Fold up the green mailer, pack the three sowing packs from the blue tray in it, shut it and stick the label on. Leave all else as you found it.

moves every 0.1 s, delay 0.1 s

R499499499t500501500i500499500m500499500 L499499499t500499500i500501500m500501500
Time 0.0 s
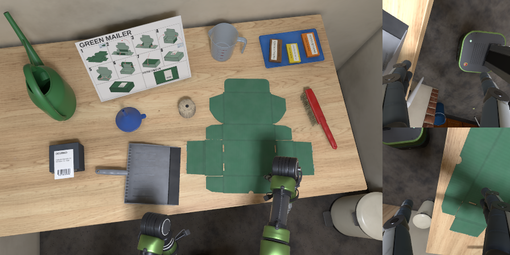C574 R587814270500600500459500591126t500425646i512574647m488574647e559740204 L483814227500600500541500409126t500575645i512426647m488426647e457739161

R489500496501493501500t500509500i500491500m500491500 L489504496504506499500t500491500i500509500m500509500
R473503492501483503500t500512500i500488500m500488500 L471509492510515498500t500488500i500512500m500512500
R458505488502473505500t500511499i500489499m500489499 L454513487515524497500t500489500i500511500m500511500
R449506486502467507500t500510499i500490499m500490499 L444510484516530497500t500489500i500511500m500511500
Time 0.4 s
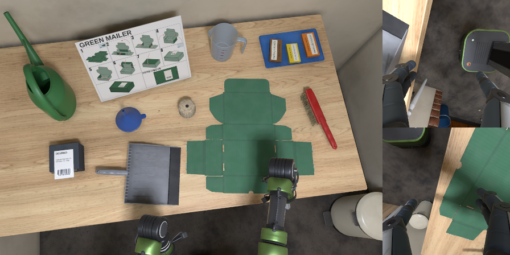C574 R583815269498600500451499587111t500435646i512563647m488563647e557741202 L479816226501600505533504406112t500565646i512436647m488436647e456740158

R446505485503465507500t500511500i500489500m500489500 L440506482515533498500t500489500i500511500m500511500
R446506485503465508500t500512500i500488500m500488500 L438500481513534499500t500489500i500511500m500511500
R447506485503465508500t500512500i500488500m500488500 L437495479511535500500t500489500i500511500m500511500
R448506485503465508500t500512500i500488500m500488500 L436492478509535501500t500489500i500511500m500511500
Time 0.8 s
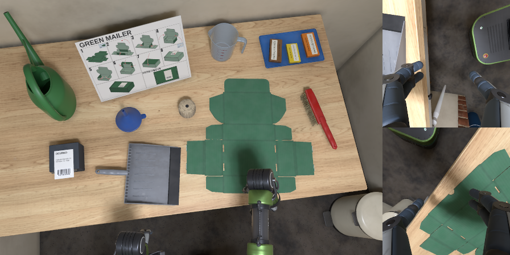C574 R566817265490600501423492563084t500449645i512550647m488550647e552745192 L460818222510598519499520402085t500552646i512449647m488449647e450745145

R448505485503464508500t500512500i500488500m500488500 L435489476507536501500t500489500i500511500m500511500
R447505484503464508500t500508500i500493500m500493500 L435487475506537502500t500489500i500512500m500512500
R447505485503465508500t500510499i500492500m500492500 L434486474504537502500t500496500i500503500m500503500
R447505485503465508500t500503500i500496500m500496500 L435485473504537502500t500484497i500513498m500513498
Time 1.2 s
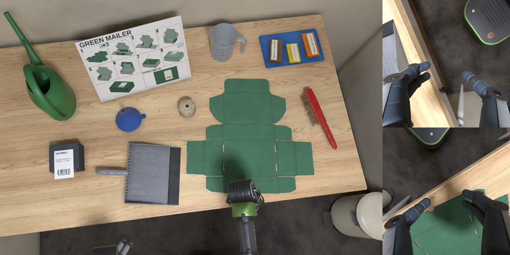C574 R549819261482598498406483528059t500462645i512538647m488538647e548747182 L440814216519596522462528412059t500538646i512463647m488463647e447747134

R447505485503465508500t500509499i500492499m500492499 L435485473503537502500t500497499i500502499m500502499
R447505485503465508500t500521495i500483497m500483497 L435486473503537502500t500485497i500513498m500513498
R448505485503465508500t500506499i500495499m500495499 L436486475503537502500t500504501i500498501m500498501
R448505485503465508500t500492502i500505501m500505501 L436487476504536503500
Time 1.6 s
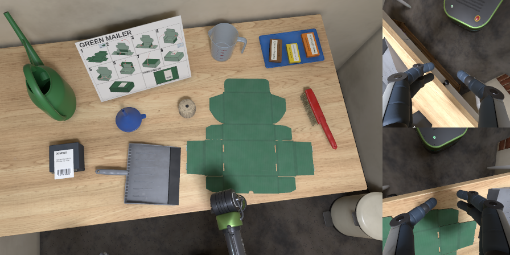C574 R532821257476597493404475490030t500478643i512525645m488525645e547748176 L420810208526595517430531435038t500527644i512472646m488472646e446748128

R458504487502471507500t500487503 L448489481504529503500i500495501m500495501
R473502492 L467493487503519503500
R488500496501492503500
hold
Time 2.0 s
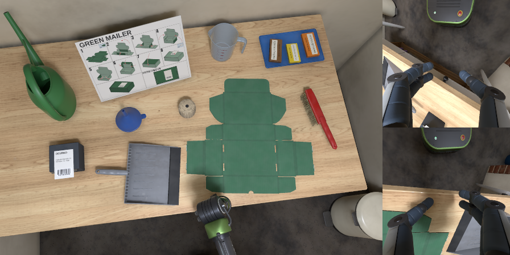C574 R519822253472595487412470463049t500466646i512532646m488532646e547748173 L405807202529595512414531460050t500534645i512467647m488467647e445748127

hold
L500500500
hold
hold
hold
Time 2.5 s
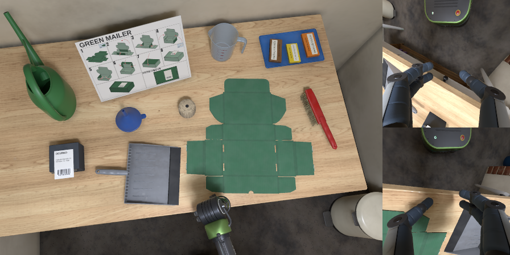C574 R519822253472595488413469462050t500466646i512533646m488533646e547748173 L404807202528595512413531462050t500534645i512467647m488467647e445748126

R500499498
hold
hold
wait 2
B502498498
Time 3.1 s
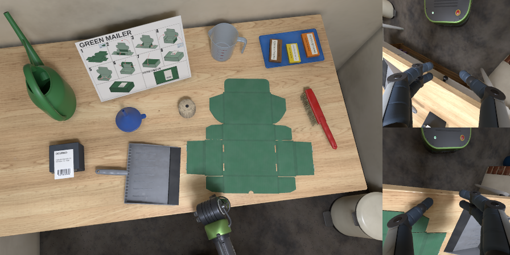C574 R519822253472595488413469462050t500466646i512533646m488533646e547748173 L404807202528595512413531461050t500534645i512467647m488467647e445748126

B506491492
R501500500 B512482485
B518473477
B524464469
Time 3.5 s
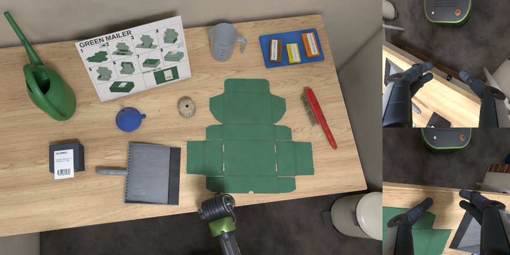C574 R525821257472595489412470464050t500466646i512533646m488533646e550748175 L408807209529595512412531464050t500534645i512467647m488467647e448748131

B529456463
B533451458
B535447454
B537443451
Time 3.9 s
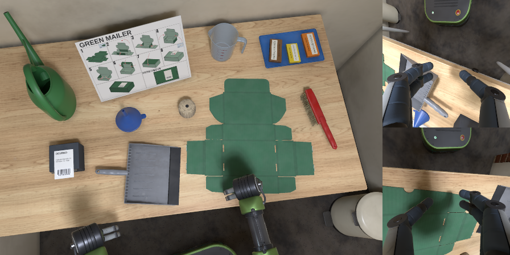C574 R552822273470595492408469474050t500466646i512533646m488533646e566748188 L431807239530595508408531474050t500534645i512467647m488467647e460748155

B538441450
B538441450
B537442451
B535445453
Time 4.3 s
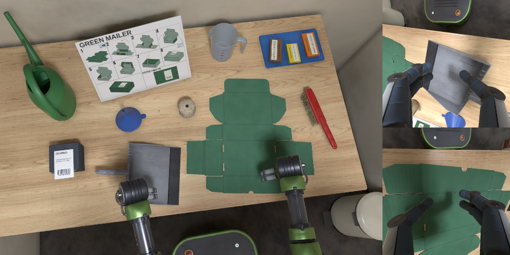C574 R590822289469595496406469488050t500466646i512533646m488533647e591748202 L465807272530595504406531487050t500534645i512467647m488467647e481748184

B533450457
B529457462
B524464469
B519472476
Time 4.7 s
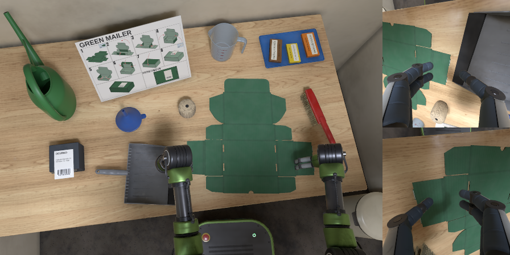C574 R623822298469595500405469499050t500466646i512533646m488533647e614748212 L497807296530595500405530499050t500534645i512467647m488467647e502748208

B513481483
B507490491
hold
hold
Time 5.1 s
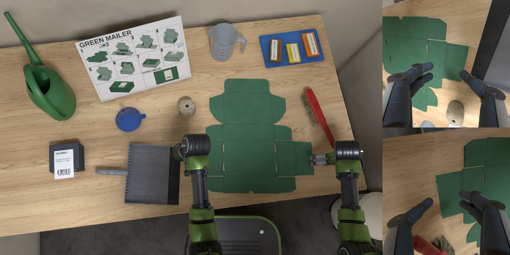C574 R634822300469595501405469503050t500466646i512533646m488533646e624748215 L508807303530595499405530503050t500534645i512467647m488467647e513748217

hold
hold
hold
hold
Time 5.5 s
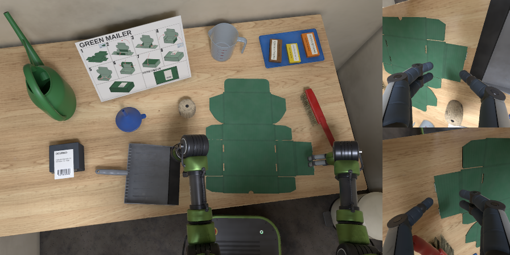C574 R633822299469595501405469503050t500466646i512533646m488533647e624748215 L507807303531595499405531503050t500534645i512467647m488467647e512748217

hold
hold
hold
R497506502 L497520501
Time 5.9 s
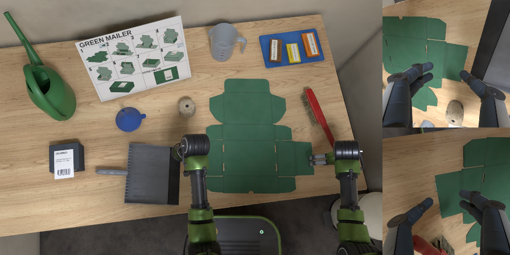C574 R634822300469595501405469503050t500466646i512533646m488533646e624748215 L508807303531595499405531503050t500534645i512467647m488467647e512748217

R495513505 L495542503
R493518507500499500500 L493560505
R493520508 L493564505500499500500
R494521506 L495554503
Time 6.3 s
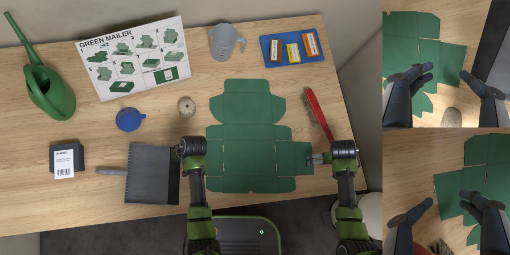C574 R632826301469595501405469503050t500466646i512533646m488533647e624748217 L506819305531595498405531503050t500534645i512467647m488467647e512748219

R495521502 L497539501
R497517500 L500524499501500500500
R497511499 L502513499
R495506499 L505507499
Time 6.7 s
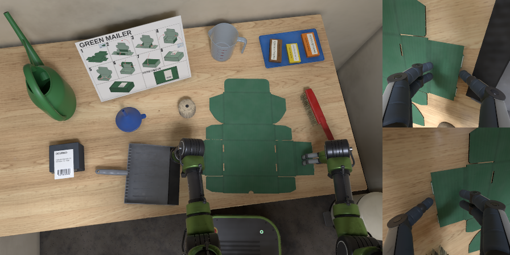C574 R630832303469595501405469502050t500466646i512533646m488533647e624747220 L505832305531595499405531502050t500534645i512467647m488467647e512747223

R492503499 L508503499
R490503499 L510503498
R490503498 L510503498
R493503495 L508503495
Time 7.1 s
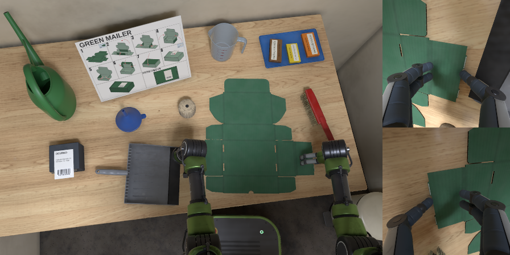C574 R629833303470595501405470502050t500466645i512533646m488533647e624747221 L507833305530595500405530502050t500535645i512467647m488467647e512747224

R495502491 L506502491t500499501
R497502483 L504503483
R498502475 L503503474
R498502468t500501501 L503503467
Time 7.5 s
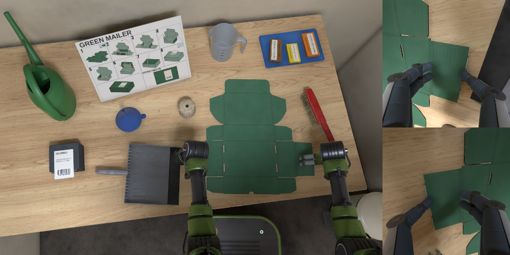C574 R627832301470595501405470502050t500465645i512533646m488533646e624748219 L508832304530596500405530503051t500535645i512467647m488467647e512748222

R498503464 L502503463
R498503464 L502503464
R499503466 L502503467t500499500
R499503473t500501500 L502503472
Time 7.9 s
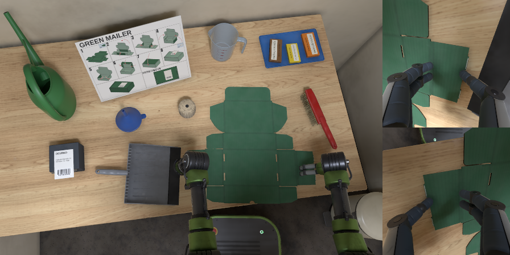C574 R627832291470595501405470502050t500465646i512533646m488533647e623748209 L508832293530596500405530503050t500534646i512467647m488467647e513748212

R499503480 L501503480
R501502488t500502500 L499502488
R504502494 L496502494
R507500497 L493500497
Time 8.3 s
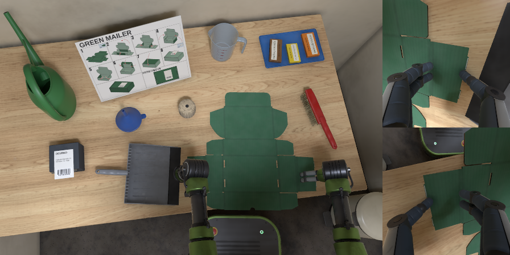C574 R627833285470595501405470502050t500466646i512533646m488533646e623748203 L508833288530595500405530503049t500534645i512467647m488467647e513748206

R509496499 L491496499
R508485499 L492485500
R505474498500502500500t500498500 L495474501500498499500t500503501
R491476491503509500500t500498500 L506476502498490499500
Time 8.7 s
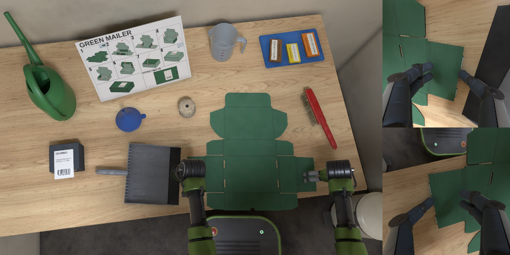C574 R630831285469595501405469502048t500468646i512533646m488533646e623748203 L505831288531595499405531502049t500533646i512467647m488467647e513748206

R477485484506517501500 L518485503495481498500t500501500
R465494478508524502500 L527494506493474496500
R460497477509527503500 L531499508493471496500
R459498477510528504500 L532500508492470495500
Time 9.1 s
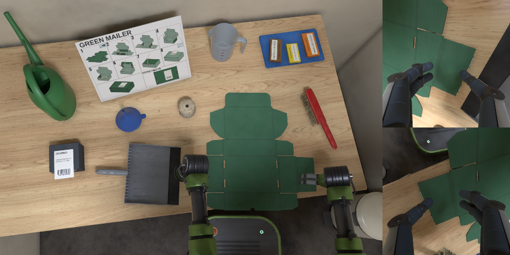C574 R623826281470595512407468517050t500466646i512533646m488533646e623747195 L511826289533594501407533482050t500534646i512467647m488467647e513748207

R459498477511527505500 L533501508492470496500
R459497478511527506500 L532500508492470496500
R460497478511527507500 L532500508492470496500
R462497478511527508500 L532500507492469496500
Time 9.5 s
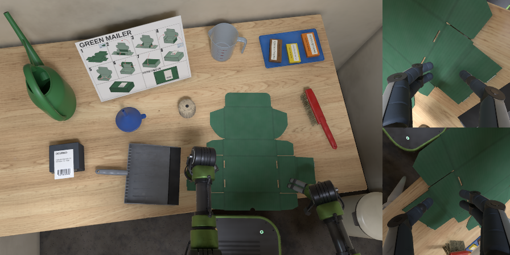C574 R610825275473591532417461540050t500466646i512533647m488533646e628745184 L521826292536593505420533451050t500534646i512467647m488467647e513748213

R463497478510527509500 L532500508491469496500
R465497477510527510500 L532500507491470496500
R466497478509527510500 L531499508491470496500
R468497478509527510500 L531499507490470496500
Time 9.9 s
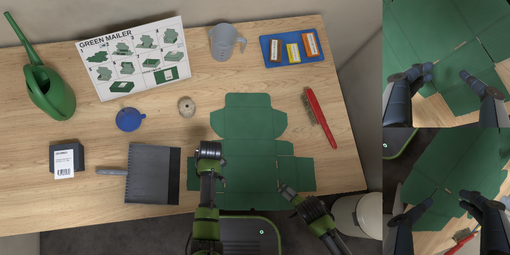C574 R597824268478583552438447558050t500466646i512533647m488533647e641742180 L533826295537592509446530421050t500534646i512467647m488467647e514748220

R469498478508527511500 L530498508490470496500
R471498478507527511500 L530498507490470496500
R471499478507527511500 L530497508490470496500
R470499478507527511500 L530497507489470496500
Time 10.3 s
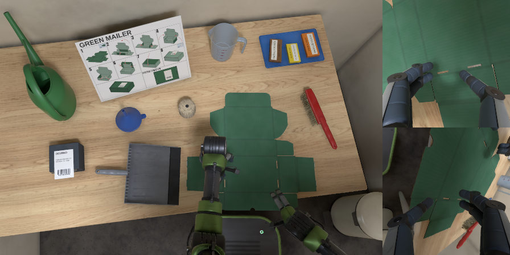C574 R589823263486576563460438567050t500466646i512533647m488533647e649741184 L541826297537592511472523407050t500534646i512467647m488467647e514747224

R469499478507527512500 L530496508489470496500
R467498478507527512500 L530496507489470497500
R467497478507525512500 L528496507489472497500
R474497483505518509500 L521497504492479498500
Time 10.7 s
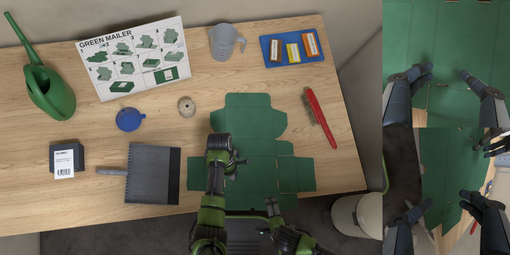C574 R578822256499569573492428569050t500466646i512533647m488533647e652743197 L552825300535593512508510401050t500534646i512467647m488467647e516746229

R485498489503510506500
hold
hold
R500500499
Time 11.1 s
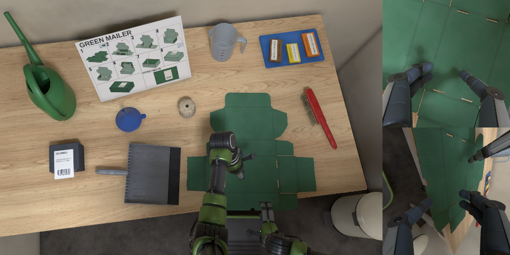C574 R574822254502567574501426567050t500466646i512533647m488533646e651744200 L555825300535593512518506402050t500534646i512467647m488467647e516746230

hold
R501505499 L500505500
R501513499 L500515499
R501516499 L501521499
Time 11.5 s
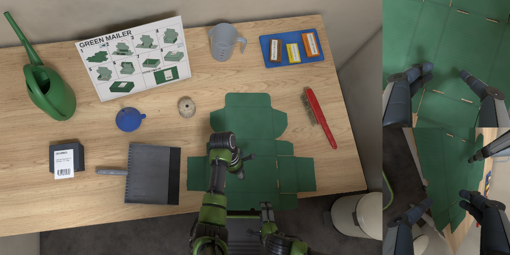C574 R574823254502567574502426567050t500466646i512533647m488533647e651744200 L555825301535593512519506402050t500534646i512467647m488467647e516746230

L501522499
R500506499 L500520499
L500518499
L499514498
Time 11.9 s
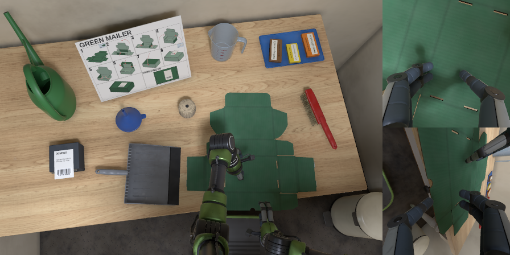C574 R574826254502567574501426567050t500466646i512533647m488533647e650744201 L555832300535593512518506402050t500534646i512467647m488467647e517746233

L500508499
hold
hold
hold
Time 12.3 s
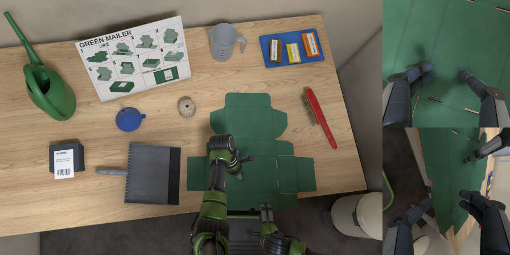C574 R574826253502567574501426567050t500466646i512533647m488533647e650744201 L555834300535593512518506402050t500534645i512467647m488467646e517745234

hold
hold
hold
Lm500500501
R500500501
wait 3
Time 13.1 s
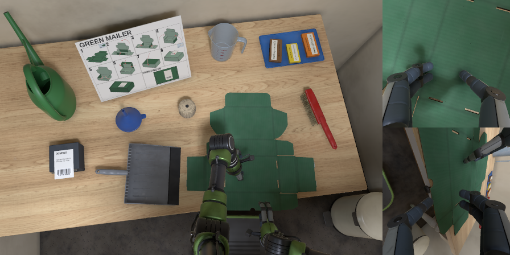C574 R574826253502567574501426567050t500466646i512533647m488533647e650744200 L555834300535593512518506402050t500534645i512467647m488467646e517745234

R500508500 L500507499t500499501
R500516500 L500509499
R501523501
R501524502 Lm500499502
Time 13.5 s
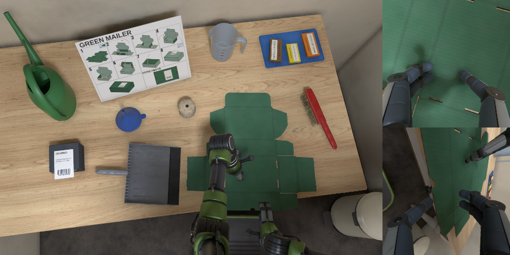C574 R574829254502567574501426567050t500466646i512533647m488533647e649744201 L555834300535593512518505402050t500534645i512467647m488467646e517745235

R501517508502500500500
R501509515503500500500
R500502521505500500500
R500499523505499500500
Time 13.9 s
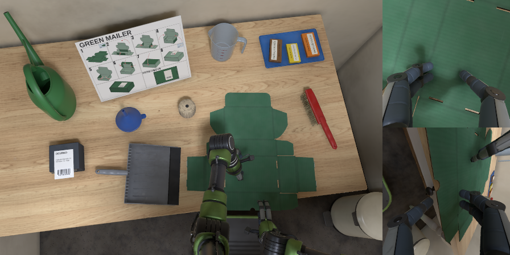C574 R575834256502565576501424565050t500466646i512533647m488533647e646745201 L555834301535593512518506402050t500535646i512467647m488468647e517745235

R500499518504499500500
Lt500498500
hold
R500500502501500500500 Lm500498501
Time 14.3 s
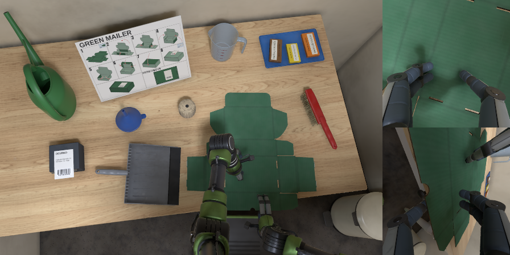C574 R575834261501562578501422562051t500465646i512533647m488533647e644745200 L555834301535593512518506402050t500535645i512467647m488468647e517745235

R500500501
Rt500501500
hold
R500493500503500500500 Lt500498501
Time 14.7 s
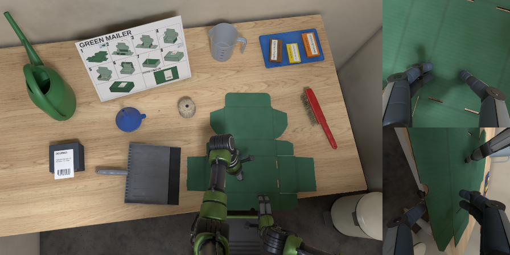C574 R575834261501561579501421561051t500465646i512533647m488533647e644745200 L555834300535593512518506402050t500534645i512467647m488467646e517745234

R500481500508500500500t500502499
R500470501514500500500
R499464505520500500500
R499464513518500500500t500503500 Lm500498502
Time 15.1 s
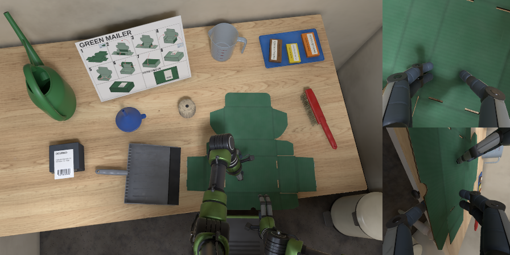C574 R575828262502554584501416554052t500463645i512533647m488533647e647745201 L555834300535593512518505402050t500534646i512467647m488467646e517745235

R499467522510500500500t500506500
R500474531501502504500
R502484538495505509500t500510499
R504494542491509515500t500511499
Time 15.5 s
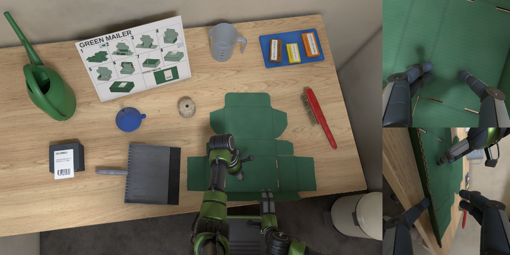C574 R575819268502545589502411545055t500461646i512533647m488533647e649744200 L555834300535593512519506402050t500534646i512467647m488467647e517745235

R505504543487512519500t500511499
R505507537487511518500
R503506526t500508499
R501503515496504507500 Lm500499501
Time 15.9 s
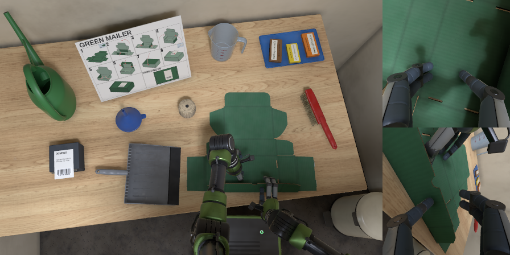C574 R577819279502557582523420555048t500467645i512533647m488533647e644744193 L555834300535593512519506402050t500533646i512467647m488466647e517745234

Lt500499500
Rt500502500
hold
R499500503502500499500t500501500 Lt500500501
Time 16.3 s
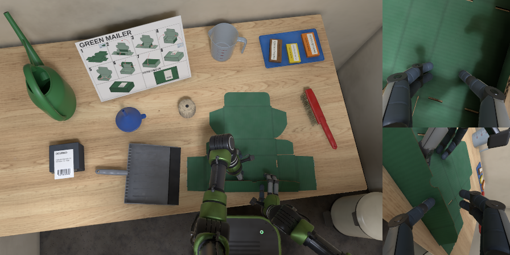C574 R577820280502559581527422556046t500469645i512533647m488533647e642745192 L555834301535593512519506402050t500533646i512467647m488466647e517745235

R497496493507496494500t500501501 Lt500500501
R495490482512492488500t500500501
R494488470514490483500
R493488463512490483500t500499500 Lt500501500
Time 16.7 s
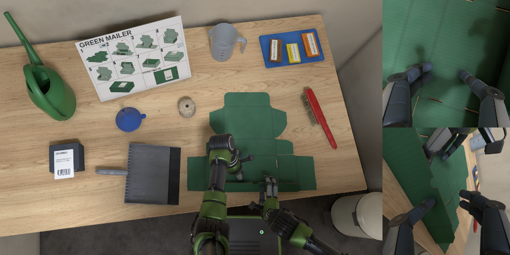C574 R577818277502553585519417552047t500469645i512533647m488533647e644744193 L555834301535593512519506402050t500534646i512467647m488467647e517745235

R495490460508492487500t500499500
R497491461503495491500t500499500 Lm500500501
R499494471t500499500
Rt500498500
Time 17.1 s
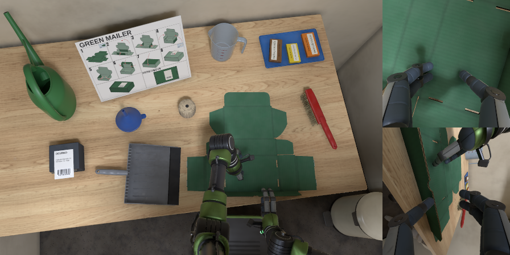C574 R575814265502546589502411546048t500468646i512533647m488533647e651743199 L555834301535593512519506402050t500534645i512467647m488467646e517745235

hold
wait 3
Lt500500501
hold
R499501500
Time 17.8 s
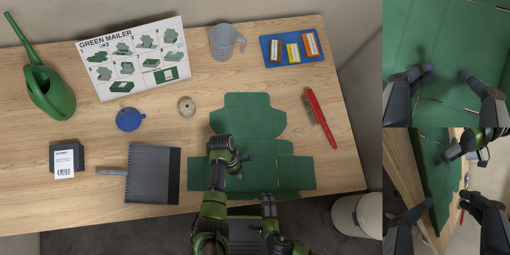C574 R575814262502546589501411546050t500466646i512533647m488533647e652743201 L555834301535593512519506402050t500534645i512467647m488467646e517745234

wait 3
R522503497489499496500t500504500i500496500m500496500 Lm500499502
R545506494480497493500t500508500i500493500m500493500
R562510496473498492500t500509498i500493499m500493499
R565514500474499494500t500503500i500498500m500498500
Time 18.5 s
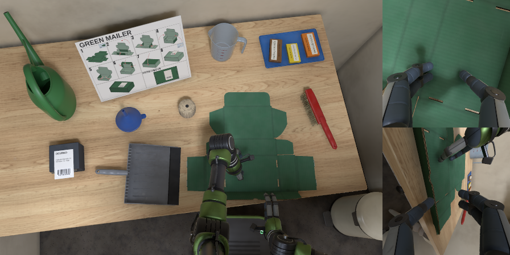C574 R580815262503553585498415553043t500469646i512530647m488530647e655742198 L555834301535593512519506402050t500534645i512467647m488467647e517745235

R560518507477501497500t500504500i500496500m500496500
R555522512480503500500
R548523519484503504500i500496500m500496500 Lm500499501
R542524523486502507500t500512497i500491498m500491498 Lt500501501
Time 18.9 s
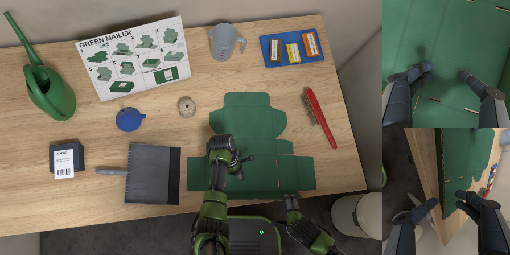C574 R600820262505574567494433574032t500475645i512525646m488525646e651739179 L555834301535593513519506402050t500534645i512467647m488467647e517745234

R530522525491501507500t500501500i500499500m500499500
R518520525494499504500t500498501
R507511525496491502500i500502501m500502501
R501502526496480500500i500501501
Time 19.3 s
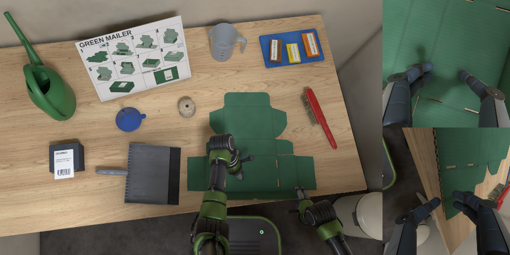C574 R611828269500582558500442582025t500479645i512521646m488521646e633741174 L555834301535593512519506402050t500534646i512467647m488467647e517745235

R496494525495471499500
R492491525495466498500
R489490523495465497500
R486491521494465497500
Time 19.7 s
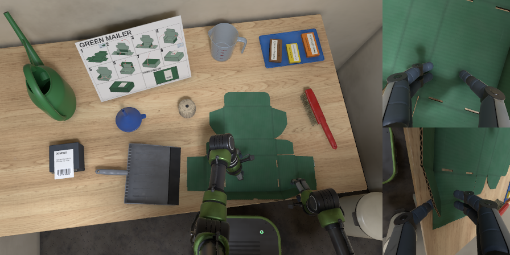C574 R610828276486584552479446581029t500476646i512522647m488522646e628744181 L555834301535593512519506402050t500534646i512467647m488467647e517745235

R483491518494464497500 Lt500502501
R480492516495464496500
R478493513496464496500
R476494510496464496500t500502499
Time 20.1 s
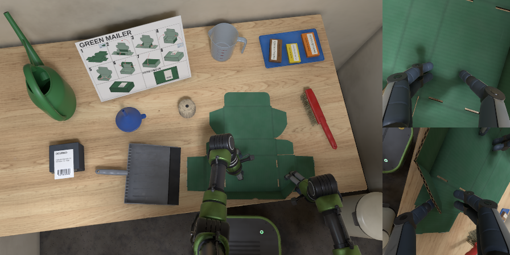C574 R605825282471588538447452570029t500476646i512522647m488522646e626746191 L555834301535593512519506402050t500534646i512467647m488467647e517745235

R475495507496464495500 Lt500502500
R473495504497464496500
R470497500498464497500
R466499495499465498500t500501500
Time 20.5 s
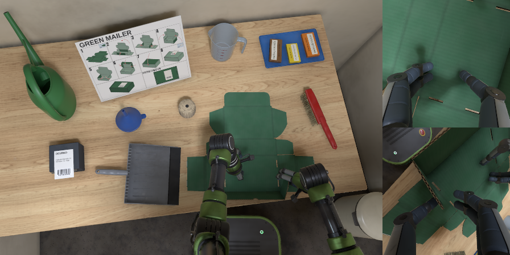C574 R597823284463590522422457545028t500477645i512522647m488522646e626748199 L555834301535593512519506402050t500535645i512467647m488467646e517745235

R464502489500471499500 Lt500501501
R463505483500479500500
R467510477500487500500
R472513473500492500500
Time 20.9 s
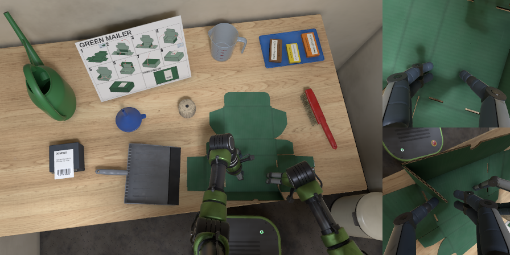C574 R586823282460591508410459517028t500477645i512522647m488522646e626748203 L555834301535593512519506402050t500535645i512467647m488467646e517745234

R481512477 Lt500501501
hold
Lt500500501
Lm500498501
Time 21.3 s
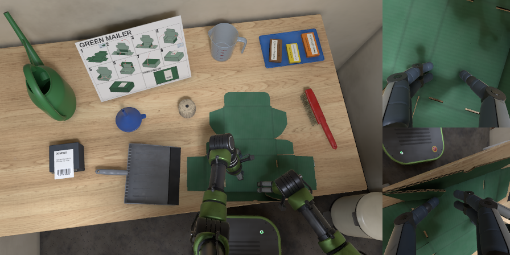C574 R579827275460592505409460511028t500477645i512522647m488522646e627748202 L555834301535593512519506402050t500534645i512467647m488467646e517745235

hold
hold
R510494512500502500500t500493500i500507499m500507500 Lm500498502
R521488523500505500500t500487500i500511500m500511500
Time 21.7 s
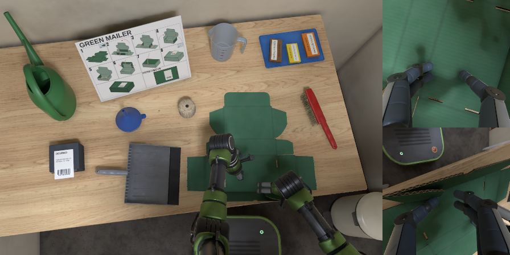C574 R579827274460591505409459511027t500477645i512522647m488522646e627748202 L555834301535593512519506402050t500534645i512467647m488467646e517745235

R533483527500510500500t500485500m500510500
R539482522500515500500t500489500 Lt500501501
R542480512500523500500t500497500
R542480507500526500500t500502500
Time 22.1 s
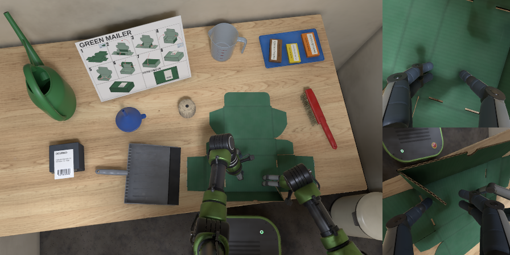C574 R587823281460591508411459518052t500463645i512532647m488532646e626748202 L555834301535593512519506402050t500534646i512467647m488467647e517745235

R538491523500515498500t500504500
R532505546499498495500
R529517567499483494500
R529522577498476493500
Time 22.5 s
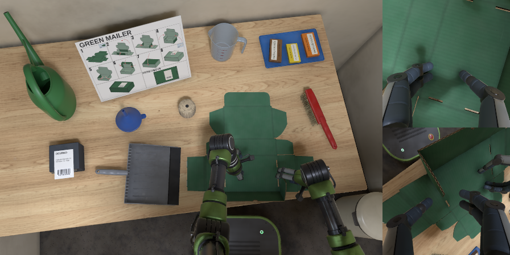C574 R599819287463592515415460534051t500465645i512533647m488533646e625748202 L555834301535593513519506402050t500533646i512467647m488467647e517745235

R530522580498473493500
R530519576499473493500 Lm500498501
R522512555500480495500
R513506530
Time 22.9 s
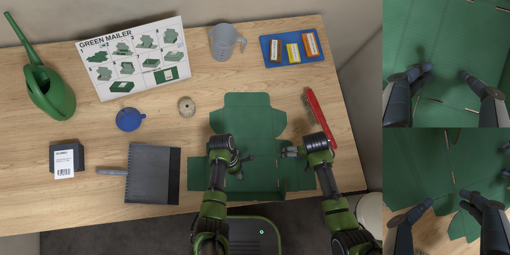C574 R609826311466594503407466511050t500466645i512533647m488533646e621746228 L555834301535593512519506402050t500534646i512467647m488467647e517745234

R505502511501495498500
hold
hold
Lm500497501
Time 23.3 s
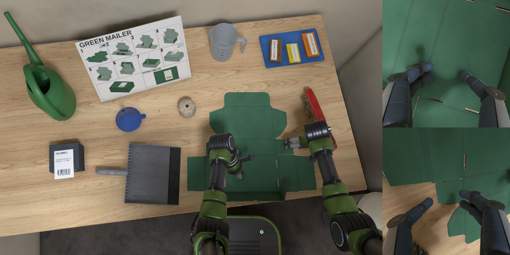C574 R613828318469595500405469501050t500466645i512533647m488533646e621744236 L555834301535593512519505402050t500534646i512467647m488467646e517745235

R499506501
R497516502
R494520502500499500500
R490515502
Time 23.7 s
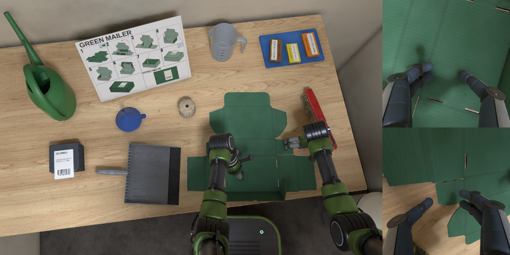C574 R612829318469595500405469501050t500466645i512533647m488533646e621744237 L555834301535593512519505402050t500534646i512467647m488467646e517745235

R486508500
R484503499 Lm500497502
R485503498
hold
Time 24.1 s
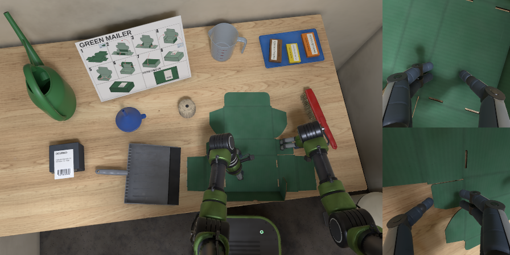C574 R609833319469595501405469500049t500466645i512533647m488533646e619743239 L555834301535593512519505402050t500534646i512467647m488467646e517745235

Lt500501500
Rt500501501
R497503499t500502501
hold
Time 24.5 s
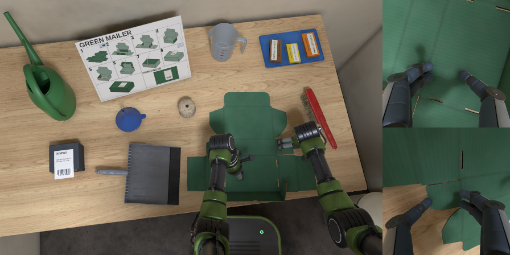C574 R607832319470595501405470500052t500464645i512533647m488533646e619743240 L555834301535593512519506402050t500534645i512467647m488467646e517745235

R498502499499500502500t500503501 Lt500501501
R499496499499500507500t500504501
R500489499499500513500
R502483499499500519500t500504500
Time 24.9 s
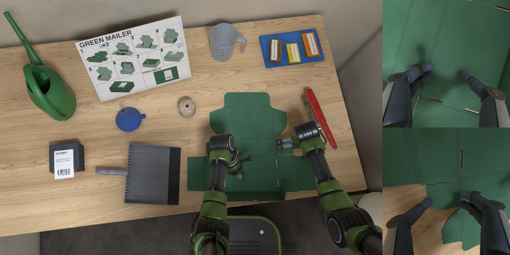C574 R607832319469595500405469500052t500464646i512533647m488533646e619743239 L555834301535593513519506402050t500534645i512467647m488467647e517745234

R502478500500500523500t500505499
R501475499500500525500t500507499
R498474499500500524500
R491473499500500518500t500509499
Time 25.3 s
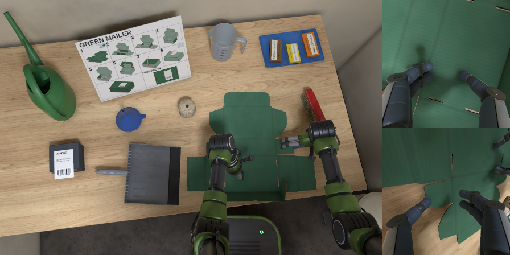C574 R608826319450587500413450500054t500462646i512533647m488533646e622744237 L555834301535593512519506402050t500534645i512467647m488467647e517745234

R483474499500500512500t500510498
R472476499500500506500t500510498
R464481499t500509498
R457488498500500501500
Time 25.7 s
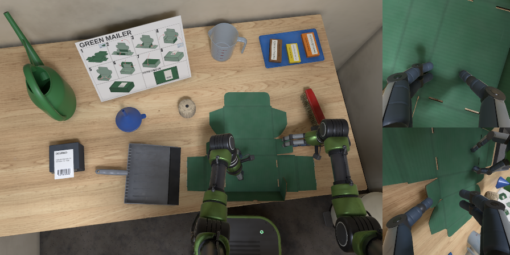C574 R605817319438579501421438500049t500467645i512533647m488533646e624744235 L555834301535593512519506402050t500534645i512467647m488467647e517745234

R455497498499500499500t500502501
R456507498499500496500t500497502
R458515498500500492500t500493503
R461523498500499487500t500490503
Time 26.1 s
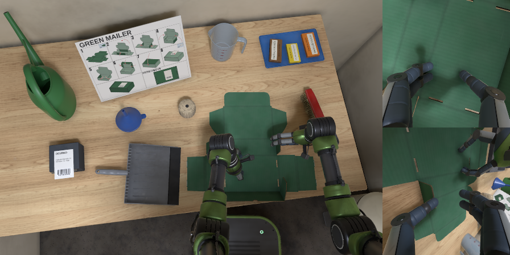C574 R592814319439579500421439500039t500477643i512533647m488533646e620744235 L555834301535593512519506402050t500534645i512467647m488467647e517745234

R464529498500500482500t500486503
R470534498500500481500t500483503
R476536498500500483500t500483503
R483525500501500488500t500491501
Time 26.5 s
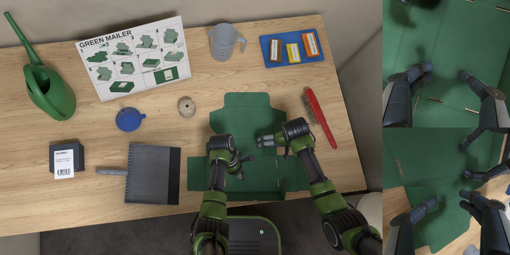C574 R580823319453588500412453500048t500468646i512533647m488533646e614743239 L555834301535593512519506402050t500534645i512467647m488467647e517745234

Lt500501501
Rt500499500 Lm500496501
Rt500501499
Rt500502499
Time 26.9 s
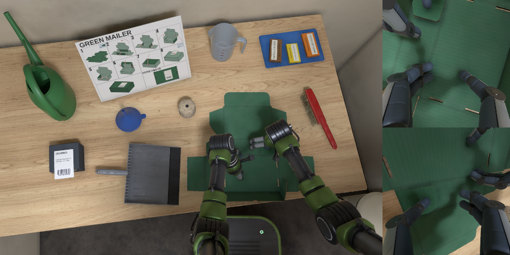C574 R577829319463593500407463500056t500460647i512533647m488533646e610740243 L555834301535593512519506402050t500534645i512467647m488467647e517745234

Rt500503499
R505492500500500504500t500503500 L500502498t500492500i500509500m500507501
R515477500500500512500t500504500 L500491498t500494499i500505499m500504500
R528465500499500518500 L500479498t500479494i500515496m500516497
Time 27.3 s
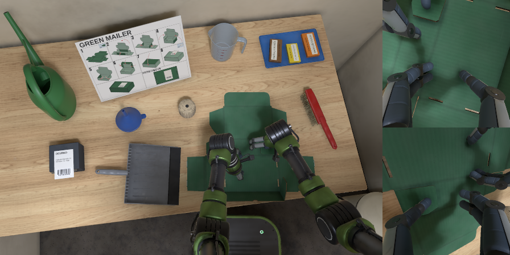C574 R577829319462593500407462500053t500463646i512533647m488533646e610741243 L555834301535593512519505402049t500534646i512469647m488467646e517745235

R539459500499500523500t500502500 L500467498t500468487i500524492m500528492
R543458499500500521500 L488462494505501504500t500468485i500526491m500528490
R542457498500500516500 L465466487512503512500t500510506i500495504m500496503
R532463497498507508500 L443473478518504519500t500520510
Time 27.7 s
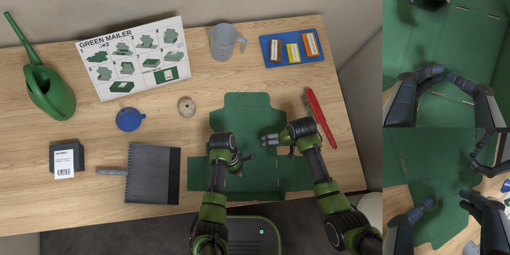C574 R586817319444583500417444501050t500466646i512533647m488533646e618744236 L555826301534593513518507402000t500502635i512492640m488492640e516746230

R516475493492519503500 L430480468520504523500t500520509
R504487493490521500500 L442487471515503519500
R499496495492516499500 L464493480509501512500i500498500
hold
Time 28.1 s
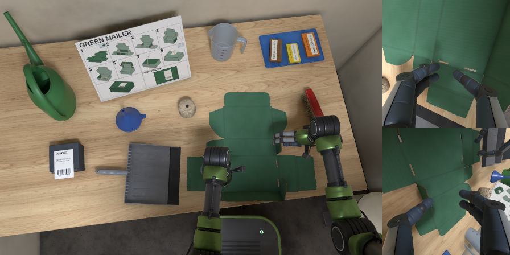C574 R594808318438579504423438515050t500466646i512533647m488533646e621745232 L536819293517594530511528405026t500522645i512479647m488479647e512748209

hold
hold
R500500499
hold
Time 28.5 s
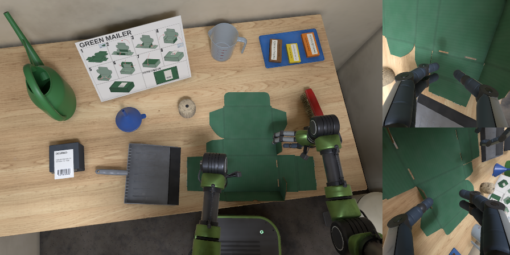C574 R593808318439579505423440522050t500466646i512533647m488533646e621745233 L532818292512594533509532406027t500523645i512478647m488478647e512748205

R499499497499502500500 L496500495501500501500
R497500493495515499500 L479502479505501507500
R495502488490529499500 L460506460509501513500
R492504483486539499500 L453514441512503517500
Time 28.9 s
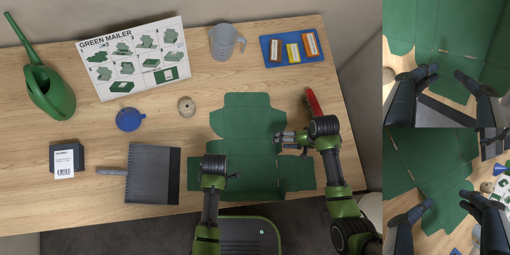C574 R593807317440579506424440526050t500466646i512533647m488533646e621745232 L530818291511593534509533406027t500523645i512478647m488478647e512748203

R490506480484543499500 L461521433513503516500
R489509479484543499500 L493524444516503509500
R489512478484544500500 L522524461518502502500
R489513478484544501500 L530517479515502498500
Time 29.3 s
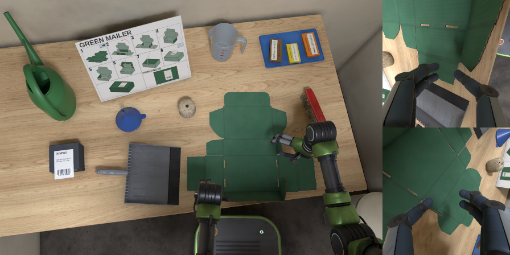C574 R590809312446582519444448564050t500466646i512533647m488533646e621746228 L518824273497589546500546411027t500523645i512478647m488478647e509743180

R489515477483544501500 L521510490509501497500
R489515475483544501500
R488516474483544501500
R488515473483543501500
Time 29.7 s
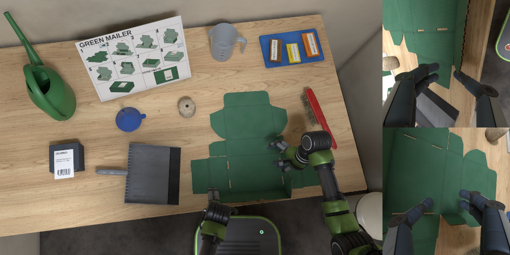C574 R587814306457586528482462591050t500466646i512533647m488533646e621747222 L525828268500582557500557418027t500523645i512478647m488478647e501740175

R488514473483543501500
R488513474483543501500
R488513475483544501500
R488513477483544500500
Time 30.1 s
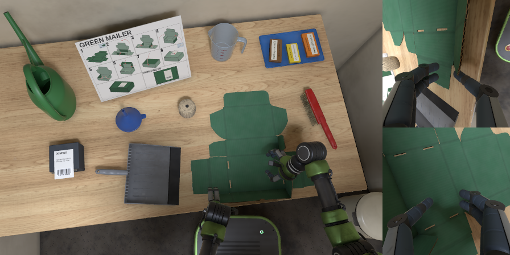C574 R583819298470591529527479594050t500466646i512533647m488533646e622748215 L525828268500582558500558418027t500523645i512478647m488478647e501740174

R489512479484542500500
R492508485488530500500
hold
hold
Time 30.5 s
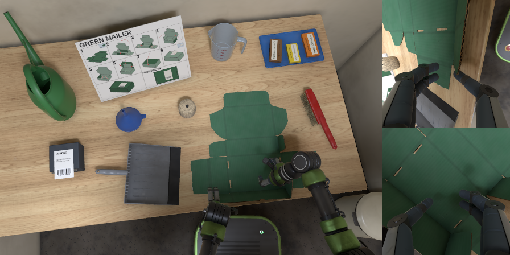C574 R579823291482596524566494575050t500466646i512533647m488533646e623748210 L525828268500582557500557418027t500523645i512478647m488478647e501740174

hold
R500500499500501500500
hold
hold
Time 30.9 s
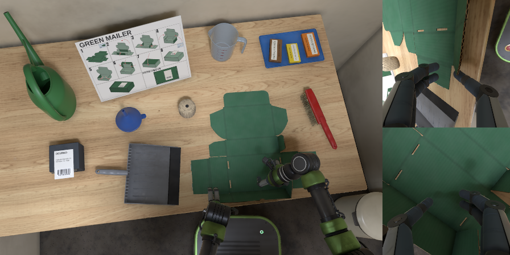C574 R579823291483596522570496571050t500466646i512533647m488533646e623748210 L525828268500582557500557418027t500523645i512478647m488478647e501740174

hold
hold
hold
R501499499
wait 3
R509511501500497500500
R517522503500494500500
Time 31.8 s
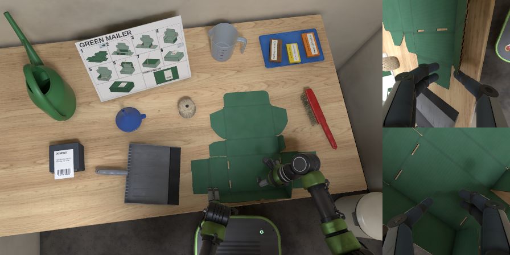C574 R579823290484596522571495571050t500466646i512533647m488533646e623748210 L525828268500582557500557418027t500523645i512478647m488478647e501740174

R517528503500494500500
R511526503
R505523501
R502520499
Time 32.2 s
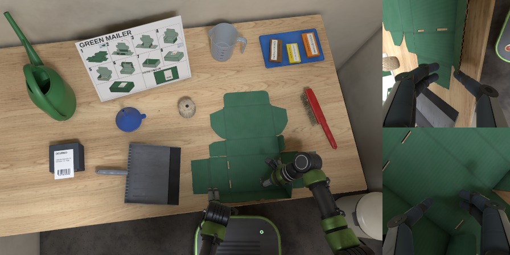C574 R583830291482596521567496574050t500466646i512533647m488533646e622748213 L525828268500582557500557418027t500523645i512478647m488478647e501740174

R501514499
R500508499
hold
hold
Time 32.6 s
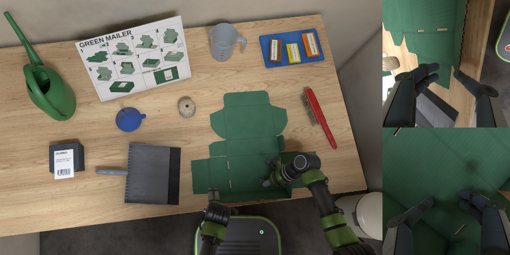C574 R584834292482596522566496575050t500466645i512533647m488533646e622748214 L525828268500582558500558418027t500523645i512478647m488478647e501740174

Rm500500501
hold
L502500497500498500500
L503501491500495500500
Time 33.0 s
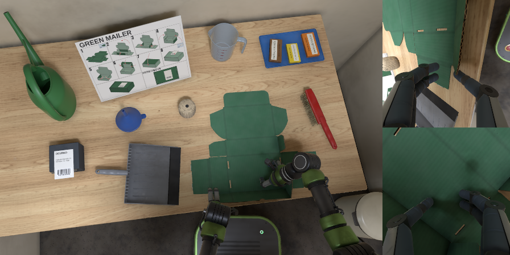C574 R584834292482596521566496575050t500466645i512533647m488533646e622748215 L525828268500582558500558418027t500523645i512478647m488478647e501740174

L509501490500494500500
L518500495500495500500
Rt500500501m500500502 L521501504
L516506513500500500500
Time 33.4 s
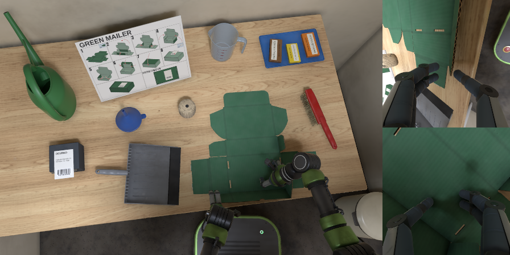C574 R584834291482596521566496575050t500466645i512533647m488533646e622748215 L528828265497582558504558419027t500523645i512478647m488478647e496740176

L508506519498507500500
L503500524497517500500
L503493524495527500500
Rt500500501 L505489524495533501500
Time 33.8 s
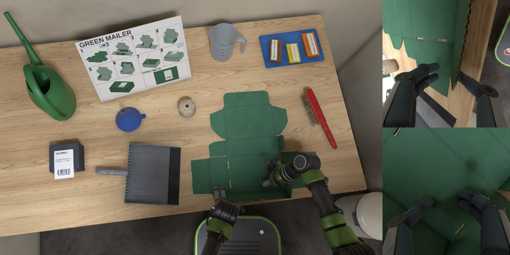C574 R584834292482596522566495575050t500466645i512533647m488533647e622748214 L532829270500582557500557418027t500523645i512478647m488478647e498742180

L508488523494535502500
L511489522494536502500
L514489520494536503500
L517490517494536503500
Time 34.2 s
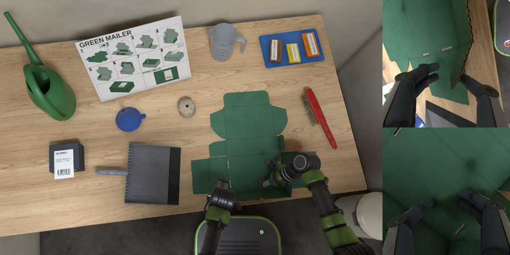C574 R584834291482596522566495575050t500466646i512533647m488533647e622748214 L534826277519586548469552420029t500524646i512478647m488478647e505744186

L520491515495536504500
L522492512496536504500
L524493510496536504500t500498500
L525495507496536504500
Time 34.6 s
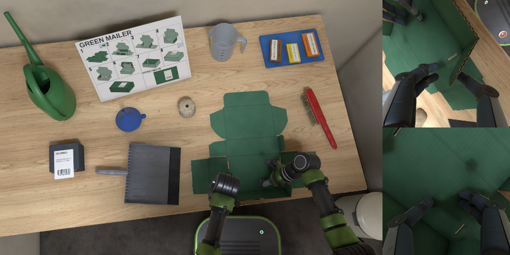C574 R584834292482596521566496575050t500466646i512533647m488533647e622748214 L540823281532589533438546436029t500524646i512478647m488478647e507746194

L529496504497536503500
Rm500501500 L533498499499536503500
L537501494500531501500
L538505488500523500500t500498499
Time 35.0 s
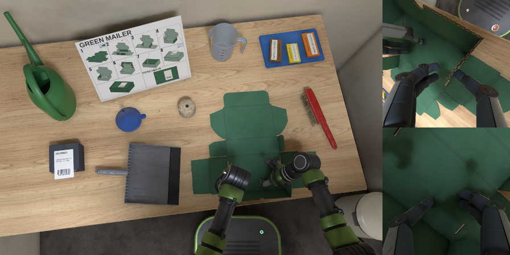C574 R584834292482596521566496575050t500466646i512533647m488533647e622748214 L549822282538591516416541464028t500524646i512478647m488478647e509748202

Rt500499500 L536510483500515500500
Rm500501501 L532515478500509500500
L524515479500506500500t500499500
L514510485
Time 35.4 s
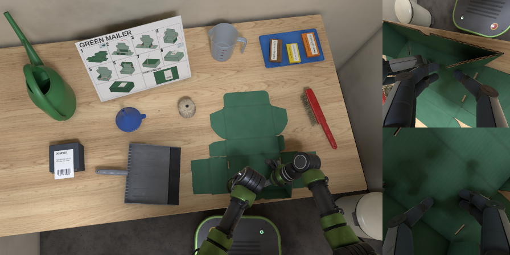C574 R584834292482596521566496575050t500466645i512533647m488533646e622748215 L561824277540591508410541483027t500522645i512478647m488478647e509748205

hold
hold
Rt500500501 L500501499t500501500
hold
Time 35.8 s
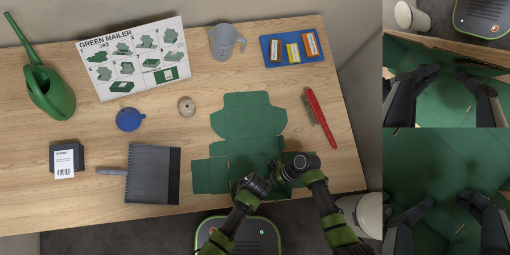C574 R584834292482596521566496575050t500466645i512533647m488533646e622748215 L564827274540591507410541486026t500522645i512478647m488478647e508748205

hold
Rm500502502 Lt500501501
Lt500502501i500499500m500499500
L493496507500498500500t500512501i500491500m500491500
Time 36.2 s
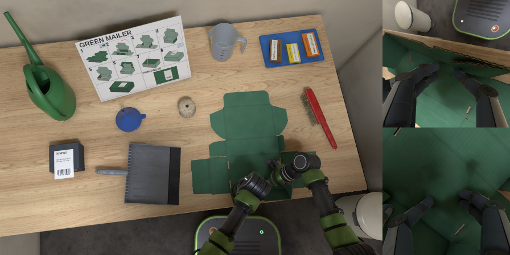C574 R584834292482596521566496575050t500466645i512533647m488533646e622748215 L564827273540591507410541486026t500522645i512478647m488478647e508748205

L482489517500496500500t500516500i500489500m500489500
L470483522500492500500t500516500
L461480519500487500500t500511499
L457479510500480500500t500503500
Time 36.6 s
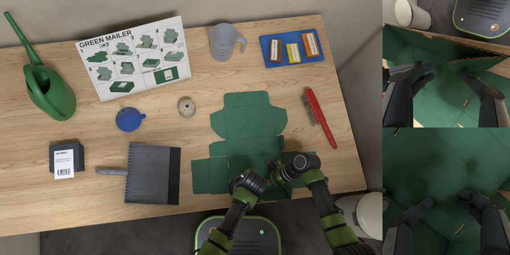C574 R584834292482596522566495575050t500466646i512533647m488533647e622748214 L560824277540591508410541482050t500536646i512469647m488469647e508748205

L457478501500473500500t500496500
Rm500503501 L461485507500478501500t500494500
Rt500501500 L467497525499492503500
L472509544498506504500
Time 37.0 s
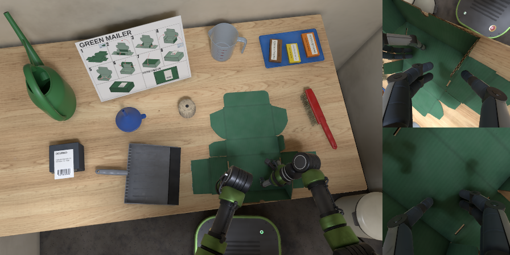C574 R584834292482596522566495575050t500466646i512533647m488533647e622748214 L547818280537591517417541462052t500537646i512467647m488467647e507747199

L474516556498515505500
L473518560498519506500
Rt500500501 L472518560499520506500
L471517559499521505500
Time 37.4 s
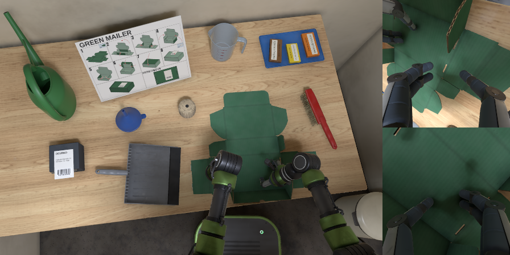C574 R584834292482596522566495575050t500466645i512533647m488533646e622748214 L538822295535593512412537470050t500535645i512467647m488467647e513748212

L471516558499522505500
L476512547500518504500
L484507530
hold
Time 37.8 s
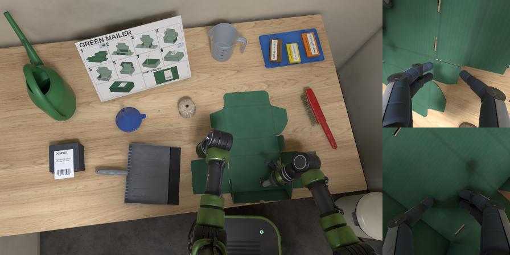C574 R584834292482596521566496575050t500466646i512533647m488533646e622748214 L529827313532595503406533490050t500535645i512467647m488467647e516746231

hold
hold
hold
L501511500500500500500
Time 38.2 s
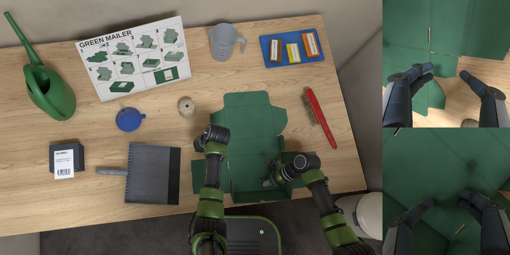C574 R584834292482596521566496575050t500466646i512533647m488533646e622748214 L528828316531595502405531494050t500535645i512467647m488467647e516745234

L502520501
L506520501
L511512501
L515504500
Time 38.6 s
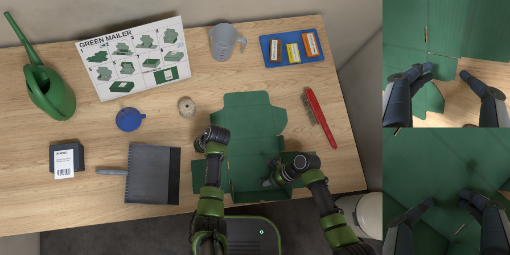C574 R584834292482596521566496575050t500466646i512533647m488533646e622748214 L528832317531595502405531494050t500535645i512467647m488467647e516745236

Rt500499500 L516502500
L513502500
hold
Rm500503502
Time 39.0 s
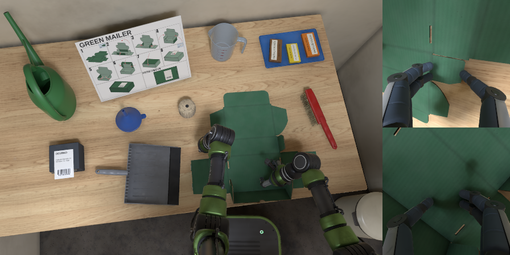C574 R584834292482596521566496575050t500466645i512533647m488533646e622748214 L532832317530595502405530494052t500536645i512467647m488467647e518744237

Lt500497501
Lt500496501
hold
L502499499500501496500t500495500
L500492499501501490500t500495500
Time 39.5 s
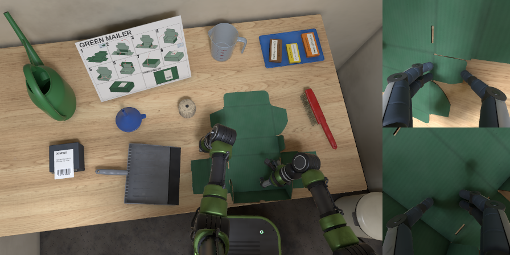C574 R584834292483596522566495575050t500466645i512533647m488533647e622748214 L533832317530595502405530494052t500536646i512467647m488467647e518744238

L499485499501501484500
Rt500500501 L498479499501500479500
L498476499501500476500t500492499
L500475499502500475500
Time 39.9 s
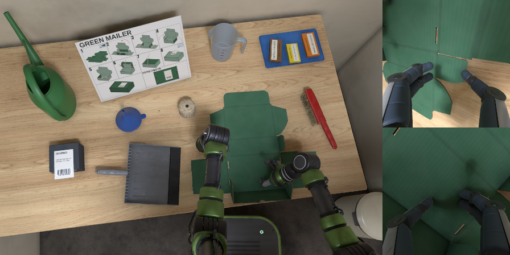C574 R584834292483596522566495575050t500466645i512533647m488533647e622748214 L532829317542591502409542495054t500538646i512467647m488467647e516745235

L506474500502500479500t500491499
L513474500501500485500t500490499
Rt500499501m500503501 L523475501
L532478501500500496500t500490498
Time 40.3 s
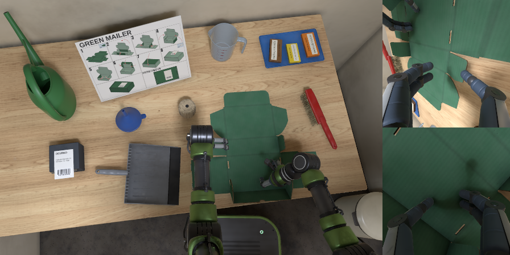C574 R584834291483596522566495575050t500467645i512533647m488533647e622748214 L533820317560580504420560495052t500537646i512467647m488467647e513746232

L540484502
Rt500498501m500502501 L544492502500500499500
L544501502500500502500t500501501
Rt500498501 L543510502499500506500t500505502
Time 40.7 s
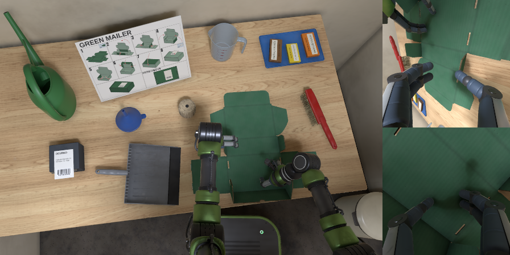C574 R584834291482596521566496575050t500466646i512533647m488533647e622748214 L543814318562578504422562496041t500525643i512467647m488467647e515746232

L541519502499500511500t500508502
L537525502498500516500t500510503
L533531501498500519500t500513503
L527536501498500519500t500517503
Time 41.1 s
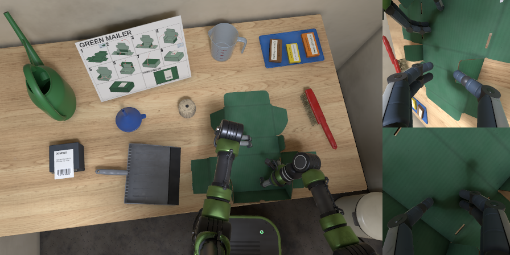C574 R584834292482596521566496575050t500466646i512533647m488533647e622748215 L556818318554584503416554495038t500522643i512467647m488467647e519745236

L521531501499500515500t500512501
L512520501t500507500
Lt500503500
hold
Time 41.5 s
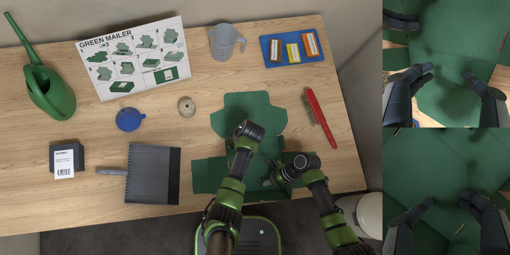C574 R584834292482596521566496575050t500466646i512533647m488533647e622748214 L563828319539592502408539494054t500538646i512467647m488467647e526742243

Rt500499500 Lt500499500
L500500499t500498500
Lt500497500
Lt500497500
L495492499501500496500t500497500
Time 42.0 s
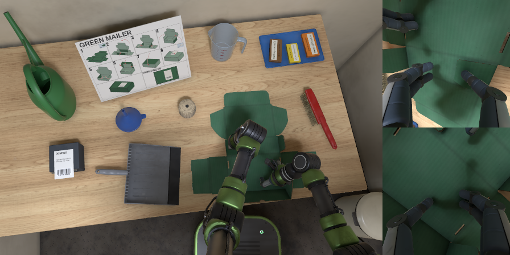C574 R584834292482596521566496575050t500466645i512533647m488533646e622748214 L563829319538593502408538494053t500537646i512467647m488467647e527741244

L485477499501500489500t500497500
L473465498501500482500
L461460497502500478500
Rm500504502 L457459496502501479500
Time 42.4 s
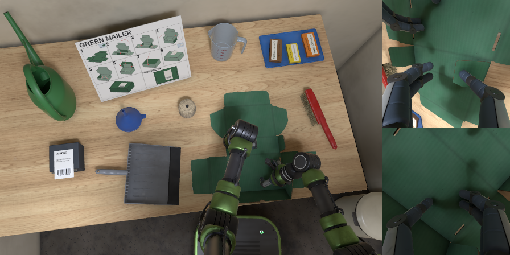C574 R584834292482596521566496575050t500465645i512533647m488532646e622748214 L559822318548588503413548494050t500534646i512467647m488467647e523743240

L457457496502501484500
L457467490501501494500
Rm500504501 L452486478500500503500
L447508465499500511500
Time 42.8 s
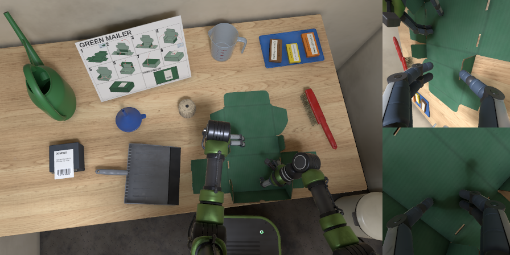C574 R584834292483596522566495575050t500466645i512533647m488533647e622748214 L545810317561579504421561496050t500534646i512467647m488467647e515746231

L444522456498500515500
L444530453498500517500
Rt500499501 L444534453499500517500
Rm500504502 L445535453499500517500
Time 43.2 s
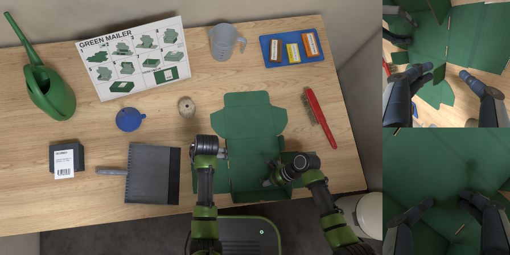C574 R584834292482596521566496575050t500466645i512533647m488533646e622748214 L527816304549587503413549495050t500534646i512467647m488467647e513748220

L445535453499500517500
L454528460499500514500
L470518474
hold
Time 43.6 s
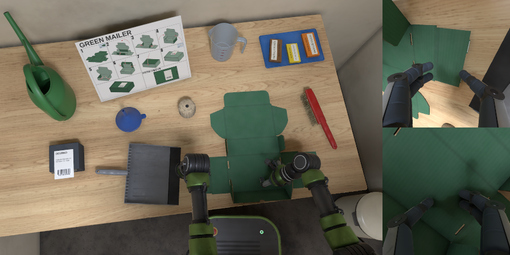C574 R584834292482596522566496575050t500466645i512533647m488533647e622748214 L510826291534594502406534495050t500534646i512467647m488467647e513748208

L495503496
hold
hold
L502511500
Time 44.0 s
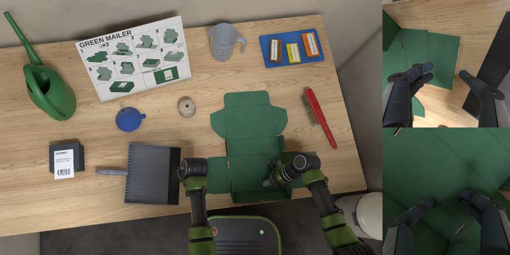C574 R584834292482596522566495575050t500466646i512533647m488533647e622748214 L508828289531595502405532495050t500534646i512467647m488467647e513748205

L503520501
L506520501
Rt500498501m500504501 L509512501
L511505501
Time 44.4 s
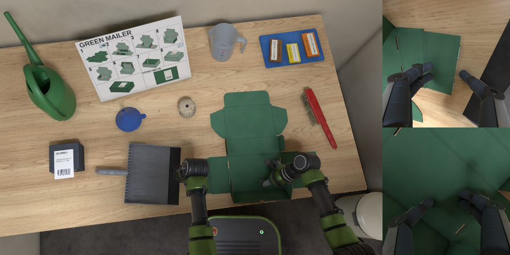C574 R584834292482596522566495575050t500466646i512533647m488533647e622748214 L509832289531595502405531495049t500534646i512467647m488467647e513748207

L512503500t500501500
L513502500
L513502500
L510502500
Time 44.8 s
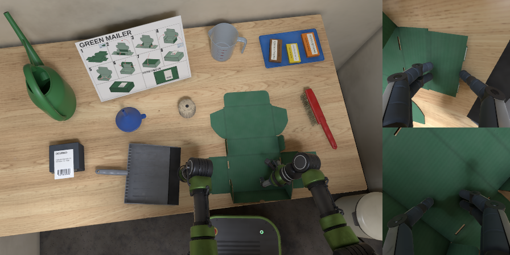C574 R584834291482596521566496575050t500466646i512533647m488533647e622748214 L512833289530595502405531495050t500534645i512467647m488467647e513748207

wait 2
Rt500497501
Rm500503501 Lt500497500
Lt500496500
L502499500500500496500
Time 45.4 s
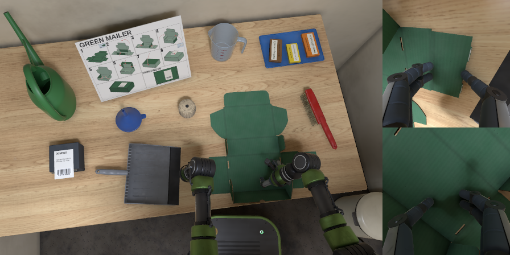C574 R584834291482596521566496575050t500466646i512533647m488533647e622748214 L514832289530595502405530495053t500537645i512467647m488467647e513748207

L501493500500500491500t500495500
L500486499500500485500
L498481499501500481500t500494500
Rt500497501 L499478499502500478500
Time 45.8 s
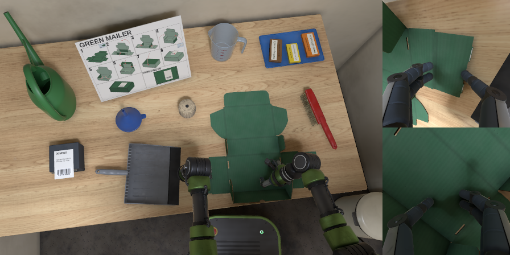C574 R584834292482596521566496575050t500466646i512533647m488533646e622748214 L514830289538592502408539495053t500538646i512467647m488467647e513748207

L500476499502500476500t500492499
L505474500502500478500t500491499
Rt500496501 L512472500501500483500t500489499
L522473501501500489500t500488499
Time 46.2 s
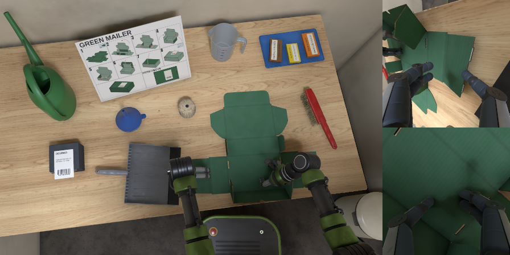C574 R584834291482596521566496575050t500467646i512533647m488534646e622748215 L513822289558581504419558495054t500539646i512467647m488467647e514748206

L531476502t500488498
Rm500502502 L531483502t500488498
L524491501t500491499
Rt500495500 L507500500
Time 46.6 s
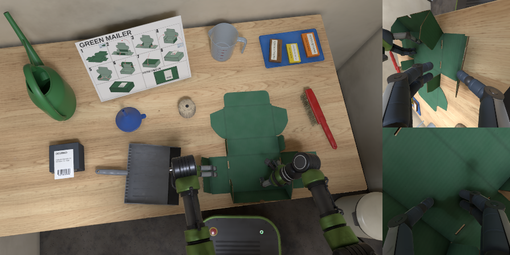C574 R584834292482596521566496575050t500466646i512533647m488533647e622748215 L521814290563578504422563496043t500528644i512467647m488467647e514748204

Rm500503501 L488507499t500503501
L474515498500500500500t500507501
L470522498499500503500t500507501
Rt500498501 L472523498499500507500t500505501
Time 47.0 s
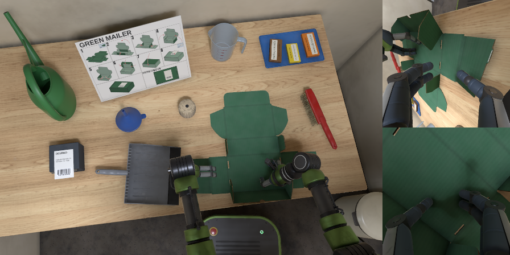C574 R584834292483596522566495575051t500465645i512533647m488532646e622748214 L518817289564577504423564496046t500530645i512467647m488467647e514748205

L474520498499500509500
Rm500504502 L479520498500500511500
L485526498499500511500
L492527499500500510500
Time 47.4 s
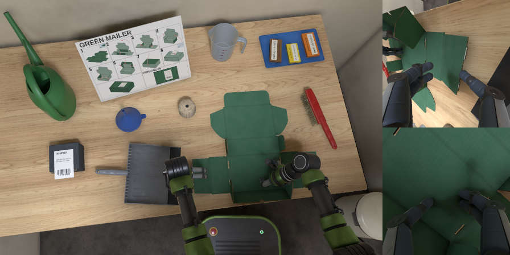C574 R584834292482596522566495575050t500465645i512533647m488533646e622748214 L509824289556582503418557495050t500534646i512467647m488467647e514748207

L497520500
Rm500505501 L499510500500500504500
hold
Rt500498501
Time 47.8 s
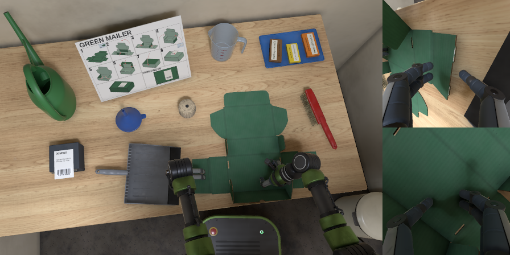C574 R584834292483596522566495575050t500466645i512533647m488533647e622748214 L508830289551586503414551495050t500534646i512467647m488467647e514748208

hold
L502501500t500495500i500504500m500504500
L511502501i500505500m500505500
L520502502t500495500i500505500m500505500
L524489502t500496500i500505500m500505500
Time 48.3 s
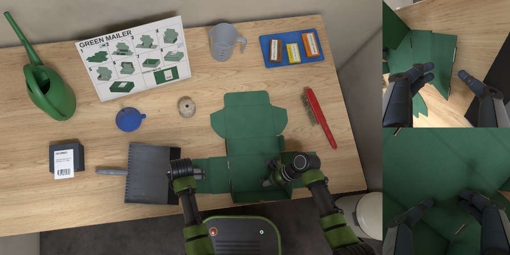C574 R584834292482596521566496575050t500466645i512533647m488533646e622748214 L509830289550587503414550495044t500531646i512470647m488470647e514748208

L523473502t500492498i500505499m500505499
L522460502t500485495i500511497m500511497
L523456501t500499500i500501500m500501500
L528458502500500500500t500505502
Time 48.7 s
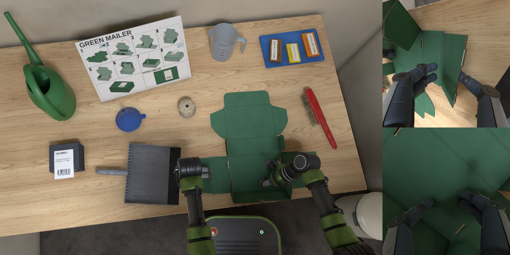C574 R584834292482596521566496575050t500466645i512533647m488533646e622748214 L516824289550587503413550495028t500522644i512477646m488477646e514748205

Rm500504502 L533461502500500502500t500508503
L537464503499500503500t500504501
Rt500497502 L540467503499500504500
L543473504
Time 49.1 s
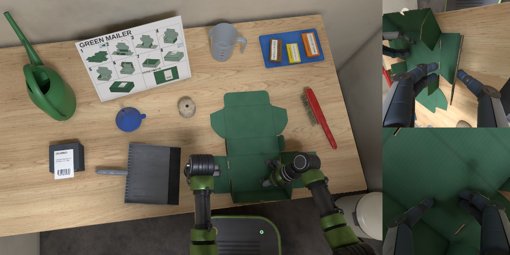C574 R584834292482596521566496575050t500466645i512533647m488533647e622748214 L525812290548588503412548495036t500529646i512476646m488476646e513748203

L547479503499500502500t500498499
L549486504t500497499
Rt500496501m500504501 L550490504500500501500t500497499
Rt500496500 L551496504t500497499
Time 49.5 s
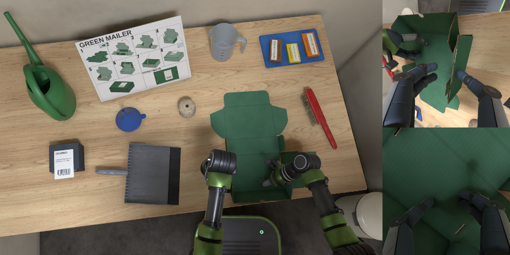C574 R584834292482596521566496575050t500466646i512533647m488533647e622748214 L539804290544590503411545494036t500529646i512476646m488476646e512748206

L548501504t500497500
L536503503t500497500
hold
hold
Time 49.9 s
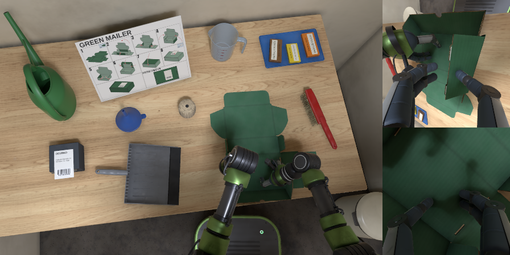C574 R584834292482596521566496575050t500466646i512533647m488533647e622748214 L554803291544590503410544495034t500526646i512476646m488476646e513748211

Rm500505501
hold
hold
Rt500497501m500505501 L479498498499500503500t500497499i500501500m500501500
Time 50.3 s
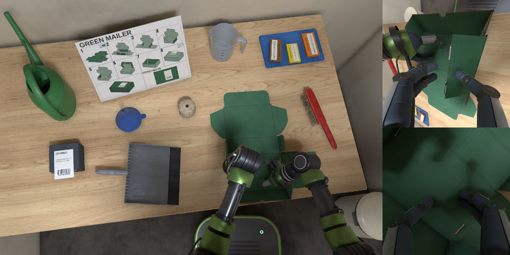C574 R584834292482596521566496575050t500466645i512533647m488533646e622748214 L556804292544590503410544495033t500526645i512476646m488476646e513748212

L458496497499500506500t500489497i500508498m500508498
L440499495499500507500t500481493i500515496m500515496
L433504495t500478491i500518494m500518494
L431510494t500507503i500496502m500496502
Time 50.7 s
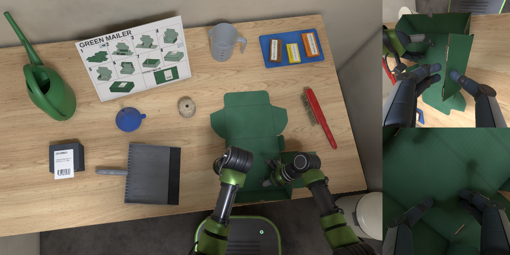C574 R584834292482596521566496575050t500466645i512533647m488533646e622748215 L544803291539592502408540494009t500511641i512486644m488486644e512748210

L432510495t500517507
L440497495t500518507i500489504m500489504
L452484499500500502500t500506502i500496501m500496501
Rm500505502 L481482515496501507500t500499500
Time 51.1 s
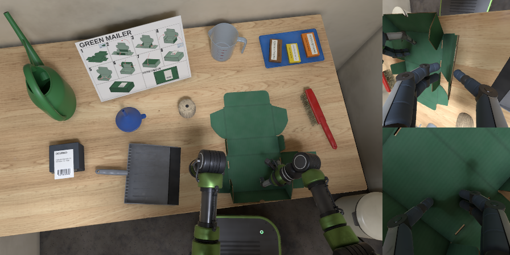C574 R584834292482596521566496575050t500466645i512533647m488533646e622748215 L523804290539592502408539494028t500524646i512479647m488479647e512748204

L509490533492501512500
L532502548490501517500t500498499
L542512554491500520500
L544520554493500520500
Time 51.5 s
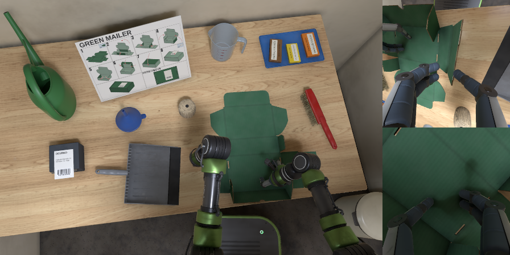C574 R584834292482596522566495575050t500466645i512533647m488533647e622748214 L525802299527596495404527493026t500522646i512479647m488479647e513748215

L543526552496501520500
L540528549499502518500
L537528544501502515500
L526520530501502510500
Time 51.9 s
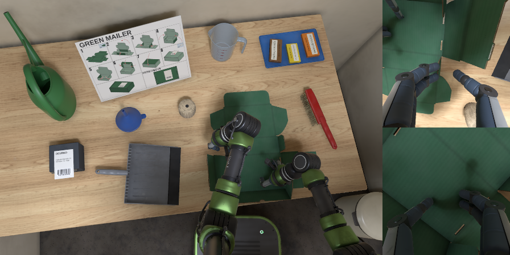C574 R584834292482596521566496575050t500466646i512533647m488533647e622748214 L538810315506599490400505493026t500522645i512479647m488479647e522743239

L515511516
L505504505
hold
hold
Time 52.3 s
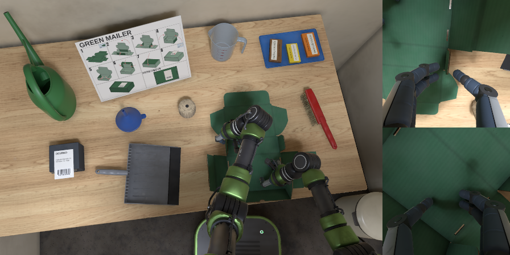C574 R584834292482596521566496575050t500465646i512533647m488532647e622748214 L543814321499600491400498494026t500522645i512479647m488479647e529738250

hold
R500510498m500506501 L500510499
R500513498t500498501 L500520498
L500528497
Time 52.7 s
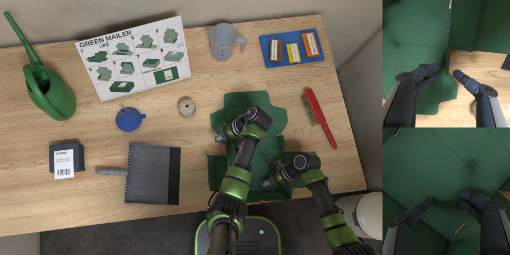C574 R584834292482596521566496575050t500466646i512533647m488533646e622748214 L543815321499600491400498494026t500522645i512479647m488479647e529738250

L501528497
L501521498
hold
Rt500497501 L500505500
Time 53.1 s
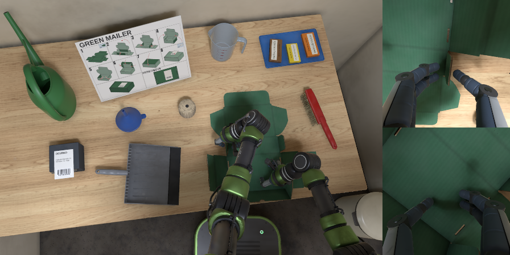C574 R584834292482596521566496575050t500466645i512533647m488533646e622748215 L543823320499600491400498494026t500522645i512479647m488479647e530737252

R500513498m500506502
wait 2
Rm500506503 Lt500495500i500505500m500505500
hold
Lt500495500i500505500m500505500
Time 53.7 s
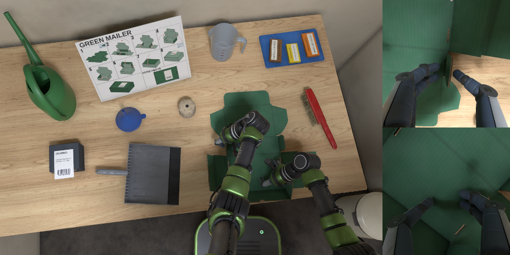C574 R584834292482596521566496575050t500466645i512533647m488533646e622748215 L543824320499600491400498494024t500521645i512480647m488480647e530737253

Lt500495500i500505500m500505500
Lt500495500i500505500m500505500
Lt500495500i500505500m500505500
Lt500495500i500505500m500505500
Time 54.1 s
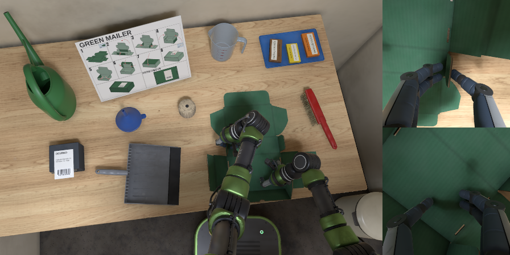C574 R584834292482596521566496575050t500466645i512533647m488533646e622748215 L543824320499600491400498494011t500514645i512486647m488486647e530737253

Lt500495500i500505500m500505500
Lt500495500i500505500m500505500
Lt500495500i500505500m500506500
Rt500498502 Lt500496498i500504498m500504498
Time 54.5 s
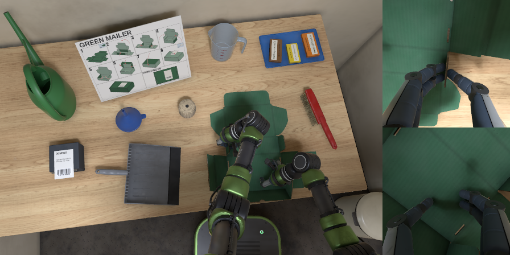C574 R584834292482596521566496575050t500466645i512533647m488533646e622748215 L543824320499600491400498494001t500509646i512491647m488491647e530737253

Lt500488493i500509495m500509495
Lt500481489i500514492m500515492
Lt500480488i500515492m500515492
Lt500481489i500516492m500516492
hold
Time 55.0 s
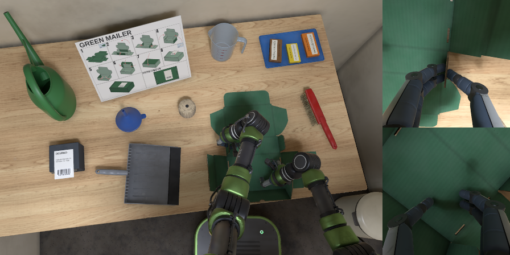C574 R584834292482596521566496575050t500466646i512533647m488533646e622748215 L543824320499600491400499494000t500507644i512493646m488493646e530737253

hold
Rt500497501
L500499502
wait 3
L500496496504500500500
L501493491507499500500
L501490485509499501500
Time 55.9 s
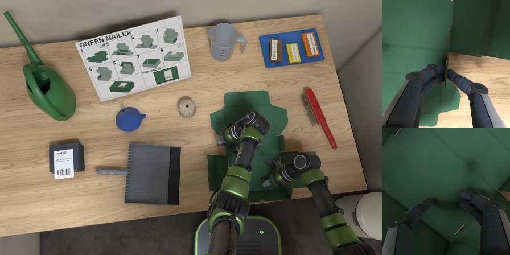C574 R584834292482596521566496575050t500466646i512533647m488533646e622748215 L543824320499600493400499494000t500507644i512493646m488493646e530737252

L501490482509499501500
L501491480509500501500
L501492479509500501500
Rt500498501 L501494478509500500500
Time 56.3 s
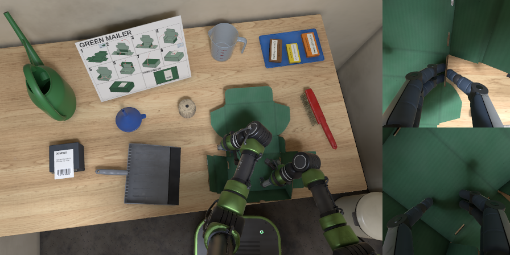C574 R584834292482596521566496575050t500465646i512533647m488532646e622748215 L543822315498600503400499493000t500507644i512492646m488493646e527742241

Rm500508503 L502496478509499500500
L502498478509500500500
Rt500500501 L503500477509500501500
Rm500510503 L503502477509500501500
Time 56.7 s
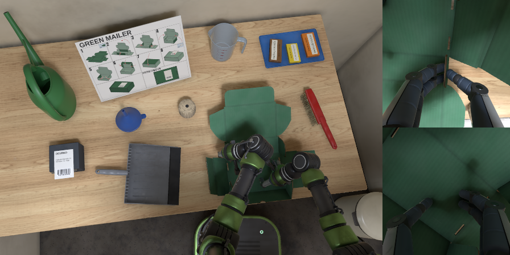C574 R584834292482596521565496575051t500464646i512533647m488531646e622748215 L543821309498599514400499493000t500507644i512492647m488494646e523746230

L502505477509500500500
Rt500501501 L502508477509500500500t500482490i500517491m500514494
Rm500511503 L502510477509500500500
Rt500502501 L502513478508500500500
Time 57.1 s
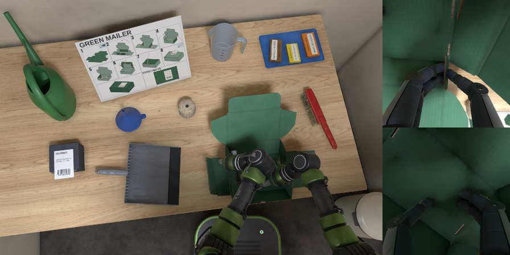C574 R584834291482596521565496575051t500464646i512533647m488531647e622748215 L544822303498597526400500493000t500507644i512492647m488494645e519747221

Rm500512502 L501515480508500500500
L501517482508500500500
L501518483508500500500
R502514500 L500516487i500519490m500513494
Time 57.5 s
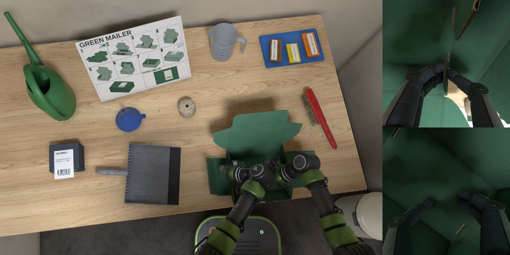C574 R583834291482596521565496575050t500465646i512533647m488532647e622748215 L545825298498593536400501492000t500506644i512491647m488494645e515748214

Rt500501501
Rm500511502
Rt500502500m500512502
hold
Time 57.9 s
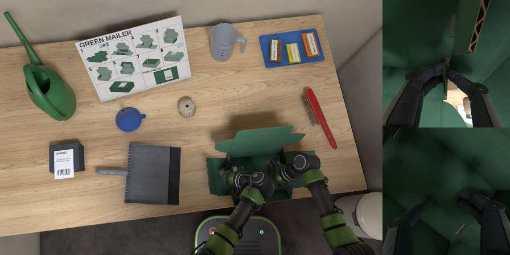C574 R583834291482596521565496576050t500465646i512533647m488533647e622748215 L544827296498591541400501492000t500506644i512491647m488494645e513748211

hold
L498505496498498501500
L497505493498497501500
Rt500502501 L497505492
L498504494498498500500
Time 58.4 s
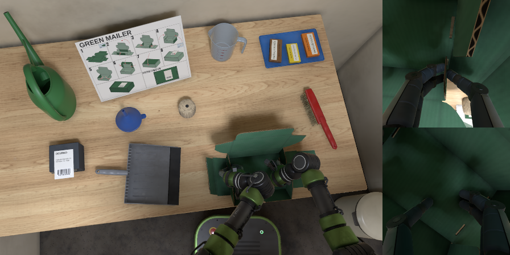C574 R583834291482596521565496575050t500465645i512533647m488533646e622748215 L544827295497591541400501490000t500506644i512491647m488493645e513748211

Rm500513502
hold
Rt500503501
Lt500483491i500519489
R502507500t500509501i500491500m500495502
R502497500t500512500i500488500m500489501
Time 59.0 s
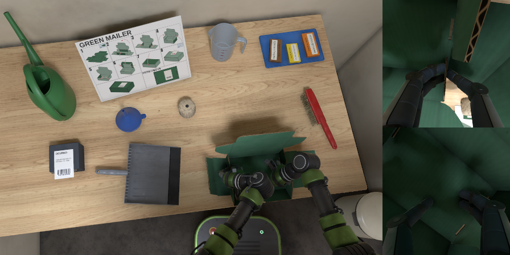C574 R583834291482596521565496576050t500465645i512533647m488533646e622748215 L544828295497591540401501489000t500507644i512492647m488493646e512748211

R502486500i500488500
R501476499t500514500i500487500m500487500
R502466497498505505500t500513500i500488500m500486500
R507462493492512512500t500507498i500494498m500493498
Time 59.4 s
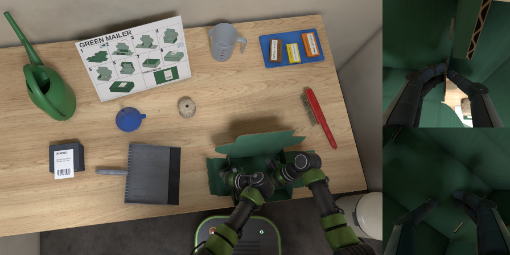C574 R584831292482596521566496575026t500478646i512519647m488522647e622748213 L544828295496592540401501489000t500507644i512492646m488493645e512748211

R511462489486519520500t500520490i500483493m500482493
R513462489483523524500t500503499i500498499m500497499
R514463489482525526500t500510497i500492498m500492498
R514465488482526527500t500494505i500505503m500504503
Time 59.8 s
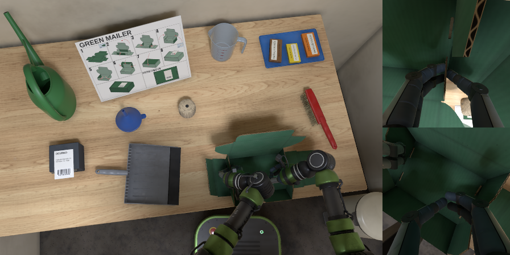C574 R586819289469594515576515563000t500494641i512506643m488507643e623748209 L544827294497592540401501489000t500507644i512492646m488493645e512748211

R515467488481526527500t500501500i500498500m500498500
R516471487481525528500t500494503i500505502m500504502
R517476487481525528500
R519482487482525528500
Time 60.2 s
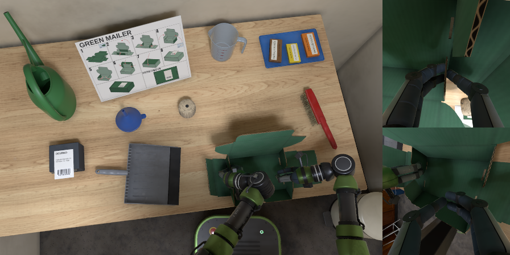C574 R591807285443582509580552530001t500491644i512508645m488509646e622748203 L544827294497592540401501489000t500507644i512492646m488493645e512748211

R521490486482525528500
R522498485483526528500
R519503487487522524500
R512504491492515515500
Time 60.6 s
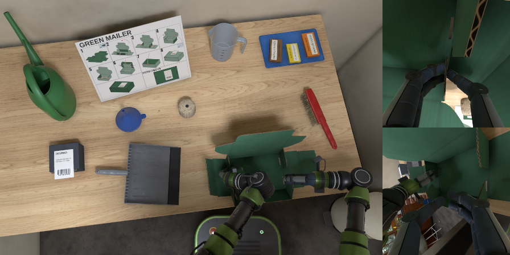C574 R596803281425565512566575501005t500488645i512511646m488511646e620748201 L544827294497592540401501489000t500507644i512492646m488493645e512748211

hold
Lt500484492i500520489m500513495
hold
hold
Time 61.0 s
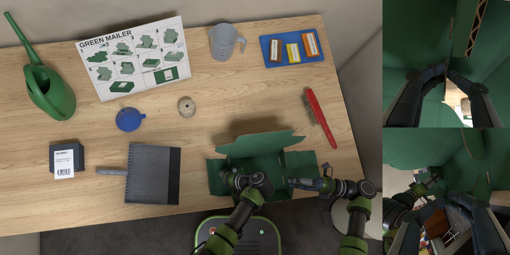C574 R599804279419556518555583488005t500488645i512511646m488511646e618748200 L544827294496592540401501489000t500507644i512492646m488493645e512748211

R500510499
R500520499
R499523501
R499519504
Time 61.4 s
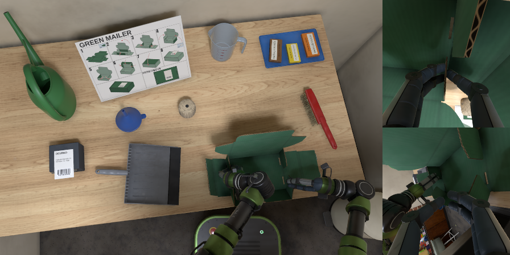C574 R599808279419556518555583488005t500488645i512511646m488511646e619748201 L544827294496592540401501489000t500507644i512492646m488493646e512748211

R498512508
R498507512
R498505513
R497505515i500504502
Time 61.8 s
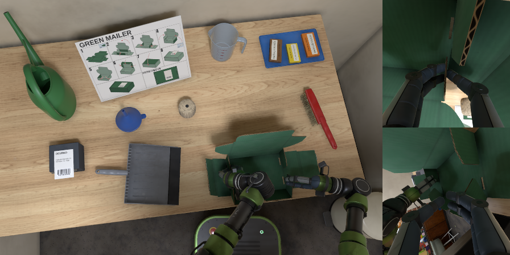C574 R599811282419556518555583488003t500488645i512508645m488509646e621748205 L544827294496592540401501489000t500507644i512492646m488493646e512748211

R498505515i500504502m500503501
R497506516m500504502
R498507515i500501500
R497507515i500499499m500505502
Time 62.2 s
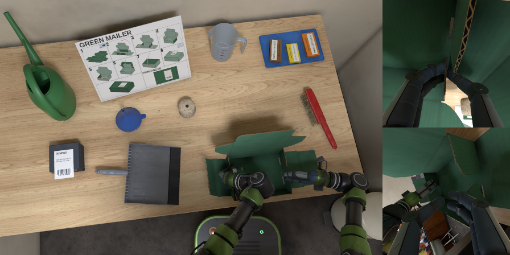C574 R599813287419556518555583488005t500488645i512512647m488508646e623748209 L544827294496592540401501489000t500507644i512492646m488493646e512748211

R498508514m500506502
R497509514
R498510513m500507502
R497510512m500507502
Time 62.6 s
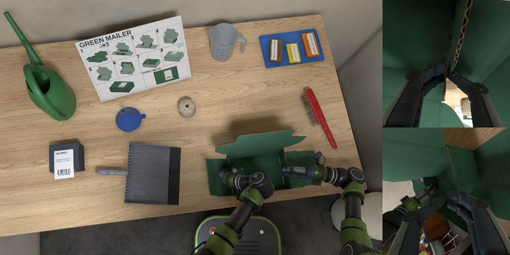C574 R598816292419556518555583488004t500488645i512511646m488508646e626748215 L544827294496592540401501489000t500507644i512492646m488493646e512748211

R497509508
R496508504m500508502
R495507500
R494506499i500502501
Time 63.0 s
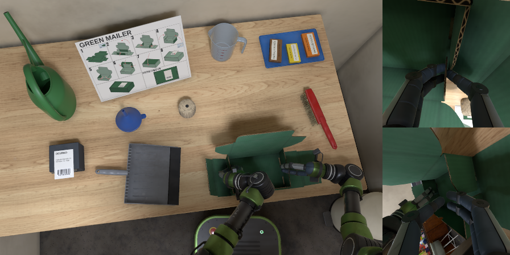C574 R598818295419556518555583488002t500488645i512508645m488508646e628747220 L544828294496592540401501489000t500507644i512492646m488493646e512748211

R495506498i500504502m500511503
Ri500506502 Li500521488
Ri500507503m500514504
Ri500508503m500515504 L499503498
Ri500509504m500516504
Ri500510504m500517504
Ri500511504m500518504 L499502498t500492497i500511495m500507498
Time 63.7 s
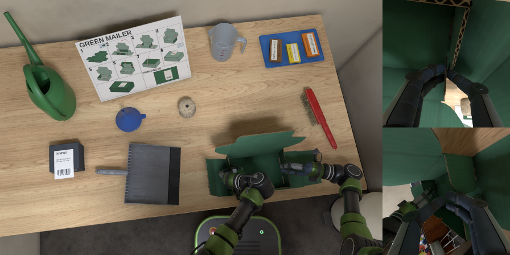C574 R597818295420557518556582488001t500488645i512507645m488506645e628747220 L544828294496592540401501489000t500507644i512492646m488493646e512748211

Ri500512504m500519505 L499501498t500500499i500501500m500501500
Ri500512504m500520505 L499494496t500501500i500498500m500499500
R497505498i500513504m500520505 L500482491t500502500i500497500m500497500
Rm500521505 L501470487t500503500i500496500m500496500
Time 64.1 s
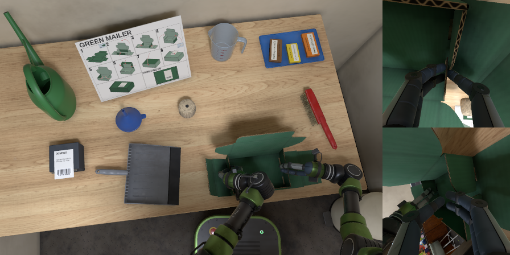C574 R597818295420557518556582488002t500488645i512507646m488507646e627747220 L544827293496592539401501489001t500509645i512491647m488491646e512748210

Ri500514504 L502463484t500508500i500492500m500492500
Ri500514504m500522504 L495457485498500497500t500516500i500485500m500484500
Ri500514504 L483449488494500491500t500521501i500480500m500480500
Ri500515504m500522504 L467447492490500486500m500484500
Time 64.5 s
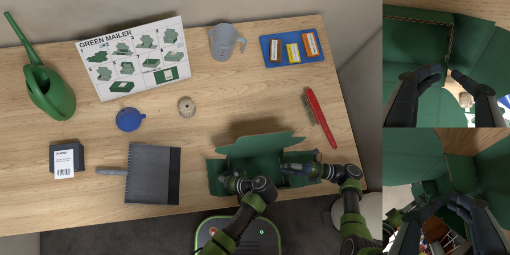C574 R597818295420557518556582488003t500488645i512509646m488508646e627747220 L543815289498592538401502489024t500521645i512480647m488480646e508748206

L451452494487500484500
Rm500522504 L438466494487501483500t500504500
Ri500515503m500522504 L430481492487501483500
Rm500523504 L430501489489503482500
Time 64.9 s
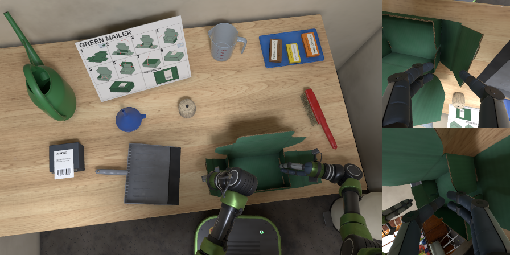C574 R597818295420557518556582488004t500488645i512509646m488509646e627747220 L529801287515596525402518488049t500534646i512467647m488468646e506747196

Ri500515503 L435521486490504481500
Ri500515504 L451541484492506480500
Ri500515504 L472557484494507478500
Rm500523504 L494551488497506481500
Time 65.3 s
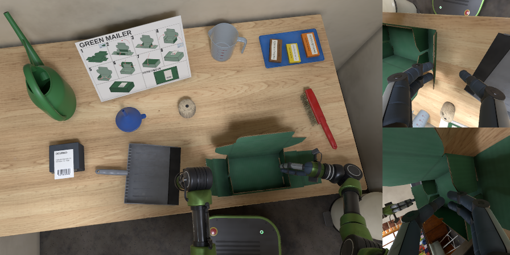C574 R597817295420557518556582488005t500488645i512510646m488510646e627747220 L510807282536592512408538490050t500534646i512467647m488467646e514746191

Ri500515504 L512528494498504487500
L523501500
Ri500516504 L530484503
Rm500523504 L533480504501500501500
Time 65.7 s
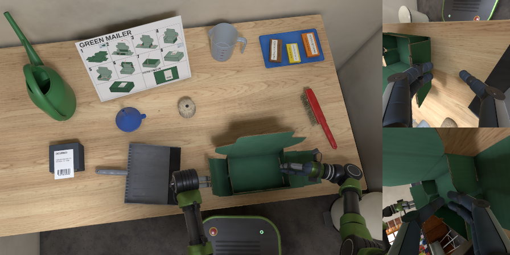C574 R597817295420557518556582488005t500488645i512510646m488510646e627747219 L513816280550586508414550493050t500534646i512467647m488467646e516746193

L535483504503500502500
Ri500516505 L537486504505500502500
Rm500524504 L538489505507500502500
L539491505507500503500
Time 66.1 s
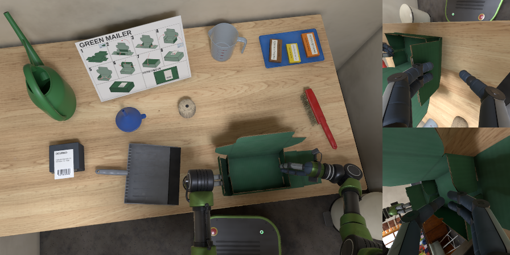C574 R597817295420557518556582488005t500488645i512511646m488510647e627747219 L524810281548587511413549494050t500534646i512467647m488467646e513746191

L539494505506500504500
L540499505504499504500
L539503505502499505500i500499500
L537511506500499507500
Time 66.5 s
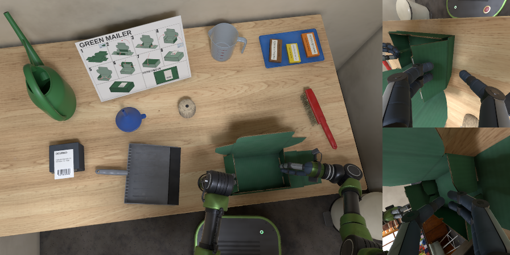C574 R597817295420557518556582488005t500488645i512511647m488511647e627747219 L536809282544588517411545497050t500534646i512468647m488467646e508745190

L532519506498499511500
L525527507498498515500
L517533508497497520500
L506535508497497523500i500498500
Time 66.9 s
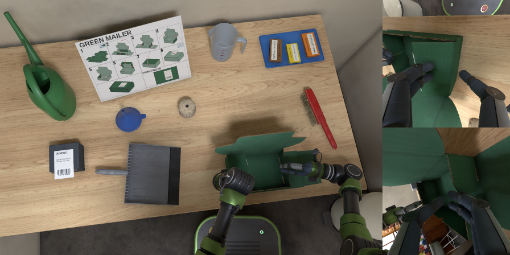C574 R597817295420557518556582488005t500488645i512511647m488511647e627747219 L545815284532593516406533495050t500534646i512468646m488467646e506747198

L496535506497497524500
L491528504498497519500i500499501
L492518502499498512500
Ri500515503
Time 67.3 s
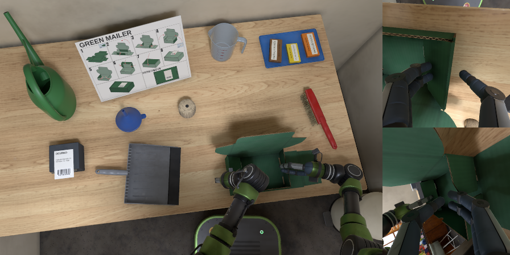C574 R597817295420557518556582488005t500488645i512511647m488510647e627747219 L544825286509598515401511491052t500534646i512464647m488467646e511748208

Li500502500
Rm500524505 Li500503500
Li500504500
hold
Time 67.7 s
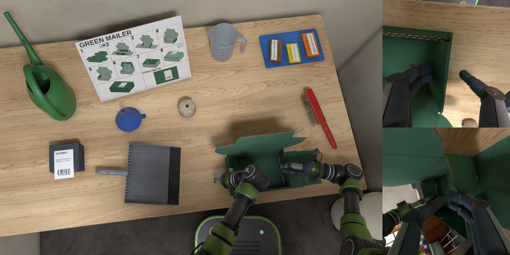C574 R597817295420557518556582488006t500488645i512512647m488511647e627747219 L544826286506599515401508491052t500534646i512465647m488467646e512748210

Ri500514503m500523504 Li500504500m500501501
L499502501t500495500i500501500m500500501
L499503501502500501500
L498505501503500501500t500495500
Ri500513503m500522503 L498506501505500502500t500495500i500501500
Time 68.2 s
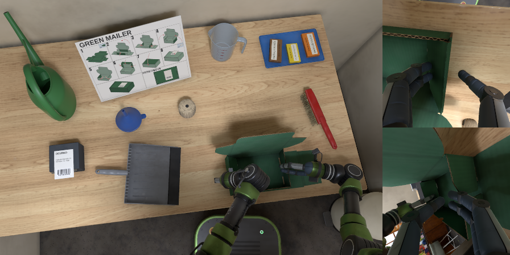C574 R597817295420557518556582488006t500488645i512512647m488511648e627747219 L543826286506599516401507491048t500530646i512465647m488466647e511748210

L498506501506500502500t500495500
L498506501506500502500t500495500
L498506501506500501500t500495500i500501500
L498506501506500501500t500495500
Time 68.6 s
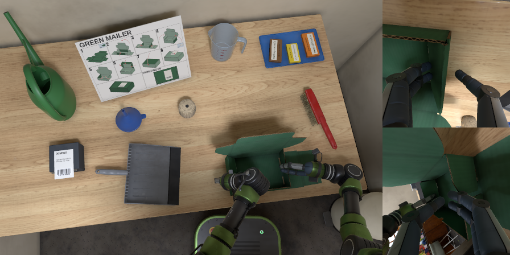C574 R597817295420557518556582488005t500488645i512511647m488510647e627747219 L543828286504598521401506491043t500525646i512464647m488466647e511748209

L498506500506500501500t500495500
Ri500513504 L498507500505500502500t500495500i500501500
L498507500505500502500t500495500
L498507501505499501500t500495500
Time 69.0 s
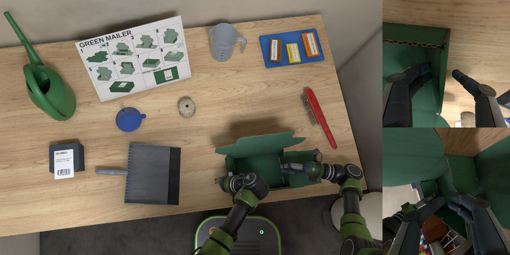C574 R597817295420557518556582488005t500488645i512511647m488510647e627747219 L542829286504596527401506492037t500519646i512464647m488466647e509748207

L498506501505500501500t500495500i500501500
L499504501504500501500t500495500i500501500
Ri500512503 Lt500495500i500501500
Lt500495500i500501500
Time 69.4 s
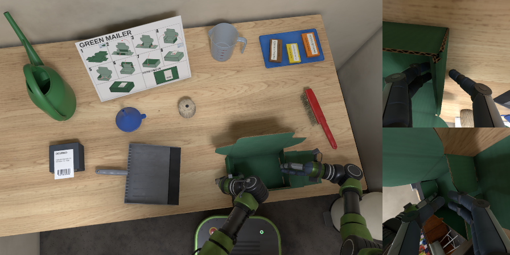C574 R597817295420557518556582488005t500488645i512511647m488510647e627747219 L542831286503595532401506492032t500513646i512463647m488465647e509748206

Lt500495500
Rm500524503 Lt500498499m500503499
L499502500t500491495i500510499m500510498
Rm500524504 L499503500t500481488i500520496m500520495
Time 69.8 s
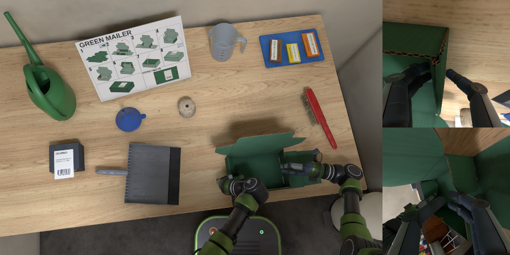C574 R597817295420557518556582488005t500488645i512511647m488510647e627747219 L542831287502594533400505492027t500507645i512462647m488465647e508748206

L499504501t500473480i500529492m500529491
Lt500475482m500527491
Ri500511503 Lt500476484i500524493m500526492
Lt500478487i500521494
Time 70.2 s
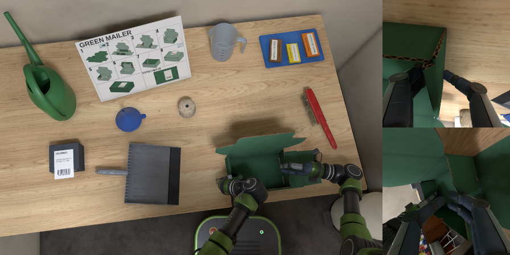C574 R597817295420557518556582488005t500488645i512511647m488510646e627747219 L541832287502594533400505492010t500500640i512472645m488473645e509748206

Rm500525504 Lt500479487
hold
R498507498t500498500i500513502m500527504
R498496498t500495500i500516502m500530503
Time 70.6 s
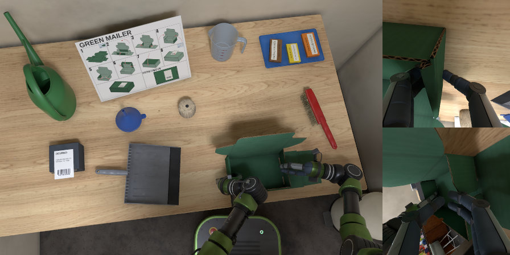C574 R597817295420557518556582488005t500488645i512511647m488510646e627747219 L541832286502594533400505492009t500499640i512473646m488474646e509748206

R498479498t500496500m500531503
R491475498508495500500i500515502m500529503
R483479497520488499500i500506501 Lt500481488i500521493m500524491
R476487498531482497500i500493499m500505500
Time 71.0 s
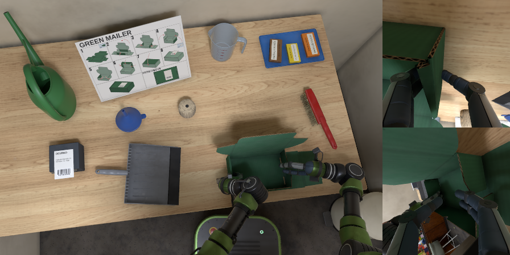C574 R596812295420557518557582492030t500484645i512526649m488537650e626748216 L542832287502594533400505492007t500497640i512473646m488474646e509748206

R473493497536479495500i500489498m500483498
R473495499538479494500m500477497
R474496500539479494500i500495499m500480497 Lt500481489i500523492m500526490
R476496500540479494500
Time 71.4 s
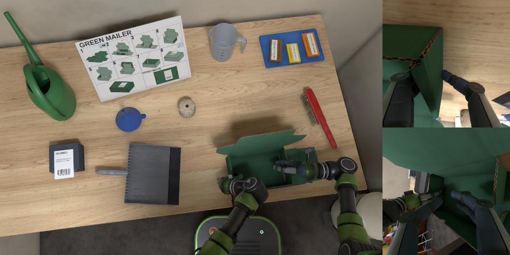C574 R588810295419555522559573534019t500484645i512517647m488522648e625748217 L542832287502594533400505492006t500497639i512473646m488474646e509748206

R477497500540479495500 L500500499
R479497500540480495500
R480496500539480495500
R481496500539480494500 Lt500482489i500524491
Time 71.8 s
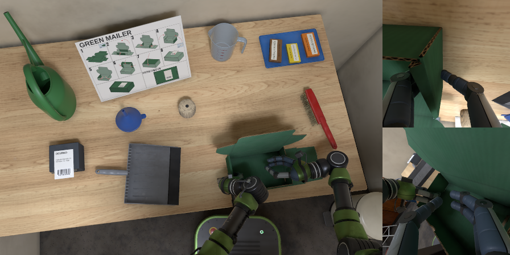C574 R580809296417550527551545573015t500484645i512516647m488516647e625748219 L542832287502594533400505492006t500496640i512473646m488474646e509748206

R482496501539479494500
R482497501540479494500
R483497500540479494500
R484498500539479494500
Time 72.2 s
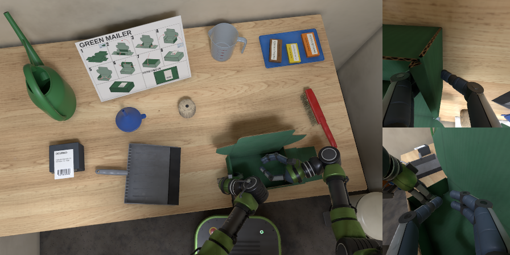C574 R575808296415544528534505594015t500484645i512516647m488516647e624748219 L542832287502594533400505492006t500496640i512473646m488474646e509748206

R485498500539479494500
R485498500539478494500 Lt500483490
R486498499539478494500
R486498499538477494500
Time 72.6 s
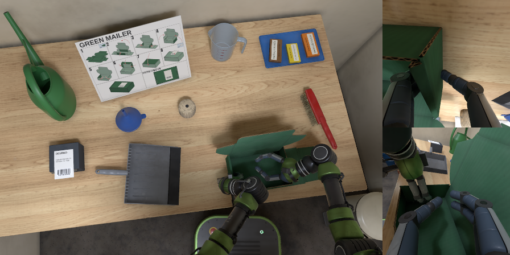C574 R570807297411538526511463592015t500484645i512516647m488516647e623748218 L542832287502594533400505492006t500496641i512473646m488474646e509748206

R486499499538477494500
R485499499538477495500
R484499499538477495500 Lt500484490i500525490m500527489
R483499499538477495500
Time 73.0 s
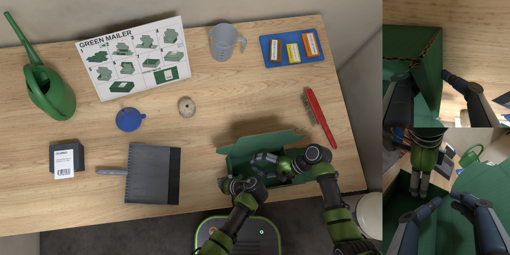C574 R565807297408535518486429569015t500484645i512516647m488516647e622748217 L542832287502594533400505492006t500496641i512473646m488474646e509748206

R483499499538477495500
R481499498538477496500
R479499498538477496500
R477498497538477497500
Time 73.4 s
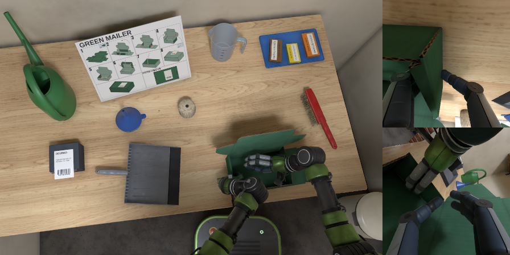C574 R559807296407535509469409529015t500484645i512516647m488516647e622748215 L542832287502594533400505492006t500496641i512473646m488475646e509748206

R474497497538477498500
R471499497530482499500 Lt500485491
R467501499519489499500
R465504501
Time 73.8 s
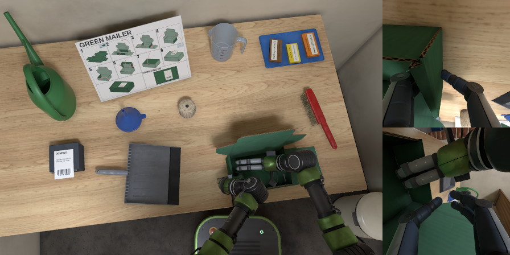C574 R551806296407536500465408485015t500484645i512516647m488516647e622748213 L542832287502594533400505492006t500496641i512473646m488475646e509748206

R464505502
R472504501
R483502501
R493501500 Lt500486492
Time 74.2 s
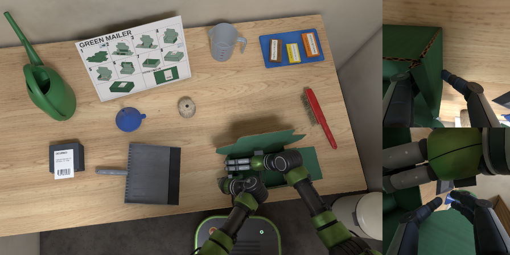C574 R541808297407536500464409480015t500484645i512516647m488516647e620748217 L542832287502594533400505492006t500496641i512473646m488475646e509748206

R498500499
hold
hold
R502507499500499498500
R503515499501497497500
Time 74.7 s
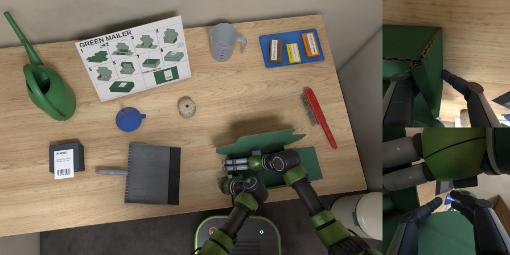C574 R539808297407536500464409480015t500484645i512516647m488516647e619748218 L542832287502594533400505492006t500497641i512473646m488475646e509748206

R503518499501497496500 L500500499
R502517499501498496500
R501514499 L500501499
R501513499 L500501499
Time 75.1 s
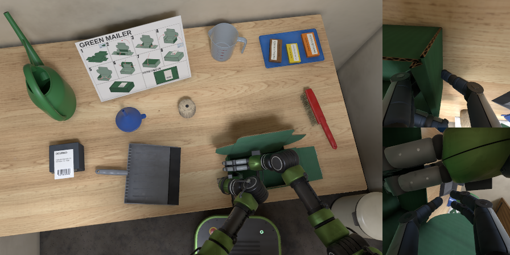C574 R540812297408539498462410479013t500486645i512516647m488516647e618747219 L542832287502594533400505492005t500497641i512473646m488475646e509748206

R501512498t500494502 L500502499t500486493m500527488
R501511498t500490504
R501510498t500486505
Rt500482506 L500502500
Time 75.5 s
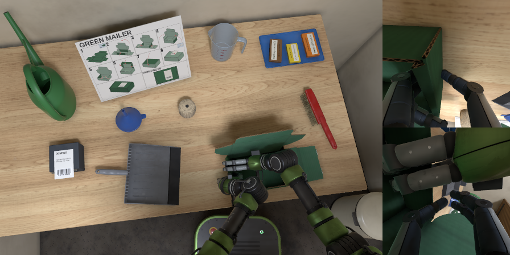C574 R541815297409541498460411478004t500495641i512516647m488516647e618747221 L542833287502594533400505492004t500497641i512475645m488477646e509748207

Rt500479507
Rt500476508
Rt500473508
Rt500471508
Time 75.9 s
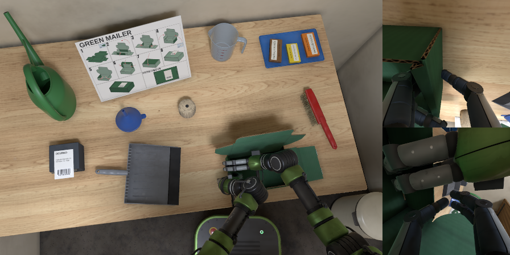C574 R541815297409541498460411478003t500496641i512516647m488516647e618747221 L542833287502594533400505492003t500497641i512476645m488478645e509748207

Rt500469508
Rt500467508
Rt500465507 Lt500491496i500517493m500520491
Rt500463507 Lt500494498i500512495m500516494
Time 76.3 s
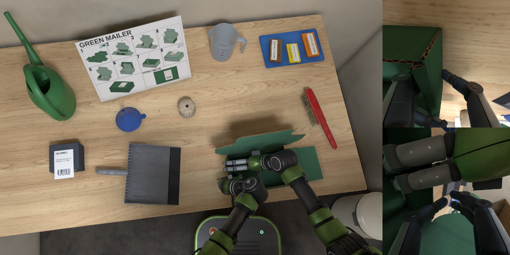C574 R541815297409541498460411478005t500494642i512516647m488516647e618747221 L542833287502594533400505492003t500497641i512476645m488478645e509748207

Rt500462506 Lt500496499i500509496m500512495
Rt500462506 Lt500497499i500507497m500510496
Rt500462506 Lt500498499i500505498m500508497
Lt500498499i500503499m500507497
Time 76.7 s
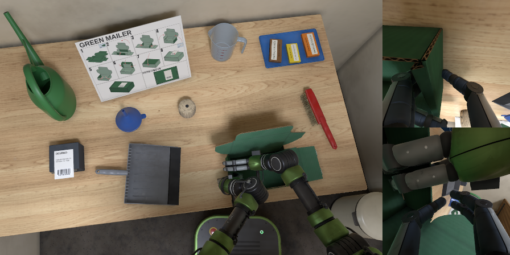C574 R541814297409541498460411478008t500491643i512516647m488516647e618747220 L542833287502594533400505492005t500499643i512476645m488478645e509748207

R500507498499500501500t500463506 Lt500496499i500505499m500508498
R501499498t500463506 Lt500495499i500504499
R502491498499500502500t500463505 Lm500507498
R502485499499499502500 Lm500508498
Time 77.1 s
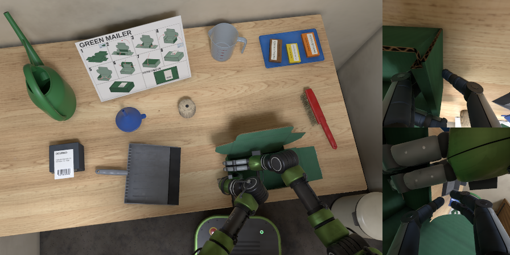C574 R541813297409541499460411478013t500486645i512516647m488516647e618747220 L542833287502594533400505492005t500499643i512476645m488477645e509748207

R512483498499499502500
R528483496499499502500t500480501 Lt500497499
R544485493t500490500
R553488490t500498500 Lm500508498
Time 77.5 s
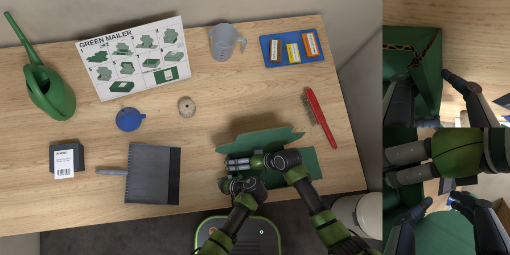C574 R543808297408540498461410479036t500462649i512516647m488516647e620748217 L542833287502594533400505492005t500498644i512475645m488476646e509748207

R555488489t500516498
R554490488t500523497
R545493490t500521497 Lt500496498m500508498
R529496493
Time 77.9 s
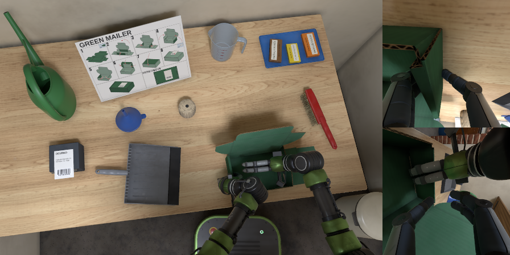C574 R562804293408539498462410479023t500475647i512516647m488516647e623748207 L542833287502594533400505492005t500498644i512475645m488477646e509748207

hold
Rt500502499
hold
hold
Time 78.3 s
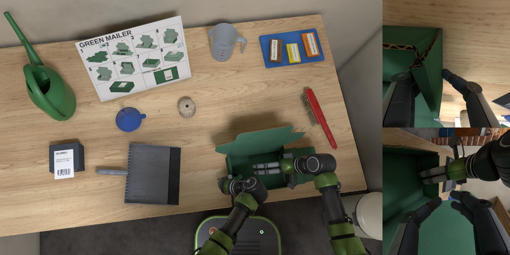C574 R568803292408539497462410479015t500484646i512516647m488516647e624748206 L542833287502594533400505492005t500498644i512475645m488477646e509748207

R483502502
R465504506500500501500
R450506509
R444508510
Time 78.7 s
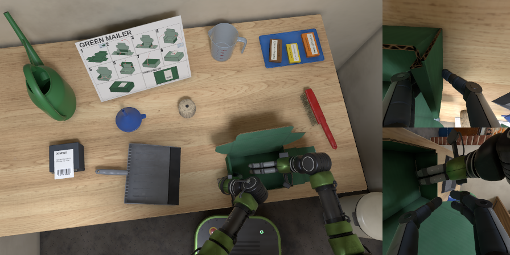C574 R562804293408539497463410479015t500484645i512516647m488516647e623748207 L542833287502594533400505492005t500498644i512475645m488477646e509748207

R443510509500500501500
R445513507
R460516504500500500500
R476519501500501498500
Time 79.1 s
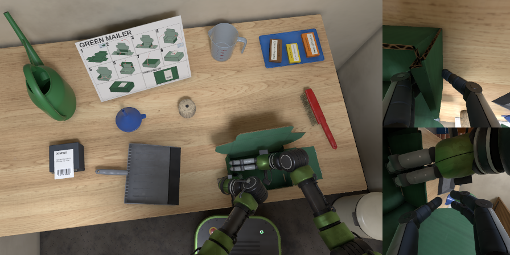C574 R543808297407538497464409479015t500484645i512516647m488516647e619748218 L542833287502594533400505492005t500498644i512475645m488477646e509748207

R490518500501501497500
R497516499501501497500
R500513499 Li500504500
R501513499
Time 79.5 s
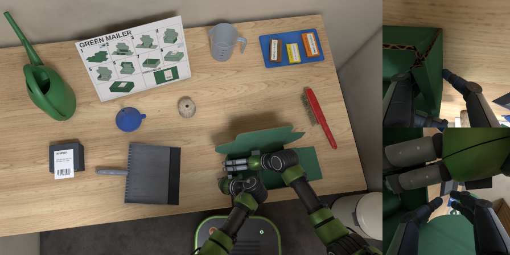C574 R540813297408540498461410479012t500486645i512516647m488516647e618747220 L542833287502594533400505492005t500498644i512475645m488477646e509748207

R501513498
R501512498t500492503
Rt500489504
Rt500485506
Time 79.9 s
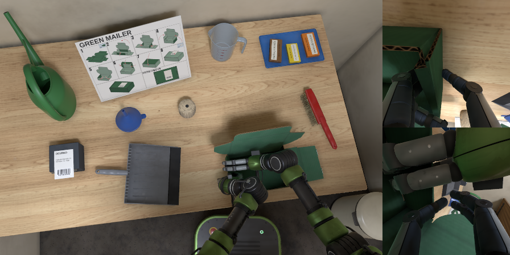C574 R541815297409540498461411478004t500495641i512516647m488516647e618747221 L542833287502594533400505492005t500499644i512476646m488477646e509748207

Rt500481506
Rt500479507
Rt500476507
Rt500474507
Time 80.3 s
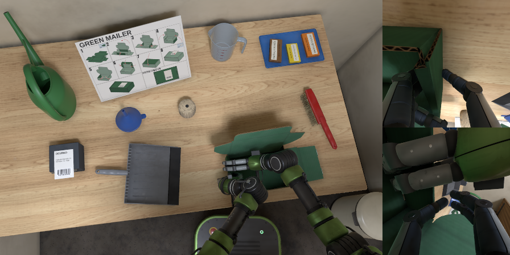C574 R541815297409541499461411478004t500495642i512516647m488516647e618747221 L542833287502594533400505492005t500499644i512476646m488477646e509748207

Rt500472507 Lt500494497
Rt500471507
Rt500469507
Rt500468507
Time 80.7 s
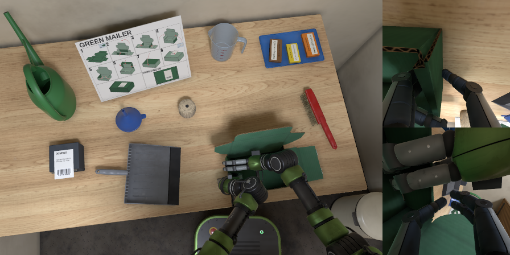C574 R541815297409541499460411478007t500492643i512516647m488516647e618747220 L542833287502594533400505492005t500499644i512476646m488477646e509748207

Rt500467506
Rt500466506 Lt500496499i500502500m500505499
Rt500465506 Lt500499500i500501500m500501500
Rt500464506 Lt500501500i500499500m500499500
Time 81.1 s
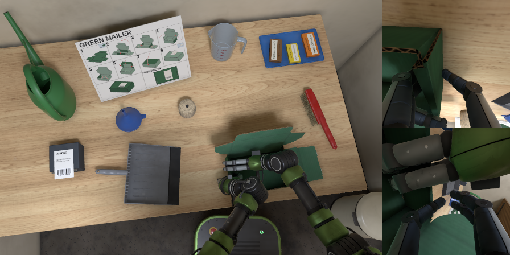C574 R541814297409541499460411478009t500490644i512516647m488516647e618747220 L542833287502594533400505492006t500499644i512475646m488477646e509748207

R500511498t500464505 L500501500t500503500i500498500m500498500
Lt500504500i500496500m500497500
Rt500465504 Lm500497500
Lt500507500i500499500m500499500
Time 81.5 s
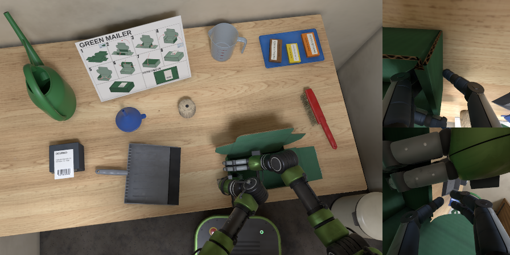C574 R541814297409541499460411478012t500487645i512516647m488516647e618747220 L542833286502594533400505492012t500502645i512472646m488474646e509748207

Lt500515500i500502500m500501500
Lt500514501i500504500m500504500
L500499502t500510501i500506500m500505500
L500495502500499500500i500506500m500506500
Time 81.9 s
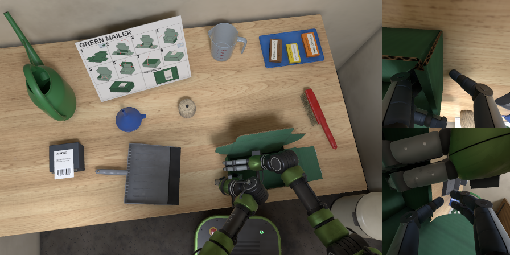C574 R541814297409541499460411478012t500487645i512516647m488516647e618747220 L542833286502594533400505492024t500516645i512474646m488475646e509748207

L503488502500498500500i500506500m500506500
Rt500465505 L506481501499497500500i500506500m500506500
L508475500498496499500i500506500m500506500
L508471498496497499500
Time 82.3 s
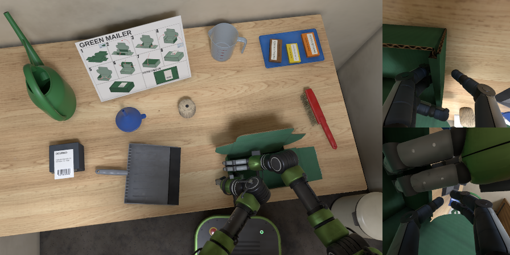C574 R541814297409541499460411478012t500487645i512516647m488516647e618747220 L543829286501594533401505489022t500519646i512480647m488480647e509748207

Rt500465504 L507467494493498499500i500502500m500501500
L503466490489499498500
L497466488484499497500
L491471488482500497500i500499500
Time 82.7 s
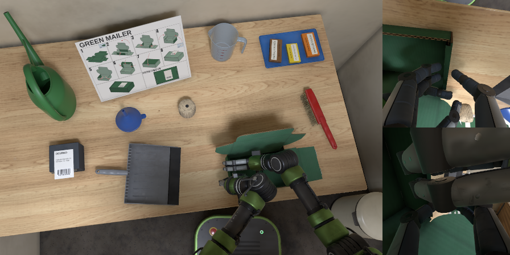C574 R541814297409541499460411478013t500486645i512516647m488516647e618747220 L545819284502597526401505487019t500519646i512483647m488483647e509748206

L489482492486500498500
Rt500466504 L490493496
L494500499
hold
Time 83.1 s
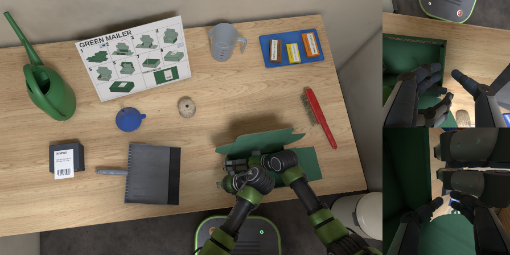C574 R541814297409541499460411478013t500486645i512516647m488516647e618747220 L542813280504599512401505486020t500519646i512482647m488482647e509748206

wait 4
L499501502
L499502503
hold
Rt500467504
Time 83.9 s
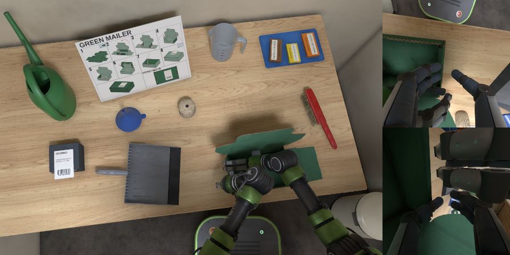C574 R541814297409541499460411478013t500486645i512516647m488516647e618747220 L542813280503599512401505486020t500519646i512482647m488482647e509748206

L499501502
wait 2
L499505502
L499509503
L499512503
L500512503
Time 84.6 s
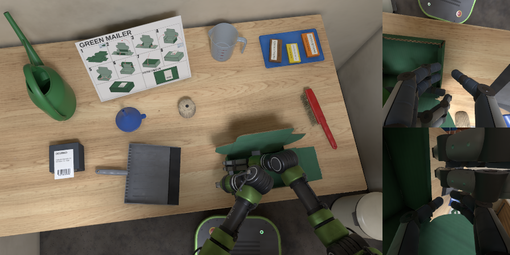C574 R541814297409541499460411478013t500486645i512516647m488516647e618747220 L542814280503599512401505486020t500519646i512482647m488482647e509748206

L499512502
L499510501
L498510501
Li500499502
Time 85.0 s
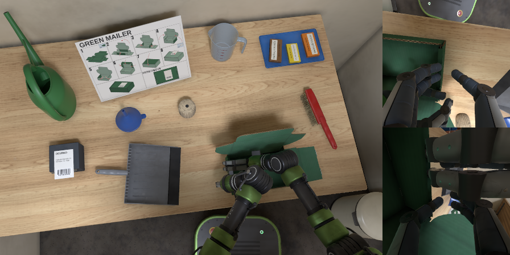C574 R541814297409541499460411478013t500486645i512516647m488516647e618747220 L542817281504599512401506486019t500519646i512483645m488482647e510748207

Li500498503m500499500
hold
Rt500468504 Li500497504
Li500497505
Li500496505
hold
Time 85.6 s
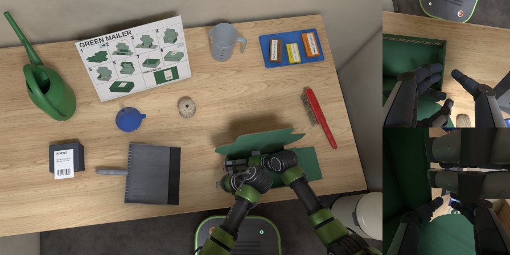C574 R541814297409541499460411478013t500486645i512516647m488516647e618747220 L542817281505599511401507486018t500519646i512484645m488482647e510748207

R501508498 L497505500i500495505
R502500499498499501500 L498497498i500494505
R502492499 L500489493502501502500
R503485500498499502500t500471503 L503483485506501502500i500494503
R504485500 L504481483507500502500i500498500
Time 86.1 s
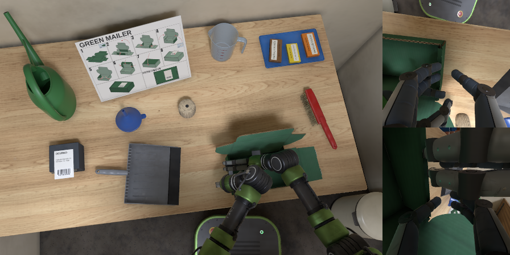C574 R541812297409541498460411478019t500479647i512516647m488516647e618748220 L542815280505599511401506486020t500519646i512481649m488482647e509748206

R504489499t500483500 L503486486506500501500i500502498
Rt500492500 Li500503497
Rt500501500
Rt500507499 Li500501499
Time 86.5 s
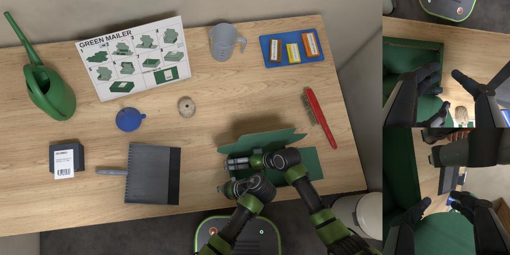C574 R541808297408540498462410479038t500461649i512516647m488516647e619748219 L543811276503598518401506486020t500519646i512481648m488482647e505747202

Rt500514499
Rt500518497
Rt500515498
Rt500510498 L501500498
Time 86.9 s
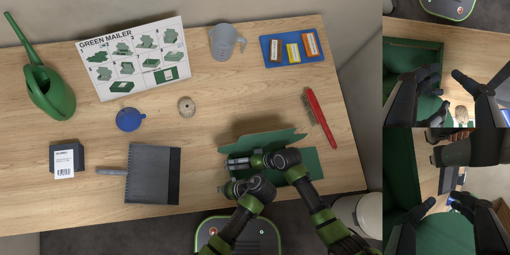C574 R542808297408539497462410479025t500474648i512516647m488516647e619748218 L543811276503598518401506486020t500519646i512482647m488482647e505747202

L502500496
hold
L501500497
hold
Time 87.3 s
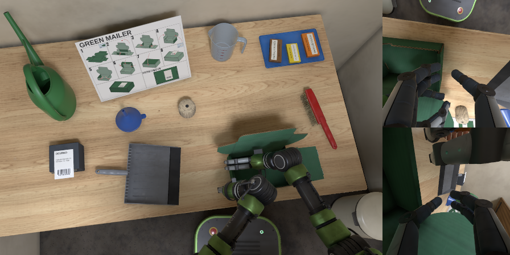C574 R542808297408539497462410479015t500483646i512516647m488516647e619748218 L543810276503598518401506487020t500519646i512482647m488482647e504747201

hold
R516495497t500494500i500506500m500506500 Lt500507500i500494500m500494500
R533490495t500485500i500515500m500515500 Lt500515500i500486500m500485500
R548488492t500484500i500516500m500516500 Lt500514500
R554489490m500512500 L501499499500498499500i500491500
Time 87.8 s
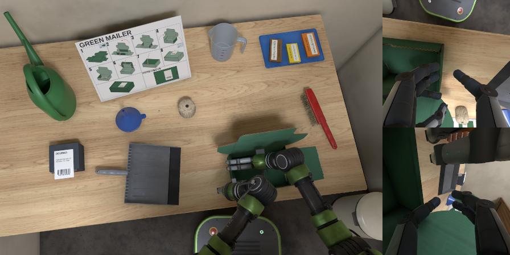C574 R545807297408540497462410479027t500477646i512521647m488521647e620748216 L543811276503598518401506487032t500525646i512476647m488476647e504747201

R555491488 L506497501503489493500
R556493489500500499500t500498500 L512494504506479486500
R562496493500500492500 L516493506507470481500
R569500498499500484500 L517492508506465479500
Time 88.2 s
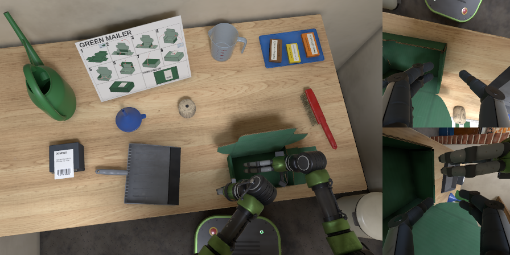C574 R562804293408540498462410479049t500467646i512532647m488533647e623748208 L545810276507598521403512478050t500534646i512468647m488467647e504747201

R574505502499501477500 L516494509503462479500
R576510505498501474500 L515496509501460480500
R576516507498502473500 L514499510499460482500
R575520510498502473500 L513501510497459483500
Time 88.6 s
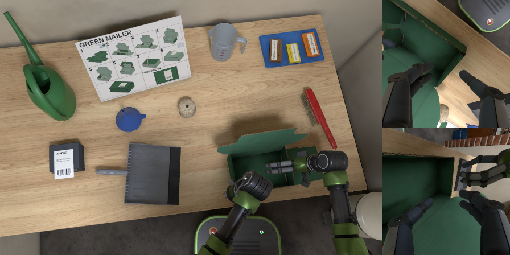C574 R585805293418557498445419480050t500466646i512533647m488533647e623748205 L550808279518593531424533444050t500534646i512467647m488467647e505747200

R574524511499502473500 L512504511495459485500
R572527513499502472500 L511505511493459485500
R571530514499501473500 L510508510491459486500
R570532515498501473500 L510510510490459487500
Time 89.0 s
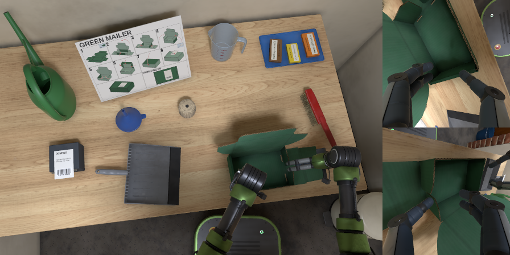C574 R609813296436577498424437483050t500466646i512533647m488533647e623748209 L555809283519592535463540416050t500534646i512467647m488467647e508748203

R569534515498501473500 L510512509489459488500
R565534514498501474500 L510514509489459488500
R547525511499500481500 L510515508489460488500
R527514506 L510516507489459488500
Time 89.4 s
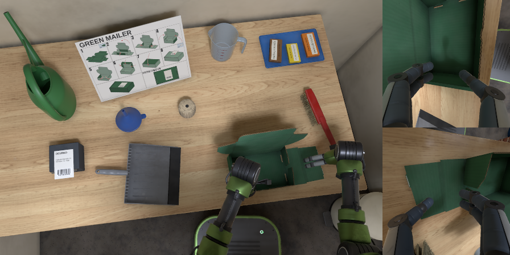C574 R631824300460592496410460486050t500466646i512533647m488533647e624748217 L558812286516593533508532406050t500534646i512467647m488467647e510748207

L510517506489459489500
L510518505489459489500
R500499500501500498500 L510519504490459489500
L509519503492461489500
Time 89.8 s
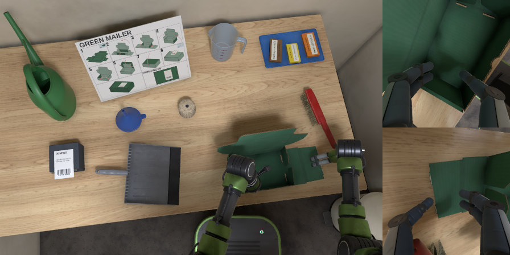C574 R638828302468595495406468486050t500466646i512533647m488533647e625747219 L561818288513595528552517416050t500534646i512467647m488467647e512748209

L506514502494471492500
R500500500
L500503500499493498500
hold
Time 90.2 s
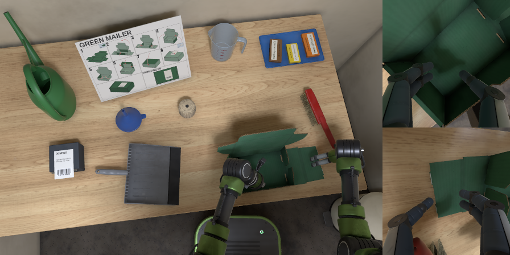C574 R638827302470595496406469486050t500466646i512533647m488533647e625748219 L564823289513596524579505439050t500534646i512467647m488467647e511748208

hold
hold
L503512500
L506524500
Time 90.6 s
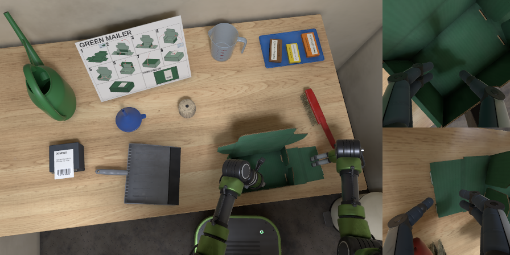C574 R638828302470595496406469486050t500466646i512533647m488533647e625747219 L564823289513596525580504441050t500534646i512467647m488467647e511748208

L506529500
L504526500
L501522499
L500519499
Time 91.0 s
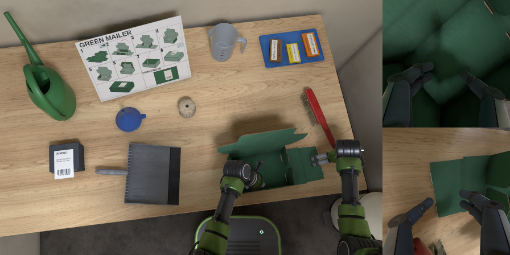C574 R638828302470595496406469486050t500466646i512533647m488533647e625747219 L565832290513596525580505441050t500534646i512467647m488467647e512748211

L500513499
hold
hold
hold
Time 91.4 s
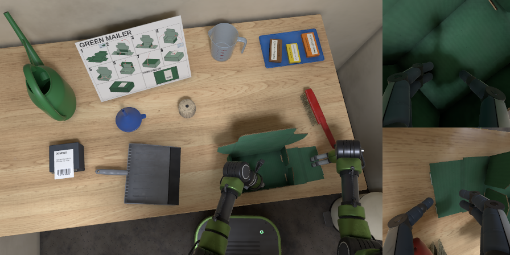C574 R638827302470595496406469486050t500466646i512533647m488533647e625747219 L566834290513596525580504440050t500534645i512467647m488466646e513748212

hold
R501510500 Lm500501501
R502519499 Lt500501501
R499519498
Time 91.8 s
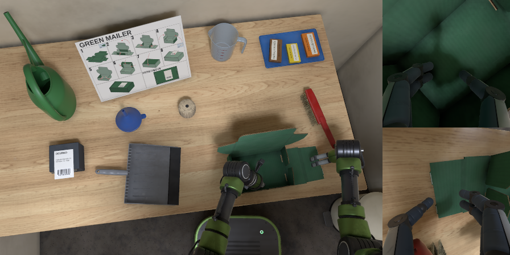C574 R638829302470595496406469486050t500466646i512533647m488533647e625747220 L565834290513596525580504440050t500534645i512467647m488467646e513748213

R495512498
R491505498
R488502497 Lm500501502
R487502497 Lt500502501
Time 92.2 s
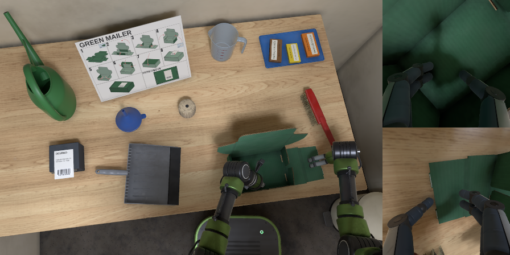C574 R637832302470595496406470486050t500466646i512533647m488533647e625747221 L566834290513596525580504440050t500534645i512467647m488466646e513748213

R487501497
hold
hold
hold
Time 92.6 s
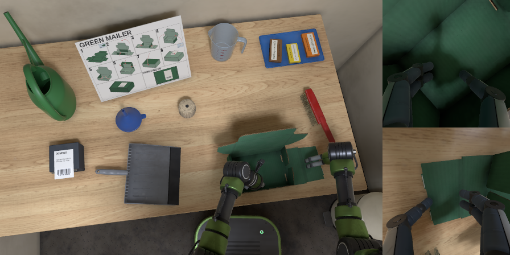C574 R634832301471596496406470486051t500464646i512533647m488533647e624747219 L565834290513596525580505440050t500534645i512467647m488467647e513748213

hold
R498496499499500507500t500502500 Lm500501501
R499489499498500512500 Lt500502501
R501483499497500518500t500504500
R502479500496500521500t500506499
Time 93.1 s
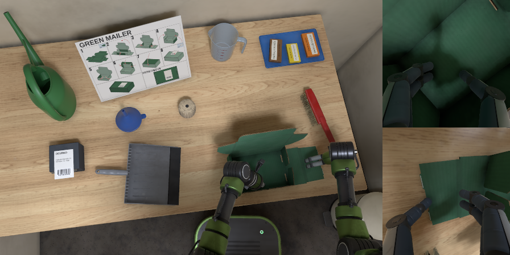C574 R634831301466594496407466486054t500462646i512533647m488533647e625747219 L565834290513596525580505440050t500534645i512467647m488467647e513748212

R501476500496500523500t500507499
R499474500496500523500t500509499
R492472498497500519500t500510499
R484472497497500514500t500511499
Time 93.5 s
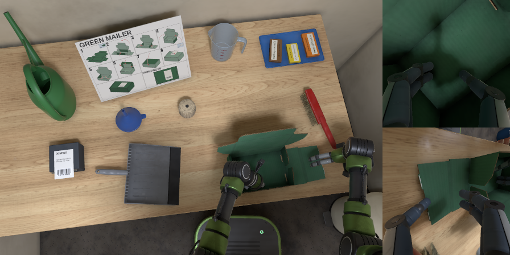C574 R634824301447584493417446488055t500460646i512533647m488533647e627747222 L565834290513596525580505440050t500534645i512467647m488467647e513748212

R474474495t500511499 L499508499
R468479494t500511499
R472487494t500510499
R483496496 Lt500503501
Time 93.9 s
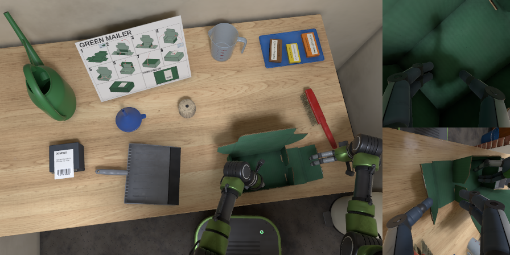C574 R629815301438578492422438489048t500468645i512533647m488533647e627747221 L566834290513596525580505440049t500533645i512467647m488467647e513748212

R503505499t500501500
R520511504t500495501
R529518505501500498500t500493501 Lt500502501
R529523505501500495500t500494501
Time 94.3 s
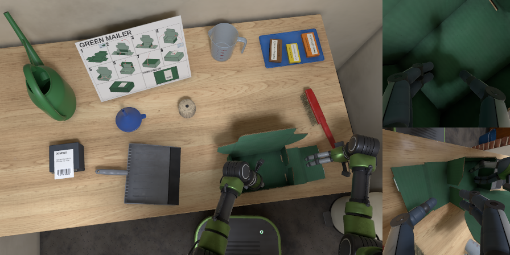C574 R627815300437577491424436489044t500472645i512533647m488533647e627747221 L565834290513596525580504440050t500535646i512467647m488468647e513748213

R527522504502500492500 Lm500500501
R524519503502500490500
R517523503502500489500
R511527502502500489500 Lm500500501
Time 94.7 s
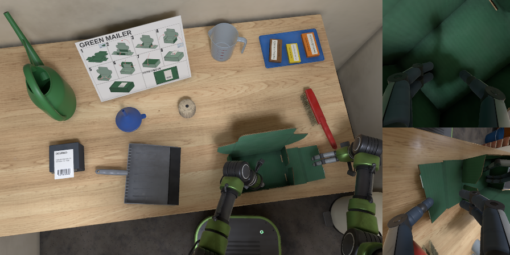C574 R636822301442581492420441488049t500466646i512533647m488533647e628747224 L565834290513596525580504440050t500534646i512467647m488467647e513748212

R505524501501500492500
R502515500
hold
hold
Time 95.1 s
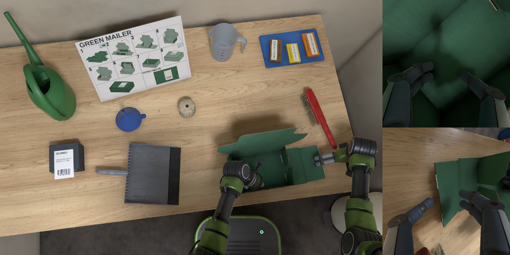C574 R639829302450586493415449488050t500466646i512533647m488533647e628747225 L565834290513596525580504440050t500534646i512467647m488467647e513748213

Lm500499501
Lt500502501
R494501500t500505500i500494500m500495500
R485503498
R478496497t500505500i500494500m500495500
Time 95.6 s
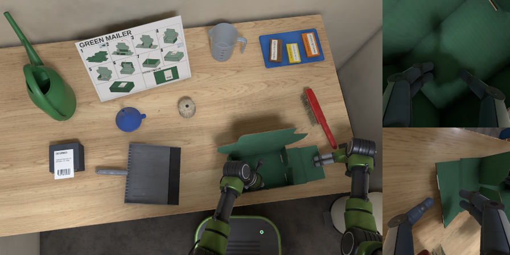C574 R639830302450586493414450488048t500467646i512531647m488532647e628747225 L565834290513596525580504440050t500534646i512467647m488467647e513748213

R476481497t500504500m500495500
R478466497t500507498i500495498m500495499
R478458497t500513496i500490497m500490498
R476456496500500499500t500501500i500500501m500499500
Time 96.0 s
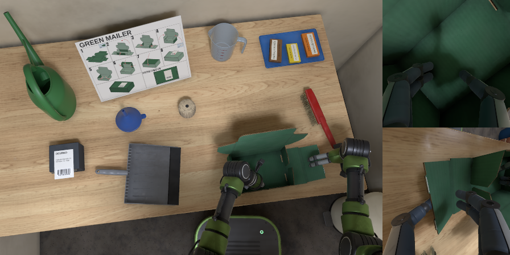C574 R632826301451587493414450488035t500473645i512525647m488526646e626747221 L565834290513596525580504440050t500534646i512467647m488467647e513748213

R470459495500500498500t500496502i500503501
R466462494500499497500t500494502
R463465494500499497500t500497501
R459470493500500497500
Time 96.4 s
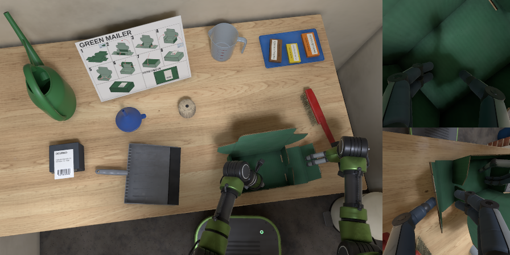C574 R624813300453588494413452487034t500473646i512524646m488524646e624748216 L565834290513596525580504440050t500534646i512467647m488467647e513748213

R456476493500500497500t500501500
R453483492
R451488492500500499500t500503499
R451493492
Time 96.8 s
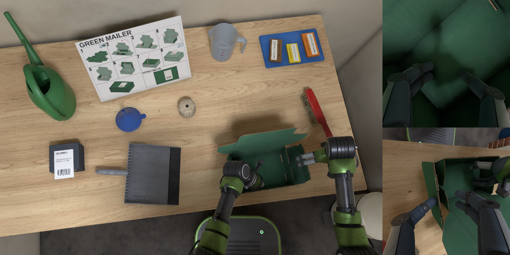C574 R611804298456590494411456487037t500471646i512525646m488524646e623748213 L565834290513596525580504440050t500534646i512467647m488467647e513748213

R450499492500500500500t500503499 Lt500503500
R458502493
R472503495t500503500
hold
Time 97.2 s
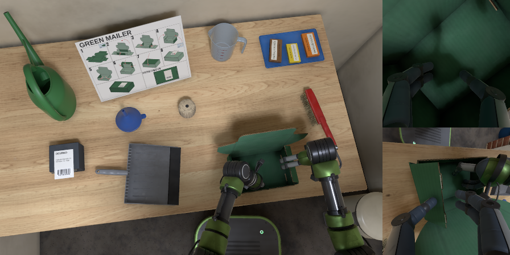C574 R595803296457590494411457487035t500473645i512525646m488524646e622748213 L565834290513596525580504440050t500534645i512467647m488467646e513748213

hold
R499500500 Lt500502501m500498501
hold
hold
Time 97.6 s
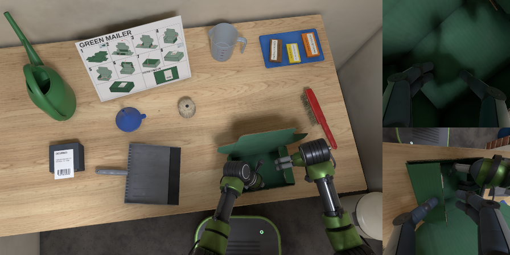C574 R592803295457590494411456487033t500475646i512525646m488524646e622748213 L565834290513596525580505440050t500534645i512467647m488467646e513748213

hold
R500500501t500500499
hold
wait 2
R521498504501500497500t500494501i500505500m500505500 Lm500498502
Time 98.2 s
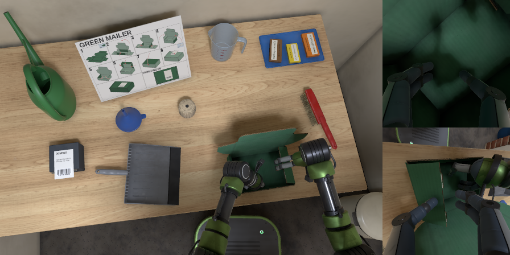C574 R592803295457590494411456487033t500475645i512525646m488524646e622748213 L565834290513596525580504440050t500534645i512467647m488467646e513748213

R542497507501500494500t500490501i500508500m500509500
R559500510501500493500t500489501 Lt500502502
R566506511t500491500
R568511511
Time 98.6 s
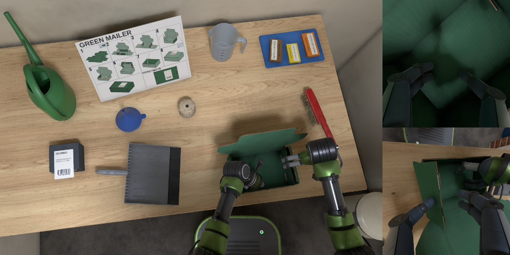C574 R602802297460592495409460487048t500466646i512531646m488532646e622748213 L565834290513596525580505440050t500534645i512467647m488467647e513748213

R568512511t500499500
R561499509t500503500
R550485508t500504500 Lm500498501
R533481505 Lt500503500
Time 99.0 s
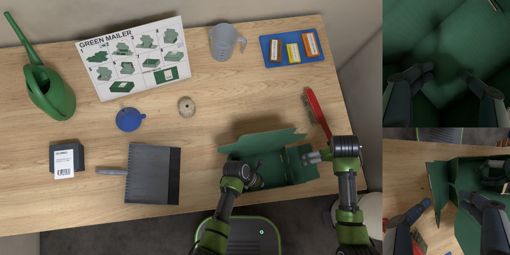C574 R623805300462592495409461487054t500462646i512533646m488533646e623748215 L565834290513596525580504440050t500534646i512467647m488467647e513748213

R521489502501500499500t500502500
R525510499503500502500
R538529497507499506500
R551542495509499509500
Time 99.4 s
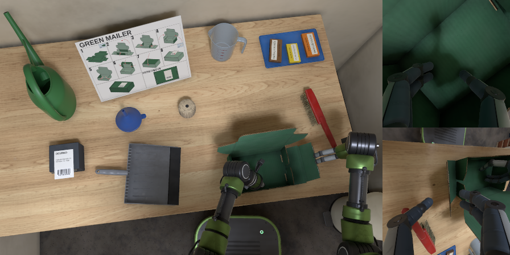C574 R632801301462592495409462486051t500465646i512533646m488533646e624748216 L565834290513596525580504440050t500534646i512467647m488467647e513748213

R554546494510500510500 Lm500497501
R541534495508500507500
R523520496
R509508498503500501500
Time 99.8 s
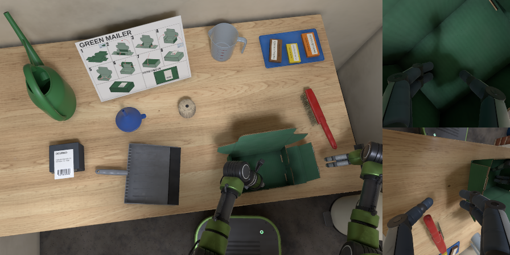C574 R647814299453588503413454482050t500466646i512533646m488533646e626748215 L565834290513596525580505440050t500534645i512467647m488467646e513748213

hold
hold
hold
R483508498499500502500 L499510499
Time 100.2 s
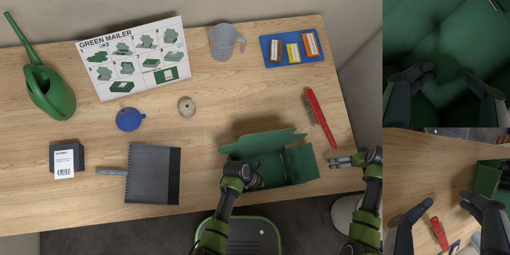C574 R650816299452587506414454480050t500466646i512533646m488533646e626748215 L565834290513596525580504440050t500534645i512467647m488467646e513748213

R467513495499500504500 L499511499
R458507493
R460494493 L499512499
R465482495 Lm500498502
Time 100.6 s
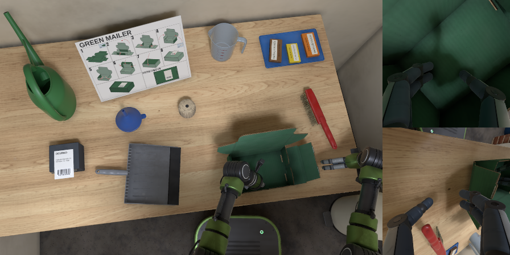C574 R642819298449586505415451481050t500466646i512533646m488533646e625748212 L565834290513596525580504440050t500534645i512467647m488467646e513748213

R467478495
R466479495500500500500
R465483495500500499500 Lt500503502
R463487495
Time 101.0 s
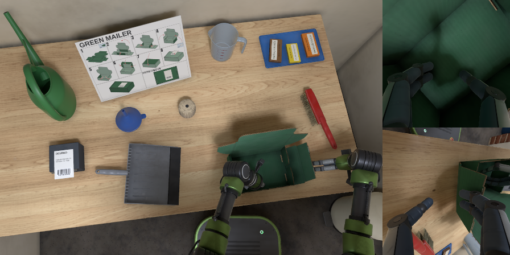C574 R631813296449586505415451481050t500466646i512533646m488533646e623748207 L565834290513596525580504440050t500534645i512467647m488467646e513748213

R462490494500500498500
R461492494500500498500 Lm500498502
R461495494500500497500 L499512499
R460500494501501496500 Lt500504501
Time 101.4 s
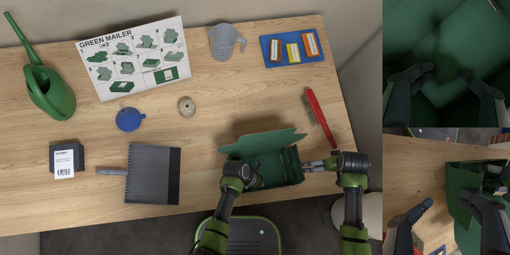C574 R619809294451587506414453481050t500466646i512533646m488533646e623748202 L565834290514596525580504440050t500534646i512467647m488467646e513748213

R461505495501501494500
R465514496502501491500i500501501
R470523498502502487500
R478531501503502483500i500502501
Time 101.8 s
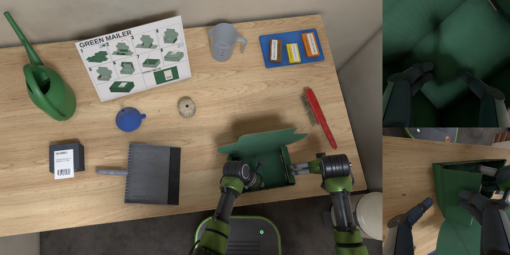C574 R607810293457590507411459481050t500466646i512532646m488533646e624748200 L565834290513596525580504440050t500534646i512467647m488467646e513748213

R486535505504503479500 Lt500504501
R497536507504503477500
R506534509504503478500
R508525507503502484500
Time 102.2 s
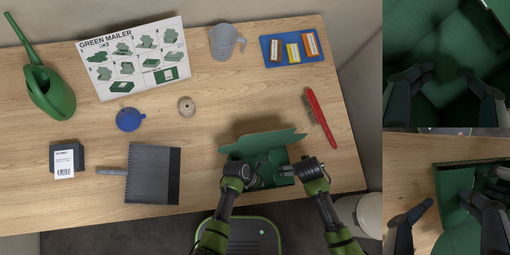C574 R602820293477597511404479483051t500466646i512534647m488533646e625748204 L565834290513596525580504440050t500534645i512467647m488467646e513748213

Ri500499500 Lt500504501
R503506502
hold
R501501501500500499500i500498499
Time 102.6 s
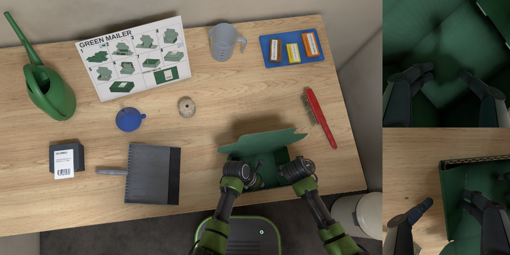C574 R604826295490599513402492484052t500466646i512535647m488533646e624748207 L565834290513596525580504440050t500534645i512467647m488467646e513748213

Ri500497499
hold
Rt500502500i500499500 Lm500497503
R501502501501500500500t500505500
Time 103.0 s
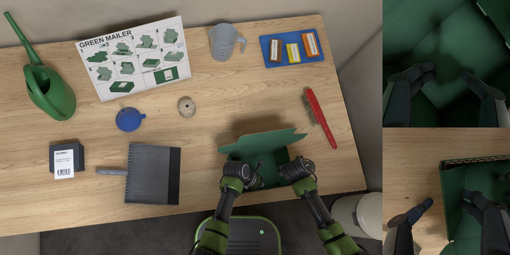C574 R605826295491599513402493484052t500466646i512535646m488534646e624748208 L565834290513596525580504440050t500534645i512467647m488467646e513748213

R501504501503500500500t500505500i500500501
R502505501504501500500t500505500i500499500
R502506501505501500500t500505500i500499500 Lm500496502
R502507501505500501500t500505500i500499500 Lt500503501
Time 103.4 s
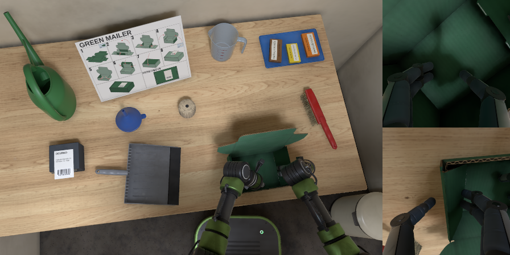C574 R605827295491598516401494484046t500471646i512536647m488534646e624748207 L565834290513596525580505441050t500535645i512467647m488468647e513748213

R502507502506500501500t500505500
R502507502506500500500t500505500
R502506502506500500500t500505500
R502506502506500500500t500505500
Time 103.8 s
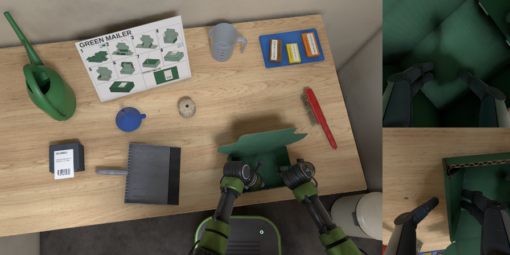C574 R605828295490597522401494484040t500478646i512536647m488534646e625748205 L565834290513596525580505441050t500534645i512467647m488467647e513748213

R502507501506500500500t500505500
R502507501506500500500t500505500
R502507501506500500500t500505500 Lm500496501
Rt500505500i500499500 Lm500495501
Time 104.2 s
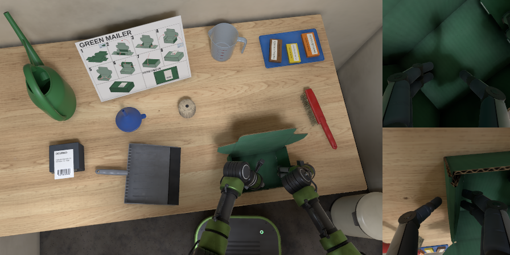C574 R606830295490595529401495484035t500484646i512537647m488534646e626748203 L565834290513596525580505441050t500534645i512467647m488467647e513748213

R501504501t500505500i500499500m500500501
R501503501501500500500t500505500i500499500
Rt500505500i500499500
Rt500505500i500499500m500499500 Lm500496502
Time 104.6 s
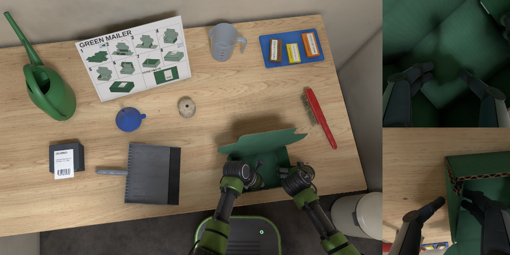C574 R606831296490594531401495484030t500490646i512538647m488536647e626748201 L565834290513596525580504440050t500534645i512467647m488467646e513748213

Rt500505498i500495500m500494499
R501502501t500514492i500485498m500485497
R501503501t500523484i500475495m500475494
R501503502t500526480i500472492m500472491
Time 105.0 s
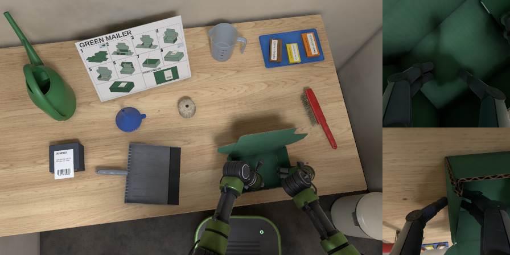C574 R606831296490594532401495484019t500497643i512534647m488532647e626748201 L565834290513596525580504440050t500534645i512467647m488467646e513748213

R500502501t500524483i500476493
Rt500525484i500478493m500476492 Lt500504502
Rt500523486
hold
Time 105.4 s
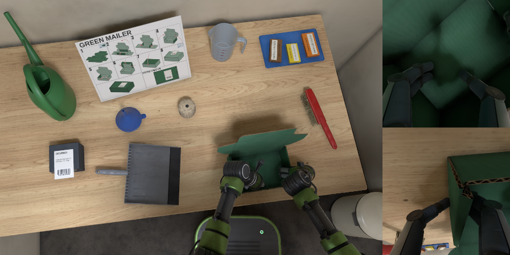C574 R607832296490594531401496483008t500501640i512526645m488525645e626748202 L566834290513596525580504440050t500533645i512467647m488466646e513748213

hold
L499501499t500495501i500506500m500504501
L499490499t500488500i500512500m500512501
L499479499t500487500i500513500m500512500
Rt500519487i500479493m500476491 L500470500502502500500t500487499i500513500m500514499
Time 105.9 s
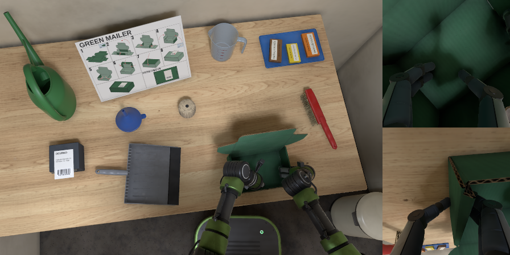C574 R607832296490594531402495483005t500504640i512527645m488525646e626748202 L565833290513596524580504440042t500529646i512472647m488469647e513748212

Rt500517489 L500473503510510500500t500493499i500506499m500507499
L500481507518520500500t500496500i500505500m500506500
L501488510525528500500t500495498i500505499m500504499
Rt500518489i500476492m500474490 L502490512528531500500t500484493i500513495m500512495
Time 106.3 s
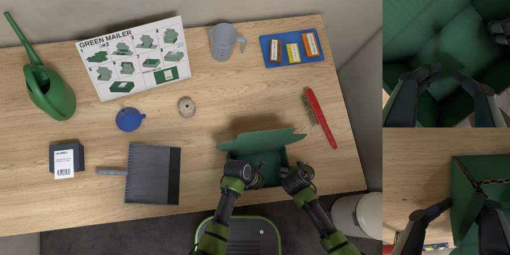C574 R606832296490594531402495483004t500505639i512527645m488525646e626748201 L565826291515594531575509434018t500517646i512484647m488481647e511748209

L504490511530532500500t500500501i500500499m500502500
L505489510530532501500t500505502i500496501
L507486508530533501500
L508485508530533502500
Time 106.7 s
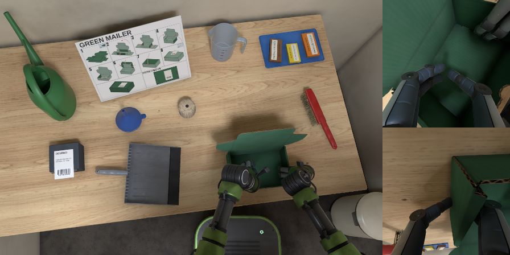C574 R606832296490594531402495483004t500505640i512526646m488525646e626748202 L567822295530581550549532419009t500513645i512488645m488486646e510748204

L510484506530533503500
L512484507530532503500
L514485506530533504500
L516485505530533504500
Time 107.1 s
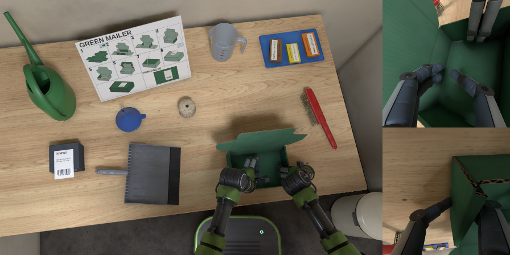C574 R606832296490594531402495483004t500505640i512526646m488525646e626748202 L570817298549563560519559422014t500516645i512485646m488485646e509747201

Rt500517490i500476491 L518486504529533505500
L520486504529533506500
L523487504529533507500
L526488505528533507500
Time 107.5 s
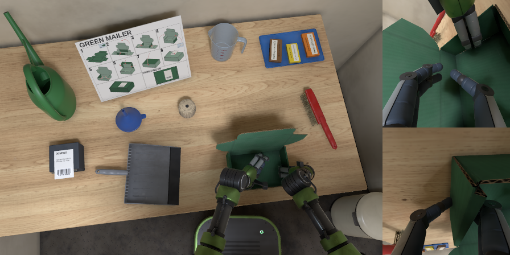C574 R606832296490594531402495483004t500505640i512526646m488525646e626748202 L576812300568547556491581443014t500516645i512485646m488485646e509748202

L529490505528534507500
L532491505527534508500
L535492505527534508500
L537493506525532508500
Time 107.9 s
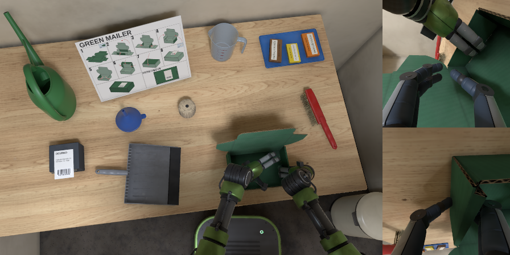C574 R606832296490594531401495483004t500505641i512526646m488525646e626748202 L585808301583537541470593477014t500516645i512485646m488485646e510748206

Rt500516490i500476490m500474489 L537497508518524506500
L536501510511514504500
L535503511
L533504511
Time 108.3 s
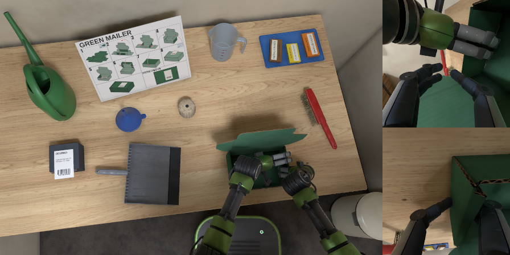C574 R606832296490594531401495483004t500505641i512526646m488525646e626748202 L597807303590536524462592508014t500516645i512485646m488485646e515748215

L523503508
Rt500515491i500475490m500473489 L513502504
hold
hold
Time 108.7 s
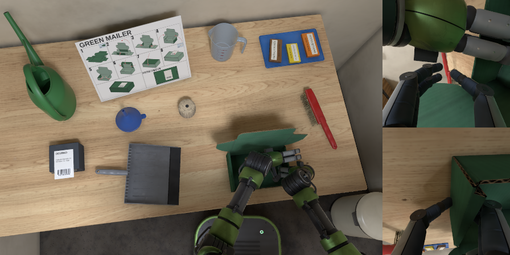C574 R606832296490594531401495483004t500505641i512526646m488525646e626748202 L606808306591536523461592510014t500516645i512485646m488485646e519747221

L500499499
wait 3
Rt500514492 L499499500
L499498500
hold
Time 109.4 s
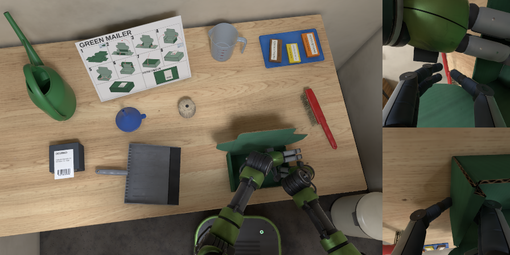C574 R606832296490594531401495483004t500505641i512526646m488524646e626748202 L606808306591536523461592510014t500516645i512485646m488485646e519747221

hold
hold
L499507499499502502500
L498514499499504504500
L498518499
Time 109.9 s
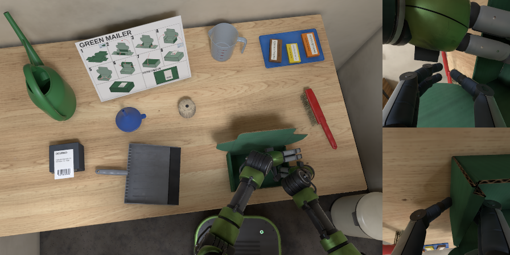C574 R606832296490594531401495483004t500505641i512526646m488524646e626748202 L606808306590536522461591510014t500516645i512485646m488485646e519747222

R500500500t500514493i500475489m500473488 L498517499500502504500
R500501499 L498514499
R500501499 L498513499
R500502499 L498512498t500506502
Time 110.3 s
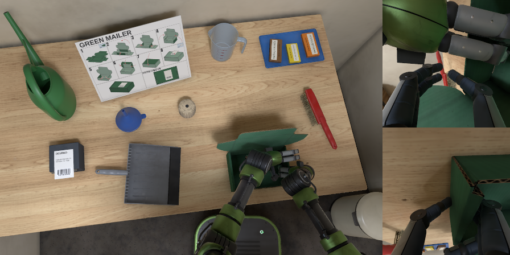C574 R606832296490594531401495483003t500504642i512525646m488524646e626748202 L605813307590540520458590511009t500511643i512485646m488485646e520747224

L498512498t500510504
Lt500514505
R499502499 Lt500517506
Lt500520507
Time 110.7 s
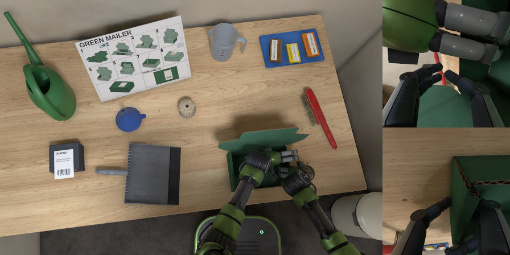C574 R606832296490594532401495484003t500504642i512525645m488523646e626748202 L605815307589540520457589512003t500505641i512485646m488485646e521747225

L500507498t500523507
Lt500525507
Lt500527507
Rt500511495i500481493m500480491 Lt500529507
Rt500507497i500486495m500484493 Lt500531507
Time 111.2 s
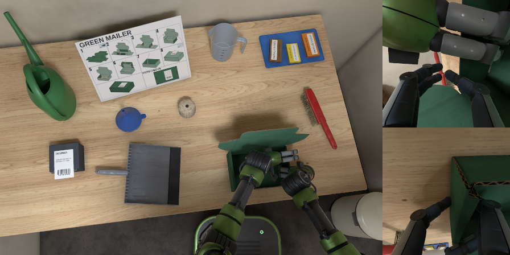C574 R606832296490594532401495484003t500503642i512524645m488523646e626748202 L605815307589541520457589512004t500506642i512485646m488485646e521747225

Rt500504498i500491496m500489495 Lt500532507
R500502500t500502499i500495498m500493497 Lt500533507
Rt500501499i500497499m500495498 Lt500535507
Rt500501500i500499500m500497499 Lt500535506
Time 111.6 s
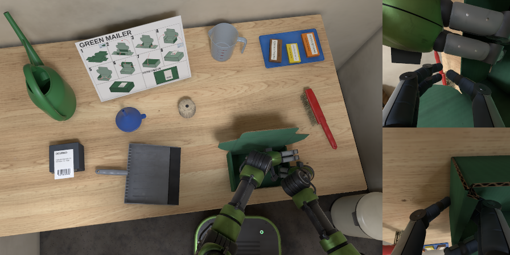C574 R606833296490594532401495484005t500501643i512524645m488522645e626748202 L605814307589541520457589512007t500509643i512485646m488485646e521747225

Ri500501500m500498499 Lt500536506
Rm500498500 Lt500535505
Ri500501501m500499501 Lt500535505
Lt500535504
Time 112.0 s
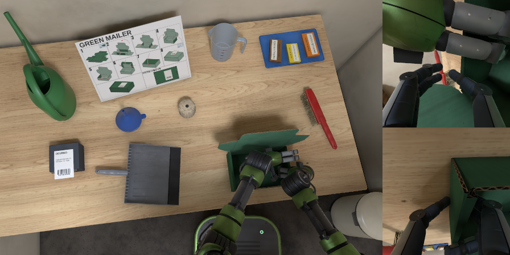C574 R606833296490594532401495483007t500500644i512526645m488523645e626748202 L605814306589541520457589512011t500514645i512485646m488485646e521747224

Rt500501500m500500501
hold
Rm500499499
R501501502t500502499m500498499
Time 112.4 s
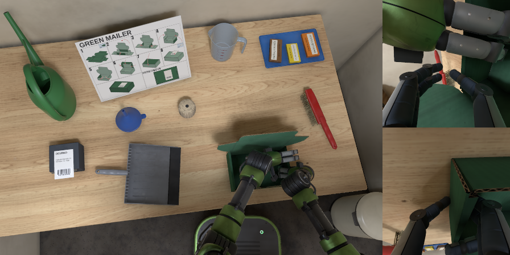C574 R606833296490594532401495483008t500501644i512526646m488524646e626748202 L605814306589541520456589512013t500515645i512485646m488485646e521747224

Ri500499500
Rm500499500 Lt500533504
R500501502
hold
Rm500498500
L500511499
L499504499
L499496499499501498500
L499489499t500531503
L496485498t500527502
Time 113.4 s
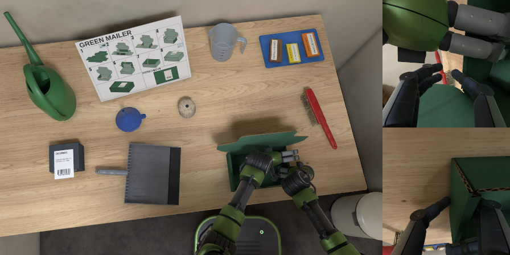C574 R606833296490594532401495483007t500501644i512526646m488524647e626748202 L605813306589541520456589511018t500520647i512485646m488485646e520747224

Ri500498500m500497499 L482483493500501498500t500520501
Rt500502500m500496499 L466484485t500511500
Rt500502499i500497499m500495499 L454486478t500502499
Rt500503498m500496499 L450487475t500490499
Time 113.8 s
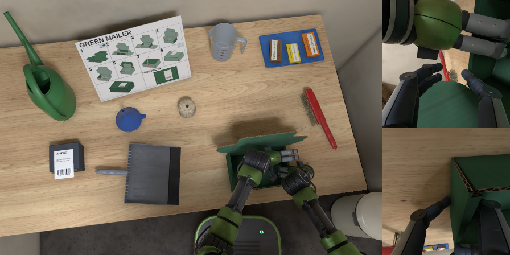C574 R606833297490594531402495483007t500502644i512526646m488525646e626748202 L601808305590540519458590511039t500541649i512485646m488485646e517748220

L450489473t500479497
Ri500499500 L453492475t500479497
Rt500501500i500500501m500498500 L466495481t500485497
hold
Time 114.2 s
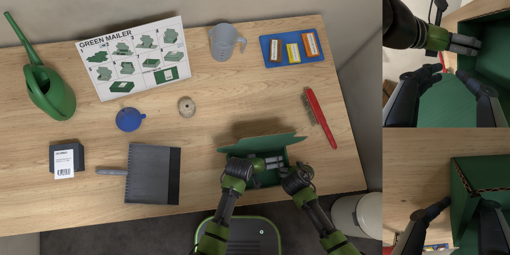C574 R606833296490594531402495483006t500502644i512526646m488524646e626748202 L585804298590539519458590511021t500524647i512485646m488485646e511748207

Ri500499500
Rt500502499 Lt500499500
hold
hold
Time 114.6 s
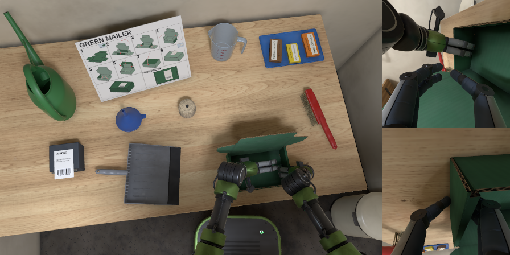C574 R606833296490594531401495483007t500501644i512526647m488525647e626748202 L580804295590539519459590511014t500516645i512485646m488485646e510748203

Rt500501500m500499500 L477488499501500503500t500508500i500492500m500492500
Rt500499500i500500501m500499500 L455476499502500506500
R500499499t500498500i500502500m500502500 L436465498503501510500t500506500
R500496499500501500500t500497500i500503500m500503500 L431459497505501513500
R497490499t500496500i500504500m500504500 L431455497508502516500
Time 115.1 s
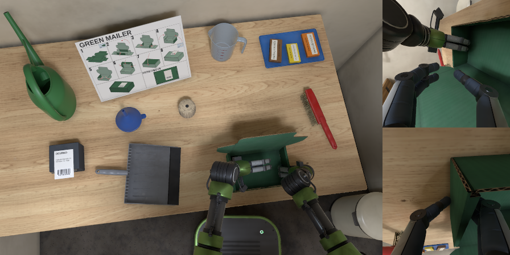C574 R606833296490594531402495483009t500500644i512527647m488525647e626748202 L570798296588543519454588513028t500524645i512478646m488478647e510747199

R495482500500502500500t500488501i500508500m500507500 L433452499510502518500
R493474499500502500500t500472501i500515500m500515500 L436450506514502521500
R494467498500502500500t500469501i500521500m500521500 L440450516517503524500
R497455495t500471500i500519500m500519500 L448454533519505525500
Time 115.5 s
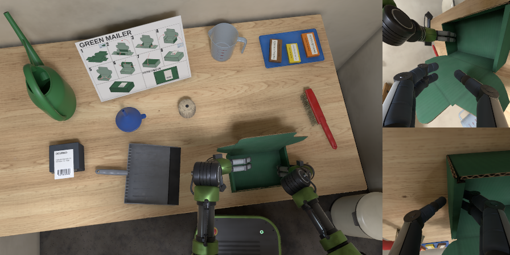C574 R605829296491594531401495485031t500486645i512535647m488534647e626748202 L548784296580556523440577523030t500524645i512477646m488477647e512746194

R503447494501503501500i500510499m500509499 L458460550520506525500
R516452500501514504500i500501499m500501499 L471470564519508522500
R529464508502526509500i500496500m500496500 L482477573518509519500
R538476515503536512500i500494500m500494500 L492484579515510515500
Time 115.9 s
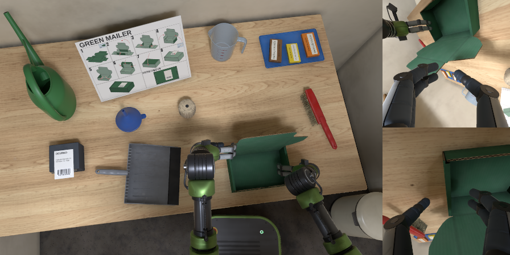C574 R605814295491594533401494489075t500459646i512551647m488549647e628747198 L534771310565569532425552541030t500524645i512477646m488477647e513748202

R541483518504540514500t500499500i500493500m500494500 L498487581513510513500
R541485519505541515500i500494500 L504490582511510510500
R540486519505542515500i500496500 L507491577509509508500
R538486520505542515500 L507493556506507505500
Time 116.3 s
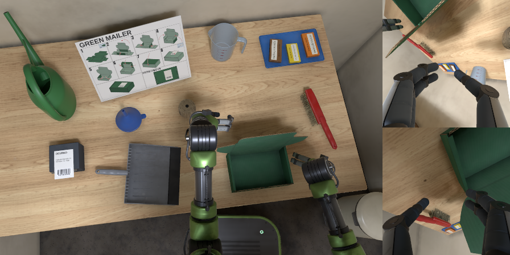C574 R617807301492591540406480528069t500457645i512544647m488543647e625748200 L532767335559573535424534556030t500524645i512477646m488477647e513747223

R538487520505542515500m500499500
R538487521505541516500 L502497511
R538487520505541516500
R538486521505541516500
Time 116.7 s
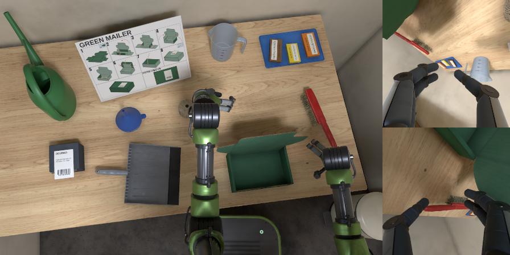C574 R630803307497588548433463564068t500457645i512542647m488542647e623748205 L534766350558574535427528562030t500524645i512477646m488477647e513745236

R539487522504542516500
R541487523504542516500
R542486524504542516500
R543485523504541517500
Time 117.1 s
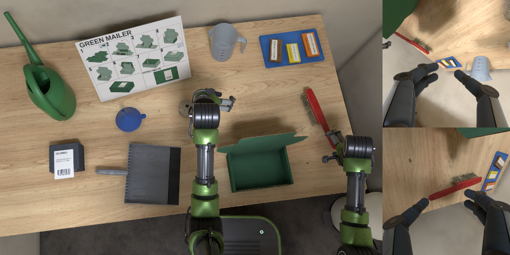C574 R642799314504585552475450583068t500457645i512542647m488542647e624748214 L534766349558574535427528562030t500524645i512477646m488477647e513745236

R544484523503541517500
R545484522503541517500
R546483522503541517500
R547483522503541517500
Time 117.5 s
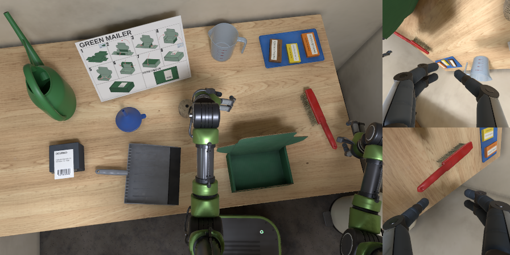C574 R656794322512585552523447581068t500457645i512542647m488542647e628747225 L534766350558574535427528562030t500524645i512477646m488477647e513745236

R549482521502541517500
R549481521502541517500
R550480520502541518500
R549480520502541518500
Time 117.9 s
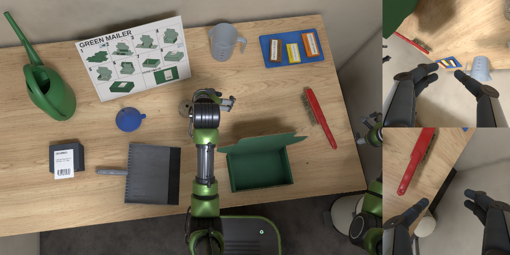C574 R672789329519586547565453560068t500457645i512542647m488542647e636743235 L534766350558574535427528562030t500524645i512477646m488477647e513745236

R549479520502541518500
R548479520502540518500
R548479520502540519500
R547479519503540519500
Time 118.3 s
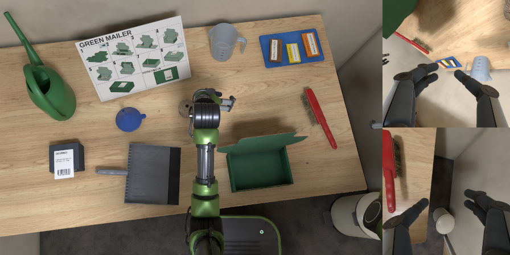C574 R688783335521589540592468523068t500457645i512542647m488542647e646738244 L534766350558574535427528562030t500524645i512477646m488477647e513745236

R546478519503541519500
R545478519503541519500
R542479519504538518500
R530485514503528513500
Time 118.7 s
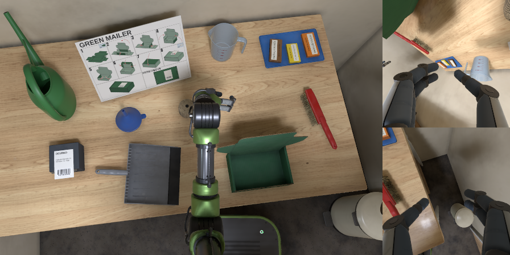C574 R703777341518593533597488479068t500457645i512542647m488542647e656731251 L534766350558574535427528562030t500524645i512477646m488477647e513745236

R517491507
hold
hold
hold
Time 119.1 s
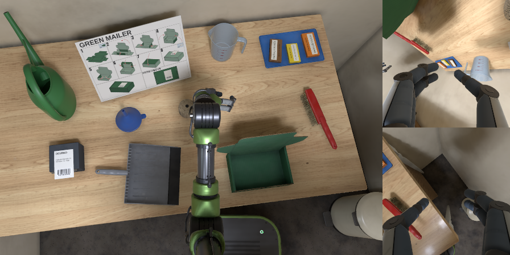C574 R711774345515594531590500456068t500457645i512542647m488542647e662727254 L535766350558574535427528562030t500524645i512477646m488477647e513745236

hold
hold
hold
R498498497
hold
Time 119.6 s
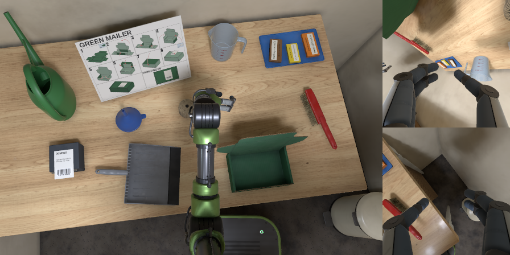C574 R711774345516594532590500456068t500457645i512542647m488542647e662727253 L534766350558574535427528562030t500524645i512477646m488477647e513745236

hold
hold
R499498498
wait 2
B500499501
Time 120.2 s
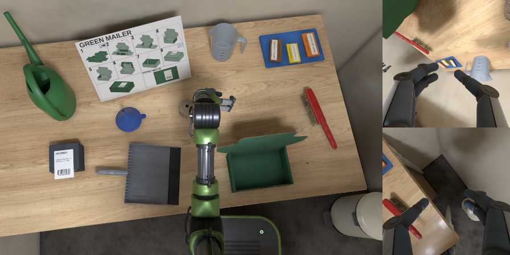C574 R710773344516594532590500456068t500457645i512542647m488542647e661728253 L534766350558574535427528562030t500524645i512477646m488477647e513745236

B502495507
B506488519
B512478534
B517469548
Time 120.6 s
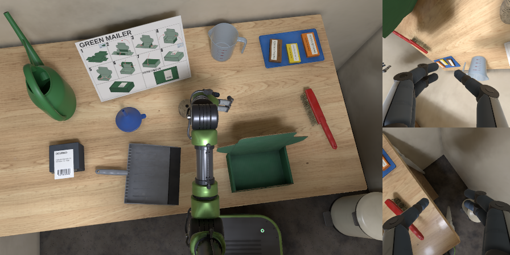C574 R707773350515593532591500459068t500457645i512542647m488542647e662728256 L531765349556573538424528559030t500524645i512477646m488477647e514745236

B521462559
B524457568
B526453574
B528451577
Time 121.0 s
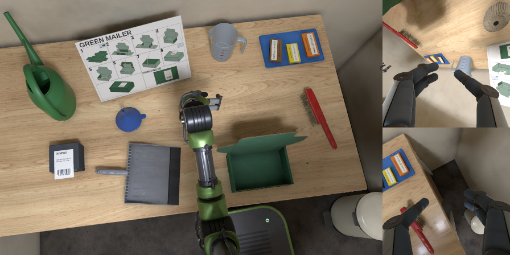C574 R694773382509594534597500476068t500457645i512542647m488542647e665728279 L521766350549574547415528545030t500524645i512477646m488477647e522745235

B528451577
B527453575
B524457569
B521462560
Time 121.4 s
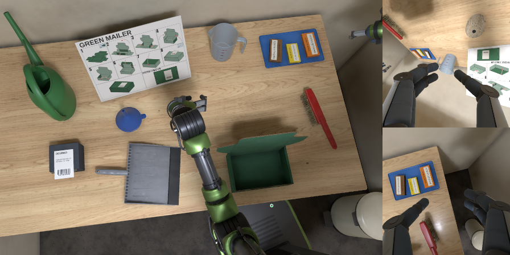C574 R669774417501594535600500497068t500457645i512542647m488542647e663728310 L507766348537574556407528525030t500524645i512477646m488477647e534745235

B517469549
B513477537
B507486523
hold
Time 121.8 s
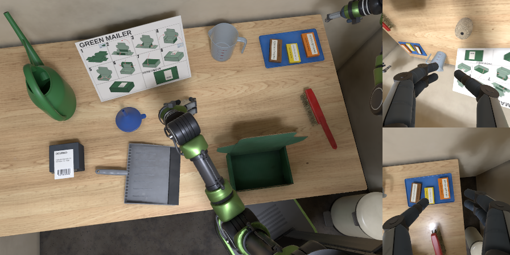C574 R650774435496594535599500511068t500457645i512542647m488542647e658728330 L499766345530574561405528513030t500524645i512477646m488477647e541745237

hold
hold
hold
hold
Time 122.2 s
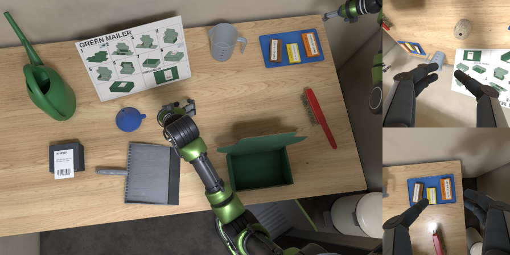C574 R649773434496594535599500511068t500457645i512542647m488542647e657728331 L498765343529574561405528512030t500524645i512477646m488477647e542745237

hold
hold
hold
L500499497
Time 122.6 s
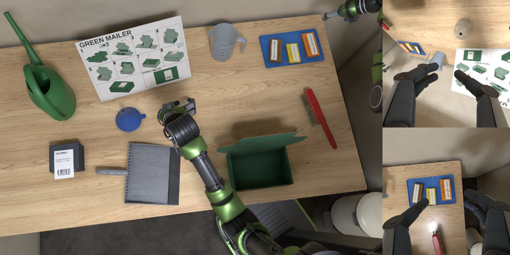C574 R649774435496594535599500511068t500457645i512542647m488542647e657728332 L498766345529574561405528512030t500524645i512477646m488477647e542745237

hold
hold
hold
hold
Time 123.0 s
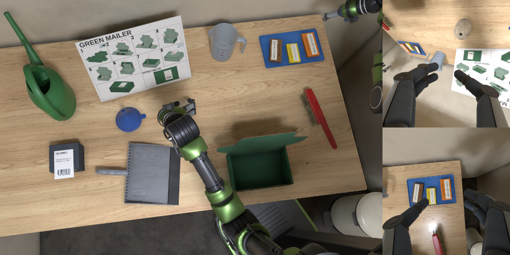C574 R649773435496594535599500511068t500457645i512542647m488542647e657728332 L498766344529574561405528512030t500524645i512477646m488477647e542745237

R500501499 L500502499
R500507498e500507501 L500507498e499508501
R500515498e500516501 L500516498e499517501
R500524498e500524501 L500525498e499525501
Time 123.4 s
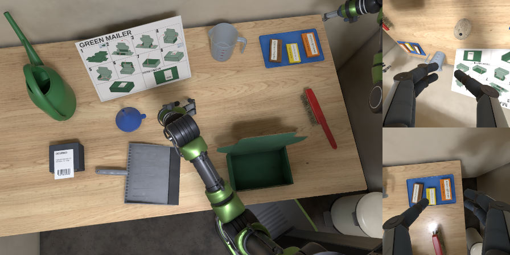C574 R649775435496594535599500511068t500457645i512542647m488542647e657728332 L498767344529574561405528512030t500524645i512477646m488477647e542745237

R499531499e500528501 L499532499e500528500
R499533499e499528501 L499533499e500529500
R499531499e499528501 L499532499e500529500
R500530498e500528501 L500530498e500529500
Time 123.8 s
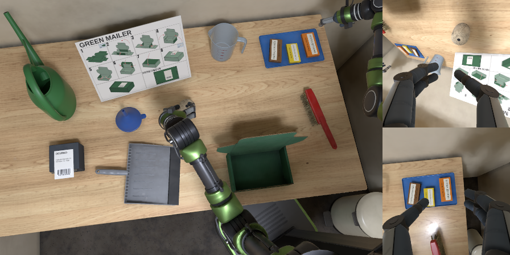C574 R649784435496594535599500511068t500457645i512542647m488542647e657736332 L498777344529574561405528512030t500524645i512477646m488477647e542753237

R500527498e500528501 L500528498e499528501
R500527498e500528501 L500528498e499528501
R500526498e500528501 L500527499e499528502
R500527498e500528501 L500527499e499528502
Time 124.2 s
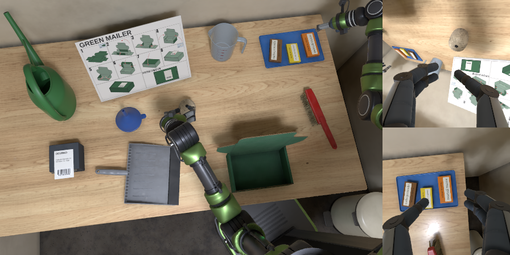C574 R649795435496594535599500511068t500457645i512542647m488542647e657748332 L498787344529574561405528512030t500524645i512477646m488477647e542765237

R500526499e500528501 L500526499e499528502
R500523499e500528502 L500523499e498528502
R500516499e500522502 L500516498e498523503
hold
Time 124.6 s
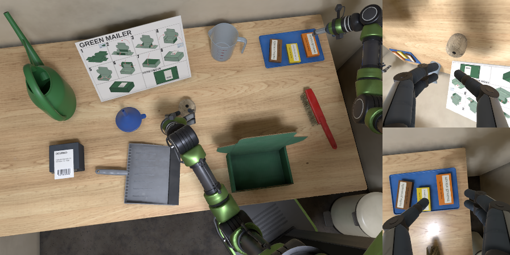C574 R649802435496594535599500511068t500457645i512542647m488542647e657754332 L498794344529574561405528512030t500524645i512477646m488477647e542772237

L499503498
hold
R499499498
L500500499
hold
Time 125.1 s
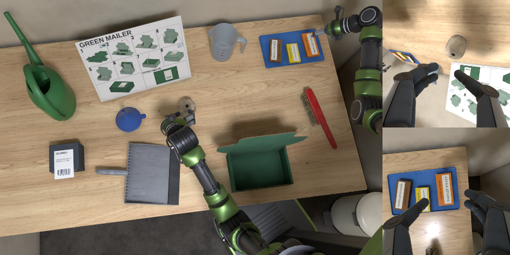C574 R649803435496594535599500511068t500457645i512542647m488542647e657758332 L498796344529574561405528512030t500524645i512477646m488477647e542775237

R499501499
R495515502
R490530504
R490530504501500500500
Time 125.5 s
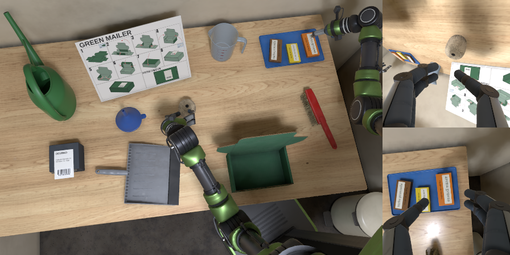C574 R649804435496594535599500511068t500457645i512542647m488542647e657758332 L498796344529574561405528512030t500524645i512477646m488477647e542775237

R493520502
hold
hold
hold
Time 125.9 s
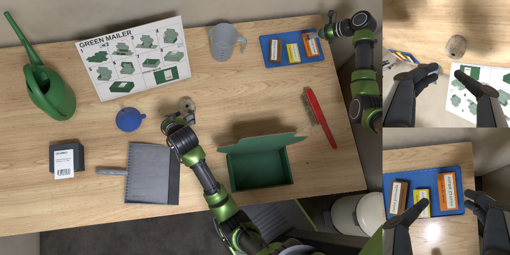C574 R646812437496593536599500511068t500457645i512542647m488542647e656757332 L498796344529574561405528512030t500524645i512477646m488477647e542775237

hold
R501514499496499500500
R502529500493499499500
R503539500491498499500
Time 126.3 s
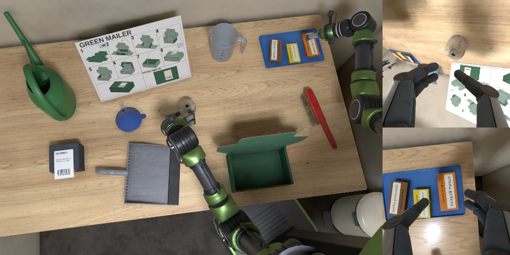C574 R646814436496594534599500512068t500457645i512542647m488542647e656756335 L498796344529574561405528512030t500524645i512477646m488477647e542775237

R503540500492498499500
R502534499
R502527498
R501522497
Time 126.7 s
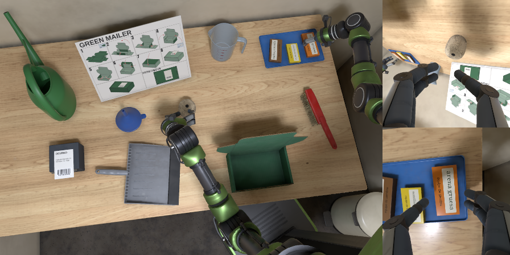C574 R647826437496596527599500513068t500457645i512542647m488542647e657749341 L498796344529574561405528512030t500524645i512477646m488477647e542775237

R500518497
R500512498
hold
hold
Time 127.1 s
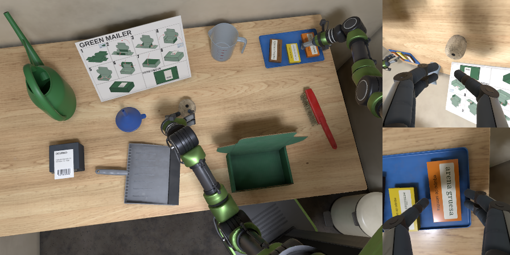C574 R648833437496596526599500514068t500457645i512542647m488542647e658745345 L498796344529574561405528512030t500524645i512477646m488477647e542775237

hold
hold
Rt500504500i500496500m500496500
Rt500505500i500495500m500495500
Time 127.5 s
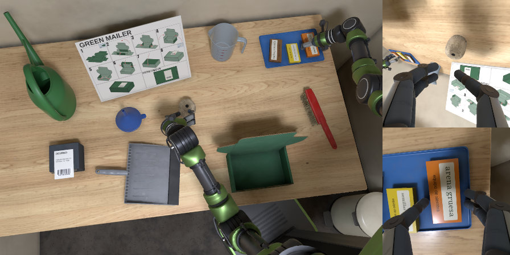C574 R648833437496596526599500514068t500457645i512542647m488542646e658744346 L498796344529574561405528512030t500524645i512477646m488477647e542775237

Rt500505500i500495500
Rt500505500i500495500m500495500
Rt500499500i500495500m500495500
Rt500499500i500495500m500495500
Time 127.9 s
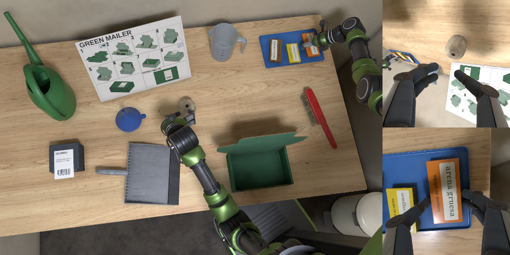C574 R648833437496596526599500514058t500463646i512536647m488538646e658744346 L498796344529574561405528512030t500524645i512477646m488477647e542775237

Ri500500499m500495500
Ri500501500m500495500
Rm500495500
hold
Rt500503500i500498500m500498500
Rt500507499i500494499m500495499
Rt500511498i500491499m500492499
Rt500511498m500491499
R499499498500500500500t500511498i500491499m500490499
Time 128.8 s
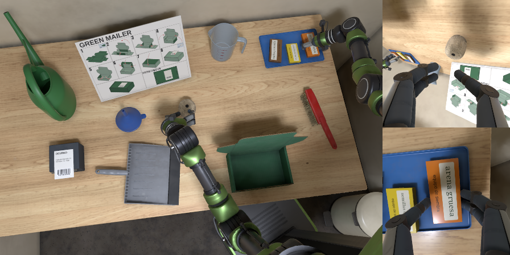C574 R648833437496596526599500514054t500463645i512534646m488534646e658744346 L498796344529574561405528512030t500524645i512477646m488477647e542775237

hold
hold
R499487498
R496474497
R480460489498498500500
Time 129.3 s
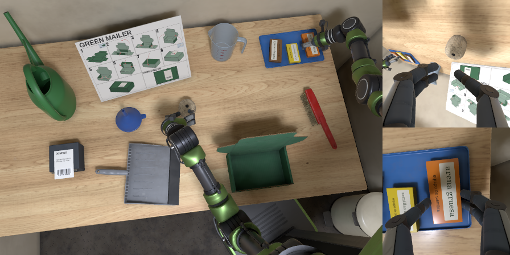C574 R647832437497597526599500514053t500464645i512534647m488534646e658745345 L498796344529574561405528512030t500524645i512477646m488477647e542775237

R462453477496496500500
R448453462494495499500
R443457452494496499500
R443463444495497499500
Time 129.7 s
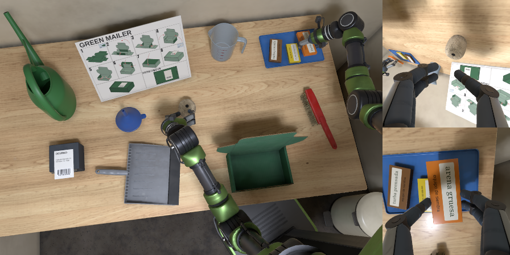C574 R636819430496598522598500517053t500464645i512534647m488534646e653755336 L498796344529574561405528512030t500524645i512477646m488477647e542775237

R445467439496499499500
R447469435
R448469433497500499500
R450468432498500500500
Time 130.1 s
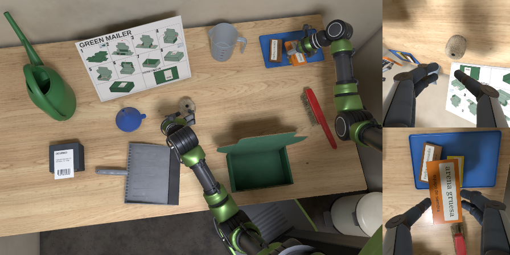C574 R619808412497598518598499519053t500464645i512534647m488534646e646765322 L498796344529574561405528512030t500524645i512477646m488477647e542775237

R451466433
R452464434500500500500
R452462435501500500500
R453459436502500500500
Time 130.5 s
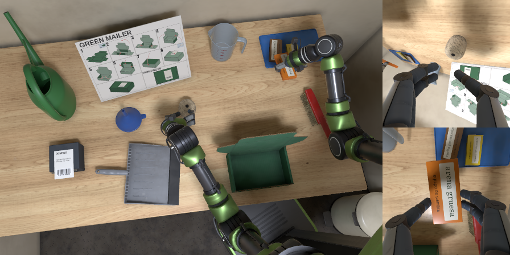C574 R601796389498598517598499519053t500464645i512534647m488534646e641773305 L498796344529574561405528512030t500524645i512477646m488477647e542775237

R453456437503500500500
R454454438503499500500
R455452439504499501500
R456452439505499501500
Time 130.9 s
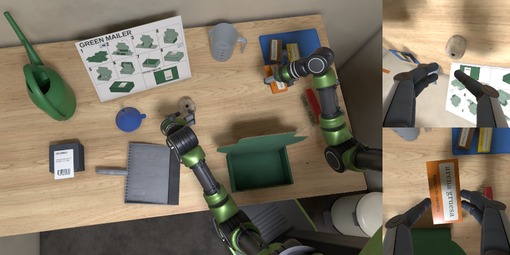C574 R588784372498598520598498519053t500464645i512534647m488534646e638774298 L498796344529574561405528512030t500524645i512477646m488477647e542775237

R457452439505500502500
R458453437505500503500
R460454435504500503500
R463456432504500504500
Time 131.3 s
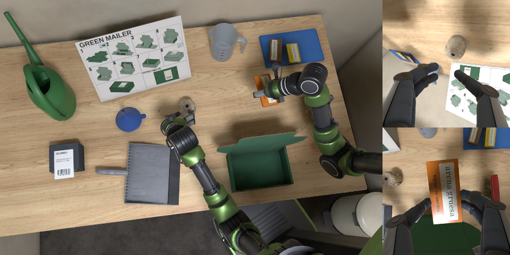C574 R574770353497596526598498519053t500464645i512534647m488534646e633775294 L498796344529574561405528512030t500524645i512477646m488477647e542775237

R465460429503500504500
R468465426502500505500
R471470423501500505500
R476477419
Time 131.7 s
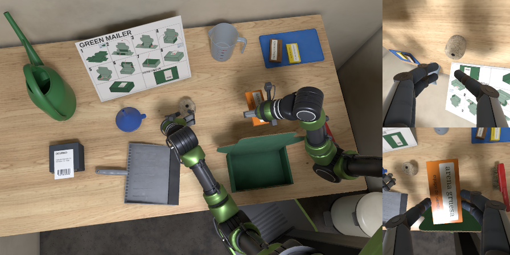C574 R562757331493595530598501519053t500464645i512534647m488534646e626774290 L498796344529574561405528512030t500524645i512477646m488477647e542775237

R481485416499499502500
R488496414498499500500
R494508415498498497500
R502524419499498495500
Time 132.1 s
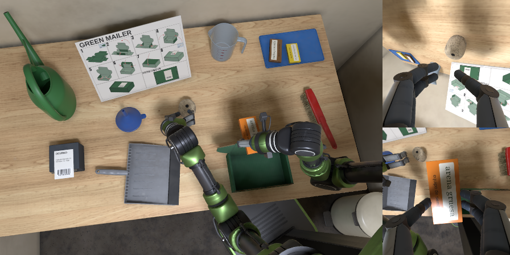C574 R555754302492595529598503520053t500464645i512534647m488534646e621774279 L498796344529574561405528512030t500524645i512477646m488477647e542775237

R508539427501498493500
R513556444503498493500
R517568463504499494500
R520577486503499496500
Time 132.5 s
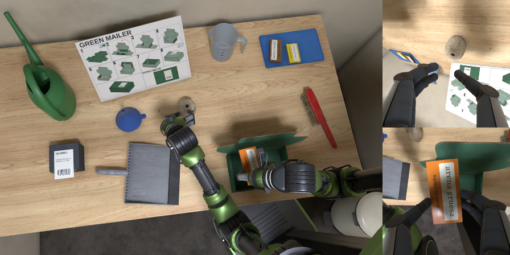C574 R557769282498595531598495521053t500464645i512534647m488534646e634777273 L498796344529574561405528513030t500524645i512477646m488477647e542775237

R523581503502501498500
R526581516499502500500
R530579524497504502500
R535575528495507505500
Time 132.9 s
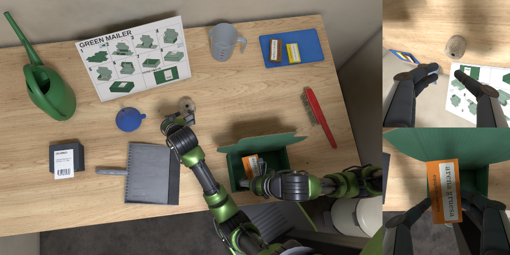C574 R563791284501595532598492520053t500464645i512534647m488534646e652778274 L498796344529574561405528512030t500524645i512477646m488477647e542775238

R538572528493509507500
R530566520
R519561511
R508556504499502502500
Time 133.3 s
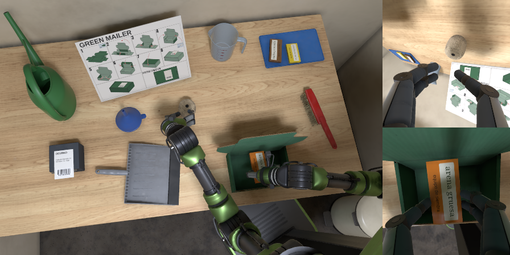C574 R573814291498596526599499513053t500464645i512534647m488534646e675775272 L498796344529574561405528512030t500524645i512477646m488477647e542775238

R503552501
R501543500
R501531500
R501518499
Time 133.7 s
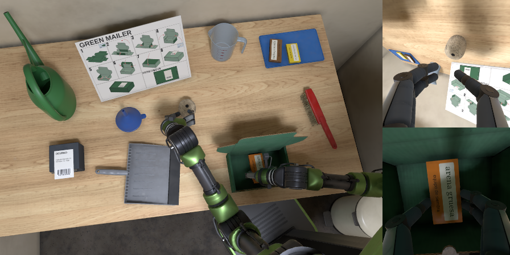C574 R574830292497597526599500512053t500464645i512534647m488534646e679773271 L498796344529574561405528512030t500524645i512477646m488477647e542775238

hold
hold
hold
hold
hold
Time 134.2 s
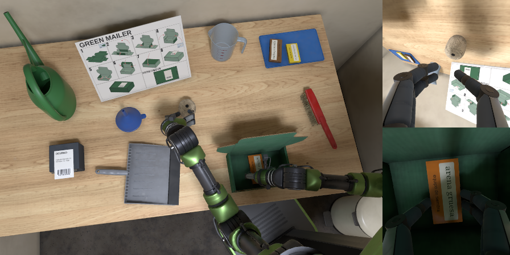C574 R574833292497597526599500512053t500464645i512534647m488534646e679773271 L498796344529574561405528512030t500524645i512477646m488477647e542775238

hold
R500499500
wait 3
R501500500t500508500i500493499m500492499
Rt500503500i500498500m500497500
Rt500499500i500501500m500501500
Rt500498500i500502500m500502500
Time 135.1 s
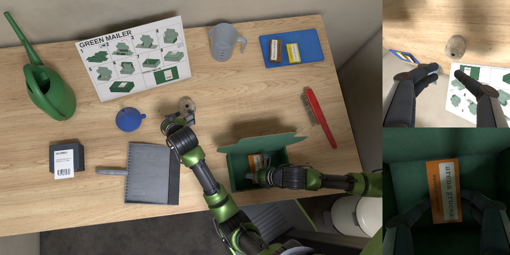C574 R574833292497597526599500512054t500463646i512534647m488534647e679773270 L498796344529574561405528512030t500524645i512477646m488477647e542775238

Rt500497500i500504500m500504500
Rt500496500i500505500m500505500
Ri500505500m500505500
hold
R500499499
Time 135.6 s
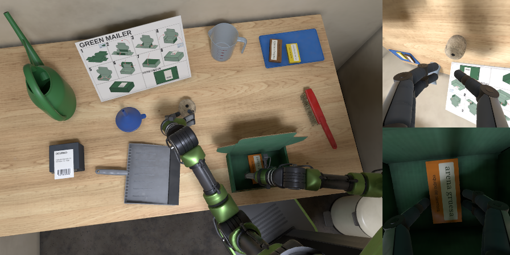C574 R574833292497597526599500512064t500458645i512539647m488539647e679773270 L498796344529574561405528512030t500524645i512477646m488477647e542775238

R500495499
R500489499
R500474499
R499459500
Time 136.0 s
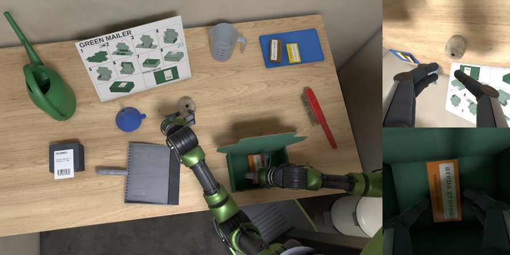C574 R574831292497597526599500512066t500458645i512541647m488541647e679773270 L498796344529574561405528512030t500524645i512477646m488477647e542775238

R492442501500500499500
R484431502501500498500
R477423503501501498500
R475421504501502498500
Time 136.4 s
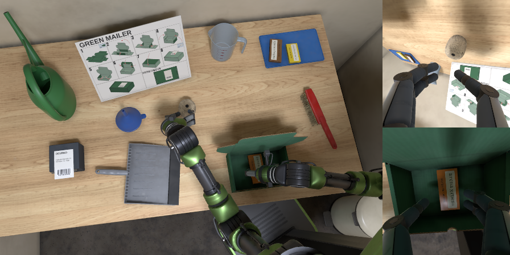C574 R571814293498596526599499512066t500458645i512541647m488541647e676774271 L498796344529574561405528512030t500524645i512477646m488477647e542775238

R475419506500503500500
R477419508499503501500
R480418512499503502500
R483419516498503502500
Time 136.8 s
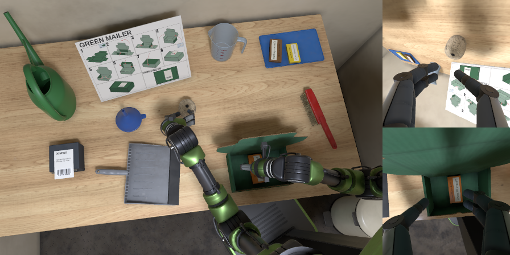C574 R563789295498597526600500509066t500458645i512541647m488541647e659778273 L498796344529574561405528512030t500524645i512477646m488477647e542775238

R487421525499504502500
R492427536500504502500
R500440550
R507455563502503500500
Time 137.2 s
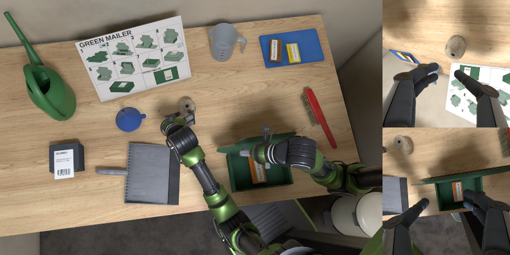C574 R559764304496597525600502505066t500458645i512541647m488541647e635777277 L498796344529574561405528512030t500524645i512477646m488477647e542775237

R514474573502503499500
R518491578502503498500
R522506579502502498500
R525517578502502498500
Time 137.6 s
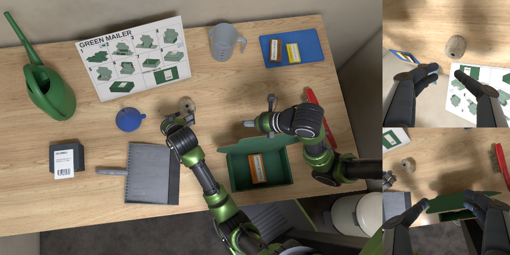C574 R563756326498596526600501502066t500458645i512541647m488541647e624774287 L498796344529574561405528512030t500524645i512477646m488477647e542775237

R527525575501502498500
R529530573501503499500
R530535570500503500500
R531538569500503500500
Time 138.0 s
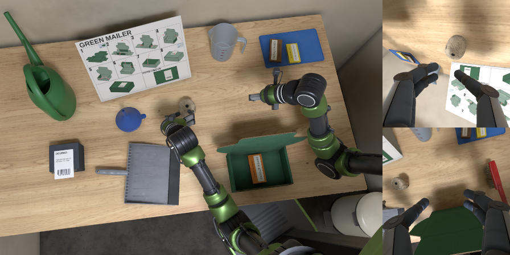C574 R572764350501596527600499500066t500458645i512541647m488541647e628774293 L498796344529574561405528512030t500524645i512477646m488477647e542775237

R531540567500503501500
R531542566501503501500
R529543566502503500500
R528544567
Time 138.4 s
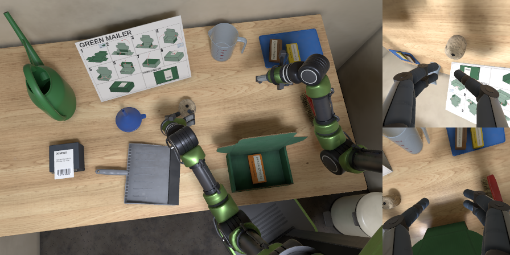C574 R582777372501597526600500497066t500458645i512541647m488541647e634774297 L498796344529574561405528512030t500524645i512477646m488477647e542775237

R525543567503502499500
R524543568504502499500
R522543568
R522543569505501499500
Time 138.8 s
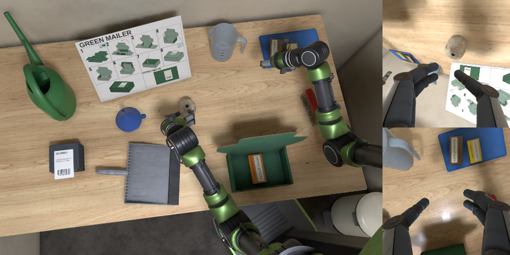C574 R590790393503596528600499495066t500458645i512541647m488541647e636773303 L498796344529574561405528512030t500524645i512477646m488477647e542775237

R523542568505502499500
R525542568506502500500
R529540566506504501500
R531538561505505501500
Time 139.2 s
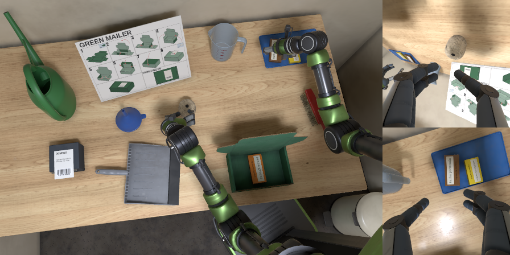C574 R598804415504595532600499493066t500458645i512541647m488541647e637769313 L498796344529574561405528512030t500524645i512477646m488477647e542775237

R524527544504504501500
R514515524
hold
hold
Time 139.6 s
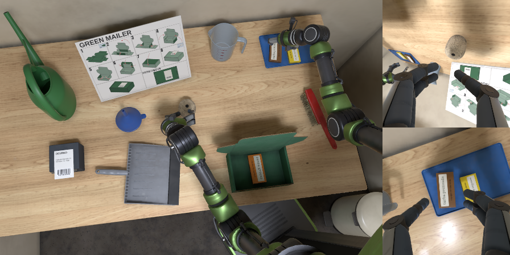C574 R605812429504594535599500489066t500458645i512541647m488541647e639764322 L498796344529574561405528512030t500524645i512477646m488477647e542775237

hold
hold
hold
R499515500497500500500
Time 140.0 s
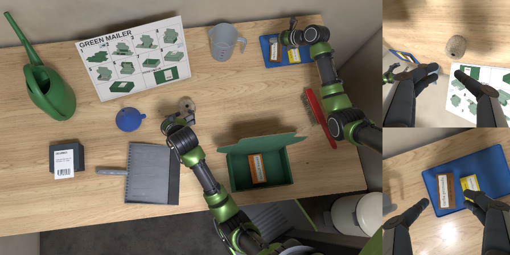C574 R605812429504593536599500489066t500458645i512541647m488541647e639764323 L498796344529574561405528512030t500524645i512477646m488477647e542775237

R499530501493500501500
R499540501491500501500
R500540501492500501500
R500534500
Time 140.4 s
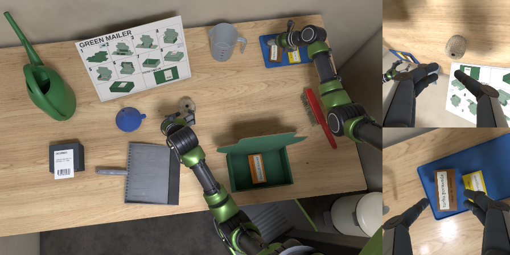C574 R605821430503596529599500489066t500458645i512541647m488541647e638762326 L498796344529574561405528512030t500524645i512477646m488477647e542775237

R500527499
R500522498499500500500
R500518499
R500512499
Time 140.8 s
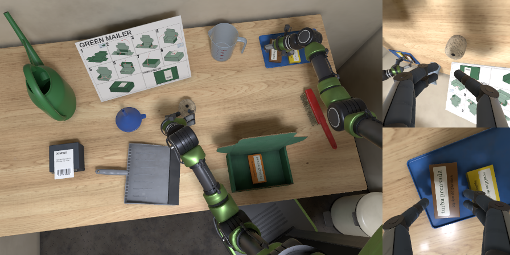C574 R605831430503597526599500489066t500458645i512541647m488541647e638759330 L498796344529574561405528512030t500524645i512477646m488477647e542775237

R500507499
hold
hold
hold
Rt500504500i500496500m500496500
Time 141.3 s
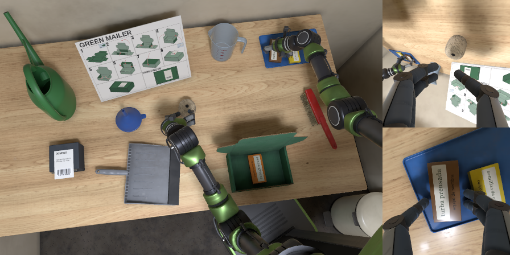C574 R605833430503597526599500489066t500458645i512541647m488541647e638758331 L498796344529574561405528512030t500524645i512477646m488477647e542775237

Rt500505500i500495500m500495500
Rt500505500i500495500
Rt500505500i500495500m500495500
Rt500505500i500495500m500495500
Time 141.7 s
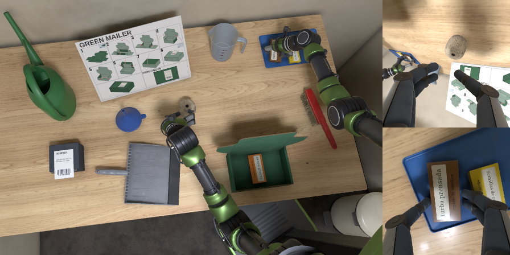C574 R605833430503597526599500489058t500462645i512536647m488538646e637758331 L498796344529574561405528512030t500524645i512477646m488477647e542775237

Rt500505500i500495500m500495500
Rt500499500i500500499m500495500
Rt500499500m500495500
hold
Rm500499500
Rt500505499i500497500m500498500
Rt500509498i500494499m500494499
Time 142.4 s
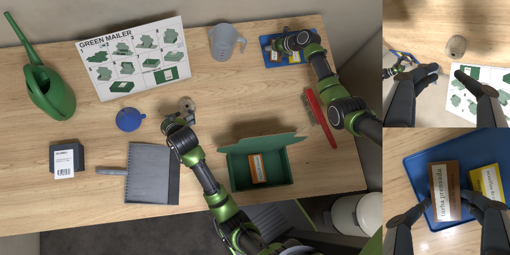C574 R605833430503597526599500489055t500463646i512535646m488535646e637758331 L498796344529574561405528512030t500524645i512477646m488477647e542775237

Rt500512498i500491499m500491499
Rt500510498
Rt500510498i500491499m500490498
hold
Rm500490499
Ri500491499
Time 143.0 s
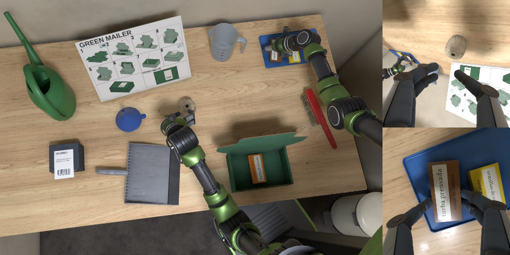C574 R605833430503597526599500489051t500466645i512534646m488534646e637758331 L498796344529574561405528512030t500524645i512477646m488477647e542775237

hold
R500493499
R500482499
R493468490499498500500
R481457472498495500500
R471452453497493500500
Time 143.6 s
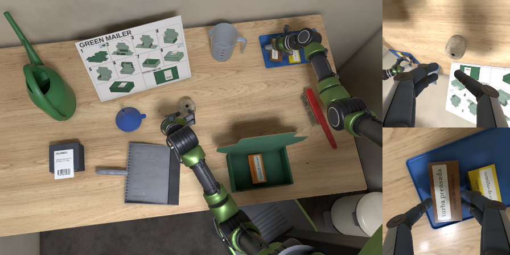C574 R605829429503597525599500489051t500466645i512534646m488534647e638759330 L498796344529574561405528512030t500524645i512477646m488477647e542775237

R469451439496493500500
R471451433496494501500
R474451430496495501500
R477452428
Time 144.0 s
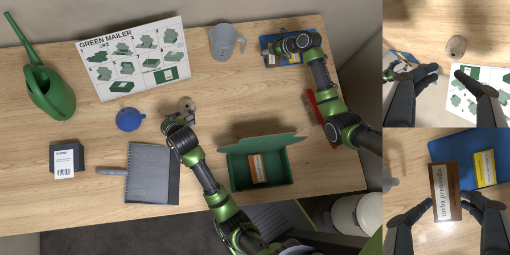C574 R595814414501597523600500496051t500466645i512534646m488534647e636767317 L498796344529574561405528512030t500524645i512477646m488477647e542775237

R478451428497498501500
R478451428
R477450429498499501500
R475450429499499501500
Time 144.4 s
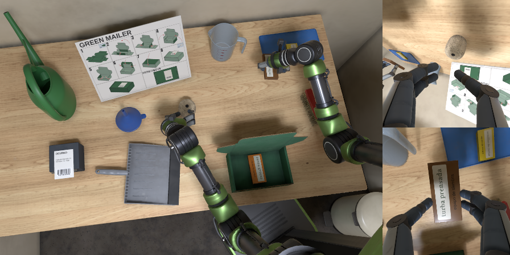C574 R588799392499598520600501499051t500466645i512534646m488534647e637772304 L498796344529574561405528512030t500524645i512477646m488477647e542775237

R473449430500498501500
R471449431
R470449432501498501500
R469450433502498501500
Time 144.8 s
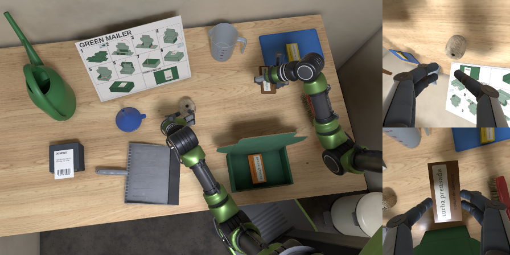C574 R579784370498598521600502501051t500466645i512534646m488534647e636775296 L498796344529574561405528512030t500524645i512477646m488477647e542775237

R468451433502498501500
R468452431502498501500
R468454429502499502500
R470457426501499503500
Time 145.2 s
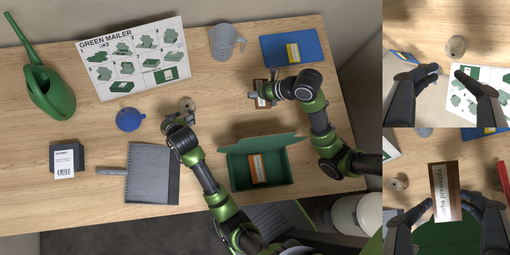C574 R569768349497597523600502503051t500466645i512534646m488534647e631775292 L498796344529574561405528512030t500524645i512477646m488477647e542775237

R472462424500499504500
R476467421
R479473418499500503500
R483483416498499502500
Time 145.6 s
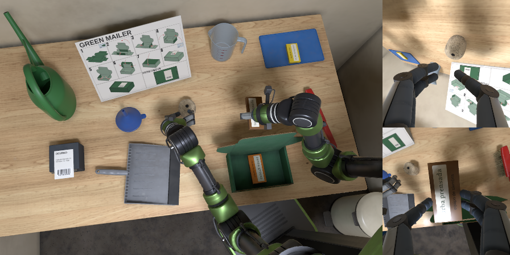C574 R559756326494597524600506504051t500466645i512534646m488534647e623773289 L498796344529574561405528512030t500524645i512477646m488477647e542775237

R488495414497499501500
R495512418498498499500
R503532425500497496500
R510551439502496493500
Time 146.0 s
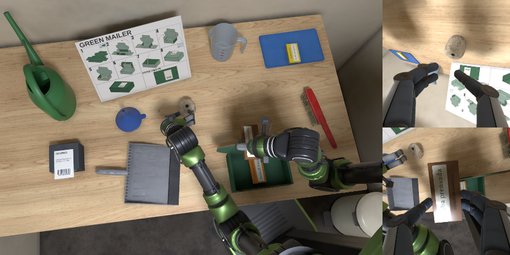C574 R553754297493597523600506505051t500466645i512534646m488534647e622774277 L498796344529574561405528512030t500524645i512477646m488477647e542775237

R517566457504494492500
R521576476505494492500
R525581493505494493500
R528582506504495496500
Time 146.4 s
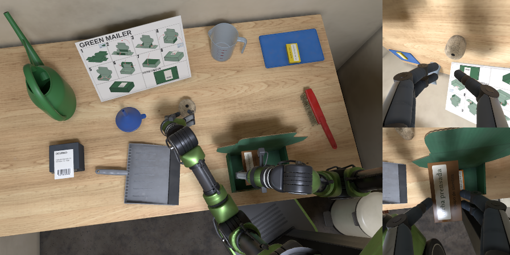C574 R557771284499597526600498510051t500466645i512534646m488534647e636777273 L498796344529574561405528513030t500524645i512477646m488477647e542775237

R531581515502496498500
R534578521500498502500
R538575525497501505500
R535569523496503506500
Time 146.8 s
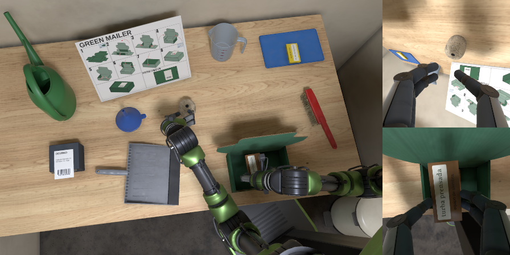C574 R567800288501596529599494514051t500466645i512534646m488534647e667777273 L498796344529574561405528512030t500524645i512477646m488477647e542775238

R524561515
R512552507
R504546501
R502538500500500501500
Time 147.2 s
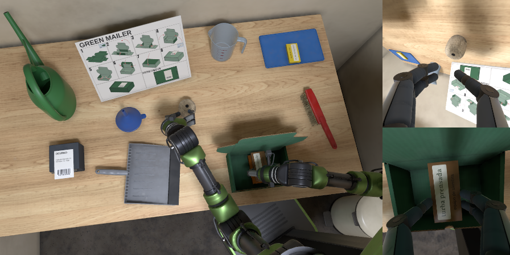C574 R574818293498597526599499512051t500466645i512534646m488534647e678774270 L498796344529574561405528512030t500524645i512477646m488477647e542775238

R501529499
R501519499
hold
hold
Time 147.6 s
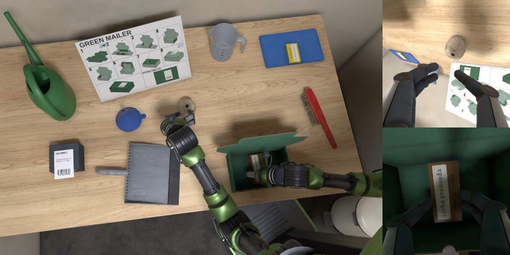C574 R574828293497597526599500512051t500466645i512534646m488534647e679773270 L498796344529574561405528512030t500524645i512477646m488477647e542775238

hold
hold
R500500499t500507500i500493499m500493499
Rt500502500i500498500m500497500
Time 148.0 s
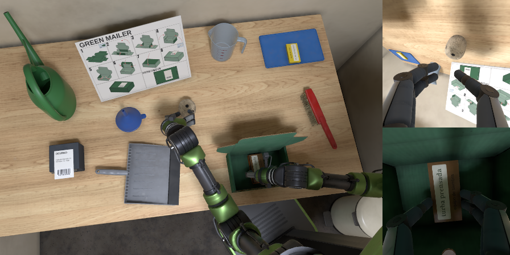C574 R574829293497597526599500512051t500466645i512534646m488534647e679773270 L498796344529574561405528512030t500524645i512477646m488477647e542775238

Rt500499500i500501500m500501500
Rt500498499i500502500m500502500
Rt500497500i500503500m500504500
Rt500496500i500504500m500504500
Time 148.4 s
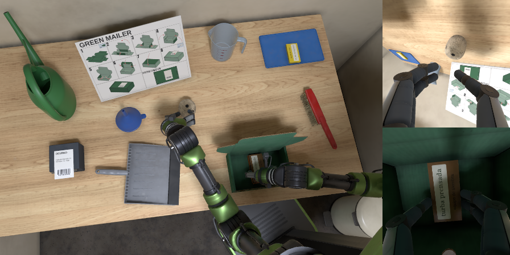C574 R574829293497597526599500512055t500464645i512535646m488535647e679773270 L498796344529574561405528512030t500524645i512477646m488477647e542775238

Rt500496500i500504500m500504500
Rt500497500
R501499500
R501495500
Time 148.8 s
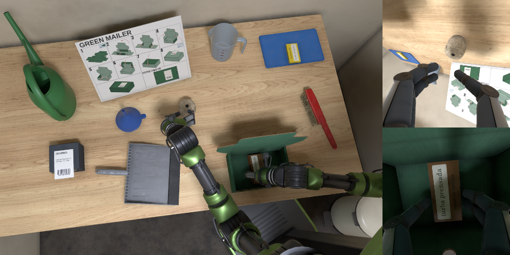C574 R574829293497597526599500512063t500459645i512539646m488540647e679773270 L498796344529574561405528512030t500524645i512477646m488477647e542775238

R501489500
R500475499
R499459499
R490442501502500499500
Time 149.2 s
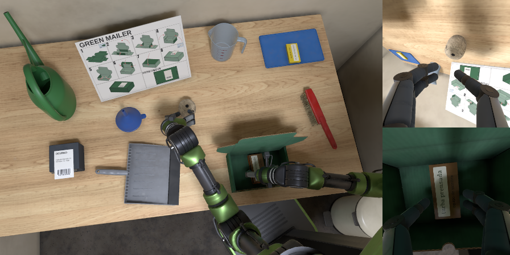C574 R574825293497597526599500512064t500459645i512540646m488540647e679773270 L498796344529574561405528512030t500524645i512477646m488477647e542775238

R481431504504500498500
R474424506504501498500
R473421507503502498500
R474419508501503499500
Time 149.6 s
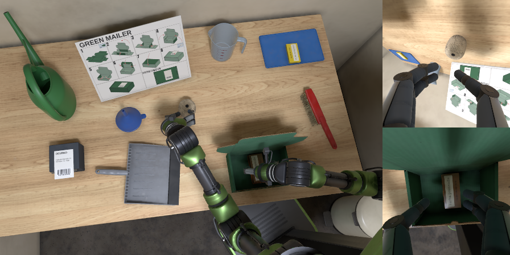C574 R569804294498596529599498512064t500459645i512540646m488540647e671776271 L498796344529574561405528512030t500524645i512477646m488477647e542775238

R476418509500504500500
R480418513499504501500
R484419519499504502500
R490424530499503502500
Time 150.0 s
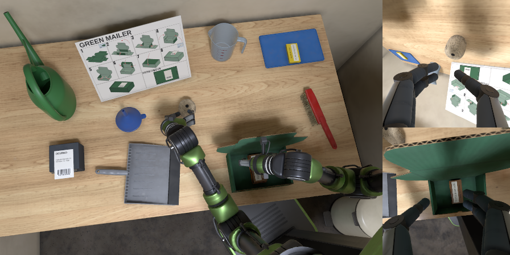C574 R561778298499596529600499508064t500459645i512540646m488540647e649778274 L498796344529574561405528512030t500524645i512477646m488477647e542775238

R497432543500502502500
R507449557
R516468568502500500500
R524489574503499499500
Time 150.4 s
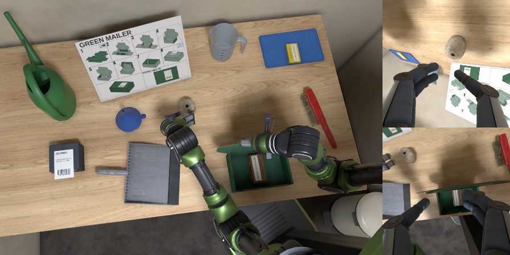C574 R560758312497596528600501506064t500459645i512540646m488540647e628776280 L498796344529574561405528512030t500524645i512477646m488477647e542775237

R529505576
R533518574503499499500
R536527571502499499500
R539533567
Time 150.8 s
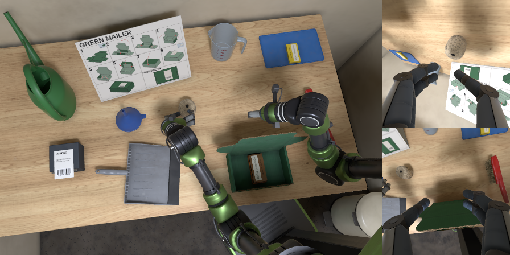C574 R569760335498595530600500507064t500459645i512540646m488540647e628775288 L498796344529574561405528512030t500524645i512477646m488477647e542775237

R540538564500500500500
R541541562500501501500
R542543561
R542543560500501501500
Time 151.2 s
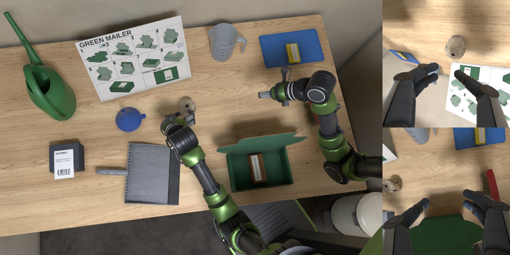C574 R582771356498595530600500507064t500459645i512540646m488540647e637776289 L498796344529574561405528512030t500524645i512477646m488477647e542775237

R542543560500501501500
R541542561501500501500
R540540563
R539538564502499500500
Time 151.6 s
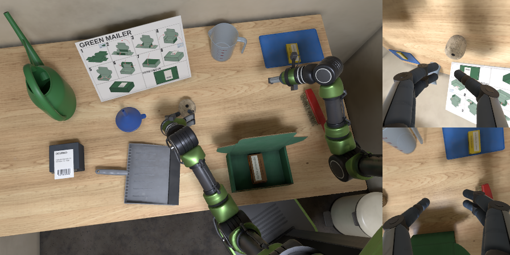C574 R595785375497596529600501507064t500459645i512540646m488540647e642776291 L498796344529574561405528512030t500524645i512477646m488477647e542775237

R538537566
R538535567502498499500
R538534568503498499500
R539533567
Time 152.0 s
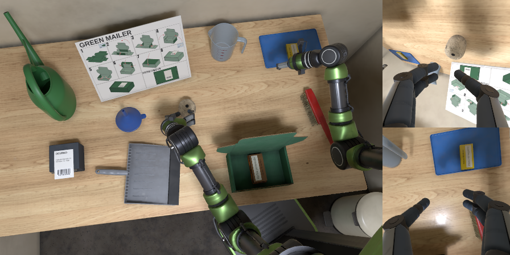C574 R607797396497595530600501508064t500459645i512540646m488540647e643775300 L498796344529574561405528512030t500524645i512477646m488477647e542775237

R540532566504499500500
R542532565504500500500
R541531560505500500500
R531522543
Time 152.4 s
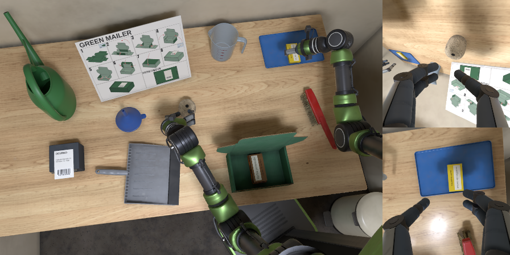C574 R620808417496594533600501509064t500459645i512540646m488540647e646770313 L498796344529574561405528512030t500524645i512477646m488477647e542775237

R517512523
R506503508
hold
hold
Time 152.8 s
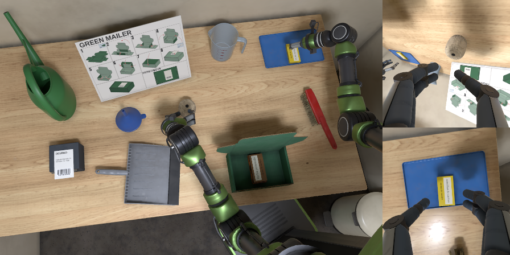C574 R627813426496593535600500509064t500459645i512540646m488540647e648766321 L498796344529574561405528512030t500524645i512477646m488477647e542775237

hold
R500514501497500499500
R500530502493500499500
R501540503491500499500
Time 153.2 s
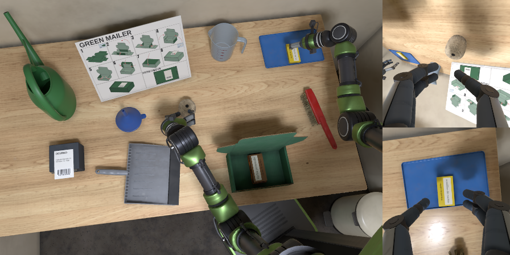C574 R627814426497594534600500509064t500459645i512540646m488540647e648765321 L498796344529574561405528512030t500524645i512477646m488477647e542775237

R501541502492501499500
R501534501
R500527499497500500500
R500522498499500500500
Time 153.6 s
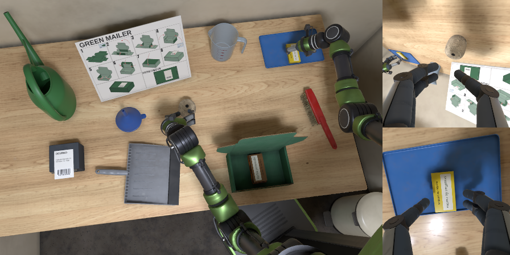C574 R627827427498596527600500509064t500459645i512540646m488540647e648762327 L498796344529574561405528512030t500524645i512477646m488477647e542775237

R500518499
R500513499
hold
hold
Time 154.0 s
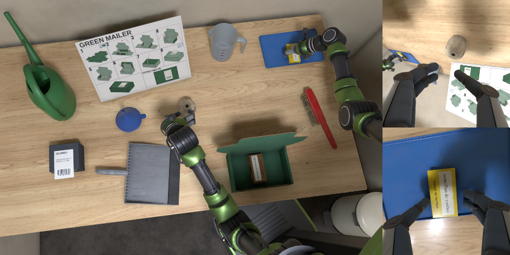C574 R627833427498597526600500509064t500459645i512540646m488540647e648760329 L498796344529574561405528512030t500524645i512477646m488477647e542775237

hold
hold
Rt500505500i500495500m500495500
hold
Rt500505500i500495500
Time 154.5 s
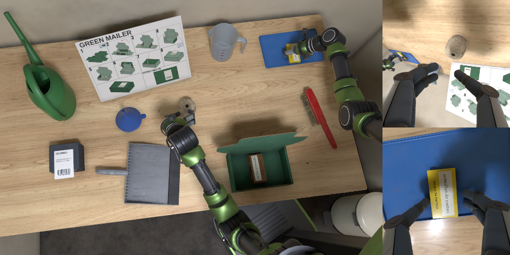C574 R627833427498597526600500509060t500461645i512538646m488539647e648760329 L498796344529574561405528512030t500524645i512477646m488477647e542775237

Rt500505500i500495500m500495500
Rt500505500i500495500m500495500
Rt500505500i500495500m500495500
Rt500499500i500500501m500495500
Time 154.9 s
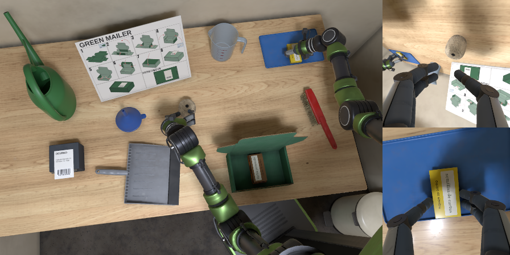C574 R627833427498597526600500509051t500467645i512533647m488536647e648760329 L498796344529574561405528512030t500524645i512477646m488477647e542775237

Rt500499500m500495500
Rm500495500
Ri500500499m500499500
Rt500504500i500496499m500497500
Rt500509498i500493498m500494499
Rt500512497i500491498m500491498
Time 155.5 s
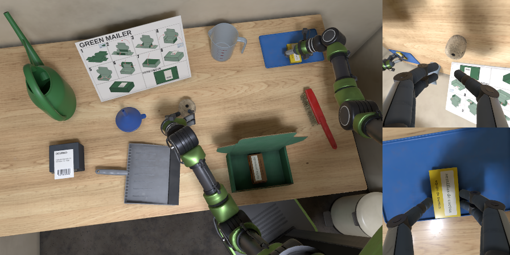C574 R627833427498597526600500509050t500466645i512533647m488533647e648760329 L498796344529574561405528512030t500524645i512477646m488477647e542775237

Rt500510498
Rt500510498i500490498m500490498
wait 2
R500487499m500491499
R498475496
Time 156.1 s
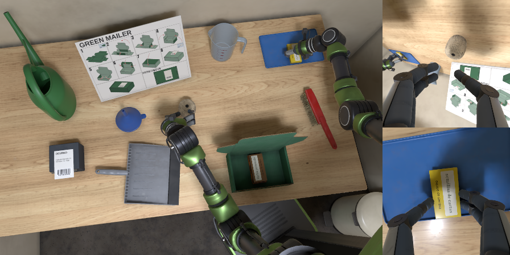C574 R627833427498597526600500509047t500468645i512532646m488532646e648760329 L498796344529574561405528512030t500524645i512477646m488477647e542775237

R486462481499499501500
R472457463498497501500
R461455446
R457454438498497501500m500489498
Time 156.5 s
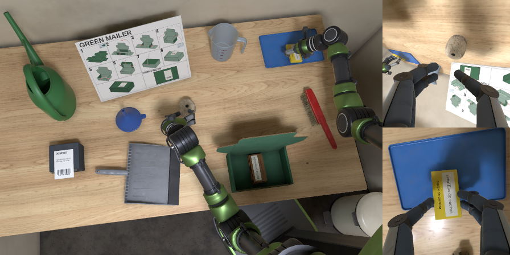C574 R622823421497597525599501510044t500469645i512528646m488533647e647764324 L498796344529574561405528512030t500524645i512477646m488477647e542775237

R458454434
R460454433
R461454432
R461453433500500501500
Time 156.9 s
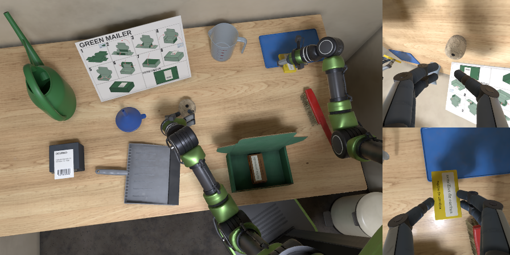C574 R609808401496597524599501512044t500469645i512528646m488533647e643772308 L498796344529574561405528512030t500524645i512477646m488477647e542775237

R460453433501499501500
R460452434502499500500
R459451435
R458450436502499500500
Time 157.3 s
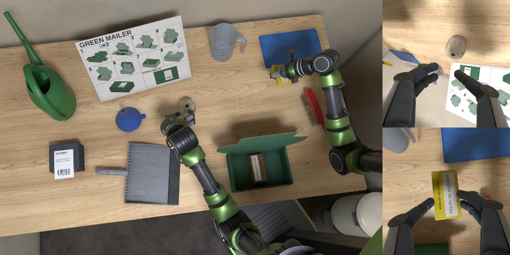C574 R596794381496597526599501513044t500469645i512528646m488533647e642775296 L498796344529574561405528512030t500524645i512477646m488477647e542775237

R457450438502499500500
R457451438503498500500
R457451438503498500500
R457452437503499500500
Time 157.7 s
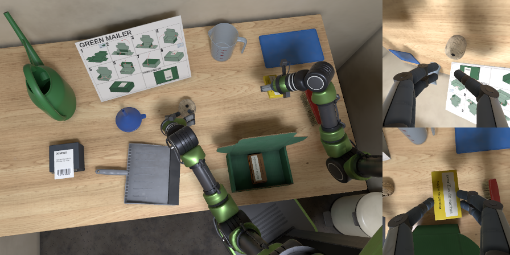C574 R582778362496596528599500514044t500469645i512528646m488533647e639776290 L498796344529574561405528512030t500524645i512477646m488477647e542775237

R458453435503499501500
R459456433502500502500
R462460430
R465463427500501503500
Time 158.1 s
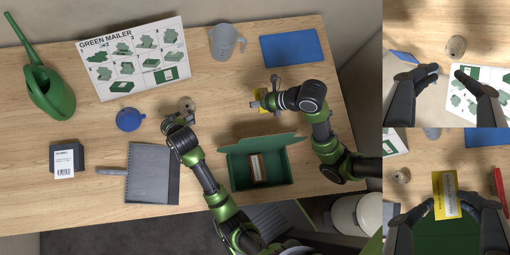C574 R568764342495595532599500515044t500469645i512528646m488533647e633776289 L498796344529574561405528512030t500524645i512477646m488477647e542775237

R469468423499501503500
R474474419498502503500
R480485416497502502500
R487496415496503501500
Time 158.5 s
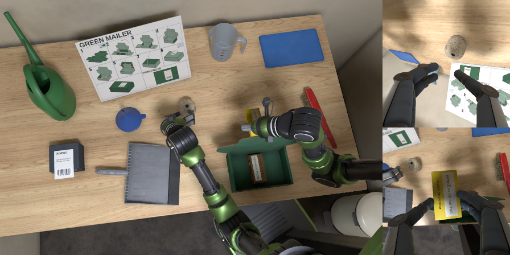C574 R558754318493595532599503513044t500469645i512528646m488533647e624774285 L498796344529574561405528512030t500524645i512477646m488477647e542775237

R497514418496502498500
R507531425497502495500
R517551442499501492500
R523566459501500491500
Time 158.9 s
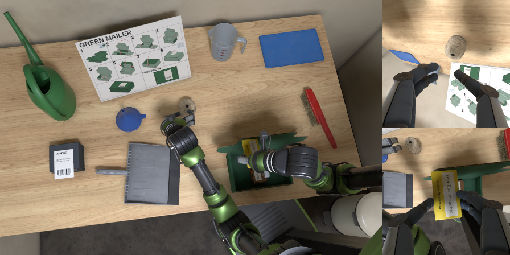C574 R556759293497596529599500510044t500469645i512528646m488533647e624775276 L498796344529574561405528512030t500524645i512477646m488477647e542775237

R526576480502499492500
R527581495503498494500
R528582508501497498500
R529582515499497501500
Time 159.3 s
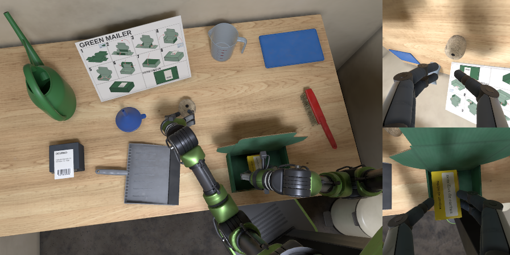C574 R563782286505595531599491511044t500469645i512528646m488533647e645778274 L498796344529574561405528513030t500524645i512477646m488477647e542775237

R530581520496499505500
R530579522495501508500
R523573517495501508500
R514565509
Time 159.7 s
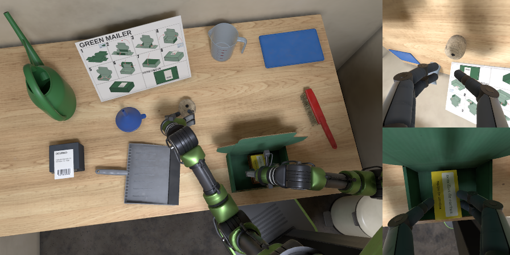C574 R572808292501596527599496512044t500469645i512528646m488533647e670776273 L498796344529574561405528512030t500524645i512477646m488477647e542775238

R506550503
R502535500
R500520500
hold
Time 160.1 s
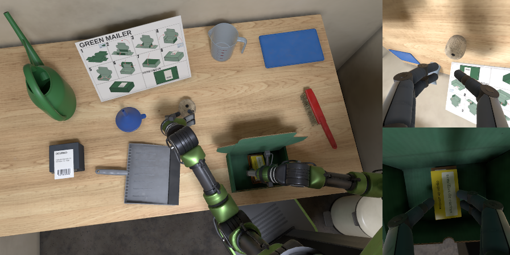C574 R574824293497597526599500512044t500469645i512528645m488533647e679773270 L498796344529574561405528512030t500524645i512477646m488477647e542775238

hold
hold
hold
Rt500507499i500496500m500491498
Rt500502500i500499500m500497500
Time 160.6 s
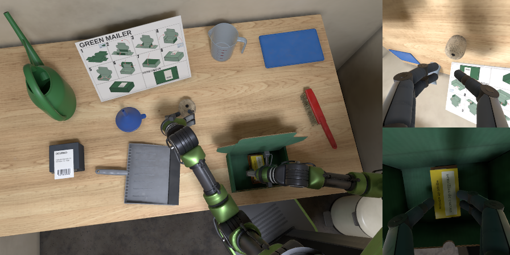C574 R574825294497596526599500512044t500469645i512528645m488533647e679773270 L498796344529574561405528512030t500524645i512477646m488477647e542775238

Rt500499500i500501500m500501500
Rt500498500i500502500m500502500
Rt500497500i500504501m500503500
Rt500496500i500506501m500504500
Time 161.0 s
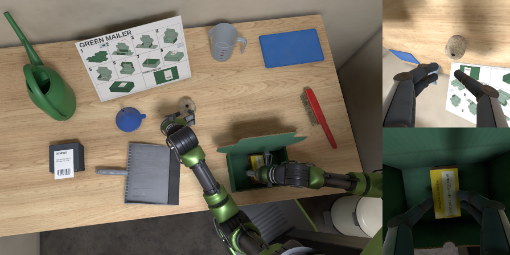C574 R574825294497597526599500512047t500467645i512528644m488534647e679773270 L498796344529574561405528512030t500524645i512477646m488477647e542775238

Rt500495500i500510502m500505500
Ri500512503m500503500
Ri500511503
Ri500506501
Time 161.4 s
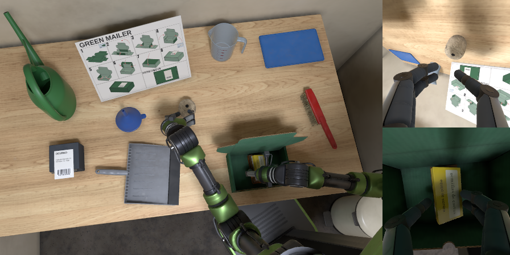C574 R574825294497597526599500512059t500462645i512537646m488539647e679773270 L498796344529574561405528512030t500524645i512477646m488477647e542775238

Ri500499500m500499500
R501496499
R501490499t500499501i500497500
R501477498
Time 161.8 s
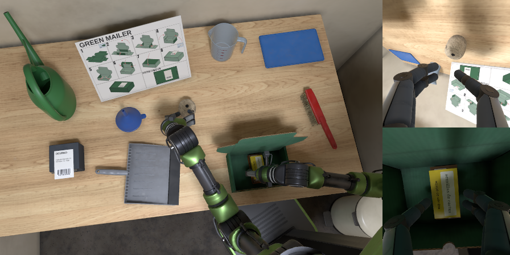C574 R574825294497597526599500512061t500461645i512540647m488539647e679773270 L498796344529574561405528512030t500524645i512477646m488477647e542775238

R500463497
R500453497
R501450497
R501463497
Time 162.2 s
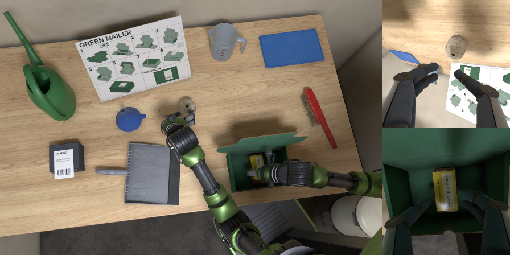C574 R574814293497597526599500512061t500460646i512539647m488538647e678774270 L498796344529574561405528512030t500524645i512477646m488477647e542775238

R501478498
hold
hold
hold
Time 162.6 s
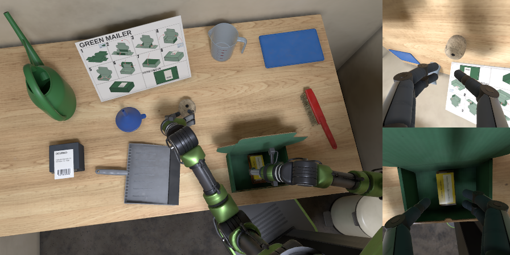C574 R574807293497597526599500512061t500460646i512539647m488538647e677774270 L498796344529574561405528512030t500524645i512477646m488477647e542775238

hold
B498502496
B493509485
B486519469
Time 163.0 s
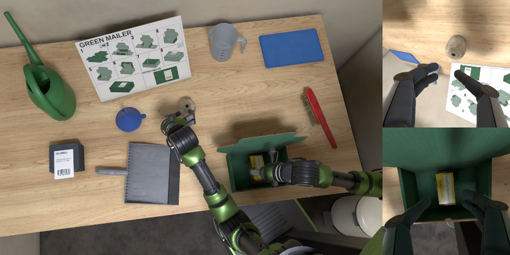C574 R575807293497597525599500511061t500460646i512539647m488538647e677774270 L499796345530574561405528513030t500524645i512477646m488477647e542775237

B479529453
R499499495 B473537441
B470543432
B469545428
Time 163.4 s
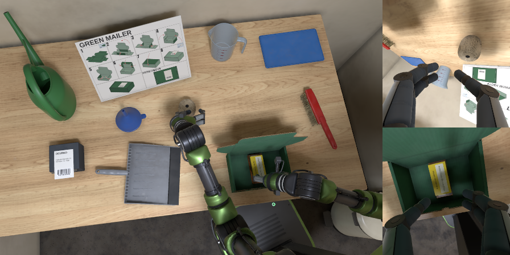C574 R578807283501597526600500497061t500460646i512539647m488538647e676774250 L510796345538574556408528527030t500524645i512477646m488477647e538775234

B469545428
B471541433
B475536442
B481528455
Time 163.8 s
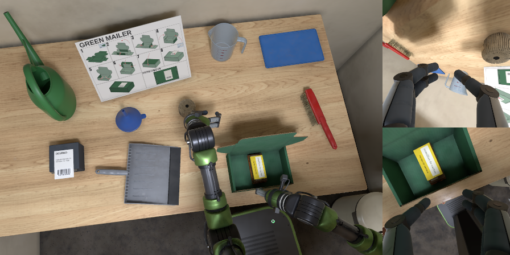C574 R580807268506597525597500477061t500460646i512539647m488538647e669774216 L525796343549574547415528545030t500524645i512477646m488477647e531775229

B487518471
B494507487
hold
hold
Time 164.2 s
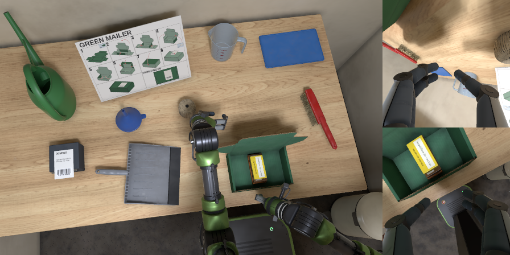C574 R579807263508597525595500470061t500460646i512539647m488538647e664774201 L530796342552573544418528551030t500524645i512477646m488477647e527775227

hold
hold
hold
hold
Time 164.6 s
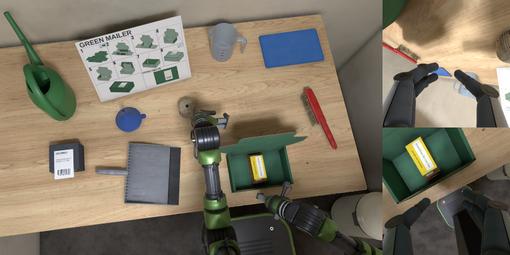C574 R580807264508597525596500470061t500460646i512539647m488538647e664774202 L531796342552574543418528550030t500524645i512477646m488477647e527775227

hold
hold
hold
hold
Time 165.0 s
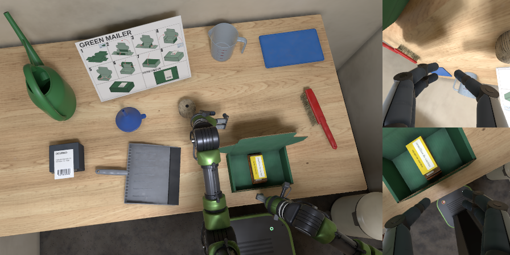C574 R580807264508597525596500470061t500460646i512539647m488538647e664774202 L531796342552574544418528550030t500524645i512477646m488477647e527775227

hold
R512501511501494500500t500504500i500496500m500496500 L514481492499509508500
R525503524502489500500t500512500i500488500m500488500 L528463485498517516500
R536503535502485501500i500488500 L539446481498523522500
R541503540503483501500t500509498i500492499m500493499 L542439480499525525500
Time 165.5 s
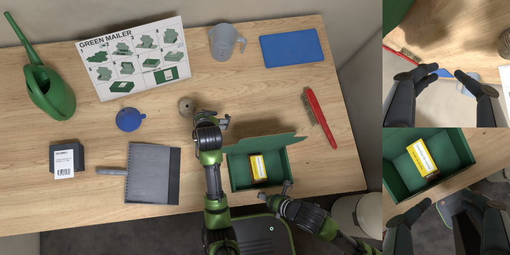C574 R582807267507596525597500475053t500465646i512535647m488534647e664774199 L534792341550577539420523556030t500524645i512477646m488477647e528775228

R542502542504482502500t500503499 L541436479501525526500
R541504542505480503500t500510497i500492498m500493498 L540436477503525526500
R537510540505479505500t500517495i500486497m500486497 L541438473504524527500
R532514537506478507500t500501500i500498500m500498500 L543443469505524527500
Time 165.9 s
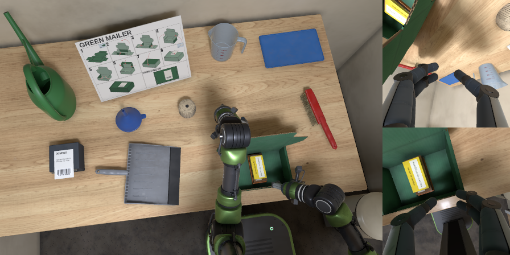C574 R595808279500596529600502494034t500475644i512525646m488526646e656773189 L547773334535589529435502576030t500524645i512477646m488477647e533773234

R522512526505484506500t500492503i500505502m500505502 L547454463505525528500
Ri500508502 L550468459504527529500
R504502505502496501500m500504501 L550491456503527529500
L547509457502526527500
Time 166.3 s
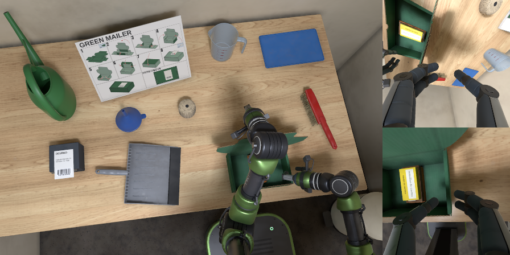C574 R604812289488594532599508513032t500475645i512524647m488525647e646774190 L560758323515595527460480590030t500524645i512477646m488477647e541771236

Rt500499500 L533515468501519519500
L518511481
hold
hold
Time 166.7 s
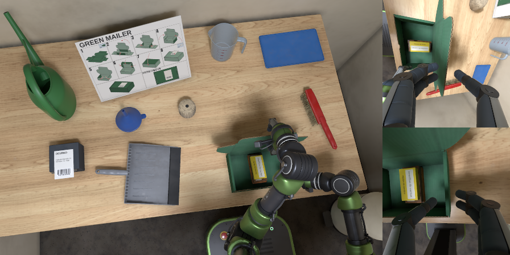C574 R604812289487594533599508514036t500473646i512526647m488526647e645774190 L572760312497596528488472595030t500524645i512477646m488477647e545774228

hold
L500499499
R500506498 L500504500499500500500
R501519497 L500515503
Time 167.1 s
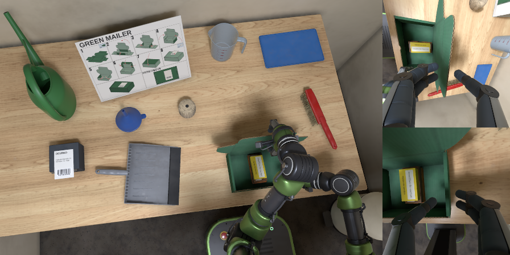C574 R604812290488594533599508514036t500473646i512526647m488526647e645774190 L572761312497596528489472595030t500524645i512477646m488477647e545774227

R501530497 L499524506498500500500
R500534497 L498528507
R500529498 L498523505
R500518498 L499514502
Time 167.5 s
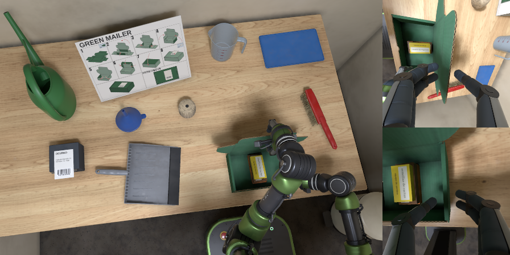C574 R604820289487594533599508514036t500473646i512526647m488526647e646774189 L572767313497596526489473596030t500524645i512477646m488477647e544775226

hold
hold
hold
hold
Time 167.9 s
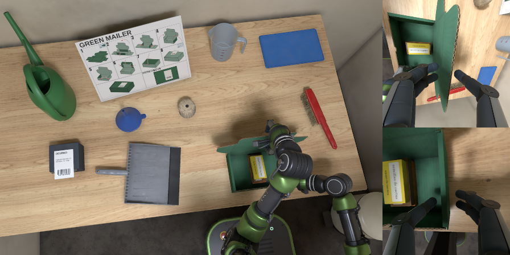C574 R604824289488594533599508514036t500473646i512526647m488526647e646774188 L572770314497596526489474596030t500524645i512477646m488477647e542775224

Rt500505500i500494500m500495500 Lt500495500i500504500m500505500
hold
Rt500505500i500494500m500495500 L499500499t500495500i500504500m500505500
Rt500505500i500494500m500495500 Lt500495500i500504500m500505500
Rt500505500i500494500m500495500 Lt500495500i500504500m500505500
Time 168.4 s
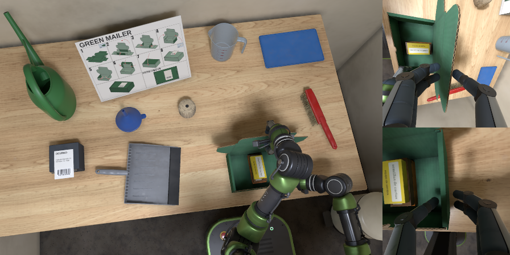C574 R604824289488594533599508514025t500478646i512520647m488521647e646774188 L572770314497596526489474596020t500519645i512481646m488482647e542775224

Rt500505500i500494500m500495500 Lt500495500i500504500m500505500
Rt500505500i500494500m500495500 Lt500495500i500504500m500505500
Rt500505500i500494500m500495500 L500499499t500495500i500504500m500505500
Rt500505500i500494500m500495500 Lt500495500i500504500m500505500
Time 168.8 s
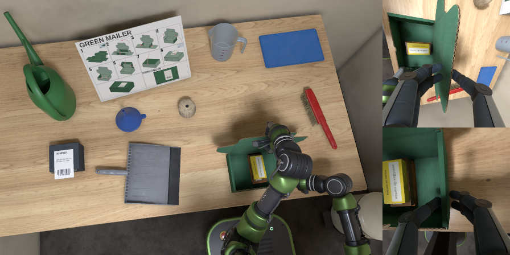C574 R604824289488594533599508514014t500484646i512514647m488516647e646774188 L572770314497596526489474596010t500513646i512485646m488487647e542775224

Rt500501500i500494500m500495500 Lt500495500i500504500m500505500
Ri500499500m500495500 Lt500497500i500504500m500505500
Ri500499499m500494500 Lt500500499i500504500m500500499
Rt500508497i500492497m500495498 Li500504500m500500499
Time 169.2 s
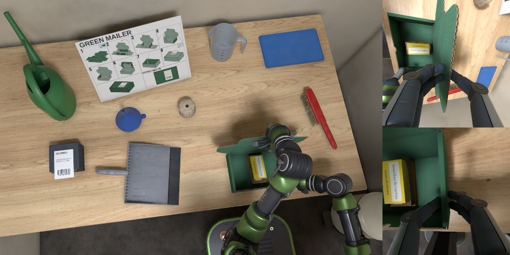C574 R604824289488594533599508514008t500485646i512510648m488510647e646774188 L572770314497596526489474596002t500509646i512490646m488491648e542775224

Rt500521490i500482492m500486493 Lt500500499i500505500
Rt500531481i500474486m500477487 Lt500486494i500508496m500511496
Rt500533478i500472484m500475485 Lt500474486i500517491m500521490
Rt500532479 Lt500466477i500524485m500527485
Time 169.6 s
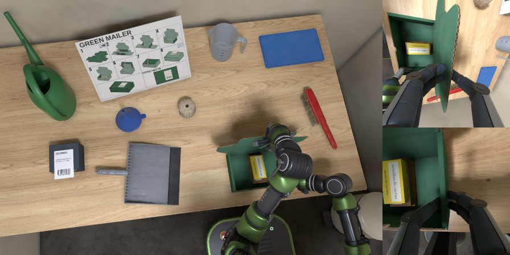C574 R604824289488594533599508514004t500488645i512508647m488508646e646774188 L572770314497596526489474596000t500510645i512493647m488492646e542775224

Rt500532480 Lt500468478
Lt500469479
hold
hold
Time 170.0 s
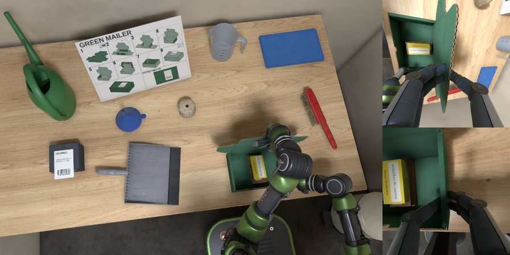C574 R604824289488594533599508514003t500488645i512508647m488508646e646774188 L572770314497597526489474596000t500507644i512493646m488493646e542775224

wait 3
L499498499
hold
hold
R500501499 L500499496510500501500
R500503499 L501500494520500503500
L501501491528500504500
L500501490532500505500
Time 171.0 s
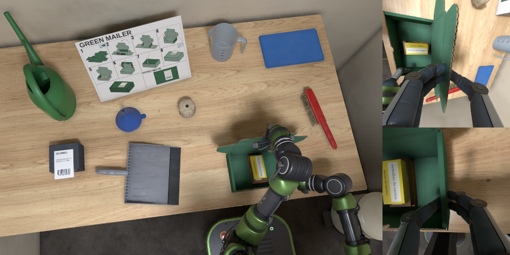C574 R604825289488594533599508514003t500488644i512508647m488508646e646774188 L572770314497594533489467594000t500507644i512493646m488493646e541776220

L500502489533500504500
L501503489533500505500
L502505487533500505500
L502507484533501505500
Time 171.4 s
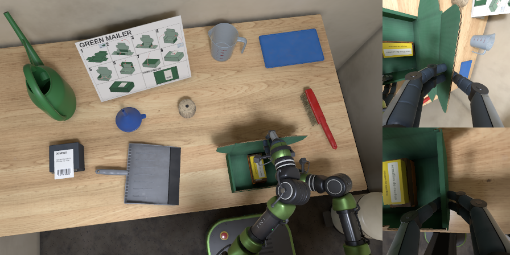C574 R604825289488593533599508514003t500488645i512508646m488508646e646774188 L572771312493578562490438578000t500508645i512493646m488493646e531778203

L503511481530501504500
L503516480527501504500
L503524481525500503500
L502531483524500504500
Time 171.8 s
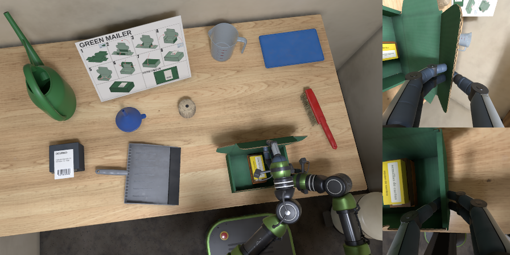C574 R604825289488593533599508514003t500488644i512508646m488508646e646774188 L572773307490554583493416554000t500508645i512493645m488493646e519777192

L501538489526500504500
L500540496529500504500
L499539504531500504500
L499534508530500504500t500471481m500527484
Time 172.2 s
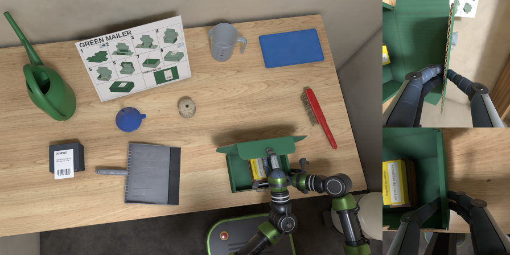C574 R604825289488593534599508514003t500488644i512508646m488508646e646774189 L573782303488529595497404528000t500506644i512493646m488493646e515776189

L499524508522501503500
L500514505t500473483i500526485m500528483
L500508503
hold
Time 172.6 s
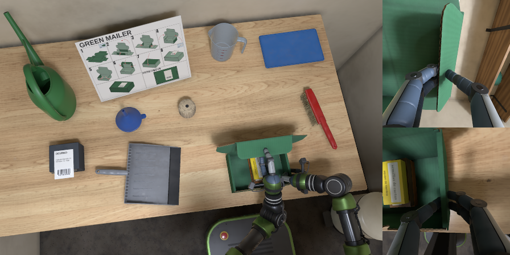C574 R604825289488593534599508514003t500488644i512508647m488508646e646774189 L573789305489501599500400501000t500505643i512492646m488492647e520777193

hold
hold
R500500499t500517492i500485494m500486494 L501495494488499498500t500486493i500514493m500516492
R500499498t500501500i500499500m500499500 L502486487478499497500t500499500i500501500m500501500
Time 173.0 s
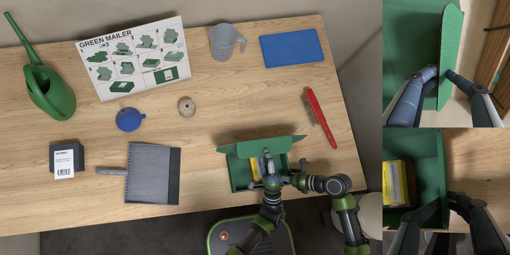C574 R604825289488593534599508514003t500488644i512508647m488508646e646774189 L573789305489499599500400499000t500506643i512492647m488492647e521777194

Rt500499500i500501500m500501500 L503478480474500496500t500501500i500499500m500499500
R500499498t500498500i500503500m500503500 L503474476475500496500t500503500i500498500m500497500
Rt500497499i500503499m500503499 L504474473480501497500t500503500i500497499m500497499
R500497499t500492500i500511500m500509500 L504475472483501498500t500508500i500492499m500491499
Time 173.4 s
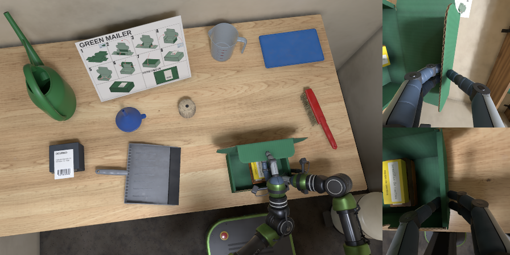C574 R604824289488594533599508514010t500484645i512511647m488511646e646774188 L574783298489527596496404527003t500510644i512489647m488489647e512775189

R500487499t500489500i500512500m500511500 L504478471487501499500t500516501i500488500m500487499
R500476498t500493501 L500482472488499498500t500516501
R500466497t500498500 L482499479483495494500t500509501m500494500
R501462498502498499500 L462517487476490489500t500501501i500497500
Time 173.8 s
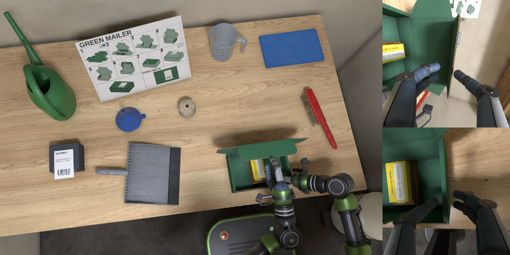C574 R604820288488594533599508514029t500475645i512522647m488521646e646774188 L574777290490540591495408539029t500525645i512479647m488478646e507774189

R504458507510491496500m500501500 L447527493470486485500
R508456517519482492500 L441527495468483481500
R510455525526475488500 L443519496468482479500
R510454529530471486500 L447509499470483476500
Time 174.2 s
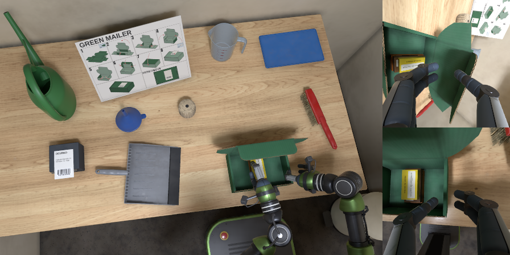C574 R605807291488590542597501526030t500476645i512523647m488522646e645774189 L558785288486568572474427563030t500524645i512477647m488477646e505773183

R508454529531470484500 L452498505474485475500
R507454528531469484500 L456488512478488474500
R505455526530469483500 L459482520483493475500
R504456525530469483500 L461479527487497477500
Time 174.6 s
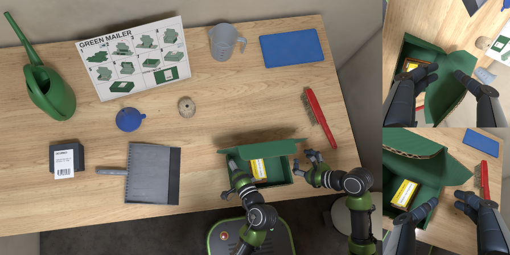C574 R608792301484574566581472551030t500476645i512523647m488523646e644775192 L543786290498588547447458574030t500524646i512477647m488477646e516774177

R502458523529468483500 L462481534488503479500
R500460522529468483500 L464486539488508480500
R499463520528467482500 L471499541485514480500
R498466518527467482500 L480508538483518480500
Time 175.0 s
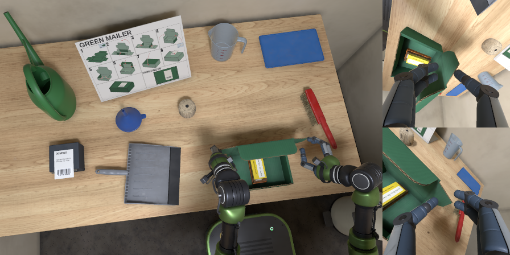C574 R609778309471555578553441561030t500476645i512523647m488523646e642777198 L532781300520592533443483580030t500524646i512477647m488477646e530778191

R497470516526467481500 L489509527487516485500
R497473514526466481500 L495505514
R497476512526466481500
R498479509525466481500
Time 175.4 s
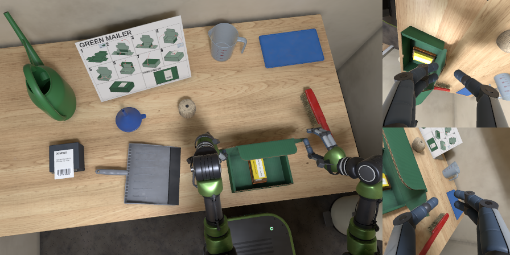C574 R607769314452540578516417553030t500476645i512523647m488523646e640778206 L528784309538591516455503589030t500524646i512477647m488477646e529778211

R498484508524466481500
R498488509523465480500
R499492509523465480500 L500500500
R500496507522465479500
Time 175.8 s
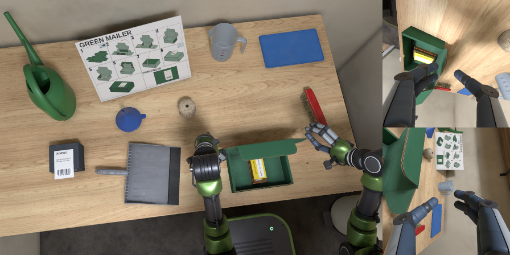C574 R606764317432534565481406529030t500476645i512523647m488523646e640778215 L529784308539591516455503589030t500524646i512477647m488477646e529778212

R502500505522465479500
R503503503522465478500
R504507503521465477500
R505511502521465477500
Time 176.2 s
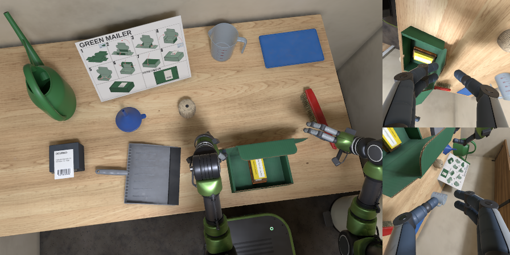C574 R606764319419538545455411494030t500476645i512523647m488523646e640778223 L529784309539591516455503589030t500524646i512477647m488477646e529778212

R506514502521466476500
R507517501521466476500
R508519500520466475500
R508521499520467474500
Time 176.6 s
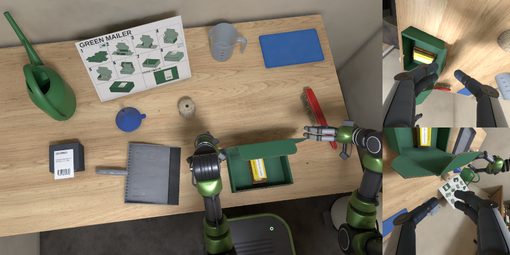C574 R608769319418552523443430457030t500476645i512523647m488523646e641778228 L529784309538591516455503589030t500524646i512477647m488477646e529778212

R509522499520467473500
R509522499520468473500
R509522499520468472500
R509522498520469472500
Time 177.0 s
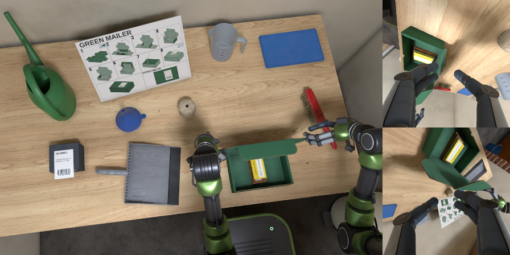C574 R611776319431572509448459425030t500476645i512523647m488523646e640777229 L529784309538591516455503589030t500524646i512477647m488477646e529778212

R508520497520470471500
R508518496519472472500
R505511497514480479500
R503506498508488488500
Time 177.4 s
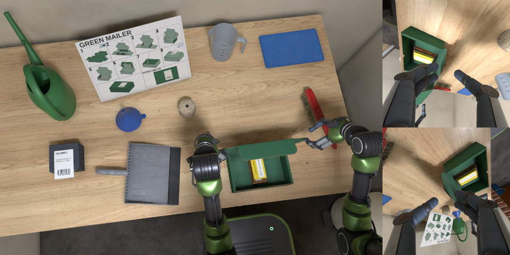C574 R614783318454588506469490406030t500476645i512523647m488523646e639778226 L529784309538591516455503589030t500524646i512477647m488477646e529778212

hold
hold
hold
hold
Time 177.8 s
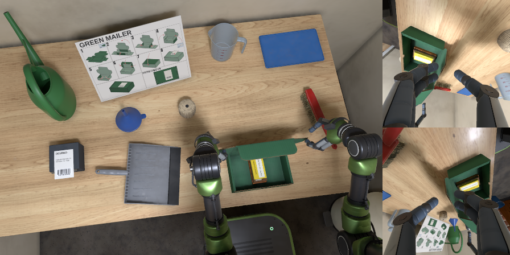C574 R615784318460591507475496403030t500476645i512523647m488523646e639778224 L529784309538591516455503589030t500524646i512477647m488477646e529778212

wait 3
L501500498
hold
hold
L500500499
hold
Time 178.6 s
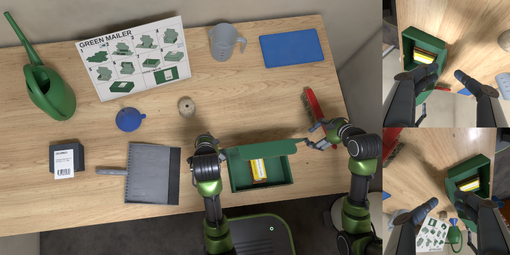C574 R615784318460591507475496403030t500476645i512523647m488523646e639778224 L529784308538591516455503589030t500524646i512477647m488477646e529778211

hold
R495511496504501500500 L505511496503498501500
R490522493506501501500 L510521493506497501500
R487530493506501501500 L513529494
R488528496 L512527497
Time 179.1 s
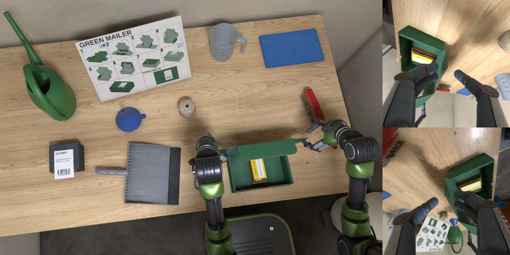C574 R613788318459591510474500403030t500476645i512523647m488523646e639778220 L530788308538591519454500589030t500524646i512477647m488477646e529778208

R491520499 L509520500
hold
hold
hold
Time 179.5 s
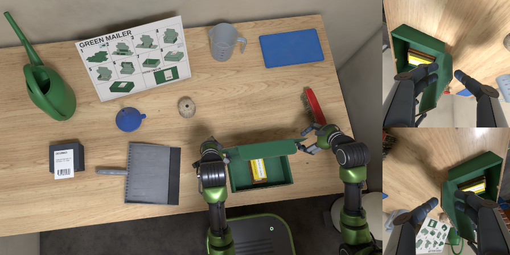C574 R610794317459590513474502404030t500476645i512523647m488523646e640778215 L533794308537590521453499588030t500524646i512477647m488477646e530778202

hold
hold
L500499499
hold
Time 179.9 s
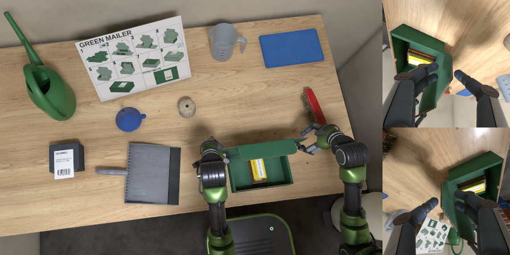C574 R610794317459590513474502404030t500476645i512523647m488523646e640778215 L533794307537590522453498588030t500524646i512477647m488477646e530778201

L500500501
hold
L500499500
hold
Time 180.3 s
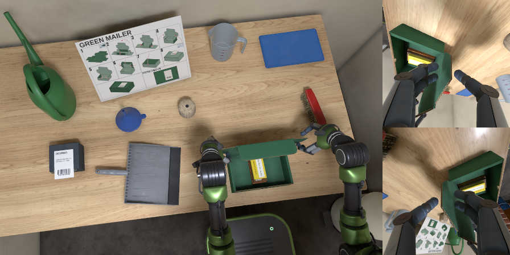C574 R610794317459590513474502404030t500476645i512523647m488523646e640778215 L533794308537590521453498588030t500524646i512477647m488477646e530778202

hold
Rt500504500i500494499m500496500 Lt500495500i500505500m500505500
hold
Rt500504500i500495500m500496500 Lt500495500i500505500m500505500
Rt500504500i500496500m500496500 Lt500495500i500505500m500505500
Rt500504500i500496500m500496500 Lt500495500i500505500m500505500
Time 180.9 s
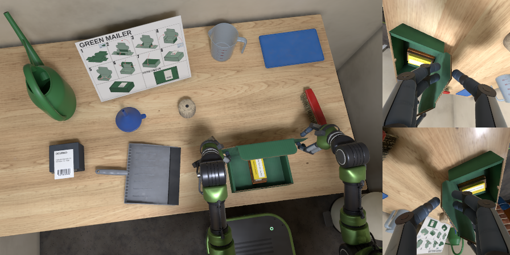C574 R610794317459590513474502404022t500480645i512518646m488519646e640778215 L533794308537590521453498588021t500519646i512481647m488482647e530778202

Rt500504500i500495500m500496500 Lt500495500i500505500m500505500
Rt500504500i500496500m500496500 Lt500495500i500506500m500505500
Rt500504500i500495500m500496500 Lt500495500i500506500m500505500
Rt500504500i500495500m500496500 Lt500495500i500506500m500505500
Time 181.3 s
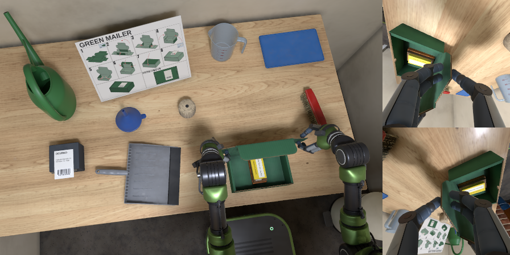C574 R610794317459590513474502404012t500485645i512513646m488515646e640778215 L533794308537590521453498588009t500513646i512487647m488487647e530778202

Rt500504500i500495500m500496500 Lt500499500i500506500m500501500
Rt500504500i500495500m500495500 Lt500497499i500502499m500503499
Rt500499500i500495500m500501500 Lt500493497i500504498m500507497
Rt500503499i500499499m500497499 Lt500488494i500506496m500510495
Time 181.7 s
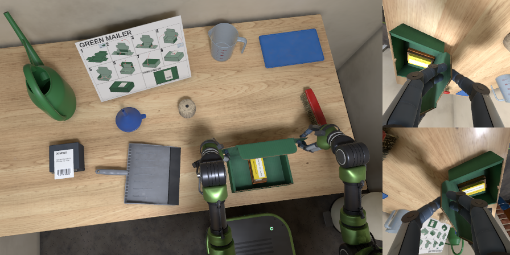C574 R610794317459590513474502404004t500488646i512508647m488511647e640778215 L533794308537590521453498588003t500511646i512494647m488488647e530778202

Rt500508496i500496497m500494497 Lt500488494i500507496m500512495
Rt500512494i500494496m500490496 Lt500488495
Rt500511495i500494497m500490496 Lt500489495
Rm500489496
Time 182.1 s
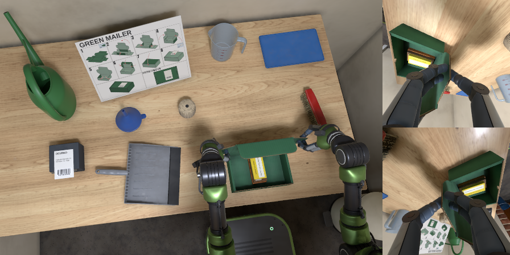C574 R610794317459590513474502403000t500491644i512504645m488511646e640778215 L533794308537590521453499588000t500508645i512495645m488489646e530778202

hold
Rm500490496
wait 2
R500499493500508502500 L502499493501492498500
R500499487499516504500 L504500488500484496500
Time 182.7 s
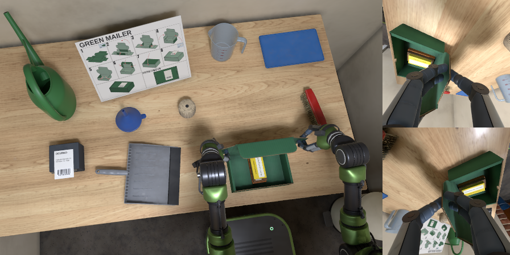C574 R610794317459590513474502403000t500491644i512504645m488510646e640778215 L533794308537590521453499588000t500508645i512495645m488489646e530778202

R498500481499522505500 L507500483500478495500
R496500479499524506500 L509500481500475494500
R493500479499525506500 L512500482501474494500
R491500481499526506500 L514500483501474494500
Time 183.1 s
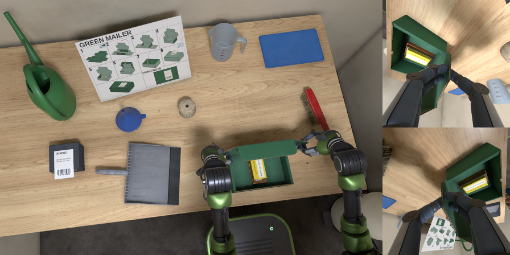C574 R610795313458589520456499410000t500491644i512504644m488510646e642778208 L534794304536589528437501578000t500508645i512496645m488490646e531778195

R489501483499525507500 L515501486501474493500
R489501485499525508500 L515501488501475492500
R490501487499525509500 L514501490502475491500
R490501488499524510500i500493497m500495497 L513501491502475491500i500508497m500507497
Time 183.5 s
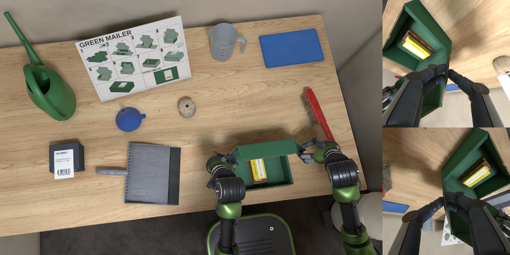C574 R607795308459586530434495425000t500491644i512505645m488507645e645777202 L538795300533586539418505557000t500509645i512494645m488493646e529777188

R490502489500524511500 L513502492503476490500
R489502490501523512500 L514502493504477489500
R488503490501522513500 L514503493505477487500
R488503490502522514500 L514503494506478486500
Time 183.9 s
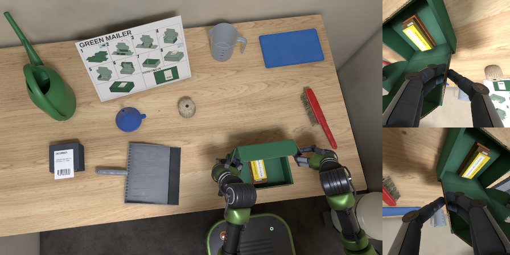C574 R605795305459581541417486445000t500491644i512505645m488507645e648776199 L542795297529582550407513534000t500508645i512494645m488493646e527776184

R488504490503521515500 L514504493506478486500
R490506489505519515500 L513505493508480487500i500510496
R493510487510512514500 L511509489513487490500
R497514483516505512500 L508513485519494493500
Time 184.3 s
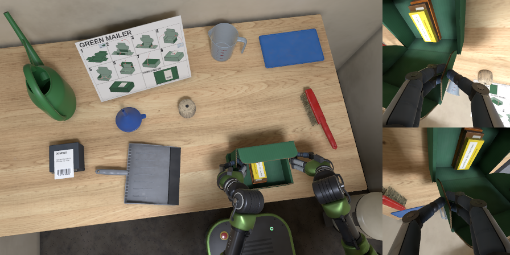C574 R601796302459574553410475465000t500491644i512506645m488507645e652775196 L546796295527574561404526512000t500508644i512493646m488493646e524775180

R500517481521500510500t500509497i500491496m500494498 L506517482524500496500
R502519480524497509500 L504519480526503498500
R502521481525496508500 L504521481526505499500
R502522482525495507500 L503522482526505501500
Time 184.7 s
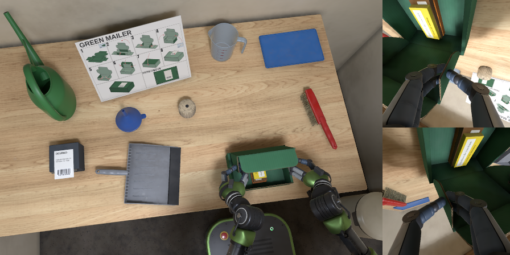C574 R601800298454557568411472464000t500491644i512506645m488508646e664770186 L547800291528557577405528513000t500508644i512493646m488492646e515770167

R502524484525495505500 L503524484526505502500
R502525485525495504500 L503525485526505503500
R501526486526495503500 L503527486526505504500t500491496i500512495
R500525488525496503500 L503526488525504504500
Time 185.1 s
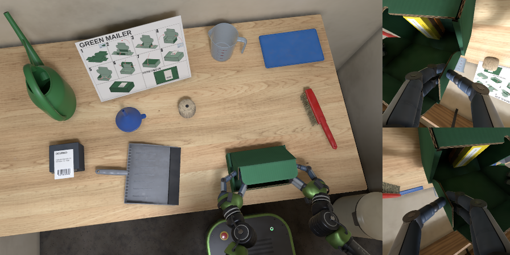C574 R602806293449534579414478453000t500491644i512506645m488509646e675764181 L547806286530534589405522524000t500508644i512493646m488492646e506764159

R499519491518497502500 L503519491519503503500
hold
Rt500508496i500489495
R499501499502499500500
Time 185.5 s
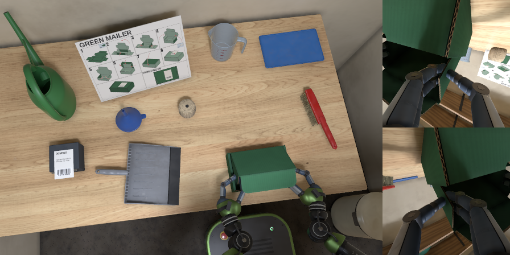C574 R602812290446515583416488447000t500491644i512506646m488508646e678765185 L548812283532515593406512531000t500508644i512493646m488492646e502764162

hold
hold
L501501500
hold
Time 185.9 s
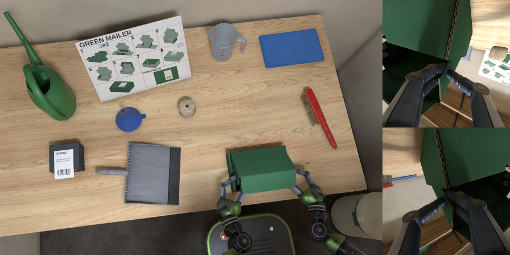C574 R602812290445514582416488446000t500491644i512506646m488508646e678765185 L548812283532513594406512531000t500508644i512493646m488492646e501764163

Rt500504499i500494498m500497499
Rt500500501i500499500m500500501
Rt500499500i500501500m500502500
Rt500497499i500503499m500503499
Rt500496499i500504499m500504499
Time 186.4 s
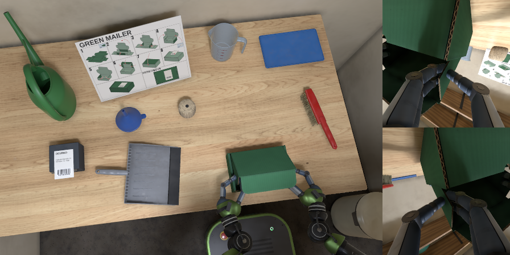C574 R602812289445514582417488446002t500489645i512508646m488509646e678765185 L548812283532513594406512531000t500508644i512493646m488492646e502764163

Rt500494500i500508500m500506500 Lt500491497i500512494
Rt500493501i500507501m500506501
Rt500494502i500505501
R503498496498500500500i500503501
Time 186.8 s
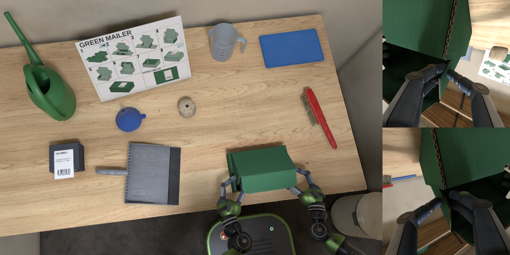C574 R602812290445514582417489446016t500482644i512515646m488515646e678765185 L548812283533513594406512531000t500509645i512494646m488492646e501764163

R509494488495501499500t500501500
R515490480493501498500t500502500
R519488475492502497500
R517490478493502497500
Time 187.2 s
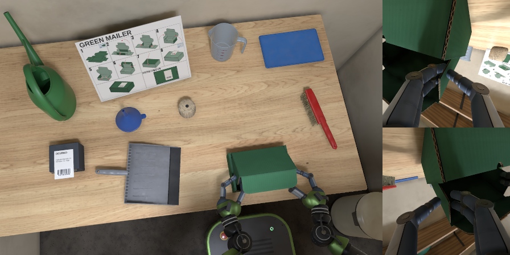C574 R604810286446519582416487447018t500481645i512516647m488516646e682763185 L548812283533513594406512531000t500508645i512493646m488492647e501764163

R511493485495501498500
R505497493 L501500500500501500500
hold
L500500500
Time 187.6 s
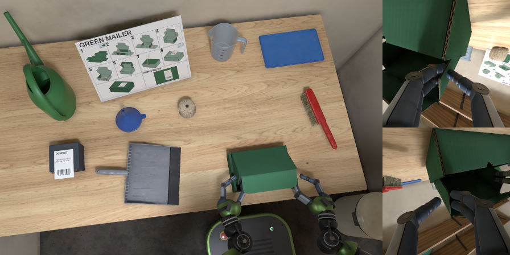C574 R608809281447524581415486449018t500482645i512516647m488516646e690758186 L548812283533514593406512531000t500508645i512494646m488492647e502764163

hold
hold
R512499496496498489500t500496500i500505500m500505500
R523497493492496478500t500488500i500513500m500513500 Li500513494
R530491492490494469500t500480500i500520500m500520500
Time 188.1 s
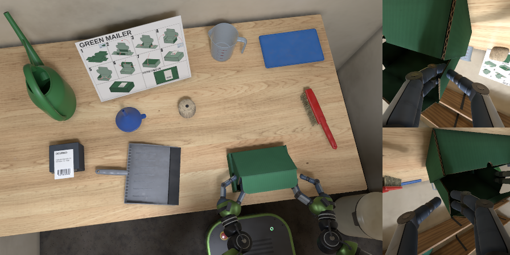C574 R608809281447526581415487449019t500481645i512518647m488517646e690758186 L548812283533514593406512532000t500508645i512493646m488492647e502764162

R528485495491494467500t500475500i500525500m500525500
R522478501493494467500t500479500i500521500m500521500
R517473507495494468500
R512469514495494469500
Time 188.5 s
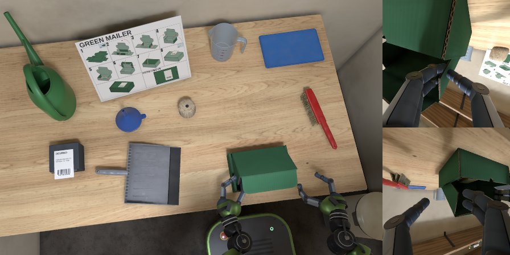C574 R617805279456551574418510444070t500455646i512543647m488543647e688752172 L548812283533514593406512532000t500508645i512494646m488492647e502764162

R507465519495495471500
R500464523494495473500
R494464525493495474500
R484468524490493477500
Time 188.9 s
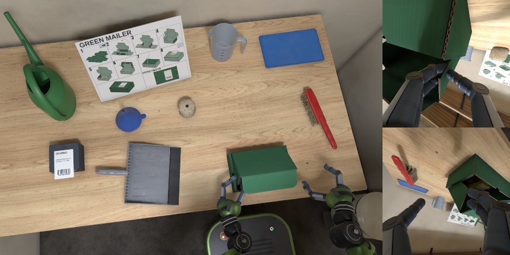C574 R620796283470567568428531438081t500450646i512548647m488548647e680756169 L548812283533514593406512532000t500508645i512493646m488492647e502764162

R472472522486491479500
R455479516481486482500
R441485509476480485500
R430492501472474487500
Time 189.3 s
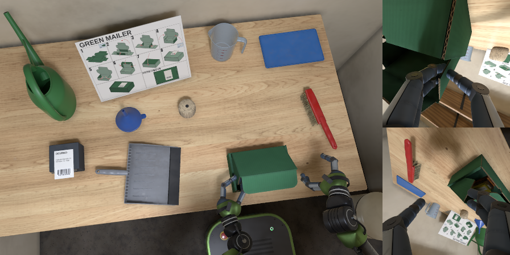C574 R611786291483583553444536425082t500450646i512549647m488548647e664771190 L548812283533514593406512532000t500508645i512493646m488492647e502764162

R426497494471469489500
R427501490471466491500
R432504488471464493500 Lt500492497i500514493
R441508489471464495500
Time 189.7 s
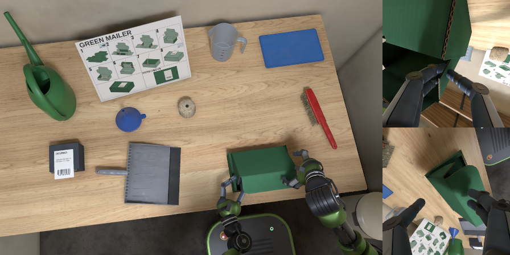C574 R591786290482596523471517406082t500450646i512549647m488548647e649777207 L548812283533514593406512532000t500508645i512493646m488491647e502764162

R451512491472465497500
R466517493479475499500
R480522494
R491525494
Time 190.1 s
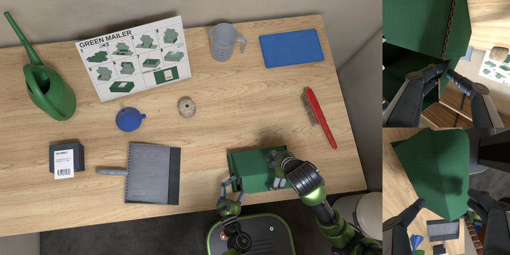C574 R574789286485598488507489401082t500450646i512549647m488548647e634778222 L548812283533514593406512532000t500508645i512493646m488491647e502764162

R496526494
R498519495
hold
hold
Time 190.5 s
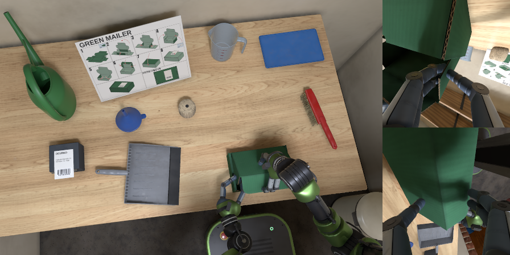C574 R571797284485597483512484402082t500450646i512549647m488548647e635778221 L548812283533514593406512532000t500508645i512493646m488491647e502764162

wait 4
Lt500496499i500507496m500505498
Lt500499500i500501500m500501500
Ri500500499 Lt500502500i500499500m500498500
Lt500503500i500498500m500497500
Lt500504500i500497500m500496500
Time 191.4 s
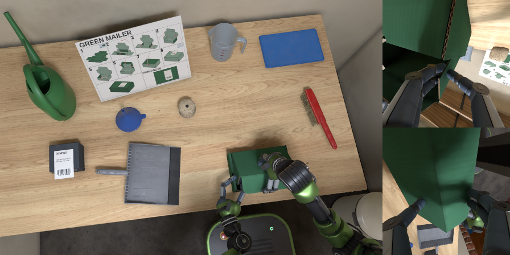C574 R571798284485597483512484402082t500450646i512549646m488548647e636778221 L548812283533514593406512532002t500510645i512492647m488490647e502764162

Lt500507500i500492500m500494500
Ri500500501 Lt500506500
Rt500501500
hold
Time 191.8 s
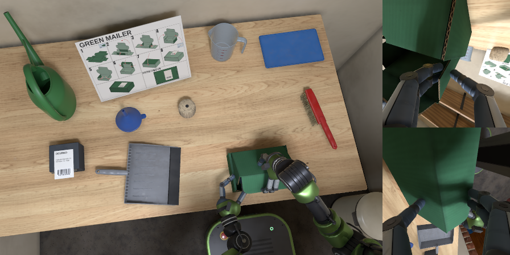C574 R571798284485597483512484402082t500450646i512549646m488548647e636778221 L548812283533514593406512532015t500516645i512485646m488484647e502764162

hold
L499498495498500500500
L497494485495499500500
L494490476493499501500
L493487471491498501500
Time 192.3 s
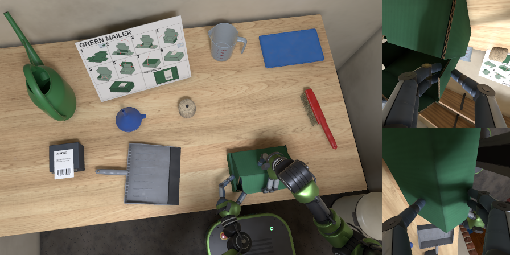C574 R571798284485597483512484402082t500450646i512549647m488548647e636778221 L548812282533515593406513532017t500517645i512483647m488483647e501763161

Ri500500499 L487490478489497503500
Rt500500499 L480494492484496506500
L474497509481495509500
L473495524481494510500
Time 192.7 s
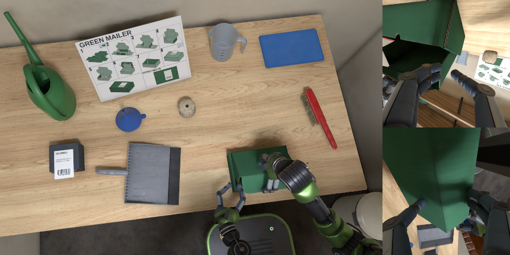C574 R571798284485597483512484402082t500450645i512549646m488548647e636778221 L544809275530527591405513527017t500517645i512483647m488483647e493758158

L474493537482494509500
Rt500500501i500500501 L477492548483495507500
L482494558482498504500
L490497566481501501500
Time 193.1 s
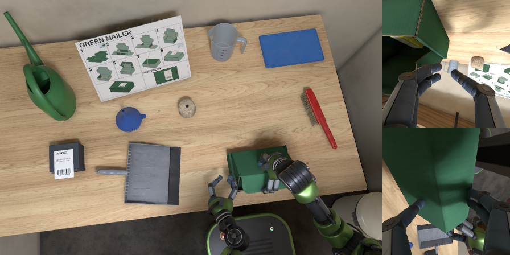C574 R571798284485597483512484402082t500450645i512549646m488548647e636778221 L535808284520548585402508519017t500517645i512483647m488483647e513763154

L502501572478507498500
Rt500501500 L517505575474514495500
Ri500499500 L531507572471521492500
L542508566470527491500
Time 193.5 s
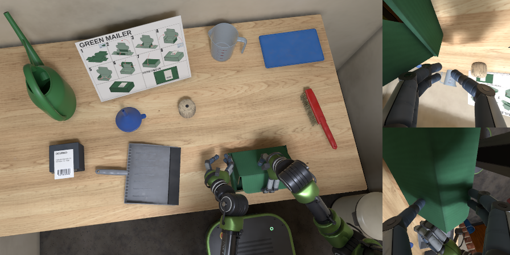C574 R571798284485597483512485402082t500450646i512550647m488548647e636778221 L535809306524565572403513520017t500517645i512483647m488483647e527775177

L548509554470531490500
L550511540470534489500
L546515526470535488500
Ri500498499 L540521512470534487500
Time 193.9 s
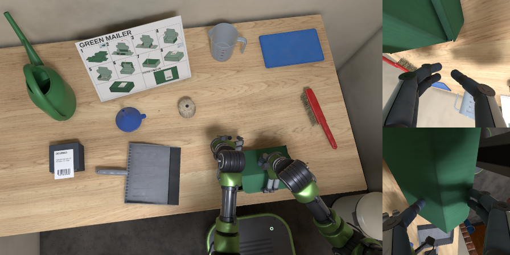C574 R571798284485597483512484402082t500450646i512550647m488548647e636778221 L549813324548580536415533541017t500517645i512483647m488483647e531778212

L531523501475528489500
L522521493484518492500
Ri500499500 L515518488492509496500
L512516485
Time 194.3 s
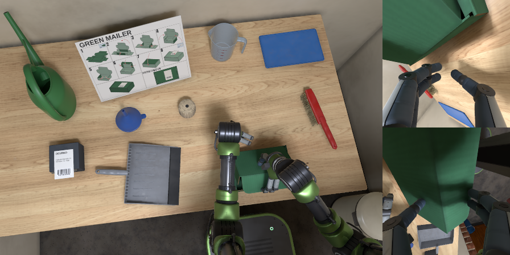C574 R571798284485597483512484402081t500450646i512549646m488548647e636778220 L561820326563578495435555553017t500517645i512483647m488483647e532773233

Ri500499501 L509512487
Ri500500501 L506508491
hold
hold
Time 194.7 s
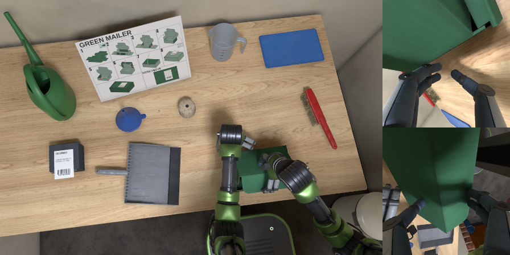C574 R571798284485597483512485402081t500450646i512548647m488548647e636778220 L564825322563577491438558553017t500517645i512483647m488483647e533774231

hold
hold
R501501499503499500500i500496500m500496500 Li500499500
R501503498507499501500i500488500m500488500
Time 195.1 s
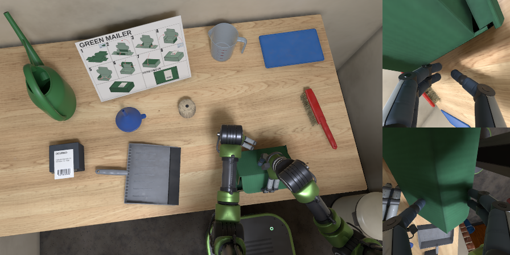C574 R571798284485597483512484402081t500450646i512549647m488548647e636778220 L564825322563577491438558553017t500517645i512484646m488483647e533774231

R501508497515500502500m500488500 L500500499
R500511497523500503500t500501500i500501500m500499500
R501513497527500504500t500507500i500502500m500501500
R501512498527500504500t500508500
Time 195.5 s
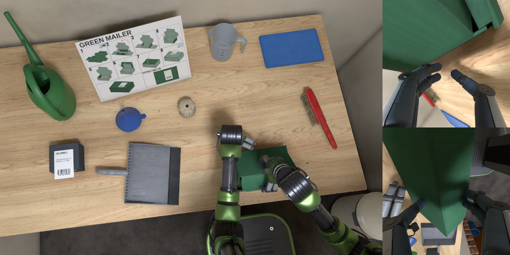C574 R571800284483599499512501401074t500451645i512543647m488540647e641778216 L564825322563577491438558553017t500517645i512483646m488483647e533774231

R501511499526500504500t500508500i500496500m500497500 Li500499501
R500511500525500504500i500493500m500495500
R500510500523499504500t500504500i500492500m500494500
R500509500521499503500t500505499i500493499m500494499
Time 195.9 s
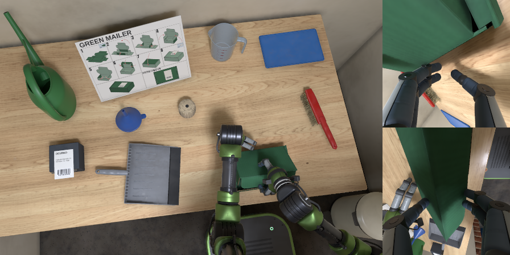C574 R571803285480594526511528405064t500458646i512540647m488537647e652777207 L564825322563577491438558553018t500517645i512483647m488483647e533774231

R500506500517499503500t500506499m500494499
R499505500512500502500t500506500i500496500
R499503500t500506500i500496500m500496500
Rt500506500i500496500m500496500
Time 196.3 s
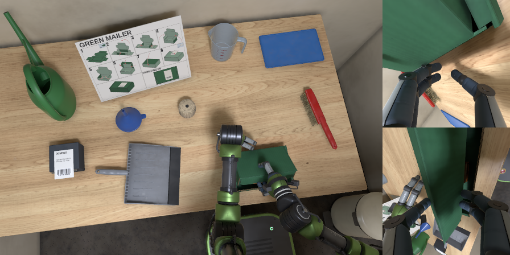C574 R571805286478588542511545411055t500462645i512535646m488532646e660775205 L564825322563577491438558553018t500517645i512483647m488483647e533774231

Ri500496500m500496500
Rt500506499i500496500m500496500 Li500500499
hold
hold
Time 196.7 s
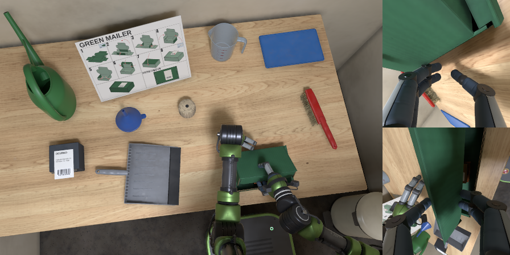C574 R571805286477587543511546412052t500463645i512534646m488531646e661775205 L564825322563577491438558553017t500517645i512483646m488483647e533774231

R501504498503500500500
R501508495507500501500
R501511494510500501500t500505500 Li500500501
R501513493511500502500t500503500i500498500m500499500
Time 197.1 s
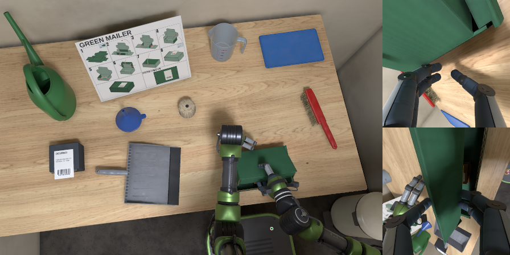C574 R571806285477585547511550414051t500464645i512533646m488530646e662775205 L564825322563577491438558553017t500517645i512483646m488483647e533774231

R501513494511500502500i500499500
R501514494511500502500t500502500
R501513494511500501500
R501513495511500501500i500500501
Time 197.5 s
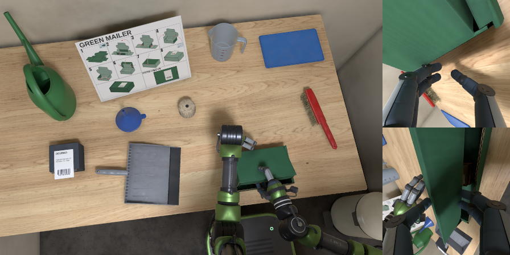C574 R571810284476579557510560421052t500463645i512533646m488530646e666774205 L564825322563577491438558553017t500517645i512483647m488483647e533774231

R501514495511500501500m500499500
R500513496511500502500t500504500i500499500
R500510497
R500508498505500501500t500504500m500501500
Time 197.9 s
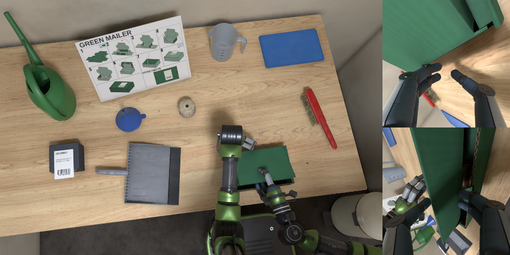C574 R572813282475571566509569428052t500462646i512530646m488530646e668773207 L564825321563577491438558553017t500517645i512483647m488483647e533774231

Ri500505501m500501500
R499506500t500507499m500501500
Ri500505501
Rt500509498m500501500 Li500499499
R499504500497501500500
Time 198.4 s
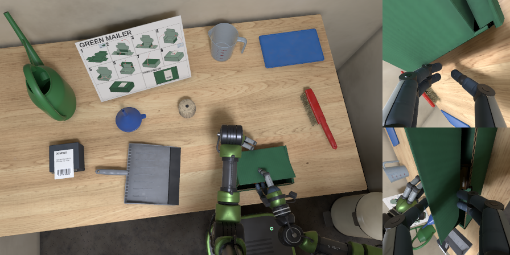C574 R572813282474569567509571430051t500460646i512528645m488528646e669773207 L564825322563577491438558553017t500517645i512483647m488483647e533774231

R499501500491501499500m500501500
R499498500486501498500t500508499
R499494500483501498500t500506500 Li500499501
R499493499481501498500t500504500i500504501m500502500
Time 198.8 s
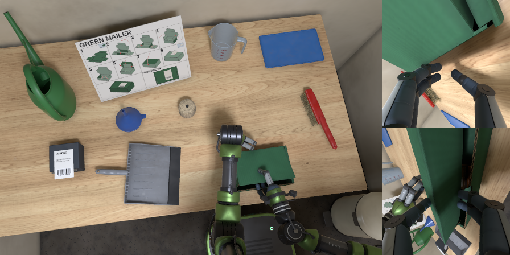C574 R572813282476576560510564424050t500463645i512531646m488529646e668774207 L564825322563577491438558553017t500517645i512483646m488483647e533774231

R499493499480501498500t500502500
R499494499479500498500t500503500i500498500m500499500
R499496500479500497500t500505500i500495500m500496500
R499499500479500497500
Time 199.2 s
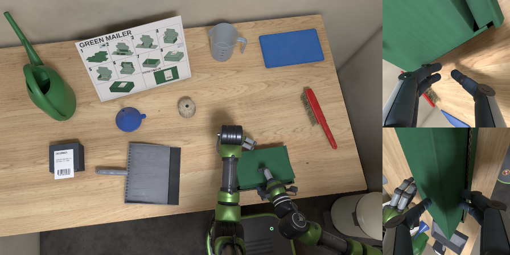C574 R572811282478589540510543410053t500463645i512534647m488531646e662775205 L564825322563577491438558553017t500517645i512483647m488483647e533774231

R500503500480500497500
R499505500480500497500
R500507500479500497500i500499500m500499500
R500508501479500497500t500501500i500500499
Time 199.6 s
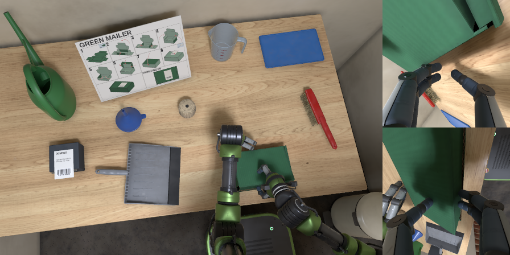C574 R572812282480595523511525404047t500466645i512531647m488529646e657776206 L564825322563577491438558553018t500517645i512483647m488483647e533774231

R500508502479500497500t500502500i500498499m500498500
R499508502479500497500
R499507502479500497500i500499500m500498500
R499507502482500498500t500500501
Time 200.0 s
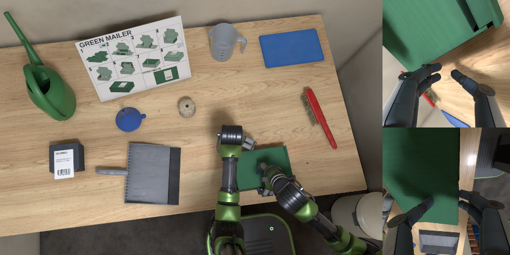C574 R571814282483599498511500401045t500468645i512530646m488529646e647778210 L564825322563577491438558553018t500517645i512483647m488483647e533774231

R500506501t500499500i500502500m500504500
R500505500t500496501i500504500m500506500
R501504499m500505500
Rt500495501
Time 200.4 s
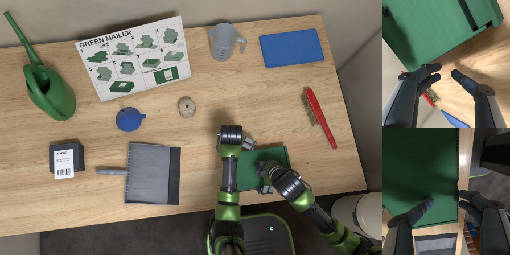C574 R571816282484598488511490401048t500467645i512532646m488532646e643778213 L564825322563577491438558553018t500517645i512483647m488483647e533774231

hold
hold
R500482500t500504500i500496500m500495500 L492490508t500503500i500497500m500498499
R504465500 L480481515500499500500
R523456506500502500500t500505500i500496500m500495500 L458478514500493497500m500498500
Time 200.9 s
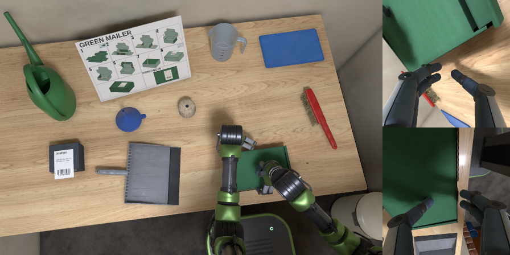C574 R571814282484598488512490401047t500468645i512532646m488531646e643778214 L563824323563577491438558553020t500519645i512482647m488482647e532773233

R547461511500503500500t500505500i500496500m500495500 L438481506499487495500i500499500
R567468514500505501500t500505500i500496500m500495500 L424485497499482493500i500501500
R576472515501507501500t500505500i500496500m500495500 L419486490499479492500i500501500
R578473516502509501500t500505500i500496500m500495500 L418487484498479491500
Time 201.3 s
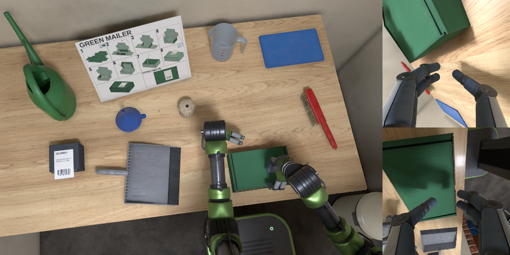C574 R582803285483598488509490401037t500473645i512528646m488526646e644778211 L548818326567574498435561546023t500520645i512480647m488481647e528773233

R579473516502510500500t500505500i500496500m500495500 L419487480498478490500
R579473517502510500500t500505500i500496500m500495500 L420487476498478490500
R579474516502511500500t500505500i500496500m500495500 L421487473498478490500
R579474516503511500500t500505500i500496500m500495500 L422486468498478490500
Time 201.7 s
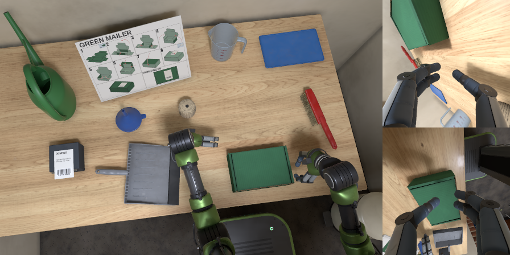C574 R607794290480598492499491400025t500480645i512523646m488520646e644778205 L522814322573567513433568528022t500520645i512481647m488481647e521774228

R575475515503511500500t500505500i500496500m500495500 L424485465499478490500
R556481511t500505500i500496500m500495500 L426484462499478490500
R533489506t500505500i500496500m500495500 L427484460499478489500
Ri500496500m500495500 L429484457499478489500
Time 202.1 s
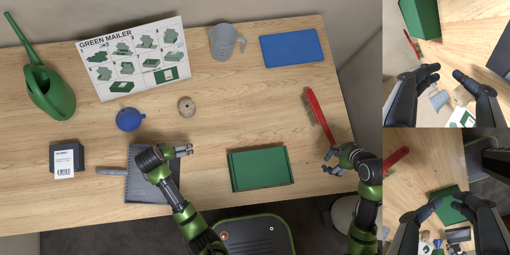C574 R630786294478598497488494401014t500486645i512519646m488515647e640778206 L497810312575559530436576511022t500520645i512481647m488481647e516775223

Ri500496500 L429484455499477489500
Ri500496500 L431484453500477489500
Ri500496500 L432484452500477489500
Ri500496500 L433484450500477489500
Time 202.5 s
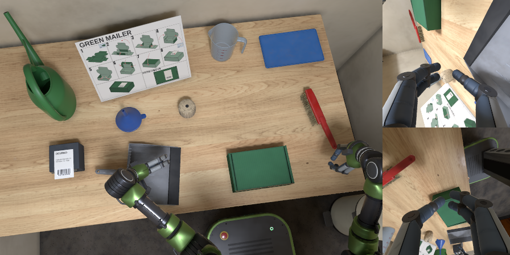C574 R633785295479598497487494401006t500489645i512514646m488510647e640778208 L474804300572550548445584495022t500520645i512481647m488481647e510775219

Rt500501500i500501500m500499500 L434484450500477489500
Rt500505498i500498499m500496499 L434484450500477489500
Rt500501500i500499500m500499500 L435484450500477489500
Rt500503499i500496500m500497499 L435484450499477490500
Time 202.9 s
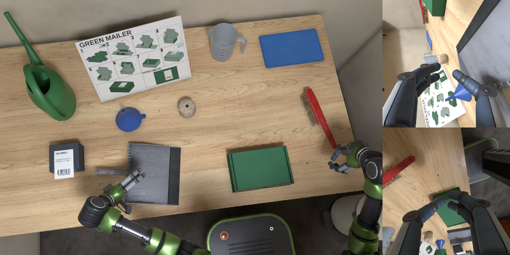C574 R633785295479598497487494401003t500491645i512512646m488509646e640778208 L452799285563541566459590483022t500520645i512481647m488481647e502773216

Rt500498501i500498501m500502501 L435483450499477490500
Rt500498501 L434483450499477490500
L434483451499477491500
Rm500501500 L434483452499477491500
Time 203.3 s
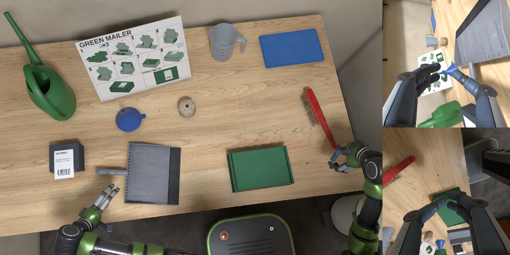C574 R633785295479598497487494401001t500491645i512509647m488508647e640778208 L431794270549535580475593474022t500520645i512481647m488481647e491769211

L434482454498477491500
L433481455498477491500
L436481458497478492500
L454485469498484495500
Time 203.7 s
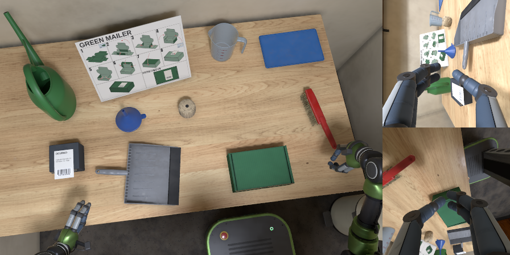C574 R633785295479598497487494401002t500490646i512509647m488509647e640778208 L409789257531532589493595468022t500520645i512481647m488481647e478763206

L474491482
hold
hold
hold
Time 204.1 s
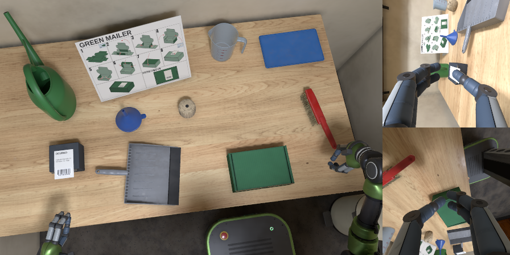C574 R633785295479598497487494401002t500490646i512509647m488509647e640778208 L396786249520533592502594466022t500520645i512481647m488481647e471757203

L501499499500500500500
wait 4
R502500499 L502498499
L503498499
hold
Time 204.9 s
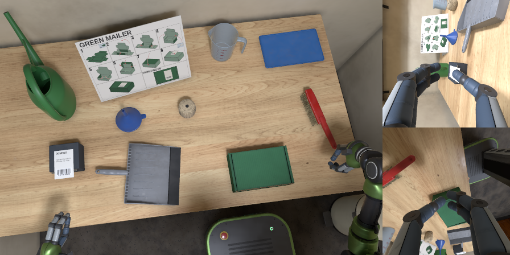C574 R633785295479598497487494401002t500490646i512509647m488509647e640778208 L396786249520533592502594466022t500520645i512481647m488481647e471757203

hold
hold
B501501500
B507507500
B517518501
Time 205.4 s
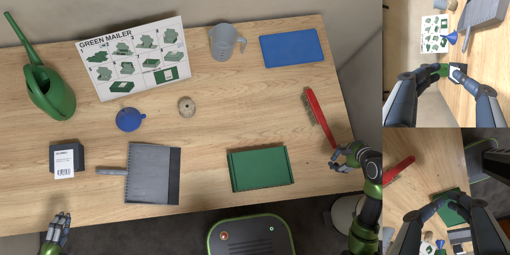C574 R633785295479598497487494401002t500490646i512509647m488509647e639778208 L397786249520533592502594466022t500520645i512481647m488481647e471757203

B528528502
B533533502
B531531501
B522522501
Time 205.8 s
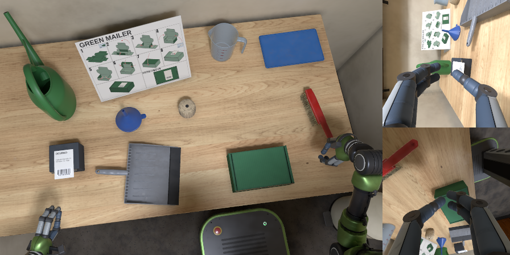C574 R622785303479598497487495401002t500490646i512509647m488509647e629778216 L386785256520533592502594466022t500520645i512481647m488481647e460757211

B510510500
hold
hold
hold
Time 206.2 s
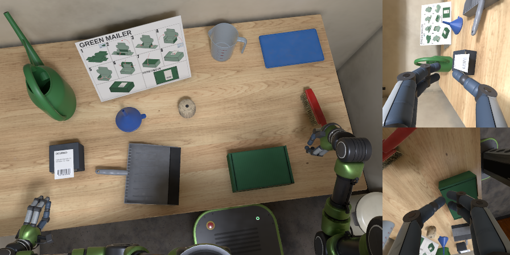C574 R615786309480598497487494401002t500490646i512509647m488509647e622778221 L378786262520533592502594466022t500520645i512481647m488481647e454758216

L497503503
hold
hold
hold
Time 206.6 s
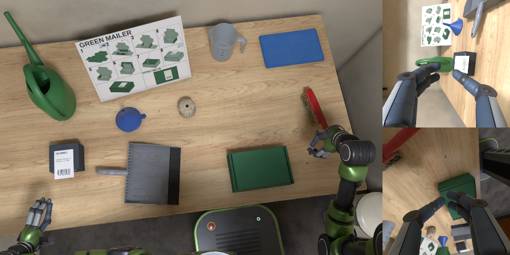C574 R616785309479598497487494401002t500490646i512509647m488509647e622778221 L379786261520533592502594466022t500520645i512481647m488481647e454757216

hold
hold
hold
hold
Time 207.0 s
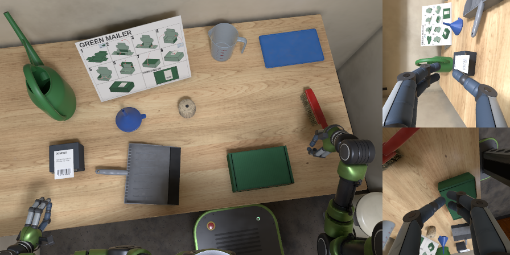C574 R616785308479598497487494401002t500490646i512509647m488509647e622778221 L379785261520533592502594466022t500520645i512481647m488481647e454757216

hold
hold
R502502499 L502501499
R502509499e500509500 L502508499e500509500
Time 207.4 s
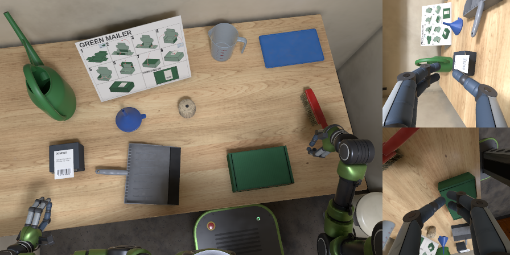C574 R615785309479598497487494401002t500490646i512509647m488509647e622778221 L379786262520533592502594466022t500520645i512481647m488481647e454757216

R501519499e500518499 L501518499e500518500
R501528499e500526498 L501527499e500526500
R501533499e500528497 L500532499e500528500
R501532499e500528497 L501531499e500529500
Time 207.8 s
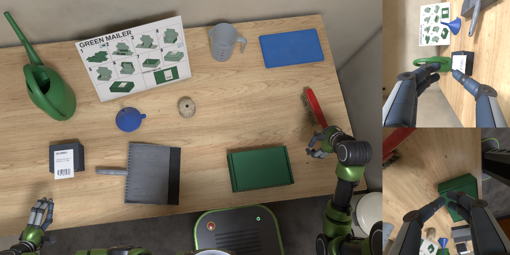C574 R616790309479598497487494401002t500490646i512509647m488509647e622782221 L379791262520533592502594466022t500520645i512481647m488481647e454762216

R501530499e500528499 L501529499e500528500
R501524499e500529503 L501523499e500528500
Re500523505 L501514500e499522500
R501507500 L501506500
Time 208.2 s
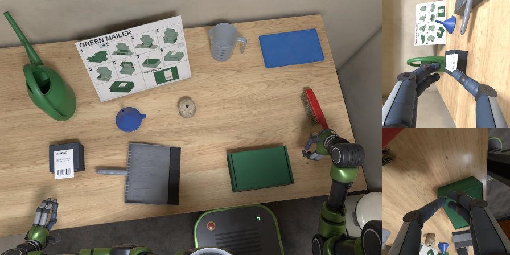C574 R615801308479598497487494401002t500490646i512509647m488509647e622793221 L379801261520533592502594466022t500520645i512481647m488481647e454773216

hold
hold
hold
hold
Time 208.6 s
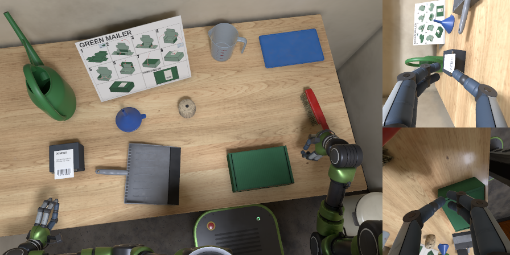C574 R615802309479598497487494401002t500490646i512509647m488509647e622794221 L379802262520533592502594466022t500520645i512481647m488481647e454774216

L500514519504500500500
L499526536507500501500
L500527537507500501500
hold
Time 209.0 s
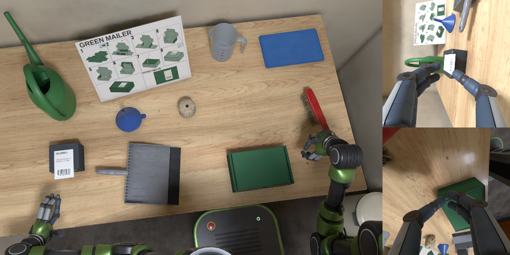C574 R616802309479598497487494401002t500490646i512509647m488509647e622794221 L379807268520529594502595470022t500520645i512481647m488481647e454774217

hold
hold
hold
hold
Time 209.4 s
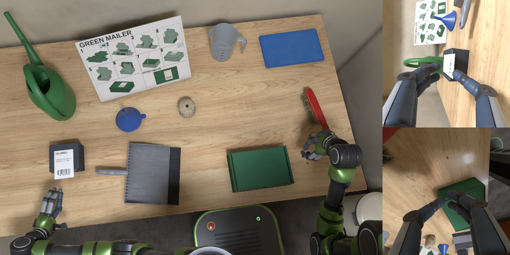C574 R615802309479598497487494401002t500490646i512509647m488509647e622794221 L379810272520527594501596472022t500520645i512481647m488481647e454774219

L502509506507500501500
L503520511515499501500
L504528515520498502500
L504528516520497502500
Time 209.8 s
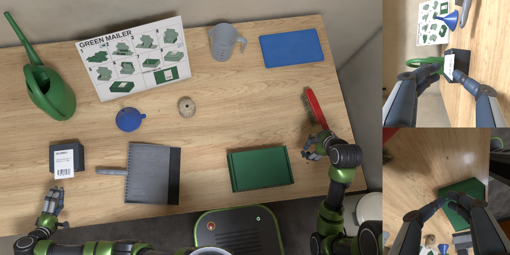C574 R616802309479598497487494401002t500490646i512509647m488509647e622794221 L379813274520519596501598481022t500520645i512481647m488481647e454774219

L502522518514497502500
L500515519
L499508521
L499504522
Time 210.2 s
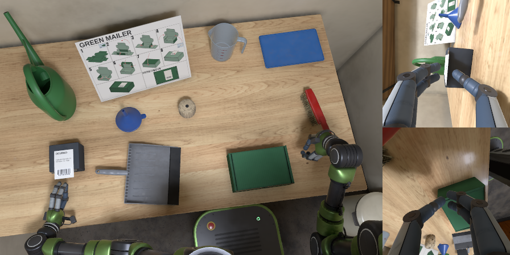C574 R615802309479598497487494401002t500490646i512509647m488509647e622794221 L379820280517504598500600496022t500520645i512481647m488481647e452772220

L498501522
L498499521
L499499515
hold
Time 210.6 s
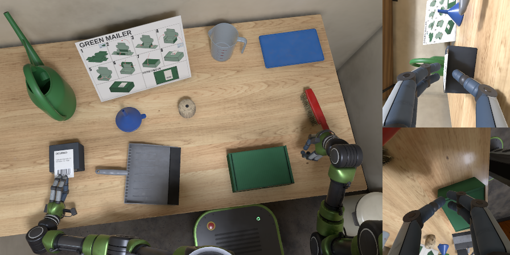C574 R615802309479598497487494401002t500490646i512509647m488509647e622794221 L379820287517504599500600496022t500520645i512481647m488481647e450770223

hold
hold
hold
Lt500497501i500504500m500505500
Lt500496501i500505500
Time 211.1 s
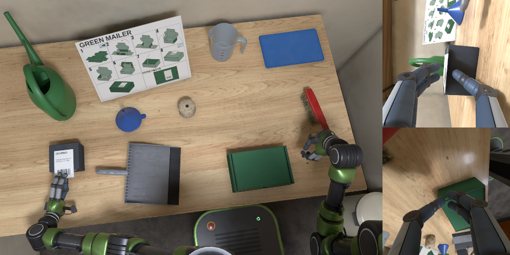C574 R615802309479598497487494401002t500490646i512509647m488509647e622794221 L379821289517504599500600496022t500520645i512481647m488481647e450770224

Lt500496500i500505500m500506500
Lt500494500i500505500m500506500
Lt500494500i500505500m500506500
Lt500495500i500505500m500506500
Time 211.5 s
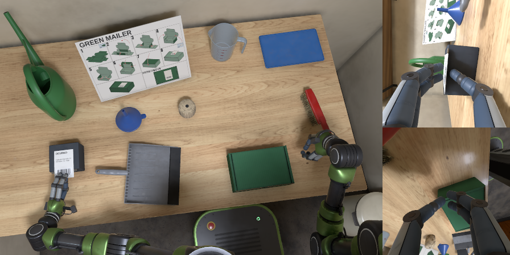C574 R615802309479598497487494401002t500490646i512509647m488509647e622794221 L379821289517504599500600496010t500514646i512487647m488488647e450770224

Lt500494500i500505500m500506500
Lt500494500i500506500m500505500
Lt500499499i500501499m500502499
Lt500498498i500502498m500504498
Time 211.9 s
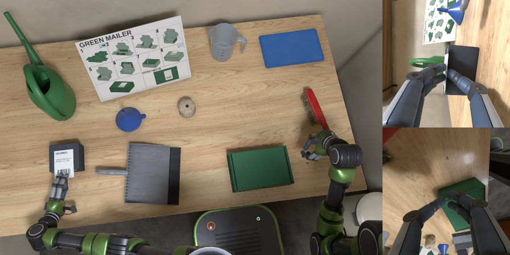C574 R615802309479598497487494401002t500490646i512509647m488509647e622794221 L379821289517504599500600496000t500508646i512493647m488493648e450770224

Lt500495497i500504498m500506497
Lt500493497i500505498m500507497
hold
Lt500494497i500505498m500507497
hold
L501496497
L502492492
L502488488
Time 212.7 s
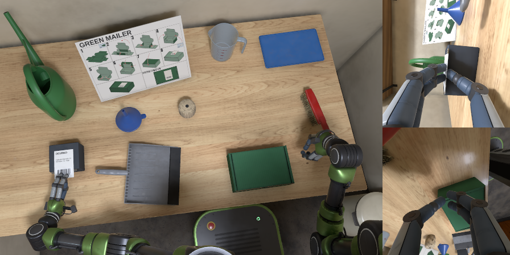C574 R615802309479598497487494401002t500490646i512509647m488509647e622794221 L379820289517504599500600496000t500507644i512493646m488493647e450770224

L503485484
L504483478501500500500
L505482474
L505483469
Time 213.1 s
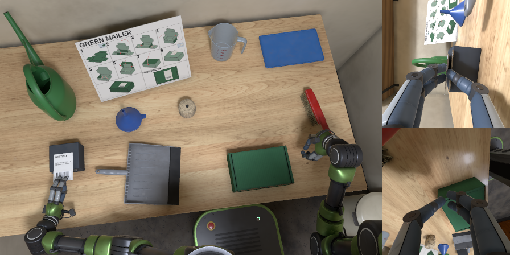C574 R615802309479598497487494401002t500490646i512509647m488509647e622794221 L379817285516504599499600496000t500507644i512494646m488494646e452773222

L506483465
L506483463
L507483462
L515481472
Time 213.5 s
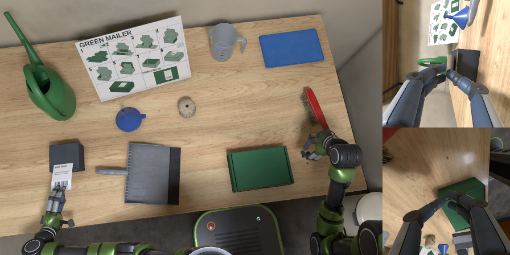C574 R615802309479598497487494401002t500490646i512509647m488509647e622794221 L380812275516504599500600496000t500507644i512494646m488494646e456776217

L532481492500501501500
L548482512500501502500
L558483526499502502500
L562485532498501502500
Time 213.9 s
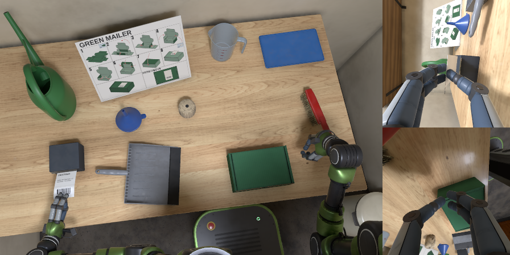C574 R615802309480598497487494401002t500490646i512509647m488509647e622794221 L390806270517504599498600496000t500507644i512494646m488494646e469784216

L562487535496501502500
L561488536496500501500
L561489536495499501500
L561490536495498501500
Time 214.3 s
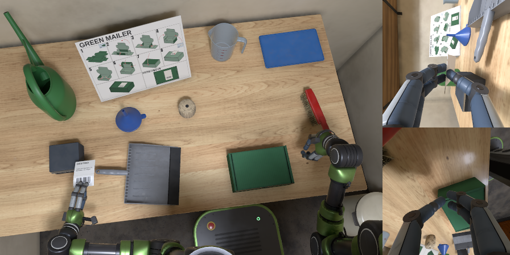C574 R616802309480598497487494401002t500490646i512509647m488509647e622794221 L406802280517509598496600492000t500507644i512494646m488494646e483790219

L561491537494498501500
L560491537494498501500
L560491537494497501500
L561491536494497501500
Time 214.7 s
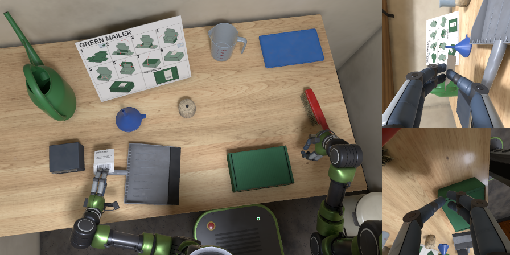C574 R616802309479598497487494401002t500490646i512509647m488509647e622794221 L425800291514516598496599485000t500507644i512494646m488494646e500794219

L561491535494496501500
L562491534494497501500
L563491532495497501500
L564492531495497501500
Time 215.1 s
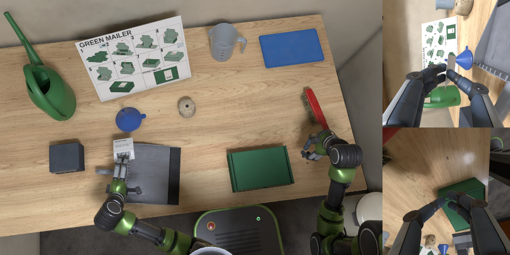C574 R616802309479598497487494401002t500490646i512509647m488509647e622794221 L445798303510523597495597477000t500507644i512494646m488494646e513795216

L564492528496498501500
L565492526497498501500
L566492523497499500500
L567493520498499500500
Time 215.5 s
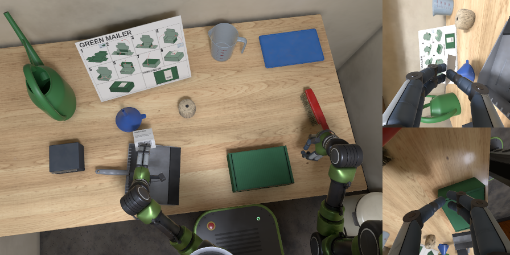C574 R616802309479598497487494401002t500490646i512509647m488509647e622794221 L465795312506528596495596472000t500507644i512494646m488494646e520794209

L568494517498500500500
L569495514498500500500
L569496511
L570497507499500499500
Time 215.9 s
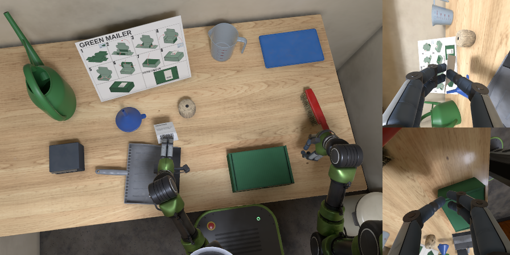C574 R616802309479598497487494401002t500490646i512509647m488509647e622794221 L486794318505531595495595469000t500507644i512494646m488494646e521793200

L570499503
L571500498
L570501494501501499500
L570501489502501499500
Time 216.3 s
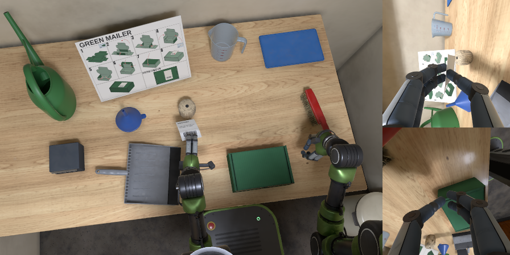C574 R616802309479598497487494401002t500490646i512509647m488509647e622794221 L508793320504532594495595468000t500507644i512494646m488494646e515792194

L569503484503501500500
L567504479504501500500
L565505473505501499500
L563505469506502499500
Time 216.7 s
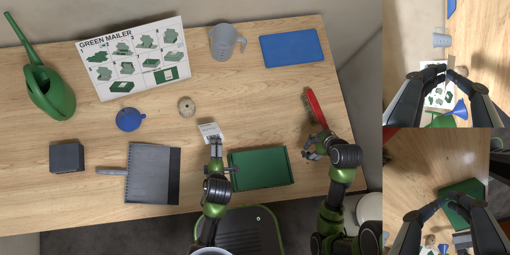C574 R616802309479598497487494401002t500490646i512509647m488509647e622794221 L530794316504530595495595470000t500507644i512494646m488494646e505791190

L562506465508503498500
L560507463509504498500
L559509461510504497500
L559510461510505497500
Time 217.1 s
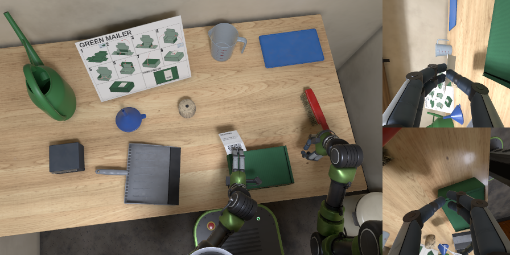C574 R616802309479598497487494401002t500490646i512509647m488509647e622794221 L549796305506523597496597477000t500507644i512494646m488494646e492790192

L559512462510505497500
L560513465509505497500
L561514467508505497500
L552512473506504498500
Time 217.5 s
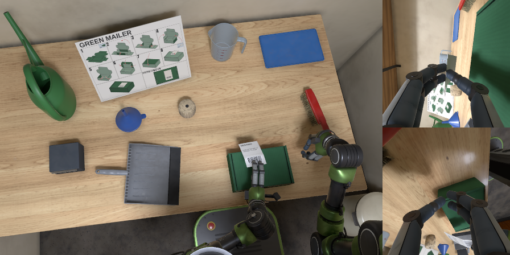C574 R616802309479598497487494401002t500490646i512509647m488509647e622794221 L568799293511512599498599488000t500507644i512494646m488494646e486790203

L534508482
hold
hold
hold
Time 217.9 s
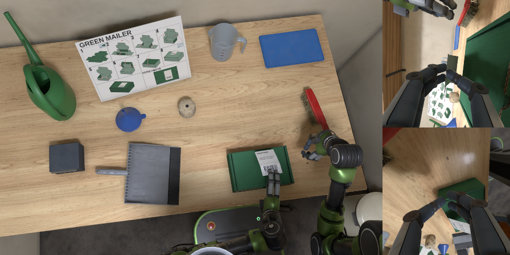C574 R616802309479598497487494401002t500490646i512509647m488509647e622794221 L581802287514507599500600493000t500507644i512494646m488494646e491792210

L500500499
hold
hold
hold
L499501500
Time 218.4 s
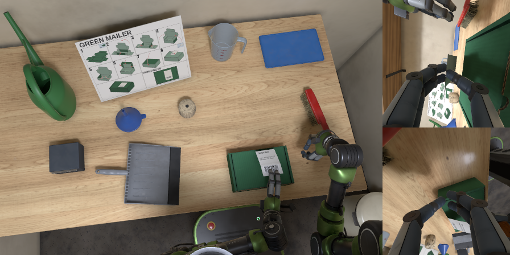C574 R616802309479598497487494401002t500490646i512509647m488509647e622794221 L581802286515507599500600493000t500507644i512494646m488494646e491792210

hold
hold
hold
Lt500495498i500506497m500507497
hold
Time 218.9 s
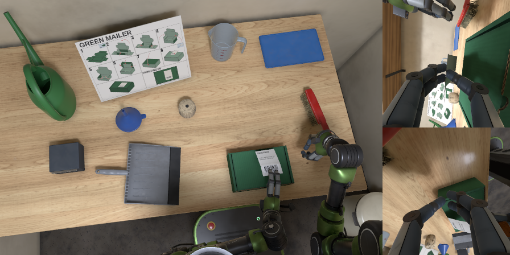C574 R616802309479598497487494401002t500490646i512509647m488509647e622794221 L581803287515507599500600493000t500507644i512494646m488494646e491792210

R497500499 L500501499499500500500
R483501498 L499510498497501499500
R466503497 L499518496493501499500
R453504496 L499521495488501498500
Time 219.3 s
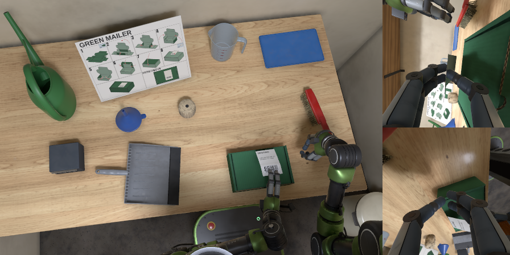C574 R613802309479598497487494401002t500490646i512509647m488509647e622794221 L581804286515508598500600492000t500508644i512494646m488495646e491792210

R446505496 L500517495485501498500
R445505496 L500513496482500498500
R444505496 L501510497481500497500
R444505495 L500508497480500497500
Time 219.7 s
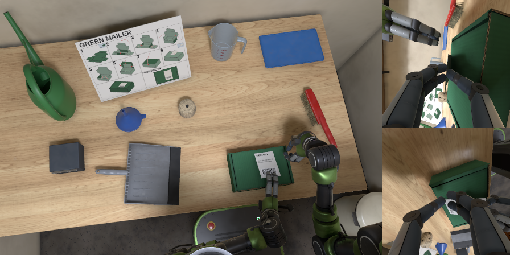C574 R597804308480598497487494401002t500490646i512509647m488509647e624794221 L581810285516524596502597476000t500508644i512494646m488495646e491792209

R446506495 L501507497481500497500
R459512496 L500505497486500498500
R474520496500501501500
R488526497
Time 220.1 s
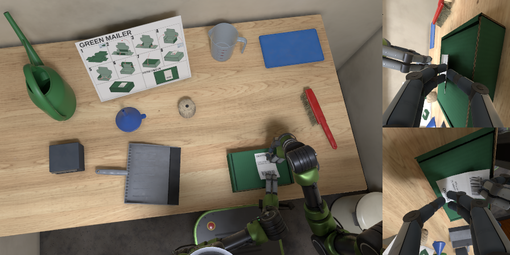C574 R581808307480598497487494401002t500490646i512509647m488509647e625795225 L581813284517542589505590457000t500508644i512494646m488495646e494793208

R496527497
R499524498 L501499499
R500520499501500500500
R500513499
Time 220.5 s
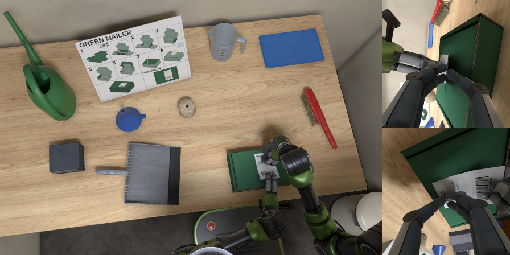C574 R579815307479598497486494401002t500490646i512509647m488509647e627794222 L581813284517542589505590456000t500508645i512494645m488495646e494793208

hold
R501507499i500501501 Lt500494498i500504499
Rt500499500
hold
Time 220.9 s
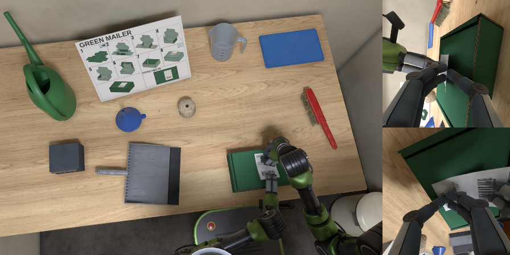C574 R579816307479598498486495401002t500490645i512509646m488509647e627794221 L581813284517542589505590457000t500508645i512494646m488495646e495793208

hold
Lt500497499i500502499m500503499
Rt500498501i500501502 Lt500500499i500500499m500501500
Lt500502500i500498500m500499500
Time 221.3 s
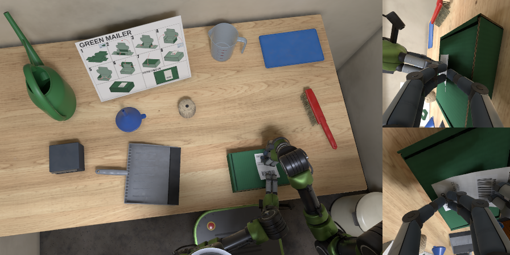C574 R579816307479598498486495401002t500490645i512509646m488509647e627794221 L581813284517542589505590457000t500508645i512494646m488494647e495793208

Lt500503500i500497500m500497500
Lt500504500i500496501m500496500
Rt500498502 Lt500508500i500492500m500490500
Ri500502503 L500500500t500516500i500486501m500485500
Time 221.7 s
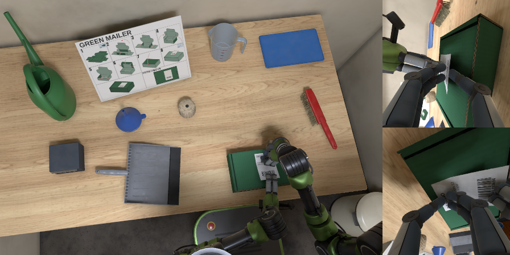C574 R579816306479598498486495401002t500490645i512509646m488509647e627794221 L581813284517542589505590457007t500514645i512489646m488490647e494793208

Lt500516500
Lt500515500i500492500
Ri500503502 Lt500514500
hold
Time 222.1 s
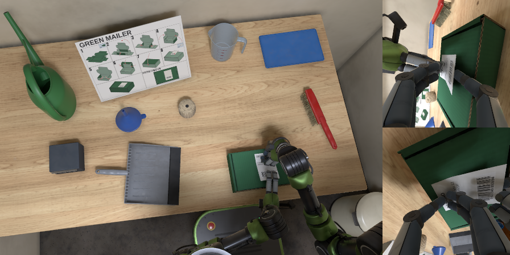C574 R579816306480598498486495401002t500490646i512508647m488509647e627794221 L581812284517542589505590456026t500521644i512478647m488478647e495793208

Lt500513501
Rt500497501
Lt500513502
Ri500504502 L500504492t500513502
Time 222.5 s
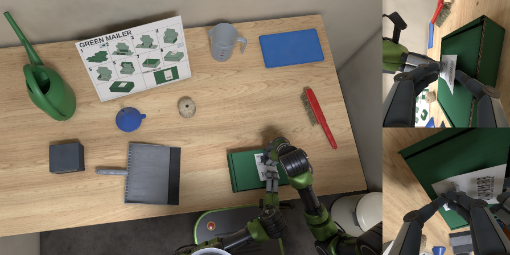C574 R579816306480598498486495401002t500490646i512509646m488509647e627794221 L581812284517543589505590456029t500523644i512477646m488477647e495793208

L502502482
Rt500496501 L503500472t500513502
L504499463
L504497455499504501500
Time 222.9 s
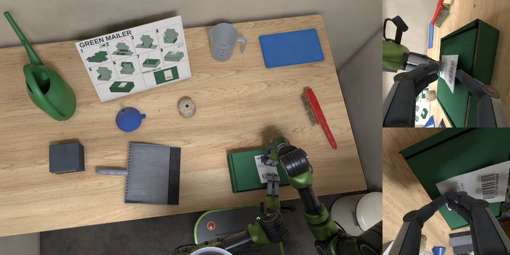C574 R579816307480598498486495401003t500490645i512510646m488509647e627794221 L582812280517543589505590456033t500527646i512477646m488477647e494793208

L504496448497509501500t500508501
L505495443494514501500t500505501
L507494442492516500500t500494500
L510493442490517500500t500490499
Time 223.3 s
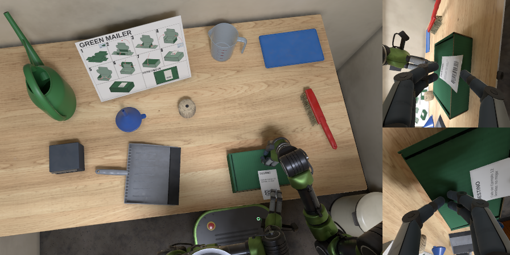C574 R579816306480598498486495401004t500489645i512510646m488509647e627794221 L583810264524546586500588453041t500535647i512477646m488477647e488792211

Ri500502502 L512493442489517500500t500491499
L511494451491514500500
Rt500498501 L508496468494509500500
hold
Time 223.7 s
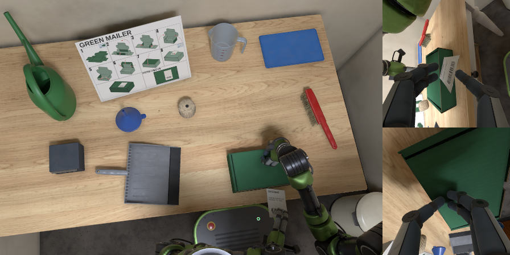C574 R579816306480598498486495401004t500489645i512510647m488509647e627794221 L586809246538554575491583445032t500526646i512477646m488477647e485791216

hold
L501500499499501500500
Lt500499499
hold
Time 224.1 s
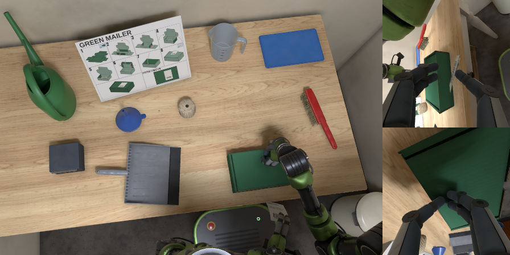C574 R579816306480598498486495401004t500489645i512510647m488509647e627794221 L587808244540555573490582444031t500525646i512477646m488477647e485791217

Rt500499501i500501502
R500503500
R500494498
R501485492i500501502 Lt500500501
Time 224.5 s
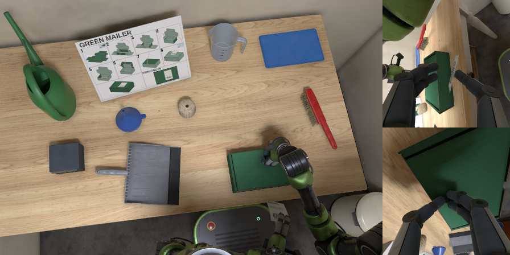C574 R579816306480598498486495401004t500489646i512510647m488509647e627794221 L587808244540555573490582444030t500524645i512477646m488477647e485791217

R503480477
R505482467t500501499i500499499
R505496469
R503510480i500499498
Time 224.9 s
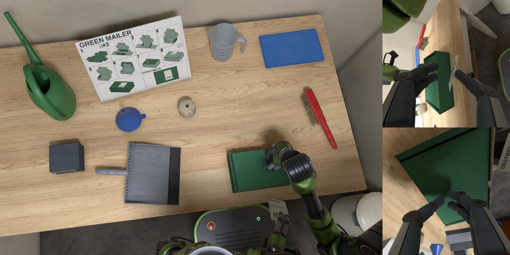C574 R580811300479598498486495401004t500489646i512510648m488509647e629794219 L587808244540555573490582444030t500525646i512477646m488477647e485791217

R501520491
R500522497 Lt500501500
R500517500
R500506499
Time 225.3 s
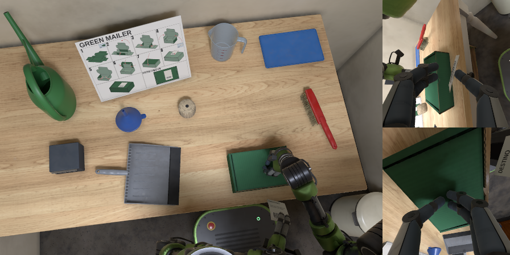C574 R581816297479598498487495401003t500489645i512509646m488509647e633793214 L587808244540555573490582444031t500525646i512477646m488477647e485791217

R501493497 Lt500500499
R502483491 L500500500
R503478477
R505482467
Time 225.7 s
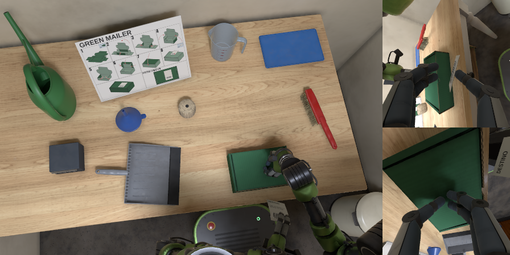C574 R581814295479598498486495401004t500489645i512510646m488509647e633793213 L587808244540555573490582444031t500525645i512477646m488477647e485791217

R504496470
R503510481
R501519492
R500522497
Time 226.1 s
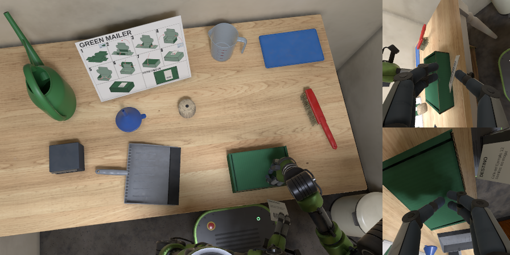C574 R582813287479598498486495401004t500489645i512510646m488509647e639791208 L587808244540555573490582444031t500525645i512477646m488477647e485791217

R500516499 Lt500499501
R500510499
hold
hold
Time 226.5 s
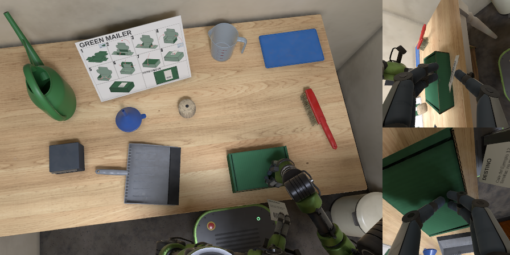C574 R582817287479598498486495401003t500489645i512510646m488509647e641790206 L587808244540555573490582444030t500524646i512477646m488477647e485791217

Ri500500501
hold
Rt500501501
R500504500t500498501i500502501m500503500 Lt500501499
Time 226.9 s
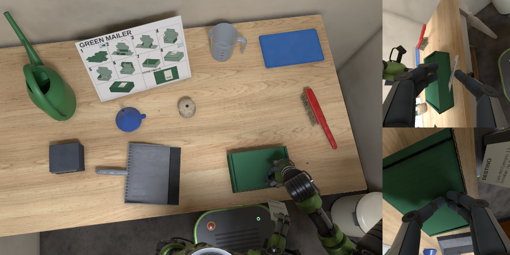C574 R582817287479598498486495401004t500489645i512510646m488509647e641790206 L587808244540555573490582444030t500524646i512477646m488477647e485791217

R500492500t500488501i500512501m500511500
R500474500t500483500i500517501m500513500
R495458510501501500500t500482500i500516500
R488450523503502499500t500494500i500506500
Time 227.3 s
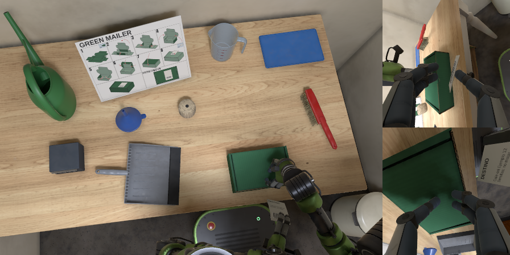C574 R582813287479598498486495401027t500477646i512522647m488519647e640790207 L587808244540555573490582444031t500525645i512477646m488477647e485791217

R481451535504503498500t500501500i500500499
R477453541505503497500i500498500
R476453544505504497500i500498500 Lt500500501
R477453543504504497500t500501500
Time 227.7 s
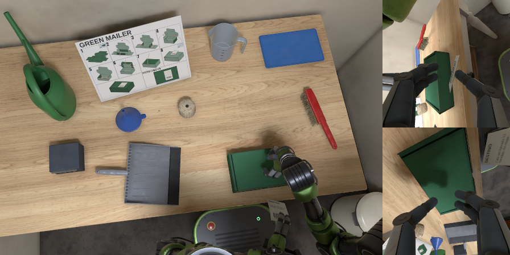C574 R577798297481598503483500401032t500475646i512524647m488523647e629794222 L587808244540555573490582444031t500525645i512477646m488477647e486791217

R482462534503503498500t500501500
Lt500499500
hold
hold
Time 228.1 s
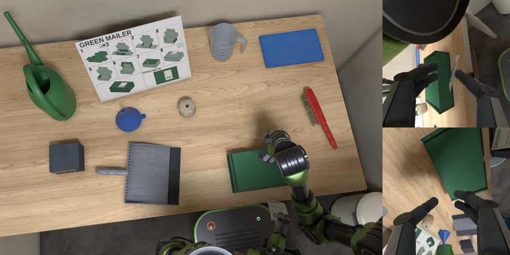C574 R571787308484598506481503402030t500476646i512523647m488523647e615794239 L587808244540555573490582444031t500525646i512477646m488477647e486791217

hold
R500499500
hold
Lt500494500i500504501m500505500
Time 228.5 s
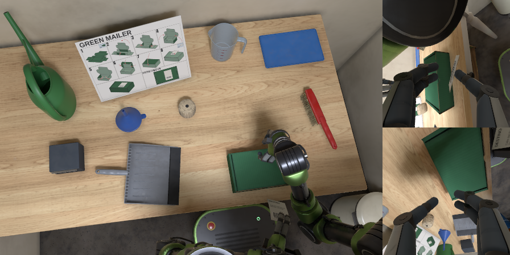C574 R571786308484598507480503402030t500476646i512523647m488523647e614794240 L587808244540555573490582444030t500525646i512477646m488477647e485791217

Li500504500
Lt500494500i500505500m500505500
Lt500494500i500506500m500505500
Lt500494500m500505500
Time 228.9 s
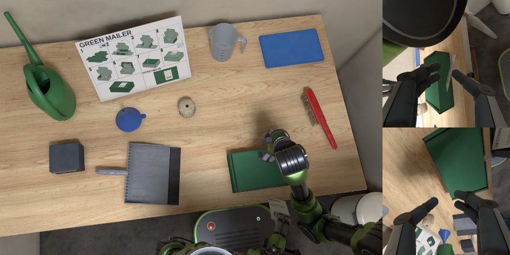C574 R571786308484598507481503402030t500476646i512523647m488523647e614794241 L587808244540555573490582444019t500518646i512482647m488482647e485791217

Lt500494500i500505500m500505500
Lt500494500i500506500m500505500
Lt500494500i500506500m500505500
Lt500494500i500506500m500506500
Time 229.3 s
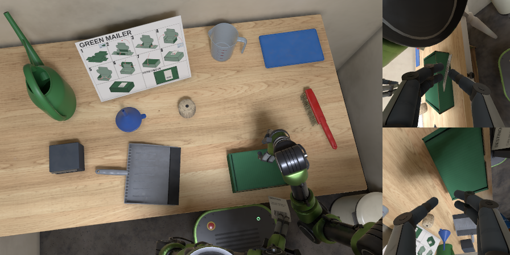C574 R571786308484598507480503402030t500476646i512523647m488523647e614794241 L587808244540555573490582444006t500511646i512488647m488488647e485791217

Lt500495500i500506500m500506500
Li500505500m500506500
Lt500496498i500502499m500502499
Lt500493496i500504497m500504497
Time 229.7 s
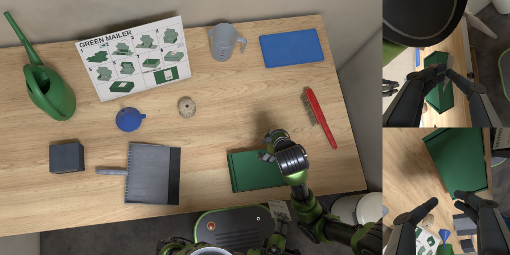C574 R571786308484598507480503402030t500476646i512523647m488523647e614794241 L587808244540555573490582444000t500508647i512492648m488493648e485791217

Lt500490494i500506496m500505496
hold
Lt500491496i500508497m500507497
Lt500492497
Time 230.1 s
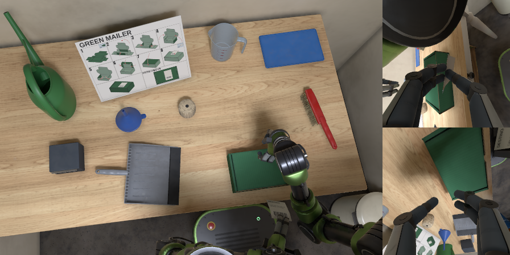C574 R571786308484598507480503402030t500476646i512523647m488523647e614794240 L587808244540555573490582444000t500506645i512492646m488492646e485791217

L499490503505499500500
L498477507511497499500
L496466514516495499500
L494462520519494498500
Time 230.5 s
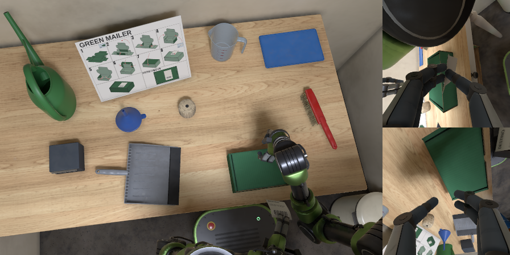C574 R571786308484598507480503402030t500476646i512523647m488523647e614794240 L587805246539551577491585449000t500506645i512493647m488492646e486791218

L492468528520493498500
L491480537520493499500
L490494543519493499500
L490505547518493499500
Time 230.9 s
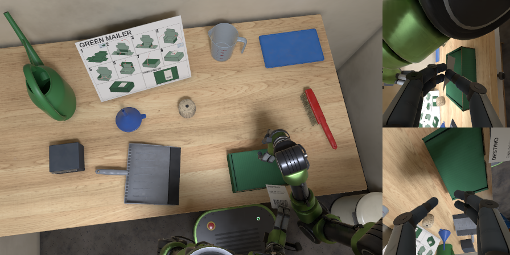C574 R571786308484598507480503402030t500476646i512523647m488523647e614794240 L584795255534533588496594467000t500506645i512493647m488492646e486791218

L491514548517493499500
L492519548516493500500
L494521547515493500500
L496522546515494499500
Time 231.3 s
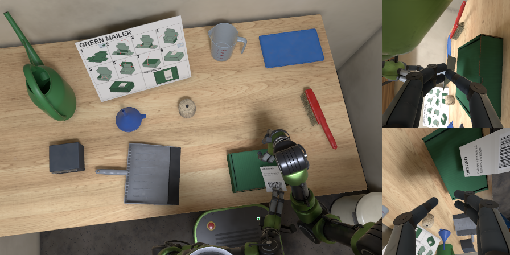C574 R571786308484598507480503402030t500476646i512523647m488523647e614794240 L582798271527515595499599484000t500506645i512493647m488492646e483790214

L497517536512495499500
L498511522
L499505509
hold
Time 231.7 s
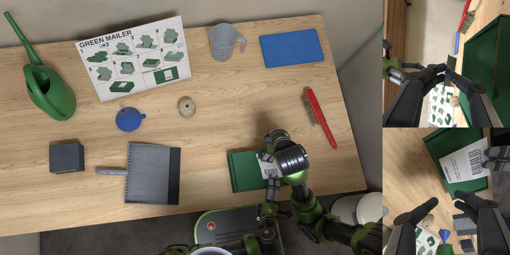C574 R571786308484598507480503402030t500476646i512523647m488523647e614794240 L581803282522504597500600496000t500506645i512493647m488492646e485790210

hold
hold
R506511497499499501500t500505500i500495500m500495500 L501508499497499499500
R513522495497498502500 L501516499494498499500
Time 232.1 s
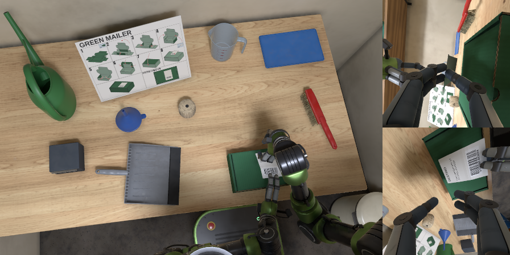C574 R571786308484598507481503402030t500476646i512523647m488523647e614794240 L581803282522503597500600497000t500506645i512493647m488492646e485790210

R518532494495497503500t500505500i500495500m500495500 L502521499490498499500
R520535493495496503500t500505500i500495500m500495500 L502520498488498499500
R518535493495496503500t500505500i500495500m500495500 L501517498485498498500
R516534494496496502500t500505500i500495500m500495500 L501513497483499498500
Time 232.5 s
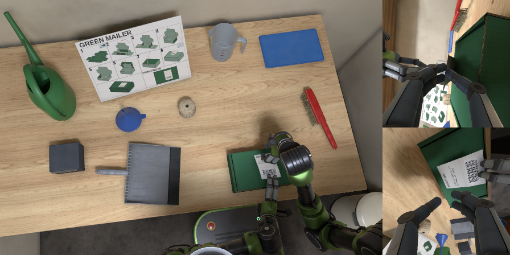C574 R576796307481598501484498401017t500483646i512517647m488516647e620795234 L581810282520513597501599486000t500506645i512493647m488492646e486791209

R510531495t500505500i500495500m500495500 L500511497481500497500
R506529496t500501500i500499500m500499500 L501510496481500497500
R502527497t500508497i500494498m500494498 L501507497486500498500
R501525498t500502500i500497500m500498500
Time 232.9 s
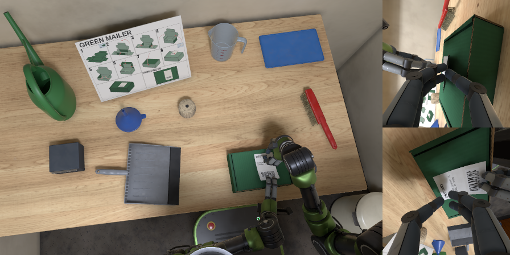C574 R579806305480598498487495401008t500487646i512512647m488512647e625795226 L581814281520531593504594467000t500506645i512493647m488492646e488791208

R501518498t500506498i500495499m500495499
Rt500510496i500492497m500492497
Rt500498501i500501501m500501501
Rm500503501
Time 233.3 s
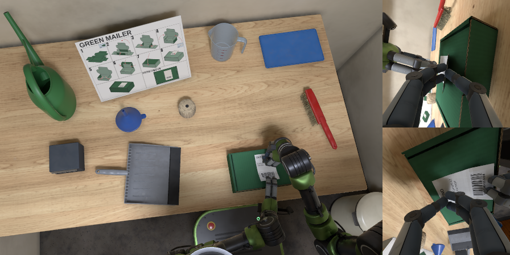C574 R580811305480598498487495401000t500496643i512506645m488506645e627794222 L581815281520536591504593463000t500505645i512492647m488492646e490792207

hold
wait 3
R499499500
hold
hold
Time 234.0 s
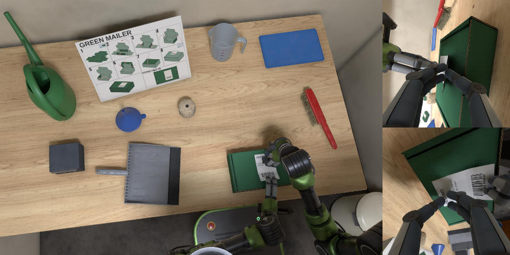C574 R580811305480598498487495401003t500490645i512509647m488509646e627794222 L581815281520536591505593463000t500505645i512492647m488492646e490792207

hold
R500507499
R500513499
R500518499
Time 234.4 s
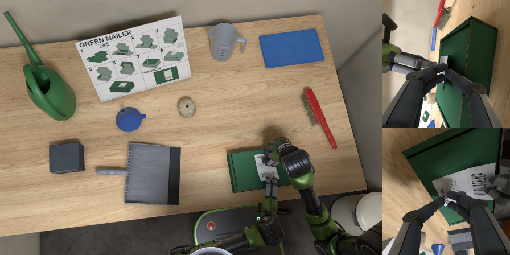C574 R579813305480598498487495401003t500490645i512509647m488509646e627794221 L581815281520536591505593463000t500505645i512492647m488492646e490792207

R500517499
R500513499
R500509499 Lt500493497i500509496
R500509499
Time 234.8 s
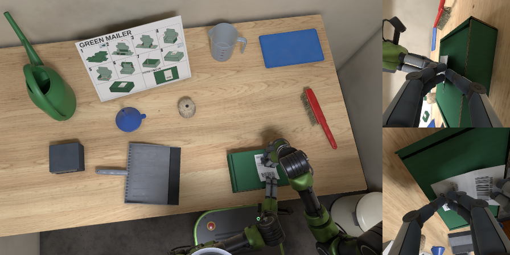C574 R579816305480598498487496401003t500490645i512509646m488509646e628794220 L581815281520536591505593463000t500505645i512492647m488492646e490791207

hold
hold
L500500500t500495497i500506497m500505498
Lt500498499i500502499m500502499
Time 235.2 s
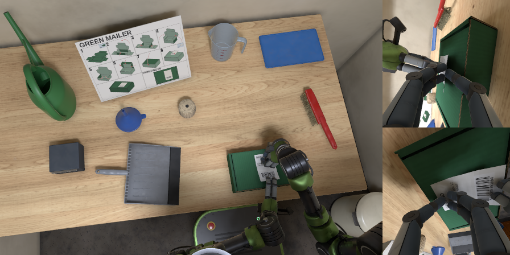C574 R579816305480598499487496401003t500490645i512510646m488509646e628794220 L581815281520536591505593463000t500505645i512493647m488492646e490791207

Rt500499501 Lt500501500i500499500m500499500
Lt500502500i500498500m500498500
Lt500504500i500497500m500497500
Lt500505500i500496500m500496500
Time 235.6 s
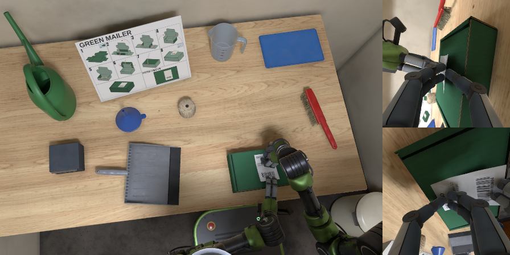C574 R579816305480598499487496401003t500490645i512510646m488509646e628794220 L581814281520536591504593463000t500506645i512491647m488490646e490791207

Ri500500502 Lt500516500i500490500m500489500
Lt500519501i500492500m500492500
Lt500520501
Lt500519502
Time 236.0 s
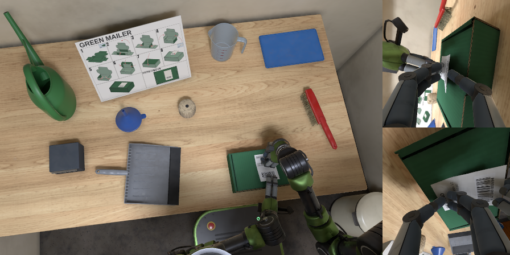C574 R579816305480598498487496401002t500490645i512509646m488509646e628794220 L581813281520535591505593463012t500511643i512482647m488482646e490792207

Rt500498501 Lt500519502
L499505498t500520503
L499504499t500520503
Ri500501502 L499502500t500521504
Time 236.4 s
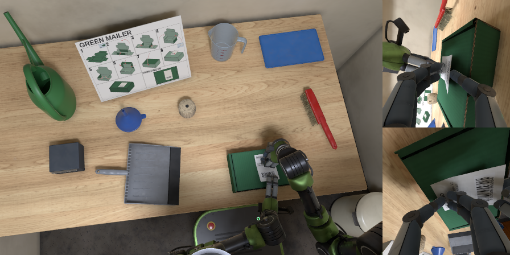C574 R579816305480598498487496401003t500490645i512509646m488509646e628794220 L581813281520536591505593462017t500515643i512481647m488481646e490792207

L499501500t500521504
L499501500t500520504
L499502501
Rt500498501i500502502 Lt500516503
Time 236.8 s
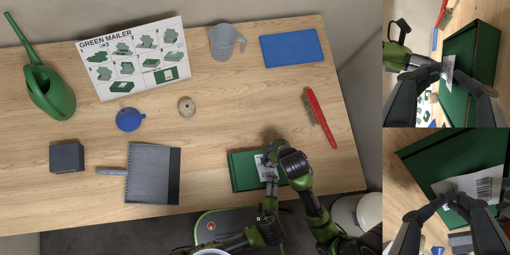C574 R579816305480598499487496401003t500489645i512509646m488509646e628794220 L581812281520536591505593462024t500522645i512481647m488481646e490792207

L500503500
Lt500513502
Rt500498502 L500504500t500512502
Lt500510502
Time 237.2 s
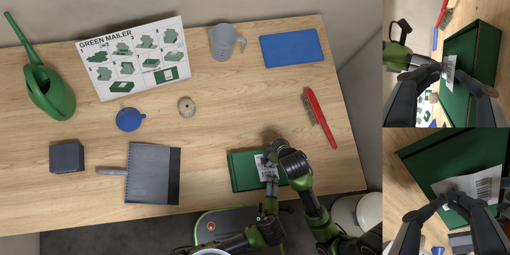C574 R579816305480598499487496401003t500489645i512509646m488509646e628794220 L581811281520536591505593463027t500525646i512481647m488481646e490792207

Ri500503503 Lt500509502
L500503500t500508502
L500501498t500508501
Ri500503502 L500499496t500507501
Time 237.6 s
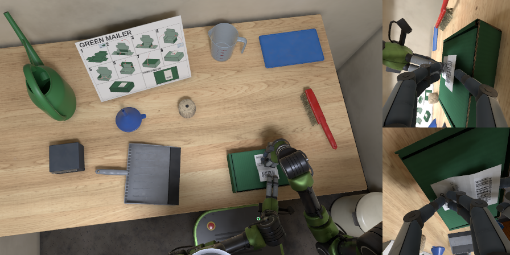C574 R579816305480598499487496401002t500490646i512509647m488509646e628794220 L581811281520536591505593463026t500524647i512481647m488481646e490792207

L501499493t500506501
L501500491t500504500
Rt500497501 L501502488t500501500
L502502487t500498499
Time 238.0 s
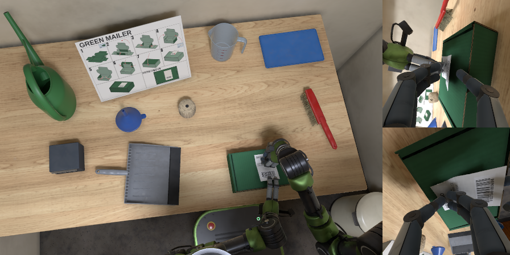C574 R579816305480598499487496401002t500490646i512509647m488509646e628794220 L581811279520536591504593463030t500528647i512481647m488481646e490792208

L502502485t500496499
Ri500504502 L502502487t500495499
Rt500497501 Lt500494499
hold
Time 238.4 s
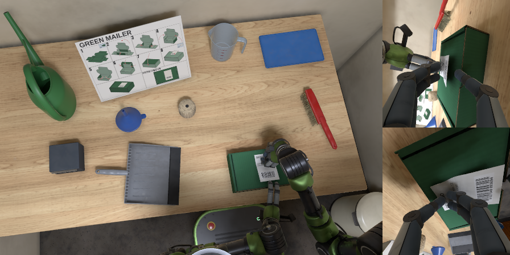C574 R579816305480598499487496401002t500490646i512509647m488509646e628794220 L582812274520535591504593463026t500524646i512481647m488481646e488791210

Ri500504502
Rt500497501
hold
hold
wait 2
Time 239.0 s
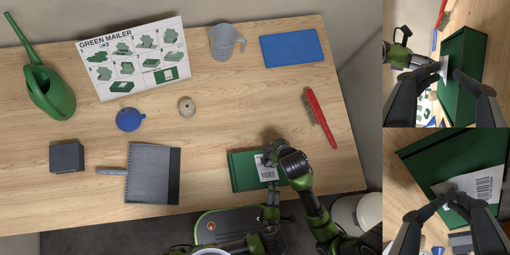C574 R579816305480598499487496401003t500490645i512509646m488509646e628794220 L582812274520535591504593463023t500521646i512481647m488481646e488791210

Ri500505502 L501501502
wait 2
Ri500504503
L500500500
Rt500496501
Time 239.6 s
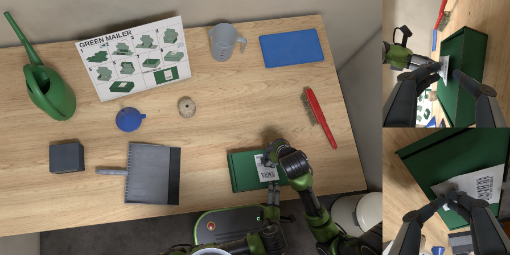C574 R579816305480598499487496401003t500490645i512509646m488509646e628794220 L582812274520535591504593463023t500521646i512481647m488481646e488791210

hold
R501506499
R501503499t500497502
R501500500t500501500i500501501m500499500
R501498500t500505498i500497499m500496499
R501495499t500506497i500496498m500495498
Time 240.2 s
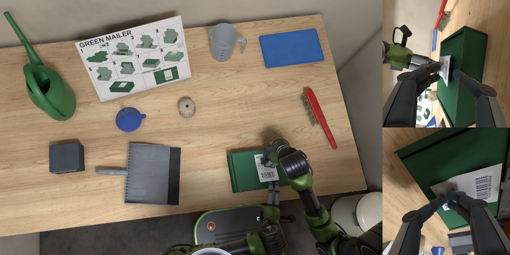C574 R579816305480598498487495401003t500489645i512509646m488509646e628794220 L582812274520535591504593463023t500521646i512481647m488481646e488791210

R501491498t500499501i500501501m500501501
Ri500503501m500503501
Ri500503501
hold
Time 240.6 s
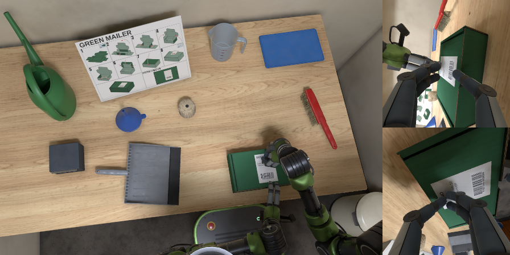C574 R580814305480598498487495401000t500491645i512508646m488508646e628794221 L582812274520535591504593463023t500521646i512481647m488481646e488791210

hold
hold
R498500500499500495500 L500503479494505500500
R497501500498500490500 L501505457488510501500
R496502501498500486500 L501507439482514501500
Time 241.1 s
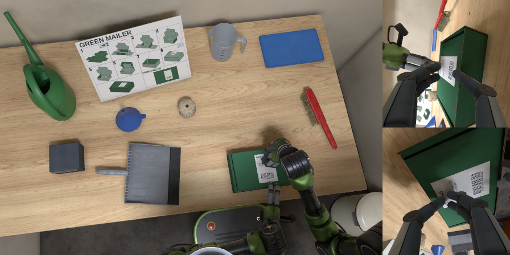C574 R579814305480598498487495401003t500490646i512509647m488509646e627794221 L582812274521536591504592462023t500521646i512481647m488481646e488791210

R497504500498500485500 L501508433480516501500
R498506500498500489500 L500508432479517502500
R499509499 L501508435481516502500
R500509500 L501506452486512502500
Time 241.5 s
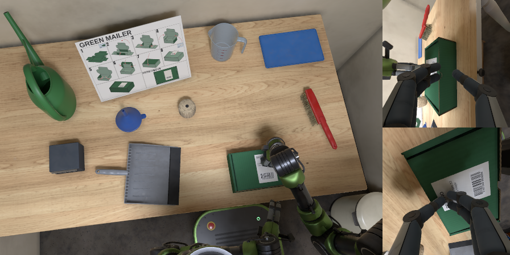C574 R579815305495600495486494401003t500490646i512510647m488509646e624795227 L582815254533553578496583445023t500521646i512481647m488481646e481789213

R500508499 L501503471
hold
L500501496498501500500
R501502498t500498501
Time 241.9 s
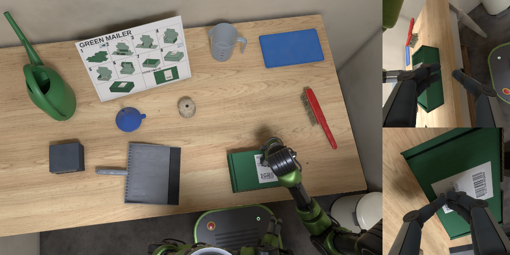C574 R579816305497600495486495401002t500491645i512510647m488509646e624795227 L582816242540563567488576436023t500521646i512481647m488481646e479788216

R501499498
R501494495t500497501
R502490491
R503489482
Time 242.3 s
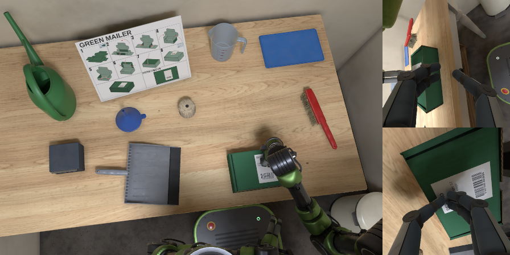C574 R579816305497600494486494401003t500489645i512510647m488509646e624795227 L582817242540563566488576436023t500521646i512481647m488481646e479788216

R504492473t500501500
R504498473
R503505479
R502509488
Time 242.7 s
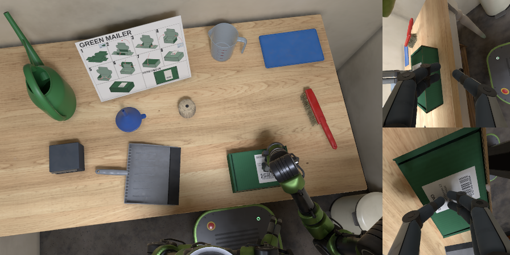C574 R579813298497600495486494401003t500489646i512510647m488509646e627795224 L582817242540563566488575436023t500521646i512481647m488481646e479788216

R501511494
R500510498
R500508499
R500505499
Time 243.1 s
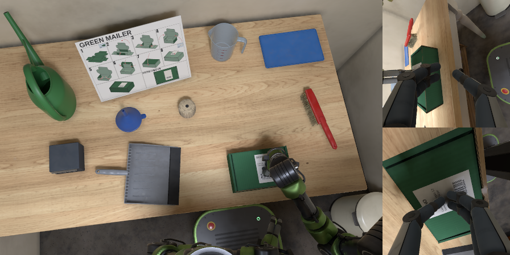C574 R580816296497600495486494401002t500490645i512510647m488509646e630794221 L582817242540563566488575436023t500521646i512481647m488481646e479788216

R500505499
Rt500499501
hold
Rt500498501
hold
hold
Rt500497502
hold
L500499499
Rt500496502
L500499499
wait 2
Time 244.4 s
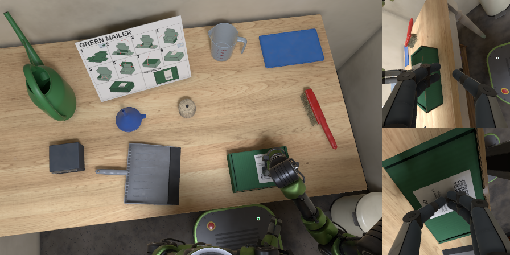C574 R580816296497600495486495401002t500490645i512510647m488509646e630794221 L582816241540563566488576436023t500521646i512481647m488481646e479788216

R500501499t500495502
R500498498
R501493496
R501489492t500496502
R503489482t500499501
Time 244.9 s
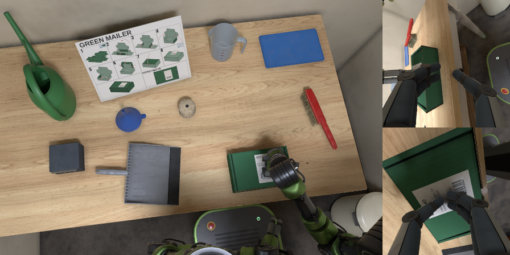C574 R580815295497600494486494401006t500487647i512510647m488509646e630794221 L582816241540563566488575436023t500521646i512481647m488481646e479789216

R504492473t500502499
R504499473t500503498
R503505479
R502509488
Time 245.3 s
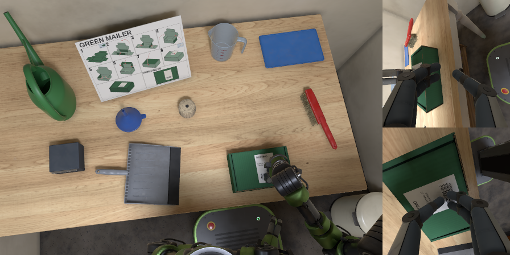C574 R581813288497600494486494401004t500488646i512510647m488509646e633794218 L582816241540563566488576436023t500521646i512481647m488481646e479788216

R501511495t500501500
R500510498
R500508499
R500505499
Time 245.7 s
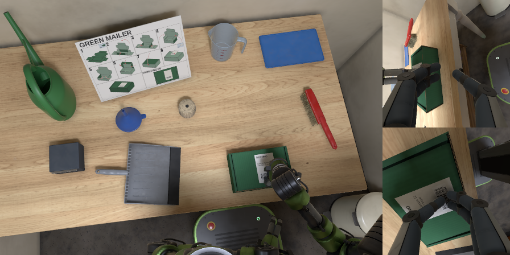C574 R581816286497600494486494401003t500489645i512510647m488509646e636793216 L582816241540563566488575436023t500521646i512481647m488481646e479788216

R500504499
hold
Rt500499501
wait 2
R500499499t500488501i500509500m500509500
R500493499t500481501i500513500m500514500
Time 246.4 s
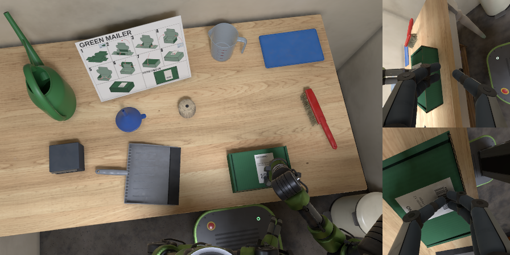C574 R581817286497600495486495401002t500490645i512510647m488510646e637793216 L582816241540563566488576436023t500521646i512481647m488481646e479788216

R500481499t500479501i500512500
R499468502t500486500
R491460512500501504500t500499500
R482457523500503509500t500505500
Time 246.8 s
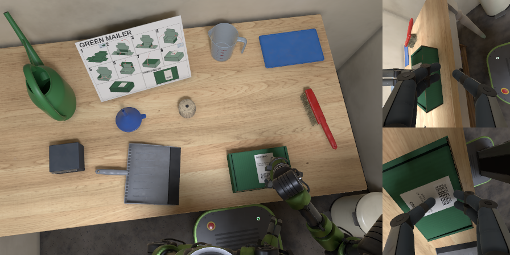C574 R581811286497600494486494401036t500470646i512522647m488522647e635793217 L582816241540563566488576436023t500521646i512481647m488481646e479788216

R475457533500504513500
R473456537500505515500
R472457539500505515500
R473459537499505515500t500501500
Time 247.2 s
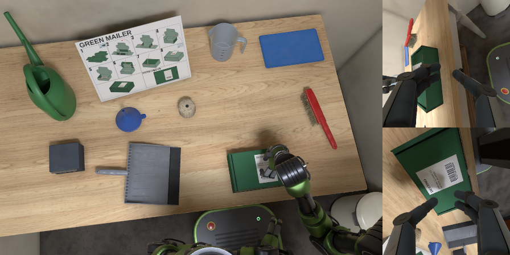C574 R573797296483598495482492402031t500475646i512523647m488523647e624795228 L582816241540563566488576436023t500521646i512481647m488481646e479788216

R480470527500504511500
R489482515
hold
R500497500500500501500
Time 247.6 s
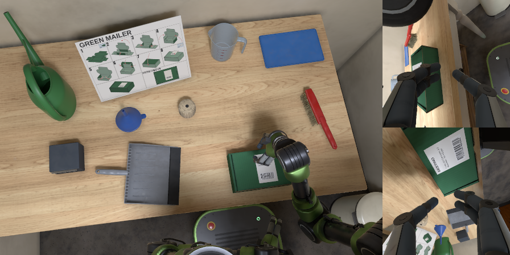C574 R567788305472596496479490403030t500476646i512523647m488523647e615794241 L582816241540563566488575436023t500521646i512481647m488481646e479788216

hold
hold
hold
hold
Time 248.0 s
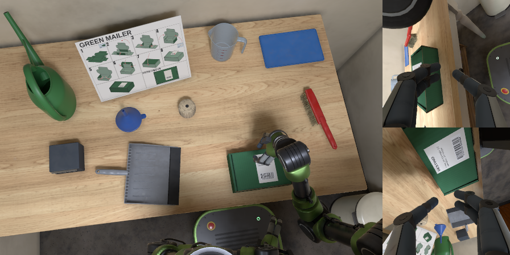C574 R567788305471596496480489403030t500476646i512523647m488523647e614794241 L582816241540563566488575436023t500521646i512481647m488481646e479788216

hold
hold
hold
hold
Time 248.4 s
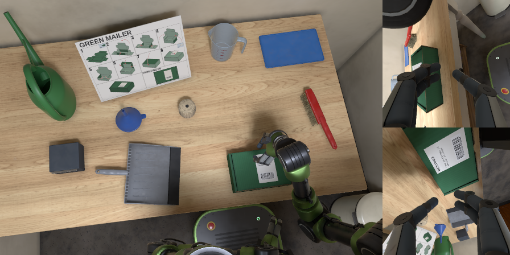C574 R567788305471596496480489403030t500476646i512523647m488523647e614794241 L582816241540563566488575436023t500521646i512481647m488481646e479788216

hold
hold
hold
hold
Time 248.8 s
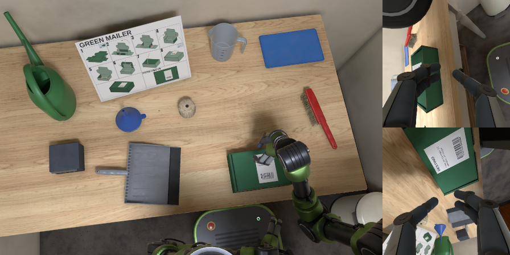C574 R567788305471596496480489403030t500476646i512523647m488523647e614794241 L582816241540563566488575436023t500521646i512481647m488481646e479788216

done
